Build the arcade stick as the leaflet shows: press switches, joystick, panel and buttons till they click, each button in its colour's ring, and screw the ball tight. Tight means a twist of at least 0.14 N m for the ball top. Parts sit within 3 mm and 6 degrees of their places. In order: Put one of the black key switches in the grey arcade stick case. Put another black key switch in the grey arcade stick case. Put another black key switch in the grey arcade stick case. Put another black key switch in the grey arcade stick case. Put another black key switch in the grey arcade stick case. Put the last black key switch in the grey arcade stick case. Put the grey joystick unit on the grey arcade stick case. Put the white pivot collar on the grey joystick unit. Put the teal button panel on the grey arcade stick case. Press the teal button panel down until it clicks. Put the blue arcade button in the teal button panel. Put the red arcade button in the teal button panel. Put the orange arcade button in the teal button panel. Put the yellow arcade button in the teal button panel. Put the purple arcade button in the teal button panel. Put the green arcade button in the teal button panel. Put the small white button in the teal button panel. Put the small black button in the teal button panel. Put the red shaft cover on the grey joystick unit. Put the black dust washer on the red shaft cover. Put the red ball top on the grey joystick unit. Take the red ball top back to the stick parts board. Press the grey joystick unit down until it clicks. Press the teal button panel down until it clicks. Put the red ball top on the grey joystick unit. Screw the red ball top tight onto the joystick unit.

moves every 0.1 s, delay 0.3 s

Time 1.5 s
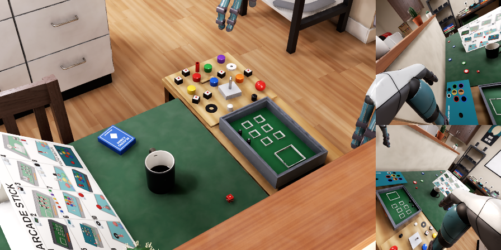C546 R541701561499600500444499417119t521486652i530630654m506630655e595560643 L608705454500600500557500582119t522514652i530370654m506370654e717656407

hold
R500501500 L500498500e500507501
Re495501502 L500494500e500519504
R500501500e491500504 L500490500e500524507
R500501500e488500507 L499487500499500500500e501520509
R500502501e485500509 L499484500e501514511
Re482501509 L500482501e502510512
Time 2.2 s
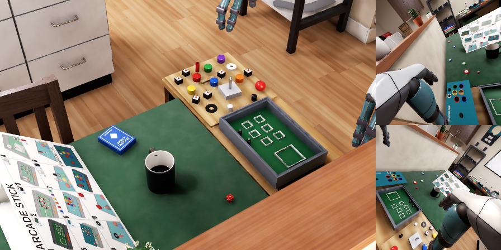C546 R541702560499600500444499417119t521486652i530630654m506630655e593560644 L608702453500600500557500582119t522514652i530370654m506370654e717662409

Re482501510 L500481501500500501500e504506514
Re482501510 L500481500e504503515
R500500500e483501510 L500481500499500500500e503501516
Re484501509 L500482501e503501518
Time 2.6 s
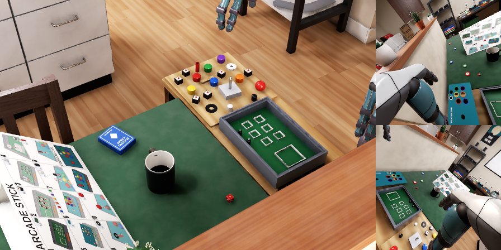C546 R541702561499600499444499417119t521486652i530630654m506630655e586560649 L608694454499600499557501582119t522514652i530370654m506370654e718666414

R500500500e486501508 L500485500e504502518
R500500500e490502507 L500488500e504505517
R500499500e493501506 L500492501501500500500e502510517
Re496500504 Le500514516
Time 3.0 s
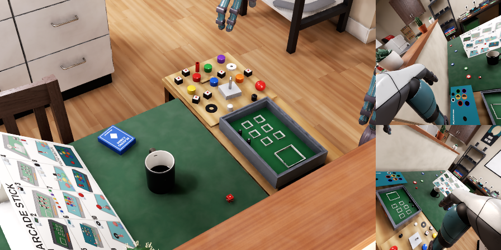C546 R540702561499600499444499417119t521486652i530630654m506630655e580561653 L608685453499600498557502582119t522514652i530370654m506370654e719667421

R500498500 Le499519514
L501503500500500499500e498517510
L500501500e498508504
hold
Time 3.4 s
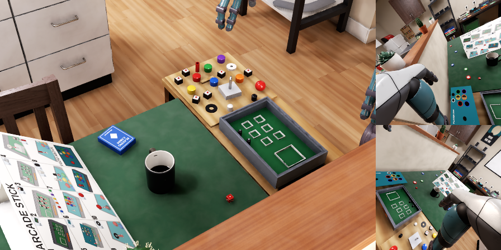C546 R541702561500600500444500417119t521486652i530630654m506630655e577561654 L608684454500600500557500582119t522514652i530370654m506370654e720673428

hold
hold
Ri499500500m500492500
R500500500i496500500m500468494
Ri493500499m501439471
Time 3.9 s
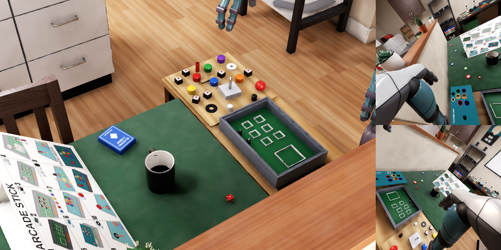C546 R541702561499600500444499417119t521486652i530630654m506630655e577561655 L608684454500600500557500582119t522514652i530370654m506370654e719675429

Ri493500499m502438446
Rm502463453
Rm501488474
Rm501497491
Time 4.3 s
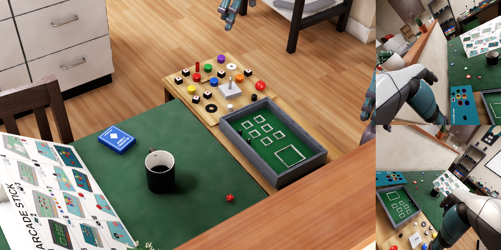C546 R541702561499600500444499417092t521486652i523629653m507567624e577561655 L608684454500600500557500582119t522514652i530370654m506370654e719675429

Rm501499493
hold
hold
hold
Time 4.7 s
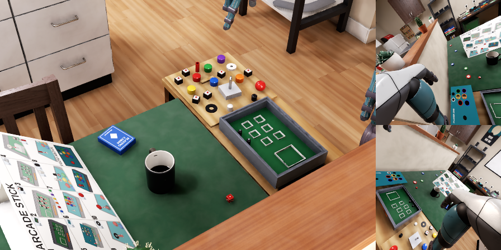C546 R541702561499600500444499417086t521486652i522629653m508555596e577561655 L608684454500600500557500582119t522514652i530370654m506370654e719675429

R494507502500501500500t500502501i500491502 L494493496496500503500
R487514504500502500500t500505501i500488502 L487485491492500506500
R483519506500504500500t500508501i500486501 L483481490490500507500
R481521506500505500500t500511501i500489500 L482479490489500508500
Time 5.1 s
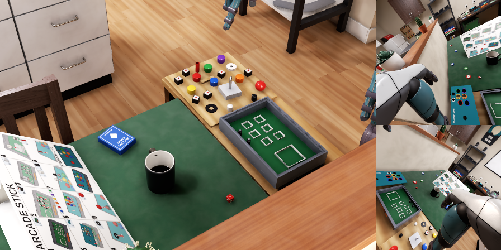C546 R540703561499600500443499418084t521486652i522627653m509555593e577562655 L608683453499600497557503582119t522514652i530370654m506370654e719674429

R481521506499506501500t500512501i500490500 L481476489488500509500
R481520506499506501500i500490500 L482473490487500509500e493484495
R482520506500505501500t500505498i500489500 L483470491487500509500e493482495
R482521506500505501500t500506499i500489500 L483469491487500510500e493483496
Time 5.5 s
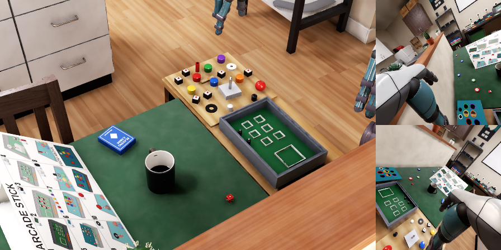C546 R532712563499600499437499422063t522500655i522610654m509555593e572572657 L599673447487597481555523580119t522514652i530370654m506370654e716669428

R481522506500506501500t500508500i500489500 L483469492486500510500
R481522506500506500500t500510500i501490500 L483467494486501510500
R482521506500506500500t500511500i501490500 L485464496486500510500
R482521506500506501500t499511500i500495500 L487464497486500510500e492482497
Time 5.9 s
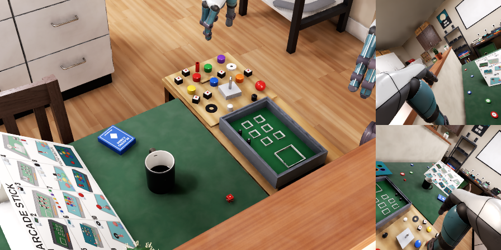C546 R524721566499600499431499427048t522507653i522596655m509555593e568583659 L591660443474589462550546573119t522514652i530370654m506370654e712661426

R482521506500506501500t500511500i500496500 L488465498487500509500e493481496
R482521506499505501500t500511500i500496500 L489465499487500509500e493483498
R482521506499505501500t500511500 L490467502488500509500e493486499
R482521506500506501500t500503499i500496499 L492468503489501508500e493486499
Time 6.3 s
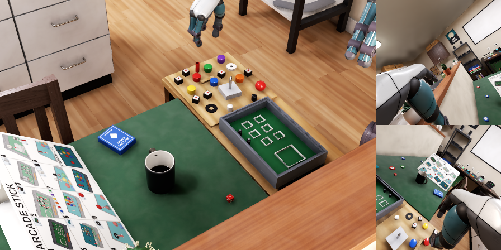C546 R516731569499600499425499434030t521521653i522587655m509555593e565592659 L585643440463575445542566562119t522514652i530370654m506370654e708654425

R483522506500506501500t501514497i502483496m500499497 L493470503489501507500e494487499
R482522506500506501500t500501500i500500501m500499500 L495474503490500507500e495489499
R482522506500506501500t500500501i500502501m500500501 L497484502
R484523506500505501500t500497502i499509502
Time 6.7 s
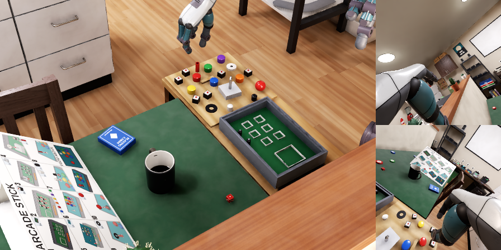C546 R508740571499600499420498440015t522531652i523579653m509555592e562603660 L580628441454559434534580549119t522514652i530370654m506370654e705648424

R484523505500505501500
R484522505500505501500
R487520504500505501500
R491517502500504501500
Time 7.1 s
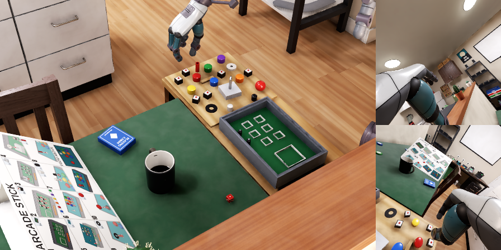C546 R500751574498600499415497447017t522532654i523583655m509555593e560613659 L579624441452555431531584545119t522514652i530370654m506370654e704646424

R495512501
R499507500500501500500
R500503500
R500502500
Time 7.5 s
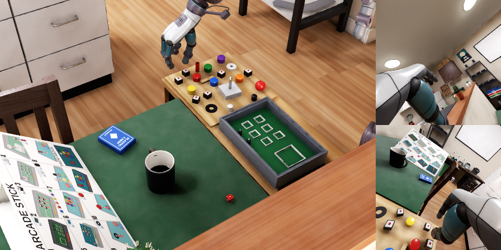C546 R496758575497600499413497452017t522532654i523584655m509555593e559621658 L579624441452555431531584545119t522514652i530370654m506370654e704646424

hold
hold
hold
hold
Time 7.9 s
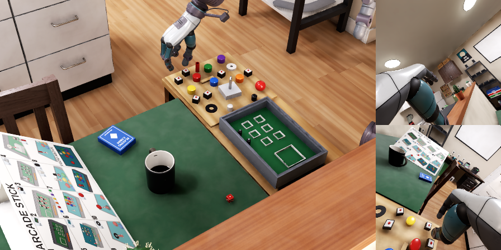C546 R496759575497600499412497452017t522532654i523584655m509555593e559622658 L579624441452555431531584545119t522514652i530370654m506370654e704646424

hold
R501506496
R501512492
R501515493
R499514496
R500515498
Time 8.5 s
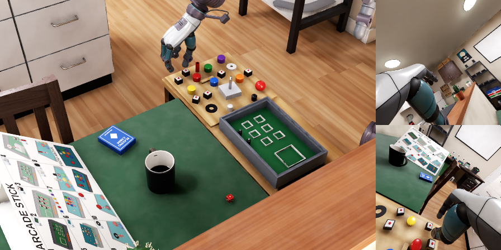C546 R497762573498600499412497452017t522532654i523584655m509555593e559625657 L580624441452555431531584545119t522514652i530370654m506370654e704646424

R500515500t500505500i500498500
R500512500t499508500i500495500
R500507500i500494500
R500504500t500506500i501494500
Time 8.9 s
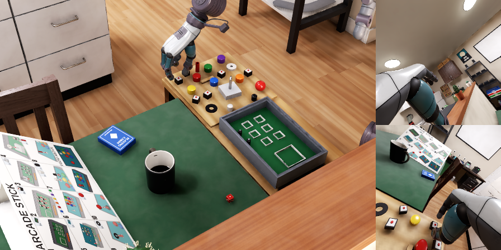C546 R497768572498600499412497452015t522533654i523583655m509555593e558631656 L579624441452555431531584545119t522514652i530370654m506370654e704646424

Rt501506500i501494500
Rt500503499i500497499
Rt501509497i501491497m500500497
Rt502516494i503484494m500499496 L500500500
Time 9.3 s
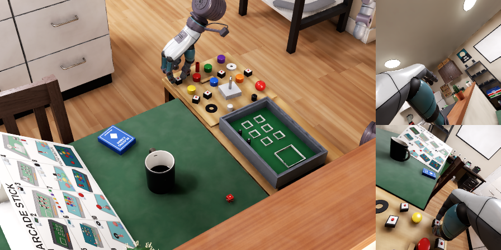C546 R497770572497600499412497452005t521541654i524578656m509555593e558633656 L580624441452555431531584545119t522514652i530370654m506370654e704646424

Rt502518494i503483494m500499496
R500499500m500500496
R501494499i502483495m500500496
R503489498m500500496
R509485493m500500496
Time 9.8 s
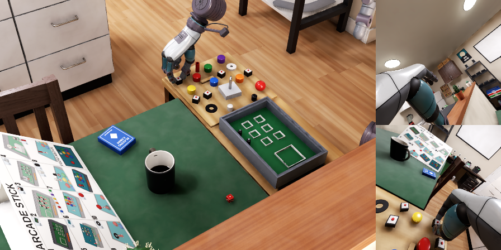C546 R497771572497600499412497452003t521542653i524576654m509554589e558633656 L580624441452555431531584545119t522514652i530370654m506370654e704646424

R517484486
R526484478m500500496
R533486473
R537488469
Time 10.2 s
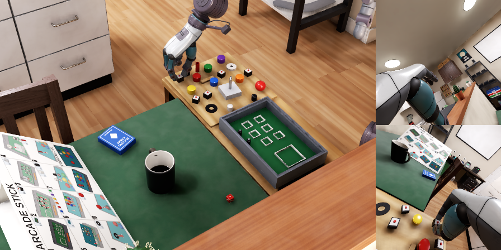C546 R499766570497600498412497452003t521542653i524576655m509554584e559629656 L580624441452555431531584545119t522514652i530370654m506370654e704646424

R540490467500501500500m500501498
R542492466
R543494465
R542495466501501499500
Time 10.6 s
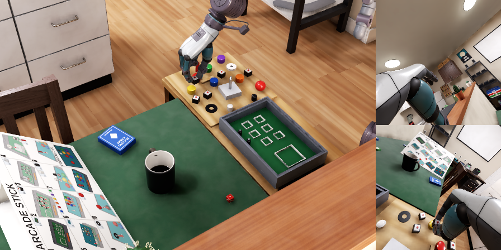C546 R514760558497600498412497452003t521542653i524576655m509554580e558630656 L580624441452555431531584545119t522514652i530370654m506370654e704646424

R542496466
R542497465
R542498465500500500500
R542499465500501500500
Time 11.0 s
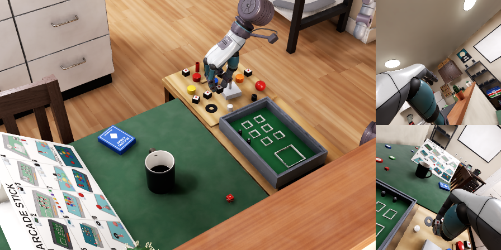C546 R533757543497600499411497454004t521542653i524576655m509555579e558641653 L580624441452555431531584545119t522514652i530370654m506370654e704646424

R542501466e501542477
R542503466e502543474
R540504466500501500500e505545472
R535506471
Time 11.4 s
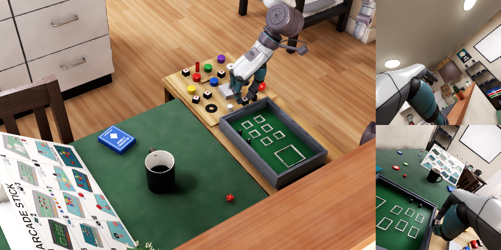C546 R551756527497600498411497455004t521542653i524576655m509555579e558658645 L580624441453555431531584545119t522514652i530370654m506370654e704646424

R528508476
R520512484
R512512490
R505510496
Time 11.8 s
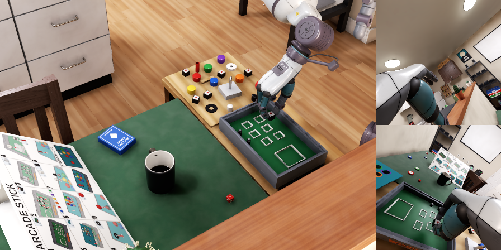C546 R568757514497600498410497456004t521542653i524576655m509555579e561676634 L580624441452555431531584545119t522514652i530370654m506370654e704646424

R502507499
R500504500
R500502500
hold
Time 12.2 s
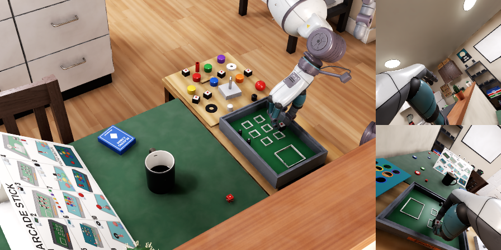C546 R572762510497600499410497456004t521542653i524576655m509555579e563681631 L580624441452555431531584545119t522514652i530370654m506370654e704646424

hold
hold
hold
hold
R498504496500501500500t502520493i503481493m500501500
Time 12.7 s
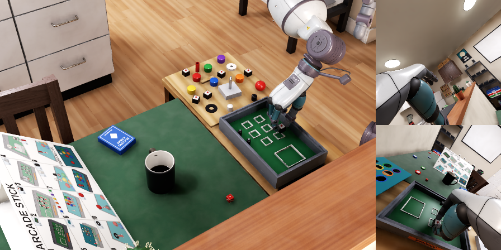C546 R573763510497600499410497456004t521542653i524576655m509555579e563681631 L580624441452555431531584545119t522514652i530370654m506370654e704646424

R497507493t502521493i503480493
R498507494
R499505498t503521493
R499505500
R500505500
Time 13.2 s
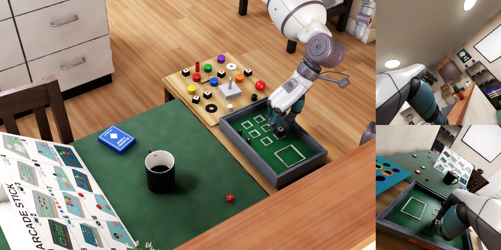C546 R572765508497600499410497457004t521542653i524576655m509556579e564684629 L580624441452555431531584545119t522514652i530370654m506370654e704646424

R501505500
R501507501
R501508501
R501509501
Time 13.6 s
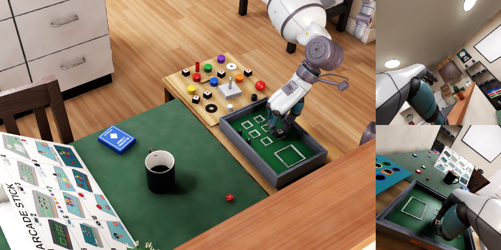C546 R572767508497600498410497457004t521542653i524576655m509556579e564684629 L580624442452555431531584545119t522514652i530370654m506370654e704646424

hold
hold
R500506500t502516495i503485495
R500504500t501505499i501495499
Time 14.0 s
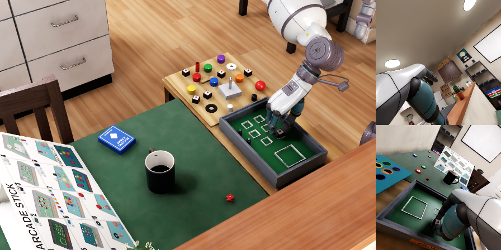C546 R572767508497600498410496457004t521542653i524576655m509556579e564685629 L580624441452555431531584545119t522514652i530370654m506370654e704646424

Rt500499500i500501500e498498498
R500503500
R500501500t500499500
R500497500t500501500
R499492501t500499500i499501500
R497487503500499500500t501494500i499505500m500499502
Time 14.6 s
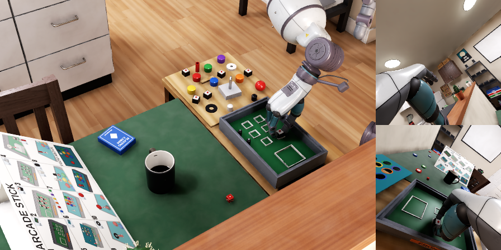C546 R572768508497600499410497457007t520540653i524578655m509556579e564684628 L580624441452555431531584545119t522514652i530370654m506370654e704646424

R489486509500496500500t501491500i499507500m500501505
R479487516500493500500t501494500i500505500m500500506
R469489522500489500500i500501500m500496507
R462490527500487500500m499498507
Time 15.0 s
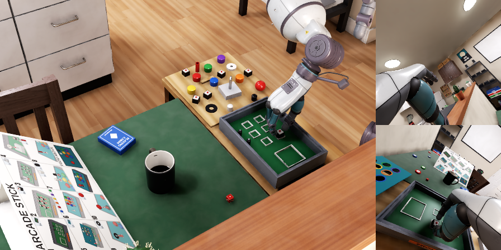C546 R571764509497600498411497455012t521536653i523581655m509556580e562680631 L580624441452555431531584545119t522514652i530370654m506370654e704646424

R459491530500486499500m499500506
R458492531499485499500m500502504
R457494531499485499500m500500503
R457495531499485499500m500500502
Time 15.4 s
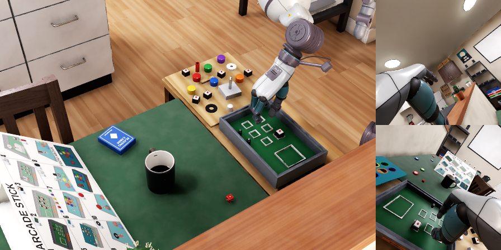C546 R556759519497600499419496441016t521532653i523584655m509553589e558659644 L580624441452555431531584545119t522514652i530370654m506370654e704646424

R456496531499485499500
R456497531500485499500
R459499530500486500500
R462500527499487500500
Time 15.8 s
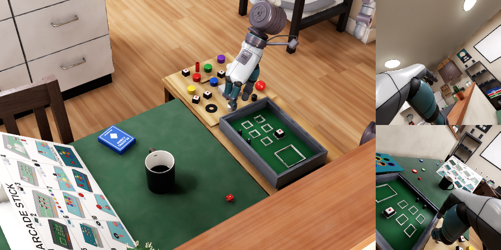C546 R538756532498600498435497424017t521532653i523584655m508554593e557639652 L580624441452555431531584545119t522514652i530370654m506370654e704646424

R468500523499490500500
R476500517500493500500
R481502513500494499500
R484503511500494499500
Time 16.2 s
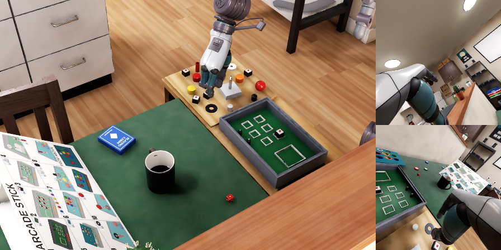C546 R521756545498600497452497412017t521532653i523584655m508554593e558630655 L580624441452555431531584545119t522514652i530370654m506370654e704646424

R485506510500494500500
R488508509500495500500
R493507505500497500500
R497505501
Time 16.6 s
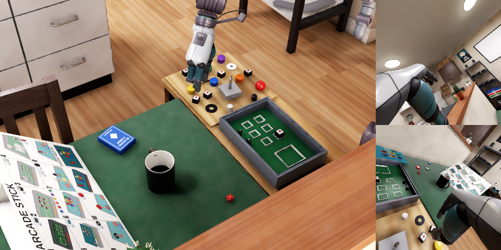C546 R513757550499600497460497408017t521532653i523584655m508554593e558630655 L580624441452555431531584545119t522514652i530370654m506370654e704646424

R500503500
R501502500
hold
R500501500
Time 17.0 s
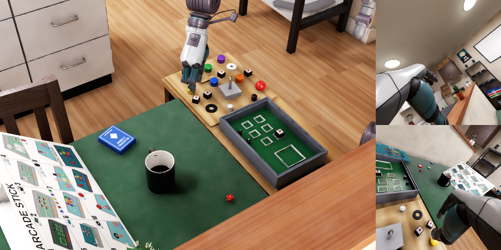C546 R510760552499600497464497407017t521532653i523584655m508554593e558632655 L580624441452555431531584545119t522514652i530370654m506370654e704646424

hold
hold
hold
R501509494
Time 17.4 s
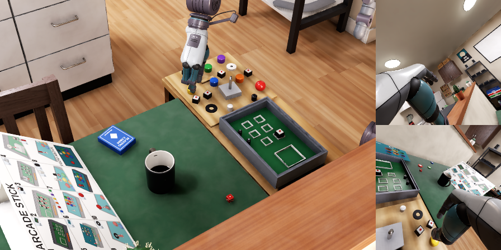C546 R510760552499600497464497407017t521532653i523584655m508554593e558632655 L580624441452555431531584545119t522514652i530370654m506370654e704646424

R501518489
R501522492
R499519497t500502500i500498500
R499513500t500505500i500495500e499507496
R501507500t500505500i500495500e498502496
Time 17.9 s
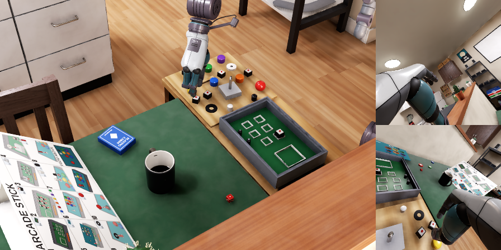C546 R511765549499600497464497407017t521532653i523584655m508554593e557638653 L580624441452555431531584545119t522514652i530370654m506370654e704646424

R500503501t500505500i501495500
Rt500504500i501495500
Rt500504500i501495500
Rt499500500i500499500
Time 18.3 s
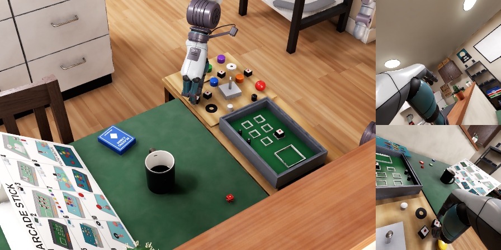C546 R510770549499600497464497407010t522537653i523579655m508554593e557641651 L580624441452555431531584545119t522514652i530370654m506370654e704646424

Rt500506498i500494498m500500499
R500501500t501513496i502487496m500499496
Rt502518494i503483494
Rm500500496
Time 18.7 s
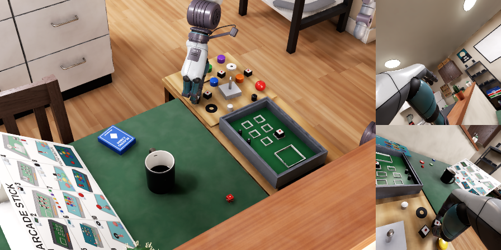C546 R511770549499600497464497407007t521538654i524576655m508554593e557641651 L580624441452555431531584545119t522514652i530370654m506370654e704646424

R500497500t502517495i502483494m500500496
R500491499m500500496
R503487497500501500500m500500496
R509487493500504500500
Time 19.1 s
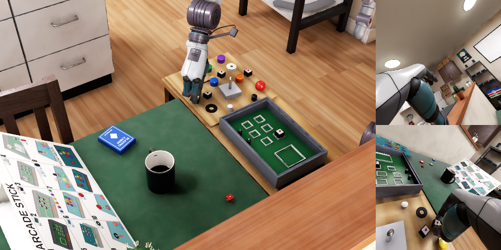C546 R511771549499600497464497407004t521540653i524575655m508554588e557640651 L580624441452555431531584545119t522514652i530370654m506370654e704646424

R512487490500505500500m500500496
R514487487500506500500e503499505
R518488483500508500500m500500496
R522490480500509500500
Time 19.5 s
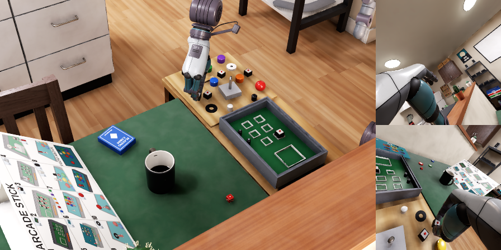C546 R513765547499600497460497408004t521540653i524575655m509554584e557637653 L580624441452555431531584545119t522514652i530370654m506370654e704646424

R525490475500510500500m500501498
R531489470500513500500
R536490467500515500500
R537491466500515501500e504538492
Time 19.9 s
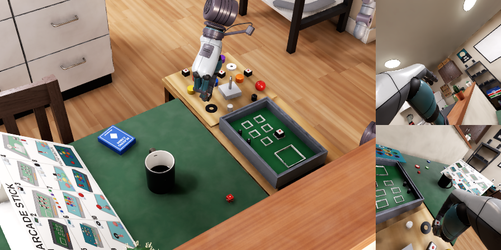C546 R521760539499600497450497414004t521540653i524575655m509554579e558639653 L580624441453555431531584545119t522514652i530370654m506370654e704646425

R538494465501514501500
R538497466501515500500
R537497464500515500500
R538502465501514500500
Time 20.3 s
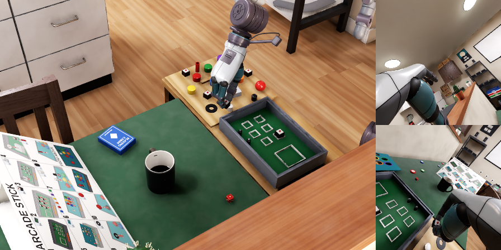C546 R536756525498600497432497427004t521540653i524575655m509555579e559655650 L580624441453555431531584545119t522514652i530370654m506370654e704647424

R536505467501513500500e513556466
R531508471501512500500e514549466
R524511478501510501500e514540472
R516514486501507501500
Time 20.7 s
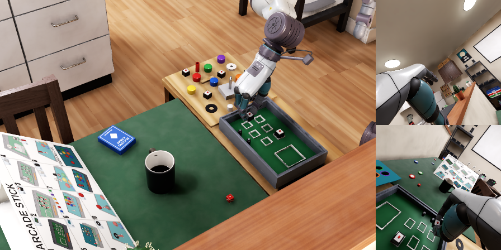C546 R552755510498600498417497444004t521540653i524575655m509555579e564679638 L580624441453555431531584545119t522514652i530370654m506370654e704646424

R508513493500504500500
R503510498
R501507500
hold
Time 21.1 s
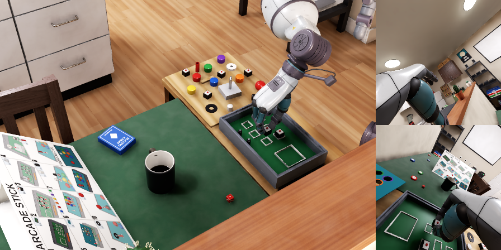C546 R561760501497600499410497456004t521540653i524575655m509555579e569692629 L580624441453555431531584545119t522514652i530370654m506370654e704646424

R500502500
hold
hold
Rt504517495m500501500
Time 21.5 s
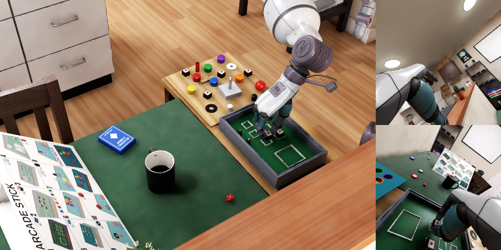C546 R562762501497600498410497456004t521540653i524575655m509555579e570693629 L580624441452555431531584545119t522514652i530370654m506370654e704646424

hold
hold
R500504500500499500500t503520494i503481494
R501508501500497500500i503481493
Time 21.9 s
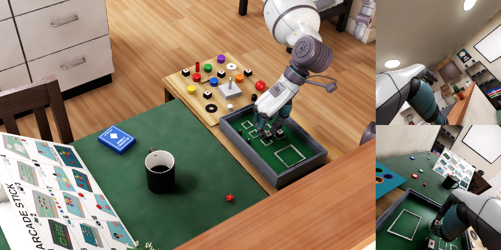C546 R562763501497600498410497456005t522540653i524575655m509556579e570693629 L580624441452555431531584545119t522514652i530370654m506370654e704646424

R501508501
R500505500500499500500t503520493
R500505500
R500505500
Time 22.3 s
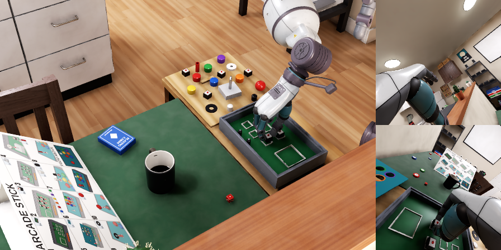C546 R562765502497600499411497454005t522540653i524574655m509556579e570693630 L580624441452555431531584545119t522514652i530370654m506370654e704646424

R500505500
R501505500
R501507501
R501508501
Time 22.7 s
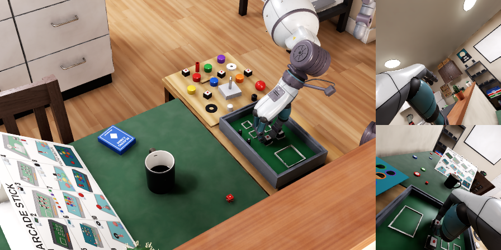C546 R562767501497600498412497453004t521541653i524575655m509556579e571694630 L580624441452555431531584545119t522514652i530370654m506370654e704646424

hold
hold
hold
hold
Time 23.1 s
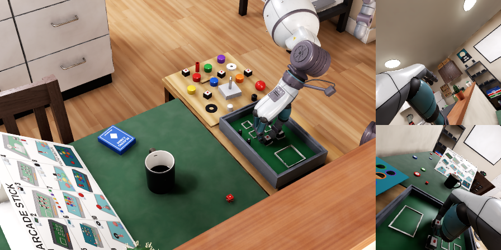C546 R562767502497600498412496453004t521541652i524575655m509556579e571694630 L580624441452555431531584545119t522514652i530370654m506370654e704646424

R501505500t503514496i503485495
R501503500t501505499i501495499
R501502500t500499500i500501500
R501501500
R500500500t500499500
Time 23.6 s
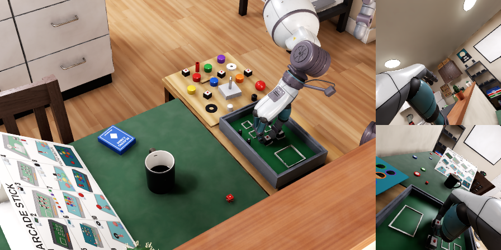C546 R562767502497600498412497453005t521541652i524576655m509556579e571694630 L580624441452555431531584545119t522514652i530370654m506370654e704646424

R500498500
R499493501t501498500i500501500
R497488504t500494500i499505500m500499502
R492486512500499500500t500494500i499506499m500501505
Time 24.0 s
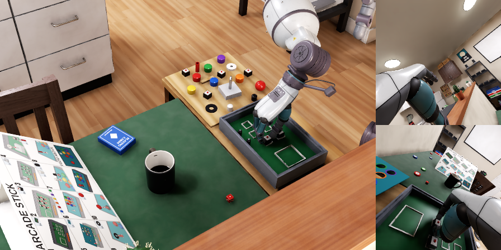C546 R562767502497600498412497453007t521539653i524578655m509556579e571694630 L580624441452555431531584545119t522514652i530370654m506370654e704646424

R486487521500497500500i499505500m500500506e487470520
R479488530500496500500m500497507
R474490535500496499500t501499501m500497506
R472491537500495499500m500500506
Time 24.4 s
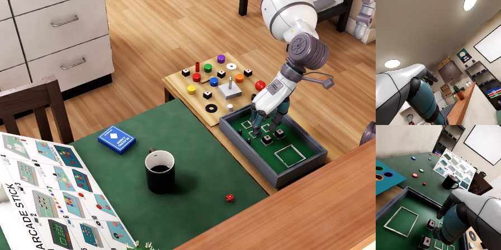C546 R558761507497600498413496452016t521534653i523583654m509556583e568686635 L580624441452555431531584545119t522514652i530370654m506370654e704646424

R472493537500495500500i500499500m500502504
R473495537500496500500m500500503
R473496537500496499500m500500502
R472496538500495499500
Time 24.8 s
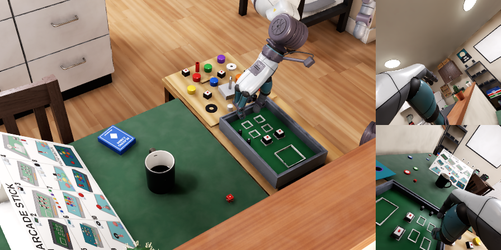C546 R547757523497600498416496446017t522533653i523584655m509554591e563665648 L580624441452555431531584545119t522514652i530370654m506370654e704646424

R471497538500495500500
R472498537500496500500
R472500537500496500500
R475501534500496499500
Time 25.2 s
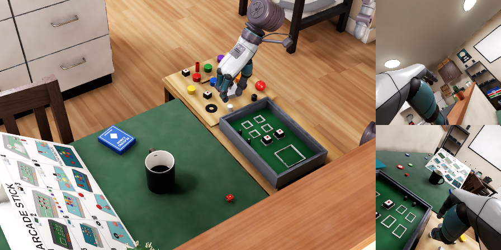C546 R534756539497600498420497440016t522533653i523584655m509554593e559641655 L580624441452555431531584545119t522514652i530370654m506370654e704646424

R478503530500497499500
R483506522500498500500
R489508515500498500500
R495508508
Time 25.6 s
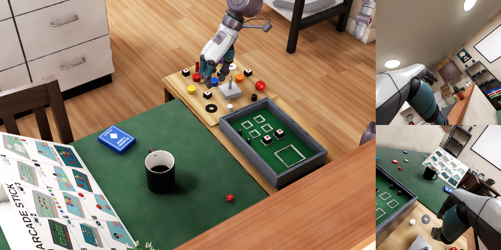C546 R523756554498600498424497435016t522533653i523584655m509554593e558624656 L580624441452555431531584545119t522514652i530370654m506370654e704646424

R498506502
R500504500
R500502500
R500501500
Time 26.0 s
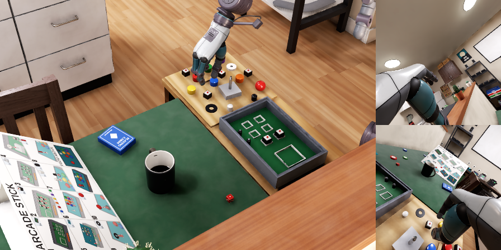C546 R520759558498600498425497434016t522533653i523584655m509554593e558623656 L580624441452555431531584545119t522514652i530370654m506370654e704646424

hold
hold
hold
hold
R500509494500499500500
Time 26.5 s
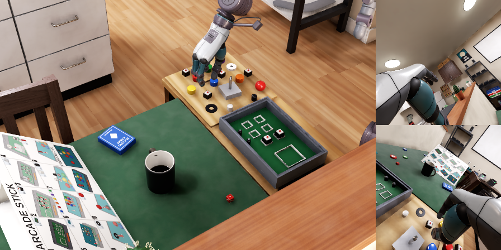C546 R520760558498600498425497434016t522533653i523584655m509554593e558624656 L580624441452555431531584545119t522514652i530370654m506370654e704646424

R499519489
R499522491500499500500
R499519496t500502500i500498500
R500513499t500506500i501495500
R500507500i501495500
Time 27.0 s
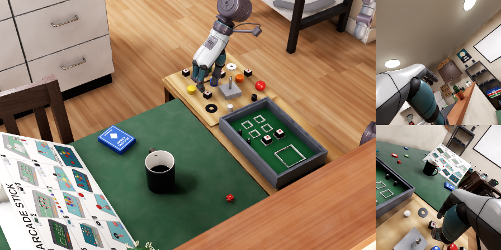C546 R520766555498600498426497433016t522533653i523584655m509554593e559634656 L580624441452555431531584545119t522514652i530370654m506370654e704646424

R500503500t500505500i501495500
R500502500t499505500i500495500
Rt499505500i500495500
Rt500502499i500497499
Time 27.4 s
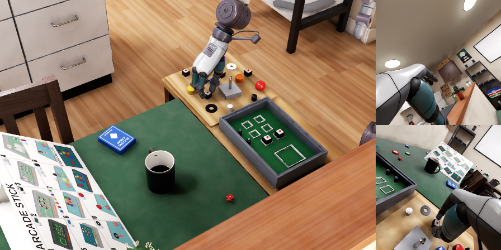C546 R520770555498600498426497433008t522538654i524579655m509554593e560638657 L580624441452555431531584545119t522514652i530370654m506370654e704646424

Rt501509497i501491497m500500498
Rt502515495i503485495m500499496
R500500500t502518494i503484494
R501495499i503483495m500500496
R504490497m500500496
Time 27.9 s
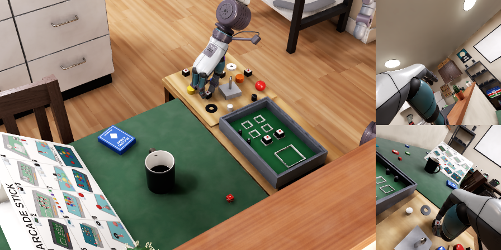C546 R520771555498600498426497433004t521541653i524576655m509554591e560639657 L580624441452555431531584545119t522514652i530370654m506370654e704646424

R511487491501502500500m500500496
R518486484501503500500t502516495i502483494m500500496
R525484476500504500500
R531483471500506500500m500500496
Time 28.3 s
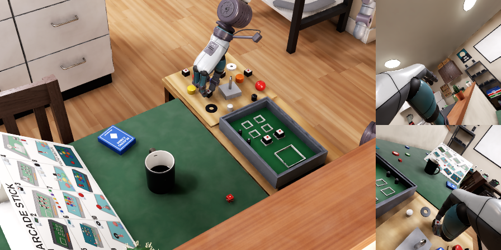C546 R522767553498600498425497434003t521542653i524576655m509554586e559636657 L580624441452555431531584545119t522514652i530370654m506370654e704646424

R535484469500506500500
R537485468500506500500e502529493
R537487466501507500500m500501498e502537489
R537489465501507500500e504545485
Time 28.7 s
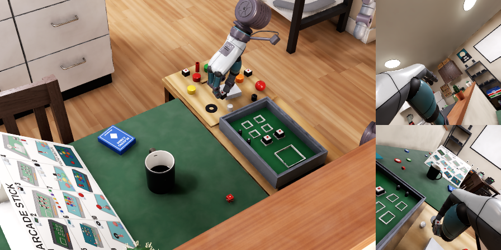C546 R535760541498600498420497440003t521542653i524576655m509554581e560643656 L580624441452555431531584545119t522514652i530370654m506370654e704646424

R537493465500506500500e508552483
R537497466500506500500e511556479
R533504471501506500500e512554477
R526509476500505500500e512545478
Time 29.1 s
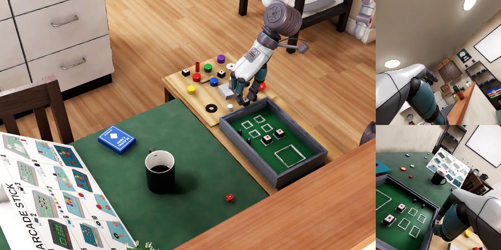C546 R551755526497600498414497448004t521542653i524576655m509555579e562661650 L580624441452555431531584545119t522514652i530370654m506370654e704646424

R516516485500504500500e510533484
R507516492
R503513498500501500500
R501508500
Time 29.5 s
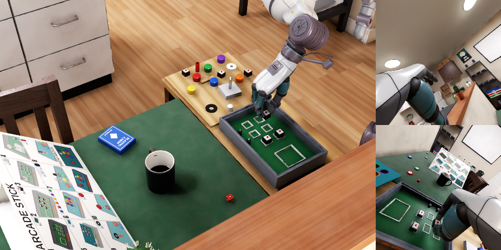C546 R563758516498600499411497455004t521542653i524576655m509555579e567681641 L580624441452555431531584545119t522514652i530370654m506370654e704646424

R500504501
R500502500
hold
R500501500
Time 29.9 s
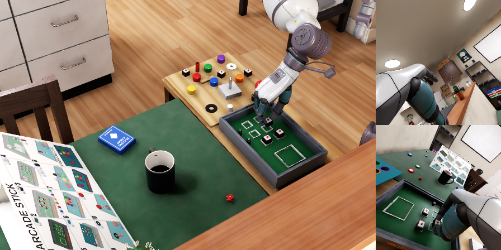C546 R563762515498600499410497456004t521542653i524576655m509555579e568684640 L580624441452555431531584545119t522514652i530370654m506370654e704646424

hold
hold
hold
R500505500499500501500t503519494i504480493m500501499
R500510501
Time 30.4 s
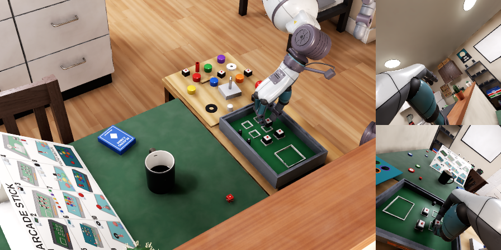C546 R563762515498600499410497456004t521542653i524576655m509555579e568684640 L580624441452555431531584545119t522514652i530370654m506370654e704646424

R500510501499500500500
R500506500
R500505500
R500505500
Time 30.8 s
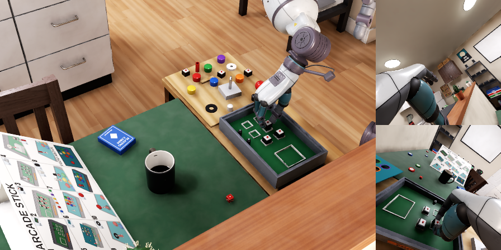C546 R563765515497600498410496456004t522542653i525576655m509556578e569685640 L580624441452555431531584545119t522514652i530370654m506370654e704646424

R500505500
R500507500
R500509500
R500510501
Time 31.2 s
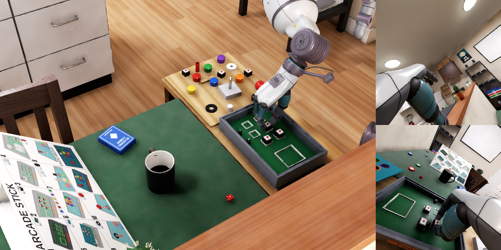C546 R563767515497600497410496456004t522541653i525575655m509556578e570686641 L580624441452555431531584545119t522514652i530370654m506370654e704646424

Rt502520494i502480493
hold
hold
R500507500t501510497i501490497
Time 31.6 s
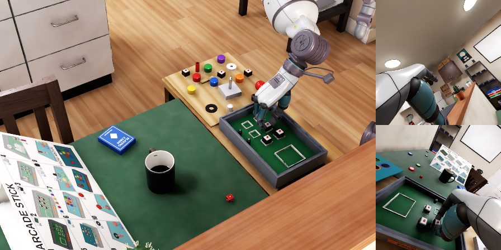C546 R564767515497600497410496456004t521542653i525575655m509556578e570686641 L580624442452555431531584545119t522514652i530370654m506370654e704646424

R500505501t501500500i501500500
R500504501t501500500i501500500
R500502500t501499500i501500500
R500499500i500500499
R500497500i500499500
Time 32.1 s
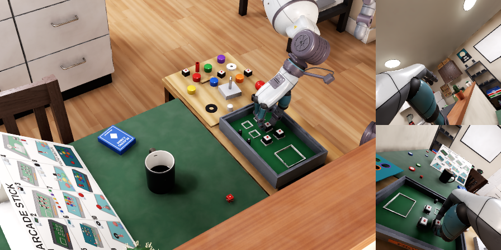C546 R564768515497600497410496456006t521541653i524577655m509556578e570686641 L580624441452555431531584545119t522514652i530370654m506370654e704647424

R499493502t501498500i500502500
R498488505t501496500i500503500
R494487514500499500500t500496500i500504500
R490487524500498500500i499502500m500499506
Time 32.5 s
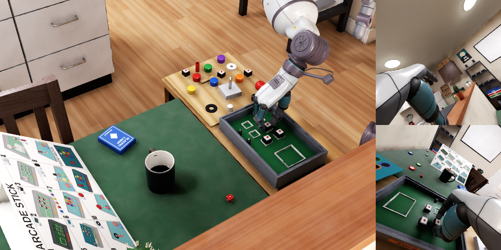C546 R564767515497600498410496456008t521539653i525578655m509556578e570685641 L580624441452555431531584545119t522514652i530370654m506370654e704646424

R486487533500497500500m500499507e486449524
R483487538500496500500t500499500i499500500m500500507
R482487540500496499500m500500507
R483490541501496499500m500500506 L500503499500500500500
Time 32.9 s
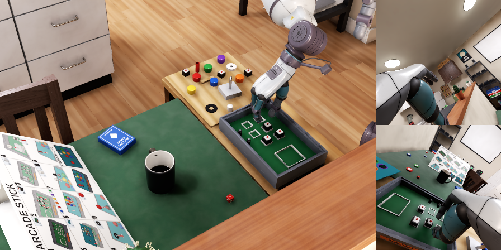C546 R560761523497600497411496454013t522535653i524581655m509555582e566671649 L580624441452555431531584545119t522514652i530370654m506370654e704646424

R482489539501496500500m500499505 L500500499
R482490539500496500500m500500503
R482492540500496499500
R482493541500496499500
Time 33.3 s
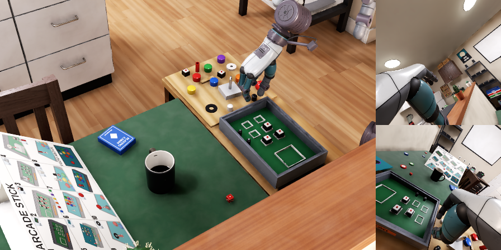C546 R552756541497600498414496449013t521535653i523582655m509555590e560642657 L580624441452554431531584545119t522514652i530370654m506370654e705646424

R482494542501496499500
R481495541501496500500
R481498541500497500500
R481501541500497500500
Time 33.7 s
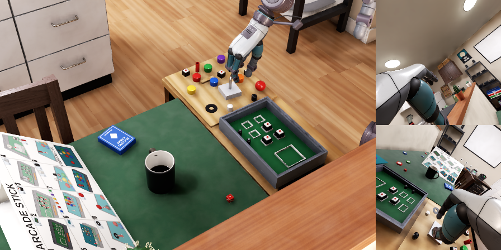C546 R544753559497600497418496443013t521535653i523582655m509555592e558613654 L580624441452554431531584545119t522514652i530370654m506370654e705646424

R483506538501496500500
R485511532501497500500
R490515521500498500500
R495516510500498500500
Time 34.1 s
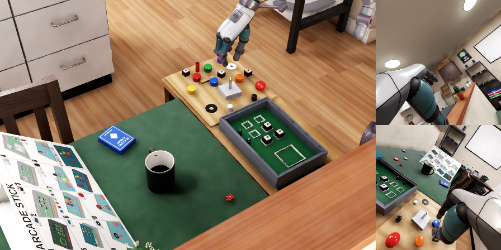C546 R536752577497600498421496439013t521535653i523582655m509555592e559600654 L580624441452554431531584545119t522514652i530370654m506370654e705646424

R499513504
R499507502
R500503500
R500502499
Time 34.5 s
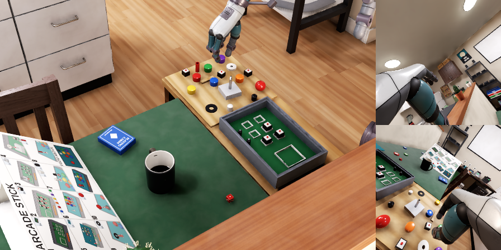C546 R533758585497600498423497436013t521535653i523582655m509555592e560604656 L580624441452554431531584545119t522514652i530370654m506370654e705646424

R500502500
hold
hold
hold
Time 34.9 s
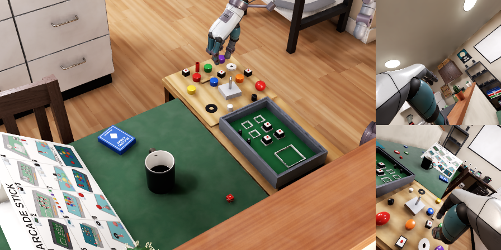C546 R533760585497600498423497436013t521535653i523582655m509555592e560605656 L580624441452554431531584545119t522514652i530370654m506370654e705646424

hold
R501509494
R501518489500500499500
R500522492
R499519497
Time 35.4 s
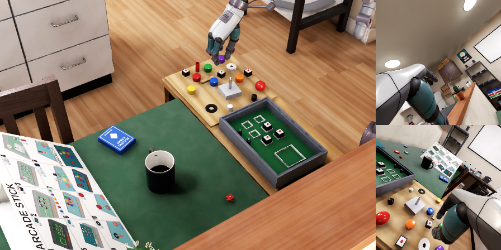C546 R533760584497600498423497436013t521535653i523582655m509555592e559607656 L580624441452554431531584545119t522514652i530370654m506370654e704646424

R500513499
R500507499
R500503500
R500502500
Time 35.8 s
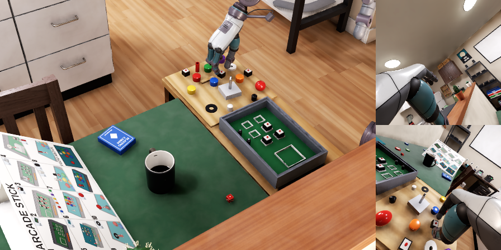C546 R533769582498600498423498436013t521535653i523582655m509555592e559617657 L579624441452554431531584545119t522514652i530370654m506370654e704646424

R500501500
hold
hold
hold
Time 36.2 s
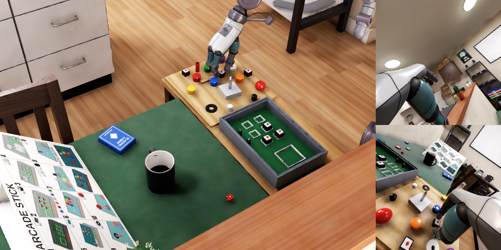C546 R533771581498600498423497436013t521535653i523582655m509555592e559618657 L580624441452554431531584545119t522514652i530370654m506370654e705646424

Rt500503500i500497500
Rt500504500i500495500
Ri500495500
Rt500504500i501495500
Ri501495500
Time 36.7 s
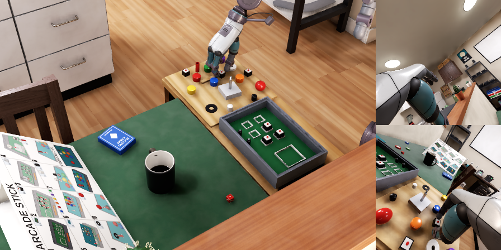C546 R533771581498600498423497436010t522537653i523579655m509555592e559618657 L580624441452554431531584545119t522514652i530370654m506370654e705646424

Rt500501500i500497499
Rt500508498i501491497m500500498
Rt501515496i502485495m500499496
Rt502517495i503484495
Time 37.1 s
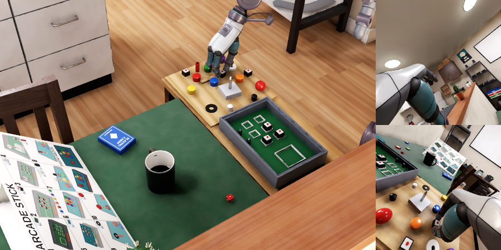C546 R533771581498600498423497436007t522538653i524576655m509555592e559618657 L580624441452554431531584545119t522514652i530370654m506370654e705646424

Rt502518495i503483495m500500496
Rm500500496
Ri502483494m500500496
Rm500500496
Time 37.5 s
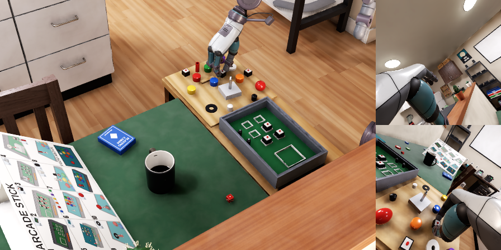C546 R533771581498600498423497436004t521540653i524574655m509554588e559618657 L580624441452554431531584545119t522514652i530370654m506370654e705646424

hold
Rm500500496
R500497500
R500492500
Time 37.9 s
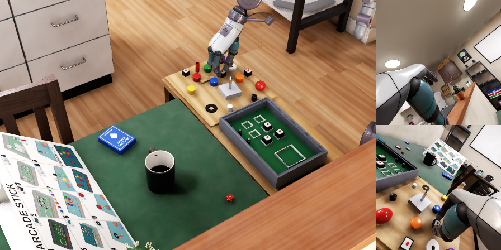C546 R533771581498600498423497436004t521540653i524574655m509554583e559618657 L580624441452554431531584545119t522514652i530370654m506370654e705646424

R500484498m500501498
R502476495500501500500
R504470487500502500500
R507468477500503500500e498476492
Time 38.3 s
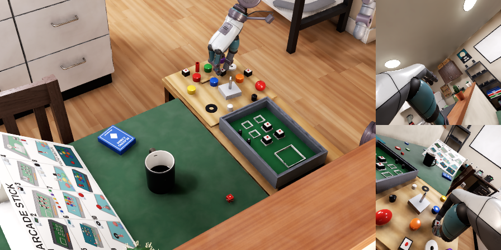C546 R533767581498600498423497436004t521540653i524574655m509554580e559614657 L579624441452554431531584545119t522514652i530370654m506370654e704646424

R510471467500504500500
R513478459501504500500
R514485453501504499500
R515493451500504499500
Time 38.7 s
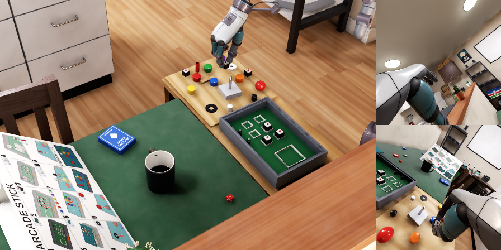C546 R536754572497600498420497440005t521540653i524574655m509555579e558605654 L580624441452554431531584545119t522514652i530370654m506370654e704646424

R514498451499504500500
R514501451500504501500
R513504451500504501500
R513507452500504500500e511585492
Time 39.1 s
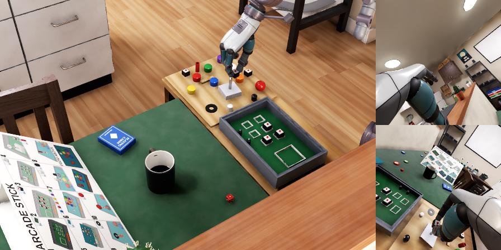C546 R542750551498600498417498445005t521540653i524574655m509555579e558622655 L580624441452554431531584545119t522514652i530370654m506370654e704646424

R513510452499504500500e512581482
R514512452499504501500e513577473
R513514455500504501500e513569468
R511514461500504501500e512556468
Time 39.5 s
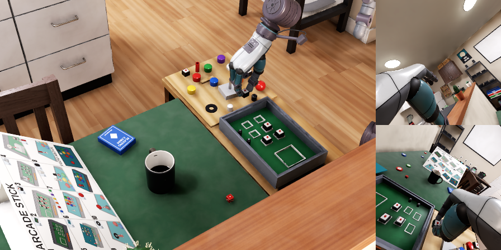C546 R548752529499600499413498450005t521540653i524574655m509555579e562658653 L580624441452554431531584545119t522514652i530370654m506370654e704646424

R508514470500503501500
R505513480499502501500
R504513489t503518494m500501500
R502509495
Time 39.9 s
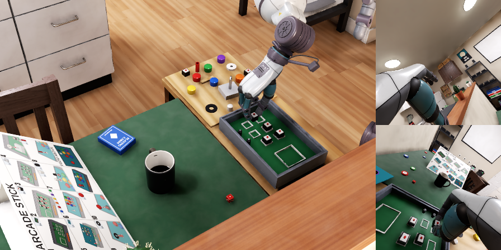C546 R553758512498600499411498455005t521540653i524574655m509555579e567683639 L580624441452554431531584545119t522514652i530370654m506370654e704646424

R500505499500501500500
R499503500
R500502500
hold
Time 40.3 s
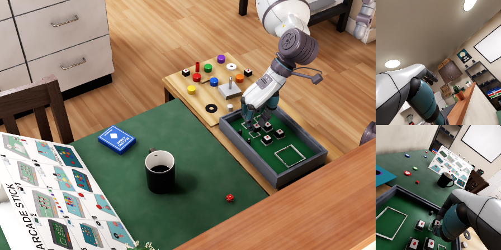C546 R554762509498600499410498457005t522540653i524574655m509556579e569688636 L580624441452554431531584545119t522514652i530370654m506370654e704646424

hold
hold
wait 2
R499504500500499500500t503519494i503482494
R498508501t503521493i503481493
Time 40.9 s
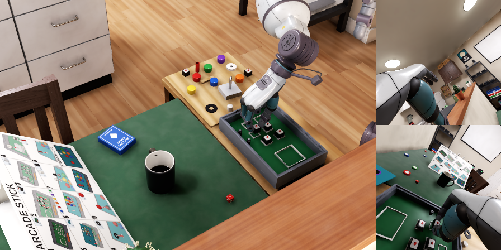C546 R554763509498600499410498457005t522540653i524574655m509556579e570688636 L580624441452554431531584545119t522514652i530370654m506370654e704646424

R499508501500499500500
R500506500
R500505500
R500505500
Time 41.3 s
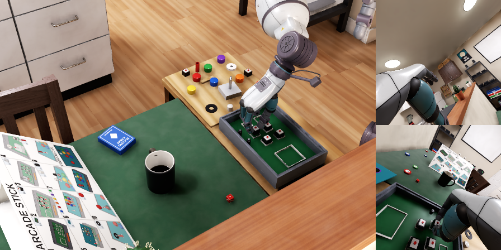C546 R553765509498600499410498456005t522540653i524574655m509556579e570689636 L580624441452554431531584545119t522514652i530370654m506370654e704646424

R500505500
R501506501
R501508501
R500509501
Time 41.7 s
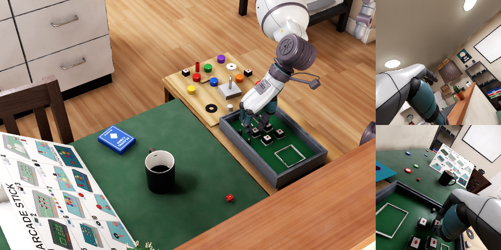C546 R553767509498600499411497455005t522540653i524574655m509556579e570689636 L580624441452554431531584545119t522514652i530370654m506370654e704646424

R500509501500500499500
hold
Rt502520494i504479493
hold
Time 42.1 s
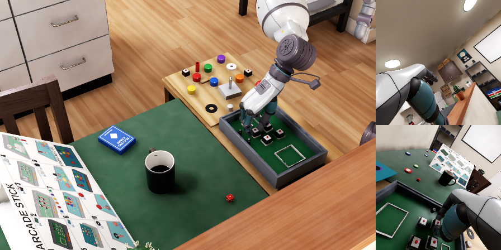C546 R553767509498600498411497455005t522540653i524574655m509556579e571690636 L580624441452554431531584545119t522514652i530370654m506370654e704646424

R500507500t501515496i502484495
R500506500t500505499i500495499
R500504500t500499500i499500500
R500503501i500501500
R501501500
R501499500t500500499i500501500
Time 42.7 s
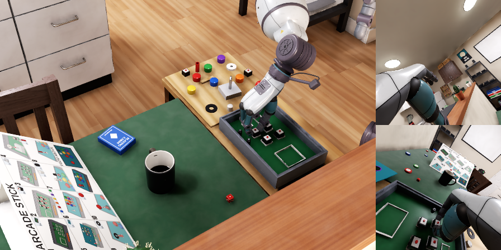C546 R553767509498600498411498455006t521539653i524575655m509556579e571690636 L580624441452554431531584545119t522514652i530370654m506370654e704646424

R501497500i500500499
R500492501t500496500i499503499
R500487503500499500500t500494500i499508499m500498504
R500484511500493500500t500495501m500499504e489473514
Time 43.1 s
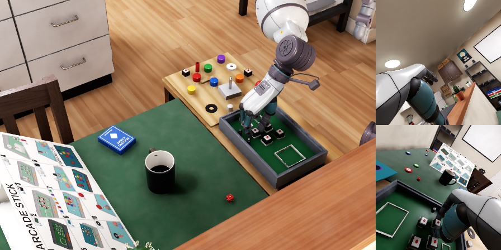C546 R554768509498600498411498455008t522538653i524577655m509556579e571690637 L580624441452554431531584545119t522514652i530370654m506370654e704646424

R500483520500486500500i499504500m500498509
R499485526500482500500m499499509
R500490529500481499500m499500508
R500493529500480499500m500500503
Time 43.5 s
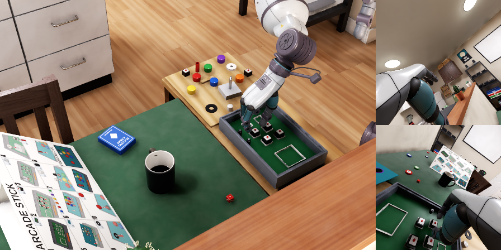C546 R553762512498600498414497449017t521533653i523584654m509555583e567679642 L580624441452554431531584545119t522514652i530370654m506370654e704646424

R499493529499480499500m500501502
R499495530499481499500
R499496530500481499500
R499497530500480499500m500500501
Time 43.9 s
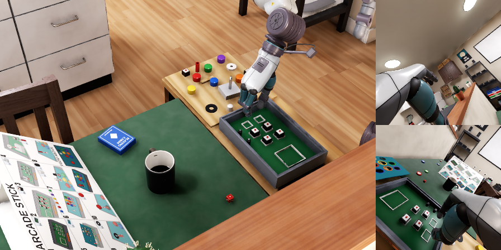C546 R553757525498600498432497427017t521532653i523584654m509554591e561655653 L580624441452554431531584545119t522514652i530370654m506370654e704646424

R499497530500480499500
R499498531500481499500
R498498531499481499500
R499499531499481499500
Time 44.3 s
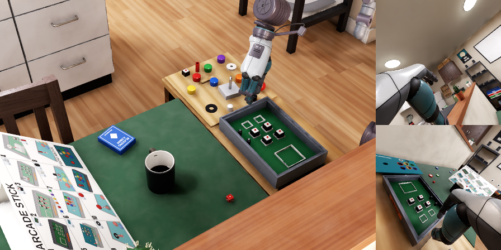C546 R553755538498600498456497410017t521532653i523584654m509554592e559631656 L580624441452554431531584545119t522514652i530370654m506370654e704646424

R499499531500481499500
R499499531500480499500
R498500531500480499500
R499501531500481499500
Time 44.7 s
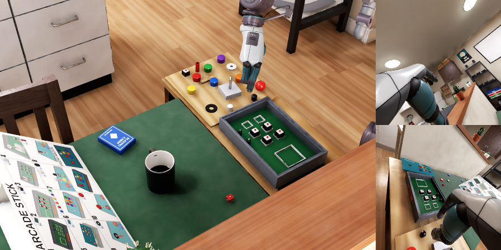C546 R553755551499600497484497401017t521532653i523584654m509554593e558616655 L580624441452554431531584545119t522514652i530370654m506370654e704646424

R499501531500481500500
R499502531501481500500
R500503531501480499500
R499504531500480499500
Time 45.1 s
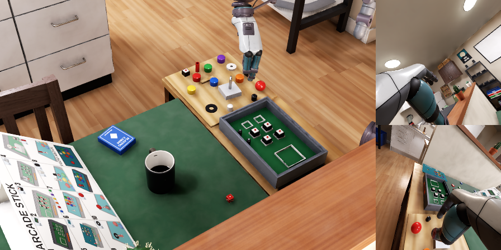C546 R552755564500600496513496401017t521532653i523584654m509554593e558607653 L580624441452554431531584545119t522514652i530370654m506370654e704646424

R499505530500481499500
R499507525501484500500
R499509518501487500500
R499509510
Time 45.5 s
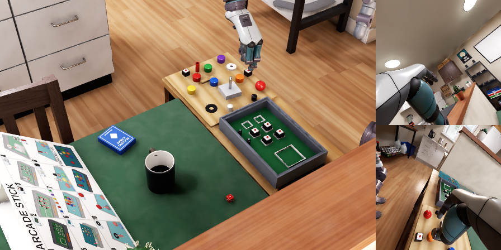C546 R552756577501600496541496409017t521532653i523584654m509554593e557604651 L580624441452554431531584545119t522514652i530370654m506370654e704646424

R500506503
R500504501501499500500
hold
R500501500500500500500
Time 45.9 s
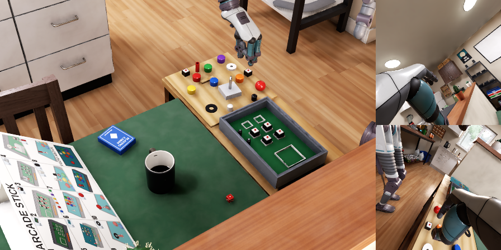C546 R552759584502600497554497416017t521532653i523584654m509554593e556606650 L580624441452554431531584545119t522514652i530370654m506370654e704646424

hold
hold
hold
hold
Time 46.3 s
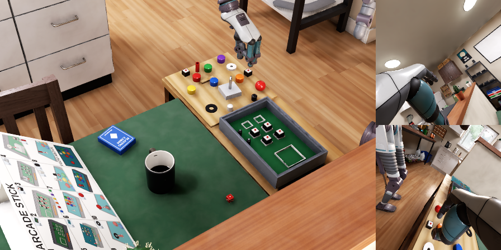C546 R552760584502600497555497416017t521532653i523584654m509554593e556607650 L580624441452554431531584545119t522514652i530370654m506370654e704646424

R505509498
R509517497500501500500
R508521499
R503518500t500502500
R501513500t500505500i500497501
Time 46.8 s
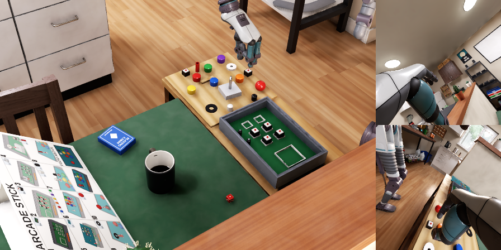C546 R553763583502600497554497416017t521532653i523584654m509554593e556611651 L580624441452554431531584545119t522514652i530370654m506370654e704646424

R500508500t500505500
Rt500505500i501495500
R500502500t500504500i501493500
Rt500504500i501493500
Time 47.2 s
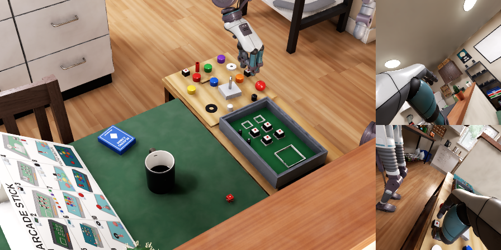C546 R554770583502600497554497416013t521535653i523583655m509554593e557618653 L579624441452554431531584545119t522514652i530370654m506370654e704646424

Rt500504500i501494500
Rt500502499i500496499
Rt501509497i502490496m500500497
R500499500t501515495i502484494m500499496
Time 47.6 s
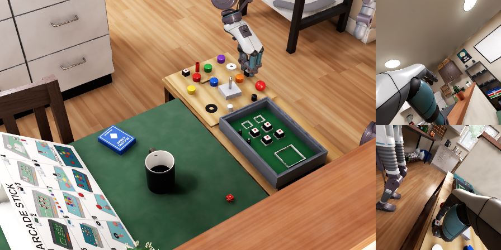C546 R554770583502600497554497416006t522539654i524577656m509554593e557618654 L580624441452554431531584545119t522514652i530370654m506370654e704646424

R500495499t502518494i503483494
R500489497500502500500m500500496
R501487490500508500500m500500496
R501487483500514500500m500500496
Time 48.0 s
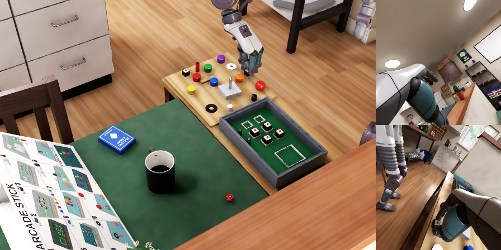C546 R554770583502600497554497416004t522540653i524575654m509554590e557617653 L580624441452554431531584545119t522514652i530370654m506370654e704646424

R502489480500517499500m500500496
R502490479500518500500
R502492479500519500500m500500496
R501493479500518500500
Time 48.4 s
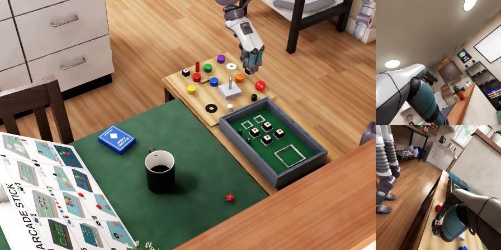C546 R555765578501600497541497409003t522541653i524575655m509554585e556612652 L580624441452554431531584545119t522514652i530370654m506370654e704646424

R501495483500514500500m500501497
R501497487499510501500
R500498489499508501500
R500497490500508500500
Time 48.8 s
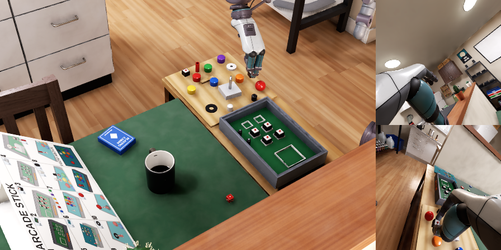C546 R555761569501600498515497401004t522541653i524575655m509554581e558612655 L580624441452554431531584545119t522514652i530370654m506370654e704646424

R500497491500508500500
R500498492500507501500
R500499492500505501500
R500499494500505500500
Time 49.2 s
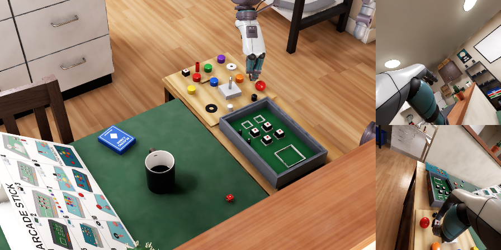C546 R556760564501600497502497400004t522541653i524575655m509555579e560615658 L580624441452554431531584545119t522514652i530370654m506370654e704646424

R500499494500506500500
R500498493499506500500
R501498493499505500500
R501498490500508500500
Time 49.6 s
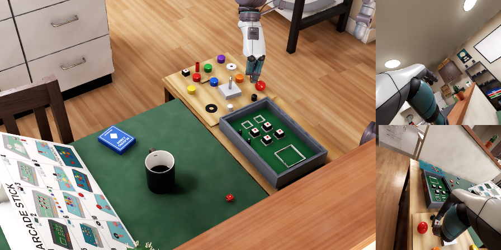C546 R556760561500600497493498400004t522541653i524575655m509555579e561618661 L580624441452554431531584545119t522514652i530370654m506370654e704646424

R501497483500513500500
R501496477500517501500
R501496476500519501500
R502496477500519501500
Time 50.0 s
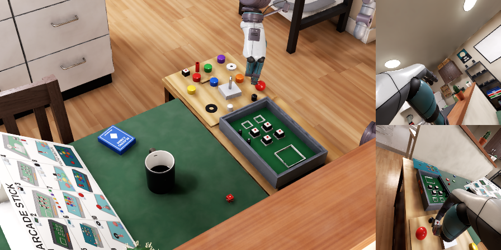C546 R556759557500600497481497402004t522541653i524575655m509555579e562622662 L580624441452554431531584545119t522514652i530370654m506370654e704646424

R502497477500519500500
R502498476500519500500
R502499476501519501500
R502500476501519501500
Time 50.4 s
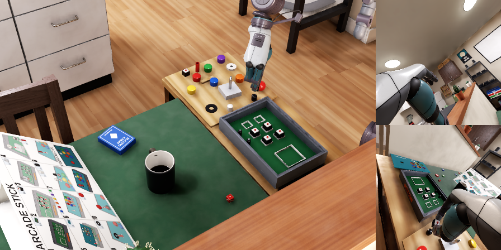C546 R557757546499600497455497411004t522541653i524575655m509555579e559628658 L580624441452554431531584545119t522514652i530370654m506370654e704646424

R502500476501519501500
R502502476500518501500
R502505477500518501500
R502508480501518500500
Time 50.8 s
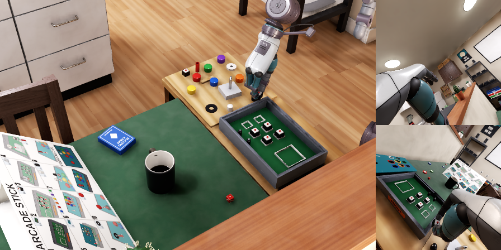C546 R557756536498600497431497428004t522541653i524575655m509555579e555638649 L580624441452554431531584545119t522514652i530370654m506370654e704646424

R502511484501517500500
R501512489501513501500
R500510495
R500507499500502500500
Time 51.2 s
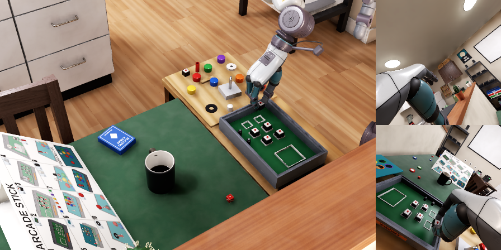C546 R558758526498600498414497449004t522541653i524575655m509555579e553650638 L580624441452554431531584545119t522514652i530370654m506370654e704646424

R500504502
R501502501
Rt503517495i502484495m500501499
hold
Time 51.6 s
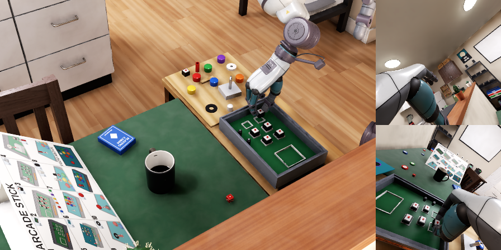C546 R558762524498600498410497457004t522541653i524575655m509555579e552654635 L580624441452554431531584545119t522514652i530370654m506370654e704646424

hold
hold
hold
R500505501t503518494i503482494
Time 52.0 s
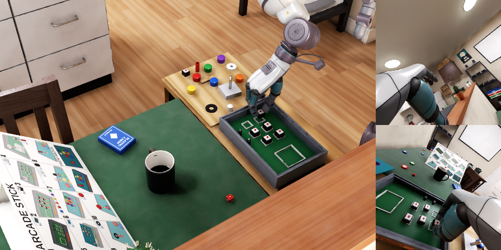C546 R558763524497600498410497457005t522541653i524575655m509556578e552654635 L580624441452554431531584545119t522514652i530370654m506370654e704646424

R500509501t503520494i503481494
R500509501i503481493
R500506500
R500505500
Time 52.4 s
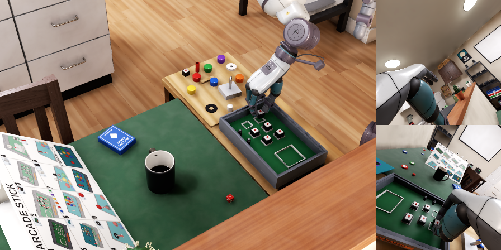C546 R558764525498600498410497457005t522541653i524575655m509556578e553655635 L580624441452554431531584545119t522514652i530370654m506370654e704646424

R500505500
R500505500
R500507501
R500508501501500499500
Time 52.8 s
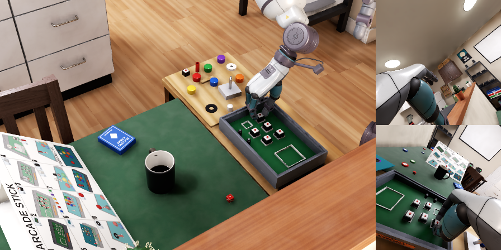C546 R558766525497600498410497457004t522541653i524575654m509556578e553656634 L580624441452554431531584545119t522514652i530370654m506370654e704646424

R500509501
R500509501
Rt501519493i503480493
hold
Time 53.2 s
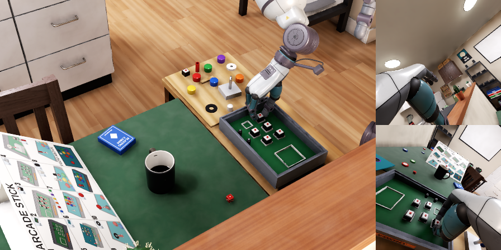C546 R558767525498600498410497457004t522541653i524575654m509556578e553656634 L580624441452554431531584545119t522514652i530370654m506370654e704646424

hold
R500506501t501510497i502490497
R501504501t500500501i500500501
R501503501i500501500
R500502501t501499500
R500499501i500500499
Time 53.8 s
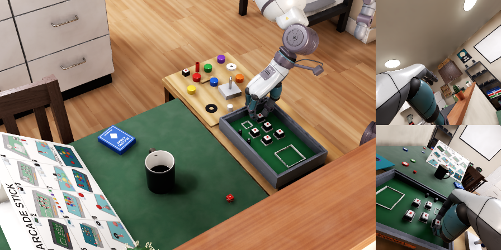C546 R558767524498600498410497457005t522540652i524575654m509556578e553656634 L580624441452554431531584545119t522514652i530370654m506370654e704646424

R500497501t500501499i500498499
R500492500t500498500i500501500
R499486501500498500500t499494500i499505500m500500502
R494480507500492500500t500493501i499507500m500499506
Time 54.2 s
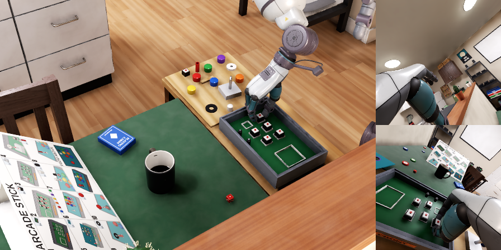C546 R558768525498600499410498457008t522539653i524578655m509556578e553656634 L579624441452554431531584545119t522514652i530370654m506370654e704646424

R488477513500485500500i499505500m500497507
R479478521499482500500t500498500m500500506
R473481527499482499500m500500504
R469485531499482499500
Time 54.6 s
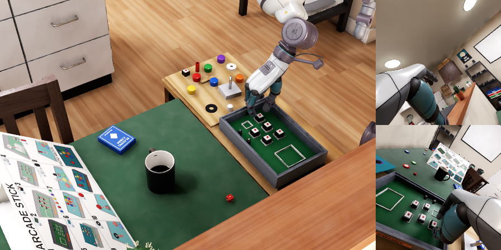C546 R557761527498600499414497449015t522533653i523583655m509555582e553648641 L580624441452554431531584545119t522514652i530370654m506370654e704646424

R468488532499481500500m500500503
R468492532499481500500m500500503
R468494531500482499500
R471496528500484499500m500500503
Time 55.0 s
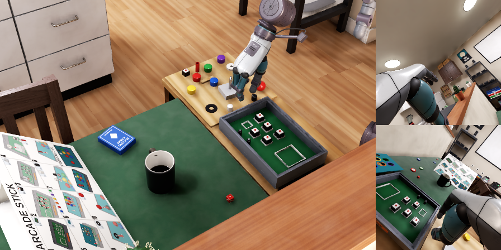C546 R545753539498600498431497428017t522532653i523584655m509554587e558630655 L580624441452554431531584545119t522514652i530370654m506370654e704646424

R475497524499486499500
R479498521499488499500m500500502
R484499515500492500500
R491500508500496500500
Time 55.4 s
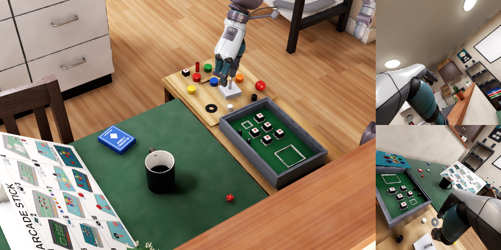C546 R532751551499600498452498412016t522532653i523584655m509554591e561621661 L580624441452554431531584545119t522514652i530370654m506370654e704646424

R494500506500497500500
R495500506500497500500
R495500505500497500500
R494500505500497500500e499497498
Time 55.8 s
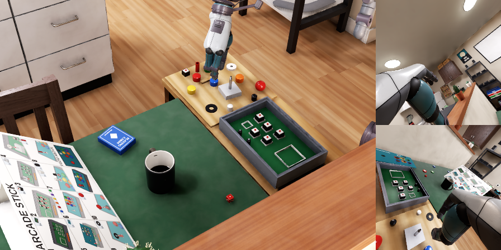C546 R527751557499600497462497408016t522532653i523584655m509554592e562617661 L580624441452554431531584545119t522514652i530370654m506370654e704646424

R495500506500496500500e499497498
R495500505500496500500e499497498
R494501505500497500500e499497498
R493500506500497500500e501499501
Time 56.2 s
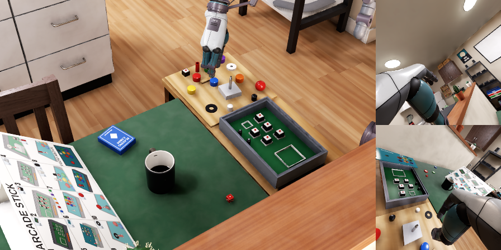C546 R524750559499600497466497406016t522532653i523584655m509554592e561615660 L580624441452554431531584545119t522514652i530370654m506370654e704646424

R495501506500497500500e502502503
R494500507500496500500e503505504
R490501510500494499500e504506506
R488501511499493500500e504506506
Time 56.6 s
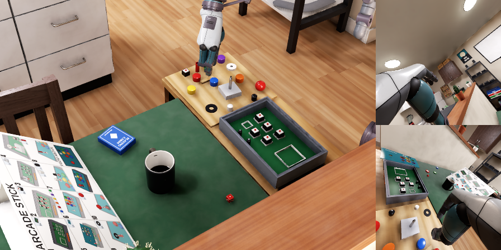C546 R521751562499600497471497404016t522532653i523584655m509554592e561615661 L580624441452554431531584545119t522514652i530370654m506370654e704646424

R487501512499493500500e502505503
R488503514500493500500
R485503516500491500500
R476501522500487500500
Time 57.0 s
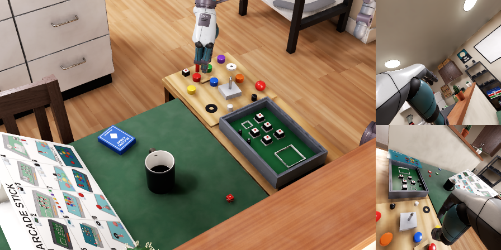C546 R517751566499600497480497402016t522532653i523584655m509554592e563618663 L580623441452554431531584545119t522514652i530370654m506370654e705645425

R471507529500483500500
R472511528500482500500
R477512523500482500500
R484514516501481500500
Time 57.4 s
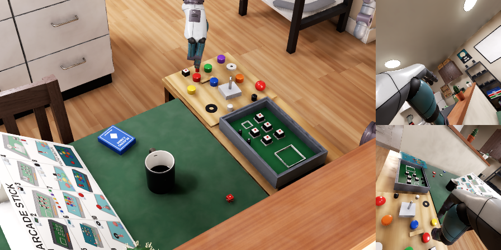C546 R509752575500600497496497400016t522532653i523584655m509554592e562621661 L580624441452554431531584545119t522514652i530370654m506370654e704646424

R491513509501484500500
R497510503501492500500
R499507501
hold
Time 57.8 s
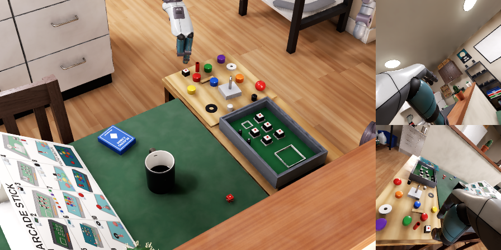C546 R500757584501600496524496403016t522532653i523584655m509554592e558630655 L579624441452554431531584545119t522514652i530370654m506370654e704646424

R500502500
hold
hold
hold
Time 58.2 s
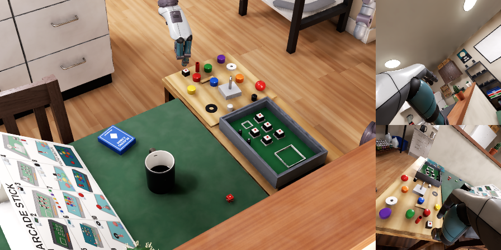C546 R499760584501600497528497404016t522532653i523584655m509554592e557631654 L580624441452554431531584545119t522514652i530370654m506370654e704646424

hold
hold
R504506498
R507511496
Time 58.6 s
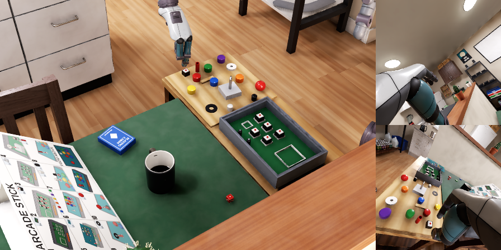C546 R499760584501600497528497404016t522532653i523584655m509554592e557631654 L580624441452554431531584545119t522514652i530370654m506370654e704646424

R507514496
R504515497
R502516499
R501515500t500501500i500499500
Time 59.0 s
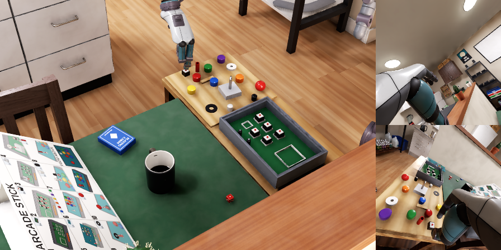C546 R502764583501600497528497404016t522532653i523584655m509554592e557633653 L580624441452554431531584545119t522514652i530370654m506370654e704646424

R500511500t500504500i501496500
R500507500
R500503500t499504500i500496500
Rt499503500i500496500
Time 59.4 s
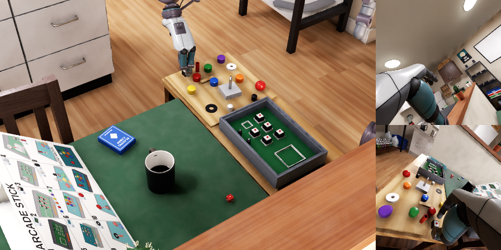C546 R502770582501600497528497404015t522534653i523583655m509554592e556637651 L580624441452554431531584545119t522514652i530370654m506370654e704646424

R500501500t500503500i500496500
Rt500503500i500496500
Rt500501500i500501500
Rt501505499i501495499m500500499
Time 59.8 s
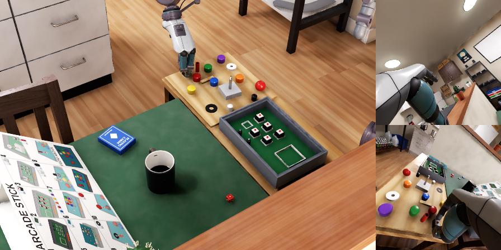C546 R502771582501600497528497404008t521538653i523578655m509554592e556637650 L580624441452554431531584545119t522514652i530370654m506370654e704646424

R500499500t501511497i502488496m500500496
R501494499t502516495i503483494
R501488498500501500500m500500496
R505482494500508500500t501516495i502485495m500500496
R510478487500515500500m500500496
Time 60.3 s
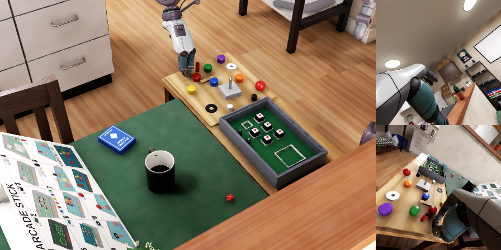C546 R502771582501600497528497404005t522540653i524576654m509554590e556637651 L580624441452554431531584545119t522514652i530370654m506370654e704646424

R517479478500518500500m500500496
R521483472500518500500m500500496
R524488468500518500500
R523491469500517500500m500500496
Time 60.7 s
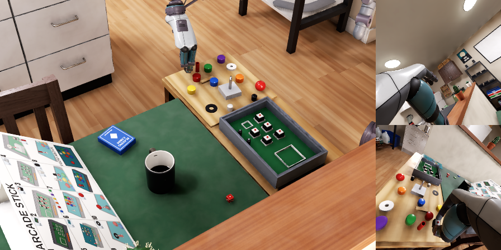C546 R505763578500600497513497401004t522540653i524575654m509554585e559628657 L579624441452554431531584545119t522514652i530370654m506370654e704646424

R517494476500513500500
R510496484499508500500
R508498489499506500500m500502499
R508499490500506500500
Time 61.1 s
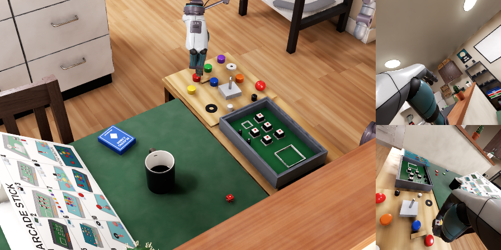C546 R515758565499600498487498401004t522540653i524575654m509554580e560624659 L580624441452554431531584545119t522514652i530370654m506370654e704646424

R508498489500506500500
R508498489500505500500
R508499490500505500500
R507500491500505500500
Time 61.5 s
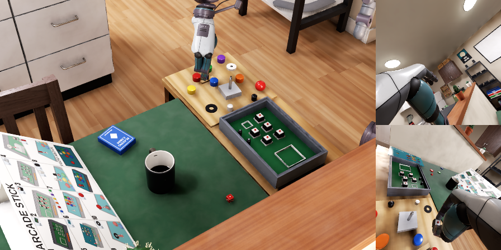C546 R518757560499600498477498403005t522540653i524575654m509556579e560623659 L580624441452554431531584545119t522514652i530370654m506370654e704646424

R506499491500505500500
R506499491500505500500
R506500492500504500500
R506500492500504500500
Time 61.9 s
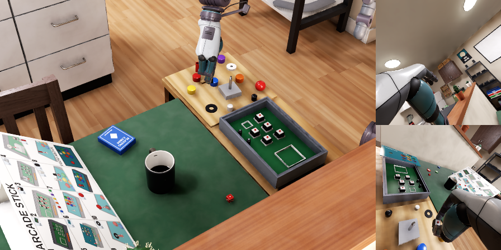C546 R522756556499600498470497405005t522540653i524575654m509556579e560624658 L580624441452554431531584545119t522514652i530370654m506370654e704646424

R506499492500505500500
R506499492500505500500
R508500488500506500500
R513500481500510500500
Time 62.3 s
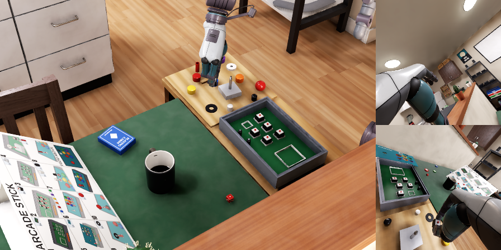C546 R524756552499600498464497407005t522540653i524575654m509556579e559625658 L580624441452554431531584545119t522514652i530370654m506370654e704646424

R518500475500513501500
R520501471500516501500
R523502467500518500500
R524503466500518500500
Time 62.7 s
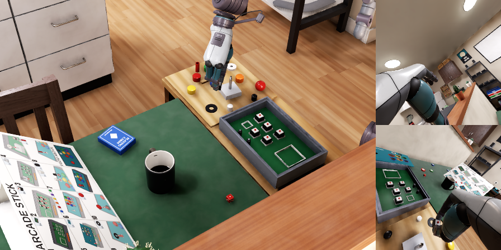C546 R529756545499600498453497412005t522540653i524575654m509556579e558629656 L580624441452554431531584545119t522514652i530370654m506370654e704646424

R525503466501518501500
R524505468501519501500e496542477
R522507470501519501500
R518510478501518500500
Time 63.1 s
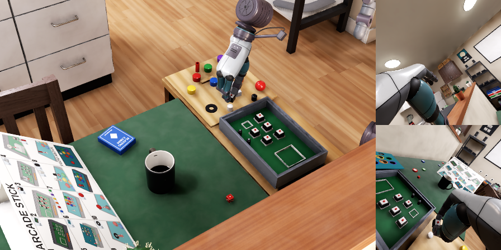C546 R539757531498600497431497427005t522540653i524575654m509556579e555641648 L580624441452554431531584545119t522514652i530370654m506370654e704646424

R513510484500517500500
R508510491501512500500
R503508497
R500504500
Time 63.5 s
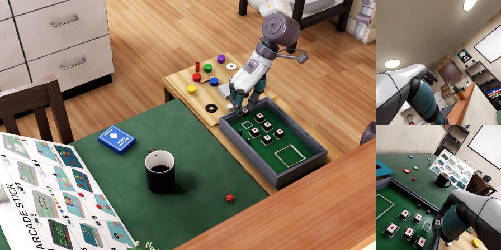C546 R547760520498600498414497449005t522540653i524575654m509556579e555658638 L580624441452554431531584545119t522514652i530370654m506370654e704646424

R500503501
hold
R500501500
hold
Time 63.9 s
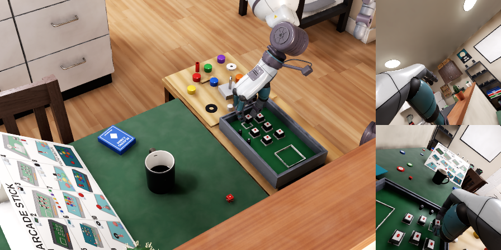C546 R549762518497600499410497456005t522540653i524575654m509556579e555661636 L580624441452554431531584545119t522514652i530370654m506370654e704646424

hold
hold
R500505501500507500500t501517495i503483495
R500510502500512500500t501518494i503482494
R501510501500509500500t501519494i503481494
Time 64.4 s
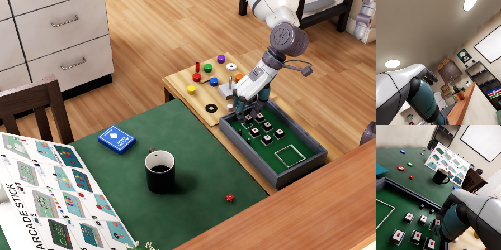C546 R549763518497600499410497456005t522540653i524575654m509556579e555662636 L580624441452554431531584545119t522514652i530370654m506370654e704646424

R501507500
R500505500
R500505500
R501505500
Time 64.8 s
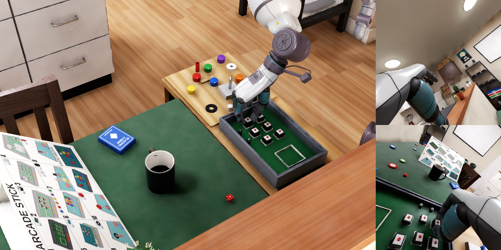C546 R549766518498600499406497467005t521541652i524575654m509556579e556666634 L580624441452554431531584545119t522514652i530370654m506370654e704646424

R501506500
R501508501
R501509501
hold
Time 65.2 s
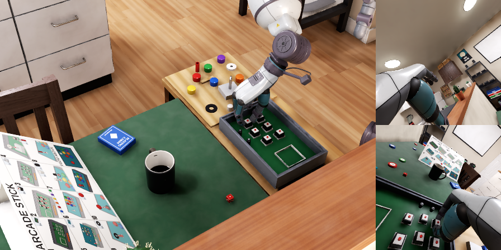C546 R549767518497600499406497467005t521541652i524575654m509556579e556667633 L580624441452554431531584545119t522514652i530370654m506370654e704646424

hold
R500506501t502514496i503485495
R500504501t501505499i501495499
R501503500t500499500i500501500
R501502500
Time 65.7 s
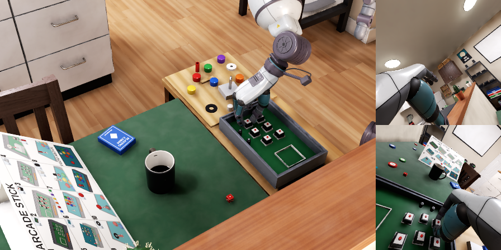C546 R549768518497600499406497467005t521541652i524575654m509556579e557667633 L580624441452554431531584545119t522514652i530370654m506370654e704646424

R500501500t500499500
R500498500
R500492501t500498500i499501500
R500486503t500494500i499505500m500499502
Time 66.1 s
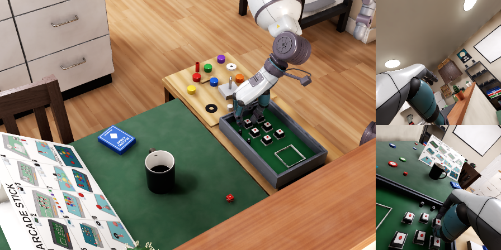C546 R549768518497600499406497467008t521539653i524578655m509556579e557667633 L579624441452554431531584545119t522514652i530370654m506370654e704646424

R498481510500499500500t500490500i498510499m500499506e496480510
R496479520t501488501i499512500m500498508e496471517
R494481531500499500500t501488501i499511500m500500507
R492485539500498500500t500488500i499510500m499500507
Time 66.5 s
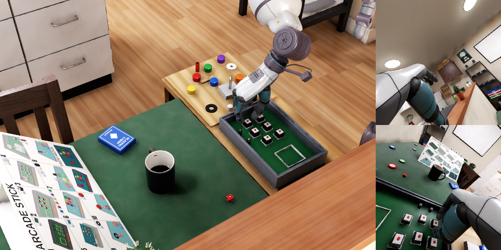C546 R549762520497600499406497466015t521534653i523583655m509555581e556663636 L580624441452554431531584545119t522514652i530370654m506370654e704646424

R491489544t500488500i499510500m499500506
R491492545500499499500i500508500
R491496545500498499500i500505500m500500502
R491499544
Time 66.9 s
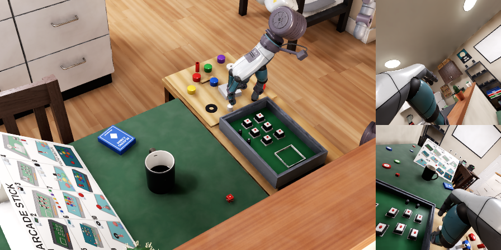C546 R545755536497600499407496464037t521519653i521597655m508554591e556646648 L580624441452554431531584545119t522514652i530370654m506370654e704646424

R491502541500499499500
R492505536500499499500
R494508526
R496510517
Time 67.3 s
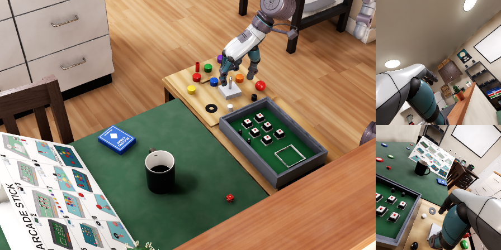C546 R541755556498600499407497462044t521514653i521602655m508554593e559628657 L580624441452554431531584545119t522514652i530370654m506370654e704646424

R498509509
R499507503
R500504499
R500502499
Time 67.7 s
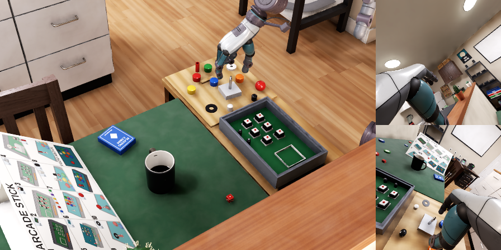C546 R540759564498600499408498462044t521514653i521602655m508554593e560624658 L580624441452554431531584545119t522514652i530370654m506370654e704646424

R500501500500499500500
hold
hold
hold
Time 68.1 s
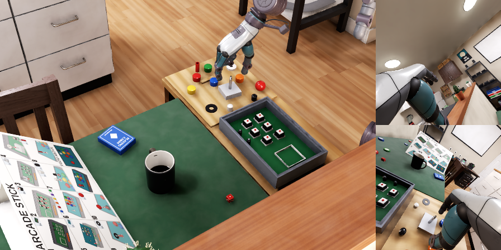C546 R539760564498600499408498461044t521514653i521602655m508554593e559625658 L580624441452554431531584545119t522514652i530370654m506370654e704646424

hold
R499505495
R497510490
R497513490
R497514492
R499515495
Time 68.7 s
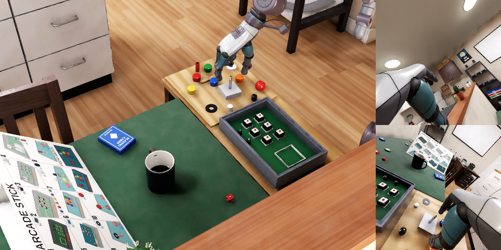C546 R539761563498600499408498461044t521514653i521602655m508554593e559628657 L580624441452554431531584545119t522514652i530370654m506370654e704646424

R499515499t500503500i500498500
R500511500t500506500i500495500
R500507500t500506500
R500504500t500505500i500495500
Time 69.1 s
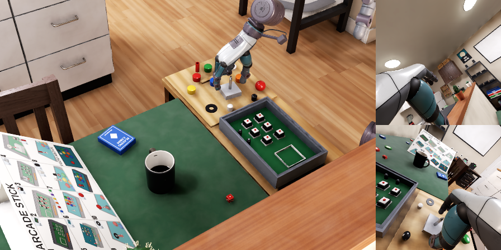C546 R538768560498600499408498461044t521514653i521602655m508554593e558635655 L580624441452554431531584545119t522514652i530370654m506370654e704646424

R500502500501500500500t500504500i500495500
Rt500503500i500495500
Rt500499500i500499500
Rt501506499i501494499m500500499
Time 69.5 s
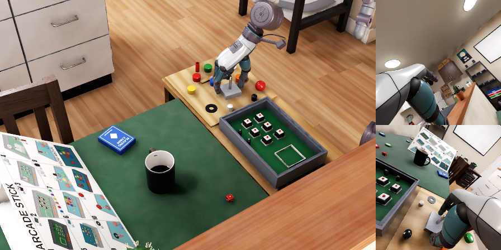C546 R538770560498600499408498461035t521521653i521596655m508554593e558637655 L580624441452554431531584545119t522514652i530370654m506370654e704646424

Rt501514498i502487498m500499496
Rt501519497i502482497
R500494500m500500496
R501488498t501519497i502481497m500500496
R504481492m500500496
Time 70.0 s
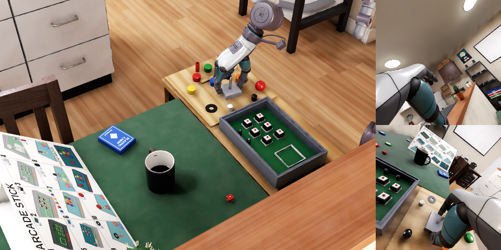C546 R538771560498600500408498461031t522522653i522593654m508554589e558637655 L580624441452554431531584545119t522514652i530370654m506370654e704646424

R508478486500499500500m500500496
R514478475500498500500m501500496
R519480465500498500500
R522484459500497500500m500500496
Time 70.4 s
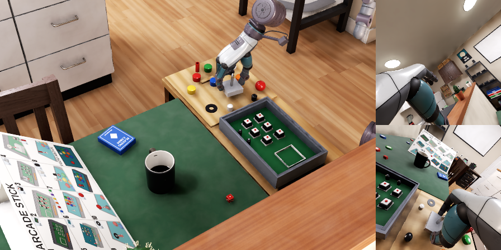C546 R540763556498600499408498460031t522522653i522593654m508554585e558633655 L580624441452554431531584545119t522514652i530370654m506370654e704646424

R524488456
R525491454500498500500e494534477
R524493454500497500500m500502499e494534472
R524495453500497500500
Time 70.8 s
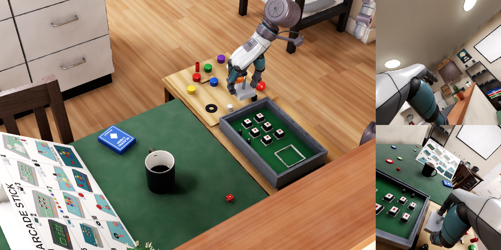C546 R549756539498600499410498457031t522522653i522593654m509554580e557643650 L580624441452554431531584545119t522514652i530370654m506370654e704646424

R525498454500498500500
R526501454500498500500
R525501453500497500500
R524504454500497500500
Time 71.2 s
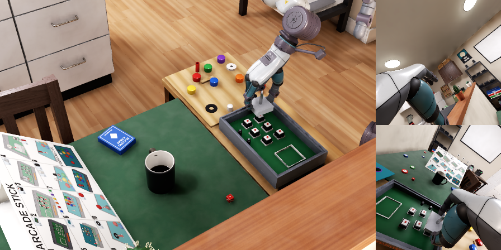C546 R560754519498600499411498454032t522522653i522593654m509556579e555659637 L580624441452554431531584545119t522514652i530370654m506370654e704646424

R523506455500498500500e504534458
R521509461500498500500e505528461
R517510468e506523469
R512513479499499500500
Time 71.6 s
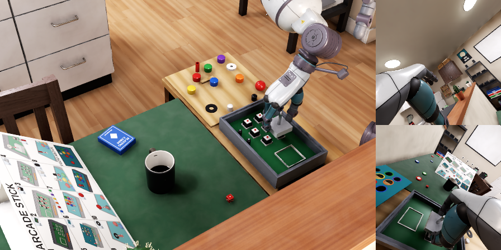C546 R571755499499600500413499451032t522522653i522593654m509556579e556676620 L580624441452554431531584545119t522514652i530370654m506370654e704646424

R508513487499499500500
R503510494
R500506499
R500503500
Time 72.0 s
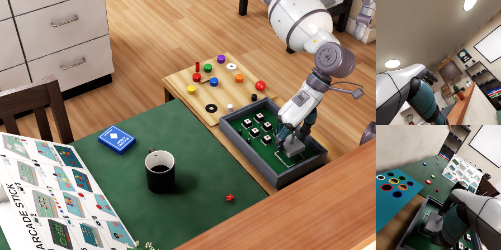C546 R577761488499600499414498449032t522522653i522593654m509556579e559684609 L580624441452554431531584545119t522514652i530370654m506370654e704646424

R500502500
hold
hold
hold
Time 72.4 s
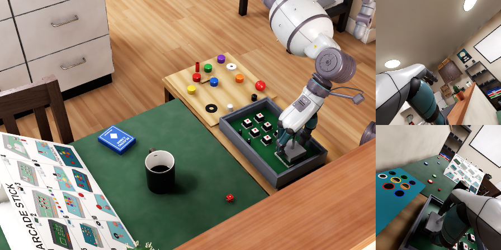C546 R577763488498600499414498449032t522522653i522593654m509556579e559685609 L580624441452554431531584545119t522514652i530370654m506370654e704646424

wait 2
R500504500t501524495i503477495
R499507499500499500500t501525495i503476495
R500507499t502526495i504475495
R500505500
R500505500
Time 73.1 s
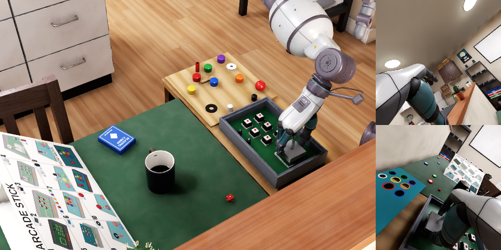C546 R577764488498600499414498449032t521523653i522593654m509556579e560686609 L580624441452554431531584545119t522514652i530370654m506370654e704646424

R500505500
R500505500
R501507501
R501509501
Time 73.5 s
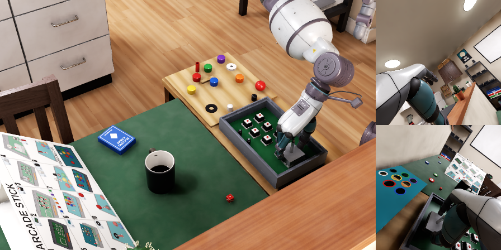C546 R576766487498600499414498448031t521523653i522593655m509556579e560687609 L580624441452554431531584545119t522514652i530370654m506370654e704646424

R501511501
R501512501
R501512501
hold
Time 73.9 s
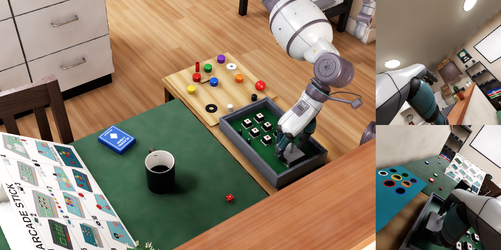C546 R577767487498600499414498448031t521523653i522593655m509556579e561687609 L580624441452554431531584545119t522514652i530370654m506370654e705646424

hold
hold
hold
R501507501t501513498i501487498
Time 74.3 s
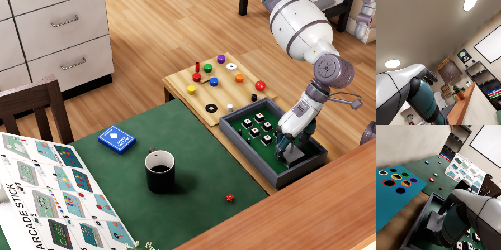C546 R577767487498600498414497449031t521523653i522593654m509556579e561687609 L580624441452554431531584545119t522514652i530370654m506370654e704646424

R501504501t501500500i500499500
R500502501t500499500i500500501
R500501501i501500500e498497499
R500498500t500499500i500499500
R500497500t500499500i500500499
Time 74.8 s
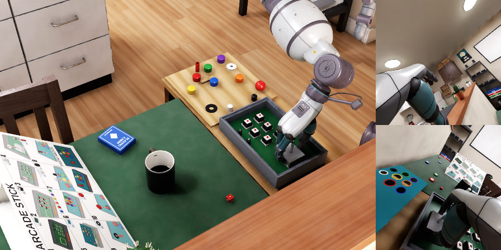C546 R577768487498600499414498448033t521522653i521596655m509556579e561687609 L580624441452555431531584545119t522514652i530370654m506370654e704646424

R501492501t500495500i500504500m500500501
R500486502t500493500i500505500m500499506
R499481504t501495500i500504500m500498509
R498478507t501499500i500501500m500498509
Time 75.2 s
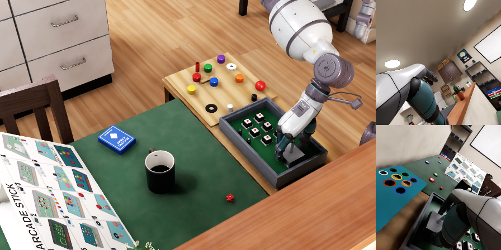C546 R577766487498600499414498448036t521520653i522597655m509556579e560686609 L580624441452554431531584545119t522514652i530370654m506370654e704646424

R496478513i500499500m500500507
R495481517m500501505
R493484519e493480517
R493487519
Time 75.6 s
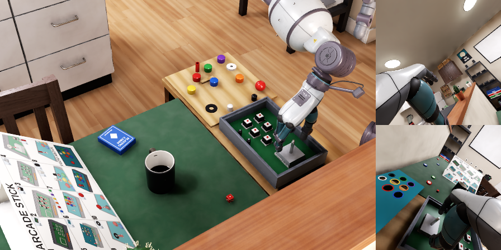C546 R576756491498600499414498448041t522516653i522600655m509554590e558681613 L580624441452554431531584545119t522514652i530370654m506370654e704646424

R496493512
R499499505
hold
hold
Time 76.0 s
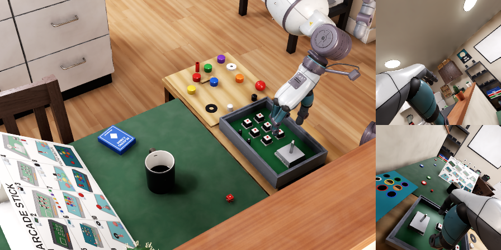C546 R573751498498600499414498448041t522516653i522600655m509555592e556674620 L580624441452554431531584545119t522514652i530370654m506370654e704646424

hold
R500500500t500497501i500504501
Rt499488501i499514501
Rt500478500i500523499
Rt500475498i500523497
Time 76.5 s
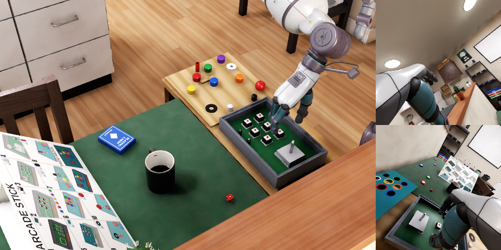C546 R573751498498600499414498448041t522516653i522600655m509555592e556674620 L580624441452554431531584545119t522514652i530370654m506370654e704646424

Ri501515497
Rt500491498
hold
Rt500499500
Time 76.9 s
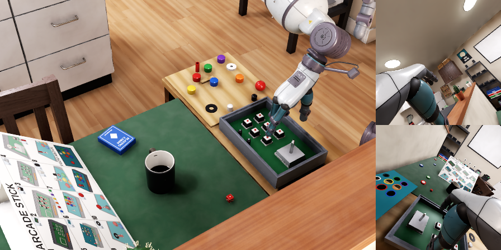C546 R573751498498600499414498448079t521491653i521626654m509555592e556674620 L580624441452554431531584545119t522514652i530370654m506370654e704646424

hold
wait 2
R497501509t500504501i499491502
R494502520500499500500t500507502i499488502
R490503530499499500500t500510501i500486501
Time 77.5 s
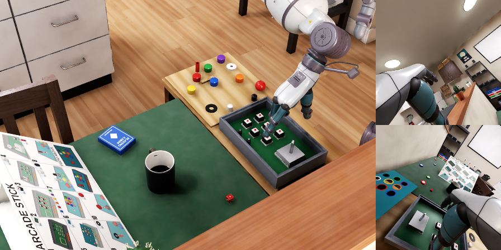C546 R573751498498600499414498448086t521486652i522629653m509555592e556674620 L580624441452554431531584545119t522514652i530370654m506370654e704646424

R488504536498499499500t500511500i500489500
R487504542498498499500t500510500i500490500
R486504546499498499500i500490498
R485505547499498499500t500503499i501489493
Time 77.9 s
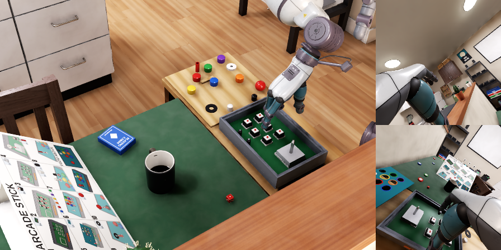C546 R569752510499600498415498447067t521496654i521613654m509555592e555666631 L580624441452554431531584545119t522514652i530370654m506370654e704646424

R485505547498498499500t500506500i502490487
R484506547498498499500t500509500i502491484
R484506547498498498500t500509497i502492488
R484506547498498498500t501510491i501497494
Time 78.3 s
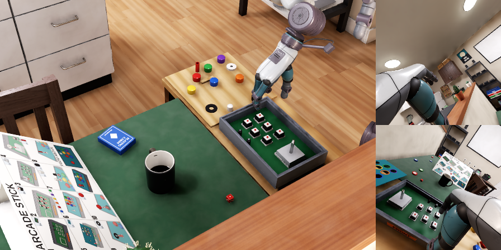C546 R563754530500600496417497445052t521504654i523598647m509555592e556648648 L580624441452554431531584545119t522514652i530370654m506370654e704646424

R484506547498498499500t502510485i501497499
R485506547499498499500t502510483i500497500
R485506547499498499500t501510488
R484507547498498499500t499500501i500497499
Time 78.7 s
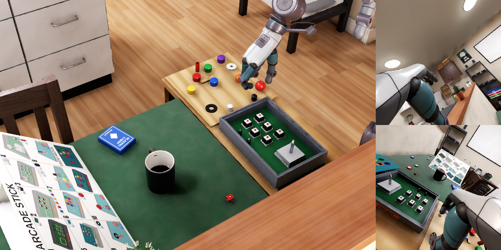C546 R556757551501600493419497442034t523518645i525591635m509555592e559628657 L580624441452554431531584545119t522514652i530370654m506370654e704646424

R484507547498498499500t500503503i501493498m500499498
R483508547498498499500t501499498i500500499m500500501e508479509
R484509546t501502496i500502501m500500501e508483510
R486509541499499499500t500501496
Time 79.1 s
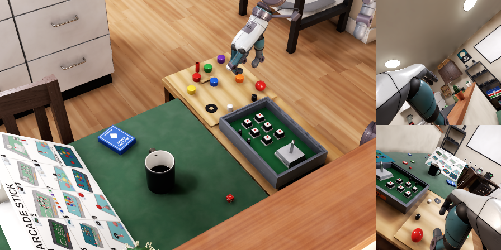C546 R549760572503599490421496439026t523524638i525585634m509555592e562614661 L580624441452554431531584545119t522514652i530370654m506370654e704646424

R489509536499498499500t500503499
R491509525499499499500
R494510517499499499500
R497508509
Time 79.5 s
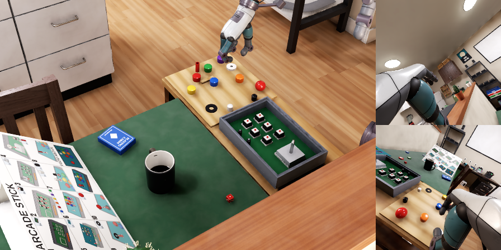C546 R543764590505599489422496437024t524527633i525587635m509555593e565609664 L580624441452554431531584545119t522514652i530370654m506370654e704646424

R499506503
R500504500
hold
R500501500
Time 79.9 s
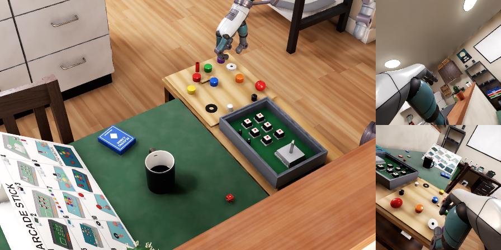C546 R542767595506599488423496436022t524528633i525587635m509555593e565610665 L580624441452554431531584545119t522514652i530370654m506370654e704646424

hold
hold
hold
hold
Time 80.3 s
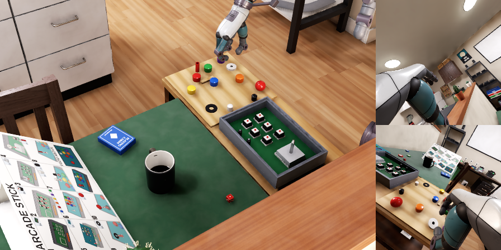C546 R542768595506599488423497436022t524528633i525587635m509555593e564611665 L580624441452554431531584545119t522514652i530370654m506370654e704646424

R500506495500501500500
R501513491
R501517492
R500517495
R500513498
R501508499
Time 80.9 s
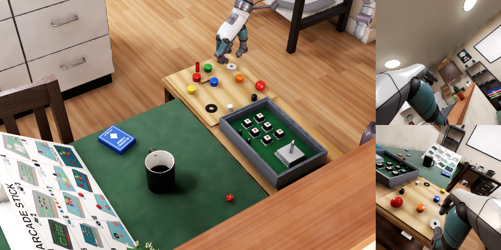C546 R542772592506599488422497437022t524528633i525587635m509555593e563616663 L580624441452554431531584545119t522514652i530370654m506370654e704646424

R500503500
R500502500
Rt500501500i500498500
Rt500505500i500495500
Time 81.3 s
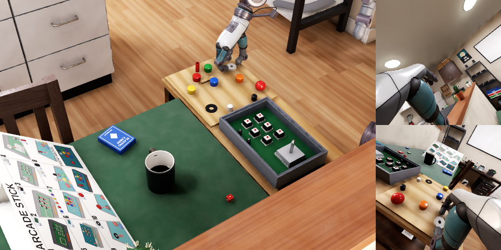C546 R542776591506599488422497437022t524529633i525587635m509555593e562620662 L580624441452554431531584545119t522514652i530370654m506370654e704646424

Ri500495500
Ri501495500
Rt500502500i501495500
Rt500502500i501495500
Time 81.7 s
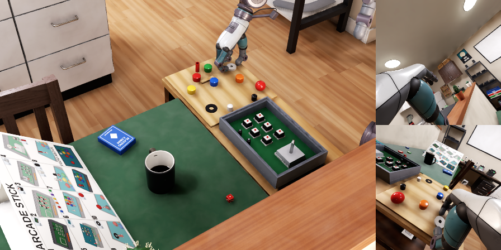C546 R542777591506599488422497437018t524531633i525584635m509555593e562620662 L580624441452554431531584545119t522514652i530370654m506370654e704646424

Rt500499499i500498499
Rt501503498i501495497m500500497
Rt501507497i501492496m500499496
Rt501508497m500499496
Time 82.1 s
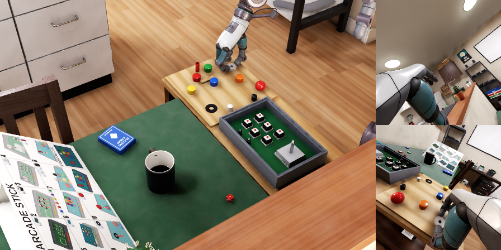C546 R542777591505599488422496437014t524533634i526580636m509555593e562620662 L580624441452554431531584545119t522514652i530370654m506370654e704646424

Rt500510497i501490496m500500496
Rm500500496
Rm500500496
Rm500500496
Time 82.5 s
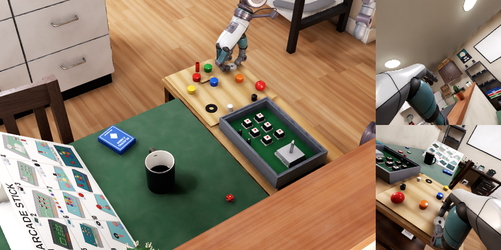C546 R542777591506599488422497437013t525534633i526580635m509554589e562620662 L580624441452554431531584545119t522514652i530370654m506370654e704646424

hold
Rm500500496
hold
hold
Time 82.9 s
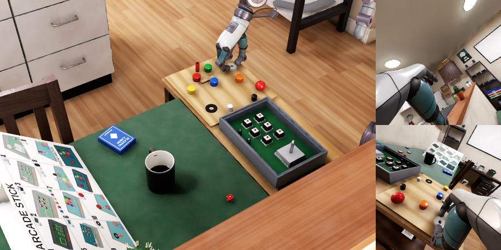C546 R542777591506599488422497437013t525534633i526580636m509554583e562620662 L580624441452554431531584545119t522514652i530370654m506370654e704646424

R500498500m500501498
R500494499
R501488494
R504484487
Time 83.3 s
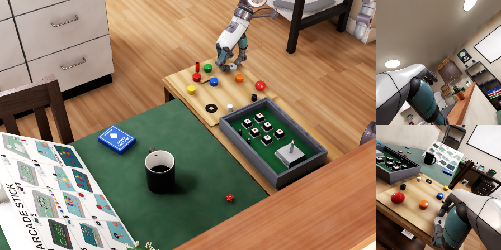C546 R542777591506599488422497437013t525534633i526580636m509554580e562620662 L580624441452554431531584545119t522514652i530370654m506370654e704646424

R508482477
R511483468
R513484461
R515484456
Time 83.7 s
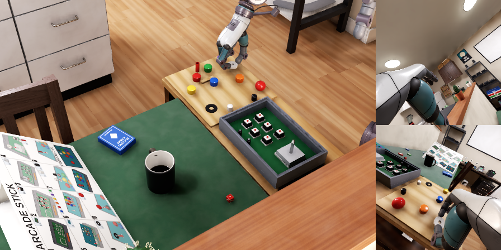C546 R543771587505599488422496437013t525534634i526580636m509555579e563616663 L580624441452554431531584545119t522514652i530370654m506370654e704646424

R516485454
R516487454
R516488454
R516489454
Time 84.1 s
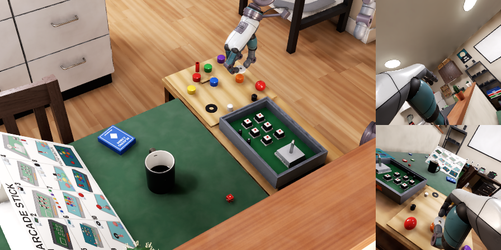C546 R549764569505599488422496437013t525534634i526580635m509555579e561619661 L580624441452554431531584545119t522514652i530370654m506370654e704646424

R515490453
R515490453
R515490453500500500500
R516491453
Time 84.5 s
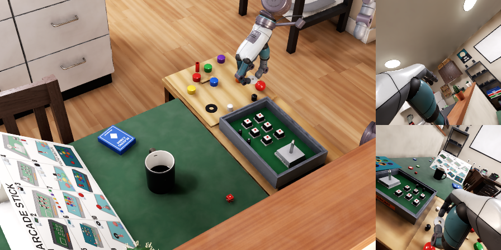C546 R556758549505599488422496437013t525534634i526580635m509555579e559630657 L580624441452554431531584545119t522514652i530370654m506370654e704646424

R516492453
R515492452e493535471
R516493452
R515493452
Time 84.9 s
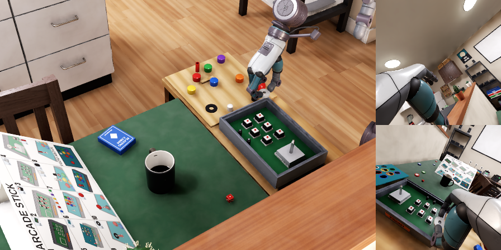C546 R563754528506599488422497437013t525534634i526580635m509555579e556645648 L580624441452554431531584545119t522514652i530370654m506370654e704646424

R516495453
R515495453
R514497458
R512499465e499523466
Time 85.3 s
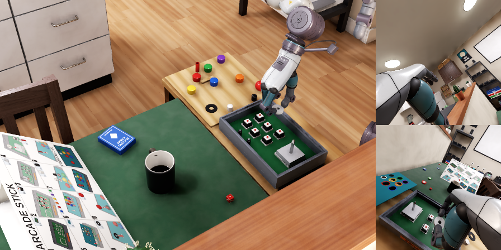C546 R570751507505599488422496437013t525534634i526580635m509555579e554660634 L580624441452554431531584545119t522514652i530370654m506370654e704646424

R509502473
R506505482
R503505490500500500500
R501505498 L500500501
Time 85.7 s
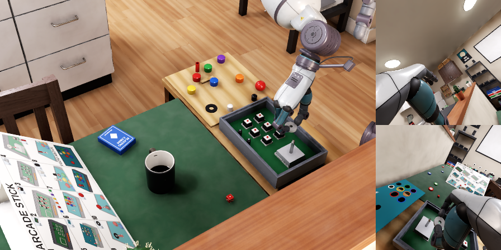C546 R576750490505599488422496437013t525534634i526580635m509555579e554671619 L580624441452554431531584545119t522514652i530370654m506370654e704646424

R500504501
R500503501
hold
hold
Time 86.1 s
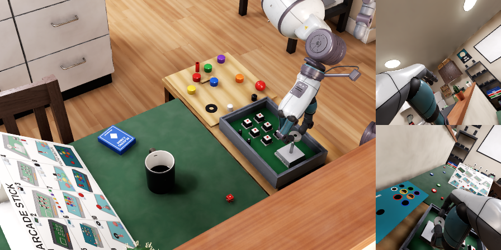C546 R577752486505599488422497437013t525534634i526580635m509555579e554674617 L580624441452554431531584545119t522514652i530370654m506370654e704646424

hold
hold
R500500500
hold
hold
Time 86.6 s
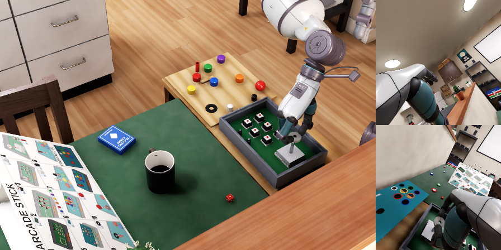C546 R577753486505599488422496437013t525534634i526580635m509555579e555674617 L580624441452554431531584545119t522514652i530370654m506370654e704646424

R500501500
R499504500500500499500
R499506500499500498500
R499505500499500498500
R499505501499500498500
R500505500
R500505500
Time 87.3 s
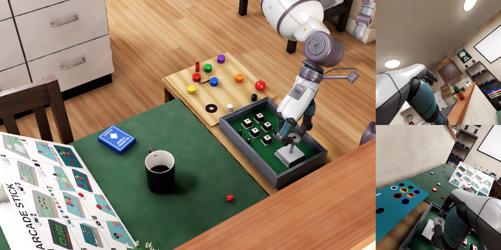C546 R577755486507599487422498437013t525534634i526580635m509555579e555674617 L580624441452554431531584545119t522514652i530370654m506370654e704646424

R500504500
R500504500
R500503500
R500503500
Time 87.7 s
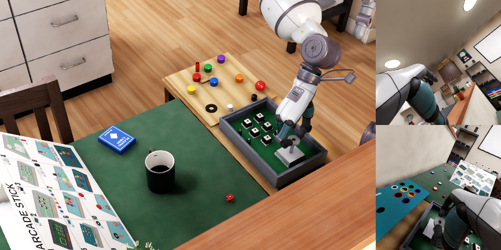C546 R576757486508599487422498437013t525534634i526580635m509555579e555675618 L580624441452554431531584545119t522514652i530370654m506370654e704646424

R500504500
R500505500
R500505500
R500505500
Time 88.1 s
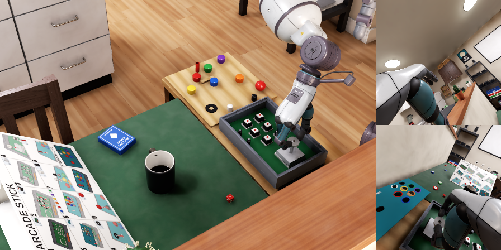C546 R576758486508599487422498437013t525534634i526580635m509555579e556676618 L580624441452554431531584545119t522514652i530370654m506370654e704646424

R500506500
R500506500
R500505500
R499505500
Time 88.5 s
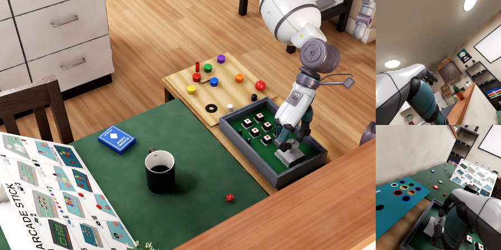C546 R576761486509599487422498437013t525534634i526580635m509555579e556677617 L580624441452554431531584545119t522514652i530370654m506370654e704646424

R500506500
R500506500
R500506500
R500505500
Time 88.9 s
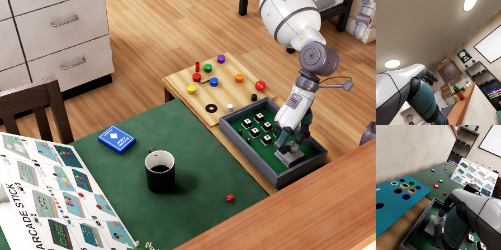C546 R576763486509599487422498437013t525534634i526580635m509555579e557678617 L580624441452554431531584545119t522514652i530370654m506370654e704646424

R500506500
R500506500
R500506500
R500505500e500500497
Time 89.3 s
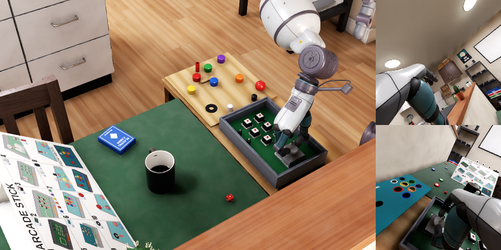C546 R576765486508599487422498437013t525534634i526580635m509555579e557679617 L580624441452554431531584545119t522514652i530370654m506370654e704646424

R500503500
hold
Rt499510496i502490496m500501500
hold
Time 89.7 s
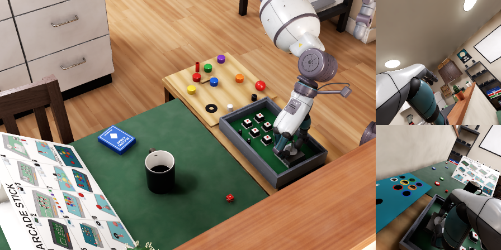C546 R576768486508599487422498437013t525534634i526579635m509555579e557679616 L580624441452554431531584545119t522514652i530370654m506370654e704646424

Rt499507497i501492497
Rt500502499i500497499m500499500
R500500500t501500500i500500499
Rt501499500i500501500
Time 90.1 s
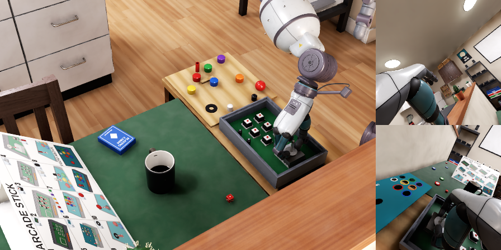C546 R576768486509599487422498437014t524534634i526580636m509556579e557679616 L580624441452554431531584545119t522514652i530370654m506370654e704646424

Rt500498500
Rt500498500i500502500
Rt499496500i499506500m500499506
Rt499495500i499507500m500498509
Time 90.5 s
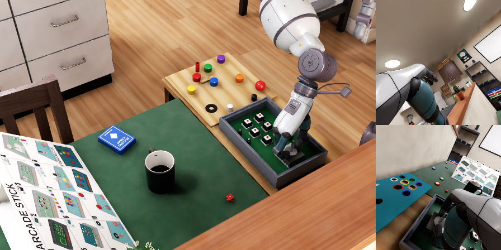C546 R576768486508599487422498437014t525533634i526580636m509555579e557679616 L580624441452554431531584545119t522514652i530370654m506370654e704646424

Rt499497500m500499509
Rm500501507
Rm500501505
R500499500i500500499
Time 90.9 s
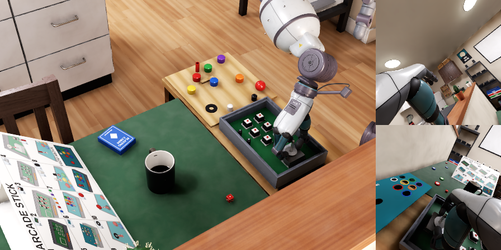C546 R576768486508599487422498437021t524528634i525587636m509553586e557679616 L580624441452554431531584545119t522514652i530370654m506370654e704646424

R500498500
R500492500m500500501
R500486500
R500478500
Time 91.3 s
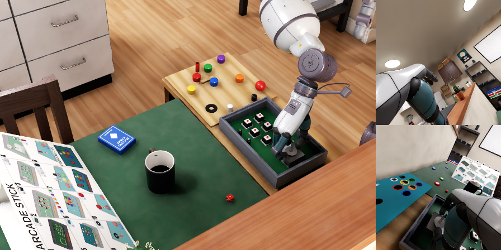C546 R576768486508599487422498437023t524528634i525588635m509554592e557679617 L580624441452554431531584545119t522514652i530370654m506370654e704646424

R501473498
R503474491
R506479483e496499484
R508486477e498505477
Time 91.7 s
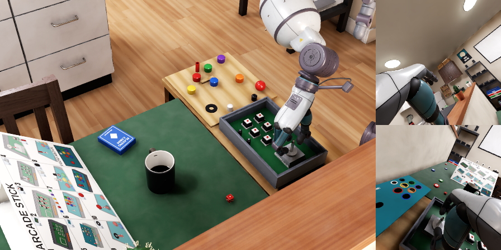C546 R577760486508599486422498437022t524528634i525588635m509554593e556676618 L580624441452554431531584545119t522514652i530370654m506370654e704646424

R508490475e501509475
R505495484
R502498494
hold
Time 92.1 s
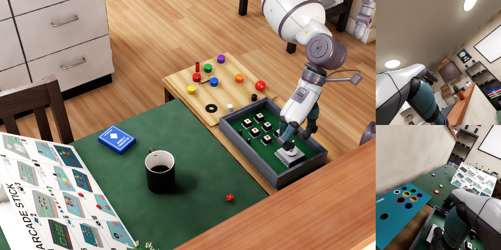C546 R579752479509599487422498437022t524528634i525588635m509554593e555678609 L580624441452554431531584545119t522514652i530370654m506370654e704646424

hold
Ri500500501
Rt501498504i499505507
Rt501487514i497517516
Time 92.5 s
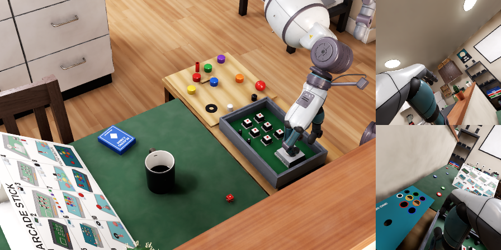C546 R580751476508599487422498437022t524528634i525588635m509554593e555678608 L580624441452554431531584545119t522514652i530370654m506370654e704646424

Rt500473519i496532517
Rt497466513i498530510
Rt499473504i500522501
Rt498486499
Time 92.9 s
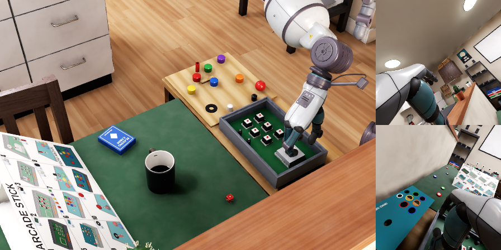C546 R580751476508599487422498437037t525520644i522601649m509554593e555678608 L580624441452554431531584545119t522514652i530370654m506370654e704646424

Rt499494499
hold
hold
R502500496500499500500t500503501i500498501
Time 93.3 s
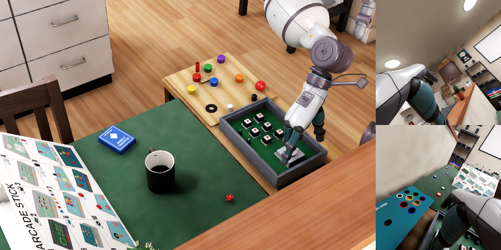C546 R580751476508599487422498437083t522487652i522628653m509554593e555678608 L580624441452554431531584545119t522514652i530370654m506370654e704646424

R504501491500497501500t500507501i500495501
R504501488500493501500t500509501i500492501
R504501488500489501500t500510500i500490500
R503500488500487502500t500510500i500490500
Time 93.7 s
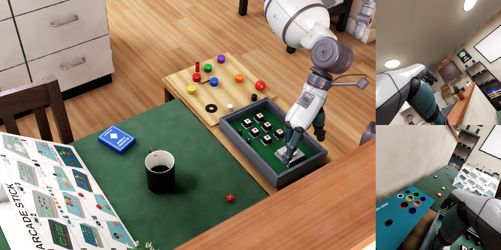C546 R581751474508599487423498436079t522490653i522625654m509554593e555679606 L580624441452554431531584545119t522514652i530370654m506370654e704646424

R503500489500487502500t500510500i500490500
R503500489500487501500t500511500i500490500
R504501489500487501500t500511500i500490500e496492493
R504501489500487501500t500511500i500490500
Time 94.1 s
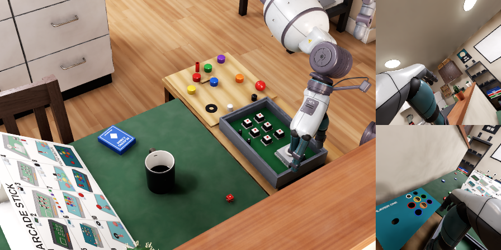C546 R583751469508599489436496423060t522503653i522612655m509554593e555678603 L580624441452554431531584545119t522514652i530370654m506370654e704646424

R503500488500487501500t500511500i500490500
R504502489500487501500t500510500i500489500
R504500488499487501500t500509500i501489500
R504501488499487501500t500509500i501489500
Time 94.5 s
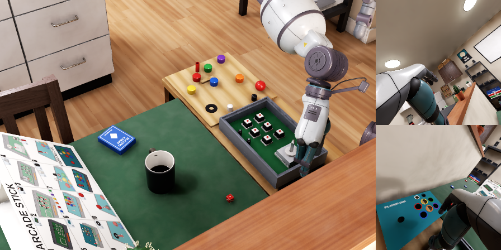C546 R584752464507599491453496412040t522517653i522599655m509554593e553675600 L580624441452554431531584545119t522514652i530370654m506370654e704646424

R504501488500487501500t500509500i501490500
R504501489500487501500t500509500i500495500
R504501489500487501500t500499500i500499500
R503502489500487501500t500503499i500495499m500500499
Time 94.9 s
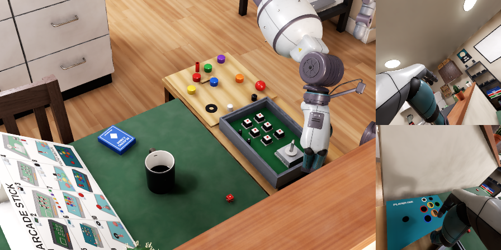C546 R586753459507600493472495404021t521528653i523585655m509554593e552674595 L580624441452554431531584545119t522514652i530370654m506370654e704646424

R504501489500487501500t500501500i500499500m500501500e495490485
R504502489500487501500t500501500i500501500e495489484
R504502488500487501500t500505499i500496499m500500499e497490483
R504502488500487501500t500501500i500499500m500500501e498490483
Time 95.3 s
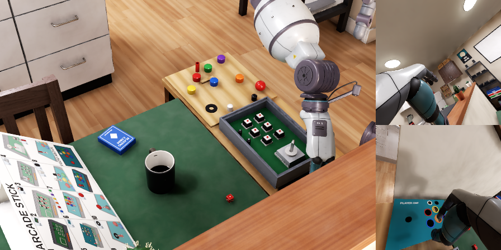C546 R588753454506600494492495400015t522532653i523581654m509554592e551670589 L580624441452554431531584545119t522514652i530370654m506370654e704646424

R504502489500487501500t500501500
R505504490500486501500t500507499i500495499m500500498
R504504490500487501500t500500501i500501500m499500500
R503503489500487502500t500501500i500499500
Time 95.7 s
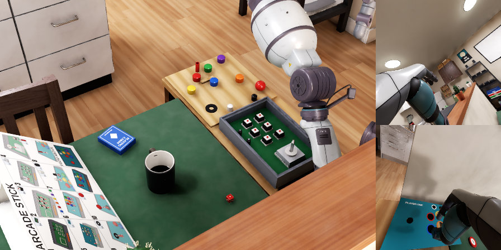C546 R590754449504600495512495401013t522534653i523580654m509554593e550666582 L580624441452554431531584545119t522514652i530370654m506370654e704646424

R503504489500487502500t500497501i500504501m500500501
R504507491500487501500t500499500i500502501
R503508493500488501500e501497484
R501508497500493501500e501499490
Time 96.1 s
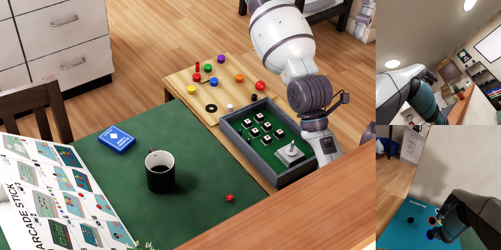C546 R591756444502600496532496405011t522536653i523579654m508554593e550663574 L580624441452554431531584545119t522514652i530370654m506370654e704646424

R500506499500497500500e501501496
R500504501
hold
R500501500
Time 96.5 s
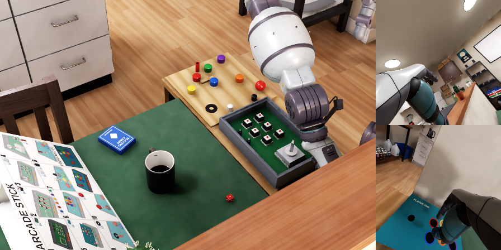C546 R592759442501600496543496410013t521535653i523581655m509554593e550663569 L580624441452554431531584545119t522514652i530370654m506370654e704646424

hold
hold
hold
hold
R498509500
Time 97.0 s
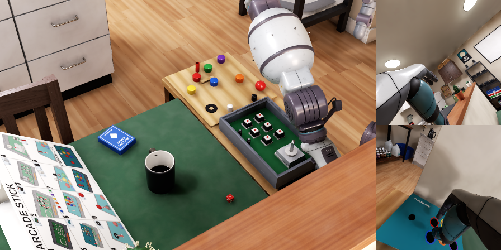C546 R592760443502600497543496410013t521535653i523581655m509554593e550663569 L580624441452554431531584545119t522514652i530370654m506370654e704646424

R496517500
R497519500
R499514499
R500511500
R500508500
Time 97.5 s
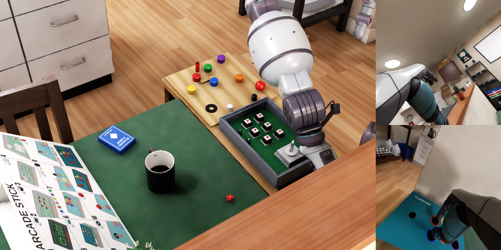C546 R591765443502600497543496410013t521535653i523581655m509554593e552666568 L580624441452554431531584545119t522514652i530370654m506370654e704646424

R500506500
R500504500t500502500i500497500
R501503501t500505500i500494500
R502501502i500494500
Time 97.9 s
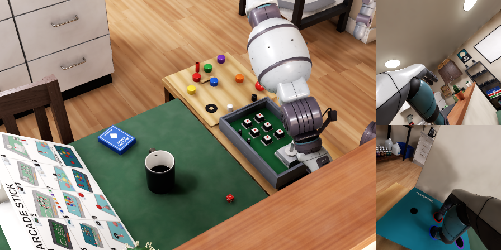C546 R591769442502600497543496410013t521535653i523581655m509554593e553668567 L580624441452554431531584545119t522514652i530370654m506370654e704646424

Rt500504500i501494500
Rt500504500i501494500
Rt500504500i500499499
Rt500503499i501495498
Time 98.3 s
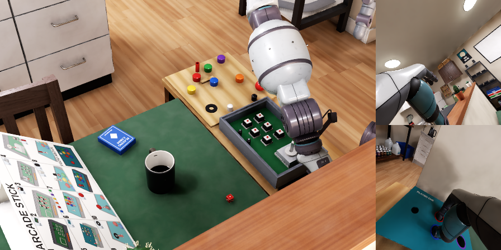C546 R591770443502600497543496410006t522539653i524576655m509554593e553669568 L580624441452554431531584545119t522514652i530370654m506370654e704646424

Rt501509497i502488496m500500497
Rt501515495i503482494m500499496
Rt502517495i503482494m500500496
R500496500m500500496
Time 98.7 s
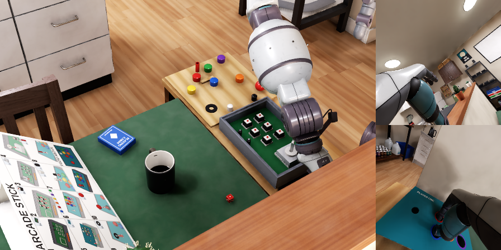C546 R591770443501600497543496410003t522541653i524574655m509554592e553669568 L580624441452554431531584545119t522514652i530370654m506370654e704646424

R500491500m500500496
R500482500m500500496e495489502
R501476501500501499500m500500496e494486504
R499472504500507499500
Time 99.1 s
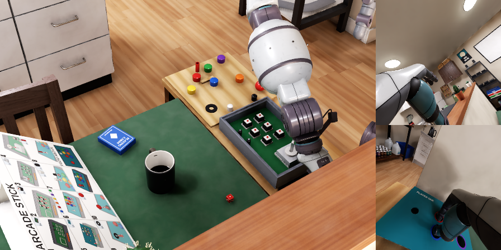C546 R591769443501600497543496410002t522541653i525572655m509554587e552668568 L580624441452554431531584545119t522514652i530370654m506370654e704646424

R497472509500513500500m500500496
R494475515500516500500
R492478519500517500500
R491482522501517500500m500501498
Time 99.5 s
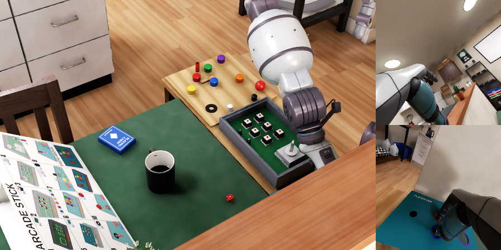C546 R591759444502600496536496407002t521541653i525572655m509554582e549662573 L580624441452554431531584545119t522514652i530370654m506370654e704646424

R491485523501516500500
R490488524500516500500
R490490526500516500500
R490492527500516500500
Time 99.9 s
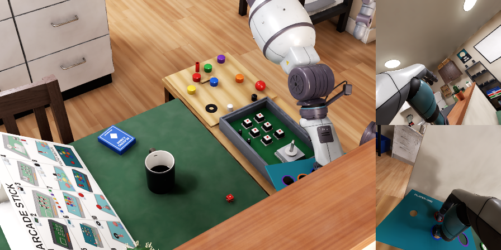C546 R587750453501600496512496401002t521541653i525572655m509555579e548662586 L579624441452554431531584545119t522514652i530370654m506370654e704646424

R489492526500516501500
R489494526501517501500
R490495527501517500500
R490497527501516500500
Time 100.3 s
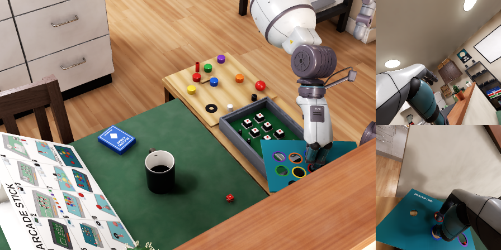C546 R583746464500600496487496401003t521541653i525572655m509555579e548663600 L580624441452554431531584545119t522514652i530370654m506370654e704646424

R489497527500516500500
R489498527500516501500e501495519
R489498527501516501500t504517494
R490499527501516500500
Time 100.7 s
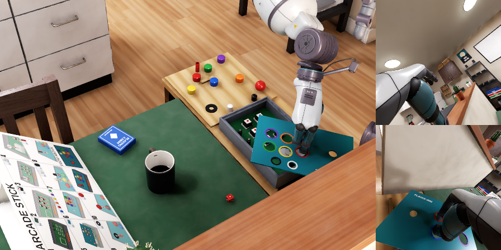C546 R578744476499600496463496407003t521541653i525572655m509555579e549662610 L580624441452554431531584545119t522514652i530370654m506370654e704646424

R490500527501516500500
R490501527501516500500
R489502527501517501500
R489504527501516501500
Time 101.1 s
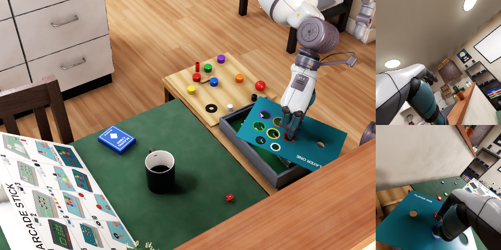C546 R573743488499600496441496420002t522542653i525573655m509555579e549660619 L580624441452554431531584545119t522514652i530370654m506370654e704646424

R490506526501516500500
R493507520501516500500
R496507512501515501500
R498507505501510501500
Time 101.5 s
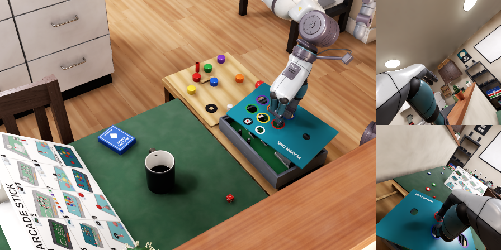C546 R568745500497600497423496437002t522542653i525573655m509555579e551659625 L580624441452554431531584545119t522514652i530370654m506370654e704646424

R500506500e499502494
Re499499496
R500501499
hold
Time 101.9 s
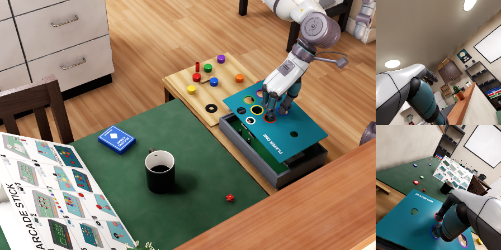C546 R566748505497600498412496452002t523542653i525573655m509555579e551662624 L580624441452554431531584545119t522514652i530370654m506370654e704646424

hold
hold
R500500500
hold
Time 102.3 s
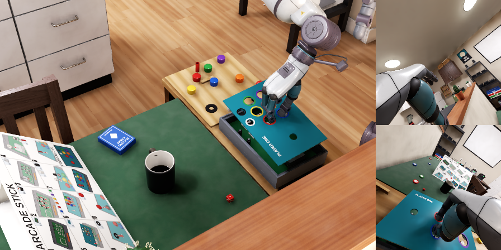C546 R566748504497600498413496452002t523542653i525573655m509555579e551662623 L580624441452554431531584545119t522514652i530370654m506370654e704646424

hold
hold
R501501500497500500500
R502504500495500499500
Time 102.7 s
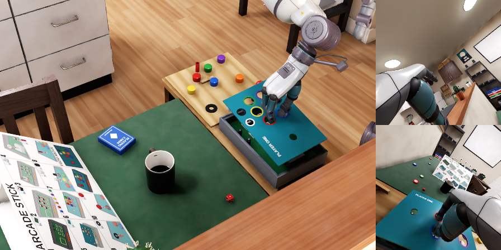C546 R566749504496600498413496452002t523542653i525573655m509555579e551662623 L580624441452554431531584545119t522514652i530370654m506370654e704646424

R501508501494500499500
R499511501494500500500
R500515502494499500500
R500516501494499500500
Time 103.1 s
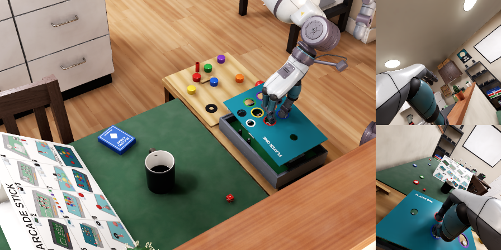C546 R566750504497600493413495452002t523542653i525573655m509555579e552662625 L580624441452554431531584545119t522514652i530370654m506370654e705646424

R500516501
R500514500
R500512500
R500508500
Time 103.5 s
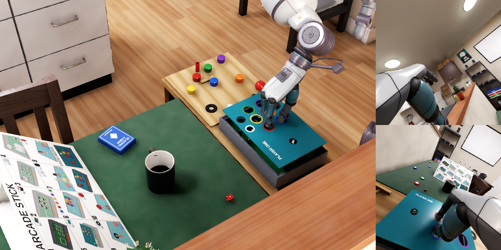C546 R566757504498599486413491452002t523542653i525573655m509555579e553664628 L580624441452554431531584545119t522514652i530370654m506370654e705646424

R500505500
R500504500
R501503500
R501501500
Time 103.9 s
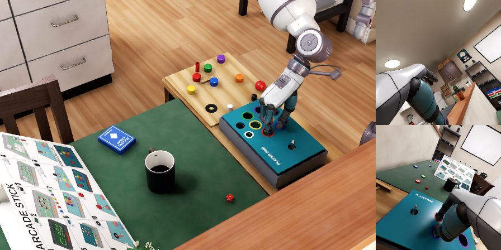C546 R566762504498599485413491451002t523542653i525573655m509555579e554666627 L580624441452554431531584545119t522514652i530370654m506370654e704646424

R500500500
hold
hold
hold
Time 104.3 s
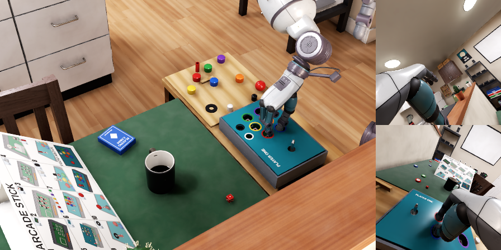C546 R566763504498599485413491452002t523542653i525573655m509555579e554667627 L580624441452554431531584545119t522514652i530370654m506370654e704646424

R501498501499501499500
R502496501
R501497500499500499500
hold
R500501501
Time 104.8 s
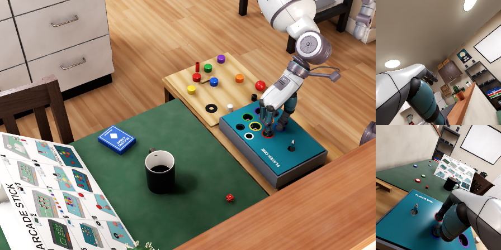C546 R567762504498599484413491452002t523542653i525573655m509555579e554667627 L579624441452554431531584545119t522514652i530370654m506370654e704646424

R500501501
R500501500
R500501500
hold
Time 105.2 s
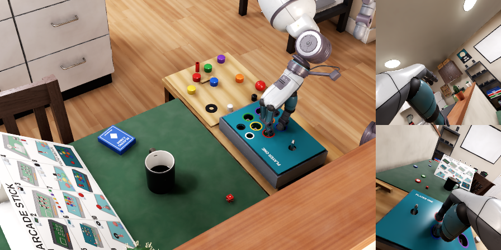C546 R567762505499599484413491452002t523542653i525573655m509555579e554666628 L580624441452554431531584545119t522514652i530370654m506370654e704646424

hold
hold
R500500500t501508498i501491497
R500500501t499500500i500499500
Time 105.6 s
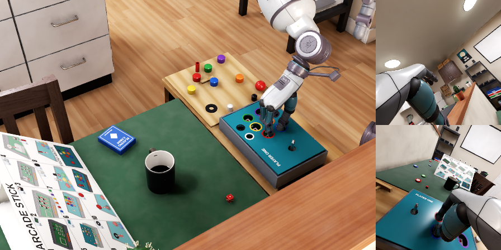C546 R567763505499599484413491452002t523542653i525573655m509555579e554667628 L580624441452554431531584545119t522514652i530370654m506370654e704646424

Rt500499500i500501500
R499499501
R499498501t500498500i500500499
R500495501t500498500
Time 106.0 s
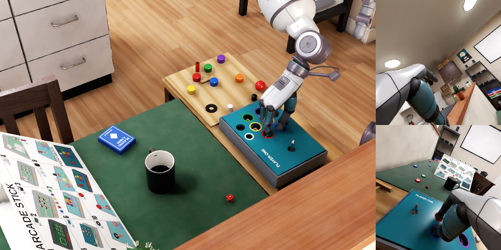C546 R567763505499599484413491452004t522541653i524575656m509555579e554667628 L580624441452554431531584545119t522514652i530370654m506370654e704646424

R500491501t500495500i500503500e497493500
R500488499501500500500t500497500i500504500m500500502
R502491490505498501500t499498500i499504500m500499506
R505495480508496501500m500500507
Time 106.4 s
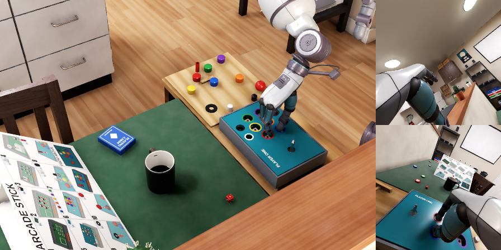C546 R567761505499599484413491452007t523538653i524576655m509555579e554665628 L580624441452554431531584545119t522514652i530370654m506370654e704646424

R505500480509495501500m500500507
R503503485508496501500m500501505
R502505492505498501500m500501504
R501505498m500500503
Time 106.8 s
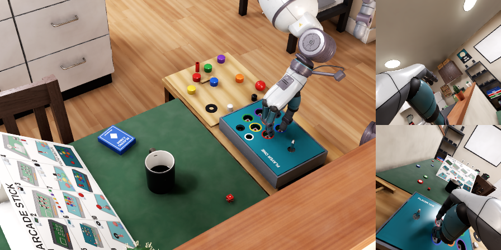C546 R568758499498600493415495447011t522537653i524580655m509555586e553667621 L580624441452554431531584545119t522514652i530370654m506370654e704646424

R500505501
R500505501m500500502
R500506501t499499501m500500502
R499508500i500499500m500499502
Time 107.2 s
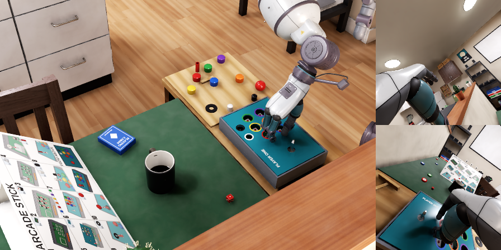C546 R568760497497600498416496446011t522537653i523580655m509555590e553670617 L580624441452554431531584545119t522514652i530370654m506370654e704646424

Rt499502500i500496499m500499500
Rt500499500i499500500m500500501
Ri500501500
Rt500498501
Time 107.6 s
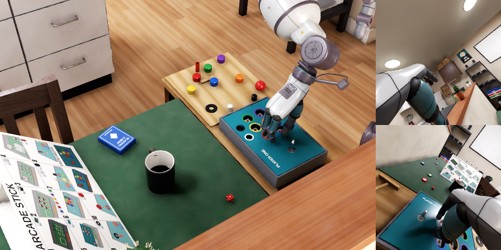C546 R569760497498600498416497446009t521537653i523578655m509554592e553670617 L580624441452554431531584545119t522514652i530370654m506370654e704646424

R499506501i500502500
R499504501
R499501501
R499495502
R498488503t499498501
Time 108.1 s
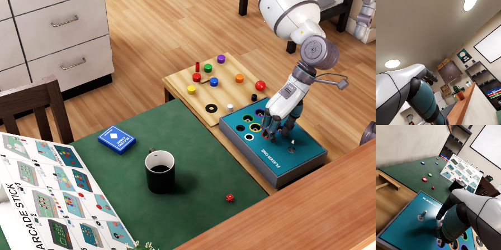C546 R569760497498600498416497446010t522537653i523579654m509555593e553670617 L580624441452554431531584545119t522514652i530370654m506370654e704646424

R495482509
R492481516t500501500e496479517
R488485521t500501499e496476521
R488489521
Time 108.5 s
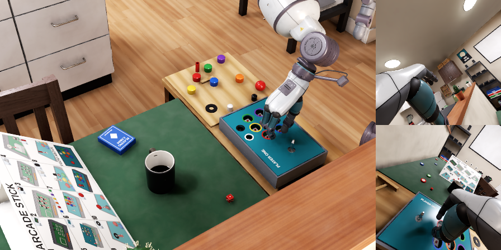C546 R567756499497600498416496446012t521535654i523580654m509555593e552667620 L579624441452554431531584545119t522514652i530370654m506370654e704646424

R492495514
hold
hold
hold
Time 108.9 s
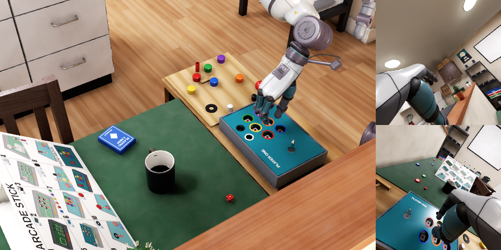C546 R563751507497600498416496446011t522536653i523580654m509555593e551659628 L580624441452554431531584545119t522514652i530370654m506370654e704646424

hold
hold
Rt500499500i500503501
Rt499488502i498515503
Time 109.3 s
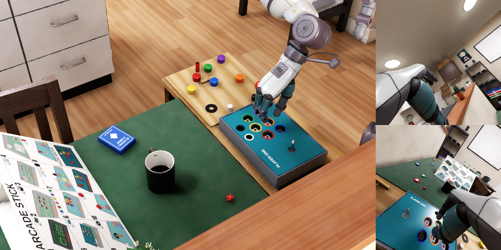C546 R563751507497600498416496446011t522536653i523580654m509555593e551659628 L580624441452554431531584545119t522514652i530370654m506370654e704646424

R500500500t499471503i498530503
Rt500462501i499534500
Rt501464497i500530496
Rt501477496i500520495
hold
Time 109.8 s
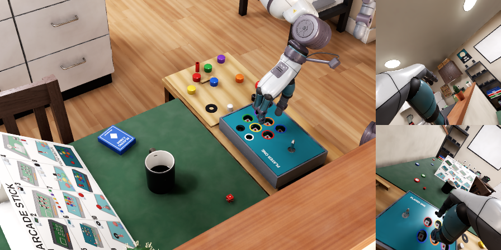C546 R563751507497600498416496446043t521516656i521604658m509555593e551659628 L580624441452554431531584545119t522514652i530370654m506370654e704646424

hold
hold
hold
hold
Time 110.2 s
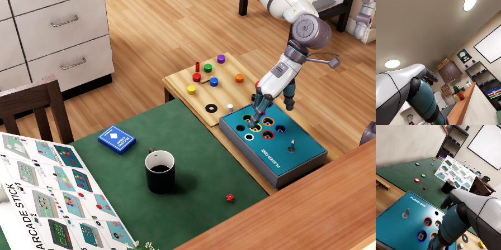C546 R563751507497600498416496446083t522487652i522626654m509555593e551659628 L580624441452554431531584545119t522514652i530370654m506370654e704646424

R495501509500499500500t500505501i500499500
R490502517500498500500t500509502i500496501
R487502523500497500500t500511501i500493500
R486502526500496500500t500511500i500494499
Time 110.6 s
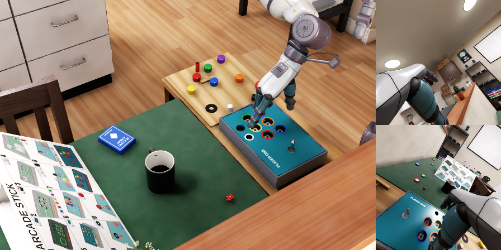C546 R562751509497600498416496445082t522488652i522625654m509555593e551658629 L580624441452554431531584545119t522514652i530370654m506370654e704646424

R486502528500496500500t500510500i500492499
R485502527499496500500t499510500i499492500
R485502526499495500500t500510500i500490500
R485503527500495499500t500510495i500489495
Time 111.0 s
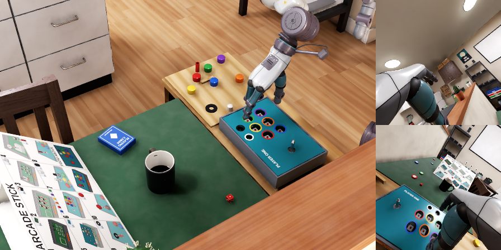C546 R556752520497600498419496441063t522502653i522614655m509555593e553649639 L580624441452554431531584545119t522514652i530370654m506370654e704646424

R485502527500496499500t501510489i501490490
R485503527500496500500t502509485i502491486
R485503527500496500500t502506487i503492485
R486503526500496500500t501507490i502491490
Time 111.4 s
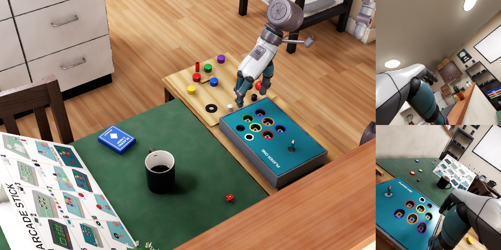C546 R549753531498600497424496435041t522516649i522600650m509555593e555639649 L580624441452554431531584545119t522514652i530370654m506370654e704646424

R485503526500496500500t500508495i501491496
R485504527500496499500t500510497i501494499
R485504527500495499500t500508499i501495500
R486504526500495500500t500497500i500499499m500499499
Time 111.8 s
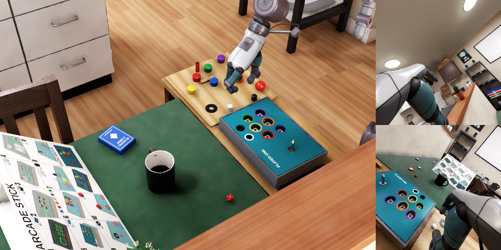C546 R543754543497600497428496431026t524525634i525588635m509555593e558630655 L580624441452554431531584545119t522514652i530370654m506370654e704646424

R485503526500496500500t500497500i500499500m500499500
R485504526500496500500t500501500
R485505526500496500500i500499501
R485506527500496500500t500501500
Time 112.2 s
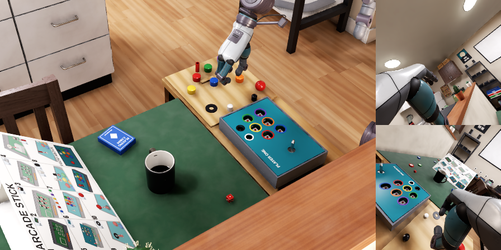C546 R537756555498600497433497426021t524528633i526584634m509554593e560623660 L580624441452554431531584545119t522514652i530370654m506370654e704646424

R485506526499496500500t501503499i501495499m500500498
R486507525500496499500t500501500i500499500m500501500
R488508521500496499500t500502500i500499500
R492510515500497500500i500502500m500500501
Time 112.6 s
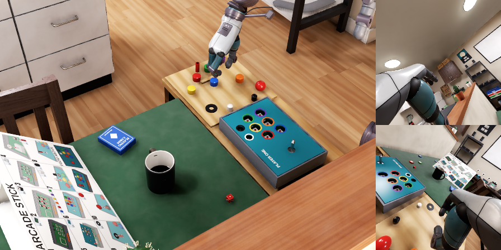C546 R530759566498600497438496421016t524532633i526582635m509554593e562618662 L580624441452554431531584545119t522514652i530370654m506370654e704646424

R496509507i500502500
R499506501
R500504500
hold
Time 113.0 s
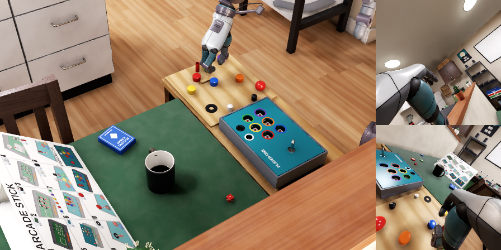C546 R526762573499600497442497419015t524534633i526582635m509554593e563618663 L580624441452554431531584545119t522514652i530370654m506370654e704646424

R500501501
hold
hold
hold
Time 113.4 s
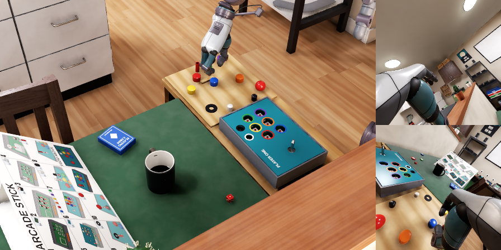C546 R527763573499600497442497419015t524534633i526583635m509554593e563619663 L580624441452554431531584545119t522514652i530370654m506370654e704646424

hold
R499509494
R498518490
R499521492
R499519496500500501500
R500513498
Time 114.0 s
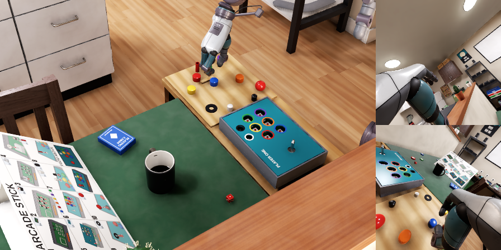C546 R526766571499600497442497419015t524534633i526583635m509554593e561623661 L580624441452554431531584545119t522514652i530370654m506370654e704646424

R500507500
R500503500
R500502500
hold
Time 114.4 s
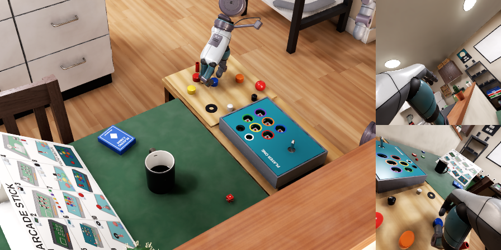C546 R526773570498600497442497419015t524534633i526583635m509554593e560628659 L579624441452554431531584545119t522514652i530370654m506370654e704646424

R500501500
hold
Rt500503500i500497500
Rt500505500i500495500
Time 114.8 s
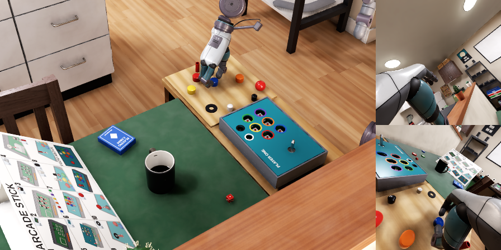C546 R526774570498600497442496419015t524534633i526583635m509554593e560628658 L580624441452554431531584545119t522514652i530370654m506370654e704646424

hold
Ri501495500
Rt500498500i500499500
Rt500500499i500497499m500500498
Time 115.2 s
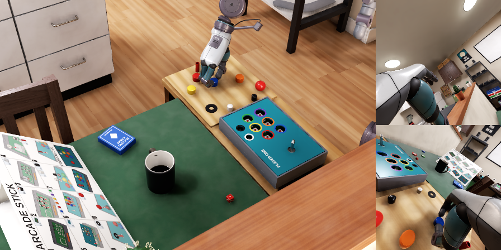C546 R526774570498600497442496419010t524537633i526580635m509554593e560628658 L580624441452554431531584545119t522514652i530370654m506370654e704646424

Rt501503498i501496498m500499496
Ri501496498
Rt500506498i501494498m500500496
Rm500500496
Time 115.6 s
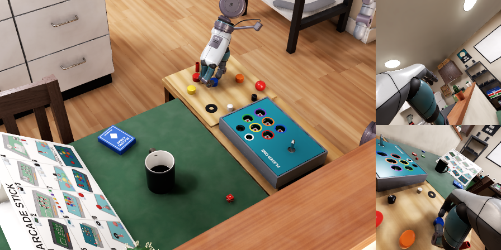C546 R526774570498600497442496419010t524536633i526579635m509554591e560628658 L580624441452554431531584545119t522514652i530370654m506370654e704646424

Rm500500496
Rm500500496
Rm500500496
R500499500
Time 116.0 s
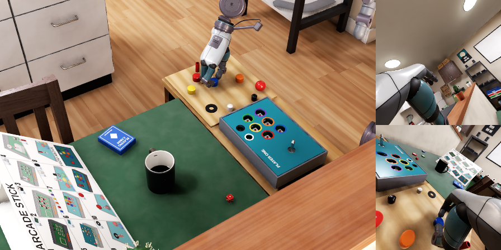C546 R526774570498600497442496419010t524536633i526578635m509554586e560628658 L580624441452554431531584545119t522514652i530370654m506370654e704646424

R500496500m500500497
R502492497
R507488491m500501498
R513486483
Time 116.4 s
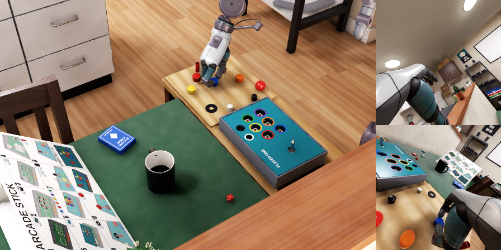C546 R526773570498600497442496419010t524536633i526578636m509554581e560627659 L580624441452554431531584545119t522514652i530370654m506370654e704646424

R519486474m500502499
R523487468
R526487464
R527488462
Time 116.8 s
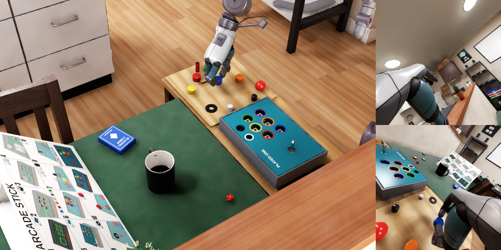C546 R531767563498600497442496419010t524536633i526578636m509555579e560626659 L580624441452554431531584545119t522514652i530370654m506370654e704646424

R528489461
R529491461
R528491460
R528492460e491520479
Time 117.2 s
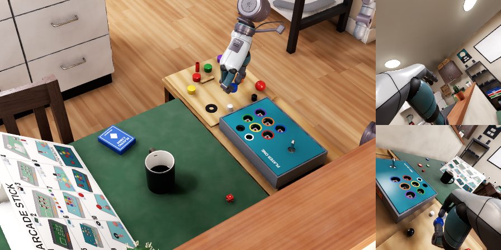C546 R543762546498600497442496419011t524536633i526578636m509556579e558631655 L580624441452554431531584545119t522514652i530370654m506370654e704646424

R528493460
R529493458
R529495460
R527497463
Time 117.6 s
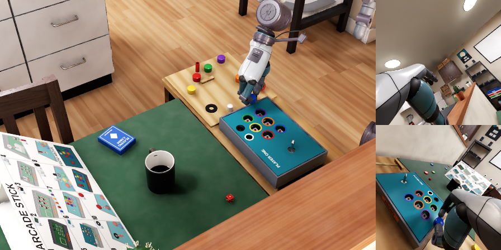C546 R555758529498600497442496419011t524536633i526578636m509556579e555640647 L580624441452554431531584545119t522514652i530370654m506370654e704646424

R524499467
R519501473500500500500
R514505481
R508506489
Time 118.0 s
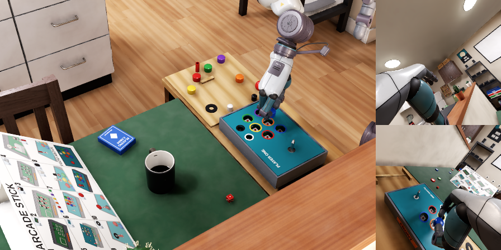C546 R567757512498600497442496419011t524536633i526578636m509556579e552651635 L580624441452554431531584545119t522514652i530370654m506370654e704646424

R503506496e499504492
R501505499
R500503500
R500502501
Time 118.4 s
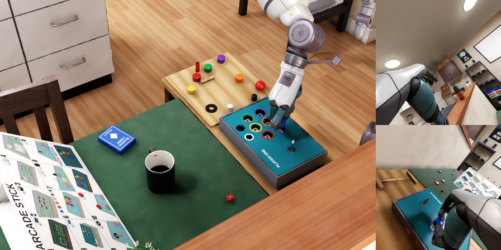C546 R571759507498600497442496419011t524536633i526578636m509556579e551656629 L580624441452554431531584545119t522514652i530370654m506370654e704646424

hold
hold
hold
hold
hold
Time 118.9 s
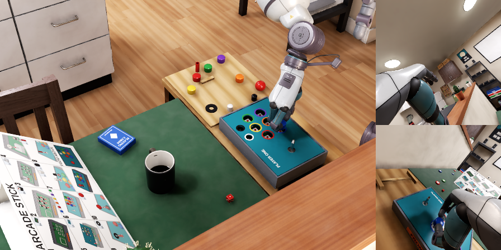C546 R571760507498600497442496419011t524536633i526578636m509556579e551657629 L580624441452554431531584545119t522514652i530370654m506370654e704646424

hold
Rt501505498i501494497m500500499
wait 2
R501504501
R501507501
R501507501
R500504500
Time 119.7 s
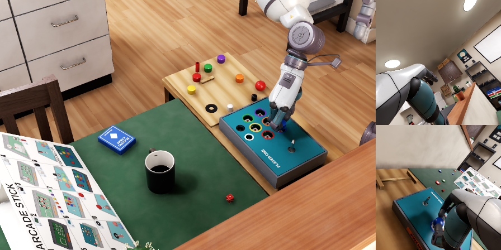C546 R571761507498600497442496419011t525536633i526578635m509556578e551657629 L580624441452554431531584545119t522514652i530370654m506370654e704646424

R500504500
R500504500
R500503500
hold
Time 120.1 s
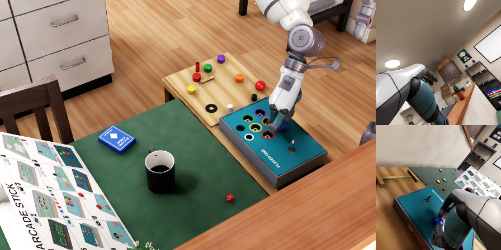C546 R571763507498600497442496419011t525536633i526578635m509556578e551658629 L580624441452554431531584545119t522514652i530370654m506370654e704646424

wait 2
R500502500t501509497i502491496m500500501
R500504500t501514495i502487494
R500505500i502487493
R501506500t502515494i503486493
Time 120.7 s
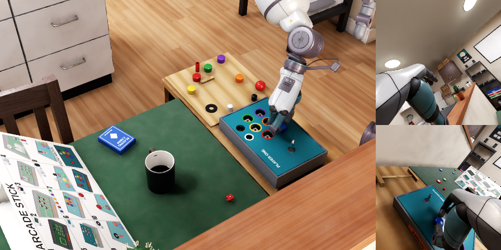C546 R571764507498600497442496419011t525536633i526578635m509556578e552659629 L580624441452554431531584545119t522514652i530370654m506370654e704646424

R501507501
R501509501
hold
hold
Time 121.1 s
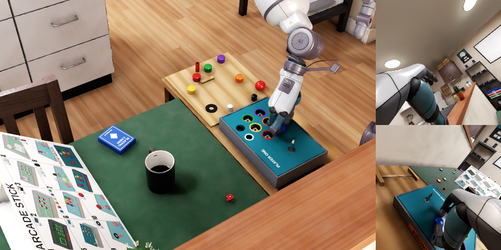C546 R571765507497600497442496419011t525536633i527578635m509556579e552659628 L580624441452554431531584545119t522514652i530370654m506370654e704646424

hold
hold
R501505500t500511496i501489496
R501503500t500504499i500496499
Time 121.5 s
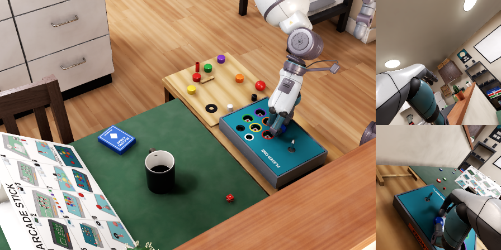C546 R571765507497600497441496419011t525536633i527578635m509556579e552659629 L580624441452554431531584545119t522514652i530370654m506370654e704646424

R501502500t500499500i501500500
R501501500i500501500
R501500500t500498500
R501497500t500499500i500499500
R499493502t500498500i500501500
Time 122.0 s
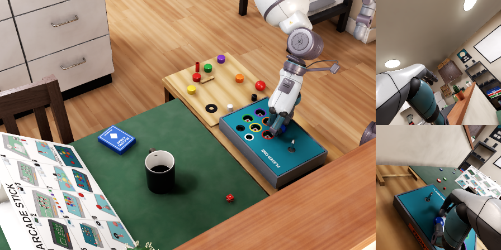C546 R571765507498600497442496419011t525536633i527579635m509556579e552659629 L580624441452554431531584545119t522514652i530370654m506370654e704646424

R496490505500501500500i500502499
R489491513500502500500i500503499m500499502
R482493522500503500500i499503500m500499507
R476495530500504499500m500498509
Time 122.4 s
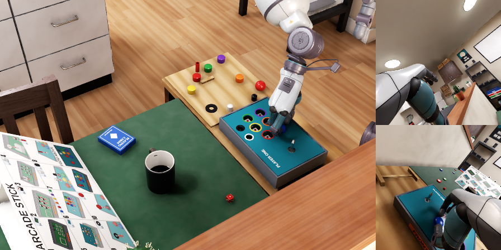C546 R571764508498600497441496419013t525535633i527580635m509556579e552658630 L580624441452554431531584545119t522514652i530370654m506370654e704646424

R471495535500505499500m500499509
R470496537500505500500m500500506
R471497536500506500500m500501504
R470498535500506500500
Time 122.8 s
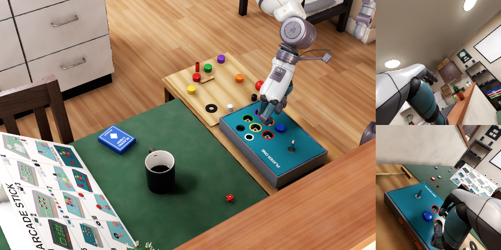C546 R562760518498600497437496422014t525534633i526583635m509554587e553648640 L580624441452554431531584545119t522514652i530370654m506370654e704646424

R470498536501505500500
R470499536501505500500
R470499536500506500500
R470499537500506500500
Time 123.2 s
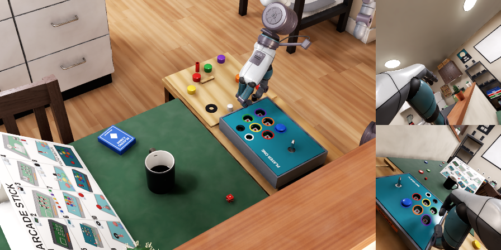C546 R549759534498600497431496428015t525534633i526583635m509555592e556637651 L580624441452554431531584545119t522514652i530370654m506370654e704646424

R470499537500505500500
R470500536500505500500
R470501536500506500500
R470501536500506500500
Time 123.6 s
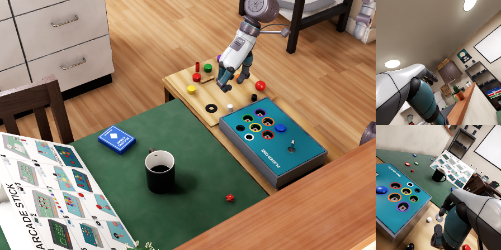C546 R536758550498600498425497434015t525534633i526583635m509555592e559627657 L580624441452554431531584545119t522514652i530370654m506370654e704646424

R470502536500505500500e507489510 Le501500500
R473503533500505500500
R476504528500505500500
R483507521501503500500
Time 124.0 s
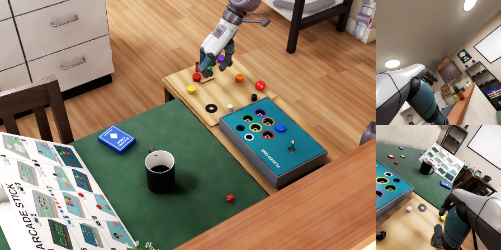C546 R523759566498600498420497440015t525534633i526583635m509555592e562621662 L580624441452554431531584545119t522514652i530370654m506370654e704646424

R488507514501502501500
R494507507
R498506502500501500500
R500504500
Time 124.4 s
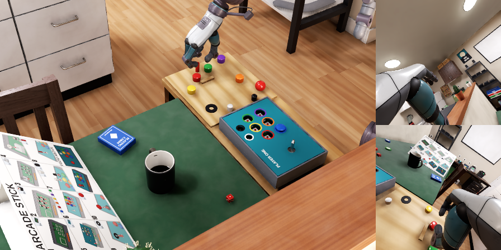C546 R513761577498600498417497445015t525534633i526583635m509555592e563620663 L580624441452554431531584545119t522514652i530370654m506370654e704646424

hold
R501501500
hold
R500501500
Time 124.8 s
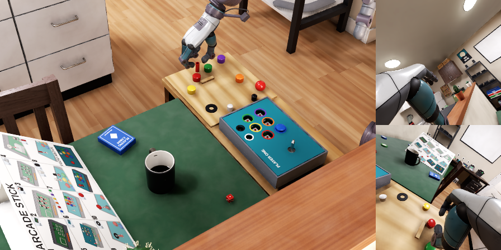C546 R512763579498600498416497446015t525534633i526583635m509555592e562621663 L580624441452554431531584545119t522514652i530370654m506370654e704646424

hold
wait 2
R499509493
R497517488500499501500
R498521491
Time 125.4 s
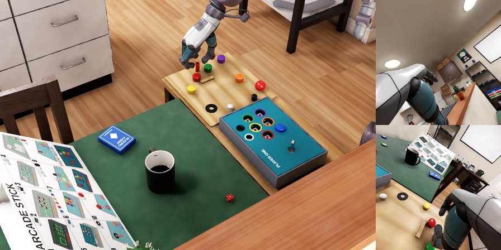C546 R512764579498600498416497446015t525534633i526583635m509555592e562621662 L580624441452554431531584545119t522514652i530370654m506370654e704646424

R498519497
R499513499
R500507500
R501503501
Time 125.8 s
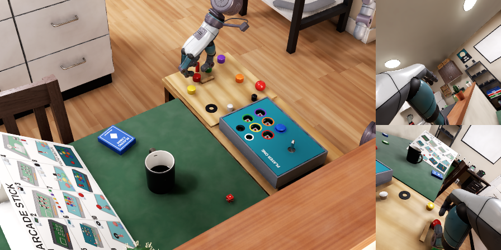C546 R512772575497600498417497445015t525534633i526583635m509555592e560628658 L579624441452554431531584545119t522514652i530370654m506370654e704646424

hold
R500501500
hold
Rt499503500i500497500
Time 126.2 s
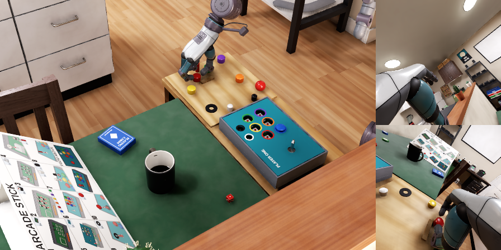C546 R512774575497600498417496445015t525534633i526583635m509555592e559629658 L580624441452554431531584545119t522514652i530370654m506370654e704646424

Rt499504500i500496500
Ri500496500
Ri500496500
Rt500497500i500500501
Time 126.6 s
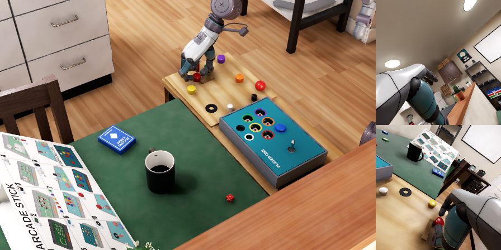C546 R512774575497600498417496445012t524536633i526581635m509555592e559629657 L580624441452554431531584545119t522514652i530370654m506370654e704646424

Rt500499499i500498499
Rt501503499i501496498m500500496
Rt501505499i501495498
Rm500500496
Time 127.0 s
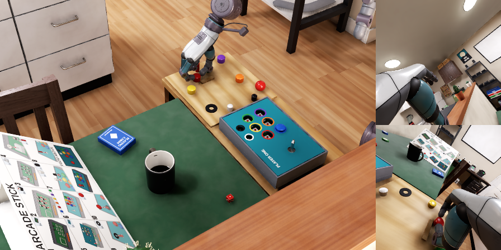C546 R512774575497600498417496445011t524535633i526579635m509555592e559629657 L580624441452554431531584545119t522514652i530370654m506370654e704646424

Rt501505498i501495498m500500496
Rm500500496
Rm500500496
Rm500500496
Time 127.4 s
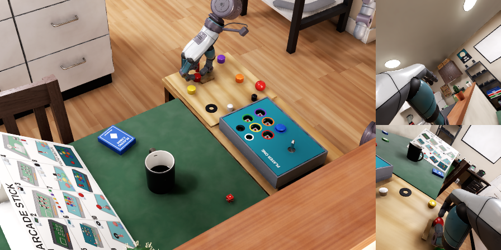C546 R512774575497600498417496445010t524536633i526578635m509555587e559629657 L580624441452554431531584545119t522514652i530370654m506370654e704646424

hold
Rm500500496
R500499500
R500496500
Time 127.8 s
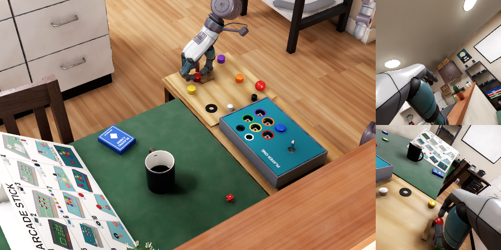C546 R512774575497600498417496445010t524536633i527578635m509555582e559629657 L580624441452554431531584545119t522514652i530370654m506370654e704646424

R502493496500499500500
R507491488500498500500
R514490480500496500500
R519489473500494500500
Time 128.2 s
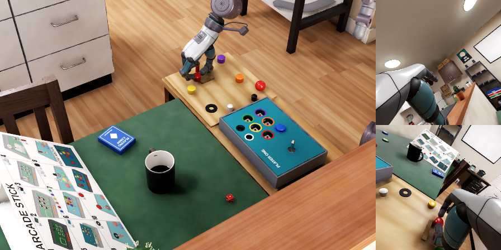C546 R512772575497600498417496444010t524536633i527578635m509555579e559628658 L580624441452554431531584545119t522514652i530370654m506370654e704646424

R523490467500492500500
R525490462500491500500
R526490460500490499500
R528491460500490499500
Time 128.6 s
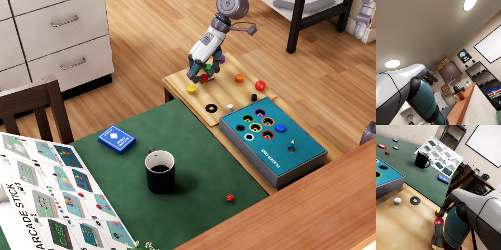C546 R520768563497600498422496438010t525536633i527578635m509555579e559629657 L580624441452554431531584545119t522514652i530370654m506370654e704646424

R527491460500490500500
R527491460500490500500
R527491459500490499500
R528492459500490499500
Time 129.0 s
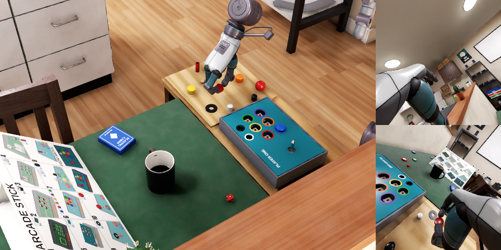C546 R532763546497600498432496427010t525536633i527578635m509555579e557633653 L580624441452554431531584545119t522514652i530370654m506370654e704646424

R527493459499490499500e492514481
R527493459499490500500e492515478
R527494459500490500500e492515477
R527494459500490500500
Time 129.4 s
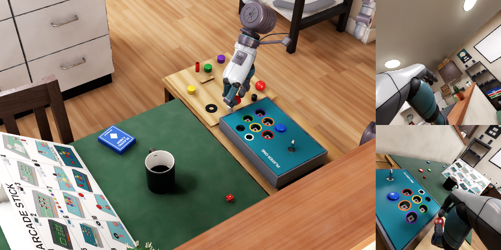C546 R544760528498600497444497417010t525536633i527578635m509555579e554640646 L580624441452554431531584545119t522514652i530370654m506370654e704646424

R526497463500491499500
R524498467500492499500
R518500473499493500500
R513503480499495500500
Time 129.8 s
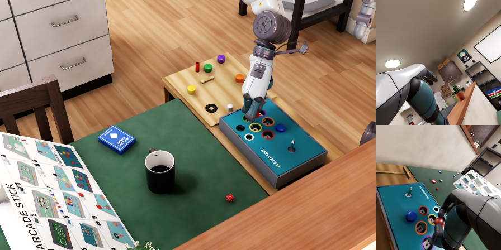C546 R556758510499600497457497410010t525536633i527578635m509555579e551647636 L580624441452554431531584545119t522514652i530370654m506370654e704646424

R508506488500497500500
R503506495
R501504499
R500503500
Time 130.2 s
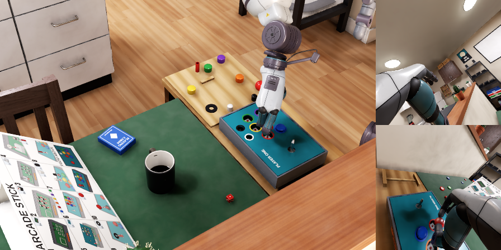C546 R562759501499600497464497407010t525536633i527578635m509555579e550652628 L580624441452554431531584545119t522514652i530370654m506370654e704646424

hold
hold
Rt500506498m500501499
hold
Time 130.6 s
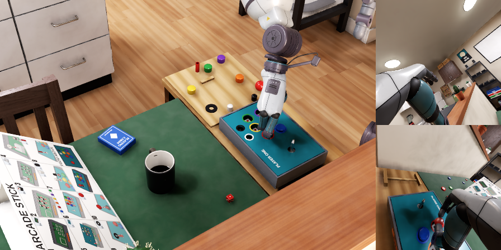C546 R562760501499600497464497407010t525536633i527578635m509555579e550653628 L580624441452554431531584545119t522514652i530370654m506370654e704646424

hold
hold
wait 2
R500505501500500492500
R500508502500500486500
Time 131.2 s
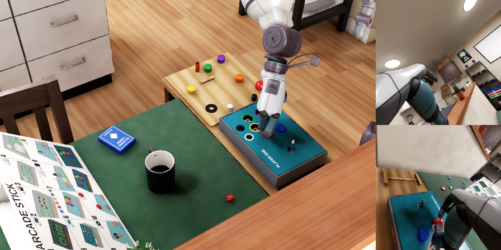C546 R562760501499600497464497407011t524536633i527578635m509556578e550653628 L580624441452554431531584545119t522514652i530370654m506370654e704646424

R499507501500500489500
R499505501
R500504500
R500504500e499499497
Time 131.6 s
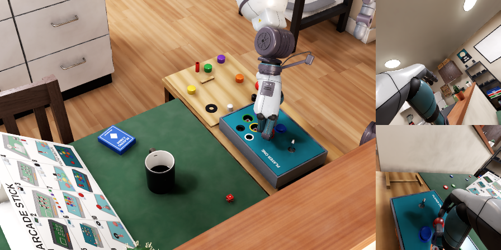C546 R562763501512599497464502407011t524536633i527578635m509556578e549652627 L580624441452554431531584545119t522514652i530370654m506370654e704646424

hold
hold
hold
hold
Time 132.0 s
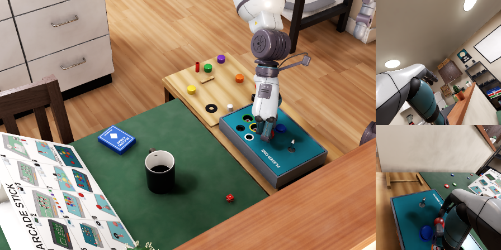C546 R562764501513599497464502407010t524537633i527578635m509556578e549652626 L580624441452554431531584545119t522514652i530370654m506370654e704646425

R500503501t500507498i501493498m500500501
R500505501t501511496i502489496
R500507501t501513494i502486494
R501509501t501514494
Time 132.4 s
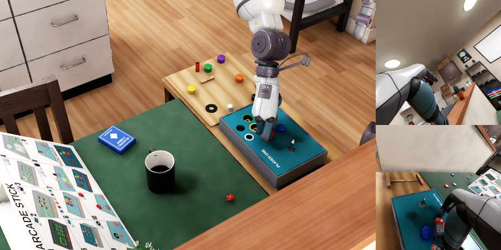C546 R562764501513599497464502407010t524537633i527579635m509556578e549652626 L580624441452554431531584545119t522514652i530370654m506370654e704646425

R501511502
R501513502t502514495
Rm500500499
hold
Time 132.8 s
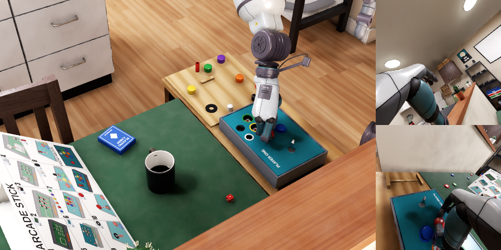C546 R562764501513599497464501407011t523537632i526579635m509556579e549652626 L580624441452554431531584545119t522514652i530370654m506370654e705646425

hold
R500510502
R501509502
R501504502
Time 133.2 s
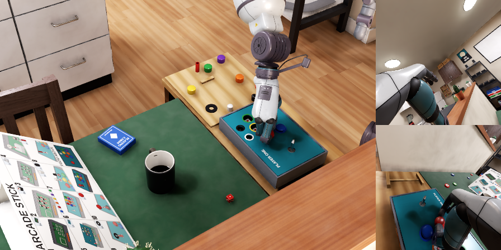C546 R562765501513599497464502407011t524536632i526579635m509556578e549653626 L580624441452554431531584545119t522514652i530370654m506370654e705646425

R500501501t501511497i502489496
R500500501t501503499i501496499
Rt500499500i500500499
R501500501i500501499
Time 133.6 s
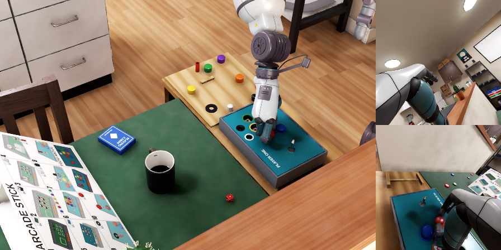C546 R562765501513599497464502407011t524537633i526579635m509556578e549653626 L580624441452555431531584545119t522514652i530370654m506370654e704646424

Rt500498500
R500500500t500498500i500501500
Rt500497499i500502500
Rt500498500i499502500
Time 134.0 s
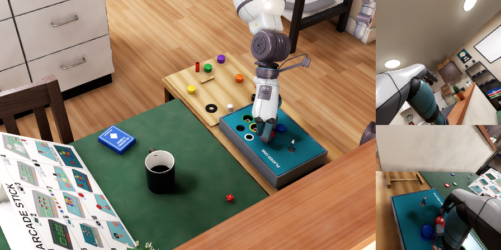C546 R563765501513599497464502407013t524536633i526581634m509556578e549652626 L580624441452554431531584545119t522514652i530370654m506370654e704646424

Rt500499500
R500499500m500499505
R500498500t500499501i500501501m500498509
R500498500m500499510
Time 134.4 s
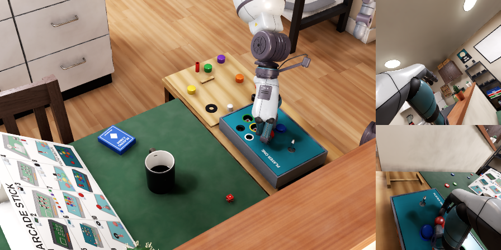C546 R562765501513599497464502407016t524533632i526583634m509556578e549652626 L580624441452554431531584545119t522514652i530370654m506370654e704646424

Rm500500508
Rm500500505
Rm500500503
Rt500501500i500498500m500500502
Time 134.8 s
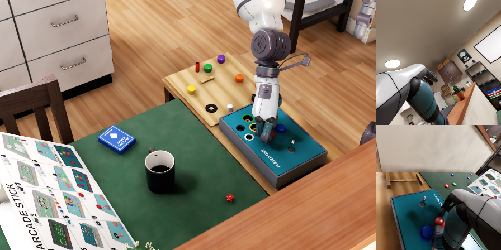C546 R562764501513599497464502407016t524532633i526584635m509554589e549652627 L580624441452554431531584545119t522514652i530370654m506370654e704646424

Rt500505500i500495500
hold
Ri501495500
Rt500502500i500499500
Rt500499500
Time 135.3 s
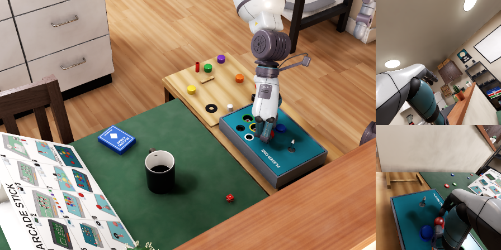C546 R562764501513599497464502407012t524535633i526580635m509554593e549652627 L580624441452554431531584545119t522514652i530370654m506370654e704646424

Rt501502498i501495497m500500499
Rt501507496i502490495m500500496
Rt501511495i502486494
R501503501m500500496
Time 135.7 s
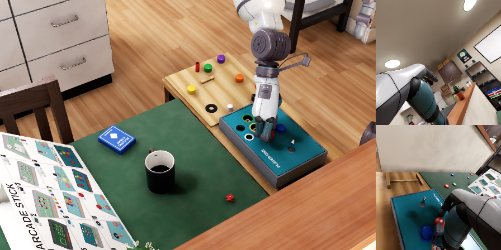C546 R562764501513599497464502407010t524537633i526579636m509554593e549652627 L580624441452554431531584545119t522514652i530370654m506370654e704646424

R501505501t501513495i503485494m500500496
R500506501m500500496
R500508501m500500496
R501510501m500500496
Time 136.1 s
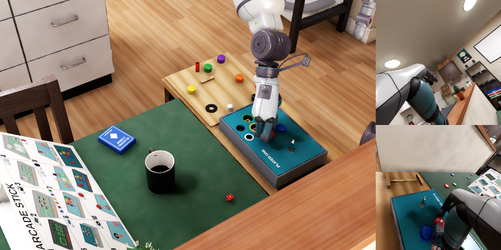C546 R562764501513599497464502407010t524537633i526579635m509554588e549652626 L580624441452554431531584545119t522514652i530370654m506370654e704646425

R501511501
Rm500500496
hold
hold
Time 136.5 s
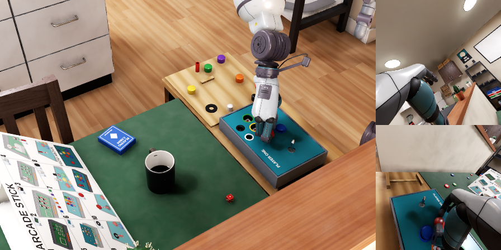C546 R562764501513599497464502407010t525536632i527578635m509554582e549652626 L580624441452554431531584545119t522514652i530370654m506370654e705646425

Rt501513496m500502499
R501509501t501512497i502487495
R501504501t500510497i501489496
R501498501t501508498i501490497
R501494501t501507498i501491497
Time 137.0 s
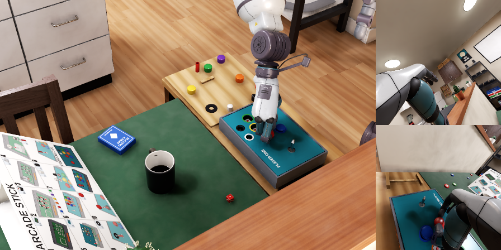C546 R562765501513599497464502407011t525536632i527578635m509556579e549652626 L580624441452554431531584545119t522514652i530370654m506370654e705646425

R501491501t501506498
R501489501i501492496
R501490500t500506498i501493497
hold
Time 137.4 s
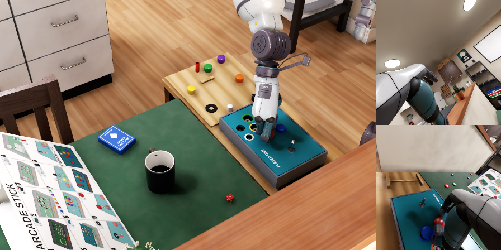C546 R562763501513599497464502407011t525536633i527578636m509556579e549651627 L579624441452554431531584545119t522514652i530370654m506370654e704646424

R500502500t500505497i501494497
R499504500
hold
R500501500
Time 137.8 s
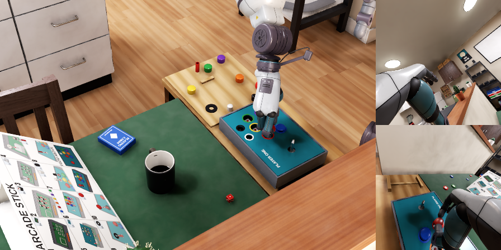C546 R563760501513599497464502407011t524536634i527577636m509556579e549650628 L580624441452554431531584545119t522514652i530370654m506370654e704646424

hold
hold
R501501500
hold
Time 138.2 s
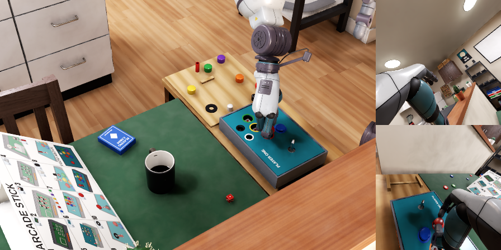C546 R562760501513599497464502407011t524536633i527577636m509556579e549650628 L580624441452554431531584545119t522514652i530370654m506370654e704646424

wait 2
R497502500500500493500
R495503500499500487500
R495503499499500491500
R498505499
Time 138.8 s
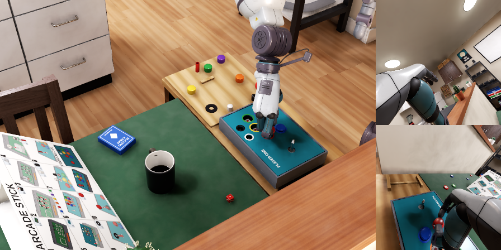C546 R563761501517599497464504407011t524536633i527577636m509556579e549650627 L580624441452554431531584545119t522514652i530370654m506370654e704646424

R500505500
R500504500e498499497
R500502500
R500501500
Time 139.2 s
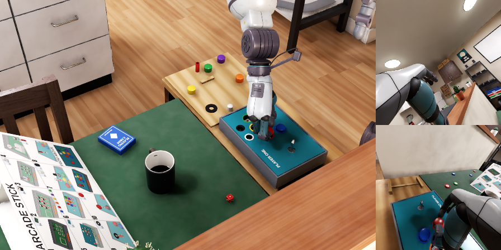C546 R561763501525597497465506407011t524536633i527577636m509556579e548649626 L579624441452554431531584545119t522514652i530370654m506370654e704646424

hold
hold
hold
hold
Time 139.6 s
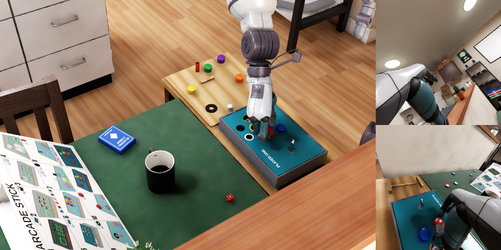C546 R561763501524597497465506407011t524536633i527577636m509556579e548649626 L580624441452554431531584545119t522514652i530370654m506370654e704646424

R500502500t500509496i501491496m500499501
R500505500t501513494i502487494
R500506500t501514494
R499507501t501515494i503486494m500500499
R499509501
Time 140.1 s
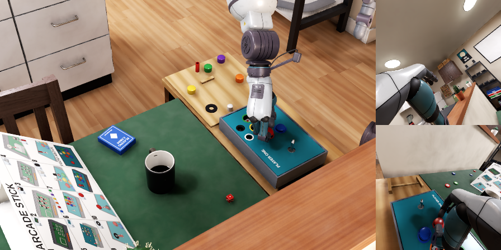C546 R562764501524597497465506407011t524536633i526577636m509556579e548649625 L580624441452554431531584545119t522514652i530370654m506370654e704646424

R499511502
R499512502
hold
hold
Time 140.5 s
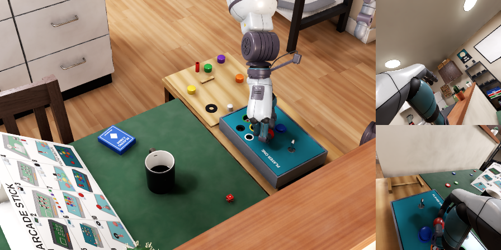C546 R562764501524597496465505407010t525536633i528577635m509555579e548650625 L580624442452554431531584545119t522514652i530370654m506370654e704646424

hold
R499506501
R499501500t501511496i501489495
R499501500t500504499i500496499
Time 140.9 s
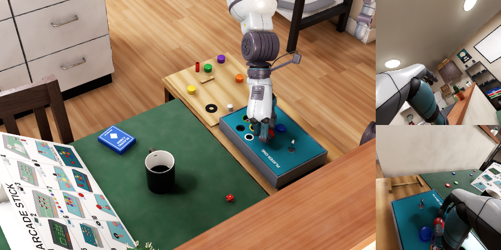C546 R562764501524597496465505407011t525536633i528577635m509555579e548650625 L580624441452554431531584545119t522514652i530370654m506370654e704647424

R499500500t500500499i500501500
Rt500499500
Rt500498500i500501500
Rt500498500i500502500m500500501
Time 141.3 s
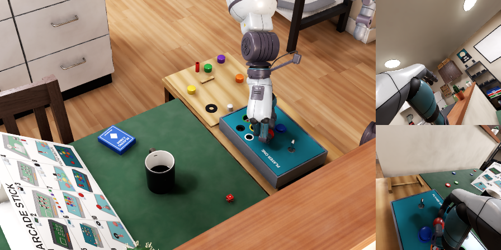C546 R562764501525597497465506407011t525536633i528577636m509555579e548650625 L579624441452554431531584545119t522514652i530370654m506370654e704647424

Rt500497500i499505500m500499507
Rt499499500
Ri498503500m500500507
R500499500m499500507
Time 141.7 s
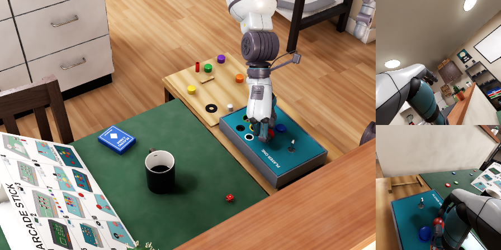C546 R561764501524597497465506407013t525534633i528579636m509555579e548650625 L580624441452554431531584545119t522514652i530370654m506370654e704646424

R500498500t500501500m499500507
hold
Rm500500502
hold
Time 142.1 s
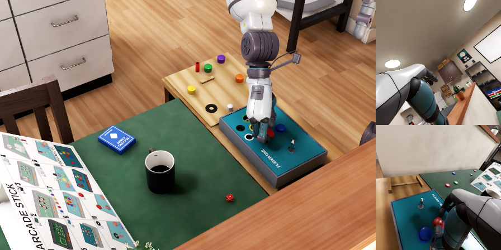C546 R561764501524597497465506407016t524533633i526583636m508554589e548650626 L580624441452554431531584545119t522514652i530370654m506370654e704646424

hold
Rt500503501i500496500
Rt500505501i501495500
Rt500504500i501494500
Ri501495500
Rt500497499i500499499
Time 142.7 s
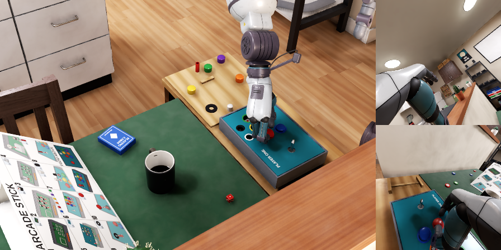C546 R561763501524597497465506407013t524535633i526581636m508554593e548649626 L580624441452554431531584545119t522514652i530370654m506370654e704646424

Rt501502498i501495497m500500499
R500500501t501508496i502491495m500499496
Rt501512496i502489495
R501501500t501508497i501492497m500500496
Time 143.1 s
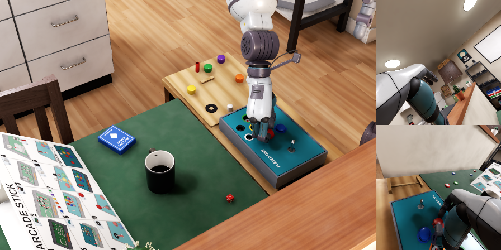C546 R561763501524597497465506407010t524536633i527577635m508554593e548650626 L580624441452554431531584545119t522514652i530370654m506370654e704646424

R501504500t500505499i500497500m500500496
R500506499t500500501i499502503m500500496
R500506498t500499501i499504503m500501498
R500508498m500501500
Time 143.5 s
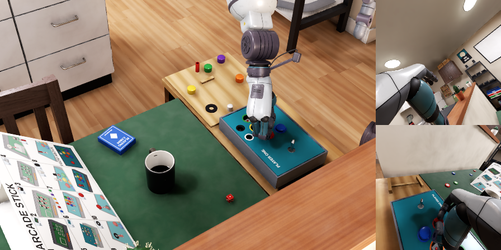C546 R561763501524597497465506407000t525542630i528568631m508554588e548649626 L580624442452554431531584545119t522514652i530370654m506370654e704646424

R500509499i499505504m500500502
R500509499
hold
hold
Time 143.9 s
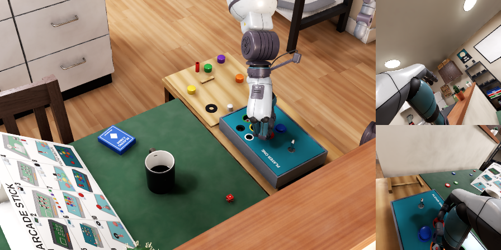C546 R562764501524597496465505407001t524539632i529566629m508554585e548650626 L580624441452554431531584545119t522514652i530370654m506370654e704646424

hold
R499503499
R499498500
R499495499t500504500i499503504
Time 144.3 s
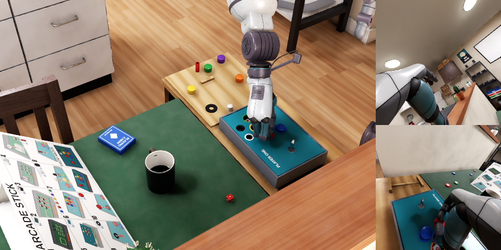C546 R562764501524597497465505407000t524539632i529566629m508554587e548650625 L580624442452554431531584545119t522514652i530370654m506370654e704647424

R499493499t500504500
R500492500t500504500i500499501m500501499
R500492500t500503500i500498500
R500492500t500503499i500497499m500501498
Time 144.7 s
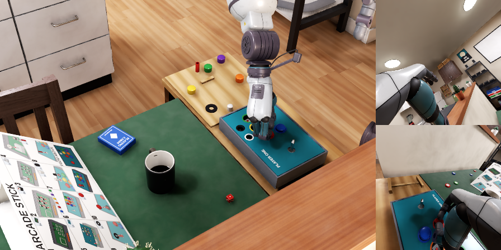C546 R561763501524597497465506407000t524541632i528570634m508554587e548649626 L579624441452554431531584545119t522514652i530370654m506370654e704646424

R500494500t500501501i500500501m500500507
Rt500503501i500497501
R500500501t500503501
R500500500t499504501i500497501 L500500500
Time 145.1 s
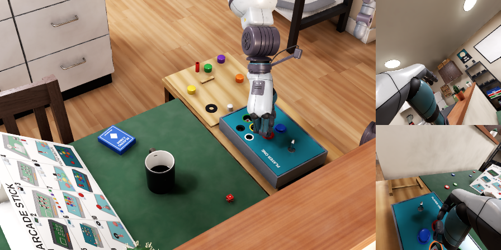C546 R561759501524597497465505407000t524545632i528567634m508555585e548648627 L580624441452554431531584545119t522514652i530370654m506370654e704646424

R501498500501504502500t500504500
R502495500502509506500t500500499i500499500
R502493501502511508500t501502498i501497498m500500498
R501492502502512509500t500502499m500499496
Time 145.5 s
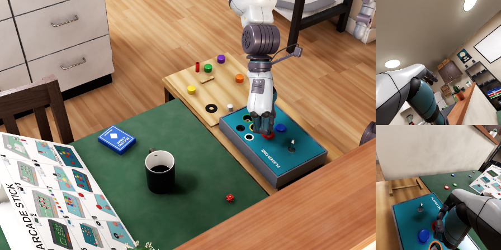C546 R561758501524597497464506407000t524548634i528566636m508555593e548648628 L580624441452554431531584545119t522514652i530370654m506370654e704646424

R501492502502512509500
R501492502502512509500i500498499m500500496
R501493502502512509500
R501493502502512509500m500501497
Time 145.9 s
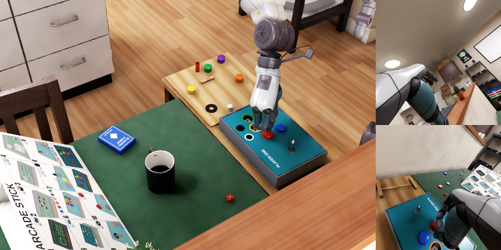C546 R561755501512599496448503415000t524548633i528565635m508554590e549650629 L580624441452554431531584545119t522514652i530370654m506370654e704646424

R501496502502509507500
hold
hold
R500501500t500501499
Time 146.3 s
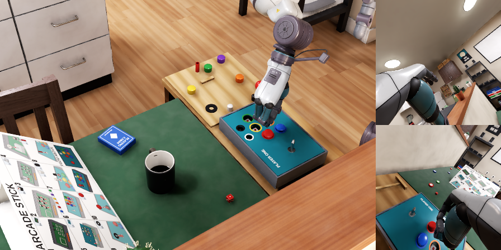C546 R561752502500600497434497425000t524549633i528565635m508555586e550653628 L580624441452554431531584545119t522514652i530370654m506370654e704646424

Ri500499499
hold
hold
R501502498503507501500
R501504496507514503500t500496500i499505500m500500502
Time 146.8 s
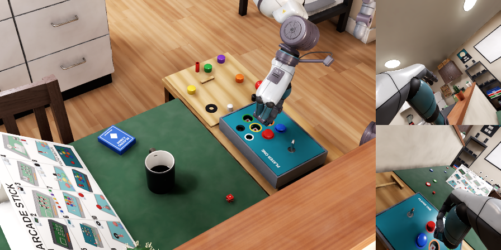C546 R561752502498600498433497426000t524548633i528565635m508555586e549654627 L580624441452554431531584545119t522514652i530370654m506370654e704646424

R501506494509516503500t500488500i498514500m500499505
R500505494509517503500t500485502i498517500m500500506
R501504495509517504500t500489501i498513500m500499504e499518463
R501504495510517504500m500500503
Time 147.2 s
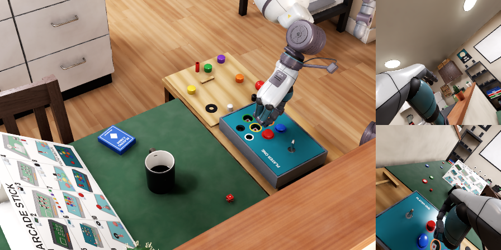C546 R561753502496600506422500438000t524544633i527571635m509554588e549659619 L580624441452554431531584545119t522514652i530370654m506370654e704646424

R501505495510516504500
R501505495510516504500
R500505494510517504500i500499500
R500505494510517504500
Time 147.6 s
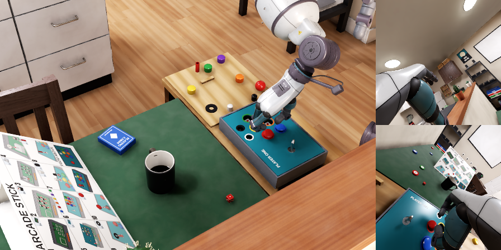C546 R561755500494598520408503460015t524533634i525584635m509554593e549667605 L580624441452554431531584545119t522514652i530370654m506370654e704646424

R501505495509516504500
R501505495509515504500
R500504497506510502500
hold
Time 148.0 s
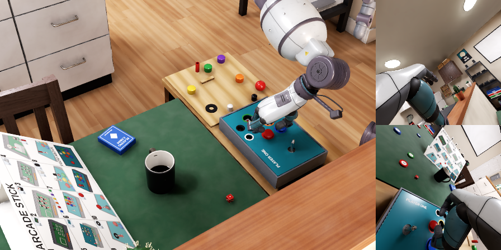C546 R561757498496594533401501484015t524533634i526583635m509554593e552675590 L580624441452554431531584545119t522514652i530370654m506370654e704646424

hold
R501501501
hold
hold
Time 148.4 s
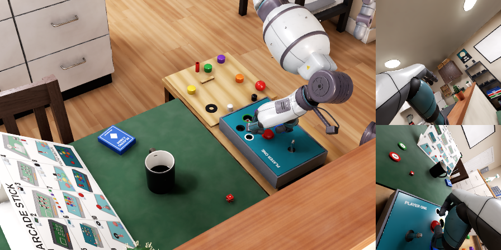C546 R561758498498592538400500493015t524533634i526583635m509554593e554677585 L580624441452554431531584545119t522514652i530370654m506370654e704646424

hold
R500505501e500498498
R500509503
R500510504
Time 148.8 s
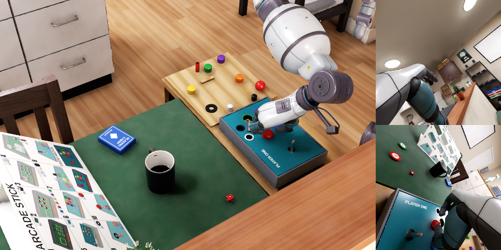C546 R562758498497592539400500493015t524533634i526583635m509554593e554677585 L580624441452554431531584545119t522514652i530370654m506370654e704647424

R500510504
R500507503
R500505502500500501500
R500504501
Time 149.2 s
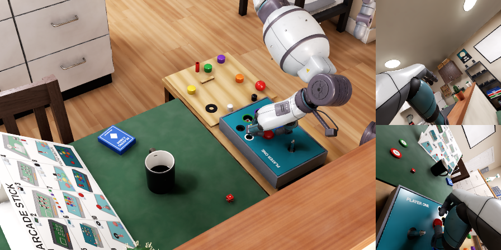C546 R562762499497592539400500493015t524533634i526583635m509554593e554678585 L580624441452554431531584545119t522514652i530370654m506370654e704646424

hold
hold
R500500501t500502500i500498500
Rt500505499i500495500
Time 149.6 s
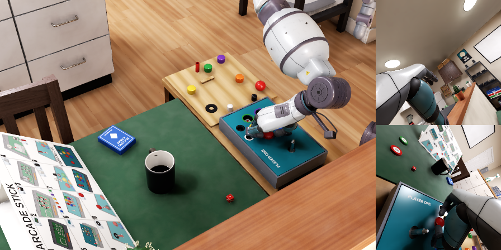C546 R561764500497592539400499493015t524533634i526583635m509554593e555679586 L580624441452554431531584545119t522514652i530370654m506370654e704646424

hold
Rt500503500i500495500
Rt500497500i500499500
Rt500499499i500498498m500500499
Rt501502499i501496498m500500496
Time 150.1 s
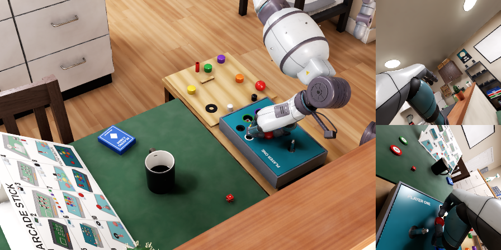C546 R561764500497592539400499493010t524537633i526579636m509554593e555679586 L580624441452554431531584545119t522514652i530370654m506370654e704646424

Rt501505498i501494498
Rm500500496
Rt501506498m500500496
Rm500500496
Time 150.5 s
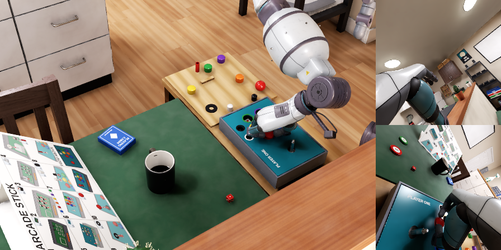C546 R561764500497592539400499493011t524535633i526578635m509554590e555679586 L580624441452554431531584545119t522514652i530370654m506370654e704646424

Rm500500496
Rm500500496
hold
R500500500497500500500m500500496
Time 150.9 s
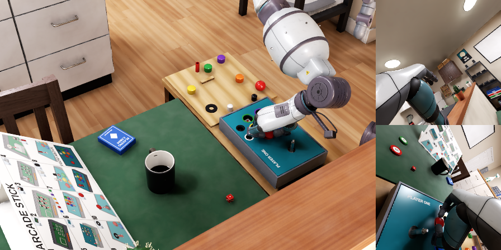C546 R561764500497592539400499493010t524536633i526578635m509554585e555679586 L580624441452554431531584545119t522514652i530370654m506370654e704646424

R500498501493501500500
R500497502489501500500
R500497503486500500500m500502498
R499496504485500501500
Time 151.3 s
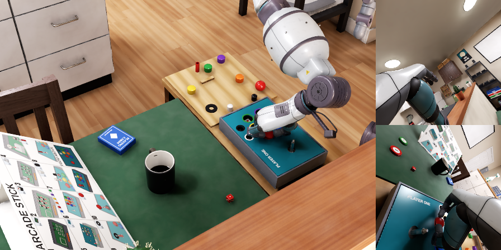C546 R561764500497593536400499493010t524536633i526578635m509554581e554678588 L580624441452554431531584545119t522514652i530370654m506370654e704646424

R500496504484500501500
R501496503484500500500
R500496503485500500500e498490526
R499497502487500500500e498490522
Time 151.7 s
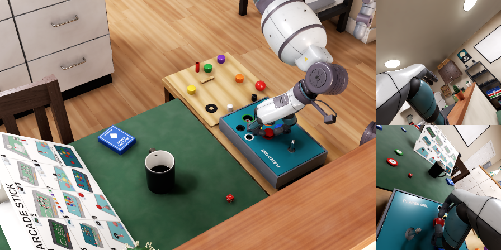C546 R561762500496599516400497494011t524536633i526578635m509556578e553676600 L580624441452554431531584545119t522514652i530370654m506370654e704646424

R500498502490500500500
R501498502494500500500
hold
R500499499
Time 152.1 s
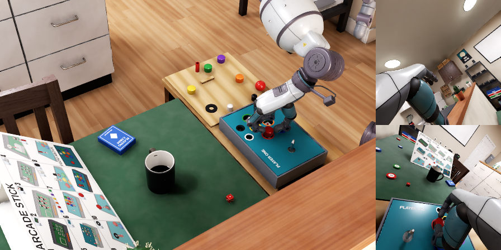C546 R562761501496600495400496494011t524536633i526578635m509556578e553673609 L580624441452554431531584545119t522514652i530370654m506370654e704646424

R500500499
hold
hold
hold
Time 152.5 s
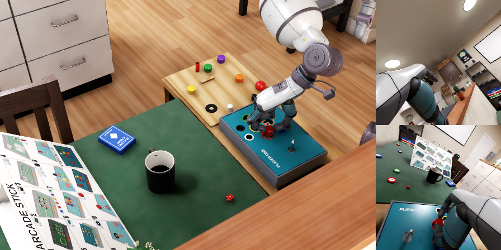C546 R562760501496600492400496494011t524536633i526578635m509556578e553672610 L580624441452554431531584545119t522514652i530370654m506370654e704646424

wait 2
R500502500
R500504500500500499500
R500505500
R500504500
R500504500t499505498
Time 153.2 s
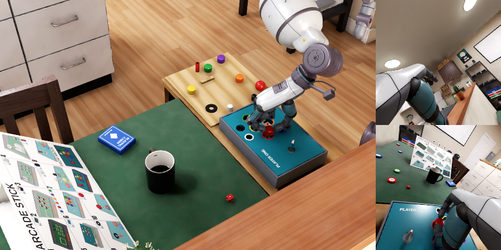C546 R562761501496600492400496494011t524536633i526578635m509556578e553673610 L580624441452554431531584545119t522514652i530370654m506370654e704646424

R500504500
R500503500
hold
hold
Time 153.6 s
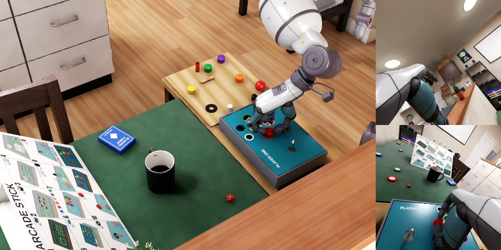C546 R562763501497600492400497494011t524536633i526578635m509556578e553673610 L580624441452554431531584545119t522514652i530370654m506370654e704646424

R500502501t501507498i502493497m500499501
R500504501t501511496i502489495
R500505500t501514494i502486493
R500506500t501515494i502485493
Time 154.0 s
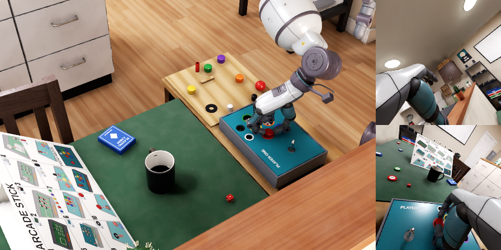C546 R562763501497600492400497494011t523536633i527578635m509556578e553674610 L580624441452554431531584545119t522514652i530370654m506370654e704646424

R501507500t502515494
R501508500
hold
hold
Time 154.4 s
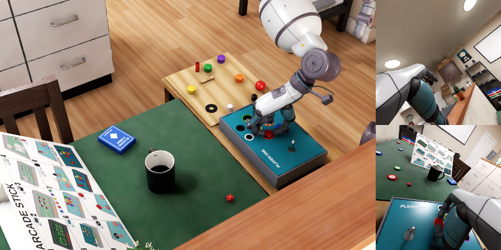C546 R562765501497600492400496495011t523536633i526578635m509555579e554674610 L580624441452554431531584545119t522514652i530370654m506370654e704646424

R501505500t501511496i502489495
R501502500t501504499i501496499
R501501500t500499500i500501500
R501500500
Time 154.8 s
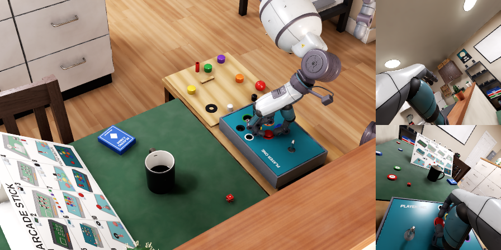C546 R562765501497600492400496494011t523536633i526578635m509555579e554674610 L580624441452554431531584545119t522514652i530370654m506370654e704646424

R501499500t500498500
R500497501t500499500
R500493503t500497500i500502500
R499489506i499503500
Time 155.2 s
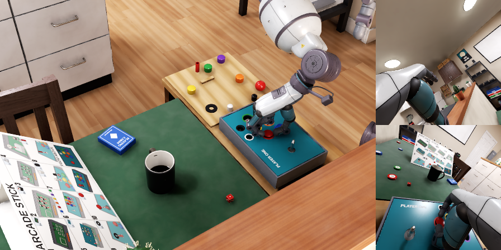C546 R562765501497600492400497494012t523535633i526579636m509555579e554675610 L580624441452554431531584545119t522514652i530370654m506370654e704646424

R497490516500497500500t500499500i499504500m500499503
R495493528501494500500t501500500m500500507e495477527
R493495540501492500500m500500507e496470537
R492494546501490500500m500500508e499465545
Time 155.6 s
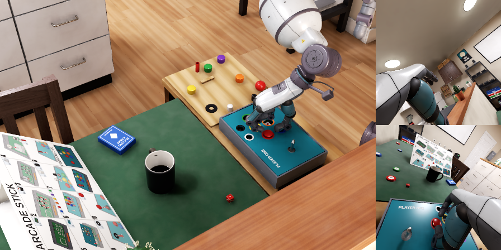C546 R561761504497600492400496493016t523533633i526582636m509555580e553671614 L580624441452554431531584545119t522514652i530370654m506370654e704646424

R491495551501489500500m500500506e503461549
R491496553501489500500m500500505e506457549
R491498555501489500500m500500503
R490498554501488500500
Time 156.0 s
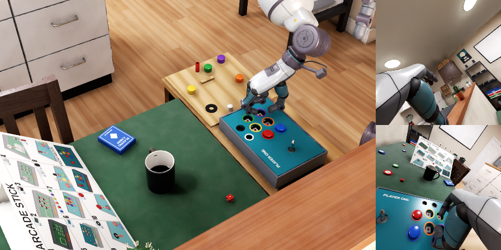C546 R557759523497600493402496479016t524533633i525583636m509555590e552656633 L579623441452554431531584545119t522514652i530370654m506370654e704646424

R491500554502488500500
R490500554502488500500
R490500553501489500500
R491501552501489500500
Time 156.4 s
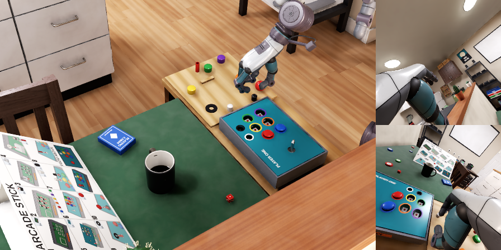C546 R554758547497600496408496461016t524533633i525584636m509555593e557637652 L580624441452554431531584545119t522514652i530370654m506370654e704646424

R492503545501490500500
R493505537501492500500
R494507527500495500500
R496508519500496500500
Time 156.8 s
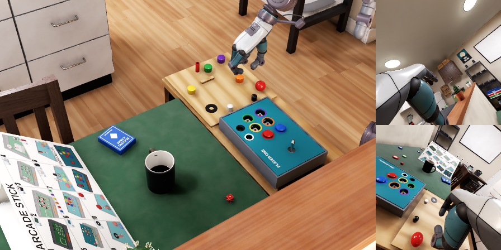C546 R550759569497600497416496446016t524533633i525584636m509555593e562620662 L580624441452554431531584545119t522514652i530370654m506370654e704646424

R498508509
R499506502
R500504500
R500502500
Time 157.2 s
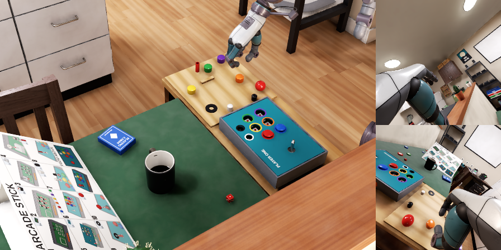C546 R548762578497600497419496441016t524533633i525584636m509555593e564616664 L580624441452554431531584545119t522514652i530370654m506370654e704646424

R500501500
hold
hold
hold
hold
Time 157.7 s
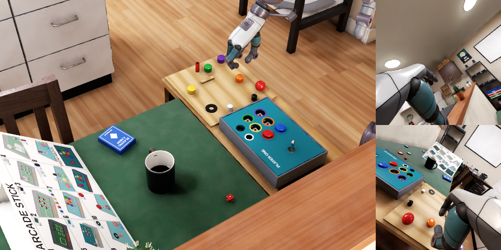C546 R548763578497600498419496441016t524533633i525584636m509555593e563617664 L580624441452554431531584545119t522514652i530370654m506370654e704646424

R500506496
R499511492
R498513491501500499500
R498513493
R499514495
R500514498
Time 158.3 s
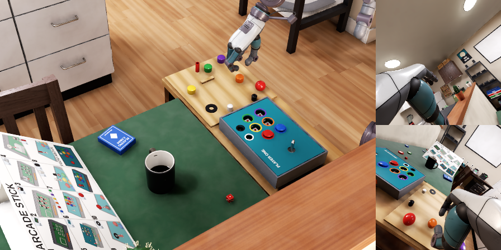C546 R548766576497600498419496441016t524533633i525584636m509555593e562621662 L580624441452554431531584545119t522514652i530370654m506370654e704646424

R501511499
R500507500
R500504500
hold
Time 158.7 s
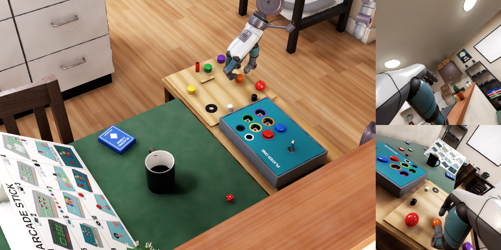C546 R548772574498600498419497441016t524533633i525584636m509555593e561627660 L580624441452554431531584545119t522514652i530370654m506370654e704646424

R500501500
Rt500501500i500498499
Rt500505500i501494499
Ri501495500
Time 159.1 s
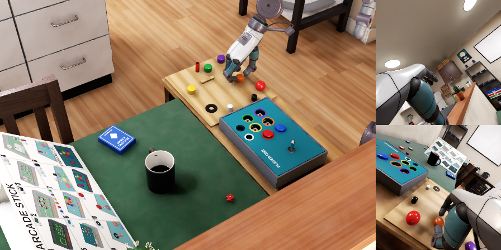C546 R547774574498600498419497441016t524533633i525583636m509555593e560628659 L580624441452554431531584545119t522514652i530370654m506370654e704646424

Ri501495500
Rt500497500i499500500
Rt500499499i500498499m500500499
Rt500502498i500497498m500500496
Rt501505498i501495498
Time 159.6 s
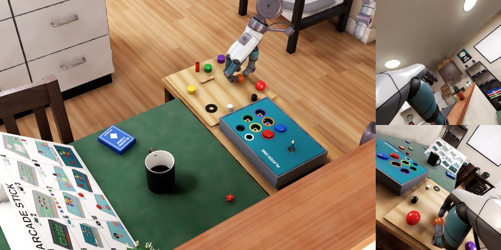C546 R547774574498600498419497441010t524536633i526579635m509555593e560628659 L580624441452554431531584545119t522514652i530370654m506370654e704646424

Rm500500496
Ri501494498m500500496
Rt500505499m500500496
Rm500500496
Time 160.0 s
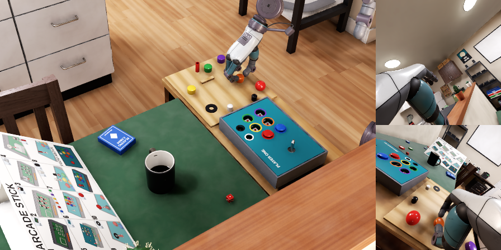C546 R547774574498600498419497441010t524536633i526578635m509555588e560628659 L580624441452554431531584545119t522514652i530370654m506370654e704646424

Rm500500496
hold
Rm500500496
hold
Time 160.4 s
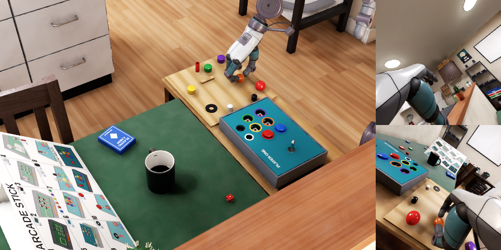C546 R547774574498600498419497441010t524536633i526578635m509555583e560628659 L580624441452554431531584545119t522514652i530370654m506370654e704646424

R500498500
R501494499m500501499
R502489493
R504486486
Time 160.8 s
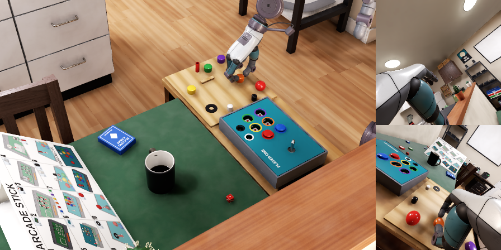C546 R547773574498600499419497441010t524535633i526577635m509555579e560627659 L580624441452554431531584545119t522514652i530370654m506370654e704646424

R506484476
R509484467
R509486461
R511488459
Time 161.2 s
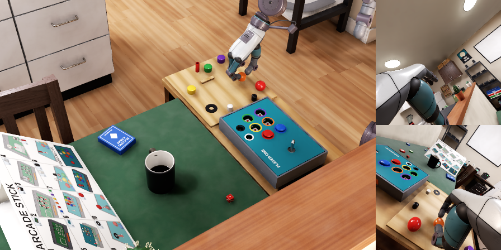C546 R549768568498600498419497441011t524535634i526577635m509556579e560626660 L580624441452554431531584545119t522514652i530370654m506370654e704646424

R511488458
R511489457
R511491458
R511491458e491523477
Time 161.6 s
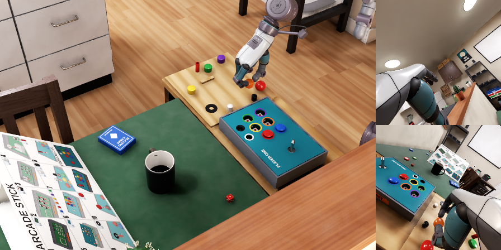C546 R554762550498600498419497441011t524535634i526577635m509556579e558634655 L580624441452554431531584545119t522514652i530370654m506370654e704646424

R511493457e490523473
R510494457
R510496460
R510499465
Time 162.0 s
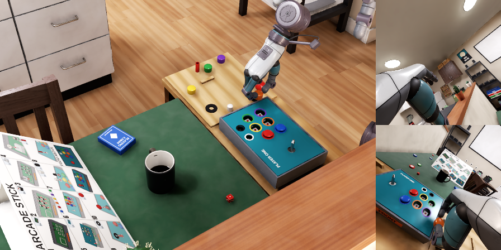C546 R559758532498600498419497441011t524535634i526577635m509556579e554644645 L580624441452554431531584545119t522514652i530370654m506370654e704646424

R507503474
R504505482
R502506491
R501505497
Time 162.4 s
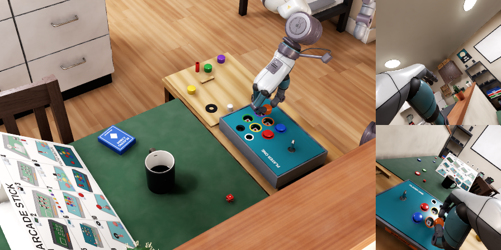C546 R562757517498600498419497441011t524535634i526577635m509556579e552654634 L580624441452554431531584545119t522514652i530370654m506370654e704646424

R500504500
hold
R500501500
hold
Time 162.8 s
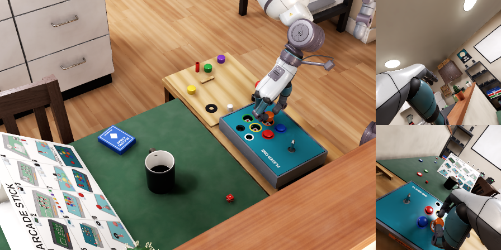C546 R563760514497600498419497441011t524535634i526577635m509556579e552657631 L580624441452554431531584545119t522514652i530370654m506370654e704646424

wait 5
R500504500500500498500
R500507500500500497500
R501506500
R501505500
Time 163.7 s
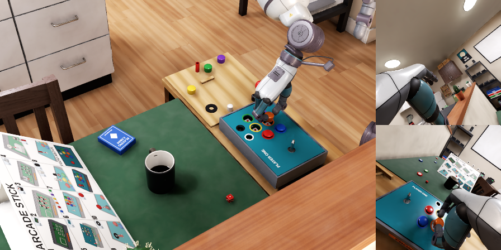C546 R563760514498600498419497441011t524535634i526577635m509556579e552657631 L580624441452554431531584545119t522514652i530370654m506370654e704646424

R500505501
R500504501t501506497i501495499
R500502500
R500502500
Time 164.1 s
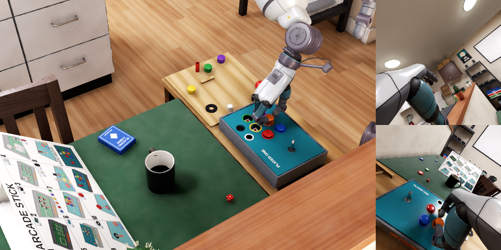C546 R563763514500600498419499441011t524535634i526577635m509556579e552658631 L580624441452554431531584545119t522514652i530370654m506370654e704646424

hold
hold
R500503500t501506498i501493497
R500505500t502511496i502489495m500500501
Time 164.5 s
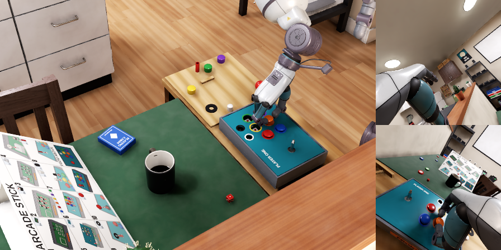C546 R563764514500600498419499441010t524536633i527578636m509556579e552658631 L580624441452554431531584545119t522514652i530370654m506370654e704646424

R501506499t502513495i502487493
R501507499t502514494i502485493
R501508500m500500499
R501509500
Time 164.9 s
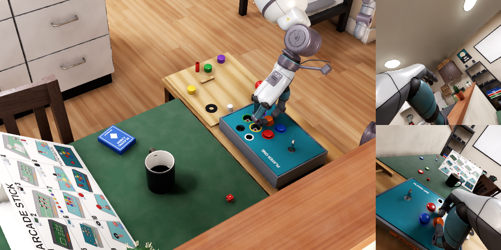C546 R563765515500600498419499441010t524536633i527578636m509556579e552658631 L580624441452554431531584545119t522514652i530370654m506370654e704646424

hold
R500508500
hold
hold
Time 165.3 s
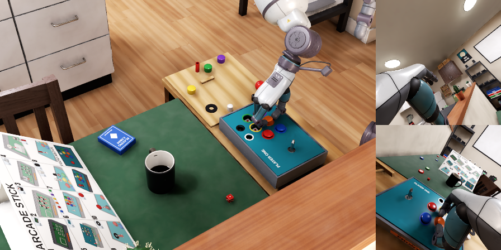C546 R563765514500600498419498441011t523536632i526578636m509556579e552659630 L580624441452554431531584545119t522514652i530370654m506370654e704646424

R500504500
R500501500t502511497i502488495
R500500500t501504499i501496499
R500500500t500500499i500501500
Rt500499499
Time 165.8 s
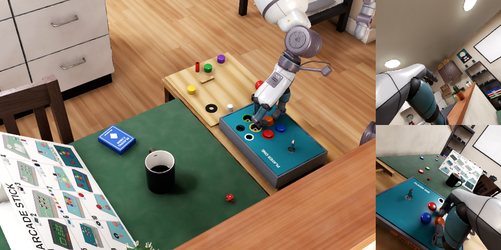C546 R563765514500600498419499441010t523536633i526578636m509556579e552659631 L580624441452554431531584545119t522514652i530370654m506370654e704647424

Rt500498500i500501500
Ri500501500
Rt500497500i500503500
Rt500499500i499503500m500500501
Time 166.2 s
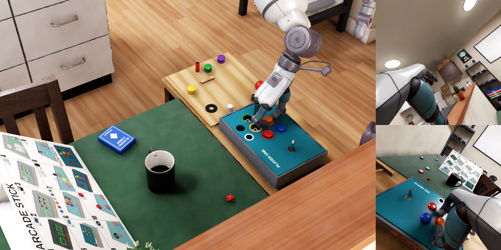C546 R563765514500600498419499441012t523535632i526579636m509556579e552659631 L580624441452554431531584545119t522514652i530370654m506370654e704646424

Ri499503499m500499506
Rt501501501m500498509
R500500500t501500501m500498509
R500498500m500500507
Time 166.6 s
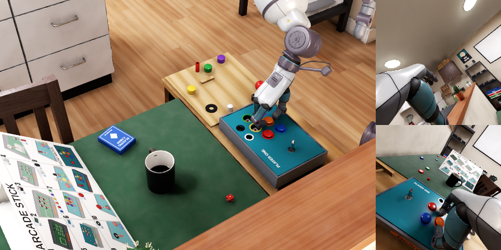C546 R563765514500600498419499441015t523533632i526582636m509555581e552659631 L580624441452554431531584545119t522514652i530370654m506370654e704646424

R500497500m500501505
hold
hold
Rm500500501
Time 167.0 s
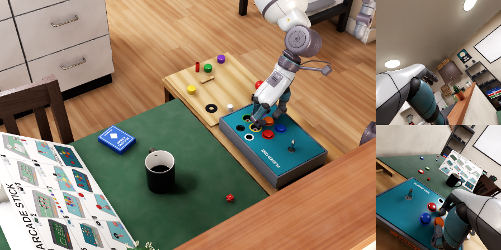C546 R563764514500600498419499441015t524533633i526583635m509554591e552658631 L580624441452554431531584545119t522514652i530370654m506370654e704646424

hold
Rt500502500i500498500
R500500500t500505500i501495500
hold
Ri501495500
Rt500497500i500498500
Rt500502498i500496498m500500499
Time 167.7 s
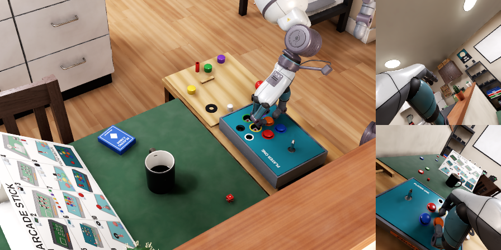C546 R563764514500600498419499441011t524536633i526580635m509554593e552658631 L580624441452554431531584545119t522514652i530370654m506370654e704646424

Rt501508496i501492496m500499496
Rt501513495i502488494
Rm500500496
R500502500t502514494i503486494m500500496
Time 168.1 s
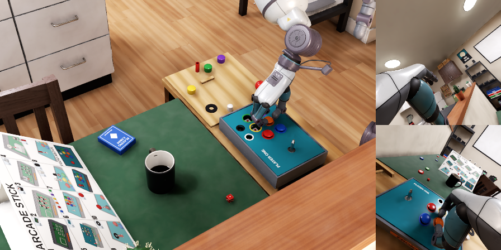C546 R563764514500600498419499441010t524535633i526578635m509554592e552658631 L580624441452554431531584545119t522514652i530370654m506370654e704646424

R500504500m500500496
R500506500m500500496
R500508500m500500496
R500508500
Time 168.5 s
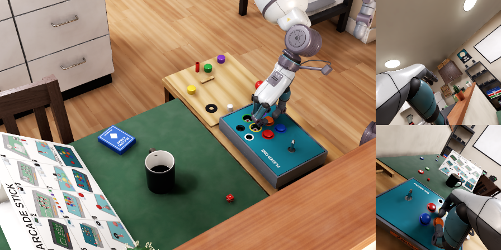C546 R563764514500600498419499441010t524536633i527578635m509554586e552659631 L580624441452554431531584545119t522514652i530370654m506370654e704646424

R500509500m500500497
hold
Rm500501498
R500509500
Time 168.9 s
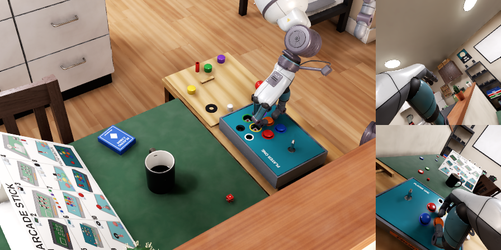C546 R563765514500600498419498441010t524536633i528578635m509554582e552659631 L580624442452554431531584545119t522514652i530370654m506370654e704646424

Rm500502498
Rt501511497i501490496m500501499
R500507500t500504499i500496499m500499500
R500504500t500499500i500501500m500499501
R500501500
R500499500t500498500i500501500e498496498
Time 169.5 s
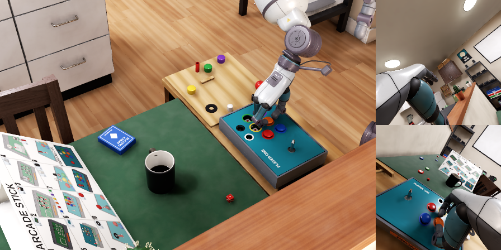C546 R563765514500600498419499441011t524536633i527578635m509556579e552659631 L580624441452554431531584545119t522514652i530370654m506370654e704646424

R500498500t500498500i500502500
R500497500i499503500m500499505
R499494502i499504500m500500507
R496490504i499503500m500500508
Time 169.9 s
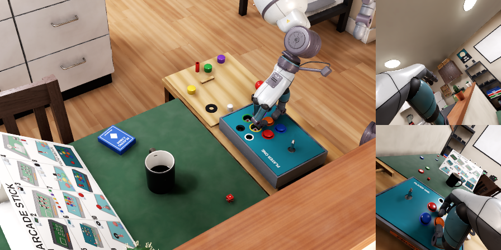C546 R563765514500600498419499441012t524534633i527579635m509555580e552658630 L579624441452554431531584545119t522514652i530370654m506370654e704646424

R487490511500497500500i499502500m500500508
R479493518500494500500
R470494526500492500500
R465495531500491500500m500500502
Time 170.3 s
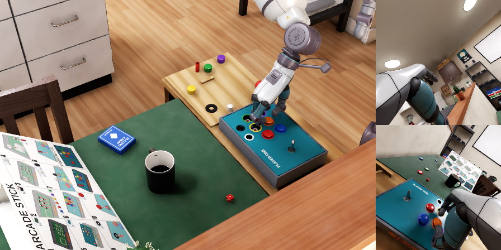C546 R562762515500600498419499441015t524533633i526583635m509554588e552654633 L580624441452554431531584545119t522514652i530370654m506370654e704646424

R462496532499490500500
R462497532499490500500
R462498532499490500500
R462498532499490500500
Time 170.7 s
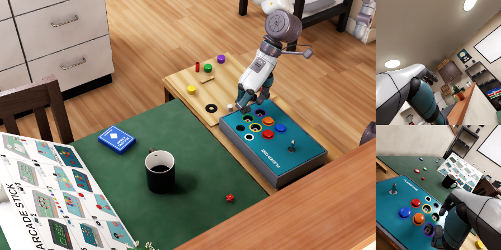C546 R548759527499600499428499431015t524533633i526583635m509554593e554642646 L580624441452554431531584545119t522514652i530370654m506370654e704646424

R462499532500490500500
R463499531500490500500
R466501529499491500500
R469502526499492500500
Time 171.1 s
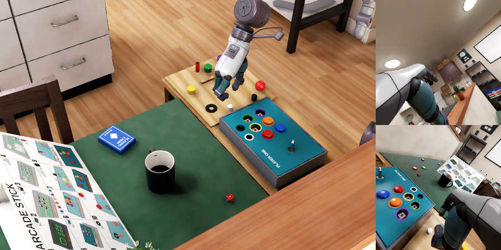C546 R532758541499600498439498421015t524533633i526583635m509554593e557631654 L580624441452554431531584545119t522514652i530370654m506370654e704646424

R475502521500493500500
R481501516500495500500
R487502512500497500500
R489502509500497500500
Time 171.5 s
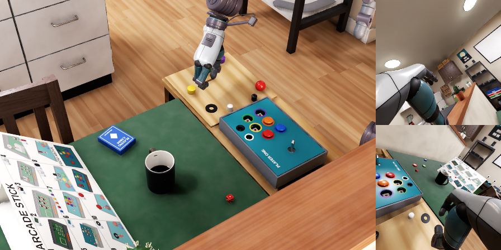C546 R517759553499600497451497413015t524533633i526583635m509554593e559627657 L580624441452554431531584545119t522514652i530370654m506370654e704646424

R490502509500497500500
R489504509500497500500
R490505508500497500500
R491506508500497500500
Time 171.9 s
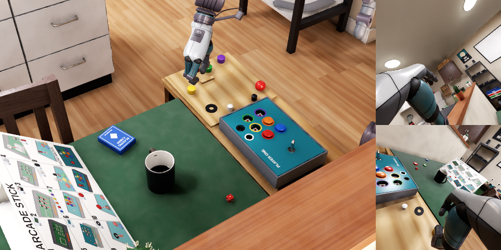C546 R511759558499600497456497410015t524533633i526583635m509554593e559627657 L580624441452554431531584545119t522514652i530370654m506370654e704646424

R494506505
R497506502500499501500
R500505501
R500503501
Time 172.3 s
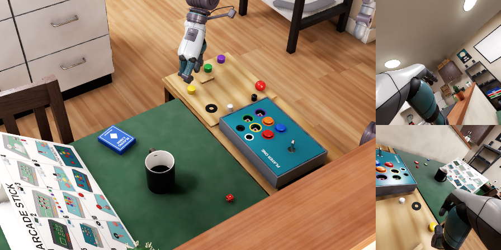C546 R507762562499600497459497409015t524533633i526583635m509554593e559628657 L580624441452554431531584545119t522514652i530370654m506370654e704646424

hold
R500501500
hold
hold
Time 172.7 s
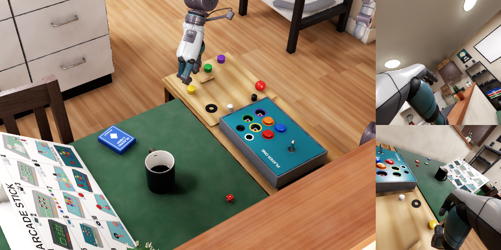C546 R507763562498600497460497408015t524533633i526583635m509554593e558629656 L580624441452554431531584545119t522514652i530370654m506370654e704646424

hold
R501509496
R502519494
R501522495500500499500
R499519497
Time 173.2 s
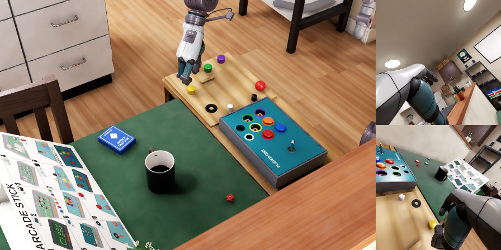C546 R507765561498600497460497409015t524533633i526583635m509554593e558630656 L580624441452554431531584545119t522514652i530370654m506370654e704646424

R500513499
R500507500
R500504501
hold
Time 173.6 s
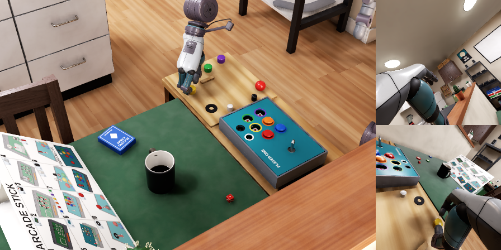C546 R507773560500600497460497409015t524533633i526583635m509554593e557636652 L579624441452554431531584545119t522514652i530370654m506370654e704646424

hold
Rt501501500i500499500
Rt500504500i500495500
hold
Ri500495500
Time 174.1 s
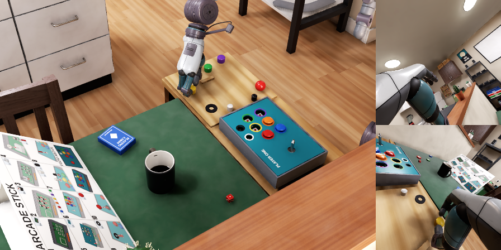C546 R507774560499600497460497409015t524533633i526583635m509554593e557637652 L580624441452554431531584545119t522514652i530370654m506370654e704646424

Rt500502500i500495500
Rt500499500i500499499m500500499
Rt501501499i501497498m500500497
Rt501504498i501496497m500499496
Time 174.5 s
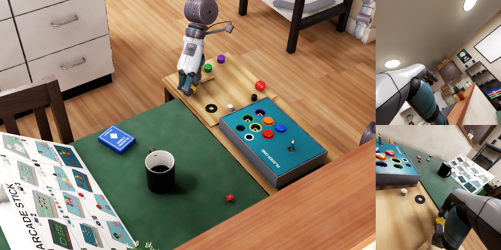C546 R507774560499600497460497409010t524536633i526579636m509554593e557637652 L580624441452554431531584545119t522514652i530370654m506370654e704646424

Rm500500496
Rt501506498i501495498m500500496
Rm500500496
Rm500500496
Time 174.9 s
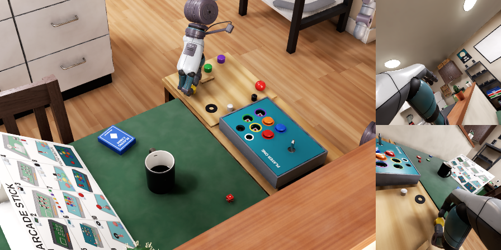C546 R507774560499600497460497409010t524536633i526578635m509553589e557637652 L580624441452554431531584545119t522514652i530370654m506370654e704646424

Rm500500496
hold
R500498500m500500496
R500495500
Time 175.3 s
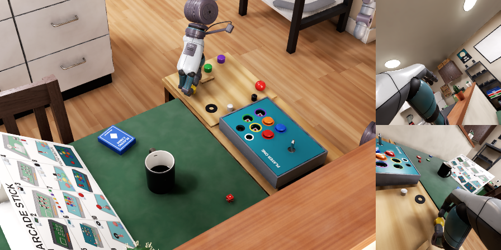C546 R507774560499600497460497409010t524536633i527578635m509554584e557637652 L580624441452554431531584545119t522514652i530370654m506370654e704646424

R503493497
R507493493i500495499m500502498
R509494491
R510494489
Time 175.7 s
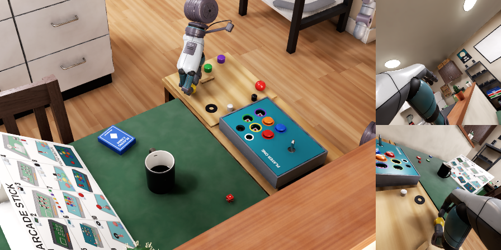C546 R508772559499600497460497409010t524536633i527578635m509554580e557636653 L580624441452554431531584545119t522514652i530370654m506370654e704646424

R511493487
R513493486
R512494486
R518493480500499500500
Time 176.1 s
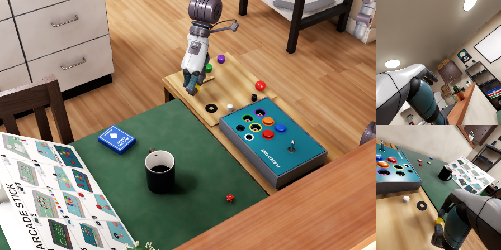C546 R512769555500600497460497408011t524536633i526578636m509556579e557635653 L580624441452554431531584545119t522514652i530370654m506370654e704646424

R526489470
R532487464500499500500
R534487462500499500500
R535489462500498500500
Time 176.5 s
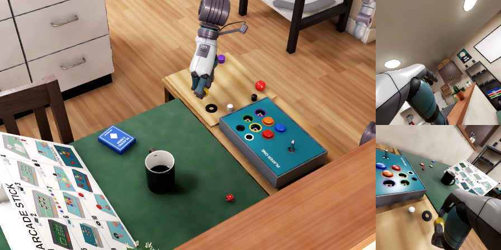C546 R520766545499600497461497408011t524536633i526578636m509556579e557635652 L580624441452554431531584545119t522514652i530370654m506370654e704646424

R534490462e495511488
R534490462
R534490461500499500500
R533494465500498500500
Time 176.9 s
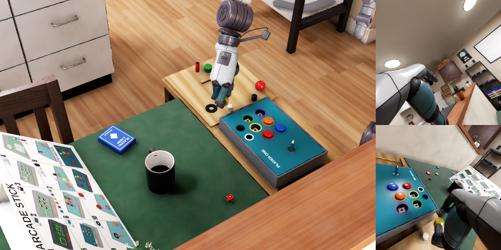C546 R535761529499600497462497407011t524536633i526578636m509556579e555640648 L580624441452554431531584545119t522514652i530370654m506370654e704646424

R528496469
R522499476
R516503482
R509506489
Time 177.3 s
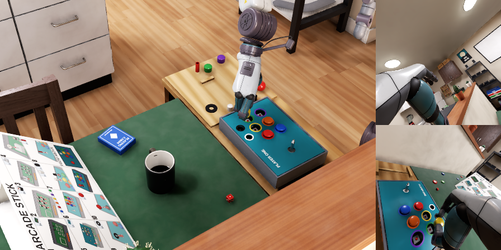C546 R549757513499600497464497407011t524536633i526578636m509556579e553648641 L580624441452554431531584545119t522514652i530370654m506370654e704646424

R504507496500499500500
R501505499
hold
R500501501
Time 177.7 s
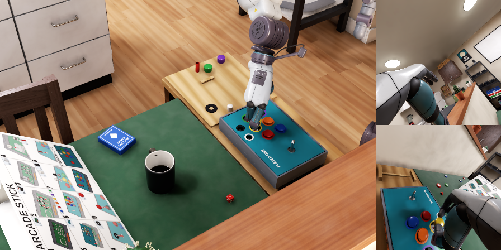C546 R554759508499600497464497407011t524536633i526578636m509556579e553653637 L580624441452554431531584545119t522514652i530370654m506370654e704646424

R500501501
hold
hold
hold
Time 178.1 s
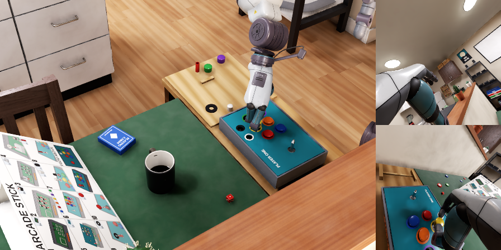C546 R554760508499600497465497407011t524536633i526578636m509556579e553654637 L580624441452554431531584545119t522514652i530370654m506370654e704646424

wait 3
R500504501
R499507502
R500507501
R500505500
R500505500
R499504500
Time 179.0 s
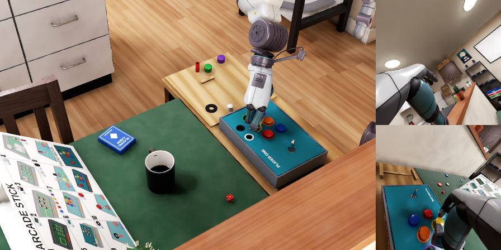C546 R554762508499600497465497407011t524536633i526578636m509556579e553655637 L580624441452554431531584545119t522514652i530370654m506370654e704646424

Rt500505498i501494497
hold
R501501500
hold
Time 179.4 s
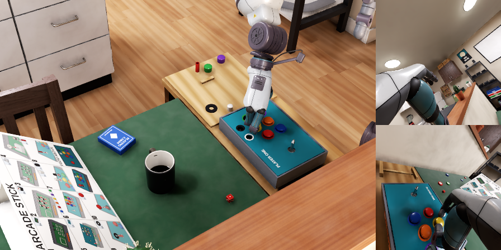C546 R554764508499600497465497407011t524536633i526578636m509556579e553655637 L580624441452554431531584545119t522514652i530370654m506370654e704646424

Rt500506498i501493497m500500501
R500503500t501511496i502489494
R500505500t502513495i503486493
R501507500t502514495i503485493
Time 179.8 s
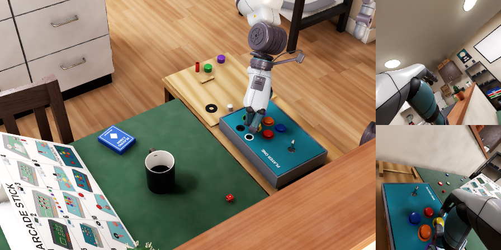C546 R554764508499600497465497407011t524536633i526578636m509556579e553656637 L580624441452554431531584545119t522514652i530370654m506370654e704646424

R502508500m500500499
R502509501500500499500
R502510501
hold
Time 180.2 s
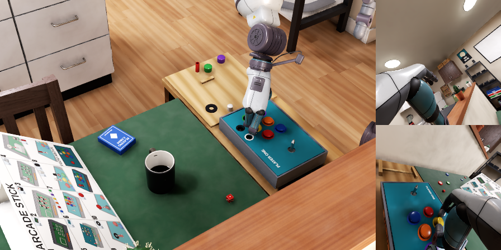C546 R553765508499600497465496407010t523536633i527578635m509556579e554656636 L580624441452554431531584545119t522514652i530370654m506370654e704646424

R501509501
hold
hold
R501505500
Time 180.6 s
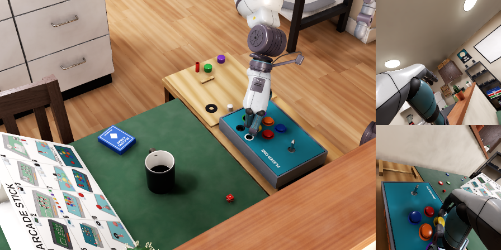C546 R554765508499600496465496407010t522536632i527578635m509556579e554657636 L580624441452554431531584545119t522514652i530370654m506370654e704646424

R501501500t503510497i502489495
R501500500t501503499i501496499
Rt500500499i500501500
R501500500t500499500
Rt500498500
Rt500498500i500501500
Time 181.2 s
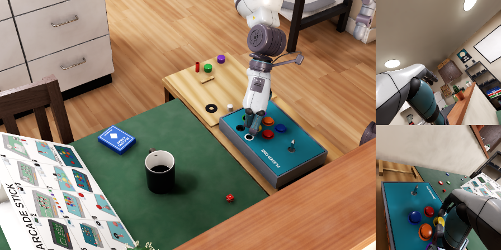C546 R554765508500600497465497407010t522536632i527578636m509556579e554656636 L579624441452554431531584545119t522514652i530370654m506370654e704646424

Rt500497500i500503500
Ri499504499m500499505
Rt501500501m500498509
Rt502500501m500498509
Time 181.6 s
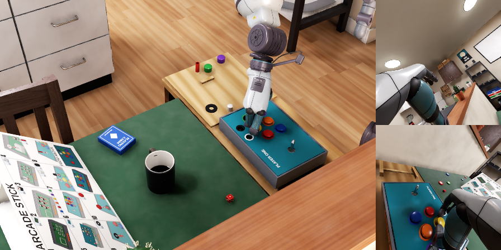C546 R554765508500600497465497407013t522534632i527580636m509556579e554656636 L580624441452554431531584545119t522514652i530370654m506370654e704646424

R500500500m500500508
R500499500m500501505
R500498500m500501504
R500498500
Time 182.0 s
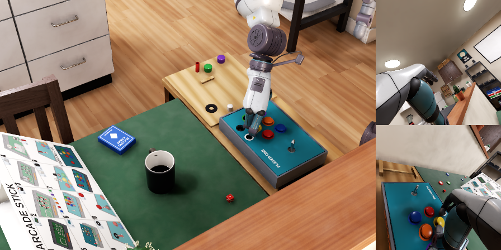C546 R554765508500600497465497407015t524533633i526583635m509553588e554656636 L580624441452554431531584545119t522514652i530370654m506370654e704646424

hold
hold
hold
Rt500503500i500497500
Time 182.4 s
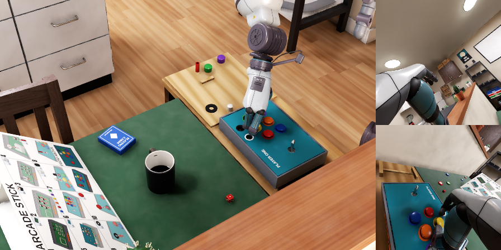C546 R554764508500600497465497407016t524533633i526583635m509554593e554656637 L580624441452554431531584545119t522514652i530370654m506370654e704646424

Rt500505500i500496500
Ri500496500
Ri500496500
Rt500497500i500496500
Ri500500501
Rt501504498i501496498m500500498
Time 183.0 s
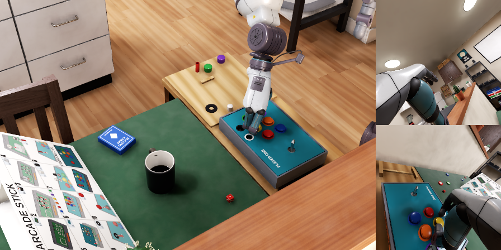C546 R554764508500600497465497407010t524537633i526579635m509554593e554656637 L580624441452554431531584545119t522514652i530370654m506370654e704646424

Rt500503499i500498499m500500497
Rt500503499i500497499m500500496
Rt500504499i500497499
R500502500i501496499m500500498
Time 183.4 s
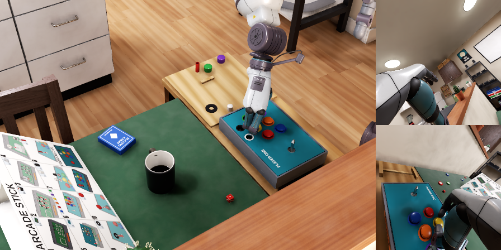C546 R554764508500600497465497407010t524536633i526577635m509555592e554656637 L580624441452554431531584545119t522514652i530370654m506370654e704646424

R500504500t501505498i501495498m500500498
R500505500t501506498m500500498
R500507500i501494498m500500498
R500508500t501508497m500500498e499502497
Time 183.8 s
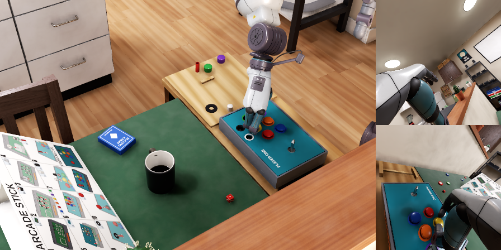C546 R554764508500600496465497407010t524536633i527577635m509555588e554656637 L580624441452554431531584545119t522514652i530370654m506370654e704646424

R501509501e499502497
R501509501
Rt501509497i501492498m500500498
hold
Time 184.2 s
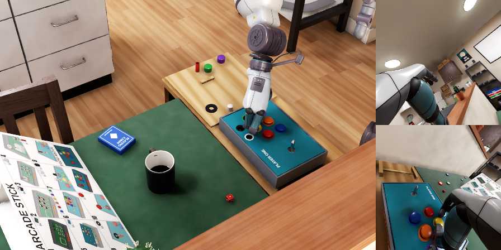C546 R554765508499600496465496407010t524536633i527577634m509555585e553656636 L580624441452554431531584545119t522514652i530370654m506370654e704647424

hold
R500506501t501505499i501495499
R500504501t501500500i500499500m500500501
R501502501t500499500i500501500
R501501500
R501500500t500498500i500502501
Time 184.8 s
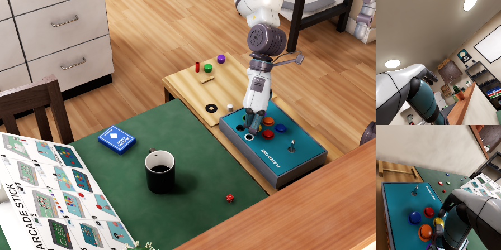C546 R553765508500600496465496406010t525536633i527577634m509555584e553656636 L580624441452554431531584545119t522514652i530370654m506370654e704647424

R500498501t500499500i500501500
R500494503t500498500i500503500m500500502
R499490506t500499500i499503500m500500505
R496491516i499503501m500500506
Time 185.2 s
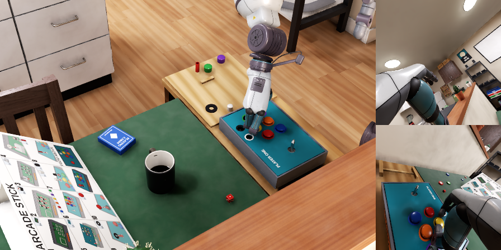C546 R554765508500600497465497407013t525534633i527579634m509555584e553656636 L580624441452554431531584545119t522514652i530370654m506370654e704646424

R493494528500501500500m500500505
R491495539i500501501m500500503
R489495546500501500500m500500502
R489497549
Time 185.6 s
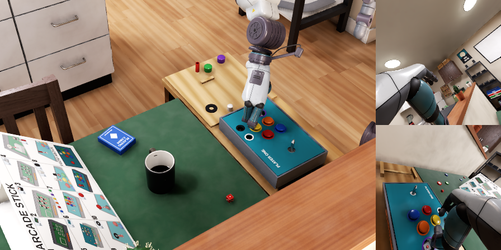C546 R552761515499600497464497407015t524533633i526582635m509554591e554649642 L580624441452554431531584545119t522514652i530370654m506370654e704646424

R489498549
R488498549500501500500
R488498549
R489499550
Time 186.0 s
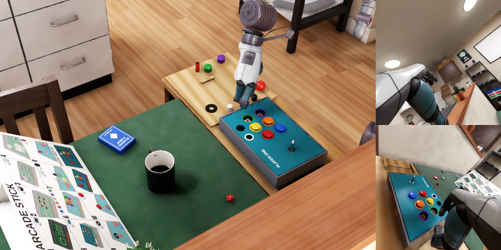C546 R547759536499600496463496407015t524533633i526583635m509554592e557634653 L580624441452554431531584545119t522514652i530370654m506370654e704646424

R489500550501501499500
R488499548500502500500
R489500547
R491501540
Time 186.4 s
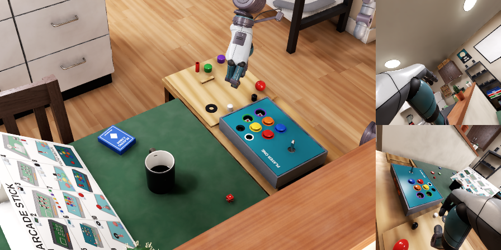C546 R542758558499600497462497408015t524533633i526583635m509554592e561620661 L580624441452554431531584545119t522514652i530370654m506370654e704646424

R493501532
R494501527
R494501526501501500500
R494502526
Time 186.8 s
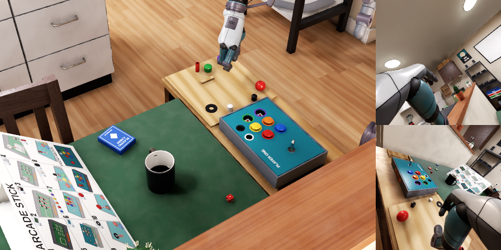C546 R538758575499600496461496408015t524533633i526583635m509554592e567615669 L580624441452554431531584545119t522514652i530370654m506370654e704646424

R494502527500501500500
R495501525
R494502527
R493503531500501500500
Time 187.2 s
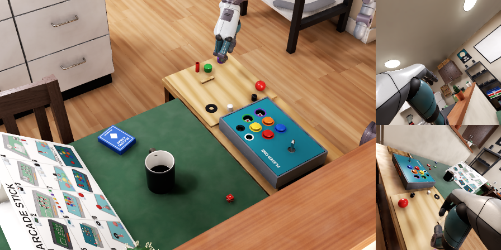C546 R535759587499600497460497408015t524533633i526583635m509554592e574616677 L580624441452554431531584545119t522514652i530370654m506370654e704647424

R493505531
R494507525
R497508516
R498507507
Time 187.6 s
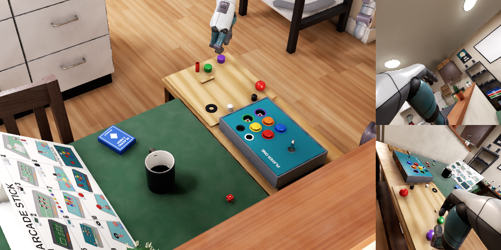C546 R532760600499600497459497409015t524533633i526583635m509554592e584620686 L580624441452554431531584545119t522514652i530370654m506370654e704647424

R499505502
R499503500
R500502500
hold
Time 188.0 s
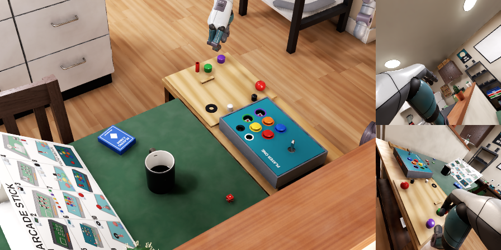C546 R531763604499600497460497409015t524533633i526583635m509554592e587624688 L580624441452554431531584545119t522514652i530370654m506370654e704647424

hold
hold
hold
hold
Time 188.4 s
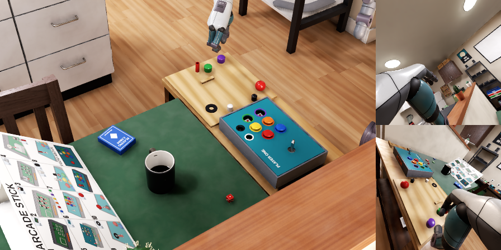C546 R531764604498600497459497409015t524533633i526583635m509554592e587624688 L580624441452554431531584545119t522514652i530370654m506370654e704646424

R503509495
R505519490500500499500
R503521490
R502519494
R501513499
R501507501
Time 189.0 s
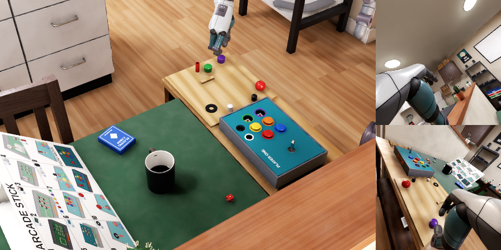C546 R533769601499600497460497409015t524533633i526583635m509554592e584629686 L580624441452554431531584545119t522514652i530370654m506370654e704647424

R501503500e499502499
R501502500e497498498
R500501500e497497498
hold
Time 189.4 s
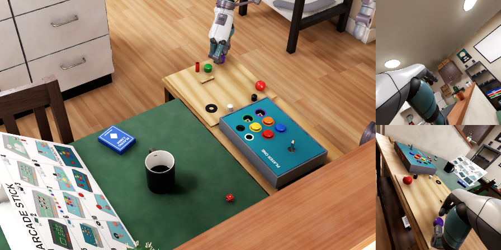C546 R533774601499600497459497409015t524533633i526583635m509554592e584633685 L580624441452554431531584545119t522514652i530370654m506370654e704646424

hold
Rt500502500i500498500
Rt500505500i501495500
hold
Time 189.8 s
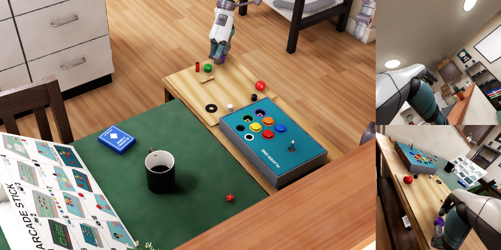C546 R533774601499600497460497409015t524533633i526583635m509554592e583632685 L579624441452555431531584545119t522514652i530370654m506370654e704646424

Ri500495500
Rt500498500i500499500
Rt500501499i500498499m500500499
Ri500498498m500499496
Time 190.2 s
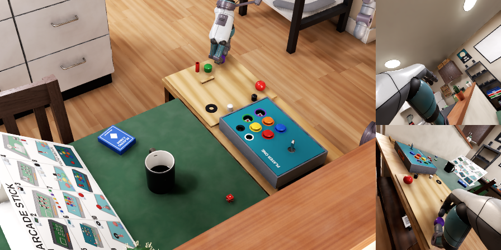C546 R533774601499600497460497409010t524536633i527579635m509554592e583632685 L580624441452554431531584545119t522514652i530370654m506370654e704646424

hold
Rt500504499i500496499m500500496
Rm500500496
Rt500505499i501495499m500500496
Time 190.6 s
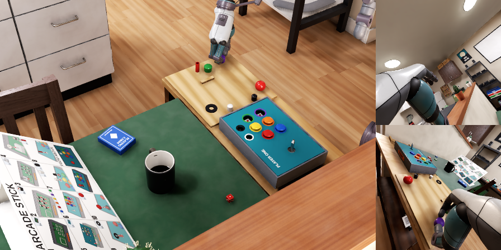C546 R533774601499600497460497409010t524536633i526578635m509554590e583632685 L580624441452554431531584545119t522514652i530370654m506370654e704646424

R500500500t500506498i501494498m500500496
R500498500t500504498i501496498m500500496
R500495498t500503499i500497499m500501497
R503491491m500501499
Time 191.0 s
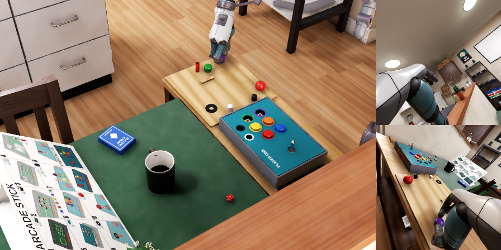C546 R533774601499600497460497409010t524536633i526578636m509554585e583632685 L580624441452554431531584545119t522514652i530370654m506370654e704646424

R506489483m500501501
R508489473
R510489465
R512489461m500500501
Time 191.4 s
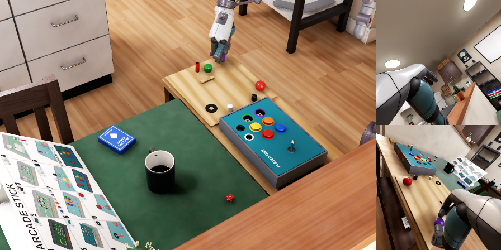C546 R534771598499600497459497409010t524536633i526578636m509555582e581628683 L580624441452554431531584545119t522514652i530370654m506370654e704646424

R513490460t501504499i501496498
R514490458i501495498m500500499
R515490456t501505498m500500497
R516491454t500506498i501494498
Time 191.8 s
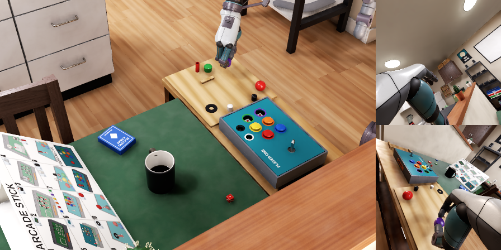C546 R539766583499600497459497409011t524536633i526578636m509555583e572623674 L580624441452554431531584545119t522514652i530370654m506370654e704646424

R516491453m500500497
R516491452i501494497
R515491452m500501499
R516492452t501504498i501496498
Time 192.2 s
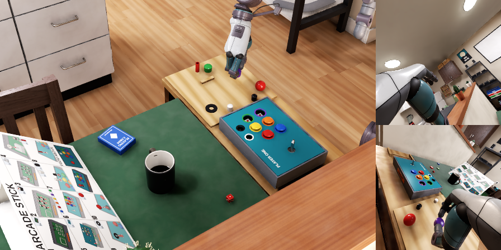C546 R546762563499600497459497409010t524536633i526578636m509555580e564624664 L580624441452554431531584545119t522514652i530370654m506370654e704646424

R516493452m500500501
R514495455t500503499i500497499m500499503
R512497461
R510500470500500500500m500499503
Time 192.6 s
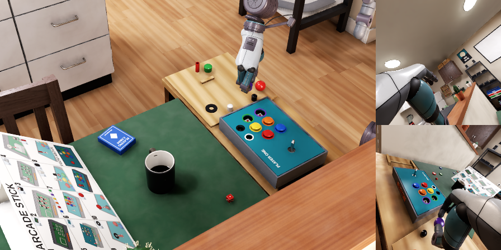C546 R553759542499600497459497409011t524536633i527578636m509556579e557631654 L580624441452554431531584545119t522514652i530370654m506370654e704646424

R508504479e491508480
R505505487
R501505494
R500505500
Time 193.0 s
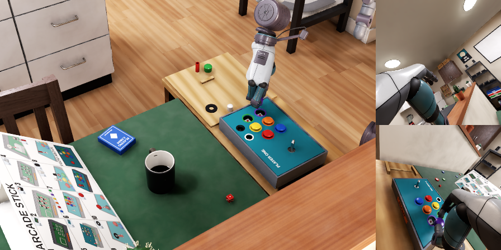C546 R558758526499600497459497409010t524536633i526578636m509555583e552637644 L580624441452554431531584545119t522514652i530370654m506370654e704646424

R500503501
hold
hold
hold
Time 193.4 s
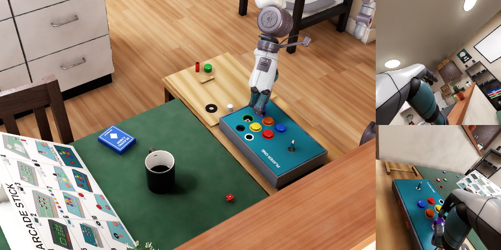C546 R558760524499600497459497409010t524536633i526578636m509554583e552638642 L580624441452554431531584545119t522514652i530370654m506370654e704646424

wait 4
R500504500500500499500
R500507500499500498500
R500507500
R500505499
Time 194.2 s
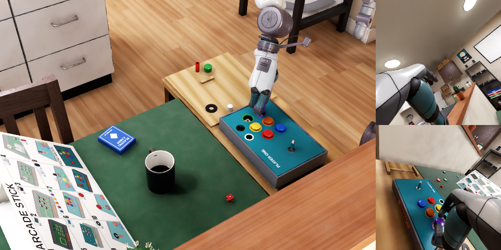C546 R558760524499600497459497409010t524536633i526578636m509554583e552638641 L580624441452554431531584545119t522514652i530370654m506370654e704646424

R500504499
R500504500
hold
hold
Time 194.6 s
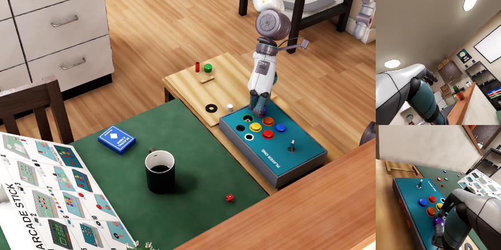C546 R559763524501600496459497409010t524536633i526578636m509554583e551639640 L580624441452554431531584545119t522514652i530370654m506370654e704646424

hold
R500502500t501505498i501495497
R500504500t501507498i501493497m500501499
R500505500m500501497
R500506501
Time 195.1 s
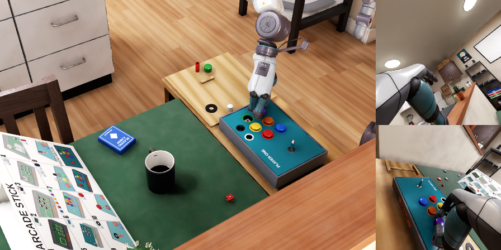C546 R559764524501600496459496409010t524536633i526578636m509554583e551640640 L580624441452554431531584545119t522514652i530370654m506370654e704646424

R500507501t501508497i502492496m500500497
R500509501t501510497i502491496
Rt501511497i502489496
Rt501512496i502488495
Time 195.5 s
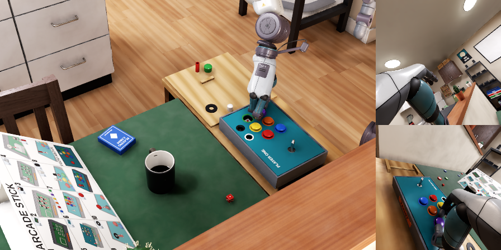C546 R559766524501600496459496409011t524536633i526578636m509555580e551640639 L580624441452554431531584545119t522514652i530370654m506370654e704646424

Rt501513496i502487495m500501500
Rt501515495i502485494
Rt501511497i502489496
R500504501t500504499i500496499m500499500
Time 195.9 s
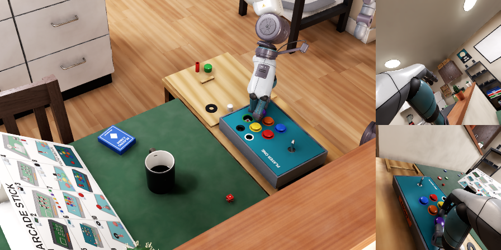C546 R558766524501600496459496409011t524536633i527578635m509555579e551641639 L580624441452554431531584545119t522514652i530370654m506370654e704647424

R500502501t500499500i501500500
R500501501i500501500
R500499501t500498500i500501500
R500498500t500498500i499501500
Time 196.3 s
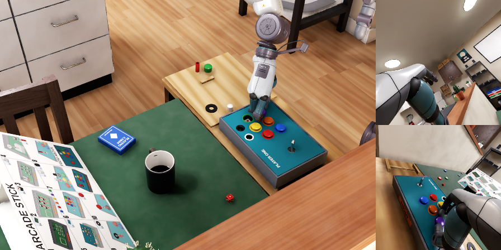C546 R559766524501600496459497409011t524536633i527578635m509555579e551641639 L580624441452554431531584545119t522514652i530370654m506370654e704647424

R500497500t500498500i499501500
R499493502i500502500
R497490505i500503500m500500503
R492490514m500500507
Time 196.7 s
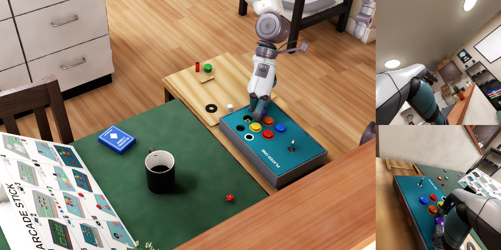C546 R559765524501600496459497409013t524534633i526580635m509555579e551640640 L580624441452554431531584545119t522514652i530370654m506370654e704646424

R486493525m500498509
R480494535t500500501i499501500m500499509
R477495541500500500500m500500506
R475496544m500501504
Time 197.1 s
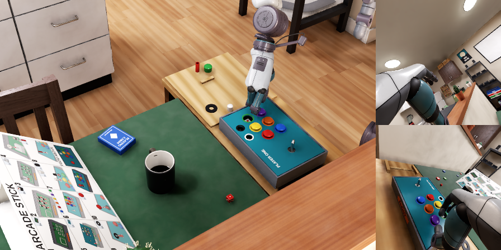C546 R555761530501600496459496409015t524533633i526583635m509554586e554636647 L580624441452554431531584545119t522514652i530370654m506370654e704646424

R474497545
R475498545501500501500
R474499546
R474499546
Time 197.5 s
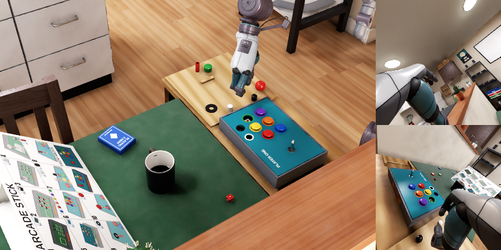C546 R544759549500600496459496409015t524533634i526583635m509554592e560627659 L580624441452554431531584545119t522514652i530370654m506370654e704646424

R474500546
R474501545
R475502544500499501500
R478504540
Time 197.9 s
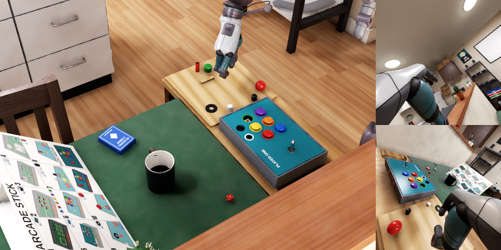C546 R533759569499600497459497409015t524533634i526583635m509554592e566620668 L580624441452554431531584545119t522514652i530370654m506370654e704646424

R481505533
R486507524
R491508515
R496508508
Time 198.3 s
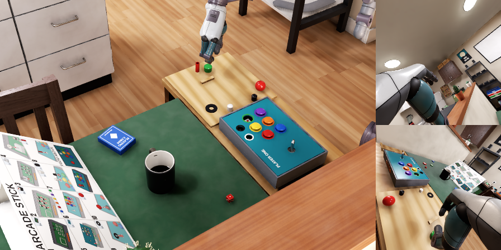C546 R523760587499600496460496408015t524533634i526583635m509554592e570617672 L580624441452554431531584545119t522514652i530370654m506370654e704646424

R499506503
R500504500
R500503499
hold
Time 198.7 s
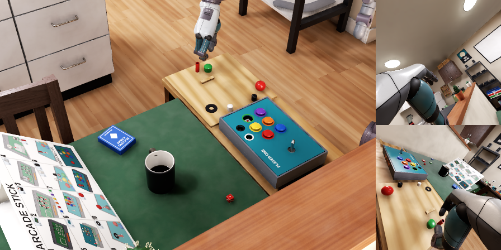C546 R520763591499600497460496408015t524533634i526583635m509554592e570619673 L580624441452554431531584545119t522514652i530370654m506370654e704646424

hold
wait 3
R502508496
R503517491
R502519491e494516493
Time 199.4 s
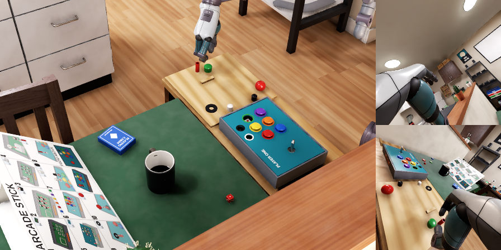C546 R520764591499600497460497408015t524533634i526583635m509554592e570620672 L580624441452554431531584545119t522514652i530370654m506370654e704646424

R501517496501501500500e494512493
R502514499
R501508499
R501505500
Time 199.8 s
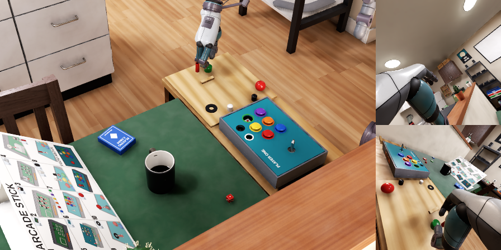C546 R521770588499600497460497408015t524533634i526583635m509554592e568626670 L580624441452554431531584545119t522514652i530370654m506370654e704647424

R500503501
hold
hold
Rt500502500i500498500
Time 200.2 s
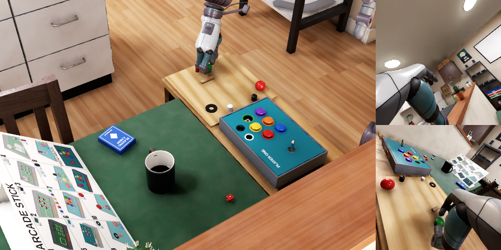C546 R522774588499600498460497409015t524533634i526583635m509554592e568628669 L580624441452554431531584545119t522514652i530370654m506370654e704646424

Rt500505500i501495500
hold
Ri501495500
Rt500498500i500499500
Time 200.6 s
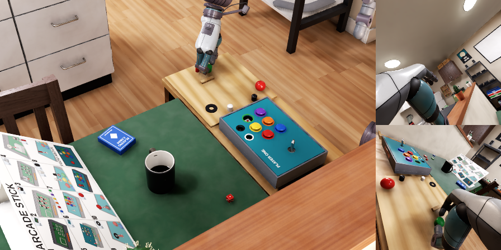C546 R521774588499600498460497409014t524534633i526582635m509554592e568628669 L580624441452554431531584545119t522514652i530370654m506370654e704646424

Rt500500499i500498499m500500499
Rt500502498i500496498m500499496
Ri500497498
Rt501504499i501496499m500500496
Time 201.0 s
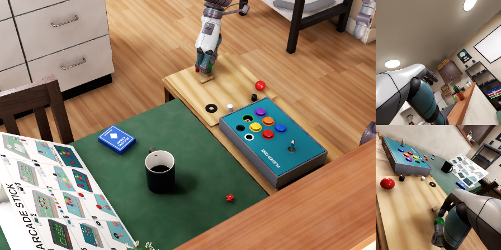C546 R521774588499600498460497409011t524536633i526579635m509554592e568628669 L580624441452554431531584545119t522514652i530370654m506370654e704646424

Rt501505499i501495499m500500496
Rt501506498i501495498m500500496
Ri501494498m500500496
R500497500m500500496
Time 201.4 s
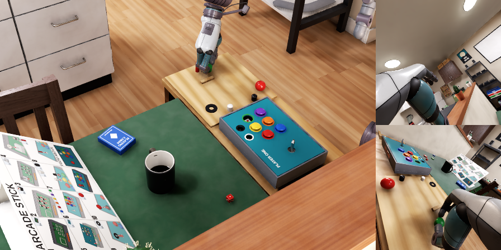C546 R521774588499600498460497409010t524536633i526578635m509554587e568628669 L580624441452554431531584545119t522514652i530370654m506370654e704646424

R500493499
R502489495m500501497
R504486489
R509485478500499500500
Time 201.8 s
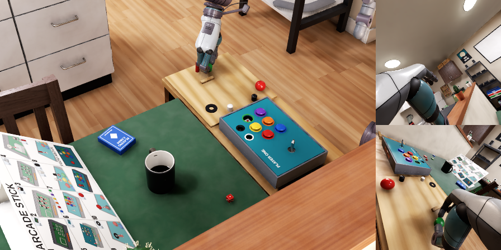C546 R521772588499600498459497409010t524536633i527578636m509554582e568627670 L579624441452554431531584545119t522514652i530370654m506370654e704646424

R513487468m500501498
R515489460500499500500
R516490457
R518491456500499500500
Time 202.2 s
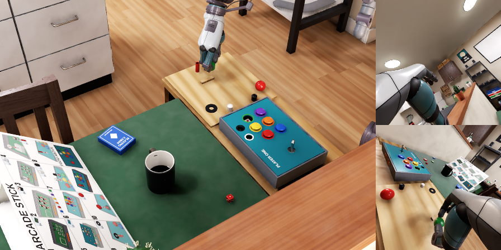C546 R525767579499600498460497408010t524536633i527578636m509555580e567625669 L580624441452554431531584545119t522514652i530370654m506370654e704646424

R517490456
R517490456499499500500
R517491456
R518492456500499500500
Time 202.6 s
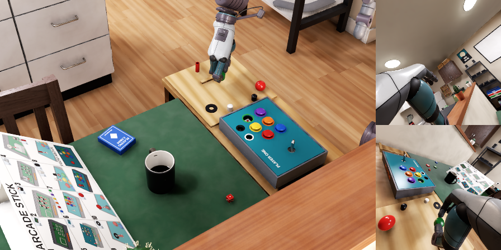C546 R532762560498600498461497408011t524536633i527578636m509556578e563628664 L580624441452554431531584545119t522514652i530370654m506370654e704646424

R518493456500498500500
R517495456
R517496457500499500500e485508471
R516497460
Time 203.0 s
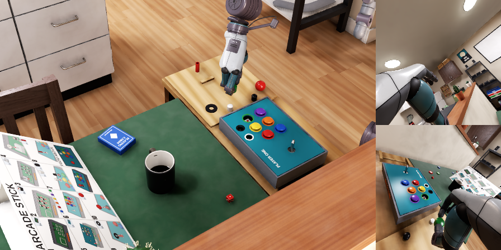C546 R540758540498600497463497407011t524536633i527578636m509556578e556630653 L580624441452554431531584545119t522514652i530370654m506370654e704646424

R514499466
R510501473499499500500
R507505482
R503506492
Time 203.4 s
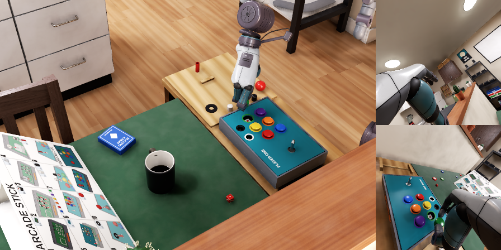C546 R547757523499600497463497407011t524536633i527578636m509556578e550633640 L580624441452554431531584545119t522514652i530370654m506370654e704646424

R501505498500500500500
R500504500
hold
hold
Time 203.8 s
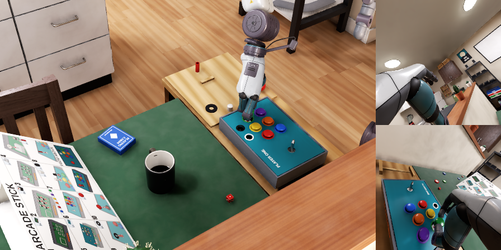C546 R549760518499600497464497407011t524536633i527578636m509556578e549635635 L580624441452554431531584545119t522514652i530370654m506370654e704646424

R500500500
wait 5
R499503501
R499507501
R499507500
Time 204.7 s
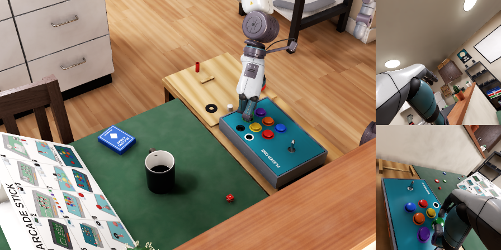C546 R549760518499600497464497407011t524536633i527578636m509556578e548635634 L580624441452554431531584545119t522514652i530370654m506370654e704646424

R500505500
R500504500
R500504500
R500503500
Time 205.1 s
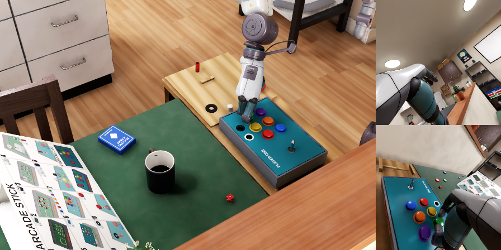C546 R549763518499600497464497407011t524536633i527578636m509556578e548637634 L580624441452554431531584545119t522514652i530370654m506370654e704646424

hold
hold
R500503500t501507498i501492496m500500501
R500505500t501512496i502488494
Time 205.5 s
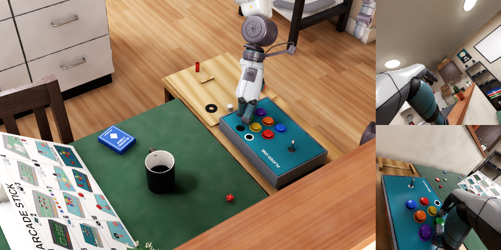C546 R549764518499600497464497407011t524536633i527578636m509556578e548637633 L580624441452554431531584545119t522514652i530370654m506370654e704646424

R499506501t501514495i502486493
R499507502
R499509502m500500499
R499511502
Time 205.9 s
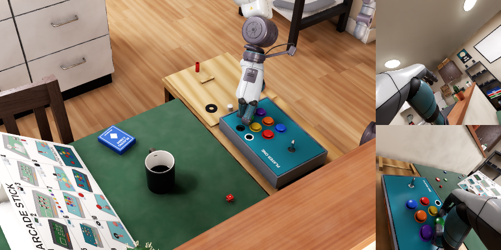C546 R549765518499600497464497407011t525536633i526578635m509556579e548638632 L580624441452554431531584545119t522514652i530370654m506370654e704646424

Rt501515494
R498510502
hold
hold
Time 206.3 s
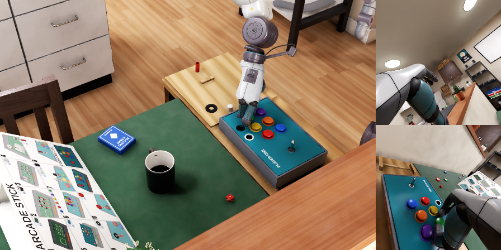C546 R549765518499600497464496407011t524536633i526578634m509556579e548638632 L580624441452554431531584545119t522514652i530370654m506370654e704647424

R499504502
R499500501t501511496i502489496
R499499501t500503499i500496499
Rt500499500i500500499
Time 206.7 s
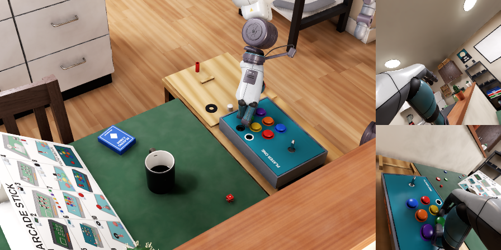C546 R549766518499600497464496407011t524536633i526578635m509556578e548638632 L580624441452554431531584545119t522514652i530370654m506370654e704647424

hold
Rt500498500i500501500
R499500500i500501500
Rt500497500i500503500
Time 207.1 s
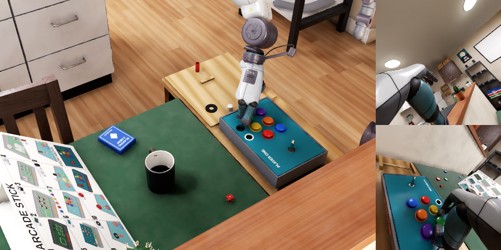C546 R549765518499600497464497407012t525535633i526579635m509556578e548638633 L580624441452554431531584545119t522514652i530370654m506370654e704646424

Rt500498500
Rt500499500i500503500m500499504
Rm500500507
Rm500500507
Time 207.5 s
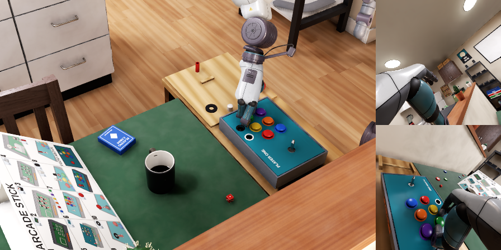C546 R549765518499600497464497407015t524533633i526581635m509556578e548638633 L580624441452554431531584545119t522514652i530370654m506370654e704646424

R500499500m500500508
R500498500m500500507
R500498500m500499506
hold
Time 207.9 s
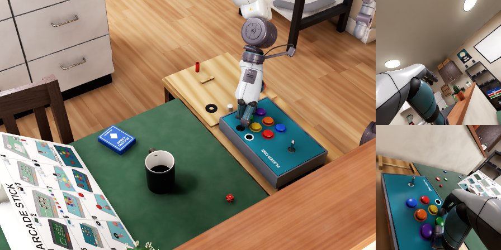C546 R549765518499600497464497407017t524532633i526583635m509555586e548638633 L580624441452554431531584545119t522514652i530370654m506370654e704646424

hold
hold
Rt500503500i500497500
Rt500505501i500496501
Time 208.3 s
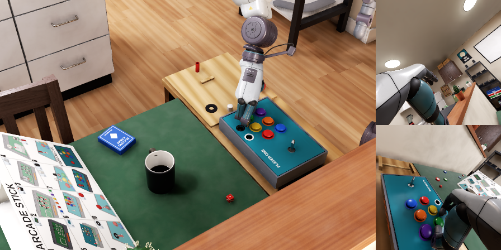C546 R549765518499600497464497407016t524532633i526583635m509554593e548638633 L580624441452554431531584545119t522514652i530370654m506370654e704646424

Ri500496501
Ri500495500
Rt500499500i501495500
Rt500499499i501497499
Rt500506496i501494496m500500497
Rt501512495i502490494m500499496
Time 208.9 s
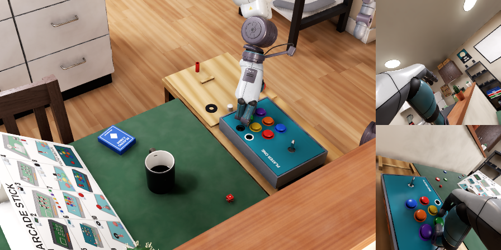C546 R549765518499600497464497407010t524536634i526579636m509554593e548638633 L580624441452554431531584545119t522514652i530370654m506370654e704646424

R501501500t501513494i502488494m500499496
R501503500t501515494i502486494m500500496
R500505500t502515494m500500496
R500506501m500500496
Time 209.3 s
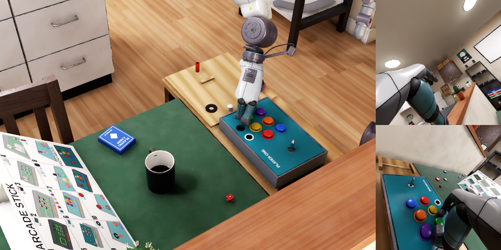C546 R549765518499600497464497407010t524536633i527578635m509554590e548638633 L580624441452554431531584545119t522514652i530370654m506370654e704646424

R500508501t503514495m500500496
R500509501
Rt502514495m500500496
R500509501
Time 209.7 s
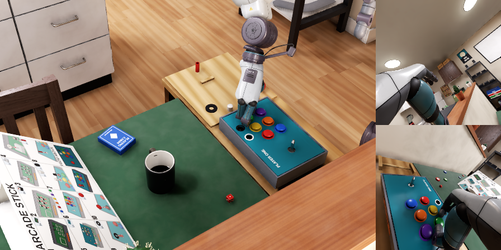C546 R549765518499600497464496407010t523536633i526578635m509553585e548638633 L580624441452554431531584545119t522514652i530370654m506370654e704646424

hold
Rm500502498
hold
R500506501t501507498i501492497m500501500
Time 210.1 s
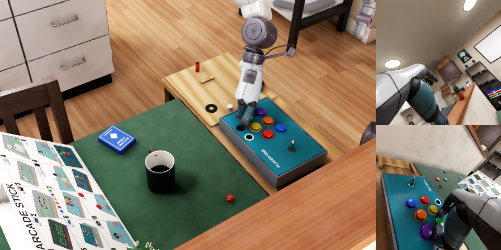C546 R549766518499600497464496407010t523536633i526578635m509554580e548638632 L580624441452554431531584545119t522514652i530370654m506370654e704647424

R500504501t501500500i500499500m500498501
R500502501t500499500i500501500
R500500501
Rt500498500i500502500
R500499500t500498500
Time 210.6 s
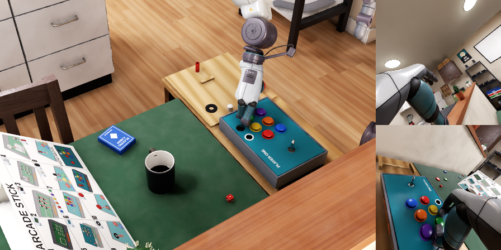C546 R549766518499600497464497407010t524536633i526578635m509554580e548638632 L580624441452554431531584545119t522514652i530370654m506370654e704647424

R500495501t500499500i500502500m500500501e499494499
R500490502i499502500m500500506e500491503
R496487508500501500500t500501500m500500508e504492512
R492489520501502500500i500501500m500500508
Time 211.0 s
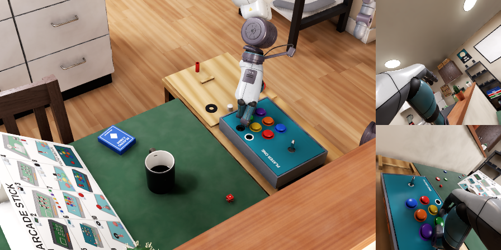C546 R549765518499600497464497407013t523533633i526580635m509553580e548637633 L580623441452554431531584545119t522514652i530370654m506370654e704646424

R487491529500503500500m500501507
R486494534500503499500
R485497535500504499500
R485501533500504500500t501500501
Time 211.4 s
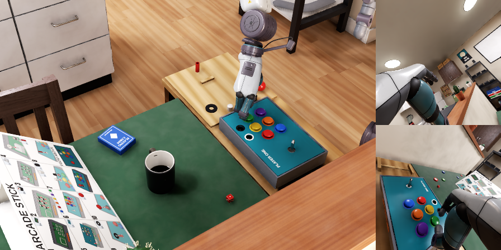C546 R546760524498600497462497407013t523534633i526582635m509553589e551633641 L580624441452554431531584545119t522514652i530370654m506370654e704646424

R487506528500503500500
R491509519500502500500m500500501
R494510510500502500500
R498509504
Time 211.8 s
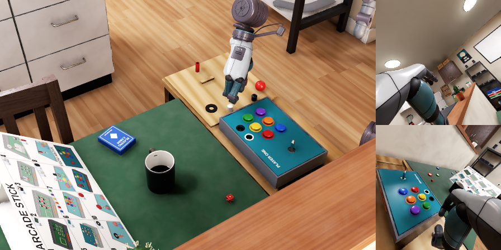C546 R539759539499600497457497410014t524534633i526582635m509554592e556630652 L580624441452554431531584545119t522514652i530370654m506370654e704646424

R500506501
R500503500
hold
hold
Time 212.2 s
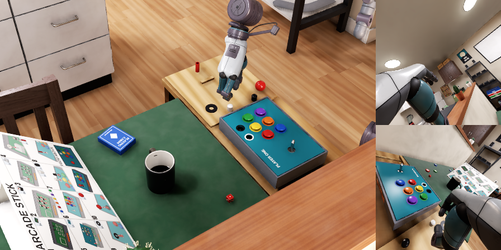C546 R538763543499600497455497411014t524534634i526582635m509554593e556631652 L580624441452554431531584545119t522514652i530370654m506370654e704646424

hold
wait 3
R500509494t500503500i500496500
R499517488t500501499i500498499
R499520489t500503499i500497499m500500497
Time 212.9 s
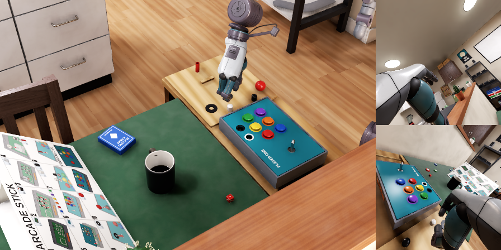C546 R537763543499600497455497411014t524534634i526582635m509554593e556631652 L580624441452554431531584545119t522514652i530370654m506370654e704646424

R499518494t500502500i500499500m499500500
R500514499t500499500i500499500
R500507500t500501499i500497499m500500499
R500503500500501501500t500501500i500499500m500500501
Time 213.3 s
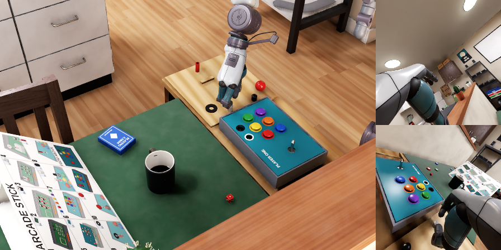C546 R537770539499600497455497411010t524537633i526579635m509554591e553635644 L580624441452554431531584545119t522514652i530370654m506370654e704646424

Rt500501500i500499500m500501500
Ri500501501m500500501
Rt500501500
Ri500499500m500500501
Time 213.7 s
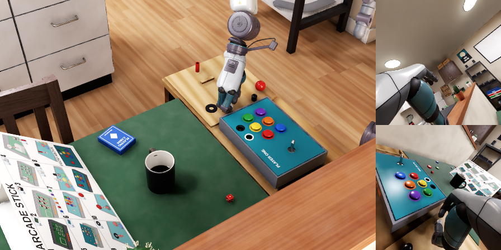C546 R537773538498600497455497411008t524538633i526577635m508554592e552637643 L580623441452554431531584545119t522514652i530370654m506370654e704646424

Rt500504500i501495500
Rt500505500
Ri500495500
Rt500499500i500498500
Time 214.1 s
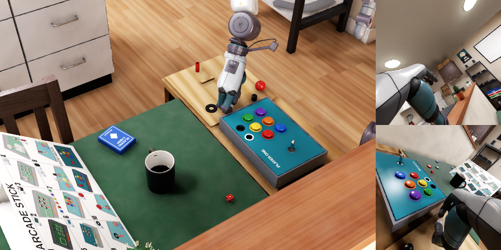C546 R537773538498600497455497411007t524538633i526577635m508554593e552637643 L580624441452554431531584545119t522514652i530370654m506370654e704646424

Rt500500499i500498499m500500499
Rt500503498i501497498m500500496
Rt501505498i501496498
Ri501496498m500500496
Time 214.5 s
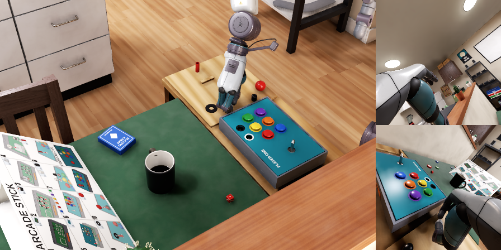C546 R537773538498600497455497411003t524541633i527573636m508554593e552637643 L580624441452554431531584545119t522514652i530370654m506370654e704646424

Rt501506498i501494498m500500496
Rt500506498m500500496
Rm500500496
Rm500500496
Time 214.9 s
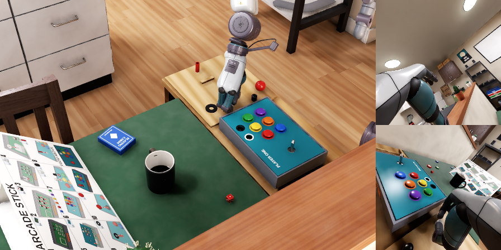C546 R537773539498600497455497411003t525541633i527573635m508554588e552637643 L580624441452554431531584545119t522514652i530370654m506370654e704646424

hold
R500498500m500500496
R500494500500499500500
R500486499500494500500
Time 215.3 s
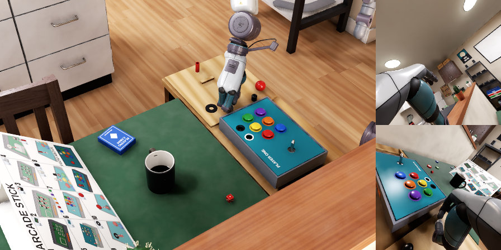C546 R537773538498600497455497411003t524541633i527573636m508554583e552636643 L580624441452554431531584545119t522514652i530370654m506370654e704646424

R501479496500489500500m500501498
R504475486500486500500
R507475475500486499500
R510478462500486499500e491497482
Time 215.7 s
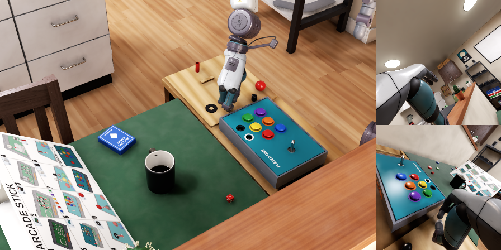C546 R537769538498600497460497408003t524541633i527573636m508555580e553634646 L579624441452554431531584545119t522514652i530370654m506370654e704646424

R513482453500486499500e487500471
R515489449501486500500e485502463
R513491449500486500500e485500457
R514498456500486499500e487501458
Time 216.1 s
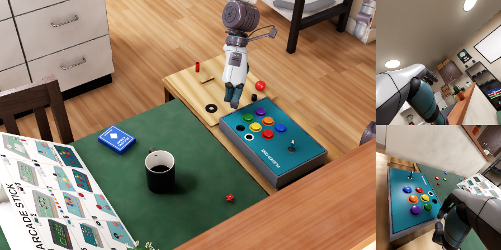C546 R541759526499600497480497402003t524541633i527573636m508555578e550632639 L580624441452554431531584545119t522514652i530370654m506370654e704647424

R511501464500487499500e490502462
R508505475499487500500e493502469
R504507483499487500500e496505478
R502509492500492500500e498509489
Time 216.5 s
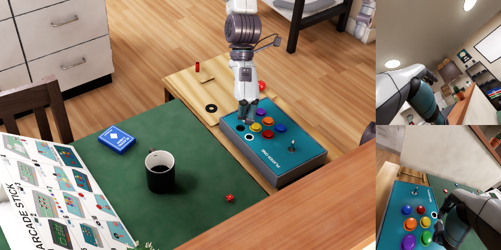C546 R547756505500600498501498400003t524541633i527573636m508555578e544632621 L580624441452554431531584545119t522514652i530370654m506370654e704646424

R501507498e500508498
R500504501
R500500499499500500500
hold
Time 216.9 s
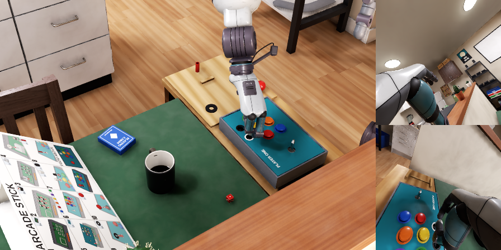C546 R548759499500600498516498401003t524541633i527573636m508555578e543635615 L580624441452555431531584545119t522514652i530370654m506370654e704647424

hold
R499500500
hold
hold
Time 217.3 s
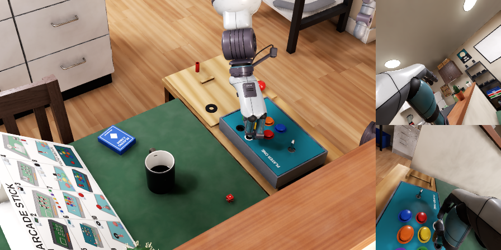C546 R549760499500600497516497401003t524541633i527573636m508555578e543636615 L580624441452554431531584545119t522514652i530370654m506370654e704646424

hold
hold
R499503500
R498505501
R499506501
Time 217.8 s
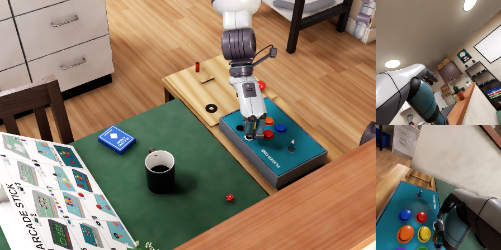C546 R548760499500600497516497401003t524541633i527573636m508555578e543636615 L580624441452554431531584545119t522514652i530370654m506370654e704646424

R500505500
R500504500
R500504500t502506498
hold
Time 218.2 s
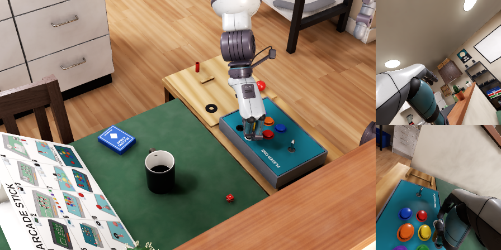C546 R548762499500600497516497401003t524541633i527573636m508555578e543637614 L580624441452554431531584545119t522514652i530370654m506370654e704646424

hold
hold
hold
R500504500t502507497i501493496m500500501
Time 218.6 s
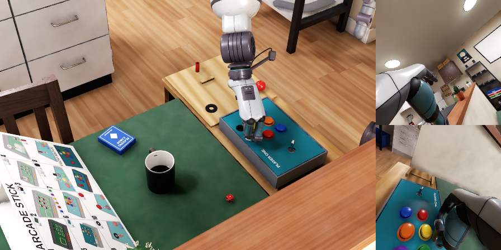C546 R548763499500600497516497401003t524541633i527573636m508555578e543637614 L580624441452554431531584545119t522514652i530370654m506370654e704646424

R500506500t502511495i502489494
R500507501t502512495i502488493
R500509501i502487493
R501511502
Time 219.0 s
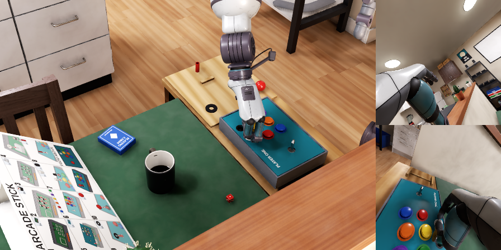C546 R548763499500600497516497401003t525541633i527573636m508555579e543638614 L580624441452554431531584545119t522514652i530370654m506370654e704646424

R501512502m500500499
hold
R500506502
hold
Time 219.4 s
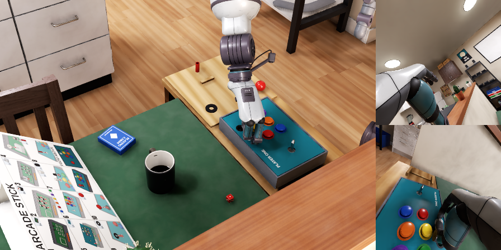C546 R548766499500600497516497401003t525542632i527574636m508555579e543639613 L580624441452555431531584545119t522514652i530370654m506370654e704647424

hold
R500503502t501509497i501490495
R500501502t500503499i500496499
R500499502t500499500i501500500
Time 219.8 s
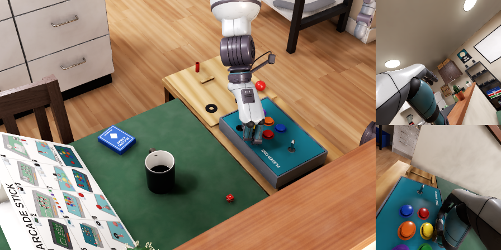C546 R548766499500600497516497401003t525541633i528573635m508555578e543639613 L580624441452554431531584545119t522514652i530370654m506370654e704646424

R500498501i500501500
R500498501t500498500
R500497501t501500500i500499500
R500493503t500499500i500501500
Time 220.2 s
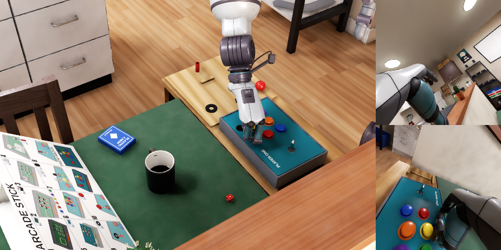C546 R548765499500600497516497401003t524541633i528574636m508555578e543639613 L580624441452554431531584545119t522514652i530370654m506370654e704646424

R501490505500501500500t500498500i500502499
R503491511500505500500t500498500i500503499m500499502
R503494517500509500500m500499507e504497521
R504496520500511500500i499501500m500499510e508505530
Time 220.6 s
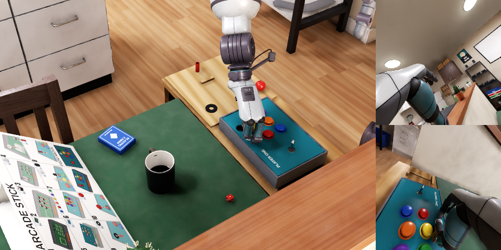C546 R548763500500600497515497401005t525540633i527575636m508555578e543637616 L580624441452554431531584545119t522514652i530370654m506370654e704646424

R504496523500512500500t499500500m500499509e511509535
R504495525500514500500m500500507
R505497529500516500500
R505497530500518500500
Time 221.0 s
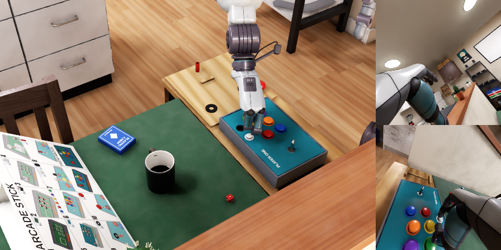C546 R549760507500600497502497400007t525538633i527578635m508554587e547638628 L580624441452554431531584545119t522514652i530370654m506370654e704646424

R505497531500519500500m500501501
R506498532500519501500
R506498533500518501500m500500501
R506499533500518500500
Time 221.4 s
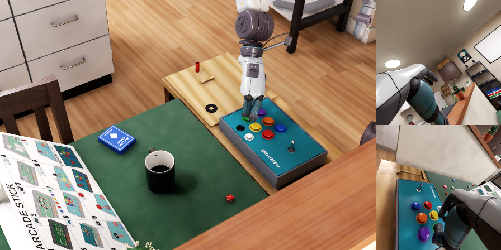C546 R552759520500600497477497403007t524538633i526578635m508554592e552638643 L580624441452554431531584545119t522514652i530370654m506370654e704646424

R505500533500519500500
R506501532501519500500
R506502532501519500500
R506503533501519500500
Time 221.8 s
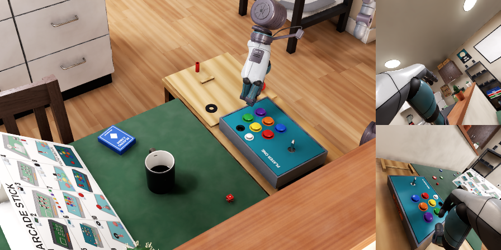C546 R554758535499600497451496413007t524538633i526578635m508554593e556634652 L580624441452554431531584545119t522514652i530370654m506370654e704646424

R506506530500519500500
R505509523501519500500
R503510515501515500500
R501509506501508500500
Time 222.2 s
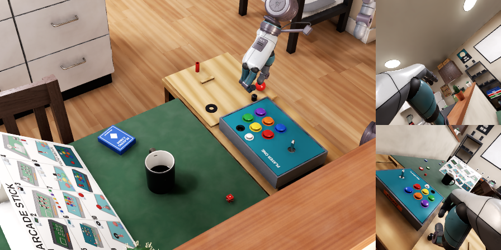C546 R556758549498600497428496431007t524538633i526578635m508554593e559630656 L580624441452554431531584545119t522514652i530370654m506370654e704646424

R500506501
R501504500
hold
R500501500
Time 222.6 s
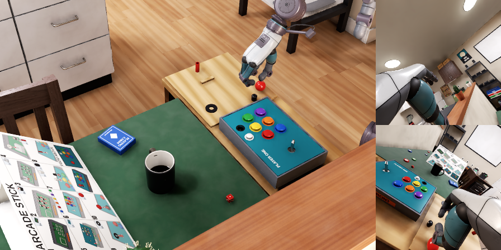C546 R557762554498600497416496445007t524538633i526578635m508554593e558633655 L580624441452554431531584545119t522514652i530370654m506370654e704646424

hold
hold
hold
hold
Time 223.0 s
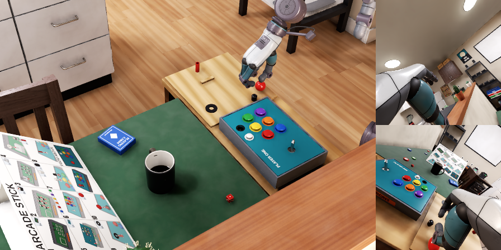C546 R557763554497600498417497445007t524538633i526578635m508554593e558633655 L580624441452554431531584545119t522514652i530370654m506370654e704646424

R500506496
R500511492
R499514491
R499514493
R500514496500501501500
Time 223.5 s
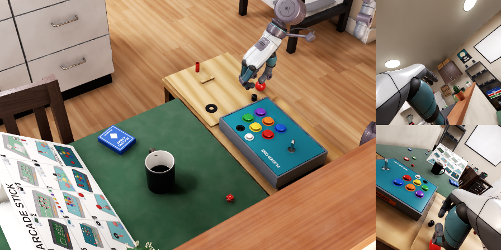C546 R558765552498600498417497445007t524538633i526578635m508554593e557635653 L580624441452554431531584545119t522514652i530370654m506370654e704646424

R500514498
R500511498
R500507500
R501504500
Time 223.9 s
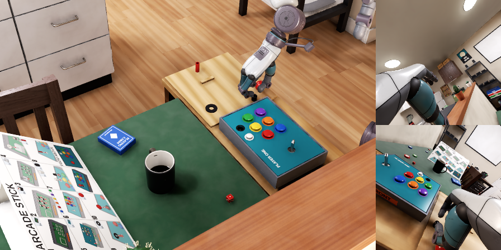C546 R557771550497600498416496446007t524538633i526578635m508554593e556641649 L580624441452554431531584545119t522514652i530370654m506370654e704646424

hold
R500501500
Rt500501501i500498500
R500500500t500505500i500495500
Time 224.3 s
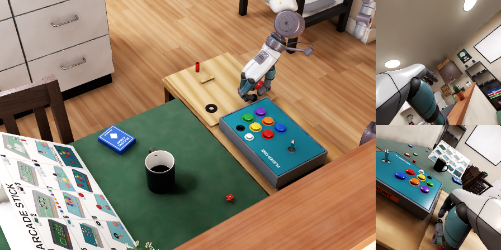C546 R557774550497600498416496446007t524538633i526578635m508554593e555642648 L580624441452554431531584545119t522514652i530370654m506370654e704646424

hold
Rt500504500i500495500
Rt500499500i500499499
Rt501501499i501497498m500500499
Rt501503497i501496497m500500496
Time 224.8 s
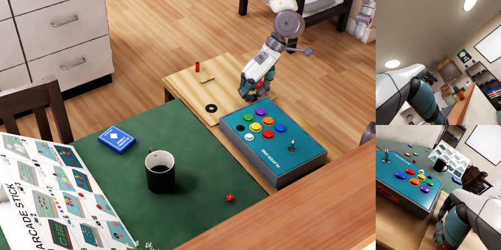C546 R557774550497600498416496446002t524542633i527574636m508554593e555642648 L580624441452554431531584545119t522514652i530370654m506370654e704646424

Rt501505498i501495498
Rm500500496
Rt501506498m500500496
Ri501495498m500500496
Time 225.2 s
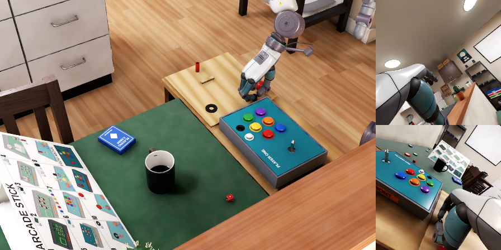C546 R557774550497600498416496446003t524541633i527573635m509554590e555642648 L580624441452554431531584545119t522514652i530370654m506370654e704646424

Rm500500496
hold
Rm500500496
R500497500
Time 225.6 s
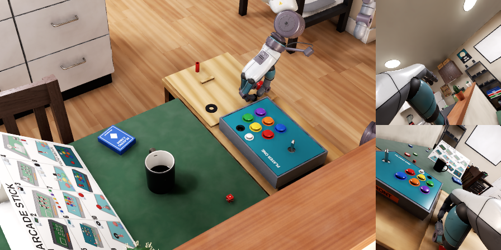C546 R557774550497600498416496446003t524541633i527573635m509554585e555642648 L580624441452554431531584545119t522514652i530370654m506370654e704646424

R500493499500498500500m500500497
R499487496500492500500m500501498
R497481492500485500500
R493477483500482500500
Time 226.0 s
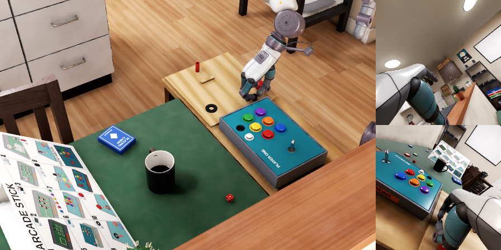C546 R557772550497600498417496445003t524541633i527573635m509554581e556641649 L580624441452554431531584545119t522514652i530370654m506370654e704646424

R490476474500481499500
R488479468500481499500
R486482465499482499500
R486485464499482499500
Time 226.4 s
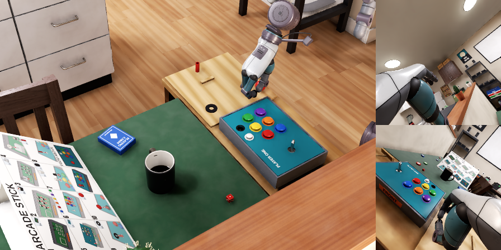C546 R555763543497600498433497426003t524541633i527573636m509555579e556635652 L580624441452554431531584545119t522514652i530370654m506370654e704646424

R486487464499481500500
R486490463499481500500e491505481
R486493462500482499500e488504474
R486497463500482499500
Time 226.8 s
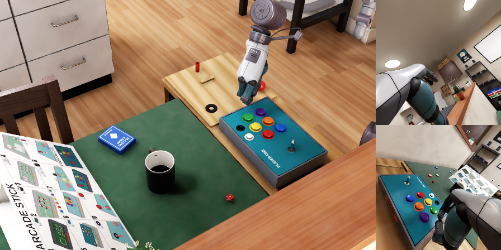C546 R549756527498600497457497410003t524541633i527573636m509555579e554636648 L580624441452554431531584545119t522514652i530370654m506370654e704646424

R488503467499481500500
R493508478499483500500
R496510488499485500500
R497510494499488500500
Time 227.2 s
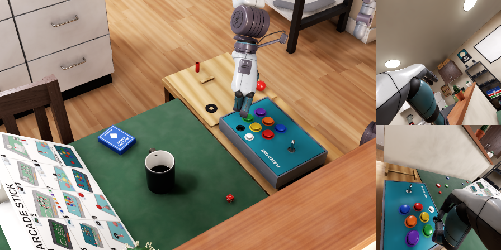C546 R543755512499600497484497401003t524541633i527573636m509555579e549639635 L580624441452554431531584545119t522514652i530370654m506370654e704646424

R498508498
R500505500
R501504501
hold
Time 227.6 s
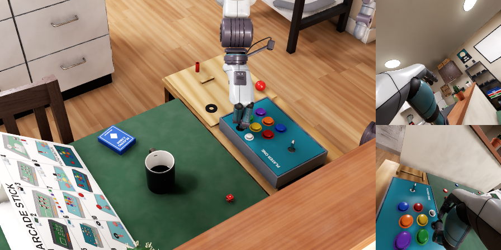C546 R542759508500600496500496400003t524541633i527573636m509555579e547639628 L580624441452554431531584545119t522514652i530370654m506370654e704646424

hold
hold
hold
hold
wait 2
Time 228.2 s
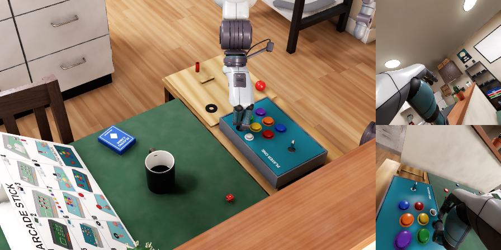C546 R542760508500600496500496400003t524541633i527573636m509555579e547639628 L580624441452554431531584545119t522514652i530370654m506370654e704646424

hold
R501503500
R501506500
R500507500
R499505500
R500505500
R500504500
R500503500
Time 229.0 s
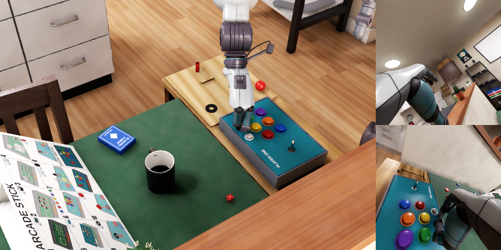C546 R542762508500600496500496400003t524541633i527573636m509555579e547640627 L580624441452554431531584545119t522514652i530370654m506370654e704646424

hold
hold
hold
R500502500t501509496i501491496
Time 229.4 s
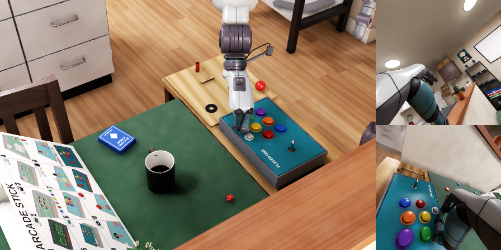C546 R542764508500600496500496400003t524541633i527573636m509555579e546641626 L580624441452554431531584545119t522514652i530370654m506370654e704646424

R500504500t502513494i502488494
R500505500
R500506501t502514494
R500507501
R500509501i502487494m500501499
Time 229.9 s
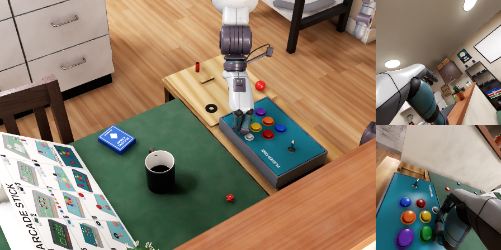C546 R542765508500600496500496400003t524541633i527573636m509555579e546641626 L580624441452554431531584545119t522514652i530370654m506370654e704646424

hold
hold
hold
hold
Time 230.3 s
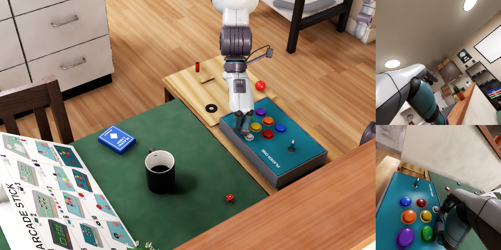C546 R542765508499600496500496400003t524542633i528574636m509556579e546642625 L580624441452554431531584545119t522514652i530370654m506370654e704646424

R500504501t501510496i501490495
R500502501t500503499i500496499
R499500501t500499500i501500500
R499499501i500501500
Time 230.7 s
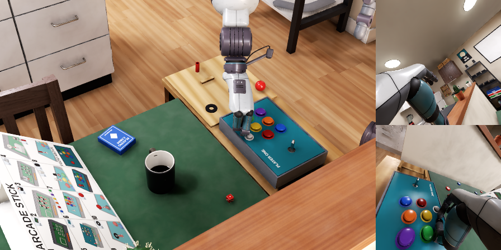C546 R542766508500600496500496400003t524542633i528574636m509556578e546642625 L580624441452554431531584545119t522514652i530370654m506370654e704647424

Rt500498500
R500497501t501500500i500499500
R499493502t500499500i500501500
R498490506t500495500i500505499
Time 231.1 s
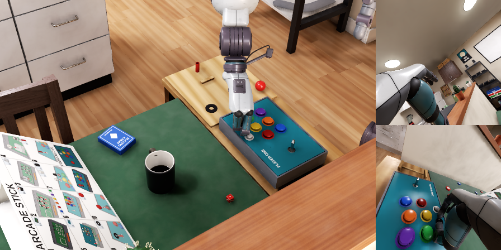C546 R542765508500600496500496400005t524541633i527575636m509556578e546642626 L580624441452554431531584545119t522514652i530370654m506370654e704646424

R494490516501503500500t500496500i499506498m500499506
R490493528501507500500i499504499m500498509
R486495538500510499500i499501500m500498509
R483494543499512499500m500500507
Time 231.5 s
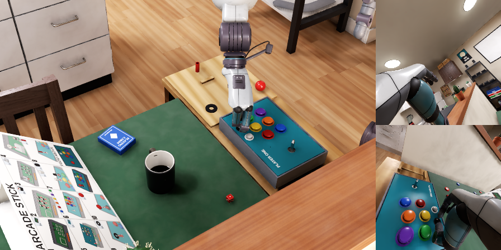C546 R541762511499600497498497400010t524537633i527579635m509556580e547639630 L580624441452554431531584545119t522514652i530370654m506370654e704646424

R482495547500513500500m500500505
R483496547501514500500m500500504
R482497547500514500500
R482498547500513500500
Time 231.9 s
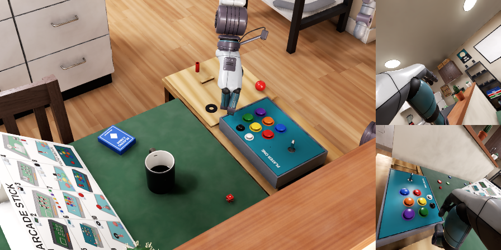C546 R534759530500600496481496402011t524536633i526580635m509554591e553634645 L580624441452554431531584545119t522514652i530370654m506370654e704646424

R482499547501513500500
R481499547501513500500
R481499547500513500500
R482500548500514500500
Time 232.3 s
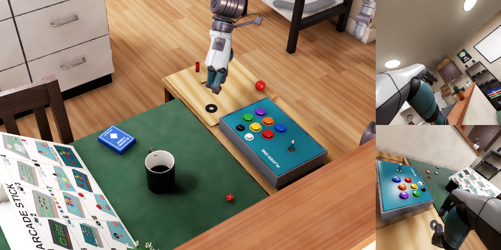C546 R526758550499600497461497408011t524536633i526580635m509554593e559628658 L580624441452554431531584545119t522514652i530370654m506370654e704646424

R483501548500514500500e518494524
R483501546500513500500
R484503541500512500500
R487506536501510500500
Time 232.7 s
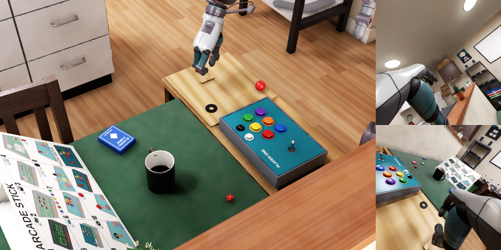C546 R518758571499600497443497418011t524536633i526580635m509554593e566623668 L580624441452554431531584545119t522514652i530370654m506370654e704646424

R490506526501508500500
R493507517501506501500
R496507509
R499506503
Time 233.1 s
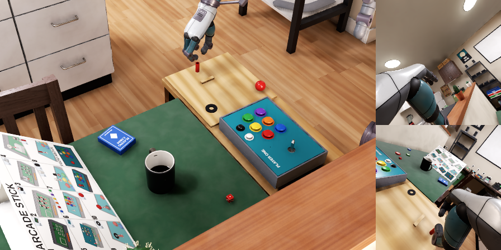C546 R512760587499600497431497427011t524536633i526580635m509554593e572622674 L580624441452554431531584545119t522514652i530370654m506370654e704646424

R500504500500500500500
hold
R500501499
hold
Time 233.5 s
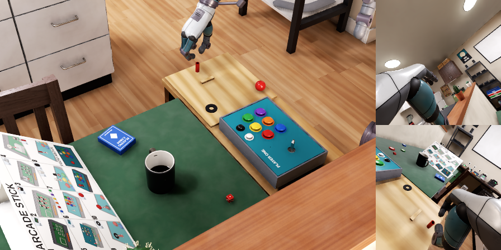C546 R511762589498600498429497429011t524536633i526580635m509554593e572625675 L580624441452554431531584545119t522514652i530370654m506370654e704646424

hold
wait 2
R501508496
R502516493
R501519494500499500500
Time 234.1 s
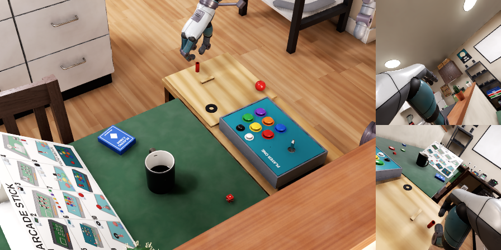C546 R511763589498600498429497429011t524536633i526580635m509554593e572625675 L580624441452554431531584545119t522514652i530370654m506370654e704646424

R500518498t500501500i500498500e491508489
R501514500t500504500i500495500e493505492
R501509501e496503496
R500503500i500495500e498501498
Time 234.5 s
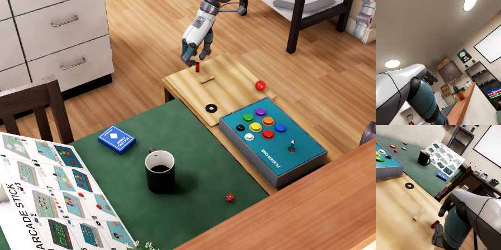C546 R511769587498600498430497429011t524536633i526580635m509554593e569629671 L580624441452554431531584545119t522514652i530370654m506370654e704646424

R500501500t500502500i500495500e499499498
Rt500502500i501495500e499500499
Rt500503500i501495500
Rt500499500i500499500
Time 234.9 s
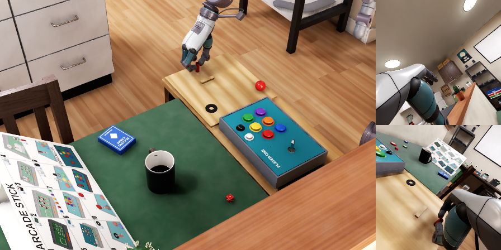C546 R511772587498600498430497429004t524540633i527575635m509554593e568630669 L580623441452554431531584545119t522514652i530370654m506370654e704646424

Rt500501499i500498498m500500499
Rt501504498i501497497m500500496
R500497500t501505498i501496498
R500493500m500500496
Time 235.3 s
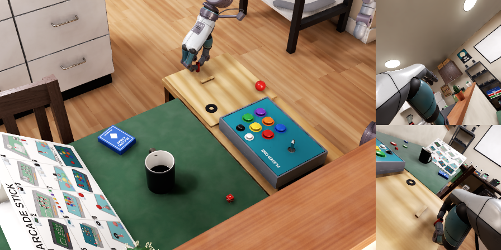C546 R511772587498600498430497428002t524540633i527572636m509554593e568630669 L580624441452554431531584545119t522514652i530370654m506370654e704646424

R503488497t501505499i501495499m500500496
R506485491m500500496e501488501
R512485481m500500496e498490498
R519487471m500500496e496494495
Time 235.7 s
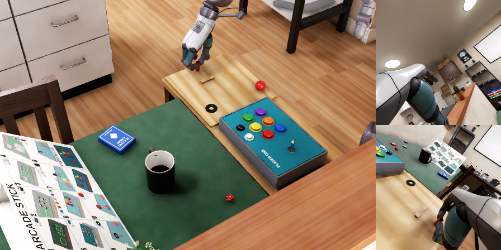C546 R512770587498600498430497429000t524542632i527571635m509554588e568628670 L579624441452554431531584545119t522514652i530370654m506370654e704646424

R524488462m500500496
R528489457
R529488454m500501497
R529488455
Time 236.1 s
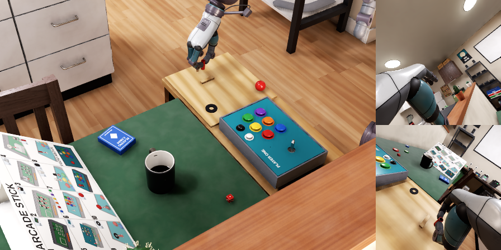C546 R518764577498600498430497429000t524542633i528571636m509554583e567625668 L580624441452554431531584545119t522514652i530370654m506370654e704647424

R529488455
R530489455
R530490454
R530490455
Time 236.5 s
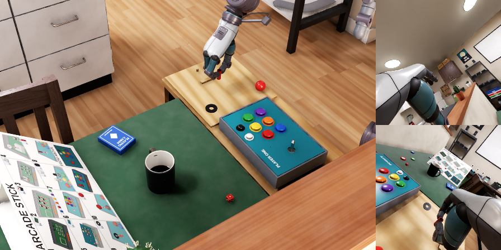C546 R531759557498600497430497429000t524542633i528571636m509555579e562627661 L580624441452554431531584545119t522514652i530370654m506370654e704646424

R529490455
R530491455e481507462
R530491454
R529490453
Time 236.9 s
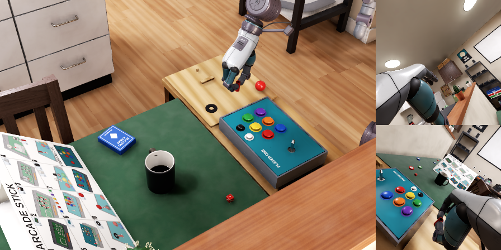C546 R544754538498600497430496429000t524542633i528571636m509555579e554632649 L580624441452554431531584545119t522514652i530370654m506370654e704646424

R530493455501500499500
R530492455
R529492455e488509448
R528494456e490507447
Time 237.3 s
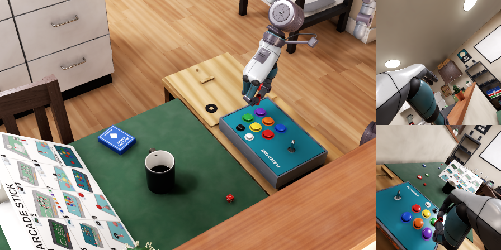C546 R557750517498600497430496429000t524542633i528571636m509555579e547635630 L580624441452554431531584545119t522514652i530370654m506370654e704646424

R525495461e493507452
R521498468
R515502477
R510503483
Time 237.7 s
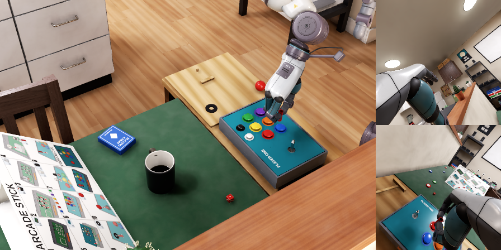C546 R570747498498600497430497429000t524542633i528571636m509555579e542639608 L580624441452554431531584545119t522514652i530370654m506370654e704646424

R506505492
R502505498
R500503500
R500502500
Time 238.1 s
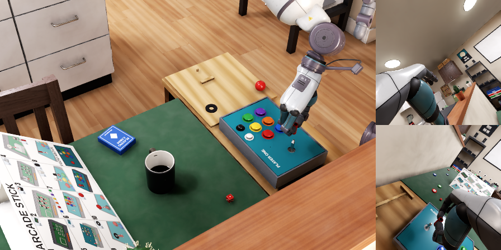C546 R576748488498600498430497429000t524542633i528571636m509555579e542642598 L580624441452554431531584545119t522514652i530370654m506370654e704646424

hold
hold
hold
hold
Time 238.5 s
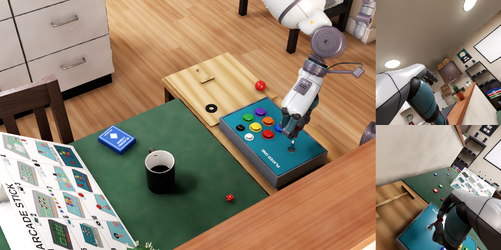C546 R576749488498600497430497429000t524542633i528571636m509555579e542643598 L580624441452554431531584545119t522514652i530370654m506370654e704646424

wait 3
R499502500t502506498
R498504499499500500500
R498504498498500501500
R499504498
R499505498498500500500
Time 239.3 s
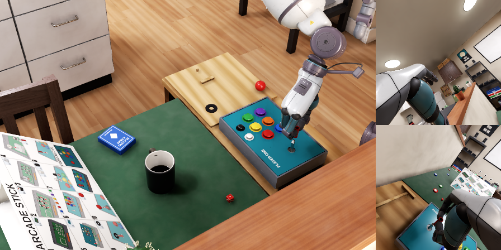C546 R576750488498600497430497429000t525542633i528571636m509555579e542643598 L580624441452554431531584545119t522514652i530370654m506370654e704646424

R499505498
R499505499
R500505500e500500496
R500504500
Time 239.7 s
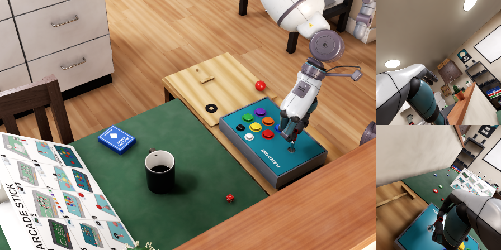C546 R575752487498600494430494429000t525542633i528571636m509555579e543645598 L580624441452554431531584545119t522514652i530370654m506370654e704646424

R500503500
R500503500
R500504500
R500504500
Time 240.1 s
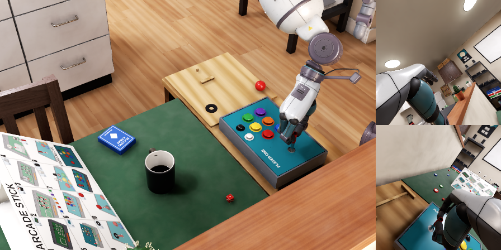C546 R575753487498600494430494429000t525542633i528571636m509555579e542645597 L580624441452554431531584545119t522514652i530370654m506370654e704646424

R500504500
R500505500
R501506500
R500506500
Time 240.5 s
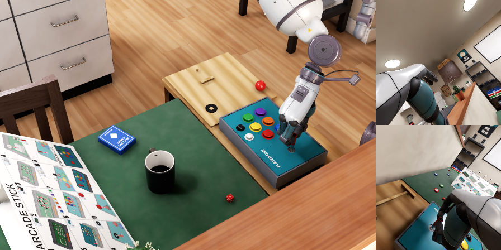C546 R575755487498600494430494429000t525542633i528571636m509555579e543646596 L580624441452554431531584545119t522514652i530370654m506370654e704646424

R500506500
R500506500
R500505500
R500505500
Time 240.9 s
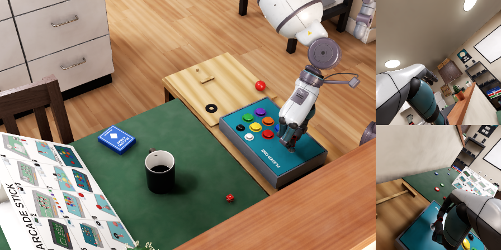C546 R575758487498600494430494429000t525542633i528571636m509555579e543647596 L580624441452554431531584545119t522514652i530370654m506370654e704646424

R500506500
R500506500
R499506500
R499505500
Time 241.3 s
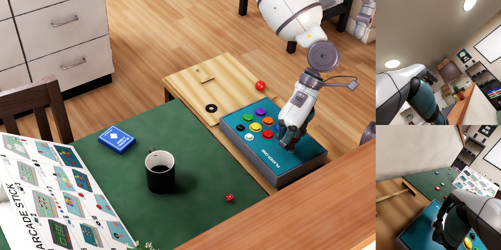C546 R575760487498600494430494429000t525542633i528571636m509555579e543649595 L580624441452554431531584545119t522514652i530370654m506370654e704646424

R500503500
hold
hold
Rt501504499i500496498
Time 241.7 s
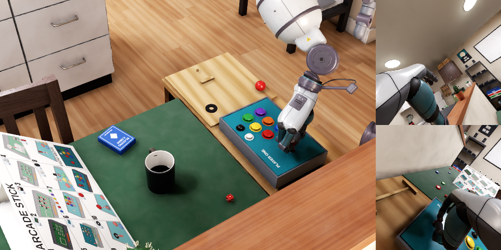C546 R575762487498600494430494429000t525542633i528571636m509555579e543650595 L580624441452554431531584545119t522514652i530370654m506370654e704646424

Rt500501500i500499500
Rt500499500i500501500
hold
Rt500499500i500501500
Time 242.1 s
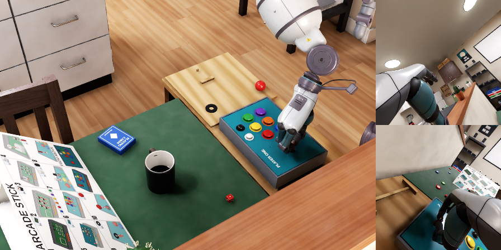C546 R575762487498600494430494429001t525542633i528571636m509555579e543650595 L580624441452554431531584545119t522514652i530370654m506370654e704646424

Ri500501500
Rt500497500i500503500
Rt500493500i499508499m500499505
Ri499507499m500499508
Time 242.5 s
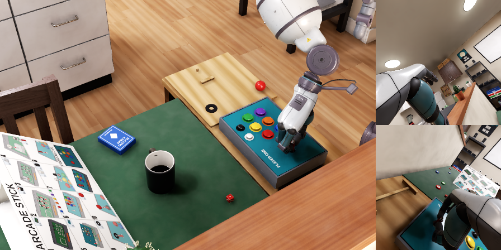C546 R575762487498600494430494429003t525540634i528572636m509555579e543650595 L580624441452554431531584545119t522514652i530370654m506370654e704647424

Rt500498500m500498509
R500499500t499502500i499501500m500500508
hold
R500497500m500501503e499496498
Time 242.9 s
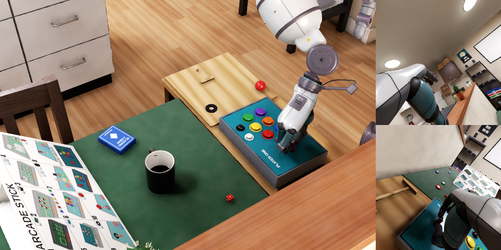C546 R575762487498600494430494429012t525534633i527580635m509554585e543650595 L580624441452554431531584545119t522514652i530370654m506370654e704646424

R500492500e499493500
R498487501t500497500i500502500m500500501e499492505
R493485508t500494500i499506500m500500501e499489514
R486488517t500491500i499508500e499488524
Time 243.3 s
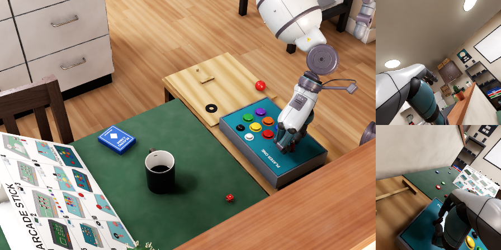C546 R575761487498600494430494429010t524537633i526580635m509554592e543648595 L580624441452554431531584545119t522514652i530370654m506370654e704646424

R477493525500498500500e500487534
R471499532501497500500e502487541
R469502534501497500500e504488542
R469502533500497500500e506488541
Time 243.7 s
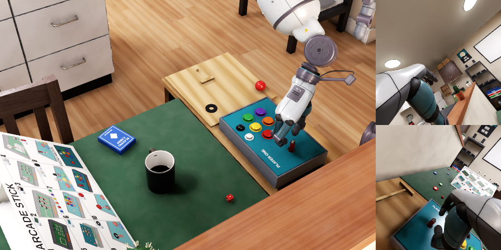C546 R571755492497600494430494429021t524530633i525587636m509554593e543643605 L580624441452554431531584545119t522514652i530370654m506370654e704646424

R470504534e507489539
R469504534500498500500
R469505534501497500500
R469506534501497500500
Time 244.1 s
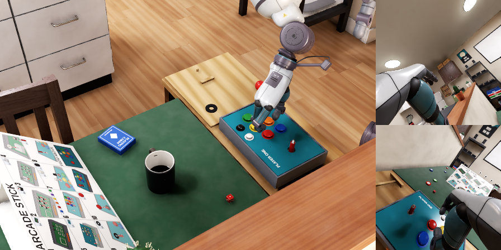C546 R557757507497600495434495425024t524528633i525588636m509554593e545638623 L580624441452554431531584545119t522514652i530370654m506370654e704646424

R468506534500497500500
R469506534500497500500
R469507533
R470508532501498500500
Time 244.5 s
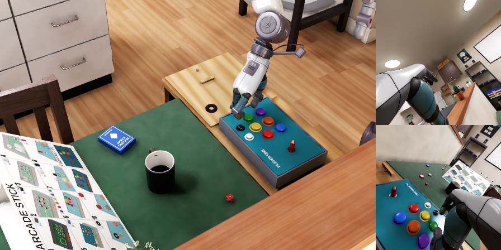C546 R544759522497600496437495423024t524527633i525589636m509554593e549635637 L580624441452554431531584545119t522514652i530370654m506370654e704646424

R473509530501497500500
R477509526
R482510519500499500500
R488510512500499500500
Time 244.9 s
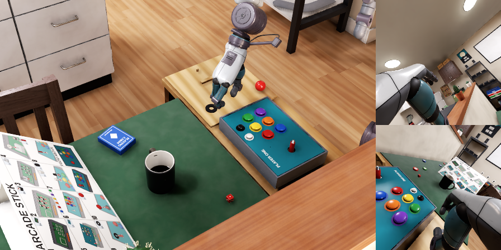C546 R530762536498600497440496420024t524527633i525589636m509554593e553632646 L580624441452554431531584545119t522514652i530370654m506370654e704646424

R494509506
R499506501
R500503499
R500502500
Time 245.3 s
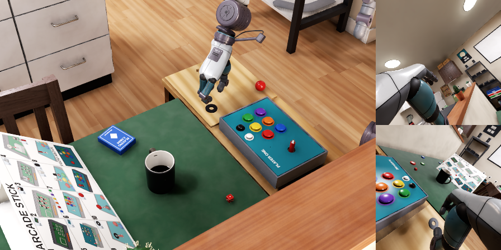C546 R523767544498600497442497419024t524527633i525589636m509554593e554633648 L580624441452554431531584545119t522514652i530370654m506370654e704646424

hold
hold
hold
hold
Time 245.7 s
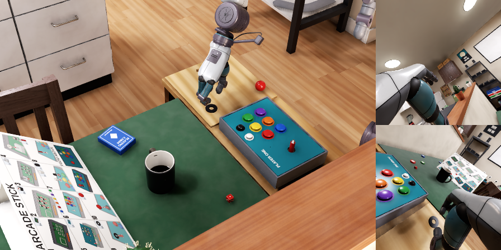C546 R523768544498600497442497419024t524527633i525589636m509554593e554633647 L580624441452554431531584545119t522514652i530370654m506370654e704646424

hold
R499506494e495501490
R499513489
R498516489
R498517494
R500512497
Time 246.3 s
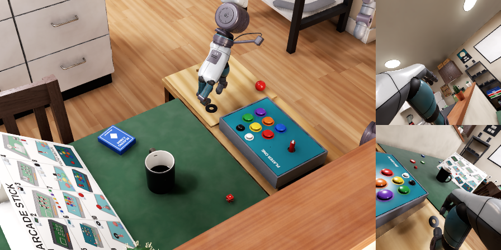C546 R523770542498600497442496419024t524527633i525589636m509554593e552634643 L580624441452554431531584545119t522514652i530370654m506370654e704646424

R500507500
R500503501
R500502500
hold
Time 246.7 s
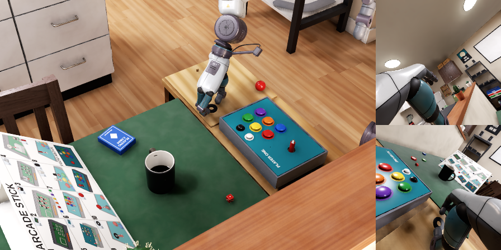C546 R523776539498600497442497419024t524527633i525589636m509554593e550637639 L579624441452554431531584545119t522514652i530370654m506370654e704646424

R500501500
hold
Rt500504500i500496500
Rt500505500i500495500
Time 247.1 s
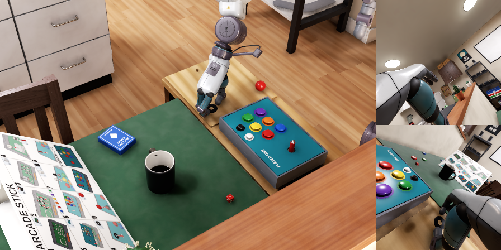C546 R523777540498600497442497419024t524527633i525588635m509554593e550637639 L580624441452554431531584545119t522514652i530370654m506370654e704646424

Ri501495500
Ri501495500
Rt501502500i501495500
Rt500502500i500495500
Rt500499499i500499499
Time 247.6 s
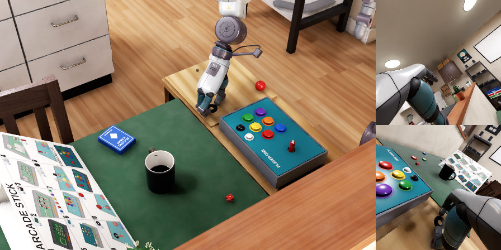C546 R523777540498600497442497419017t524531633i526584635m509554593e550637639 L580624441452554431531584545119t522514652i530370654m506370654e704646424

Rt500502498i500497498m500500498
Rt501504498i501496498m500499496
Ri501495498
Rm500500496
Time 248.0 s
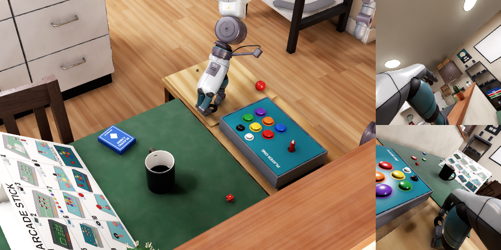C546 R523777540498600497442497419016t524531633i526581635m509554593e550638639 L580624441452554431531584545119t522514652i530370654m506370654e704646424

Rm500500496
Rm500500496
Rm500500496
hold
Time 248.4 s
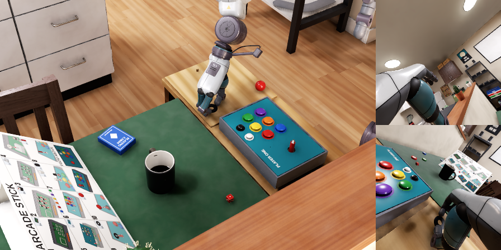C546 R523777540498600497442497419015t525532633i526582635m509554588e550637639 L580624441452554431531584545119t522514652i530370654m506370654e704646424

Rm500500496
hold
R500499499
R500496499t499503499m500501498
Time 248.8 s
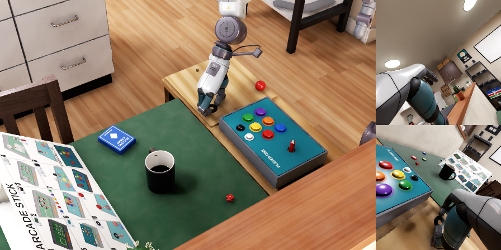C546 R523777540498600497442497419015t525532633i526582635m509554583e550637639 L580624441452554431531584545119t522514652i530370654m506370654e704646424

R501491499
R502484498500500499500
R508479492499500499500m500501499
R518479483499500498500
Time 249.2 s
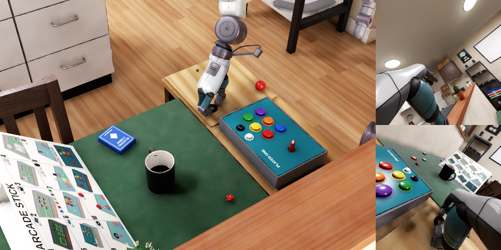C546 R523776540498600497442497419016t525532634i526582635m509554580e551637640 L580624441452554431531584545119t522514652i530370654m506370654e704646424

R526481475499500498500
R530482468499500498500e495497489
R533483466498500497500e493497484
R534484465498499497500e493500483
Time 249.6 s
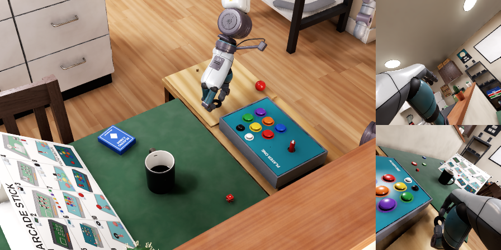C546 R528767534500600496442497419016t524532634i526582635m509555578e551634641 L580624441452554431531584545119t522514652i530370654m506370654e704646424

R535486466499499497500e493503481
R535485465498500497500e493504478
R535486465498500497500e493505476
R536489465498500497500e492505472
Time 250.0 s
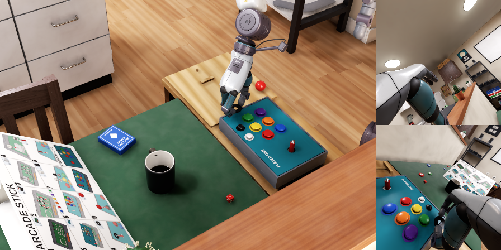C546 R543760520504600493442497419016t524532634i526582635m509555578e548634634 L580624441452555431531584545119t522514652i530370654m506370654e704647424

R535489464498500498500
R535489463498499498500
R533492467499499497500
R529495472499500498500e495506469
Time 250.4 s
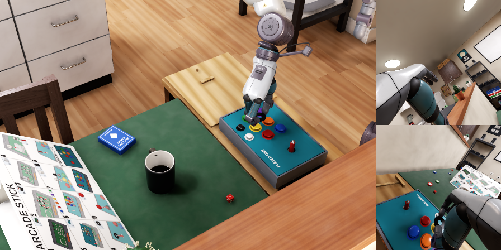C546 R559754504508599490441497419016t524532634i526582635m509555578e545636622 L580624441452554431531584545119t522514652i530370654m506370654e704646424

R523498477498500498500e497505474
R517503483
R510505490
R504507497
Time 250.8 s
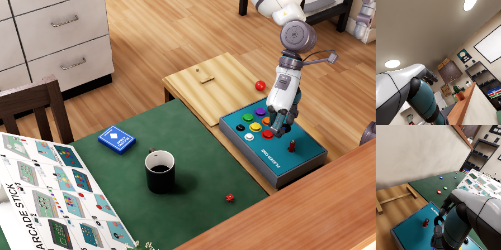C546 R573751490511599489442497419016t524532634i526582635m509555578e543639609 L580624441452554431531584545119t522514652i530370654m506370654e704646424

R500504500
R499502501
R500501500
R500501500
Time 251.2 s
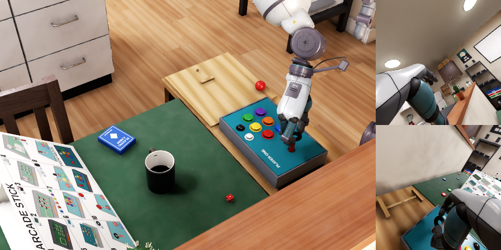C546 R576753486512599488442497419016t524532634i526582635m509555578e543641605 L580624441452554431531584545119t522514652i530370654m506370654e704646424

R500501500
hold
hold
hold
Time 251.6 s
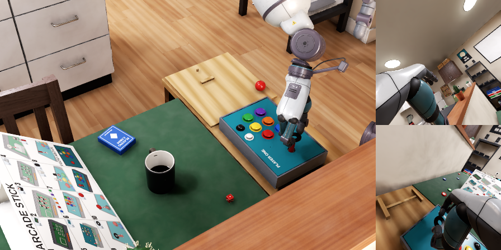C546 R576753486512599488442497419016t524532634i526582635m509555578e543642605 L580624441452554431531584545119t522514652i530370654m506370654e704646424

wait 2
R500501501
R500503502
R499505502
R499505501
R500505500
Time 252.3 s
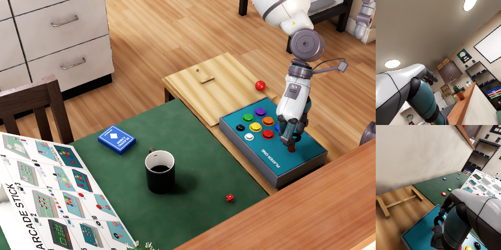C546 R576754487512599488442497419016t524532634i526582635m509555578e543642606 L580624441452554431531584545119t522514652i530370654m506370654e704646424

R500506500
R500506500500501500500
R500504500
R500503500
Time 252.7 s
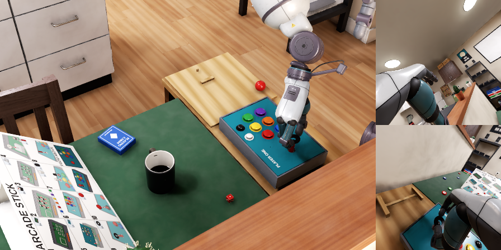C546 R576756487512599488442497419016t524532634i526582635m509555578e543643605 L580624441452554431531584545119t522514652i530370654m506370654e704646424

R501502499
Rt499503497
R501501499
R501501499
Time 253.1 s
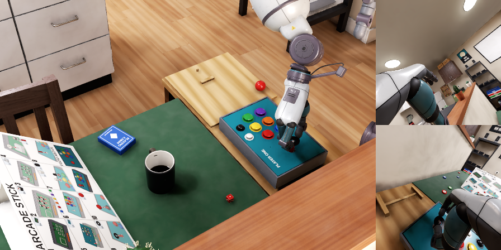C546 R576758487512599488441497419016t524532634i526582635m509555578e543644605 L580624441452554431531584545119t522514652i530370654m506370654e704646424

R501501499501500501500
R501502500503500503500
R501502500504499504500e498497487
R500503500505500504500
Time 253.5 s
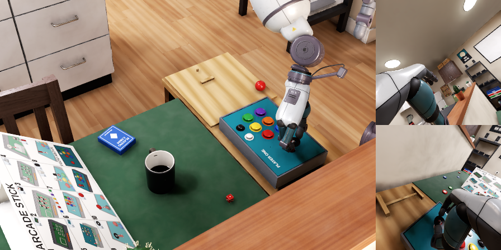C546 R577758487511599488441497419016t524533633i526582635m509555578e543645604 L580624441452554431531584545119t522514652i530370654m506370654e704646424

R500504499506500505500
R500505498505500505500
R501505499504500504500
R501506501
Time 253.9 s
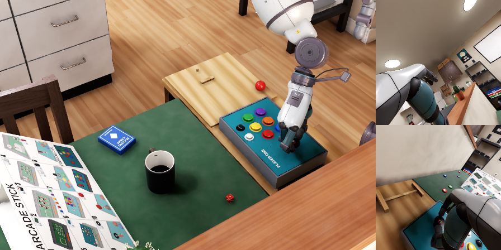C546 R577760487505600495442499419016t524533633i526582635m509555578e542644598 L580624441452554431531584545119t522514652i530370654m506370654e704647424

R500505500501500501500
R500506500
R500506500
R500505500
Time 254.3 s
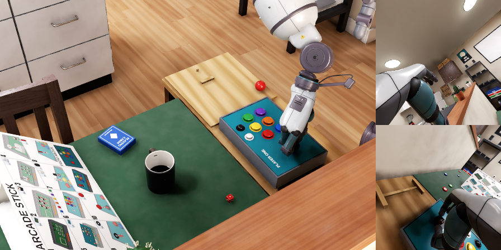C546 R576762487501600499442499419016t524533633i526582635m509555578e542645594 L580624441452554431531584545119t522514652i530370654m506370654e704647424

R500505500
R500504500
R500503500
hold
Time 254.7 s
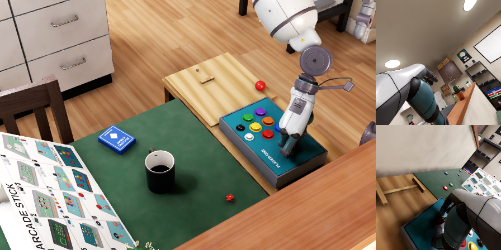C546 R576764487501600499442499419016t524533633i526582635m509555578e543647594 L580624441452554431531584545119t522514652i530370654m506370654e704647424

R500500500
hold
Rt499502499i501496498
Rt500501500i500499500
Rt500499500i500501500
hold
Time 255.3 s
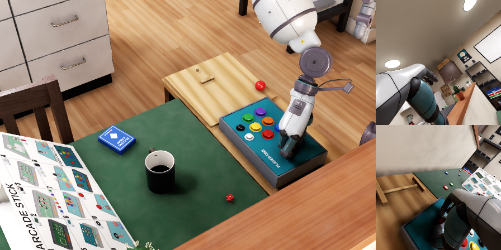C546 R576765487501600499442499419016t524533633i526582635m509555578e543647594 L580624441452554431531584545119t522514652i530370654m506370654e704647424

Rt500498500i500502500
Rt500496500i499505500m500499506
Rm500498509
Rm500499511
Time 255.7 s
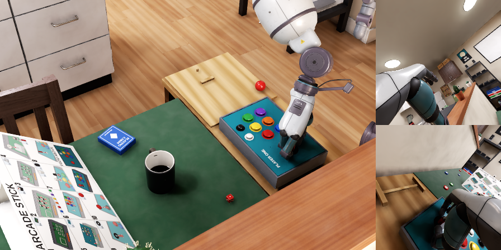C546 R576765487501600499442499419017t524532633i526583636m509555578e543647594 L580624441452554431531584545119t522514652i530370654m506370654e704647424

hold
hold
R500500500m500501503
R500499500
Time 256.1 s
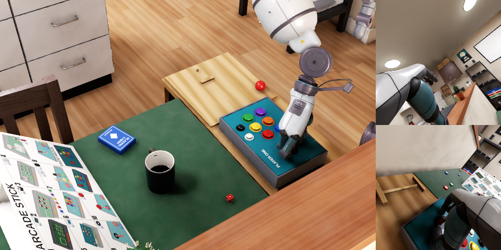C546 R576765487501600499442499419022t524528633i525588636m509554589e543647594 L580624441452554431531584545119t522514652i530370654m506370654e704647424

R500497500
R500492499
R500485500e498489504
R499478504e498485508
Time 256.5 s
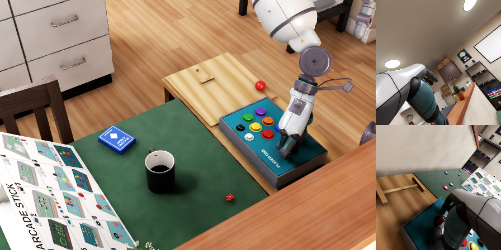C546 R576764487501600499442499419023t524528633i525588636m509555592e543647594 L580624441452554431531584545119t522514652i530370654m506370654e704647424

R498476512e498485518
R496485530m500500501e500488534
R492494544e503490547
R490498551e507492553
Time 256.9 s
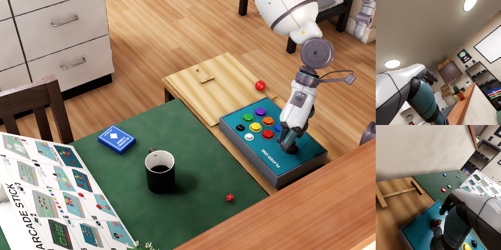C546 R576756489500600499442499419023t524528633i525588636m509555592e542641598 L580624441452554431531584545119t522514652i530370654m506370654e704646424

R491500553e509491555
R491501553
R490501552
R490502552501500500500
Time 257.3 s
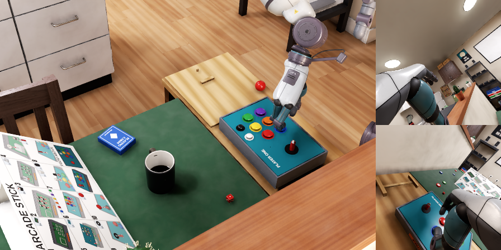C546 R572754510500600499442499419023t524528633i525588636m509555593e544637621 L579624441452554431531584545119t522514652i530370654m506370654e704647424

R491502552
R491503553
R490504553
R490505552
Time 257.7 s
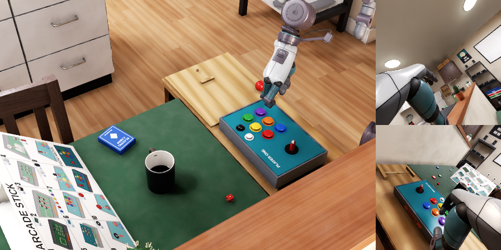C546 R568755533500600499442500419023t524528633i525588636m509555593e552633645 L580624441452554431531584545119t522514652i530370654m506370654e704647424

R491506549
R492507543
R493507534
R495508525501501500500
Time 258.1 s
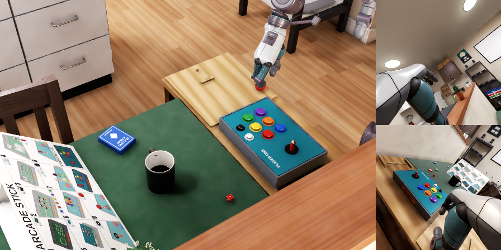C546 R564757556501600500442500419023t524528633i525588636m509555593e564627664 L580624441452554431531584545119t522514652i530370654m506370654e704647424

R497509516
R498508507
R499506501e496501495
R500504500e495500493
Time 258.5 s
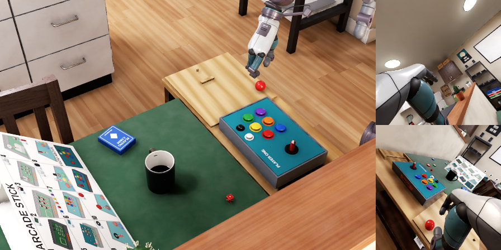C546 R562760568501600500441500419023t524528633i525588636m509555593e569624671 L580624441452554431531584545119t522514652i530370654m506370654e704647424

R500502500e496497496
hold
hold
hold
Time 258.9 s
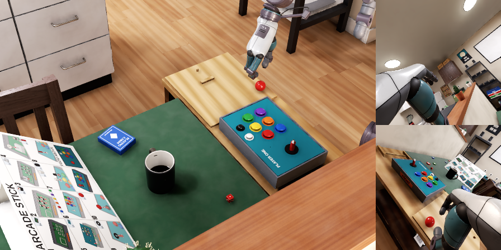C546 R561762568501600500441501419023t524528633i525588636m509555593e567624669 L580624441452554431531584545119t522514652i530370654m506370654e704646424

hold
hold
R502506494
R503512488499500501500
R502516489
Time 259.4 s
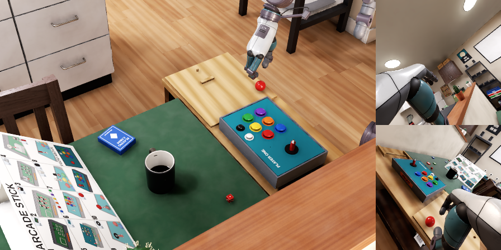C546 R562762568501600500441501419023t524528633i525588636m509555593e567624669 L580624441452554431531584545119t522514652i530370654m506370654e704646424

R501518494
R500518498
R500517500
R500513500
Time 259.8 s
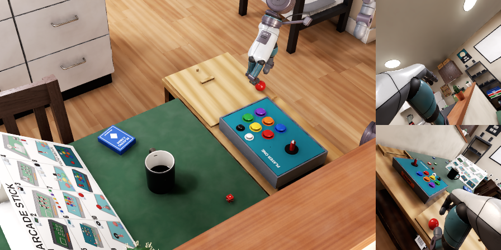C546 R562768564500600499441499419023t524528633i525588636m509555593e562628661 L580624441452554431531584545119t522514652i530370654m506370654e704646424

R501508500
R500504500
R500502500
hold
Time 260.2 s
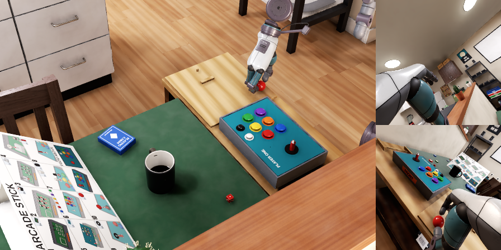C546 R563774564500600499441499419023t524528633i525588636m509555593e559631657 L580624441452554431531584545119t522514652i530370654m506370654e704646424

hold
Rt500502500i500498499
Rt500505500i501495499
hold
Ri500495500
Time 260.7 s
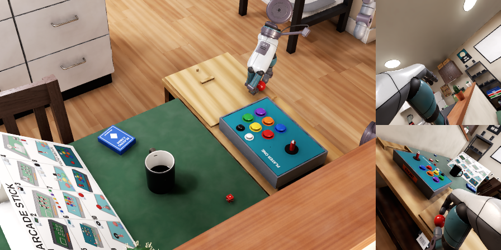C546 R563775564500600499441499419022t524528633i525588635m509555593e559632657 L580624441452554431531584545119t522514652i530370654m506370654e704646424

Rt500502500i500496500
Rt500498500i500500501
Rt500500499i500499499m500500498
Rt501502498i501497498m500499496
Rt501503499i501496498
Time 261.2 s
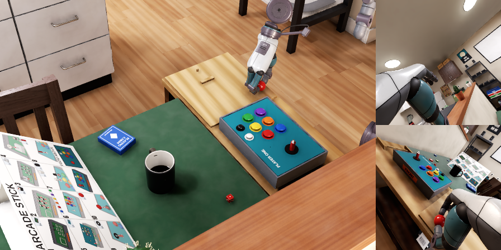C546 R563775564500600499441499419016t524532633i526582635m509555593e559631657 L580624441452554431531584545119t522514652i530370654m506370654e704646424

Rt501505499i501495499m500500496
Rm500500496
Ri501495499m500500496
Rt500505499i501494499m500500496
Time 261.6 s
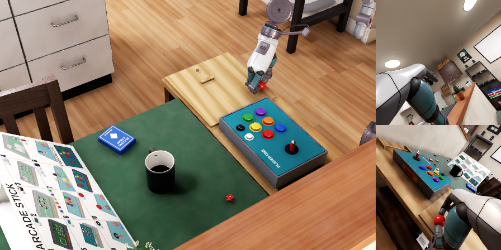C546 R563775564500600499441499419015t525533632i526582634m509554589e559632657 L580624441452554431531584545119t522514652i530370654m506370654e704646424

Rm500500496
R500495499m500500496
R500489497
R502483490500502500500m500501497
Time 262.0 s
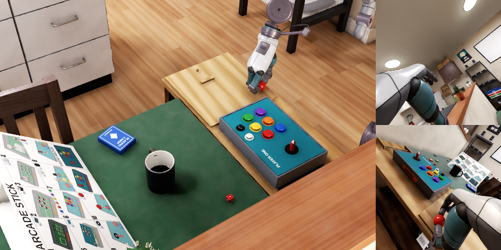C546 R563775564500600499441499419014t524533633i526581635m509554584e559631657 L580624441452554431531584545119t522514652i530370654m506370654e704646424

R504480482500505500500
R505479470501507500500
R507480461501509500500
R508481456500510500500
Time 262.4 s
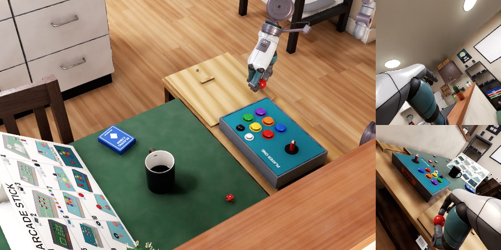C546 R563769561500600499439499420014t524533634i526581635m509555580e560630658 L580624441452554431531584545119t522514652i530370654m506370654e704646424

R508483456500510500500
R508485455501510500500
R508486455501510500500
R508487455500510501500
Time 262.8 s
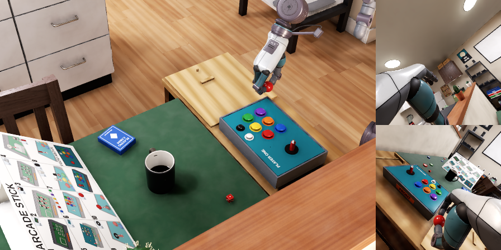C546 R566761544500600499429499430014t524533634i526581635m509555579e554635647 L580624441452554431531584545119t522514652i530370654m506370654e704646424

R508488454500510501500
R508489453501510500500
R508490453501510500500e489513444
R508492453500510501500e492512443
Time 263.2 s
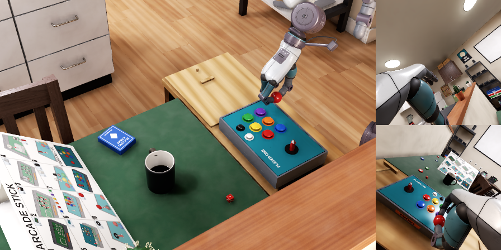C546 R569754524500600499419499442014t524533634i526581635m509555579e547642628 L580624441452554431531584545119t522514652i530370654m506370654e704646424

R508493454500509501500e495512444
R508495458501508501500
R507497464501508500500
R504500472500506500500
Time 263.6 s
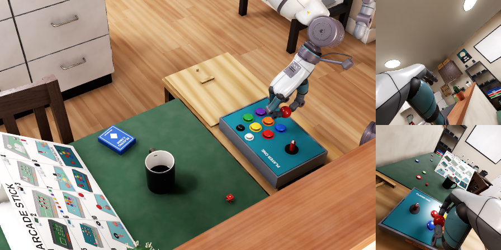C546 R573750504500600499411500455014t524533634i526581635m509555579e544647604 L580624441452554431531584545119t522514652i530370654m506370654e704646424

R503504481500504501500
R502507491
R500506497
R499503500499500500500
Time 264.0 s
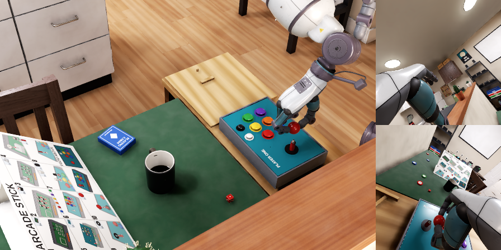C546 R575750489500600500406500465014t524533634i526581635m509555579e544652589 L580624441452554431531584545119t522514652i530370654m506370654e704646424

R500502501
hold
hold
hold
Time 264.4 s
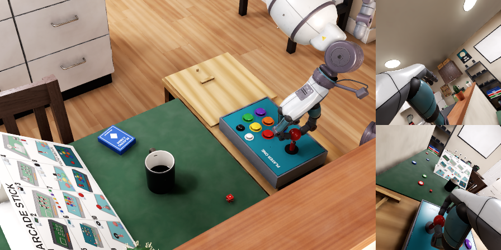C546 R576752488500600500406500466014t524533634i526581635m509555579e544653588 L580624441452554431531584545119t522514652i530370654m506370654e704646424

hold
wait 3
R501500497
R502501495
R501502496
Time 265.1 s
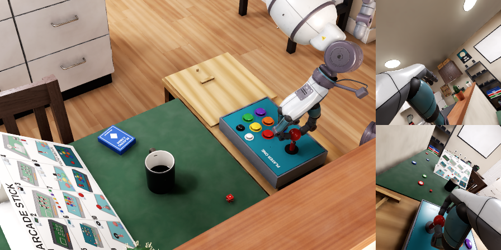C546 R576752488500600500406499466014t524533634i526581635m509555579e544653588 L580624441452554431531584545119t522514652i530370654m506370654e704646424

R500503499
R500503500e500498497
R501503500
hold
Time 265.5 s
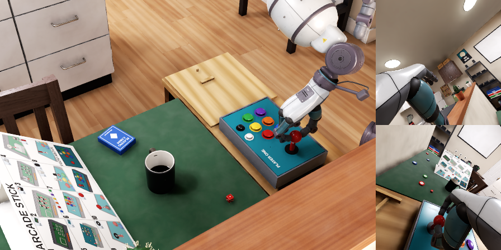C546 R576753486500600500406499466014t524533634i526581635m509555579e545654587 L580624441452554431531584545119t522514652i530370654m506370654e704646424

R500502501
R500503501
hold
hold
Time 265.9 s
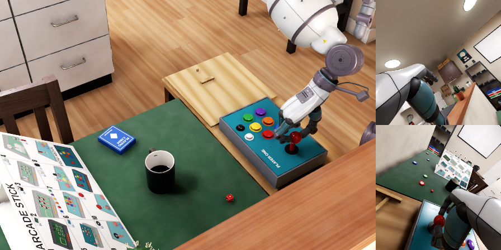C546 R576753486499600500406499466014t524534633i526581635m509555579e545653586 L580624441452554431531584545119t522514652i530370654m506370654e704646424

R500500501
R500497501
R500495500
R500493499
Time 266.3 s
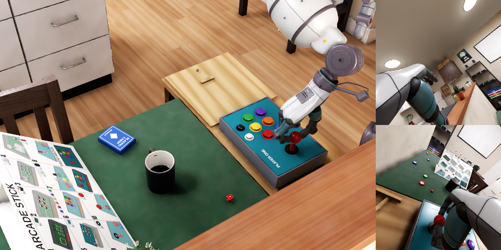C546 R576753486499600500406499466014t524534633i526581635m509555579e545653586 L580624441452554431531584545119t522514652i530370654m506370654e704646424

R500493500
R500494500
R500498500
R500502500
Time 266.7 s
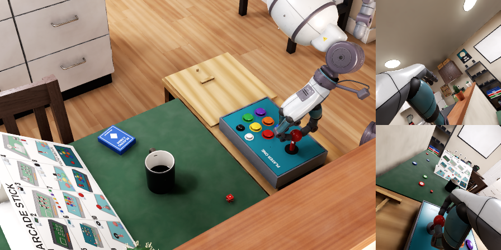C546 R576751486499600500406499466014t524534634i526581636m509555579e544652587 L580624441452554431531584545119t522514652i530370654m506370654e704646424

R500504500
hold
hold
R500500500
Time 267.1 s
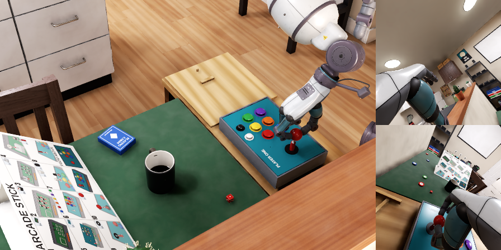C546 R576751486500600500406499466014t524534634i526581636m509555579e544653587 L580624441452554431531584545119t522514652i530370654m506370654e704646424

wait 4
Rt502505498i500495498m500501499
hold
hold
R499503501
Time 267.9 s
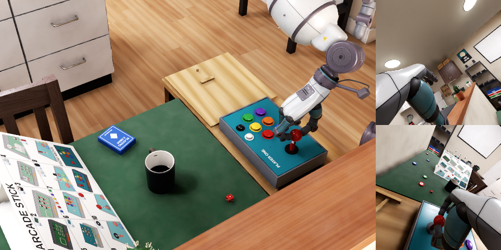C546 R576751486500600500406499466014t524534634i526581635m509555579e544653587 L580624441452554431531584545119t522514652i530370654m506370654e704646424

R499505502
R499505502
R499503500
R500503500
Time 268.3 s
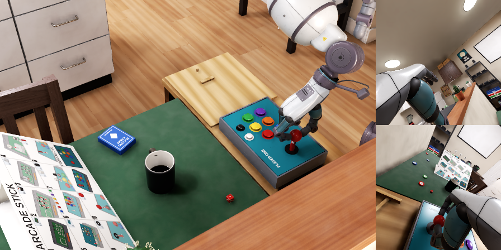C546 R576752487500600500406499466015t525533634i526581635m509556578e545653587 L580624441452554431531584545119t522514652i530370654m506370654e704646424

R501503500
hold
R500503500
hold
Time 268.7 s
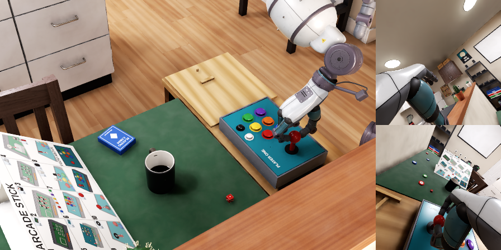C546 R576753487499600500406499466015t525534633i526581635m509556578e545654587 L580624441452554431531584545119t522514652i530370654m506370654e704646424

R500503501
hold
hold
R500500501t499504498
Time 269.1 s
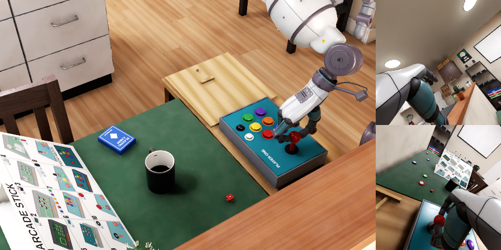C546 R576753487499600499406499466015t526534633i526581635m509556578e545654587 L580624441452554431531584545119t522514652i530370654m506370654e704646424

R500497501
R500495500
R500493499e499494498
R501494500
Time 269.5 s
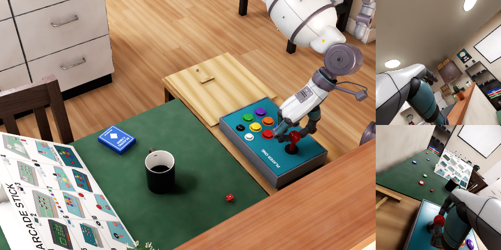C546 R576753487500600500406499466015t525534633i526581635m509556578e545654587 L580624441452554431531584545119t522514652i530370654m506370654e704646424

R500494500
R500499500
R500502500
R500503500
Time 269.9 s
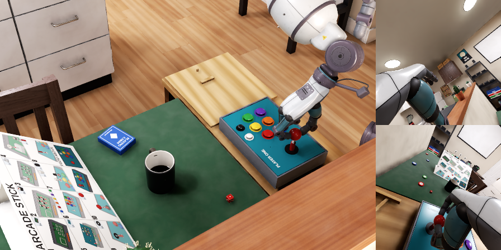C546 R576750487499600499406499466014t525534633i526581635m509556578e544652587 L580624441452554431531584545119t522514652i530370654m506370654e704646424

R500502500
hold
hold
hold
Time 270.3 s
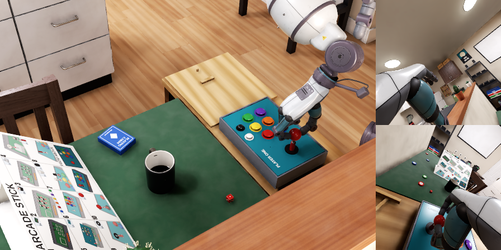C546 R576751487500600500406499466014t525534633i526581635m509556578e544652587 L580624441452554431531584545119t522514652i530370654m506370654e704646424

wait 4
R500503500
R500505500
R500505500
R500503499
R500503500
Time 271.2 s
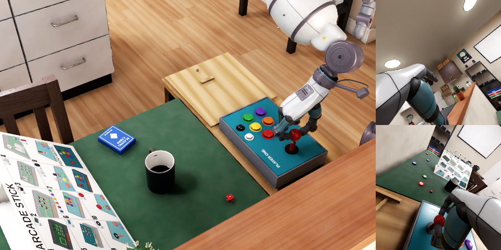C546 R576752487500600500406499466014t525534633i526581635m509556578e545653587 L580624441452554431531584545119t522514652i530370654m506370654e704646424

R501503500
hold
R500502500
hold
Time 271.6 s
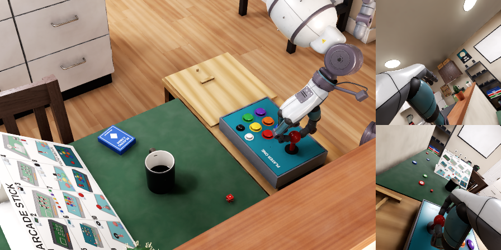C546 R576754487499600500406499466014t525534633i526581635m509556578e545654587 L580624441452554431531584545119t522514652i530370654m506370654e704646424

hold
hold
Rt500502499i501497499
Rt501500500i500499500
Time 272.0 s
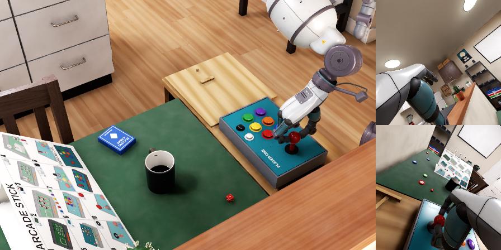C546 R576754487499600500406499466014t524534633i526581635m509556578e545654587 L580624441452554431531584545119t522514652i530370654m506370654e704646424

Rt500499500i500501500
hold
Rt500499500i500501500
Rt500498500i500501500
Rt500494501i499506500m500500501
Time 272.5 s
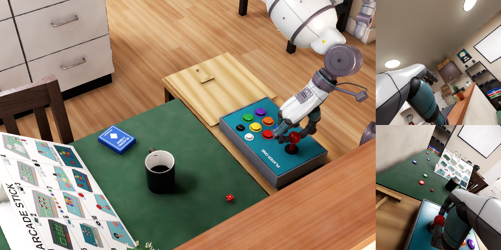C546 R576754487499600500406499466016t525533633i526582636m509556578e545654587 L580624441452554431531584545119t522514652i530370654m506370654e704646424

Rt500492500i499507500m500499506
Rt500496500m500499507
Rt500500499i500502499m500500507
Rt500502500m500500507
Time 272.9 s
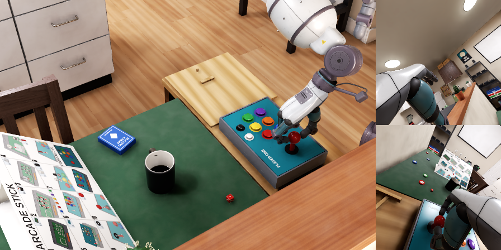C546 R576754487499600500406499466024t524527634i525588636m509556580e545654587 L580624441452554431531584545119t522514652i530370654m506370654e704646424

Rm500500507e503512506
Rm500499505e505520512
Re506522513
Re507520513
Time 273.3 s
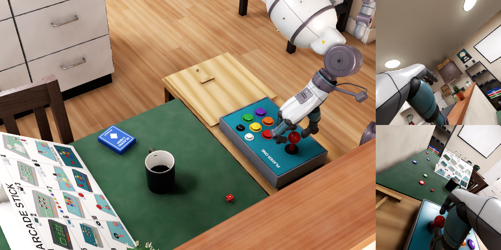C546 R576754487499600500406499466025t524527633i525590635m509555590e545656588 L580624441452554431531584545119t522514652i530370654m506370654e704646424

Rm500500501e508520512
Re508520512
Re508520511
R499501500e509520511
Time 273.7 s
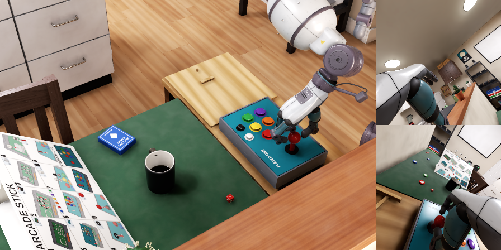C546 R576754487500600500406500466024t524527633i525590635m509554592e548665593 L580623441452554431531584545119t522514652i530370654m506370654e704646424

Re510520511
Re510520510
Re511520509
Re511521509
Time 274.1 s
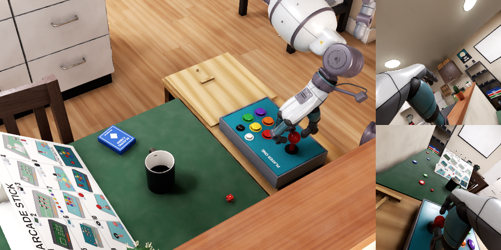C546 R576754487500600500406500466024t524527633i525590635m509554593e552673598 L580624441452554431531584545119t522514652i530370654m506370654e704646424

R500499499e512521509
Re513521509
Re514520508
Re515521508
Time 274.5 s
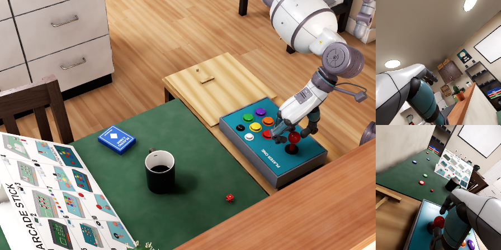C546 R576755487500600500406500466024t524527633i525590635m509554593e557682603 L580624441452555431531584545119t522514652i530370654m506370654e704647424

Re516522508
R499500500500500501500e516522507
Re517522507
Re519523506
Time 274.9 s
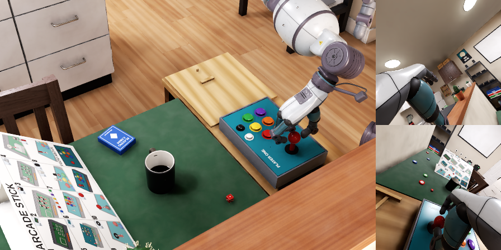C546 R576754487500600500406500466024t524527633i525590635m509554593e563691606 L580624441452554431531584545119t522514652i530370654m506370654e704646424

Re520522506
Re521522505
Re522523505
R500500500e523523504
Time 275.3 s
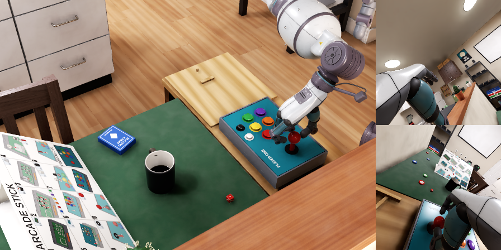C546 R576754487500600500406500466024t524527633i525590635m509554593e571701609 L580624441452554431531584545119t522514652i530370654m506370654e704646424

Re524523503
Re525522502
Re527522502
Re528522501
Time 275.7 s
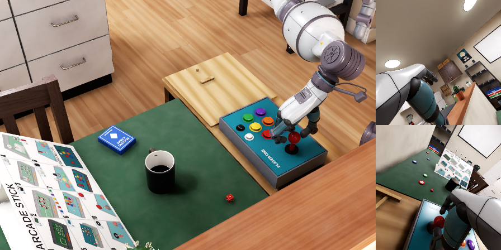C546 R576754487500600500406500466024t524527633i525590635m509554593e581711611 L580624441452554431531584545119t522514652i530370654m506370654e704646424

Re529522499
R500501500e530522498
Re531521497
Re532520496
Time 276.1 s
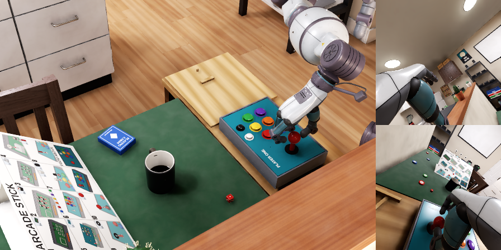C546 R576754487500600500406500466024t524527633i525590635m509554593e593720611 L580624441452554431531584545119t522514652i530370654m506370654e704646424

R500500500e533519495
Re534518494
Re535517493
Re536516491
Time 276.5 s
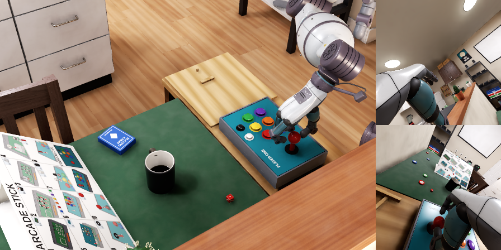C546 R576754487500600500406500466024t524527633i525590635m509554593e607729609 L580624441452554431531584545119t522514652i530370654m506370654e704646424

R500501500500500501500e536515490
Re536513489
R500501500500498501500e530510492
R500501500500492501500e510503503
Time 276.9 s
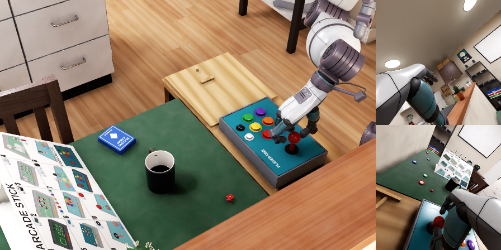C546 R576754487500600500406500466024t524527633i525590635m509554593e622736605 L580624441452554431531584545119t522514652i530370654m506370654e704646424

R500502500500484501500
R499500499500475500500
R499500499499467500500
R499500499499459499500
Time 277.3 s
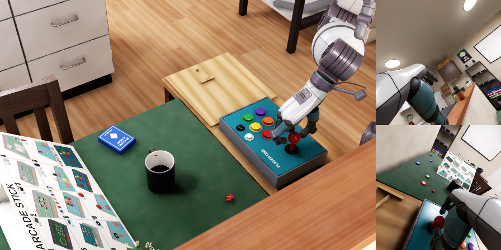C546 R576755487499600500411500454024t524527633i525590635m509554593e627737606 L580624441452554431531584545119t522514652i530370654m506370654e704647424

R500500499499454499500
R499498499499453498500
R500499499499453498500
R499499499499453498500
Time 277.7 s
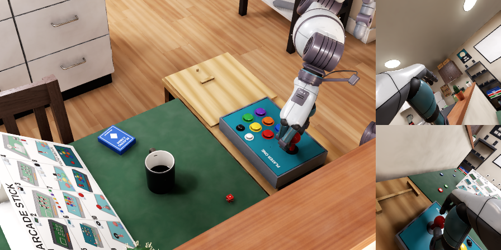C546 R576755486498600501451500413025t525527634i525590635m509554593e607727620 L580624441452554431531584545119t522514652i530370654m506370654e704646424

R500500499499453497500e452462495
R500499499499454497500
R500499499500454497500e471480473
R500499500501453498500
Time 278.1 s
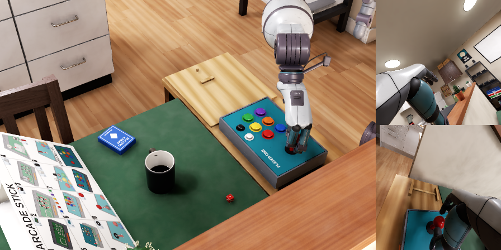C546 R576755486498600500520501402024t524527634i525590635m509554593e583709623 L580624441452554431531584545119t522514652i530370654m506370654e704646424

R500499500500454498500
R500499500500459498500
R501500500501466498500
R501499500502475499500
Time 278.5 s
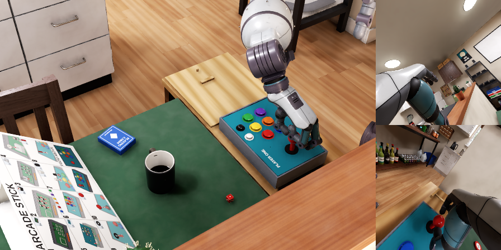C546 R576755485499600499578500438024t524527634i525590635m509554593e572702610 L580624441452554431531584545119t522514652i530370654m506370654e704646424

R500499500502483500500
R500500500501491500500
hold
R500500501
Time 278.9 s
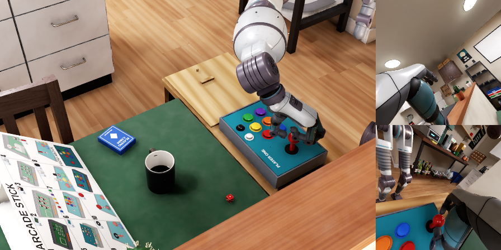C546 R577755485500600499596500473024t524527634i525590635m509554593e569700598 L580624441452554431531584545119t522514652i530370654m506370654e704646424

hold
hold
R501500502
R501500503t500502500i500499501
Rt500505500i501496501
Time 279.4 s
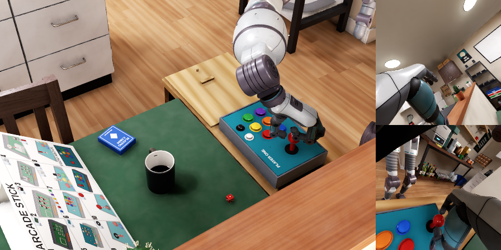C546 R577755485500600499597500476024t524527634i525590635m509554593e569700597 L580624441452554431531584545119t522514652i530370654m506370654e704646424

R501501501i501495501
Ri501495500
Ri500494500
Rt499498500i500494500
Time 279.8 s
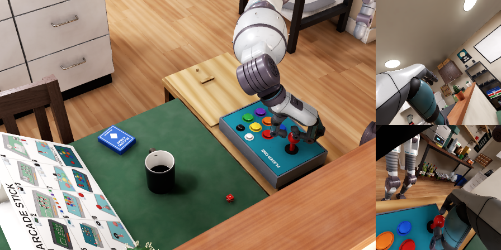C546 R577755486500600500597500475020t525530634i525587636m509554593e569700598 L580624441452554431531584545119t522514652i530370654m506370654e704646424

Rt499496500i500495500
Rt500500499i500499499m500500499
R499500500t500502499i500499498m500500496
Rt500504499i500497498
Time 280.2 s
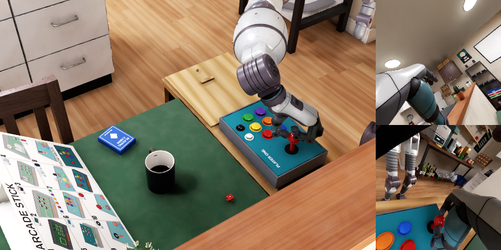C546 R577755486500600500597500475017t524531634i526581636m509554593e569700598 L580624441452554431531584545119t522514652i530370654m506370654e704646424

Rm500500496
Rm500500496
Rm500500496
R500500500500501500500m500500496
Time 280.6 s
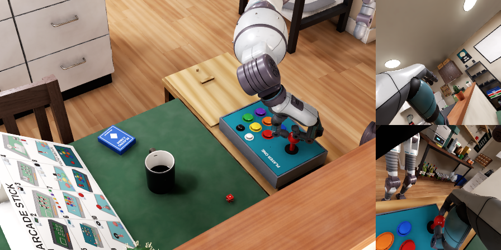C546 R577755486500600500597500475015t524533633i526581635m509554589e569700598 L580624441452554431531584545119t522514652i530370654m506370654e704646424

R499500500500507500500
R499500500500515499500
R500500500500521500500
R500500500500525500500
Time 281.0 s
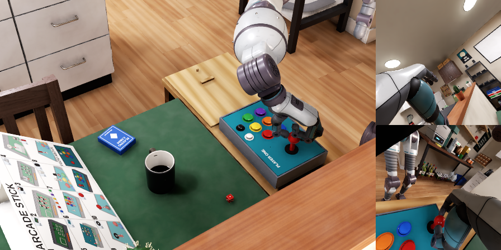C546 R577755486500600500596500471015t524533633i526581635m509555584e569700599 L580624441452554431531584545119t522514652i530370654m506370654e704646424

R499500500500526500500
R499500500500526500500
R500500500499526500500
R500500500499525500500
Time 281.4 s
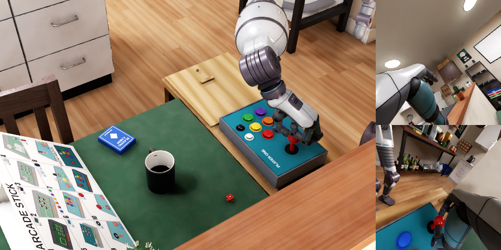C546 R577755486500600501580500440015t524533633i526581635m509554584e572702609 L580624441452554431531584545119t522514652i530370654m506370654e704646424

R500500500499523500500e511506519
R500500500499519501500
R500500500499511501500
hold
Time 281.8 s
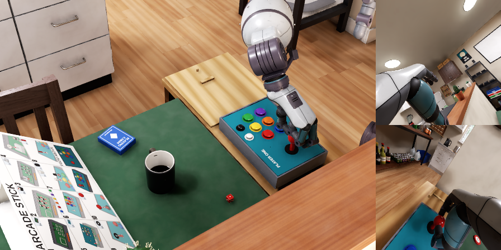C546 R577755486501600500552500415015t524533633i526580635m509554584e575704618 L580624441452554431531584545119t522514652i530370654m506370654e704646424

R500500500500500500500
hold
R500500500500501500500
R500500500500507500500
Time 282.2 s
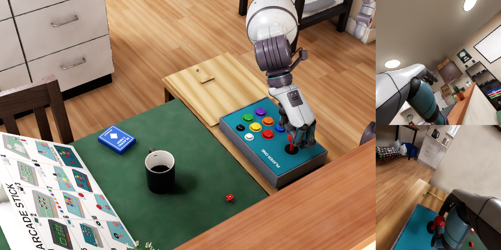C546 R577755486500600499544499410015t524533633i526580635m509554584e577704620 L580624441452554431531584545119t522514652i530370654m506370654e704646424

R500500500500514500500
R500500500500519500500
R500500500500522500500
R500501500500523501500
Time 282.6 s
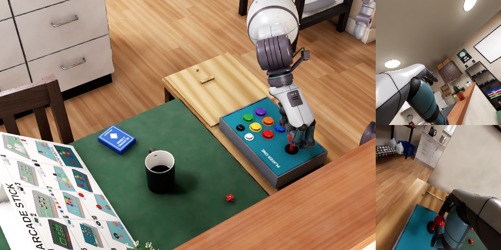C546 R576755486500600500534499406015t524533633i526580635m509554584e578705622 L580624441452554431531584545119t522514652i530370654m506370654e704646424

R500501500500523501500e522518505
R500500500500523501500
R500501500500524501500
R500501500500524501500
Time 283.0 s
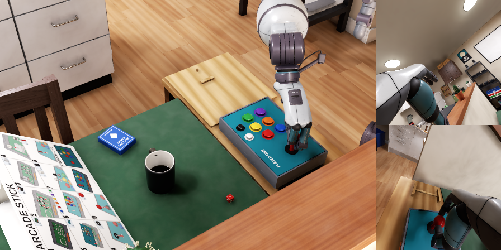C546 R576755486500600499501499400015t524532633i526580635m509554584e586711626 L580624441452554431531584545119t522514652i530370654m506370654e704646424

R500501500501523501500
R500501500501520501500
R500501499500517501500
R500501499500510501500
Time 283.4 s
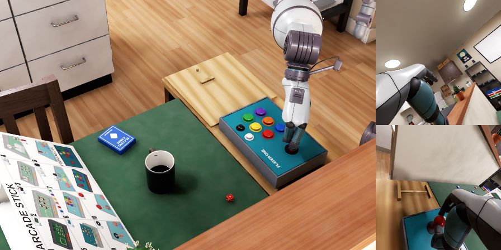C546 R576755487500600499466499406015t524532633i526580635m509554584e597720624 L580624441452554431531584545119t522514652i530370654m506370654e704646424

hold
hold
R500501499501500500500
hold
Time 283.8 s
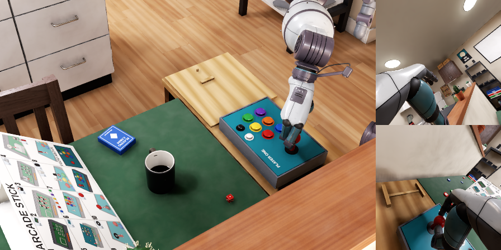C546 R576755486500600499451499413015t523532633i526580635m509554584e603724622 L580624441452554431531584545119t522514652i530370654m506370654e704646424

Rt501502499i500499500
R500501500500501500500
R500501500500507500500
R500501500501514500500
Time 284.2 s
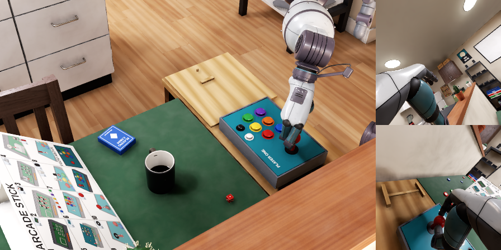C546 R576755486500600499451499413015t524532633i526580635m509554584e603724622 L580624441452554431531584545119t522514652i530370654m506370654e704646424

R500501500501520500500
R499502500501523500500
R499502500501525501500
R499502500501525501500
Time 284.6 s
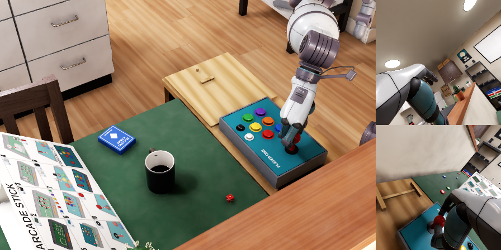C546 R576755487500600499436500424014t524533633i526580635m509554584e610729619 L580624441452554431531584545119t522514652i530370654m506370654e704646424

R499502499501525501500
R499502499501525501500
R500502500501525500500
R500503500502524500500
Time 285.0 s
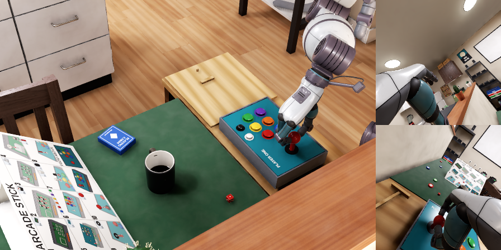C546 R576755487500600499412499452014t524533633i526581635m509554584e623736609 L580624441452554431531584545119t522514652i530370654m506370654e704646424

R500503500502522501500e516505473
R500503500501518501500e504502481
R500503500501510500500
hold
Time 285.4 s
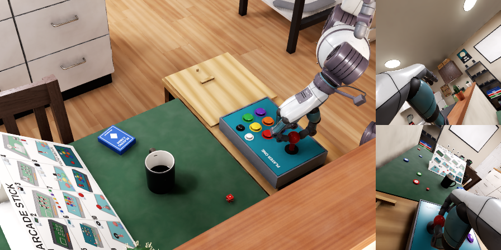C546 R576754487500600499401500486014t524533633i526581635m509554584e633739597 L580624441452554431531584545119t522514652i530370654m506370654e704646424

hold
R499503499501500500500
Ri501497499
R500503500t501503499i501495499m500501498
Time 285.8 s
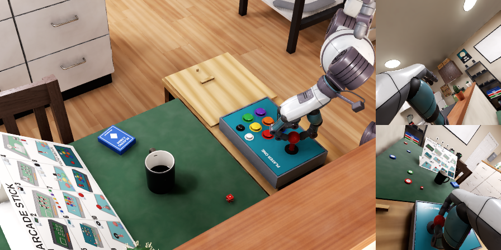C546 R577755487500600499400500495014t524533633i526581635m509554584e633740595 L580624441452554431531584545119t522514652i530370654m506370654e704647424

R501503501t501504499m500501497
Rm500500497
Rm500500497
hold
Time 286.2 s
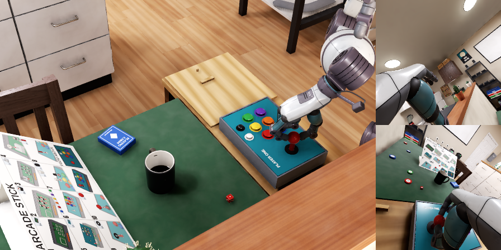C546 R577754487499600499400499495014t524534633i526581635m509555582e633740595 L580624441452554431531584545119t522514652i530370654m506370654e704647424

hold
hold
R500502500
Rt500502499
R500501500
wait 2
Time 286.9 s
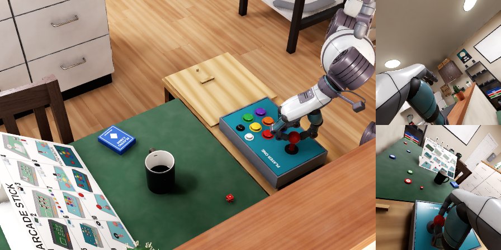C546 R577754487499600499400499495014t525534633i526581635m509555579e633740595 L580624441452554431531584545119t522514652i530370654m506370654e704647424

R500501500
hold
hold
R500500500
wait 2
R500501500500499500500
R500501500500494500500
R500501500500488500500
R500500500500485500500
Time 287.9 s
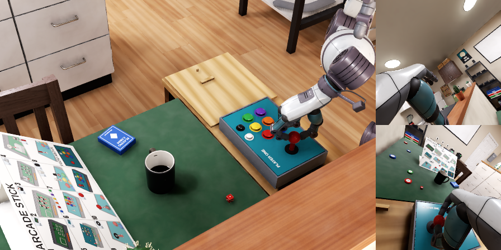C546 R577754487499600500400499494014t525534633i526581636m509555579e633740595 L580624441452554431531584545119t522514652i530370654m506370654e704647424

R500500500500484500500
R500501500500484499500
R500500500500485499500
R500500500500485500500
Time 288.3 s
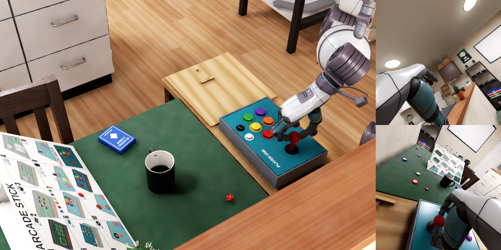C546 R577754487499600500403499474014t525534633i526581636m509555579e628738601 L580624441452554431531584545119t522514652i530370654m506370654e704647424

R500500500499485500500
R500500500499485499500
R501500501500485499500
R500500501500485499500
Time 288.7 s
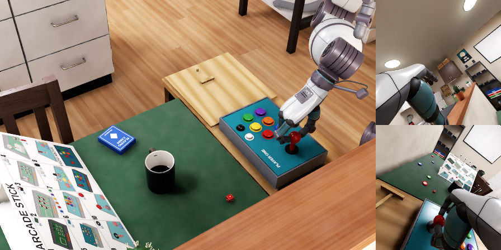C546 R577754487499600500412499453014t525534633i526581636m509555579e622736609 L580624441452554431531584545119t522514652i530370654m506370654e704647424

R500500500499484499500
R500500500499484499500
R500500500500485500500
R500501500500485500500
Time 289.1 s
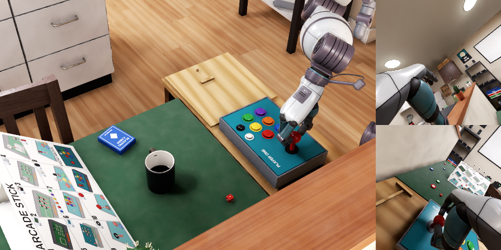C546 R577754487499600500425500433014t525534633i526581636m509555579e615732615 L580624441452554431531584545119t522514652i530370654m506370654e704647424

R500500500499485499500
R500500500499485499500
R500500501500486499500
R500500501500491499500
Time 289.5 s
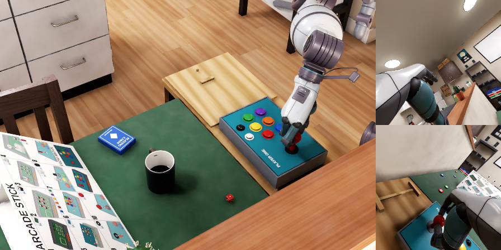C546 R577754487499600500443500418014t525534633i526581636m509555579e607727620 L580624441452554431531584545119t522514652i530370654m506370654e704647424

hold
hold
hold
R500500500500496500500
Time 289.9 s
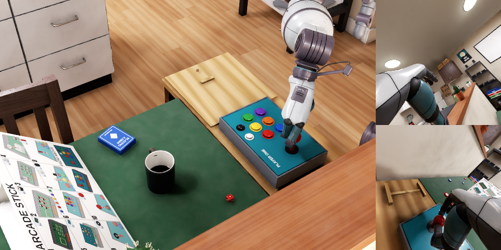C546 R577754487499600500454500411014t525534633i526581636m509555579e602723623 L579624441452554431531584545119t522514652i530370654m506370654e704647424

R500500500500488500500
R500500500500482500500
R500500500500481499500
R500500500500481499500
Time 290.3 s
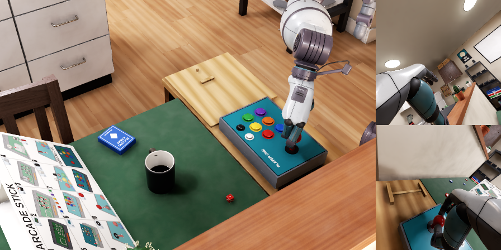C546 R577754487499600500462500408014t525534633i526581636m509555579e599721624 L580624441452554431531584545119t522514652i530370654m506370654e704647424

R500500500500480499500
R500500500500480499500
R499500500500481499500
R500500500500480499500
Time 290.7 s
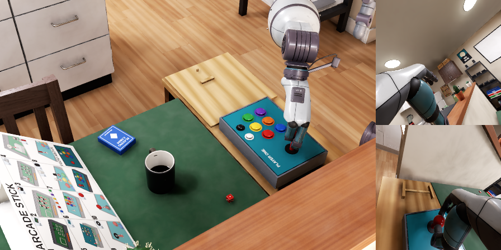C546 R577754487499600500490500400014t525534633i526581636m509555579e588713626 L580624441452554431531584545119t522514652i530370654m506370654e704647424

R500500500500480499500
R500500500500480499500
R500500500500480499500
R500500500500479499500
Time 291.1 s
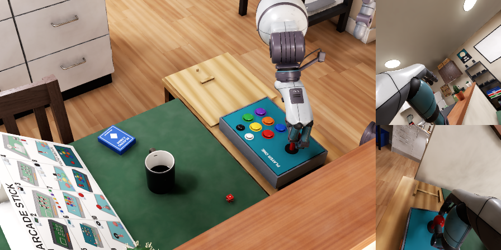C546 R577754487499600500520500402014t525534633i526581636m509555579e580706625 L580624441452554431531584545119t522514652i530370654m506370654e704647424

R500500501500478500500
R500500500500477500500
R500500500500477499500
R500500500501477499500
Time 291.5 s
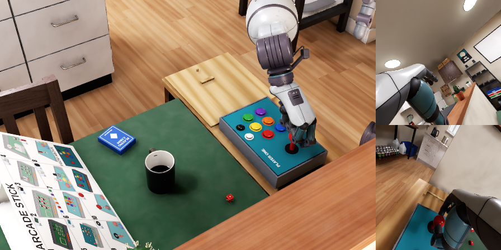C546 R577754487499600500550500413014t525534633i526581636m509555579e574702620 L580624441452554431531584545119t522514652i530370654m506370654e704647424

R500500500501476500500
R500500500501476500500
R500500500501476500500
R500500500501475500500
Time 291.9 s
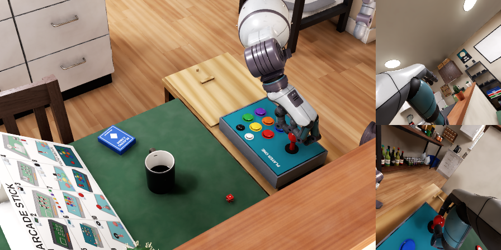C546 R577754487499600499577500436014t525534633i526581636m509555579e570700612 L580624441452554431531584545119t522514652i530370654m506370654e704647424

R500500500501475499500
R500500500501474500500
R500501500500472500500
R500500500501471500500
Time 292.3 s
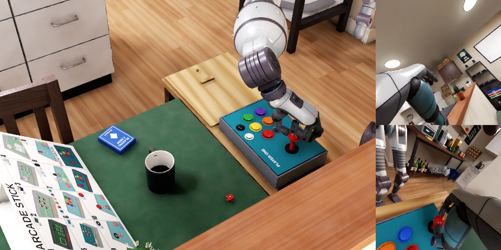C546 R577754487500600500595500469014t525534633i526581636m509555579e568699601 L580624441452554431531584545119t522514652i530370654m506370654e704647424

R500500499501471500500
R500501499501468500500
R501501500501465501500
R501501500501465501500
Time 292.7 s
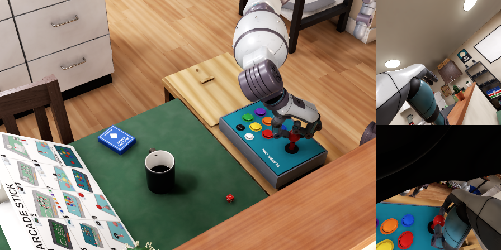C546 R577754487500600499599500513014t524534633i526581636m509555579e566697589 L580624441452554431531584545119t522514652i530370654m506370654e704647424

R500501501501470501500
R501500500501476500500
R501500500501479500500
R501500500500479501500
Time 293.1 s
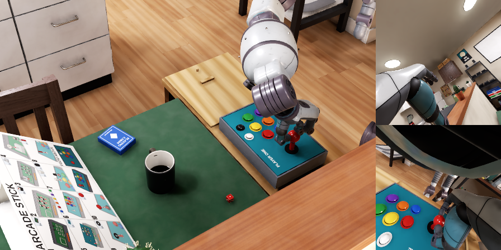C546 R577754487500600499581501559014t524534633i526581636m509555579e565694577 L580624441452554431531584545119t522514652i530370654m506370654e704647424

R501500500500479501500
R501500500501480500500
R500500501501480500500
R500501501500480500500
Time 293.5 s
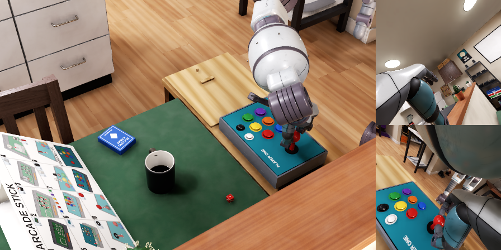C546 R577754487500600499557501582014t524534633i526581636m509555579e564691572 L580624441452554431531584545119t522514652i530370654m506370654e704647424

R500501501500480500500
R500500501500480500500
R500500500500482500500
R500500500500489500500
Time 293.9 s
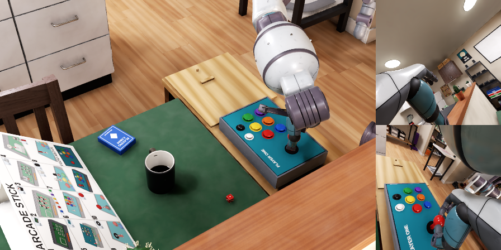C546 R577754487500600500529500596014t524534633i526581636m509555579e560683568 L580624441452554431531584545119t522514652i530370654m506370654e704647424

hold
hold
R500500500500500500500
hold
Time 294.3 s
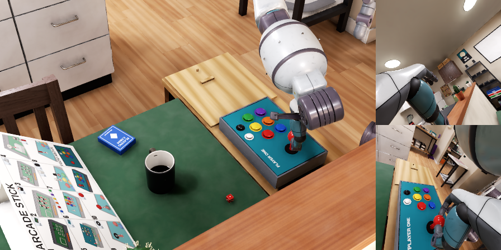C546 R577754487499600500512500599014t525534633i526581636m509555579e558679566 L580624441452554431531584545119t522514652i530370654m506370654e704647424

R500499500e498495499
Re496493498
R500499500
Re498495499
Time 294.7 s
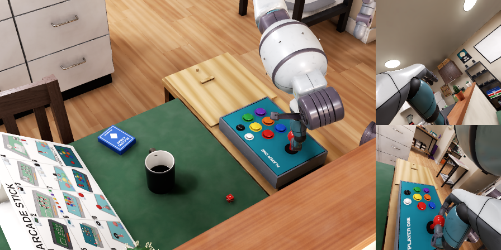C546 R577754487499600500512500599014t525534633i526581636m509555579e558679566 L580624441452554431531584545119t522514652i530370654m506370654e704647424

R500498499
Re497492498
R501500501
Re497494499
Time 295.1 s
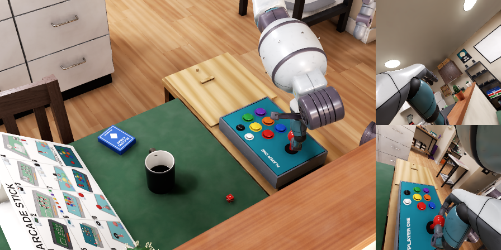C546 R577753487499600499512501599014t525534633i526581636m509555579e557676565 L580623441452554431531584545119t522514652i530370654m506370654e704646424

hold
R500499500e497493498
Re497493498
R500498500
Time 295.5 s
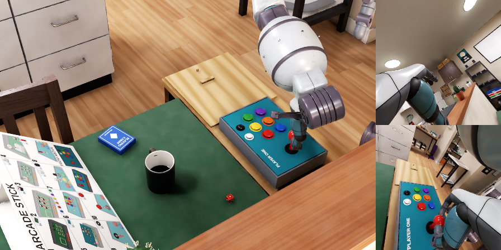C546 R577753487499600500512501599014t525534633i526581636m509555579e556674565 L580624441452554431531584545119t522514652i530370654m506370654e704646424

hold
hold
hold
hold
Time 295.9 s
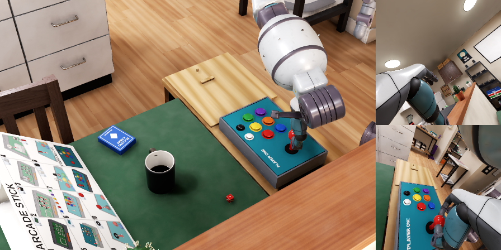C546 R577753487499600500512500599014t525534633i526581636m509555579e555672564 L580624441452554431531584545119t522514652i530370654m506370654e704647424

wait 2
R500498500t499502499i501494497e498495499
R500496500t499503499e497492498
R500494500e497493499
R500493500500501500500
R500495500500508500500t500503498
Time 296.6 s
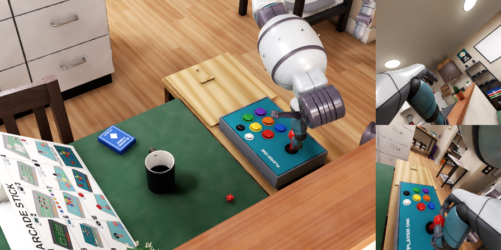C546 R577752487499600500512500599014t524534633i526581636m509555579e554670564 L580624441452554431531584545119t522514652i530370654m506370654e704647424

R500498500500517500500
R500501500500527499500
R499500500500536499500
R499499500500545499500e498506524
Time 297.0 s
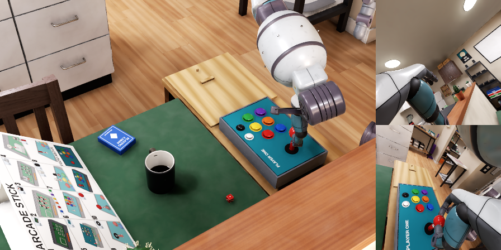C546 R577750487499600499521501598014t524534633i526581635m509555579e554670565 L580624441452554431531584545119t522514652i530370654m506370654e704647424

R499499500500551500500
R500499501500554500500
R500500501499555499500e495502548
R499499500498554499500
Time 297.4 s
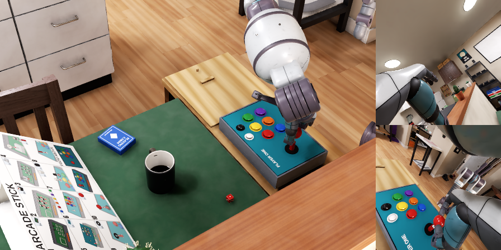C546 R577750487499600500572501570014t524534633i526581635m509555579e553673574 L580624441452554431531584545119t522514652i530370654m506370654e704646424

R499499500498554499500
R500500501499554499500e498491557
R500499501498553499500
R500498500498547500500
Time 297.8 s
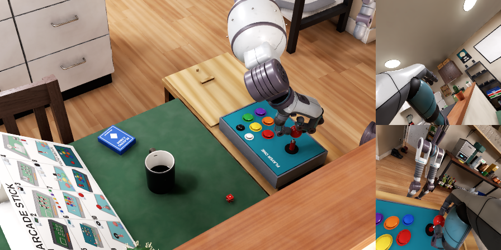C546 R577750487498600501600502495014t524534633i526581635m509555579e552673595 L580624441452554431531584545119t522514652i530370654m506370654e704646424

R501500501498541500500
R501500500498536500500e503495531
R501500500498532500500
R498500503498526500500
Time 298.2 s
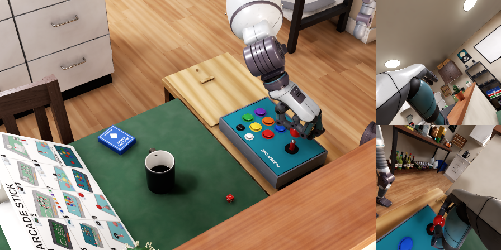C546 R577750487499600502570502429014t524534633i526581635m509555579e551668614 L580624441452554431531584545119t522514652i530370654m506370654e704647424

R494499508498520501500
R489502516499517501500
R484504523499516500500
R478505529499516500500
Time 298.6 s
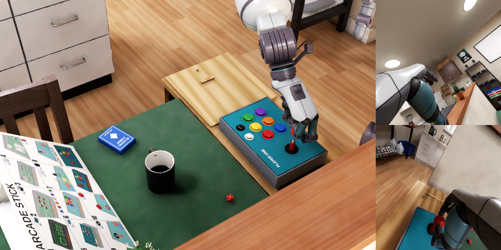C546 R576750488500600501532501405014t524534633i526581635m509555579e552667623 L580624441452554431531584545119t522514652i530370654m506370654e704647424

R475506534500515501500
R474508536500515501500
R473508536500516500500
R473509537500516500500
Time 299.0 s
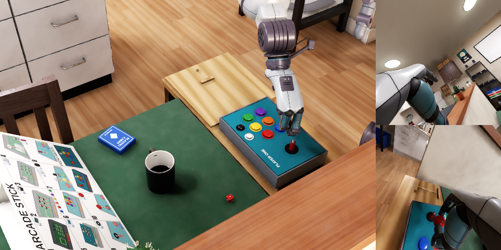C546 R569752499500600500508500400014t524534633i526581635m509555579e554660635 L580624441452554431531584545119t522514652i530370654m506370654e704647424

R472508537500516501500
R472510537500516501500
R472511536500516500500
R473513536501515500500
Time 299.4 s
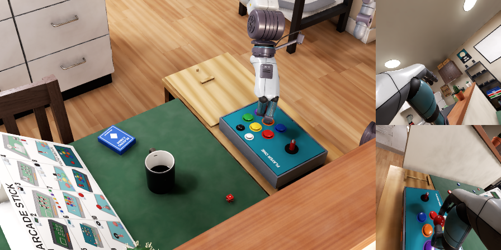C546 R556755515500600500484500401014t524534633i526581635m509555579e556650646 L580624441452554431531584545119t522514652i530370654m506370654e704647424

R473514535501515501500
R476516532500516501500
R480519527500516500500
R485520519500516500500
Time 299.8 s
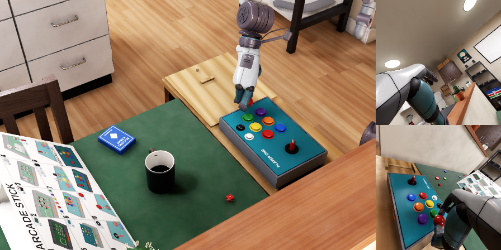C546 R544760531500600500461500408014t524534633i526581635m509555579e558642652 L580624441452554431531584545119t522514652i530370654m506370654e704647424

R492520510500516501500
R498516503501512501500
R500510500501506501500
R500505499
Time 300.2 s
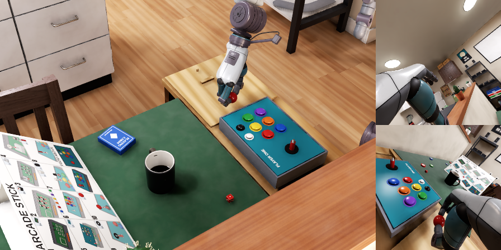C546 R536769542501600500440500420014t524534633i526581635m509555579e559644654 L580624441452554431531584545119t522514652i530370654m506370654e704647424

hold
hold
R501500500
hold
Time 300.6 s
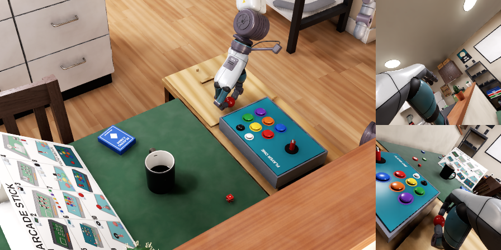C546 R536773542500600500434500425014t524534633i526581635m509555579e559647653 L580624441452554431531584545119t522514652i530370654m506370654e704647424

R500501500
R500502500
R500503500
R500503500
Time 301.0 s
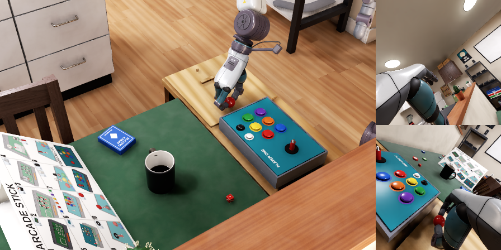C546 R536773542500600500434500425014t524534633i526581635m509555579e559647653 L580624441452554431531584545119t522514652i530370654m506370654e704647424

R500503500
R500502500
R500502500
R500502500
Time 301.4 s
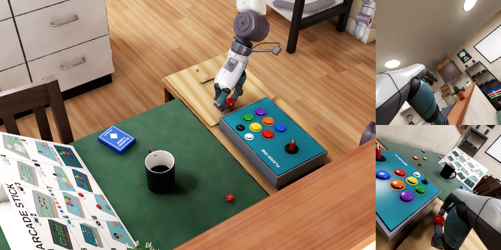C546 R536774542500600500434500425014t524534633i526581635m509555579e559648653 L580624441452554431531584545119t522514652i530370654m506370654e704647424

hold
hold
Rt500502499i500497499
Rt500499500i500499500
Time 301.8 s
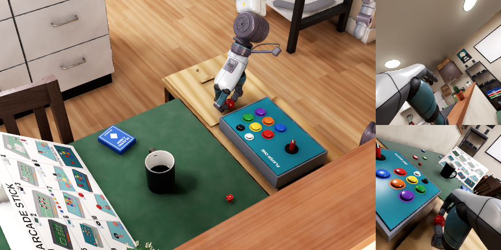C546 R536775542500600500434500425014t524534633i526581635m509555579e560649653 L580624441452554431531584545119t522514652i530370654m506370654e704647424

Ri500501500
Rt500499500
Rt500499500i500501500
Rt500498500i500502500
Rt500494500i499506500m500500501
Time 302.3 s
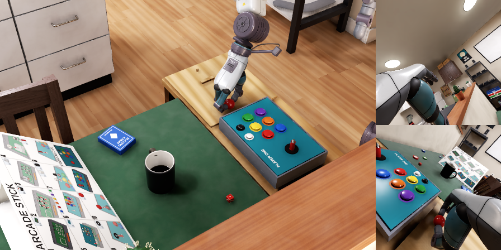C546 R536775542500600500434500425016t524533633i526582635m509555579e560649653 L580624441452554431531584545119t522514652i530370654m506370654e704647424

Rt500493500i499508499m500499506
Rt500496500m500500507
Ri499502500m500500507
Rt500501500m500500507
Ri500499500m500499506
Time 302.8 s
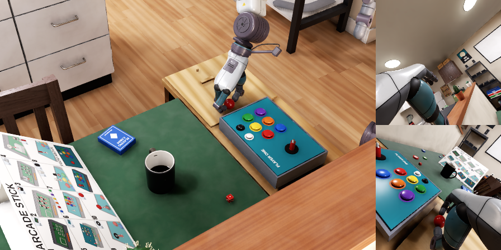C546 R536775542500600500434500425025t524526633i525589635m509554583e560649653 L580624441452554431531584545119t522514652i530370654m506370654e704647424

R500496500m500500504
R500489500m500500502
R503482495
R509479488500502500500
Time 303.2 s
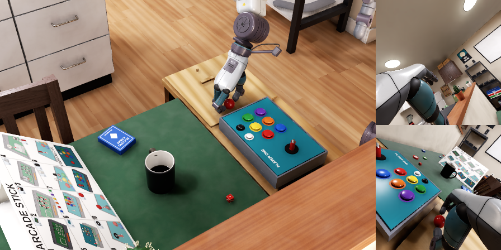C546 R536775542500600500434500425025t524527633i525590635m509554591e560648653 L580624441452554431531584545119t522514652i530370654m506370654e704647424

R516476480500503500500
R522475472500504500500
R526476466500505500500
R528478464500506500500e499527485
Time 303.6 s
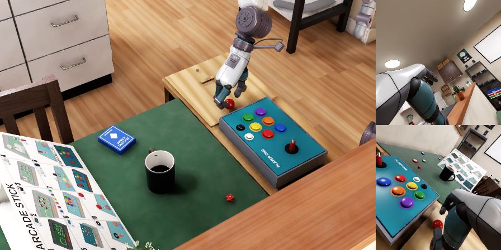C546 R539767539499600500432500427025t524527633i525589635m509554592e559646653 L580624441452554431531584545119t522514652i530370654m506370654e704647424

R529479463500506501500e499531481
R528480462500505501500
R528481462500505500500
R529482463500505500500
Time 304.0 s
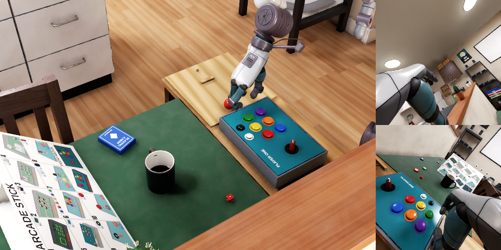C546 R550756524499600499426499432025t524527633i525589635m509554592e558656647 L580624441452554431531584545119t522514652i530370654m506370654e704647424

R529483462500505501500
R529484461500506501500
R527487463500505501500e507539458
R524490468500504501500e506531460
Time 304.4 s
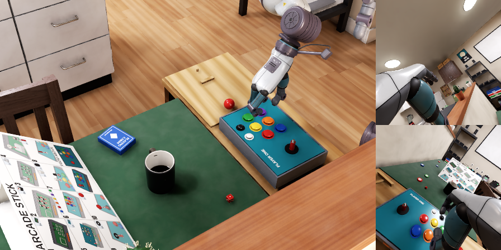C546 R563748507499600499421498438025t524527633i525589635m509554592e560674635 L580624441452554431531584545119t522514652i530370654m506370654e704647424

R520494474500504501500
R515500481500503500500
R508503488
R504505496
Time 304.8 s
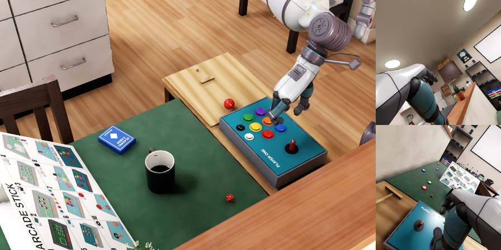C546 R574742492498600499417497445025t524527633i525589635m509554592e563689618 L580624441452554431531584545119t522514652i530370654m506370654e704647424

R501505500
R500504500
hold
hold
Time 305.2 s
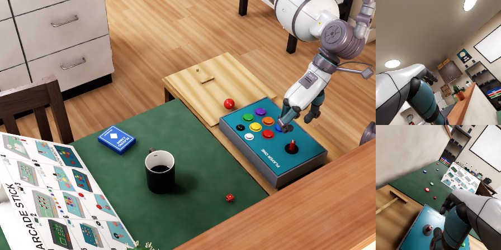C546 R578743488498600499416497446025t524527633i525589635m509554592e565692614 L580624441452554431531584545119t522514652i530370654m506370654e704647424

hold
hold
hold
hold
Rt505502502i500504502m500500502
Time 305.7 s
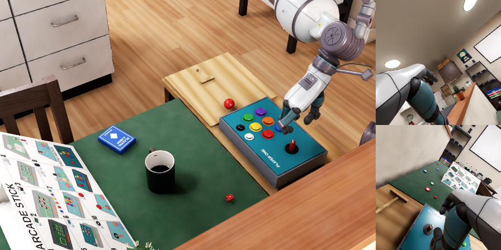C546 R578744488498600499416497446025t524527633i525589635m509554592e565693614 L580624441452554431531584545119t522514652i530370654m506370654e704647424

Rt532519504i499525508m499499518
Rt555543494i502550507m497536555
Rt555564476i506569491m497600552
Rt527573461i512559477m499624515
Rt496561462i510529483m501591481
Rt482537476i507511490
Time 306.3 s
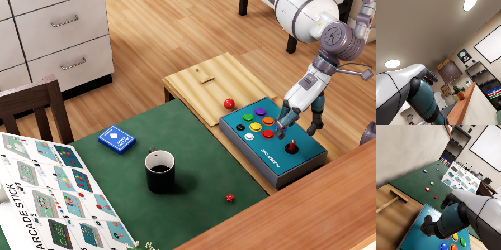C546 R578744488498600499416497446031t580566630i526642642m506593651e565693614 L580624441452554431531584545119t522514652i530370654m506370654e704647424

Rt485514492i501499502m500507494
Rt496494506i493473522m499473516
Rt495475515i489433535m499415518
Rt483458516i491402525m501383477
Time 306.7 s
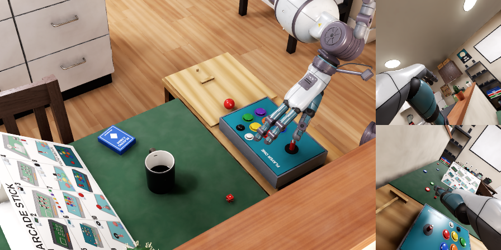C546 R578744488498600499416497446031t576626592i537673624m506683633e565693614 L580624441452554431531584545119t522514652i530370654m506370654e704647424

Rt467448505i496422508m503409444
Rt465454496m502461447
Rt474469492
Rt489488495i500496499m501499493
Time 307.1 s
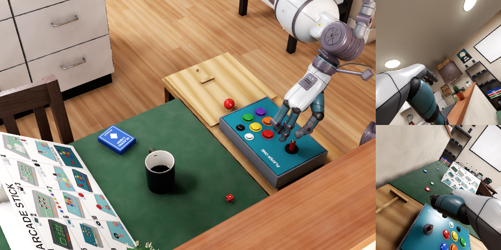C546 R578744488498600499416497446000t556586609i524578658m507562619e565693614 L580624441452554431531584545119t522514652i530370654m506370654e704647424

Rt497498497i500496499m500500497
R499503500t497498498i501494499
R497507501i501494499m500500499
R498509501t498498498i500498499
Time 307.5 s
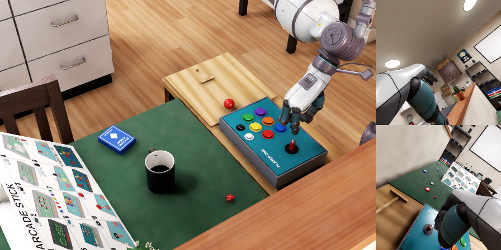C546 R578744488498600499416497446000t533558602i525565655m509554594e565693615 L580624441452554431531584545119t522514652i530370654m506370654e704647424

R499509501i500498499
R500507500i500499500
R500505500i500499500
R500503500
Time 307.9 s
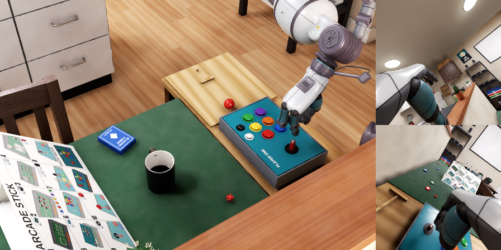C546 R577747488498600499416497446000t530555600i526561654m508555593e566693615 L580624441452554431531584545119t522514652i530370654m506370654e704647424

hold
hold
hold
R500502500
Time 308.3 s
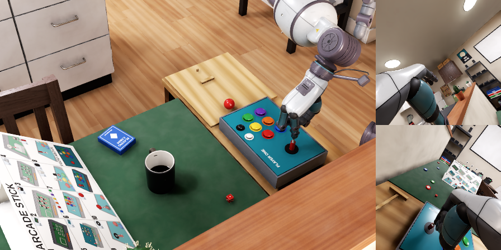C546 R577749488498600499416497446000t530555600i526560654m508555593e566694616 L580624441452554431531584545119t522514652i530370654m506370654e704647424

R500505500
R500506500
R500505500
R500505499
R500505500
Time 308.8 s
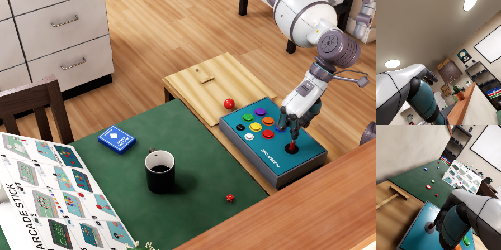C546 R577751488498600499416497446000t530555600i526560654m508555593e566694616 L580624441452554431531584545119t522514652i530370654m506370654e704647424

R500506500
R499508500
R499509500
R500510501
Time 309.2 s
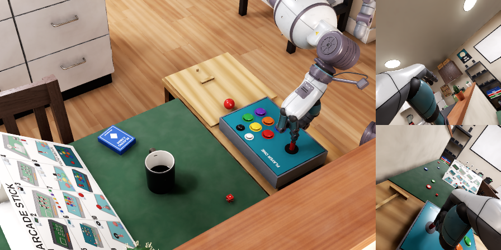C546 R577751488497600498416497446000t530554600i526559653m508555593e567695616 L580624441452554431531584545119t522514652i530370654m506370654e704647424

R500510501i500503501e500500500
hold
hold
Ri499504501
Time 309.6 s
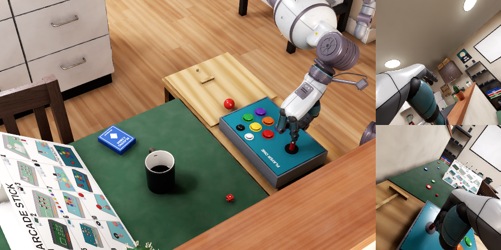C546 R576752488497600498416497446000t530554600i526558653m508555593e567694616 L580624441452554431531584545119t522514652i530370654m506370654e704647424

hold
R501508501i499505501
R501505501
R501503501i499505502
R501501501i499506502
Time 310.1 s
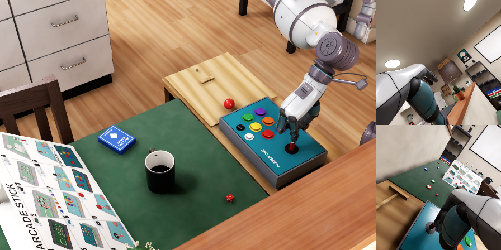C546 R576752488497600498416497446000t530554600i526558653m508555593e566694616 L580624441452554431531584545119t522514652i530370654m506370654e704647424

R500497501i499504501
R500493500
R500491500
R500491500i500498500
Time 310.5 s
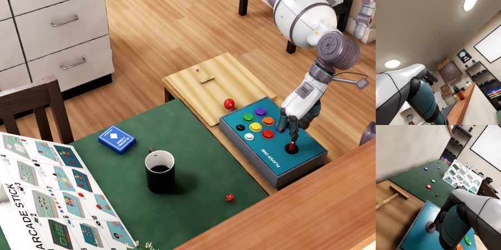C546 R577751488498600498416497446000t530555600i525562654m508555593e566694616 L580624441452554431531584545119t522514652i530370654m506370654e704647424

R500494500i501497499
hold
hold
hold
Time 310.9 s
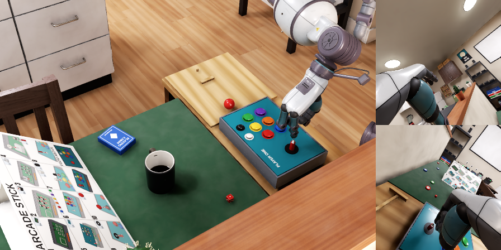C546 R577747488498600498416497446000t530555600i526561654m508555593e566693615 L580623441452554431531584545119t522514652i530370654m506370654e704646424

Ri499501500
R498501502
R490500512
R483500521
R483507520e494483522
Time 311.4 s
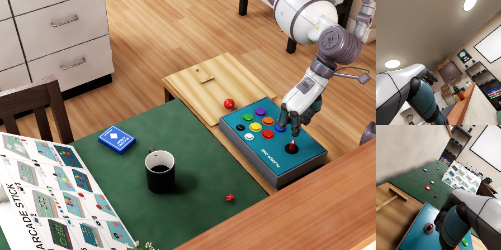C546 R576747488498600499416497446000t530554600i526560654m508555593e565693616 L580624441452554431531584545119t522514652i530370654m506370654e704646424

R488516515e498490515
R494513507e500496508
hold
hold
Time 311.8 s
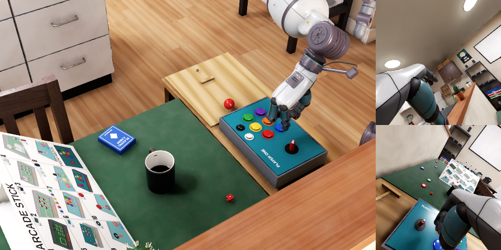C546 R570751496498600499416497446000t530554600i526560654m509555593e564687624 L580624442452554431531584545119t522514652i530370654m506370654e704647424

hold
R500511501
R500520501
R501519500
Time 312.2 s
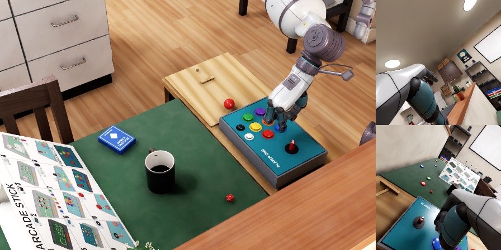C546 R569752496498600499416497446000t530554600i526560654m509555593e564686625 L580624441452554431531584545119t522514652i530370654m506370654e704647424

R500511499
R499507500
R500506501
R500506501
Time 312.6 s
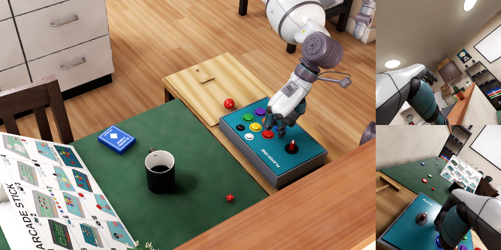C546 R570759496498600499416497446000t530554600i526560654m509555593e565689625 L580624441452554431531584545119t522514652i530370654m506370654e704646424

R500506500
R500506500
R500507500
R500508500
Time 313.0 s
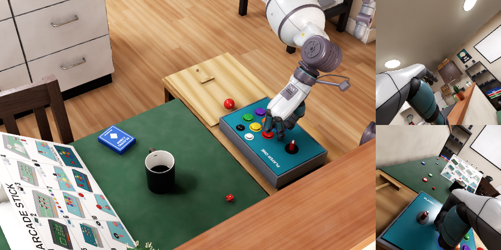C546 R569761496498600498416497446000t530554600i526559653m509555593e566690625 L580624441452554431531584545119t522514652i530370654m506370654e704646424

R500508500
R500509500i499503501
hold
R501509500501500500500
Ri499504501
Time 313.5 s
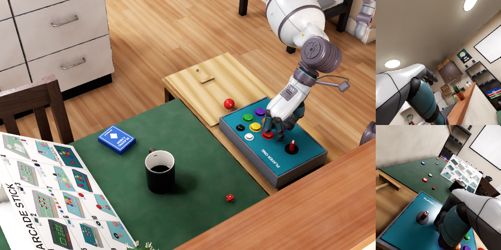C546 R569761496497600498416497446000t530553600i526558653m509555593e566690625 L580624441452554431531584545119t522514652i530370654m506370654e704647424

hold
Ri499505501
hold
Ri499506502
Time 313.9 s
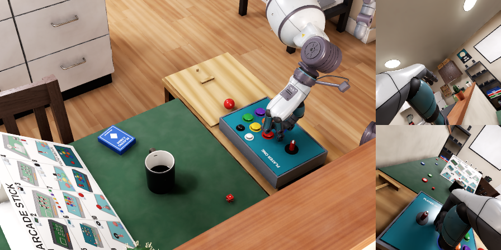C546 R569761496497600498416496446000t530553600i526558653m509555593e566690625 L580624441452554431531584545119t522514652i530370654m506370654e704647424

R500508500
R501506500
R501504500i499506502
R501500500
R500496500
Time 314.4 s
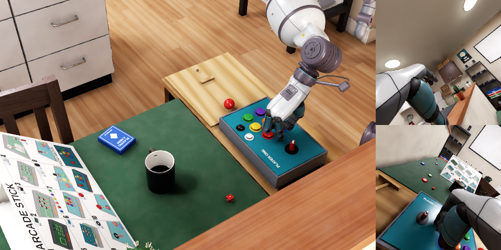C546 R569761496497600498416496446000t530554600i526559653m509555593e566690625 L580624441452554431531584545119t522514652i530370654m506370654e704647424

R499492500e496494499
R500490500i500498499
R501494500i501496499
hold
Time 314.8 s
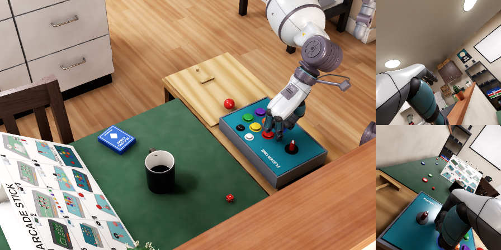C546 R569759496497600498416497446000t530555600i525564655m509555593e566689625 L580624441452554431531584545119t522514652i530370654m506370654e704647424

R500500500
hold
R500500500
R500497500
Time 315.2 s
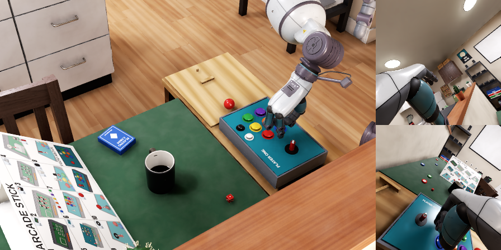C546 R569757496497600499416497446000t530555600i526561654m509555593e565689625 L580624441452554431531584545119t522514652i530370654m506370654e704646424

R500493500
R500488500
R500485500
R500479501
R500475502
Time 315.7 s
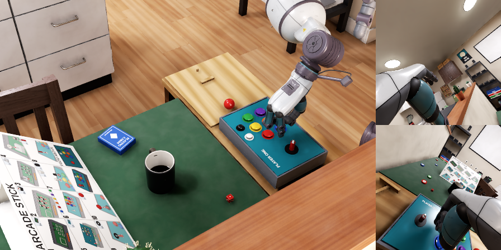C546 R569755496497600498416497446000t530555600i526561654m509555593e564688625 L580623441452554431531584545119t522514652i530370654m506370654e704646424

R495477508
R490482515
R486488520e491473520
R485493521
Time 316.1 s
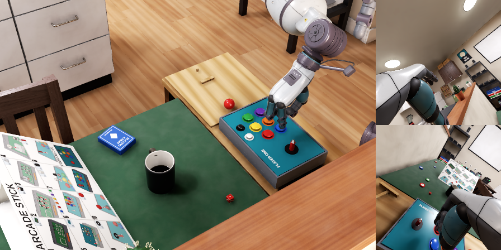C546 R569745497497600498416497446000t530555600i526561654m509555593e562683626 L580624441452554431531584545119t522514652i530370654m506370654e704646424

R490497514
hold
hold
hold
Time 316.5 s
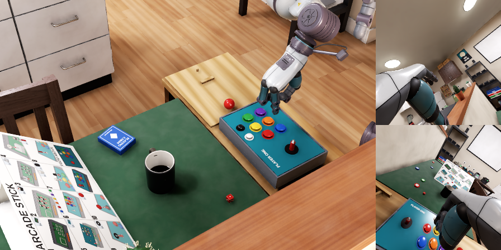C546 R563741505497600498416497446000t530555600i526561654m509555593e559673634 L580624441452554431531584545119t522514652i530370654m506370654e704647424

hold
Rt499501506i498509502
Rt497490536i497526505
Rt494461552i496551502
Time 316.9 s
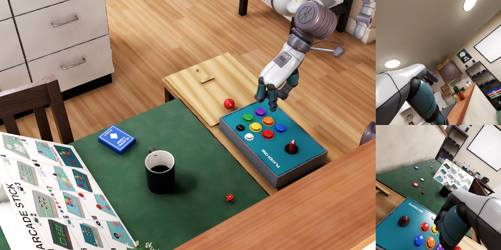C546 R563740506497600499416497446000t530555600i526561654m509555593e559673634 L580624441452554431531584545119t522514652i530370654m506370654e704647424

Rt492438542i497553499
Rt495444517
Rt498471501i500519496
Rt500489498i500514496
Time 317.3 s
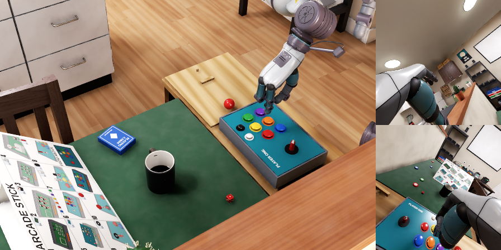C546 R563740506497600499416497446022t525533646i522596659m509555593e559673634 L580624441452554431531584545119t522514652i530370654m506370654e704647424

Rt500494499
hold
hold
hold
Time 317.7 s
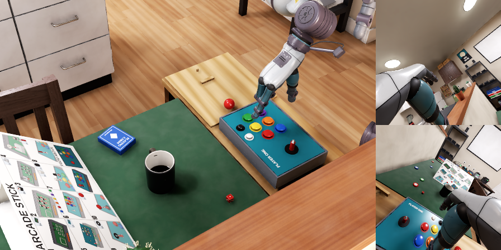C546 R563740506497600499416497446079t522490653i522624655m509555593e559673634 L580624441452554431531584545119t522514652i530370654m506370654e704647424

R495503508t500508502i500497501
R490506516t500511501i500494501
R487507520t500513501i500491501
R486508522t500512500i500491500
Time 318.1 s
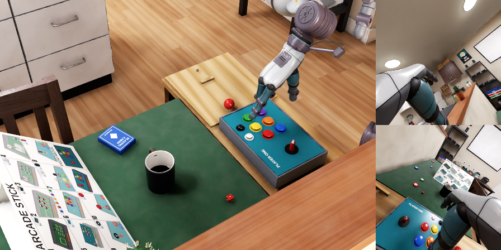C546 R563741506497600498416497446084t522487652i522628653m509555593e559672635 L580624441452554431531584545119t522514652i530370654m506370654e704647424

R485509522500500499500t499511500i499494499
R486509522t500511500i500496498
R486509522t500510497i500495499
R486509521t501510490i500493500
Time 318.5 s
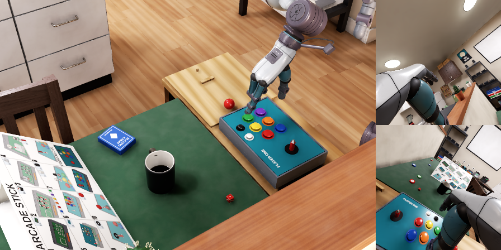C546 R557744515497600499416497446061t522503653i522614656m509555593e559663643 L580624441452554431531584545119t522514652i530370654m506370654e704647424

R486509522t502511483i500491496
R486509522501500499500t502508484i501490490
R486510521t501507490i502490485
R486510521t501505496i503491485
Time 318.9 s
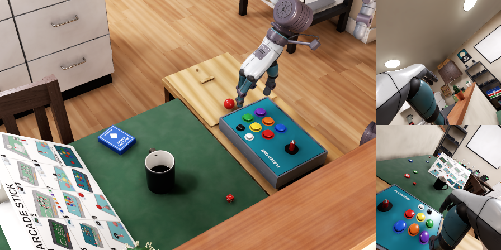C546 R551748524498600499416498446043t522517647i521607655m509555593e559653649 L580624441452554431531584545119t522514652i530370654m506370654e704647424

R486510521t500502499i502493493
R486511521t500504499i500500501m500500499
R486512521500500499500t500497500i500501498m500499500
R488513520t500499500i500498497m500500501
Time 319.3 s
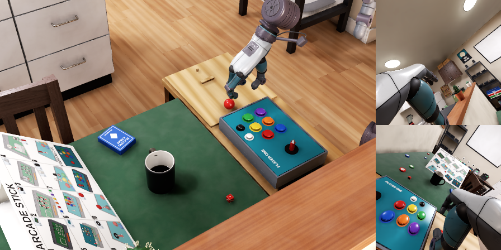C546 R544752534499600500416499446027t524527634i524592637m509555593e558644653 L580624441452554431531584545119t522514652i530370654m506370654e704647424

R489514516t500501500m500500501
R493514511i500500499
R496510506t500504499i500498499m500500498
R499507502t500499500i500499500m500500499
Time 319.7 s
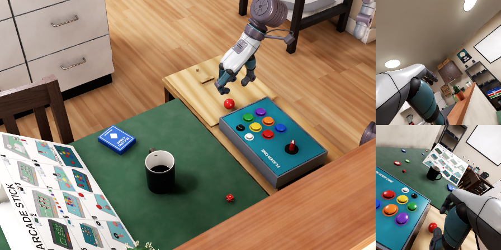C546 R539758543500600500416500446026t524526633i525591635m509554593e559639655 L580624441452554431531584545119t522514652i530370654m506370654e704647424

R500504500t500501500i500497500m500500498
R500502500t500503499i500495499m500500496
R500501500t500499500i500500501m500500501
Ri500502500
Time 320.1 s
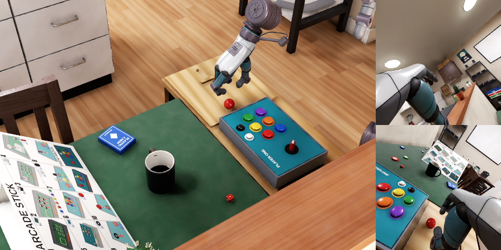C546 R537762545500600500416500446023t524528633i525589635m509554592e559640655 L580624441452554431531584545119t522514652i530370654m506370654e704647424

hold
Ri500501500
hold
hold
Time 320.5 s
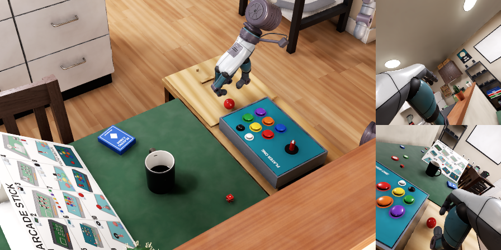C546 R537763545500600500416500446023t524528633i525588635m509554592e559641655 L580624441452554431531584545119t522514652i530370654m506370654e704647424

R498506495
R496513492
R497517493
R498517496
R499518498
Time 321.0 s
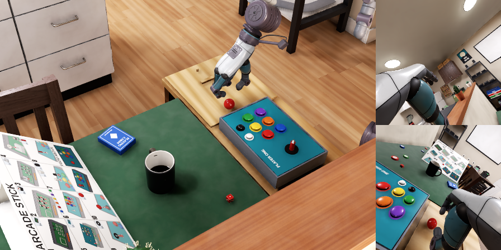C546 R537765544500600500416500446024t524528633i525589635m509554593e559645654 L580624441452554431531584545119t522514652i530370654m506370654e704647424

R500518500
R500513500500500500500
R500507500
R500503500
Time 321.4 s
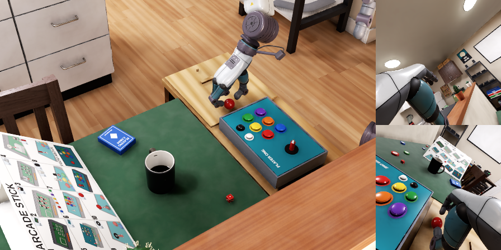C546 R536773542500600500416500446024t524528633i525589635m509554593e561653653 L580624441452554431531584545119t522514652i530370654m506370654e704647424

R500502500
hold
hold
Rt500502500i500498500
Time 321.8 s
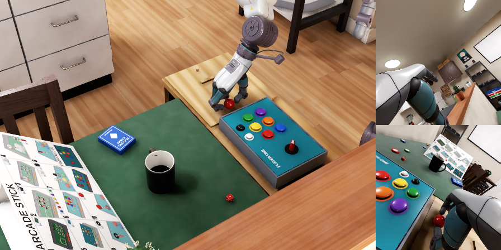C546 R536775542500600500416500446024t524528633i525589635m509554593e561654653 L580624441452554431531584545119t522514652i530370654m506370654e704647424

Rt500505500i500495500
hold
Ri501495500
Rt500502500i501495500
Rt500497500i500499500
Rt500499499i500499499m500500499
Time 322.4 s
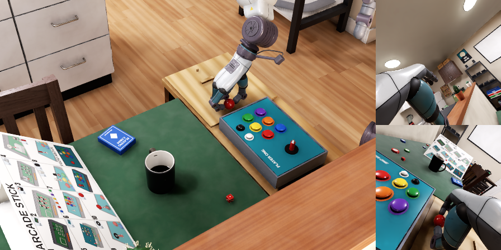C546 R536775542500600500416500446018t524532633i525584635m509554593e561655653 L580624441452554431531584545119t522514652i530370654m506370654e704647424

Rt500502498i500497498m500499496
Rt501504499i501496498
Rm500500496
Rt500504500i501495499m500500496
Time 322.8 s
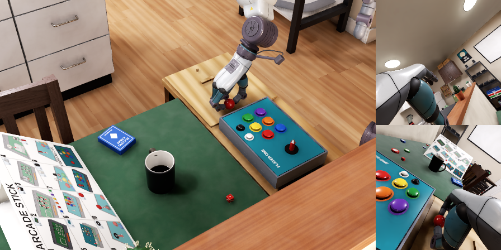C546 R536775542500600500416500446018t524530633i526582635m509554592e561655653 L580624441452554431531584545119t522514652i530370654m506370654e704647424

Rt500504499m500500496
Rt500504499i501494499m500500496
R500499500t500505499m500500496
R500495500m500500496
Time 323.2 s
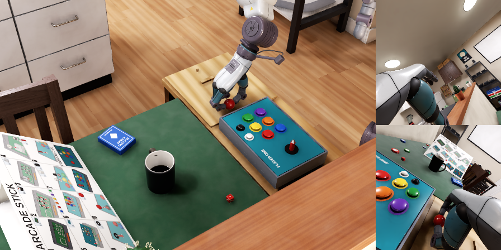C546 R536775542500600500416500446015t525533633i526581635m509554587e561654653 L580624441452554431531584545119t522514652i530370654m506370654e704647424

R501489499m500500496
R504481494
R509476489500502500500m500501498e496491497
R516473480500503500500e496499493
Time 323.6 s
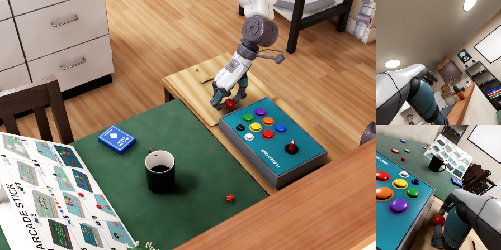C546 R536774542500600500416500446014t524533634i526581635m509554581e561653653 L579624441452554431531584545119t522514652i530370654m506370654e704647424

R521473472501504500500
R525477466501504499500
R527480462500504499500
R528482460500504500500
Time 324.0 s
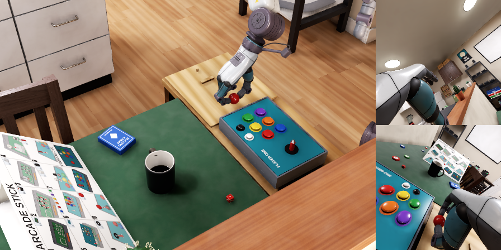C546 R541763536500600500414500449014t524533634i526581635m509555579e559653651 L580624441452554431531584545119t522514652i530370654m506370654e704647424

R530485460501504500500
R531487459501504500500
R530489458500504500500e506544460
R530491458500505500500e507542455
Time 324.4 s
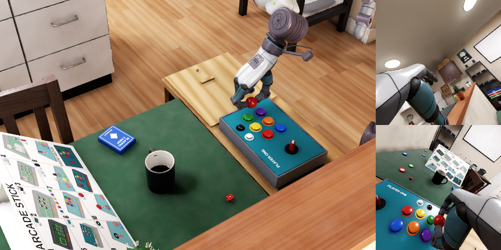C546 R553754519500600500411500454014t524533634i526581635m509555579e560669641 L580624441452554431531584545119t522514652i530370654m506370654e704647424

R530493459501505501500e510541453
R527496463501504501500e511536456
R522500469500503500500
R516504478500502500500
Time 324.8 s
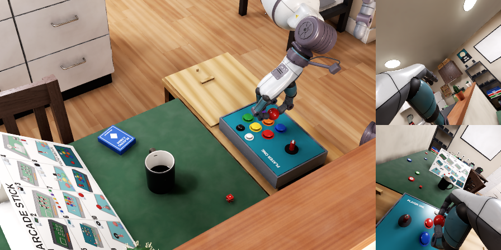C546 R567749501501600500408501461014t524533634i526581635m509555579e564688622 L580624441452554431531584545119t522514652i530370654m506370654e704646424

R511505485
R506507492
R502507498
R500504500
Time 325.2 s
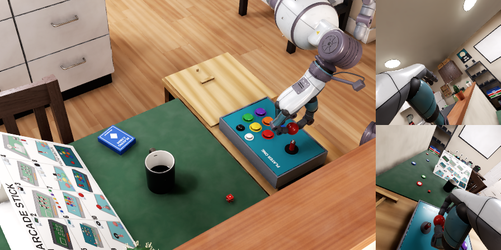C546 R575749488500600500406500465014t524533634i526581635m509555579e568698610 L580624441452554431531584545119t522514652i530370654m506370654e704646424

hold
R500501500500501500500
hold
hold
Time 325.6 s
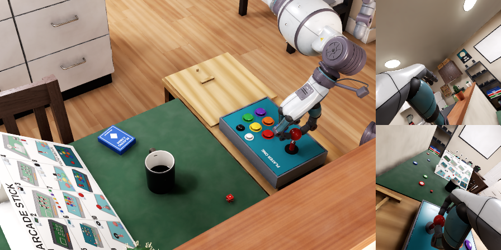C546 R576752487500600500406500465014t524533634i526581635m509555579e569699609 L580624441452554431531584545119t522514652i530370654m506370654e704646424

hold
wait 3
R499502500
R499504500
R500504500t501505498i500495498m500501500
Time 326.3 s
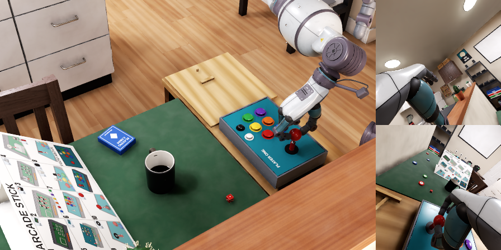C546 R576752487500600500406500465014t524533634i526581635m509555579e569699609 L580624441452554431531584545119t522514652i530370654m506370654e704646424

R500503500
R500503500
R500503500
R500502501
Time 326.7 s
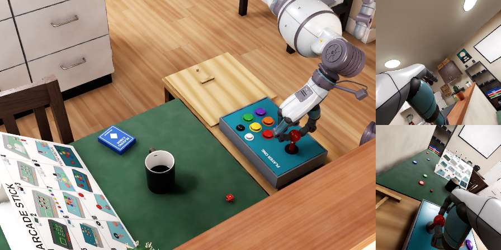C546 R576753487500600500406500465015t524533633i526581635m509555579e569699609 L580624441452554431531584545119t522514652i530370654m506370654e704646424

R500501500
R500501500
hold
hold
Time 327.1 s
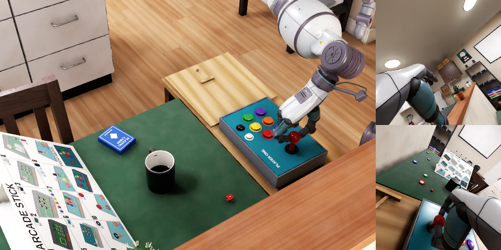C546 R576754487500600500406500465015t524533633i526581635m509556579e570700609 L580624441452554431531584545119t522514652i530370654m506370654e704646424

Rt500502499i500497499
Rt499500500i500499500
Rt500499500i500501500
Rt500499500
Rt500499500i500501500
Rt500498500i500501500
Rt500494501i499506500m500500501
Rt500493500i499508500m500499506
Rt500497499i499505500m500498509
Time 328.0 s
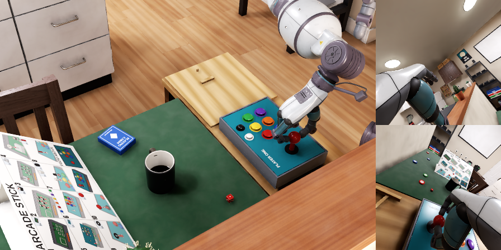C546 R576754487500600500406500465018t524531634i526583635m509556579e570700609 L580624441452554431531584545119t522514652i530370654m506370654e704646424

Rm500498509
R500501500500496500500m500500507
R501501500500489500500t500501500m500501505
R501501499499481500500e487481515
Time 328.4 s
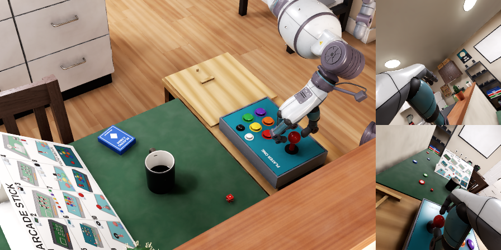C546 R576755487500600500406500465025t524526633i525589635m509554588e570700609 L580624441452554431531584545119t522514652i530370654m506370654e704646424

R500501499499472499500
R499500499500464499500
R500499499499458499500
R500499499499456499500e480458519
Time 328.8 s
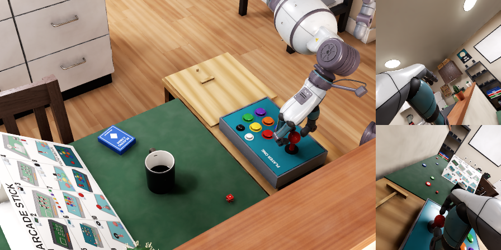C546 R576755487500600501419500441025t524527633i525589635m509555592e565693615 L580624441452554431531584545119t522514652i530370654m506370654e704647424

R500499500499458498500
R499498499498461498500
R500500499499465498500
R499500499499469498500
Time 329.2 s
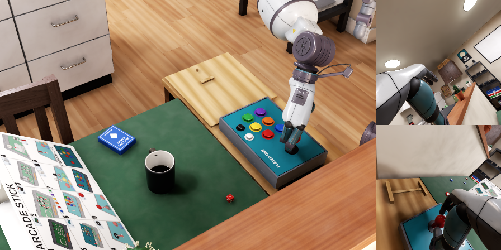C546 R577755487498600502470501405025t524527633i525589635m509555592e557677622 L580623441452554431531584545119t522514652i530370654m506370654e704646424

R500499498499470497500
R500499499499470498500
R500499499499471499500e491487483
R500500499500471499500
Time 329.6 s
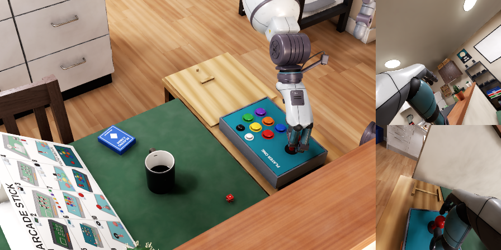C546 R577755486499600501519501402025t524527633i525589635m509555592e552667619 L580624441452554431531584545119t522514652i530370654m506370654e704646424

R500500499501469499500
R502500499501466498500
R502499499500464498500
R501500499500464499500
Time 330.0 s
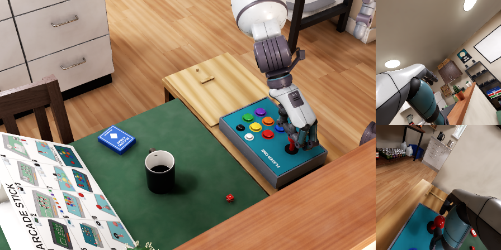C546 R576755486498600500560501420025t524527633i525589635m509555592e550665612 L580624441452554431531584545119t522514652i530370654m506370654e704647424

R501500499501467500500e500507468
R501500499501474500500
R501500499501482500500
hold
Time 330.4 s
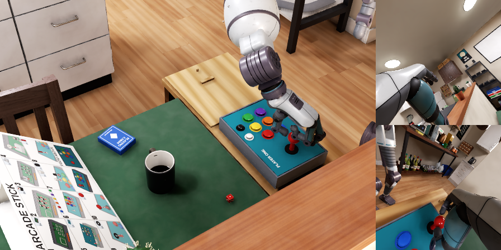C546 R577755486499600499592500461025t524527633i525589635m509555592e550669601 L580624441452554431531584545119t522514652i530370654m506370654e704647424

R500500500501498500500
hold
hold
hold
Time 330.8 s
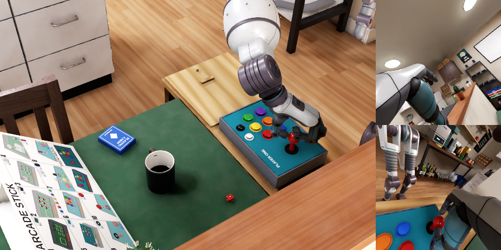C546 R577755486500600500597500476025t524527633i525589635m509555592e550670596 L580624441452554431531584545119t522514652i530370654m506370654e704647424

R499500500
R498501501t500502500i500498500
R498501501t500505500i501495500
R499500501i501495500
Rt500504500i501495500
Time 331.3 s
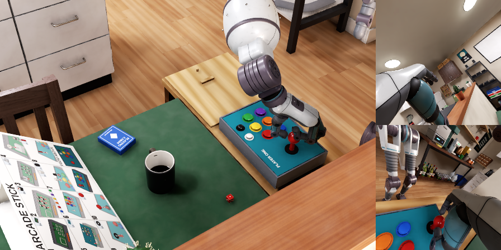C546 R577755486500600500597500476024t524527633i525589635m509555592e550670596 L580624441452554431531584545119t522514652i530370654m506370654e704647424

Ri501495500
Rt500502500i500495500
Rt500498499i500499499
Rt500500499i500498499m500500498
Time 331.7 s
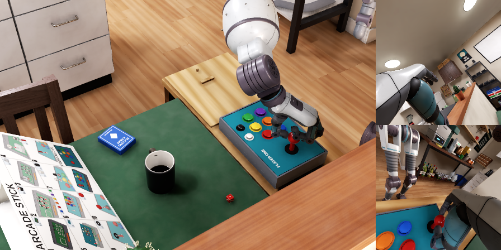C546 R577755486500600500597500476016t524532634i526582636m509555592e550670596 L580624441452554431531584545119t522514652i530370654m506370654e704647424

Rm500499496
Rt500502500i500497499
Rm500500496
Rt500502500i501496499m500500496
hold
R500500500500501500500m500500497
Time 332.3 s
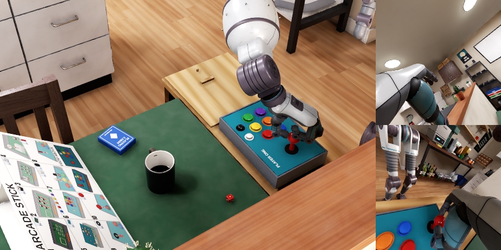C546 R577755486500600500597500476015t524532633i526582635m509554588e550670596 L580624441452554431531584545119t522514652i530370654m506370654e704647424

R499500500500508500500m500501498
R499501500500515500500
R499500501500521500500
R500500501500526500500e498492523
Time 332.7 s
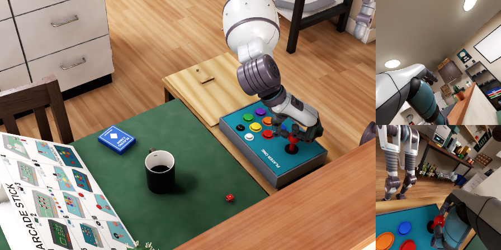C546 R577755486499600500596501471015t524533633i526581635m509554584e550670597 L580624441452554431531584545119t522514652i530370654m506370654e704647424

R500501501500527500500
R500500500499526499500
R500500501499524500500
R500501501499520500500
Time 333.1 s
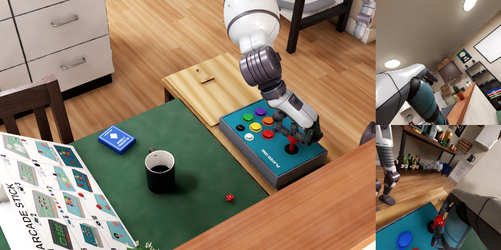C546 R576755486499600501579501439015t524533633i526581635m509555584e549667606 L580624441452554431531584545119t522514652i530370654m506370654e704647424

R500501500499511500500
R500501500499504500500
hold
hold
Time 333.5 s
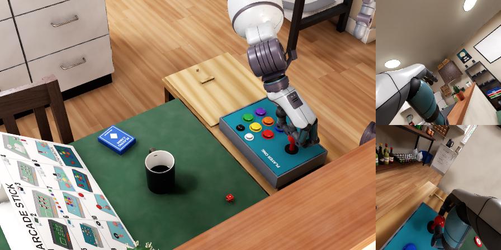C546 R576755486500600500560500420015t524533633i526581635m509555584e550665612 L580624441452554431531584545119t522514652i530370654m506370654e704647424

R500501501500508500500
R500501501501517500500
R500501501501522500500
R500501501500525500500
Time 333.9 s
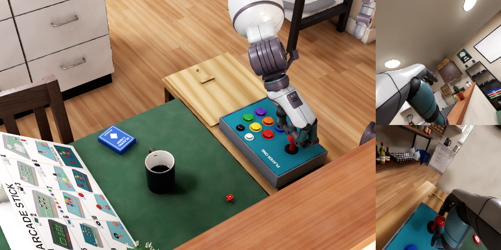C546 R576755486500600500555500417015t524533633i526581635m509555584e550665613 L580624441452554431531584545119t522514652i530370654m506370654e704647424

R500501501500527501500
R500501501500527501500
R500501501499524501500
R500501501499519501500
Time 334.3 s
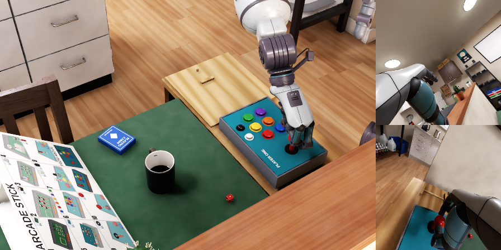C546 R576755487500600501522501402015t524533633i526581635m509555584e551665618 L580624441452554431531584545119t522514652i530370654m506370654e704647424

R500501500499511500500
R500501500500504500500
hold
hold
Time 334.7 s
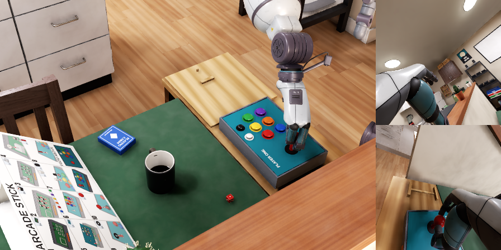C546 R576755487501600500494500400015t524533633i526581635m509555584e553668621 L580624441452554431531584545119t522514652i530370654m506370654e704647424

R500501501500507501500
R500501501500514501500
R501501501500519500500
R500501500500521500500e506513498
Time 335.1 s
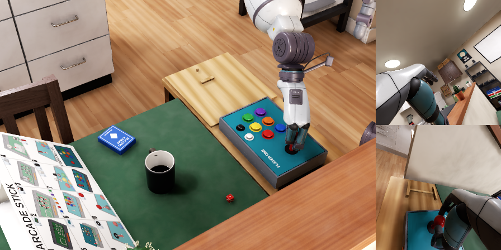C546 R576755487500600500490500401015t524533633i526581635m509555584e553669621 L580624441452554431531584545119t522514652i530370654m506370654e704647424

R500501500500522501500
R501501501501523501500
R501502501501523500500
R500502500500522501500
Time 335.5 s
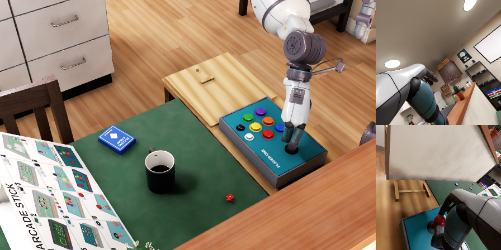C546 R576755487500600500461500408015t524533633i526581635m509555584e556675621 L580623441452554431531584545119t522514652i530370654m506370654e704646424

R500501501500520501500
R501501501501516501500
R501502500501509501500
hold
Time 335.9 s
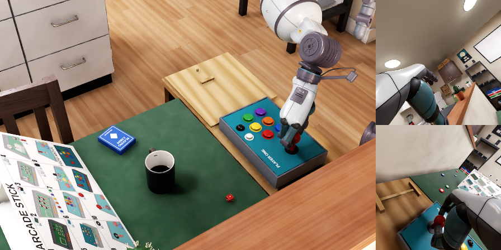C546 R576755487501600499433500426015t524533633i526581635m509555584e560683618 L580624441452554431531584545119t522514652i530370654m506370654e704647424

hold
R500502501501508500500
R500502501501517500500e506513488
R500502501501523500500
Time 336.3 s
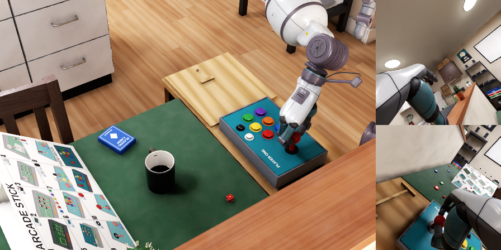C546 R576755487500600500427500431015t524533633i526581635m509555584e561686617 L580624441452554431531584545119t522514652i530370654m506370654e704647424

R500502500501525501500
R501502501501527501500
R500502500501527500500
R500502500501524500500e513520477
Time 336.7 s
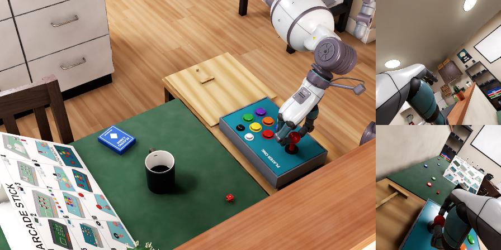C546 R576755487501600500410500457015t524533633i526581635m509555584e565693610 L580624441452554431531584545119t522514652i530370654m506370654e704646424

R500502500501519501500
R500502500501511501500
hold
hold
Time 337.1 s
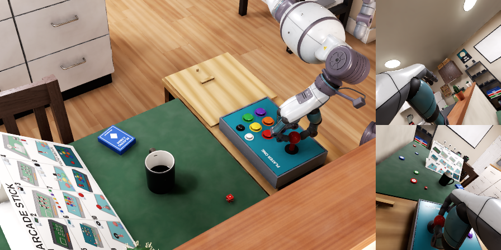C546 R576755487501600499400501491015t524533633i526581635m509555584e570702602 L580624441452554431531584545119t522514652i530370654m506370654e704647424

hold
R500500500500500500500
hold
hold
hold
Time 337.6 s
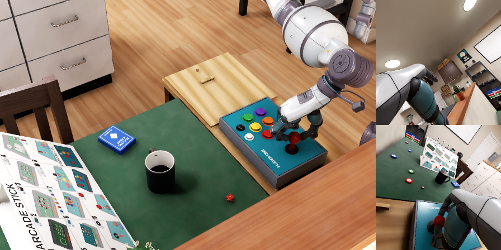C546 R577755487500600499400500494015t524533633i526581635m509555584e571703601 L580624441452554431531584545119t522514652i530370654m506370654e704647424

R500502500501492500500t501501499i500498500
R500502500501483500500t500501500i500499500
R500502500500474500500t499500500i501500500
R500502500500465499500t499499500i500501500e480468529
R500502500500456499500t500498500
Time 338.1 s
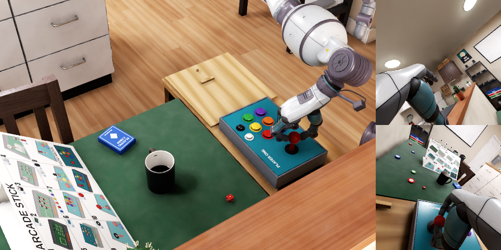C546 R577755487500600500402500482015t525533633i526581635m509555584e569700604 L580624441452554431531584545119t522514652i530370654m506370654e704646424

R500501499499450499500i500501500
R500501500498450498500t500497500i500502500e478454530
R499499500498453498500t499493501i499507499m500500502
R499498500499459498500t500495500i499507499m500499505
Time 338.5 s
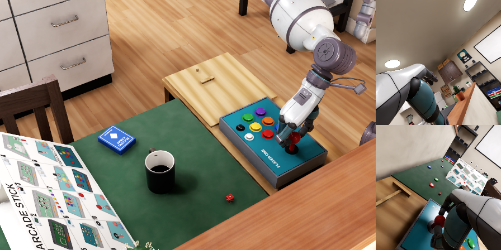C546 R576756487499600502431500428018t525531633i526583636m509555584e560685616 L580624441452554431531584545119t522514652i530370654m506370654e704646424

R500498499499465497500t500498500m500500507
R500499500499468497500t500501499i499501500m500500506
R499499500499469498500i500499501m500500504
R499499499499471498500t500501500
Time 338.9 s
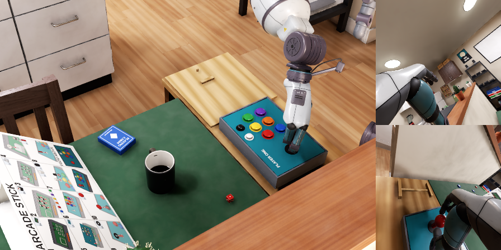C546 R576756487499600502486502401026t524526634i525590635m509554588e553670621 L580623441452554431531584545119t522514652i530370654m506370654e704647424

R500500498499472498500i500499500m500500501e491482485
R500500498499472498500
R499498498499471499500
R501501500500469499500
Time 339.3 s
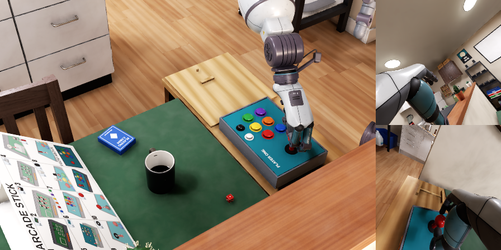C546 R576756487499600501531501405025t524527633i525589635m509554592e550662617 L580624441452554431531584545119t522514652i530370654m506370654e704647424

R500499499500468499500
R501498498500467499500t500503500i500497500
R501499499501465499500t500505500i501495500
R501500499501465499500
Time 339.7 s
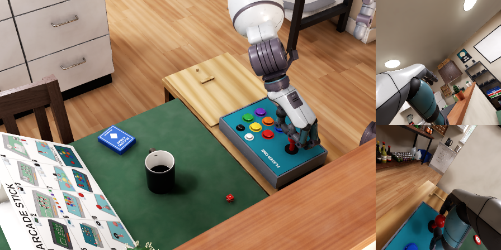C546 R576756487499600499569500428025t524527633i525589635m509554592e549663609 L580624441452554431531584545119t522514652i530370654m506370654e704646424

R500500498500472500500t500503500i501495500
R500500499501484500500t500502500i500495500
R500499499501501500500t500497500i500499500
R500500500501514500500t500499499i500499499m500500499
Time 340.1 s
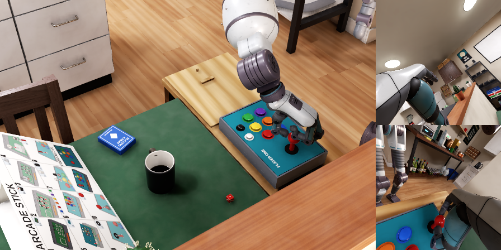C546 R576756486500600499595500468017t524532633i526584635m509554592e549667598 L580624441452554431531584545119t522514652i530370654m506370654e704646424

R500500501501522500500t500501499i500499499m500500496
R500500500500525500500i500497499
R499500500500526500500t500502500m500500496e498491523
R499500500500526500500t500502500m500500496
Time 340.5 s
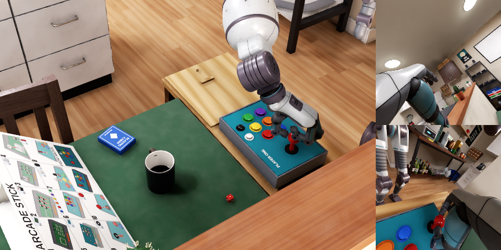C546 R577755486500600501589501455017t524531633i526582635m509554591e549667601 L580624441452554431531584545119t522514652i530370654m506370654e704646424

R500500501499526500500i500498500m500500496
R499500501499527500500m500500497
R500501501500527500500i500497500
R500501501500526501500
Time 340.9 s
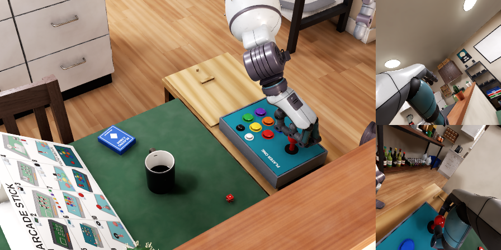C546 R576755486500600501565501424015t524532633i526581635m509555585e549664610 L580624441452554431531584545119t522514652i530370654m506370654e704647424

R500501501499526501500
R500501501499526501500
R500501501500526500500
R500501501500526500500
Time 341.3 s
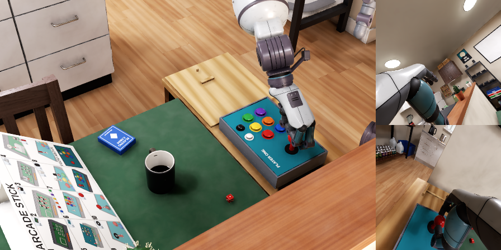C546 R576755487500600501530501405015t524533633i526581635m509554584e549662616 L580624441452554431531584545119t522514652i530370654m506370654e704647424

R500501501500526501500
R500502501500526502500
R500502501500526502500
R500501501500526501500
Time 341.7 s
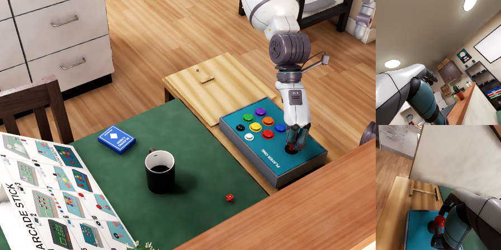C546 R576755487501600501492501400015t524533633i526581635m509554584e552667620 L580624441452554431531584545119t522514652i530370654m506370654e704647424

R500501501500526501500e508519495
R500501501500527501500
R500502501501527501500
R501502501501526501500
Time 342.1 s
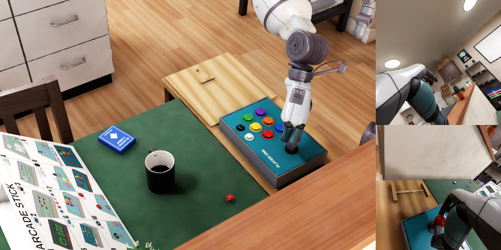C546 R576755487501600500454501411015t524533633i526581635m509554584e555675620 L580624441452554431531584545119t522514652i530370654m506370654e704647424

R501502501501526502500
R500502501501526501500e510523480
R500502501501526501500
R501502501502526501500
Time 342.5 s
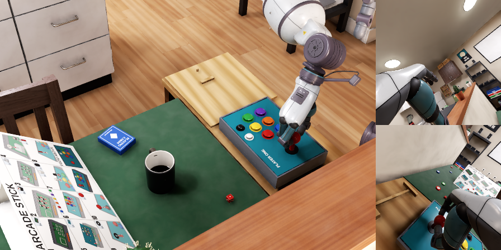C546 R576755487501600499423500436015t524533633i526581635m509554584e560685615 L580624441452554431531584545119t522514652i530370654m506370654e704647424

R501502501502526501500
R501502500501525501500
R501502500501522501500e512519478
R501502501502517501500
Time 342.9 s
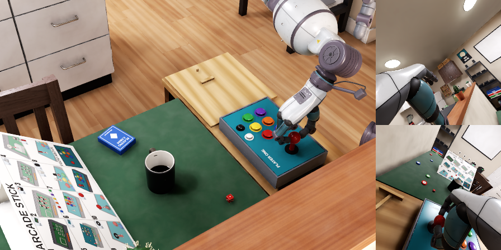C546 R576755487501600499405501470015t524533633i526581635m509554584e565694607 L580624441452554431531584545119t522514652i530370654m506370654e704647424

R500502500502509501500
R500502500
hold
hold
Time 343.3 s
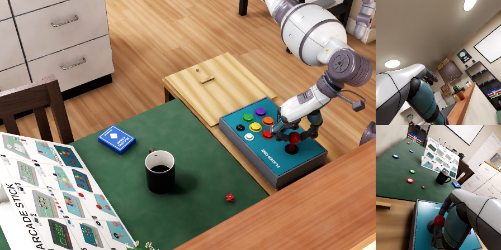C546 R577755487500600500400500494015t524533633i526581635m509554584e569700600 L580624441452554431531584545119t522514652i530370654m506370654e704647424

R500500500500500500500
hold
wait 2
R500502500500492500500i500498499
R500502500500483499500i500499500
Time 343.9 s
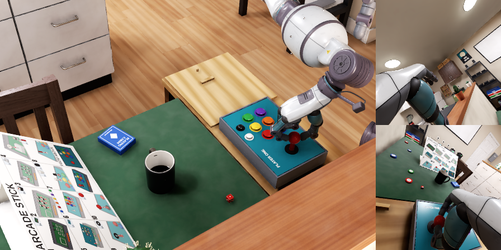C546 R577755487500600500400500494015t524533633i526581635m509554584e569700600 L580624441452554431531584545119t522514652i530370654m506370654e704647424

R500502500500473499500t500499500i500501500
R500502500500465500500e481468529
R500501500499456499500t500498500i500501500
R500500500499450498500
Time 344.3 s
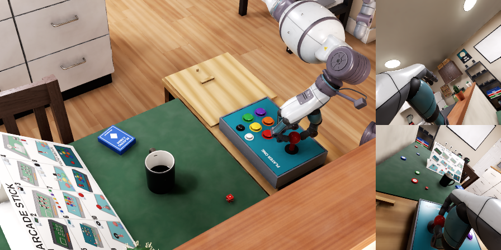C546 R577755487500600500404500471015t525533633i526582635m509554584e565695605 L580624441452554431531584545119t522514652i530370654m506370654e704647424

R500500501499451498500t500496501i500503500e480456529
R499499500498453498500t499493500i499507499m500500503
R499499500498458498500t500496500i499507499m500500506
R499498499498465498500t500500499i499504500m500500507
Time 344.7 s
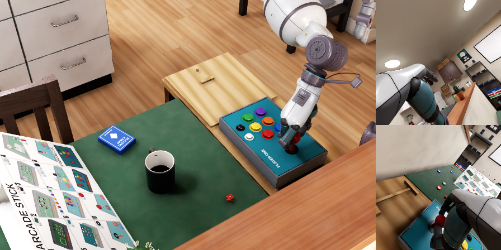C546 R577756487499600502445501416019t525530633i526584635m509554584e557678617 L580624441452554431531584545119t522514652i530370654m506370654e704647424

R499499500499468498500t500502500i500500501m500500505
R499499500499470498500i500499500
R499499499499471498500i500499500e491481490
R500500499499472498500m500500501e491482485
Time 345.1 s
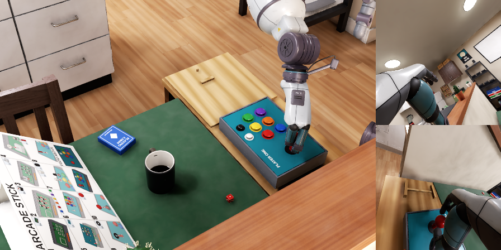C546 R577756487499600501499501400025t524527633i525590635m509554591e552666620 L580624441452554431531584545119t522514652i530370654m506370654e704647424

R499499499500473499500
R500500500500472499500
R501500499500470499500
R500499499500469499500
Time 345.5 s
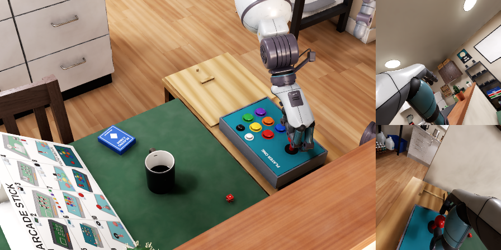C546 R576756487499600500540501408024t524527633i525589635m509554593e548660614 L580624441452554431531584545119t522514652i530370654m506370654e704646424

R500499499500468499500t500502500i500498500
R500500499500466499500t500505500i501495500
R501500499501465499500
R501500499501470500500i501495500
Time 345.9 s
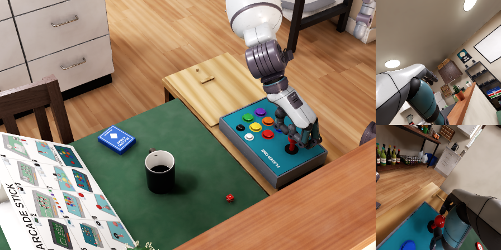C546 R576756487499600499576500436024t524528633i525589635m509554593e548662607 L580624441452554431531584545119t522514652i530370654m506370654e704647424

R500500499501481500500i500495500
R500499499501498500500t500497500i500495500
R500499500501512500500t500498500i500499500
R499500501501521500500t500501499i500499499m500500497
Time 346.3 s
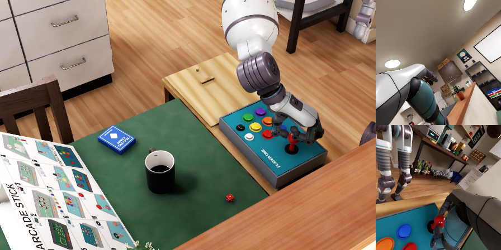C546 R576756486500600499596500472017t524532633i526583635m509554593e548666596 L580624441452554431531584545119t522514652i530370654m506370654e704647424

R499500501500525500500m500499496e498492521
R499501501500526500500t500503499i500497499m500500496
R499500501500526500500m500500496
R500500500499526500500m500500496
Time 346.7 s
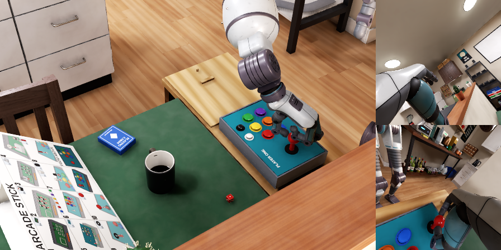C546 R576755486499600501585501448016t524531633i526582635m509554590e548664602 L580624441452554431531584545119t522514652i530370654m506370654e704647424

R499501501499526500500t500502500m500500496
R499501502500526500500m500501497
R500501501500526500500
R500501501500526501500i500497499
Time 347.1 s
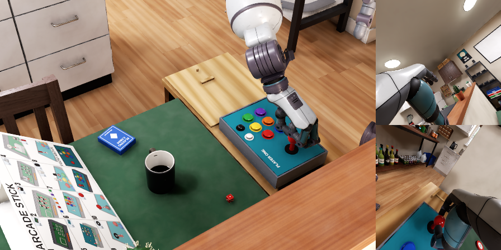C546 R576755486500600501559501419015t524533633i526581635m509554585e548661611 L580624441452554431531584545119t522514652i530370654m506370654e704647424

R500501501499526501500
R500501501499526501500
R501501501500526500500
R500502501500526501500
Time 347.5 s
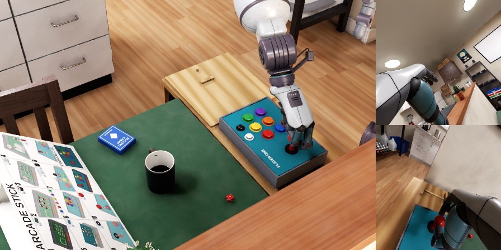C546 R576755487500600501523501403015t524533633i526581635m509555583e549661617 L580624441452554431531584545119t522514652i530370654m506370654e704647424

R500502501500526501500
R500501501500526501500
R500501501500526501500e507517498
R500502501500526501500
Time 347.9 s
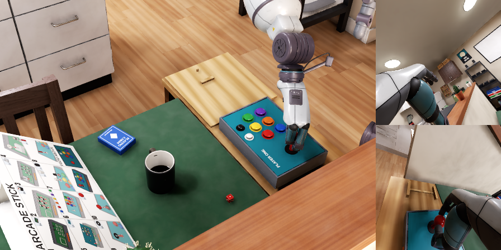C546 R576755487501600501484501401015t524534633i526581635m509555583e552667620 L580624441452554431531584545119t522514652i530370654m506370654e704647424

R500502500500526502500
R501502501501526502500
R501502501501527501500
R500502500501527501500e508522483
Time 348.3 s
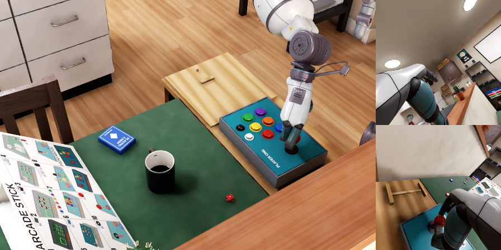C546 R576755487501600499447500415014t524534633i526581635m509555583e555674619 L580624441452554431531584545119t522514652i530370654m506370654e704647424

R500502501501526501500
R501502501502526501500
R501502500502526501500
R500502500502526501500
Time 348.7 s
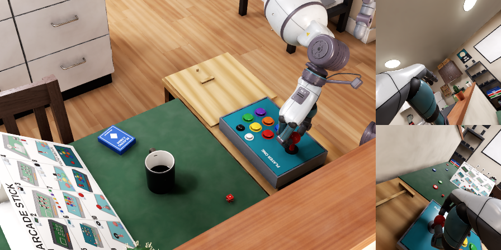C546 R576755487501600499419500442014t524533633i526581635m509555583e559684613 L580624441452554431531584545119t522514652i530370654m506370654e704647424

R500502501502525501500i500498500
R501502501502523501500i500499500e511518478
R500502500501518501500t500499500i500501500
R500503500501510501500
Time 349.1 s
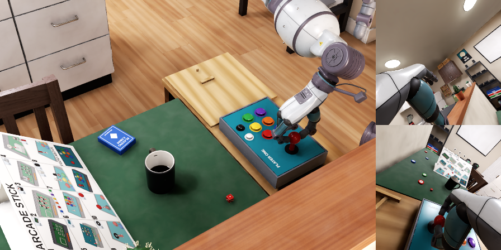C546 R577755487501600499403501477015t524533633i526581635m509555583e564694604 L580624441452554431531584545119t522514652i530370654m506370654e704647424

Rt500499500i500501500
Rt501498500i500502500
Rt500496501i499504500
Rt500493500i499507500m500500503
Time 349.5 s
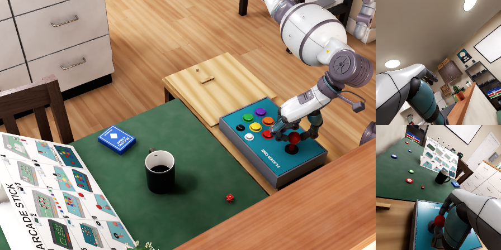C546 R577755487500600499400500494016t524532633i526583635m509555583e567698599 L580624441452554431531584545119t522514652i530370654m506370654e704647424

R500500500501499500500i499505500m500499506
R500499500501492500500t500498500m500500507
R500500500500484499500t500501500m500500505
R499500500499474499500m500500503
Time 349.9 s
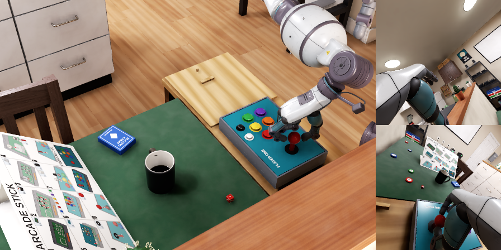C546 R577756487500600500400500493026t524526633i525589635m509555587e567698599 L580624441452554431531584545119t522514652i530370654m506370654e704647424

R500500501499465499500m500500502e482469530
R500500501499456499500
R500499500499450499500
R499498499498451499500e482456529
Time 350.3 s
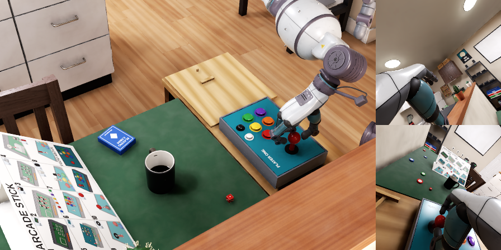C546 R576756487500600501409500458025t524527633i525589635m509554592e561689607 L580624441452554431531584545119t522514652i530370654m506370654e704647424

R500499500498453498500
R500499500499459498500
R499499500499466497500
R499499500499469497500
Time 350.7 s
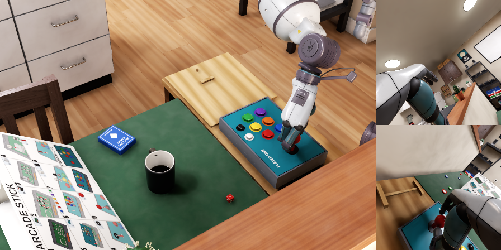C546 R576756487498600502461501408025t524527633i525589635m509555593e554672618 L580624441452554431531584545119t522514652i530370654m506370654e704647424

R499499499499470498500
R500499499499472498500e491481489
R500499499499473498500
R500499499499473499500e493486484
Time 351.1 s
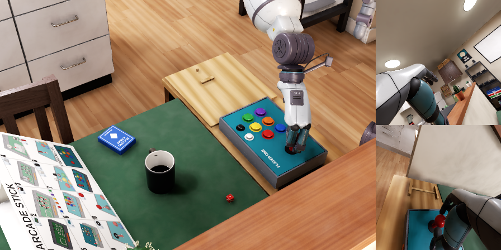C546 R576756487499600501509501400025t524527633i525589635m509555593e550663618 L580624441452554431531584545119t522514652i530370654m506370654e704647424

R500500499500473499500
R500499499500471499500
R501500499500469498500
R500499498500469499500t500501500i500499500e502517480
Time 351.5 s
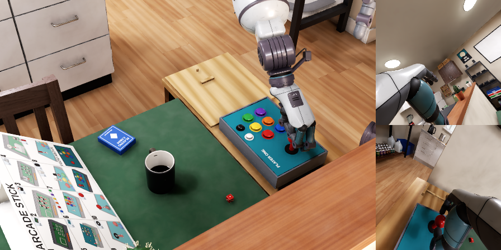C546 R576755487498600500548501412025t524527633i525589635m509555593e547657612 L580623441452554431531584545119t522514652i530370654m506370654e704646424

R501499498500466499500t500505500i500495500
R502501500501464499500
R500498498501469500500i500495500
R501499499501478500500t500502500i500495500
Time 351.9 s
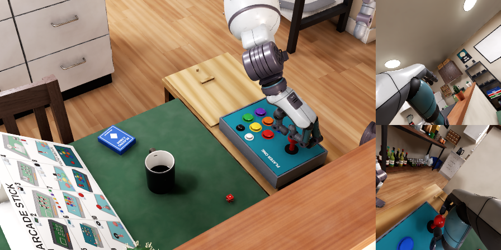C546 R576756487499600499583500444023t524528633i525588635m509555593e548663604 L580624441452555431531584545119t522514652i530370654m506370654e704647424

R501500500501494499500i500495500
R500500500501510500500t500502500i500500499
R500500501501520500500t500500499i500499499
R500500501500524500500i500498499m500500496
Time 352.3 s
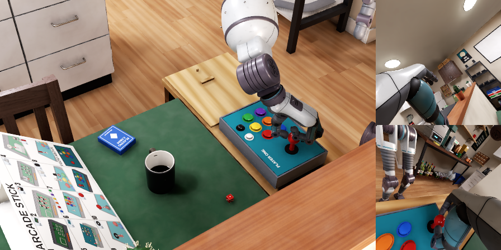C546 R576755486500600500596500472016t524532633i526582636m509555593e548665596 L580624441452554431531584545119t522514652i530370654m506370654e704647424

R500501500500526500500t501501499i501497499e499491522
R499500500500527500500i500497500m500500496
R499500500500526500500m500500496
R500501501499526500500m500500496
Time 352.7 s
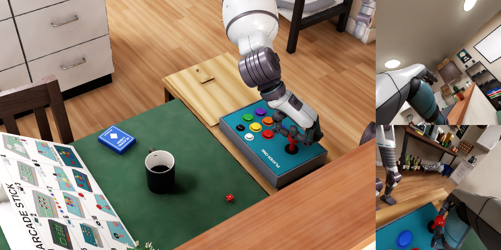C546 R576756486500600501581501441016t524532632i526581634m509555589e548663604 L580624441452554431531584545119t522514652i530370654m506370654e704647424

R500501501499526501500t500501500m500500496
R500501501500526501500
R500501501500526500500
R500501501499526500500
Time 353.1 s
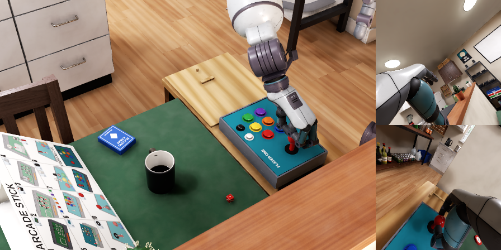C546 R576755486500600501552501415015t524533633i526581635m509555585e548660612 L580624441452554431531584545119t522514652i530370654m506370654e704647424

R500501501499526501500
R500501501500526501500
R500501501500526501500
R500502501500526501500
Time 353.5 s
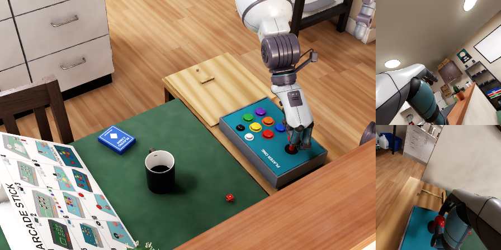C546 R576755487500600501515501401015t524533633i526581635m509555583e549661617 L580624441452554431531584545119t522514652i530370654m506370654e704647424

R500502501500526501500
R500501501500526501500
R500501501500527501500e507518496
R500502501500527501500
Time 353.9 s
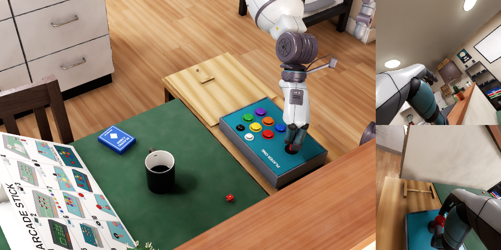C546 R576755487501600501476501403015t524533633i526581635m509555583e552667620 L580624441452554431531584545119t522514652i530370654m506370654e704647424

R500502501501526501500
R500502501501526501500
R500502501501526502500
R500502501501526502500
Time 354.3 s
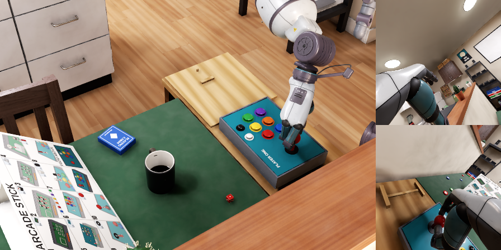C546 R576755487501600500441501420015t524533633i526581635m509555583e555675617 L580624441452554431531584545119t522514652i530370654m506370654e704647424

R500502501502526501500e509522479
R500502501502526501500
R500502501501526501500
R501502501501526501500t499500500
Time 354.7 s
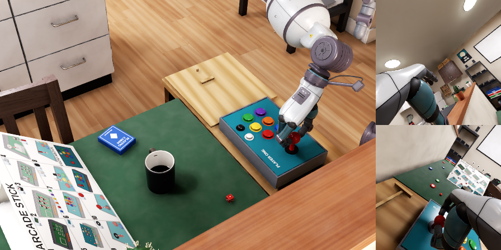C546 R576755487501600499414500448015t525533633i526581635m509555583e559685611 L580624441452554431531584545119t522514652i530370654m506370654e704647424

R501502501502524500500i500499500e511520477
R501503500502520500500t500499500i500501500
R500503500502512501500
R500502501t501499500i500501500
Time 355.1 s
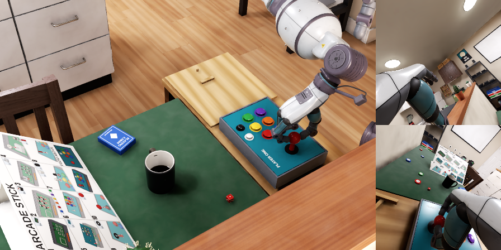C546 R577755487501600499401501484015t524532633i526581635m509555583e564694602 L580624441452554431531584545119t522514652i530370654m506370654e704647424

Rt501499500i500501500
Rt500497500i499503500
Rt500493501i499507500m500500502
Rt499494500i499507500m500500506
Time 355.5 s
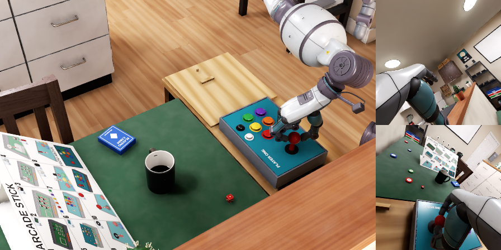C546 R577755487500600500400500494017t525531633i526583635m509555583e566697599 L580624441452554431531584545119t522514652i530370654m506370654e704647424

R500500500500494500500t500498500i500504500m500500507
R500500500500485500500t500502500m500500506
R500499500499475499500t500502500i500499500
R500499500499466499500m500500502e483470528
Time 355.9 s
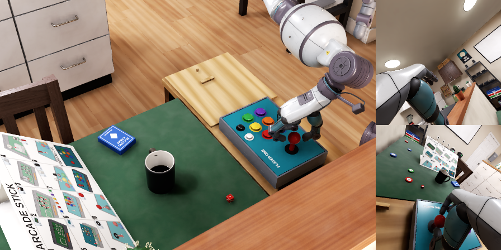C546 R577756487500600500400500491027t524525633i525590635m509554589e565696599 L580624441452554431531584545119t522514652i530370654m506370654e704647424

R499499500499458499500
R500500500499452499500e480457535
R500500500499451499500
R499499500498452498500
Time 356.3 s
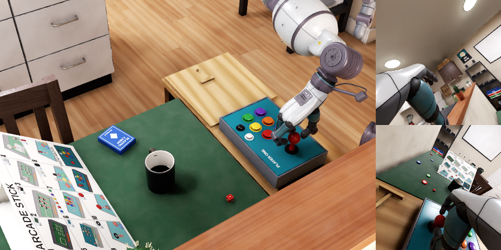C546 R576756487499600501416500445025t524527633i525589635m509554592e559685610 L580624441452554431531584545119t522514652i530370654m506370654e704647424

R500498500498457497500
R500498500498464497500e489470505
R500499499499469498500
R499499499499470498500
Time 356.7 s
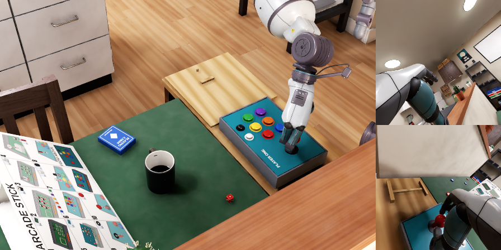C546 R576756487499600502472501404025t524527633i525589635m509554592e553669619 L580624441452554431531584545119t522514652i530370654m506370654e704647424

R500500499499471498500
R499499499499473498500
R500499499500474498500e492485484
R500499499500473499500
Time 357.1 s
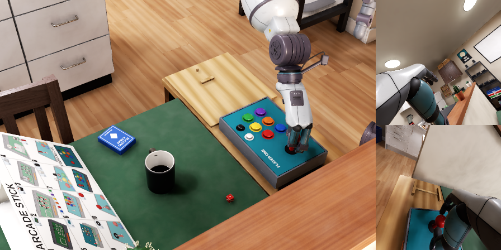C546 R576756487499600501517501402025t524527633i525589635m509554592e549660617 L580624441452554431531584545119t522514652i530370654m506370654e704647424

R499499498500472499500
R500500499500471499500
R501499499500470499500e502514482
R501500499500467499500t500504500i501496500
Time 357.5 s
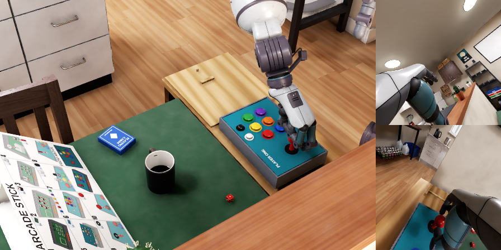C546 R576756487499600500555501417025t524527633i525589635m509554592e546657610 L580624441452554431531584545119t522514652i530370654m506370654e704647424

R501501499500464499500t500505500i501495500
R501500499501467499500i501495500
R501499499501475500500i500495500
R501499499501489500500t500502500i500495500
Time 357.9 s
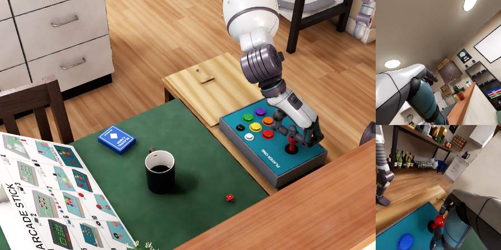C546 R576756487499600499588500453020t524530633i526586635m509554592e547663601 L580624441452554431531584545119t522514652i530370654m506370654e704647424

R500500500501506500500t500497500i499500500
R500500500501518500500t500499499i500499499m500500499
R500500501501523500500t500501499m500500496
R499500500500525500500i500497499
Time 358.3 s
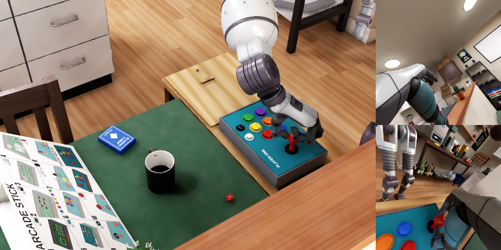C546 R576756486500600500595500468017t524531633i526582635m509554592e548664597 L580624441452554431531584545119t522514652i530370654m506370654e704647424

R499500500499526500500t500502500m500500496
R499500500499526500500m500500496e499489521
R500500501500526500500t500502500i500497500m500500496
R500500501500527500500m500500497
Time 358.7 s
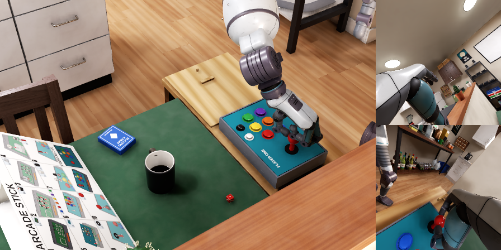C546 R576756486500600501577501436016t524532633i526581635m509555588e548662605 L580624441452554431531584545119t522514652i530370654m506370654e704647424

R500501501500527500500
R500501501499526501500
R500501501499526501500
R501501501500526500500
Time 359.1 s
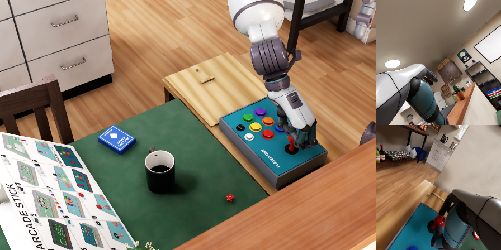C546 R576755486500600501546501411015t524533633i526581635m509555584e547659612 L580624441452554431531584545119t522514652i530370654m506370654e704647424

R500501501500526500500
R500502501500526501500
R500502501500526501500
R500501501500526501500
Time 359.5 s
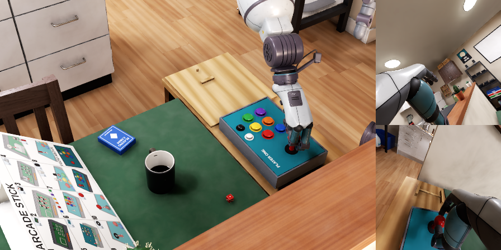C546 R576755487501600501508501400015t524533633i526581635m509555584e549661617 L580624441452554431531584545119t522514652i530370654m506370654e704647424

R500501501500526502500
R500501501500526502500
R500502501500527501500
R500502501500527501500
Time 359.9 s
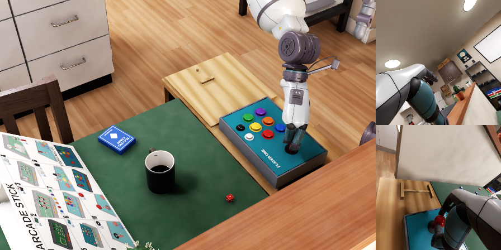C546 R576755487501600501470501405015t524533633i526581635m509555584e552668619 L580624441452554431531584545119t522514652i530370654m506370654e704647424

R501501501501526501500e507520487
R501502501501526501500
R500502501501526501500
R501502501501526501500
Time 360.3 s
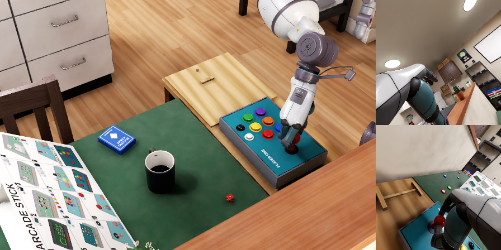C546 R576755487501600500435501424015t524533633i526581635m509555584e555676616 L580624441452554431531584545119t522514652i530370654m506370654e704647424

R501502500502526501500e510523477
R501502501502526501500
R501502501502526501500
R501502500501525501500i500499500
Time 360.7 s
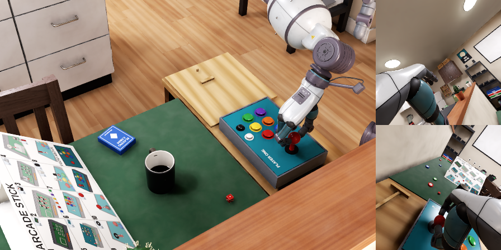C546 R576755487501600499411501454014t524533633i526581635m509555584e559686609 L580624441452554431531584545119t522514652i530370654m506370654e704647424

R501502500501521501500t499500500i500500501
R500502501502514501500t500499500i500501500e507512484
R500502501502506501500
Rt501498500i500501500
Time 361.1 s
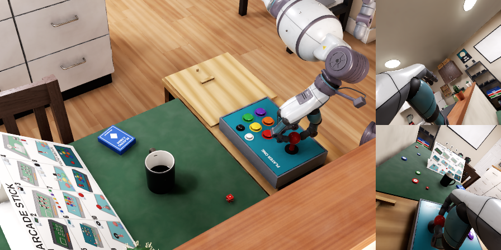C546 R577755487501600499401501489015t524533633i526581636m509555584e565695601 L580624441452554431531584545119t522514652i530370654m506370654e704647424

Rt501498500i500502500
Rt500493502i499506500m500500501
Rt500493501i499507499m500500505
R500501499500497500500t500496500i499504500m500500506
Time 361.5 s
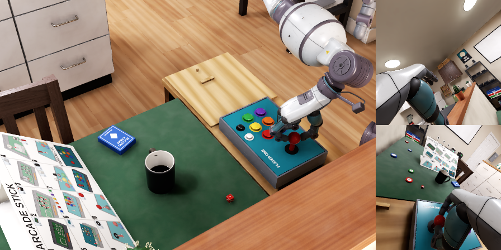C546 R577755487500600500400500494018t524531633i526583636m509555584e565696599 L580624441452554431531584545119t522514652i530370654m506370654e704647424

R500501499500490500500t500501499m500500506
R500500500500480500500m500500504
R500499501499470499500e484473526
R499499501499461499500
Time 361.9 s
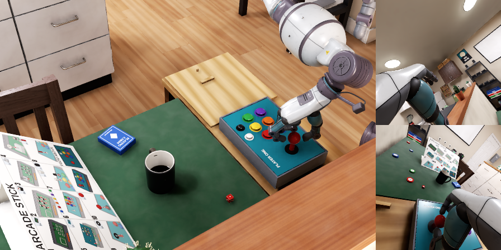C546 R577756487500600500401500487026t524526634i525589635m509554590e564695600 L580624441452554431531584545119t522514652i530370654m506370654e704647424

R499499500499453499500m500500501
R500499500499450499500e482456533
R500499500498452498500
R499499500498455497500
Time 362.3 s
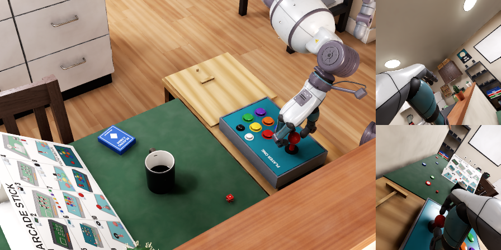C546 R576756487499600502423500436025t524527633i525589635m509554592e557682612 L580624441452554431531584545119t522514652i530370654m506370654e704647424

R499499500499462497500
R499499500499468498500
R500500500499470498500e490476496
R499499499499471498500
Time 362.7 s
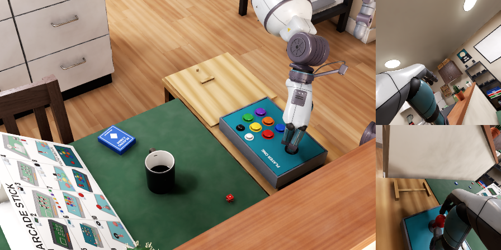C546 R576756487499600502479501402024t524527633i525589635m509554593e552667619 L580624441452554431531584545119t522514652i530370654m506370654e704647424

R499499499499473498500
R500500499499475498500e492484486
R499500499500475499500
R499499499500474499500
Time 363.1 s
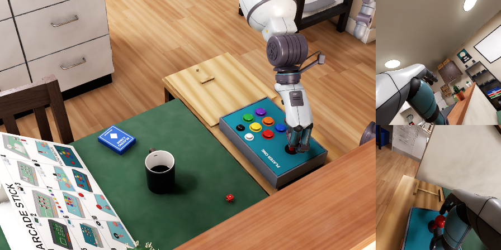C546 R576756487499600501523501403024t524527633i525589635m509554593e548659616 L580624441452554431531584545119t522514652i530370654m506370654e704647424

R501499500500472499500
R501499499500470499500e502513484
R500499499500469499500t500502500i500498500e505522483
R501500499500466499500t500505500i501495500
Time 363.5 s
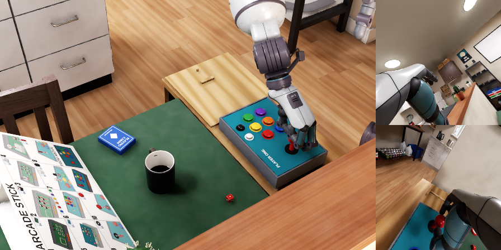C546 R576756487499600500558501419024t524527633i525589635m509554593e546656609 L580624441452554431531584545119t522514652i530370654m506370654e704647424

R501500499501465499500i501495500
R501499498501470499500i501495500
R500500499501479500500t500502500i500495500
R500500500501496500500t499500500i500495500
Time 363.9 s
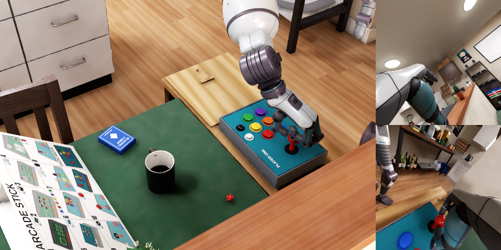C546 R576756487499600499590500457018t524531633i526585635m509554593e548664600 L580624441452554431531584545119t522514652i530370654m506370654e704647424

R500500501501511500500t500498499i500499499
R500500501501520500500t500500499i500498498m500500497
R500500501501525500500m500499496e499492521
R499500501500526500500t500502500i500497500
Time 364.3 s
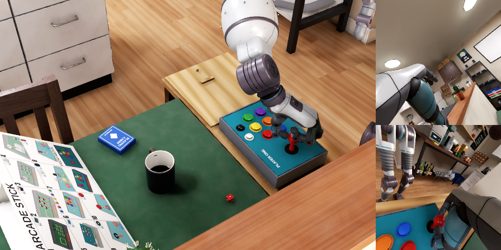C546 R576756486500600500594500465017t524531633i526582636m509554593e548665597 L580624441452554431531584545119t522514652i530370654m506370654e704647424

R499500500499526500500m500500496
R500501500500527500500m500500496
R499501501500527500500i500498499m500500496
R499501501499526500500m500501497
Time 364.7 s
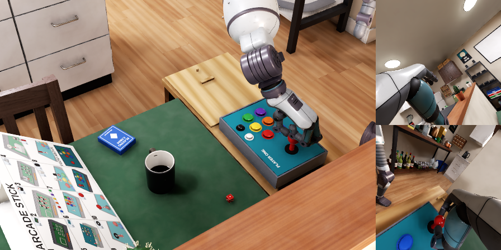C546 R576756486500600501574501433015t524532633i526581635m509554588e548662606 L580624441452554431531584545119t522514652i530370654m506370654e704647424

R500501501499526500500
R500501501500526501500
R500501501500526501500
R500501501500526500500
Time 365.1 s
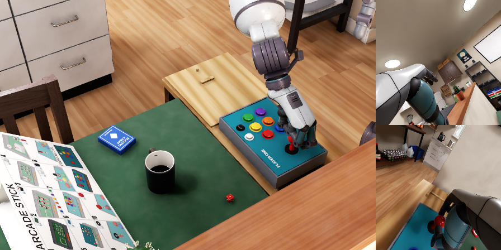C546 R576756486500600501542501409015t524532633i526581635m509555584e548660613 L580624441452554431531584545119t522514652i530370654m506370654e704647424

R500501501500526500500
R499501501500526501500
R499501501500526502500
R499501501500526502500e506516502
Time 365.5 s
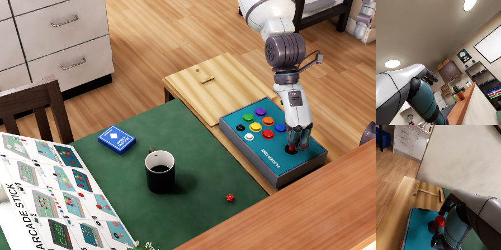C546 R576756487501600501504501400015t524532633i526581635m509555584e550662618 L580624441452554431531584545119t522514652i530370654m506370654e704647424

R499501501500526501500
R499502501500526501500
R500501502500526501500
R500501502500526501500
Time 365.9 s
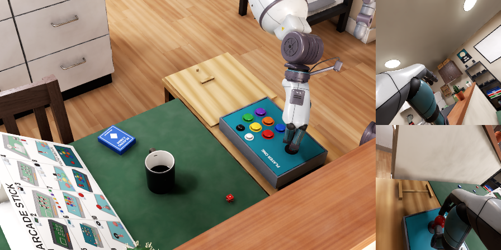C546 R576755487501600501466501406015t524532633i526581635m509555584e553669619 L580624441452555431531584545119t522514652i530370654m506370654e704647424

R500502502501526501500
R500502501501526501500e508522483
R500502501501526501500
R500502502502526501500
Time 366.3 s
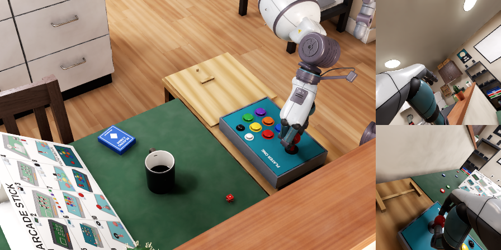C546 R576755487501600499432500426015t524532633i526581635m509555584e556678616 L580624441452554431531584545119t522514652i530370654m506370654e704647424

R500502502502526501500
R501502501502526501500
R501502501502526501500i500498500e512521476
R501502501501523501500i500499500
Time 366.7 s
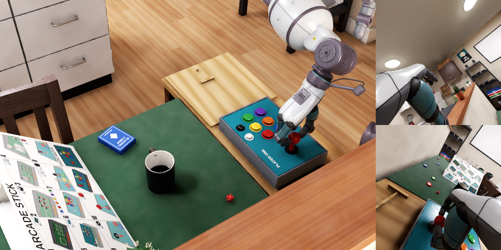C546 R576755487501600499409501458015t524532633i526581635m509555584e560688608 L580624441452554431531584545119t522514652i530370654m506370654e704647424

R501502501501518501500t500499500i500501500
R501502501502511500500
Rt500498500i500501500
Ri500501500
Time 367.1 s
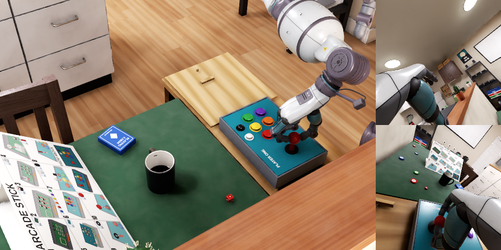C546 R577755487500600499400500491016t524532633i526581635m509555584e565696600 L580624441452554431531584545119t522514652i530370654m506370654e704647424

Rt500497500i499503500
R500501501t500496500i499507500m500500503
Ri499508500m500499506
R500500500500494500500t500499500i499504500m500500507
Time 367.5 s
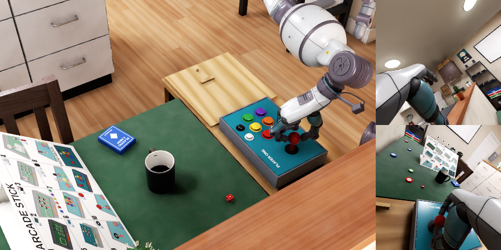C546 R577756487501600500400501494019t524530633i526584634m509555584e566697599 L579624441452554431531584545119t522514652i530370654m506370654e704647424

R500500500500486500500m500500505
R499500500499477500500m500500503
R500500500499468500500i500499501e482471527
R500499500499458499500m500500501
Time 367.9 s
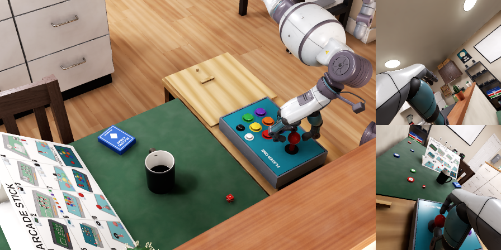C546 R577756487500600501401500484025t524527633i525590635m509554591e565695601 L580624441452554431531584545119t522514652i530370654m506370654e704647424

R500499500499451499500
R500499500499451499500e483456532
R499498500498453498500
R499498499498457497500
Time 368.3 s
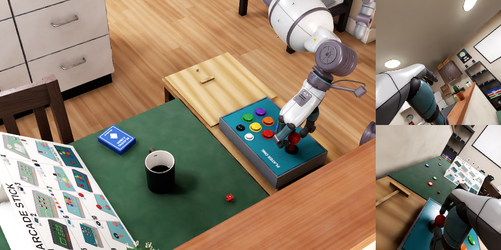C546 R576756487499600502427500431024t524527633i525589635m509554593e557681613 L580624441452554431531584545119t522514652i530370654m506370654e704647424

R500500500499463497500
R500499499499468498500
R499499499499470498500
R500499499499472498500e490480490
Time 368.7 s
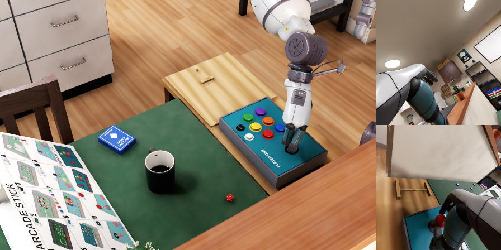C546 R577756487499600502483501401024t524527633i525589636m509554593e552667619 L580624441452554431531584545119t522514652i530370654m506370654e704647424

R500499499499473498500
R500499499500474498500e492485485
R499499498500474499500
R499499498500473499500
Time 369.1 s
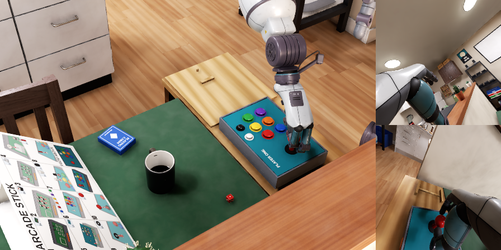C546 R576756487499600501526501403024t524527633i525589636m509554593e548659615 L580624441452555431531584545119t522514652i530370654m506370654e704647424

R501500499500471498500
R501499499500470499500
R501500499500468499500t500503501i500496500e503517479
R500500499500465499500t500505501i501495500
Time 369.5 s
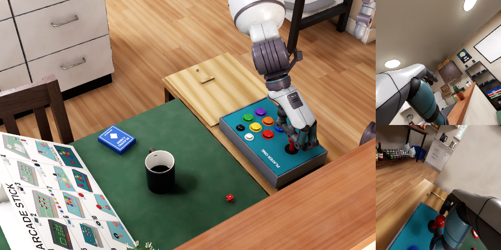C546 R576756487499600500562501422024t524527633i525589636m509554593e546658609 L580624441452554431531584545119t522514652i530370654m506370654e704647424

R501500499501466499500t500504500i501495499
R501499498501473500500t500503500i501495500
R501500499501486500500i500495500
R500500500501503500500t500497500i500499500
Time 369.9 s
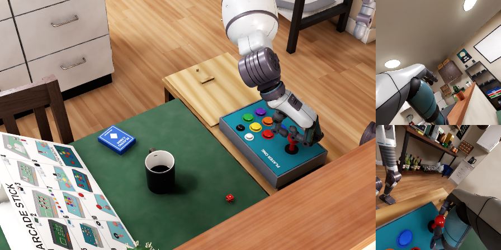C546 R576756486500600499592500461018t524531634i526584635m509554593e547664599 L580624441452554431531584545119t522514652i530370654m506370654e704647424

R500500501501515500500t500500499i500499499m500500499
R500500501501522500500m500500496
R499500500500526500500t500503499i500497499e498491522
R499500500500526500500m500500496
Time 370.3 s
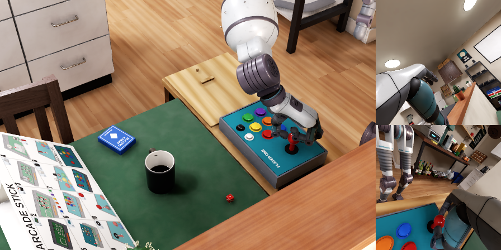C546 R577756486500600500593500462018t524530633i526582635m509554592e548664598 L580624441452554431531584545119t522514652i530370654m506370654e704647424

R499500501500526500500m500500496
R499500501499526500500t500501500m500500496
R500501501499526500500m500500497
R500501501500527501500m500500498
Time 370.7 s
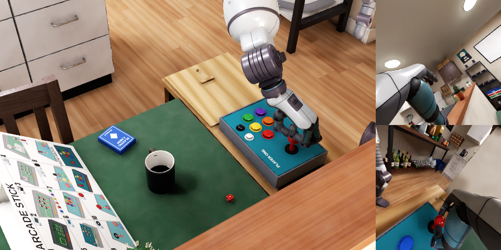C546 R576756486500600501571501430015t524532633i526581635m509554587e547661607 L580624441452554431531584545119t522514652i530370654m506370654e704647424

R500501501500526501500i500497500
R500501501499526500500
R500501501499526500500
R500501502500526501500
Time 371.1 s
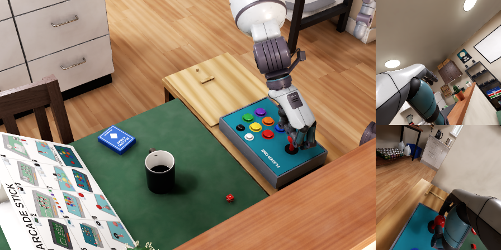C546 R576756487500600501539501408015t524533633i526581635m509554584e547659613 L580624441452554431531584545119t522514652i530370654m506370654e704647424

R500501501500526501500
R500502501500526501500
R500502501500526501500
R499501501500527501500
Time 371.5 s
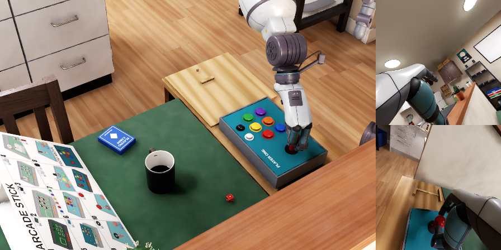C546 R576756487501600501501501400015t524533633i526581635m509554584e549662618 L580624441452554431531584545119t522514652i530370654m506370654e704647424

R500501501500527501500e507517498
R500501501500526501500
R500501501500526502500
R500502502501526502500
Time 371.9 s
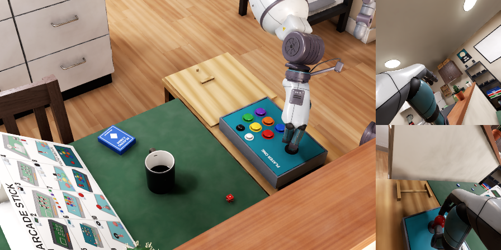C546 R576756487501600500462501407015t524533633i526581635m509554584e553669619 L580624441452554431531584545119t522514652i530370654m506370654e704647424

R500502501501526501500
R500502501501527501500e508522482
R501502501501527501500
R501502501501526501500
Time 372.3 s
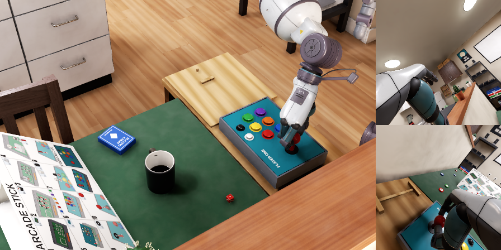C546 R576755487501600499430500429015t524533633i526581635m509554584e556678615 L580624441452554431531584545119t522514652i530370654m506370654e704647424

R500502501502526501500
R500502501502526501500
R501502501502525501500i500499500e511521477
R501502501501522501500i500500501
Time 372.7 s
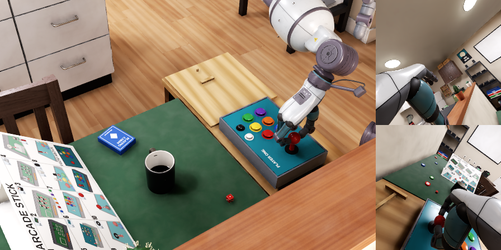C546 R576755487501600499408501462015t524533633i526581635m509554584e560688607 L580624441452554431531584545119t522514652i530370654m506370654e704647424

R501502501501516501500t500499500i500501500
hold
R500502501502502500500t500498500i500501500
Rt500498500i500501500
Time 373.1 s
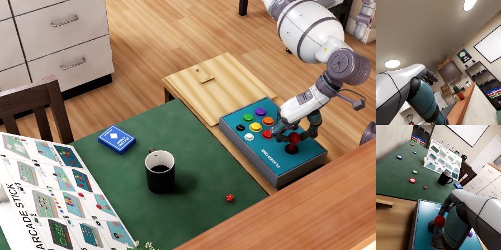C546 R577755487501600499400500492015t524533633i526582636m509554584e565695599 L580624441452554431531584545119t522514652i530370654m506370654e704647424

Rt500494501i499505500
Rt500494500i499508499m500500504
Rt500497500m500500506
R500500500500499500500t500501500i500502500m500500507
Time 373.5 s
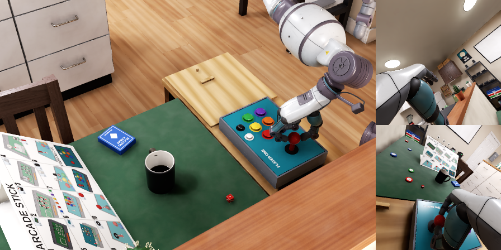C546 R577756487501600500400501494020t524529633i526584635m509554584e565696598 L580624441452554431531584545119t522514652i530370654m506370654e704647424

R500500500500493500500m500500505
R500500500499485500500
R499500500499475500500e486478521
R499500500499466500500m500500501
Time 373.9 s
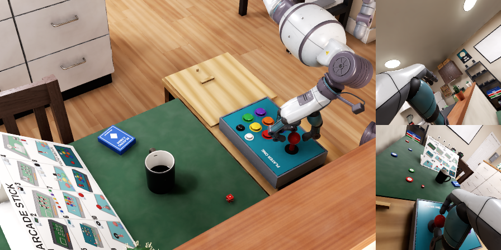C546 R577756487500600501401501490025t524527633i525590635m509554591e564695599 L580624441452554431531584545119t522514652i530370654m506370654e704647424

R500500500499457499500
R500499500499451499500e482456535
R499498500499451498500
R499499500499453498500
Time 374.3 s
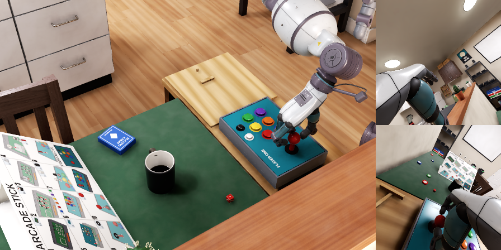C546 R577756487499600501417500444024t524527633i525589635m509554593e558684610 L580624441452554431531584545119t522514652i530370654m506370654e704647424

R500500501498458498500
R499499500498465497500
R499499499499469497500e489474498
R499499499499470498500
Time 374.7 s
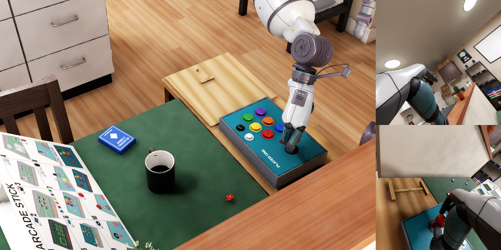C546 R576756487498600502473501404024t524527633i525589635m509554593e552668618 L580624441452554431531584545119t522514652i530370654m506370654e704647424

R500499499499472498500
R500499499499474498500e492482487
R500499499500475499500
R499499499500475499500
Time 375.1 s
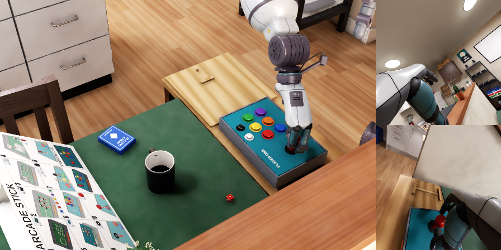C546 R576756487499600501518501402024t524527633i525589635m509554593e548659616 L580624441452554431531584545119t522514652i530370654m506370654e704647424

R500500500500473498500
R500500499500471499500
R500499498500470499500e503517483
R501499499500468499500t500503500i500496500
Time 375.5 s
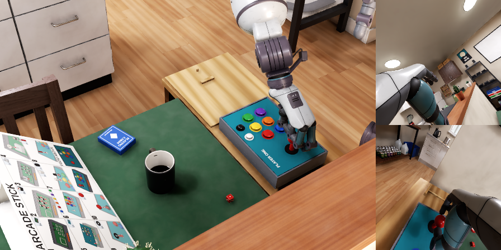C546 R576756487499600500554500416024t524527633i525589635m509554593e546656610 L580624441452554431531584545119t522514652i530370654m506370654e704647424

R501500500501465499500t500505500i500495500
R501499499501467500500i500495500
R501500498501473500500t500503500i501495500
R501500499501487499500i501495500
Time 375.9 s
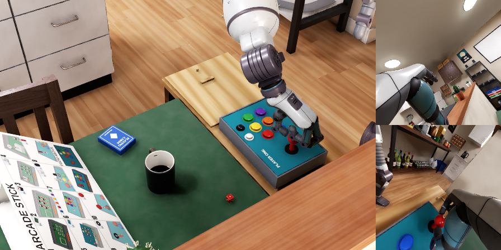C546 R576756487499600499587500451020t524530633i525586635m509554593e547662602 L580624441452554431531584545119t522514652i530370654m506370654e704647424

R500499500501504499500t500497500i500499500
R500500501501517500500t500500499i500499499m500500498
R500500501501523500500m500499496
R499500501500525500500t500503499i500497499
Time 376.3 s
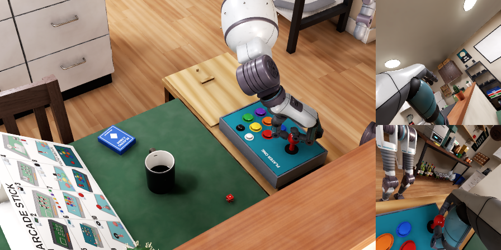C546 R576756486500600500595500469017t524531634i526582636m509554593e548664596 L580624441452554431531584545119t522514652i530370654m506370654e704647424

R500500500500526500500m500500496
R500500500500526500500m500500496
R499500501500526500500
R499501501499526501500m500501497
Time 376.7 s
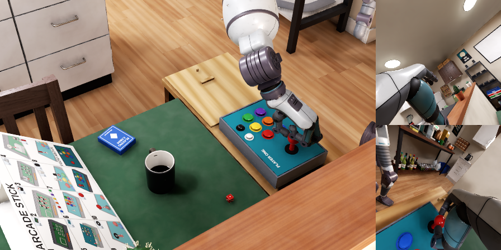C546 R576756486500600501577501437015t524532633i526581635m509554589e548662605 L580624441452554431531584545119t522514652i530370654m506370654e704647424

R500501501499526501500e499491515
R500501501500526500500m500501498
R500501501500526500500
R500501501500526501500
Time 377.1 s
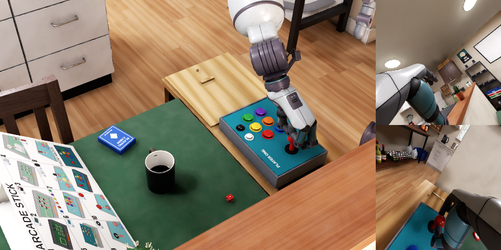C546 R576756487500600501547501412015t524533633i526581635m509555584e547659612 L580624441452554431531584545119t522514652i530370654m506370654e704647424

R500501501500526501500
R500501501499526501500
R500501501500526501500
R499501501500526501500
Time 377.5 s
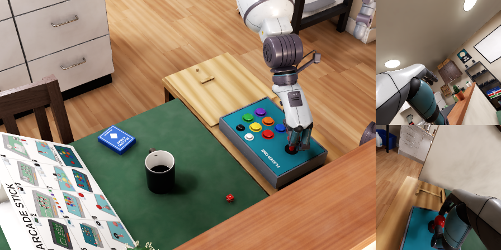C546 R576756487501600501510501400015t524533633i526581635m509555583e549661617 L580624441452554431531584545119t522514652i530370654m506370654e704647424

R498501501500526501500
R499501501500526501500
R499501501500526502500
R499501501501526502500
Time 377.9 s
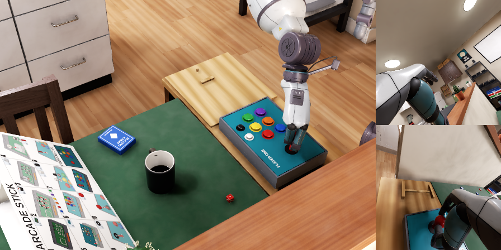C546 R577756487501600500471501404015t524533633i526581635m509555583e552668619 L580624441452554431531584545119t522514652i530370654m506370654e704647424

R499501501501526501500
R500502501501526501500e508520485
R500502502501526501500
R500502502501526501500
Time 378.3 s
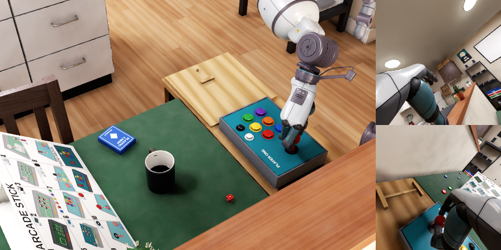C546 R576756487501600500436500423015t525533633i526581635m509555583e556677616 L580624441452554431531584545119t522514652i530370654m506370654e704647424

R500502501501526501500
R500502501501526501500
R500502501502526501500e510521476
R501502501502524500500i500499500
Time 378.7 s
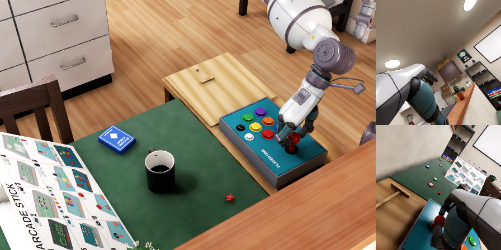C546 R576756487501600499411500454015t525533633i526581635m509555583e560686609 L580624441452554431531584545119t522514652i530370654m506370654e704647424

R501502501501520500500i500500501
R500502501501514501500t500499500i500501500
hold
R500502501501501500500t500498500i500501500
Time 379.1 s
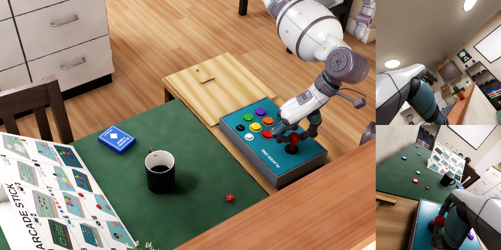C546 R577756487501600499401501488015t525533633i526581635m509555583e564695601 L580624441452554431531584545119t522514652i530370654m506370654e704647424

Rt500498500i500501500
Rt500494500i499506500m500500501
Rt499494501i499507500m500499505
R501500499500497500500t499496501m500499507
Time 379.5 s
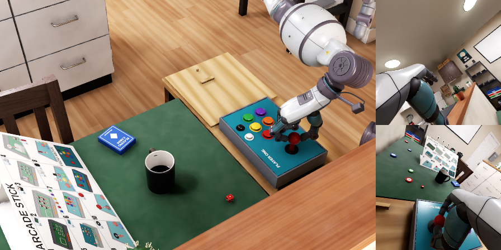C546 R576756487500600500400500494018t525531633i526583635m509555583e566696599 L580624441452554431531584545119t522514652i530370654m506370654e704647424

R500499499500489500500t499500500i499501500m500500506
R500499500500479500500t500502500m500500504
R500500500500470500500i500499500e484473524
R499500500499461499500t500501500m500500502
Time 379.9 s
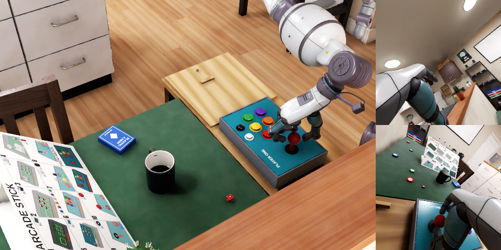C546 R577756487500600500401500487026t524525633i525590635m509554590e565695600 L580624441452554431531584545119t522514652i530370654m506370654e704647424

R499499500499454499500
R500499501499451498500e482457534
R500498500498452498500
R499498499498455498500
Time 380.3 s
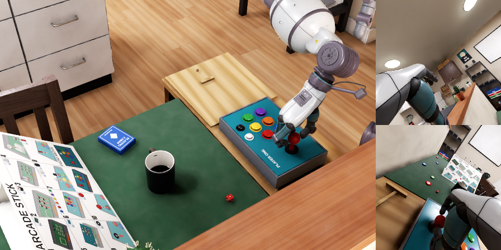C546 R576756487499600502423500436024t524527633i525589635m509554593e558682612 L580624441452554431531584545119t522514652i530370654m506370654e704646424

R500499499498461498500
R499499499498467498500e489473501
R499500500499470498500
R499499499499471498500
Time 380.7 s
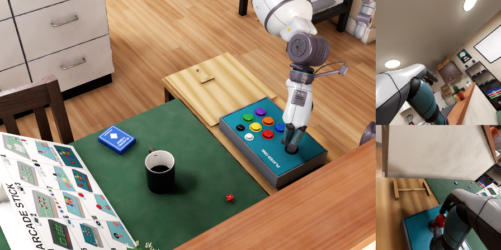C546 R576756487498600501479501402024t524527633i525589635m509554593e552668619 L580624441452554431531584545119t522514652i530370654m506370654e704647424

R499499499500473498500
R499499499500474498500e492484485
R500499499500474498500
R500499499500473499500
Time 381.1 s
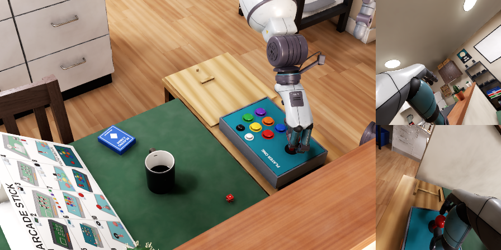C546 R576756487498600501523501403024t524527633i525589635m509554593e548659616 L580624441452554431531584545119t522514652i530370654m506370654e704647424

R501499499500471499500
R501499499500470499500e502513483
R500499499500469499500t500502500i500498500e504521482
R501500499500466499500t500505500i501495500
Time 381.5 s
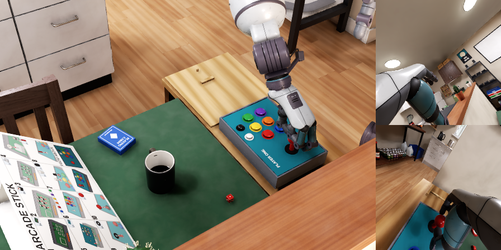C546 R576756487499600500560501420024t524527633i525589635m509554593e546657609 L580624441452554431531584545119t522514652i530370654m506370654e704647424

R501501499500465499500
R500498498500471499500i501495500
R500499499501481500500t500502500i500496500
R501500500502497500500t500497500i500496500
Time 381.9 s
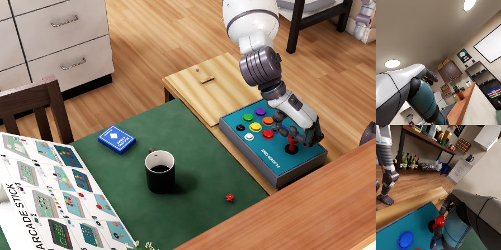C546 R576756487499600499591500458018t524531633i526585635m509554593e548664600 L580624441452554431531584545119t522514652i530370654m506370654e704647424

R500500500501512500500t500498500i500499500
R500500501501521500500t500501499i500499499m500500497
R499500501500525500500m500499496e499492522
R499500500500526500500t500503499i500498499m500499496
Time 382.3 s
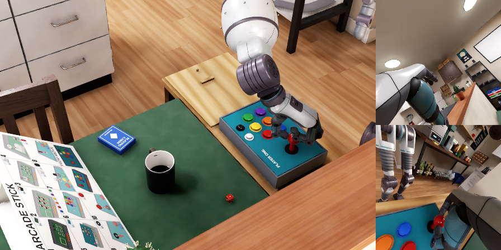C546 R577756486500600500594500465018t524530633i526581635m509554593e548665598 L580624441452554431531584545119t522514652i530370654m506370654e704647424

R499500500500526500500t500502500m500500496
R500501501500526500500m500500496
R499501501499527500500i500498500
R500501501499527500500m500501497
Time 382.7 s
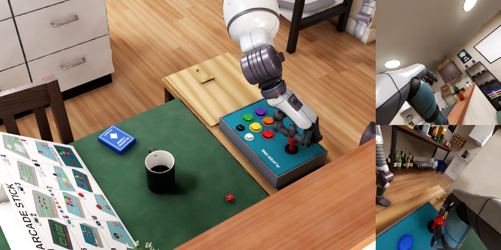C546 R576756486500600501574501432014t524533632i526581634m509553588e548662606 L580624441452554431531584545119t522514652i530370654m506370654e704647424

R500501501500526501500
R500501501500526501500
R500501501499526500500
R500501501499526500500
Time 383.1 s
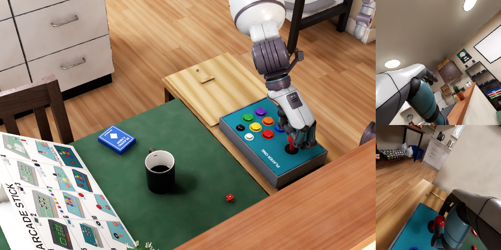C546 R576756487500600501542501409015t524533633i526581635m509554584e548660613 L580624441452554431531584545119t522514652i530370654m506370654e704647424

R500501501500526501500
R500501501500526501500
R500502501500526501500
R500502501500526501500
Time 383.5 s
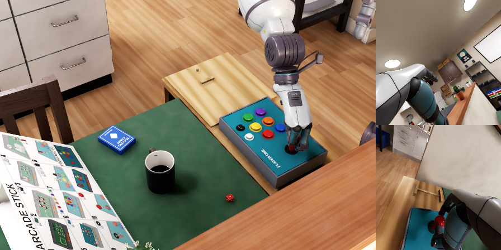C546 R576756487501600501504501400015t524533633i526581635m509555584e550663618 L580624441452554431531584545119t522514652i530370654m506370654e704647424

R500501501500527501500e507517499
R500501501500527502500
R501502501500526502500
R501502501500526501500
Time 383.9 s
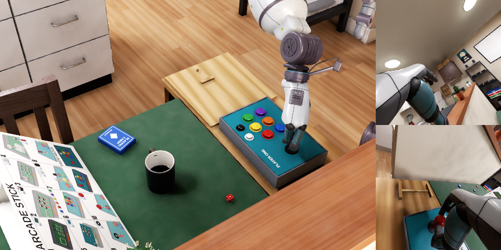C546 R576756487501600500465501406015t524533633i526581635m509555584e553670619 L580624441452554431531584545119t522514652i530370654m506370654e704647424

R500501501501526501500
R500502501501526501500e508522483
R501502500501526501500
R501502500501526501500
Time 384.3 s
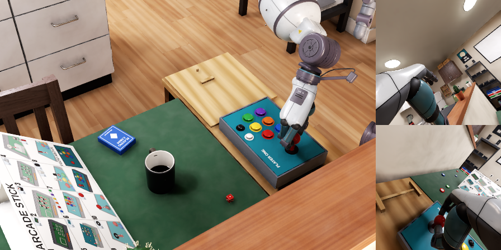C546 R576756487501600500432500427015t524533633i526581635m509555584e557679616 L580624441452554431531584545119t522514652i530370654m506370654e704647424

R500502501501527501500
R500502501502527501500
R501502500502525501500e512521475
R501502500501522501500i500499500
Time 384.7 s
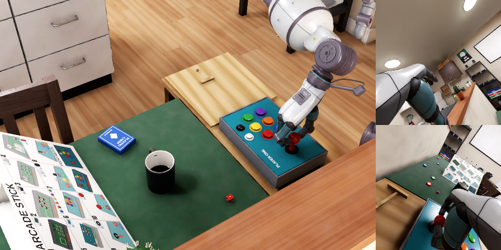C546 R576756487501600499409501459015t524533633i526581635m509555584e561689608 L580624441452554431531584545119t522514652i530370654m506370654e704647424

R501502500501518501500t500499500i500501500
R501502501502511500500
Rt500498500i500501500
R500502500i500501500
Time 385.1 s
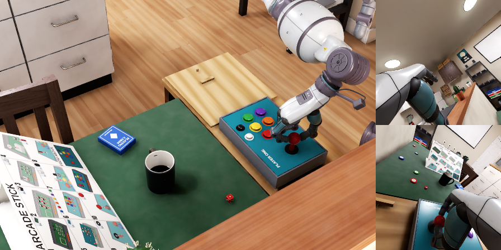C546 R577756487500600499400500491015t524533633i526582635m509555584e566696600 L580624441452554431531584545119t522514652i530370654m506370654e704647424

Rt500496500i499504500
Rt500495500i499507500m500500503
R500500500500499501500m500500506
R499500500500493501500t500499500m500500507
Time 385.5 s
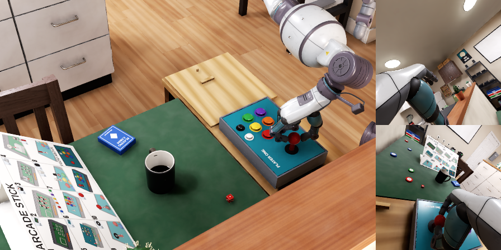C546 R577756487501600500400501494019t524530633i526584635m509555584e566697599 L580624441452554431531584545119t522514652i530370654m506370654e704647424

R499500500500484500500i500500501m500500505
R500499500499474499500m500500503e485476522
R500499500499465499500i500499500m500500502
R499499500499456499500t500500501
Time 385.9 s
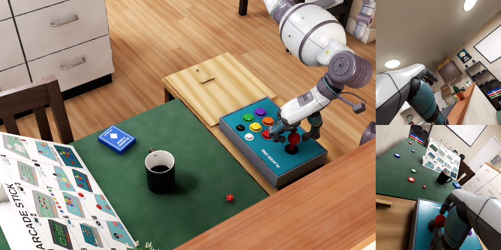C546 R576756487500600501402500483025t524527633i525590635m509554591e565695601 L580624441452554431531584545119t522514652i530370654m506370654e704647424

R500500500499449499500e480455536
R500499500498450498500
R499498500498455498500
R500499500498459498500
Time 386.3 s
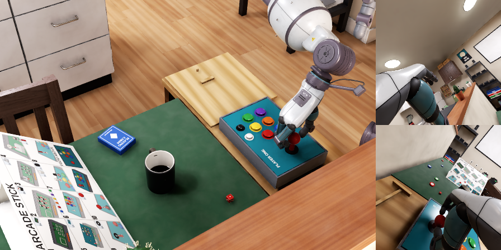C546 R576757487499600502431501427025t524527633i525589635m509554593e557680614 L580624441452554431531584545119t522514652i530370654m506370654e704647424

R500499499499465498500
R500499499499469497500e489475497
R499499499499471497500
R499499499499472498500
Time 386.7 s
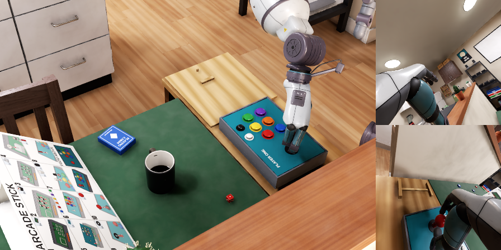C546 R577756487498600501486501401025t524527634i525589635m509554593e552667619 L580624441452554431531584545119t522514652i530370654m506370654e704647424

R500499499499473499500e492483487
R500499499499474499500
R499499499500474499500
R500499499500473498500t500504499i500496500
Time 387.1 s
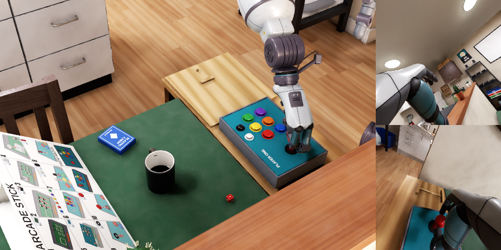C546 R576757487499600500528501404025t524527634i525589635m509554593e548658615 L580624441452554431531584545119t522514652i530370654m506370654e704647424

R501499498500470498500t500506499i500495500
R500499498500470499500t500505500e499506477
R501499498500474499500i500495500
R501499499501482499500i500495500
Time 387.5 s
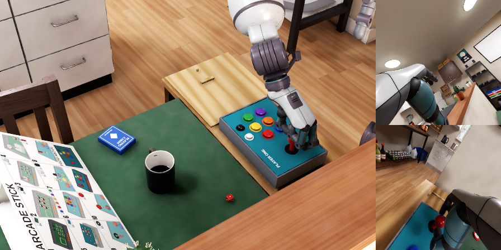C546 R576756487499600500565500424020t524530633i525585635m509554593e547658609 L580624441452554431531584545119t522514652i530370654m506370654e704647424

R501500500501498500500t500498499i500499499
R500500500501513500500t500500499i500500499m500500497
R500500500501521500500m500499496
R500500501500525500500t500503500i500497500
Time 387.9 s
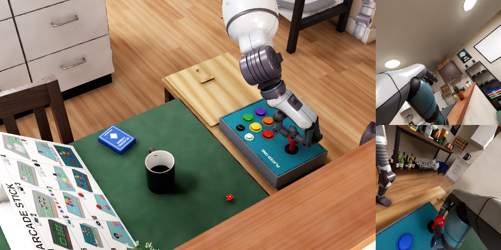C546 R576756486500600500581500441017t524531633i526582635m509554593e547660603 L580624441452554431531584545119t522514652i530370654m506370654e704647424

R500501501500527500500m500500496e499490516
R500501501500527500500m500500496
R500501501500526500500
R500501501500526501500m500501497e506510518
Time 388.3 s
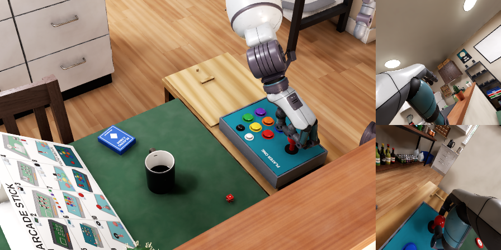C546 R576756487500600501555501416015t524532633i526581635m509554588e546657609 L580624441452554431531584545119t522514652i530370654m506370654e704647424

R500501501499527501500
R499501501499527501500
R499501501500527501500
R500501501500527501500
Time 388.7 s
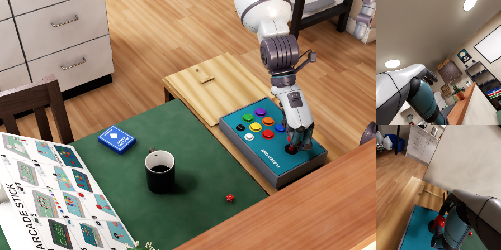C546 R576756487500600501518501402015t524533633i526581635m509555584e548659616 L580624441452554431531584545119t522514652i530370654m506370654e704647424

R500501501500527501500
R499501501500527501500
R499501501500527501500
R500501501500527502500
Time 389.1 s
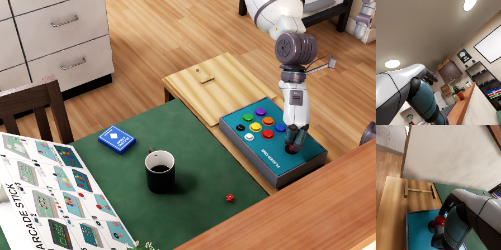C546 R576756487501600501478501403015t524533633i526582635m509555584e551666619 L580624441452554431531584545119t522514652i530370654m506370654e704647424

R500501501501527502500
R500501501501527501500e507521485
R500502500501527501500
R500502501501527501500
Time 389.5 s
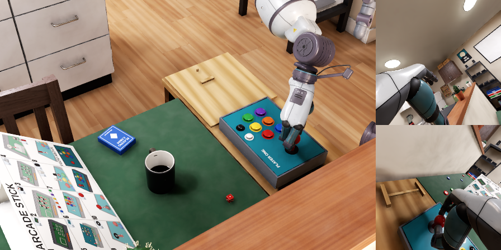C546 R576756487501600500441500419015t524533633i526582635m509555584e555675617 L580624441452554431531584545119t522514652i530370654m506370654e704647424

R500501501501527501500
R500502501502527501500
R500502501502527501500e511523475
R501502501502526501500
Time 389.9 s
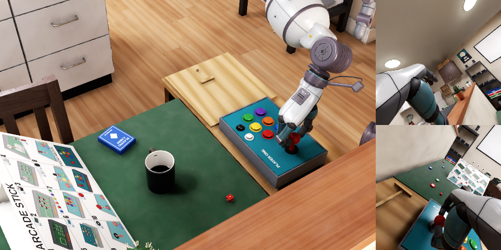C546 R576756487501600499414500449015t524533633i526581635m509555584e559684610 L580624441452554431531584545119t522514652i530370654m506370654e704647424

R501502500502523501500i500499500
R500502500502519501500t500499500i500501500
R500502501501511501500
Rt500498500i500501500
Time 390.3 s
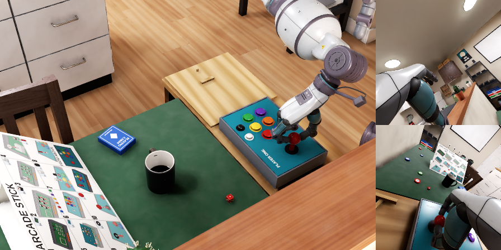C546 R577756487501600499401501485015t524533633i526581635m509555584e563694601 L580624441452554431531584545119t522514652i530370654m506370654e704647424

R500502500501500500500i500502500
Rt500496500i499504500
Rt500494500i499507500m500500503
R500500500500499500500i499505500m500499506
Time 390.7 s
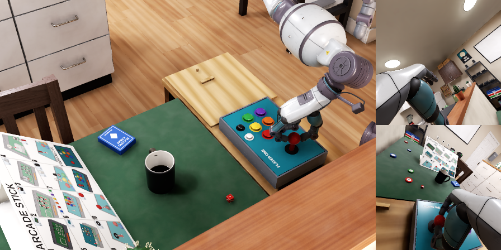C546 R577756487500600499400500494018t524531633i526583635m509555584e565696599 L580624441452554431531584545119t522514652i530370654m506370654e704647424

R500499500500492500500t500499500m500500507
R500500500500484500500m500500505e490485512
R500500500500474500500m500500503
R500500501500465499500m500500502
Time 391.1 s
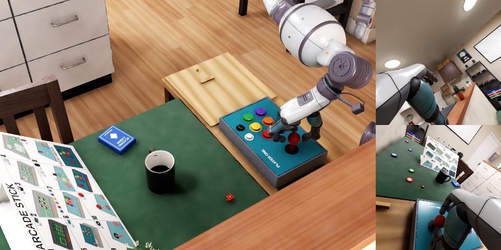C546 R577756487500600500401500489026t524526633i525589635m509554589e565695600 L580624441452554431531584545119t522514652i530370654m506370654e704647424

R499499501499457499500e482462535
R499499500499451499500
R499498500499450498500
R500499500498452498500e486460522
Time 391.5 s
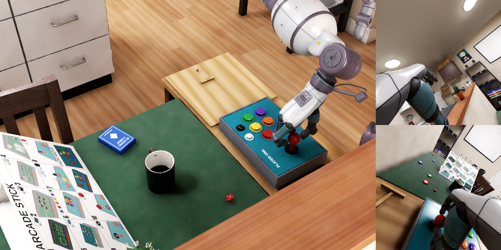C546 R576757487499600501418500443025t524527633i525589635m509554593e558683610 L580624441452554431531584545119t522514652i530370654m506370654e704647424

R500499500498459498500
R499499500498466498500
R500500500499469497500
R499499499499470498500
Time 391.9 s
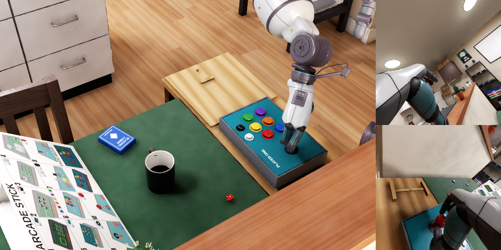C546 R576756487498600502474501403025t524527633i525589635m509555593e552668618 L580623441452554431531584545119t522514652i530370654m506370654e704647424

R499499499499472498500
R499499499500474498500e491481486
R499499499500474499500
R499499499500474499500
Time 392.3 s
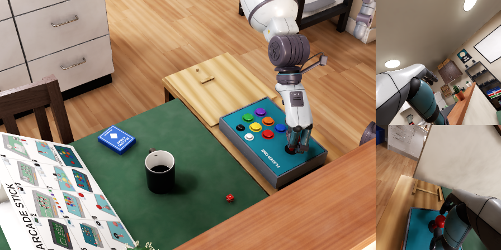C546 R576756487499600500519501402025t524527633i525589635m509555593e548660616 L580624441452554431531584545119t522514652i530370654m506370654e704647424

R501500499500473498500e497500483
R501500499500471499500
R500499499500471499500t500501500i500499500
R501499499500468499500t500504500i500495500
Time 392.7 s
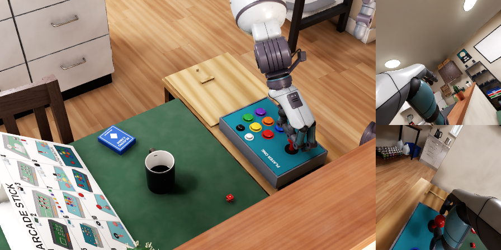C546 R576756487499600500555501417025t524527633i525589635m509555593e546656610 L580624441452554431531584545119t522514652i530370654m506370654e704647424

R501500499500465499500t500505500
R501500499501469499500i501495500
R501500499501477500500i501495500
R501500500501492500500t500502500i501495500
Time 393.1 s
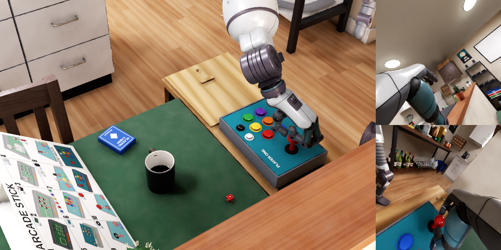C546 R576756486499600499588500452020t524530633i525586635m509555593e546660600 L580624441452554431531584545119t522514652i530370654m506370654e704647424

R501500500501507500500t500501500i499500500
R500500501501517500500t500500499i500499499m500500499
R500500501501522500500m500500496
R500500501500524500500t501502499i501496499
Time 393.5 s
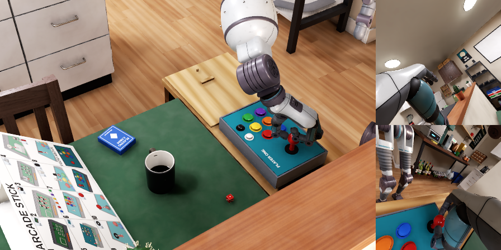C546 R576756486500600500593500464016t524532633i526582635m509555593e547662596 L580624441452554431531584545119t522514652i530370654m506370654e704647424

R499500500499524500500m500500496
R500500500499524500500m500500496e499491518
R500500501500524500500t500501500m500500496
R500501501500524500500m500500497
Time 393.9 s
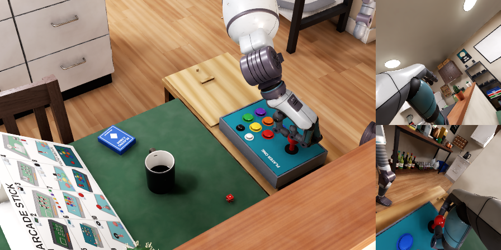C546 R576756486500600501576501435015t524532633i526581635m509555589e547660605 L580624441452554431531584545119t522514652i530370654m506370654e704647424

R500501501500524500500i500498500
R500501501499522500500i500499500m500500501
R500501501499518501500t500499500i500500499
R500501500500511501500i500501500
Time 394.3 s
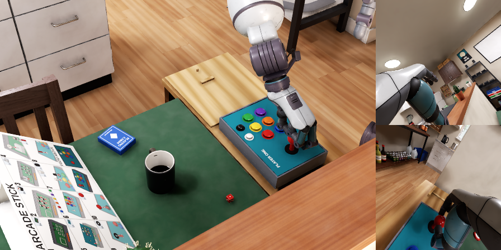C546 R576756487500600501548501412015t524533633i526581635m509555584e546656611 L580624441452554431531584545119t522514652i530370654m506370654e704647424

Rt500498500
Ri500501500
R499500500499500500500t501497500i500503500
Rt500495500i499507500m500500502
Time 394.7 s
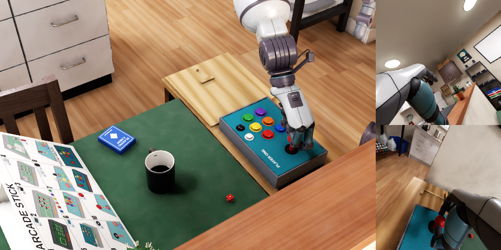C546 R576756487500600501531501405017t524531633i526582635m509555586e547657613 L580624441452554431531584545119t522514652i530370654m506370654e704647424

R500500500i499507500m500500504
Rt500501500i500499500m500500507
Rt500505500i500495500
hold
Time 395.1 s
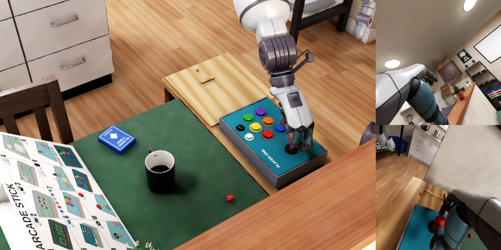C546 R576756487500600500531500405025t524527633i525589635m509555588e547656614 L580624441452554431531584545119t522514652i530370654m506370654e704647424

R499500500t500504500i500495500
Ri501495500
Rt500497500i500499500
Rt500500499i500498499m500500499
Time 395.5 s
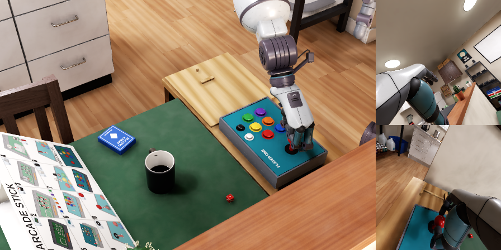C546 R576756487500600500532500405018t524531633i526583635m509555593e547657614 L580624441452554431531584545119t522514652i530370654m506370654e704647424

Rt500503499i500496498m500499496
Rt500507498i501493497
R500500500m500500496
Rt500507498i501492497m500500496
Rm500500496
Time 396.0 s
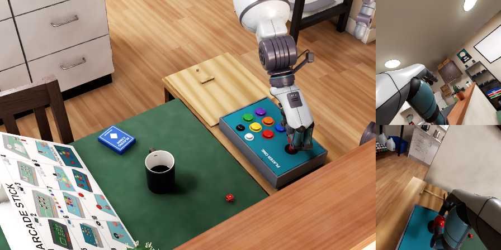C546 R576756486500600500531500405015t524532633i526581635m509554590e547657614 L580624441452554431531584545119t522514652i530370654m506370654e704647424

Rm500500496
Rm500500496
R500500500500502500500
R500500500500504500500m500500496
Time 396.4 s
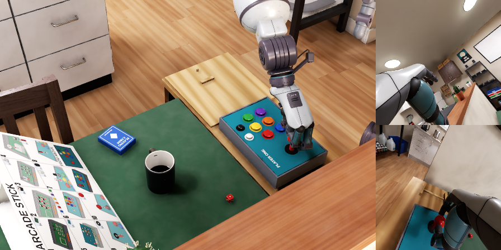C546 R576756487500600500531500405014t525533633i526581635m509554585e547657614 L580624441452554431531584545119t522514652i530370654m506370654e704647424

R500500500500506500500
R500500500500506500500
R500500500500506500500m500502498
R500500500500505500500
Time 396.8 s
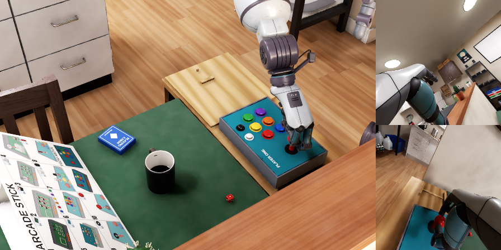C546 R576756487500600500526500403014t524534633i526581635m509554580e547657614 L580624441452554431531584545119t522514652i530370654m506370654e704647424

R500500500500503500500
hold
R500500500500501500500
hold
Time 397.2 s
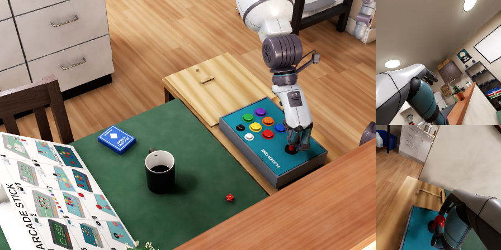C546 R576756487500600500519500402015t524534633i526581635m509556578e548658615 L580624441452554431531584545119t522514652i530370654m506370654e704647424

hold
R500501500500504500500
R500501500500508500500
R500500500500509500500
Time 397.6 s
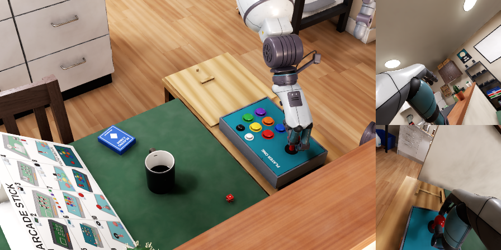C546 R576756487500600500519500402015t524534633i526581635m509556578e548658615 L580624441452554431531584545119t522514652i530370654m506370654e704647424

R500500500500510500500
R500501500500510501500
R500501500500509501500
R500500500500505500500
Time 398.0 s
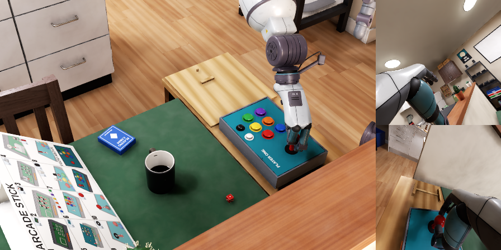C546 R576756487501600500505500400015t524534633i526581635m509556578e549660617 L580624441452554431531584545119t522514652i530370654m506370654e704647424

R500500500500502500500
hold
hold
R500501500500504500500
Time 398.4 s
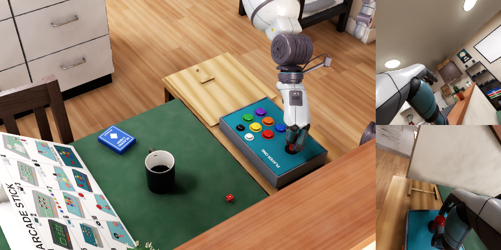C546 R576756487500600500497500400015t524534633i526581635m509556578e549662618 L580624441452554431531584545119t522514652i530370654m506370654e704647424

R500501500500508500500
R500501500500509500500e501503500
R500501500500510500500
R500501500501510500500
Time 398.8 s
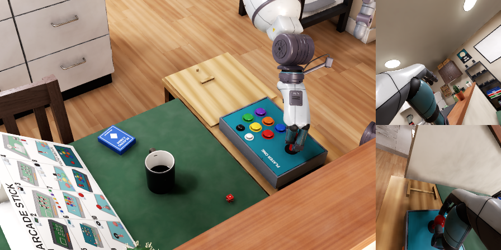C546 R576756487500600500491500400015t524534633i526581635m509556578e550663618 L580624441452554431531584545119t522514652i530370654m506370654e704647424

R500500500501509500500
R500500500500505501500
hold
hold
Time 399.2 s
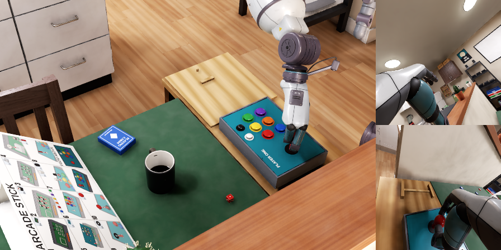C546 R576756487501600500477501403015t524534633i526581635m509556578e550665618 L580624441452554431531584545119t522514652i530370654m506370654e704647424

hold
R500501500500504500500
R500501500500509500500
R500501500500510500500
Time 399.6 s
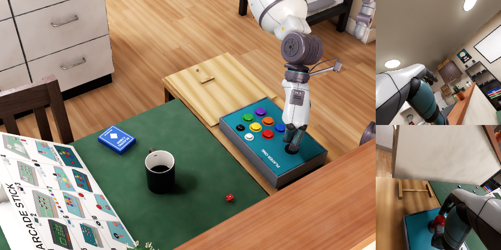C546 R576756487500600500476500403015t524534633i526581635m509556578e551665618 L580624441452554431531584545119t522514652i530370654m506370654e704647424

R500501500500510500500
R500501500500510500500
R500501500501509500500t502506498i501492498
hold
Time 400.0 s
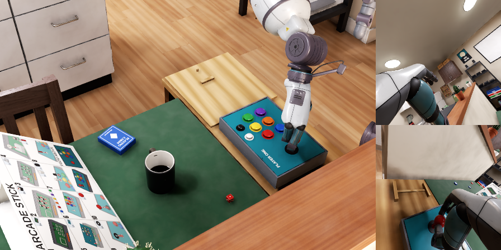C546 R576756487500600500462500407015t524534633i526581635m509556578e552668618 L580624441452554431531584545119t522514652i530370654m506370654e704647424

R500501500500502500500
hold
hold
R500501500501504501500
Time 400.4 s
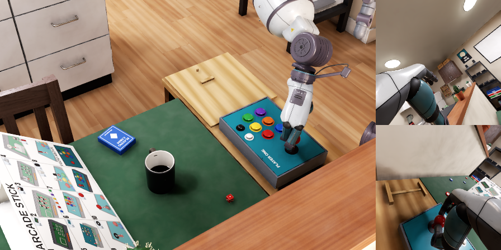C546 R576756487501600500455500411015t525534633i526581635m509556578e552670617 L580624441452554431531584545119t522514652i530370654m506370654e704647424

R500501500501508501500
R500501500500509500500
R500501500500509500500
R500501500500510500500
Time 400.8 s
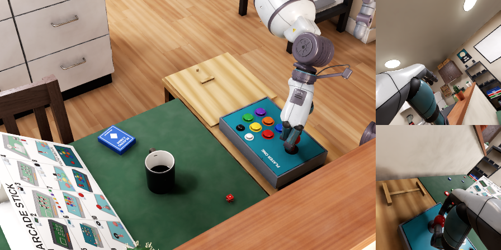C546 R576756487500600500449500414015t525534633i526581635m509556578e553671617 L580624441452554431531584545119t522514652i530370654m506370654e704647424

R500501500500509500500
R500501500501506500500
hold
hold
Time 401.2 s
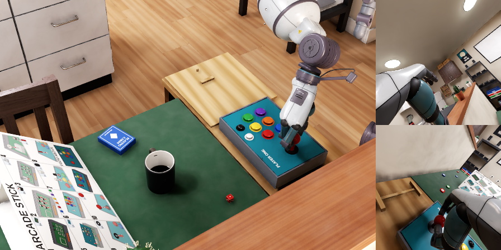C546 R576756487500600500438500422015t525534633i526581635m509556578e554674616 L580624441452554431531584545119t522514652i530370654m506370654e704647424

R500501500500504500500
R500501500500508500500
R500502500500509500500e501505493
R501502500501510500500
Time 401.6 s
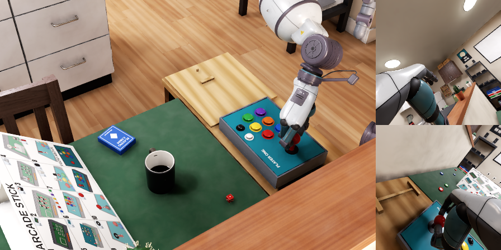C546 R576756487500600500434500425015t525534633i526581635m509556578e554675615 L580624441452554431531584545119t522514652i530370654m506370654e704647424

R501501500501510500500
R500501500501509500500
hold
R500502500500502501500
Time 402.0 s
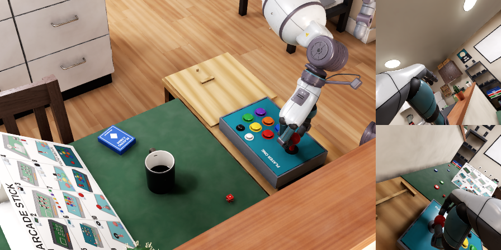C546 R576756487501600500424500435015t524534633i526581635m509556578e555678612 L580624441452554431531584545119t522514652i530370654m506370654e704647424

hold
hold
R500502500501505500500
R500502500501509500500
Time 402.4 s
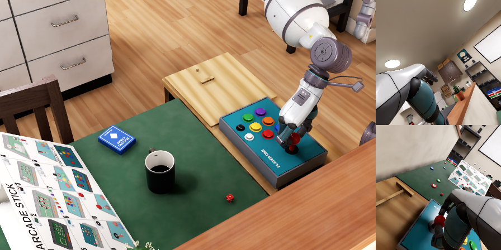C546 R576756487500600500421500438015t524534633i526581635m509556578e556679611 L580624441452554431531584545119t522514652i530370654m506370654e704647424

R500502500500510500500
R500502500500510500500
R501502500501510500500
R500502500501509500500
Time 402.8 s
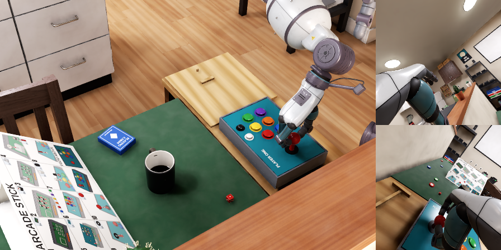C546 R576756487500600500416500446015t523534633i526581635m509556578e557682609 L580624441452554431531584545119t522514652i530370654m506370654e704647424

R500502500501506500500
hold
R500501500500501500500
hold
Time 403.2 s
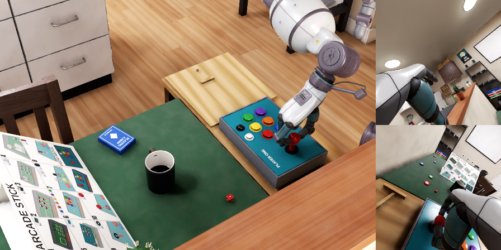C546 R576756487500600500410500457014t523534633i526581635m509556578e558685606 L580624441452554431531584545119t522514652i530370654m506370654e704647424

hold
R500502499500503500500
R500502499500506500500
R500501500501507500500
R500502500501507500500
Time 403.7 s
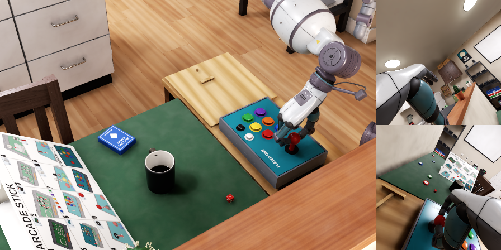C546 R576756487500600500410500457014t523534633i526581635m509556578e558685606 L580624441452554431531584545119t522514652i530370654m506370654e704647424

R500502499500507500500t505506497i501494498e502503493
R501502499500506500500
hold
hold
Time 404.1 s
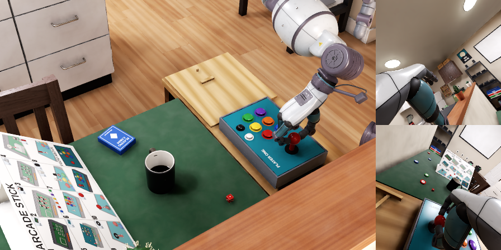C546 R576756487500600500406500466014t522534633i526580635m509556578e559687604 L580624441452554431531584545119t522514652i530370654m506370654e704647424

R500501499
hold
hold
R500501500500503500500
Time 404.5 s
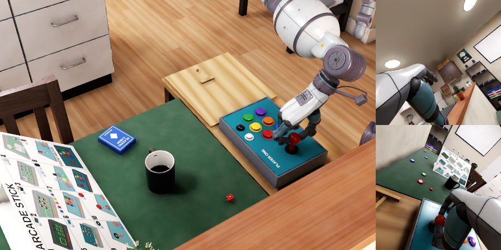C546 R577756487500600500405500470014t523534633i526581635m509556578e560688603 L580624441452554431531584545119t522514652i530370654m506370654e704647424

R500501500500504500500
R500501500501504499500
R500501500501503499500
R500501499500503500500
R500501499500504500500
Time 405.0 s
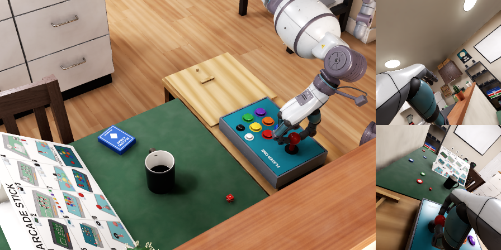C546 R577756487500600500404500473014t523534633i526581635m509556578e560688602 L580624441452554431531584545119t522514652i530370654m506370654e704647424

hold
hold
Rt503504498i500495499
Rt501502500i500498500
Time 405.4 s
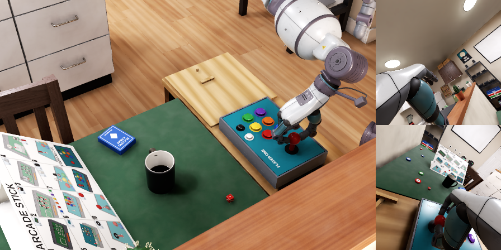C546 R577756487500600500403500477014t523534633i526581635m509556578e561689601 L580624441452554431531584545119t522514652i530370654m506370654e704647424

Rt500499500i500501500
hold
Rt501499500
Rt501499500i500501500
Rt501496500i500503500
Rt501493501i499507500m500499504
R500501500t501493500i499507500m500498509
Rt501497500i499504500m500498509
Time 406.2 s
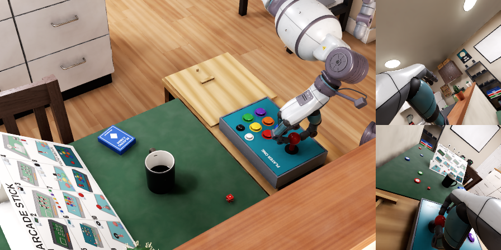C546 R577756487500600500403500477017t523532633i526583635m509556578e561690601 L580624441452554431531584545119t522514652i530370654m506370654e704647424

Rt500501500m500499509
Ri500499500m500500506
Rt500501500
hold
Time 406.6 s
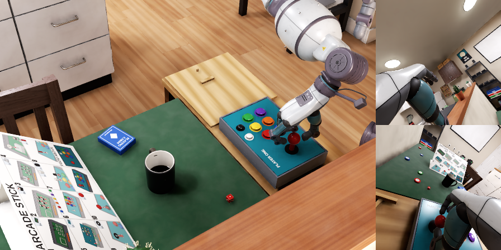C546 R577756487500600500403500477026t524526633i525590635m509554587e561690601 L580624441452554431531584545119t522514652i530370654m506370654e704647424

hold
Ri499501500m500500501
hold
Ri500501500
hold
R500499500
hold
R500496500
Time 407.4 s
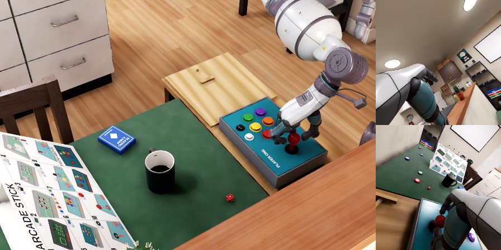C546 R577756487500600500403500477025t524527633i525590635m509554593e561690601 L580624441452554431531584545119t522514652i530370654m506370654e704647424

R500491500
R500483500
R501475501
R503470502e493490498
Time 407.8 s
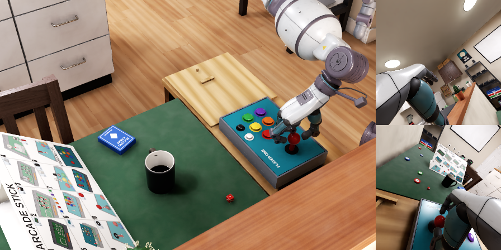C546 R577754487500600500403500477025t524527633i525590635m509554593e561689601 L580624441452554431531584545119t522514652i530370654m506370654e704647424

R506469504e493490498
R511471506e495492498
R514472508
R517474511
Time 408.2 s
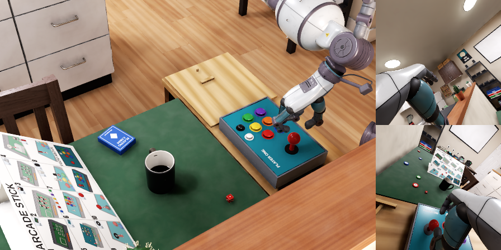C546 R578742488500600500403500477025t524527633i525590635m509554593e558685601 L580624441452554431531584545119t522514652i530370654m506370654e704647424

R520477513
R522479513
R524482514
R522486513
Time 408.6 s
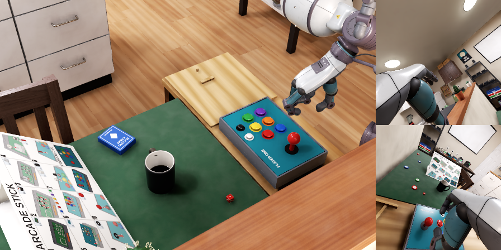C546 R585730492500600499403500478025t524527633i525590635m509554593e557684601 L580624441452554431531584545119t522514652i530370654m506370654e704647424

R518491511e500500495
R511495507e499498495
R504498503501500500500
hold
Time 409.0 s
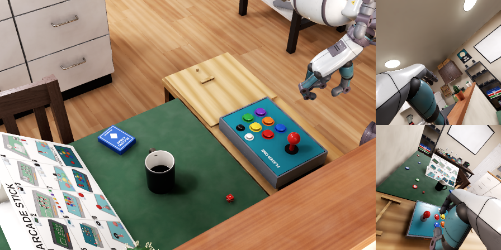C546 R595724498500600499403500477025t524527633i525590635m509554593e557684600 L580624441452554431531584545119t522514652i530370654m506370654e704647424

hold
hold
hold
hold
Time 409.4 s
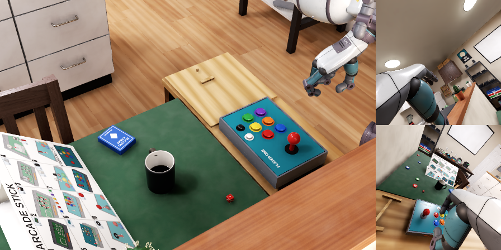C546 R596723499500600500403500478025t524527633i525590635m509554593e557684599 L580624441452554431531584545119t522514652i530370654m506370654e704647424

hold
hold
hold
hold
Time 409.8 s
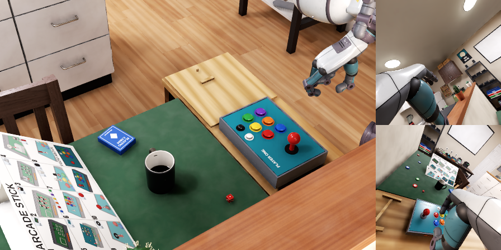C546 R596723499500600500403500478025t524527633i525590635m509554593e557684599 L580624441452554431531584545119t522514652i530370654m506370654e704647424

hold
hold
hold
hold
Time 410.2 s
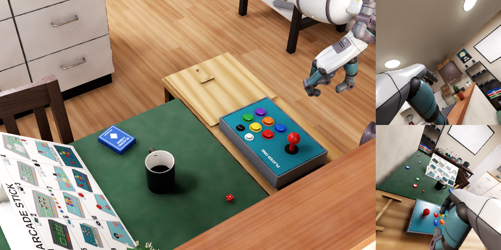C546 R596723499500600500403500478025t524527633i525590635m509554593e557684599 L580624441452554431531584545119t522514652i530370654m506370654e704647424

done
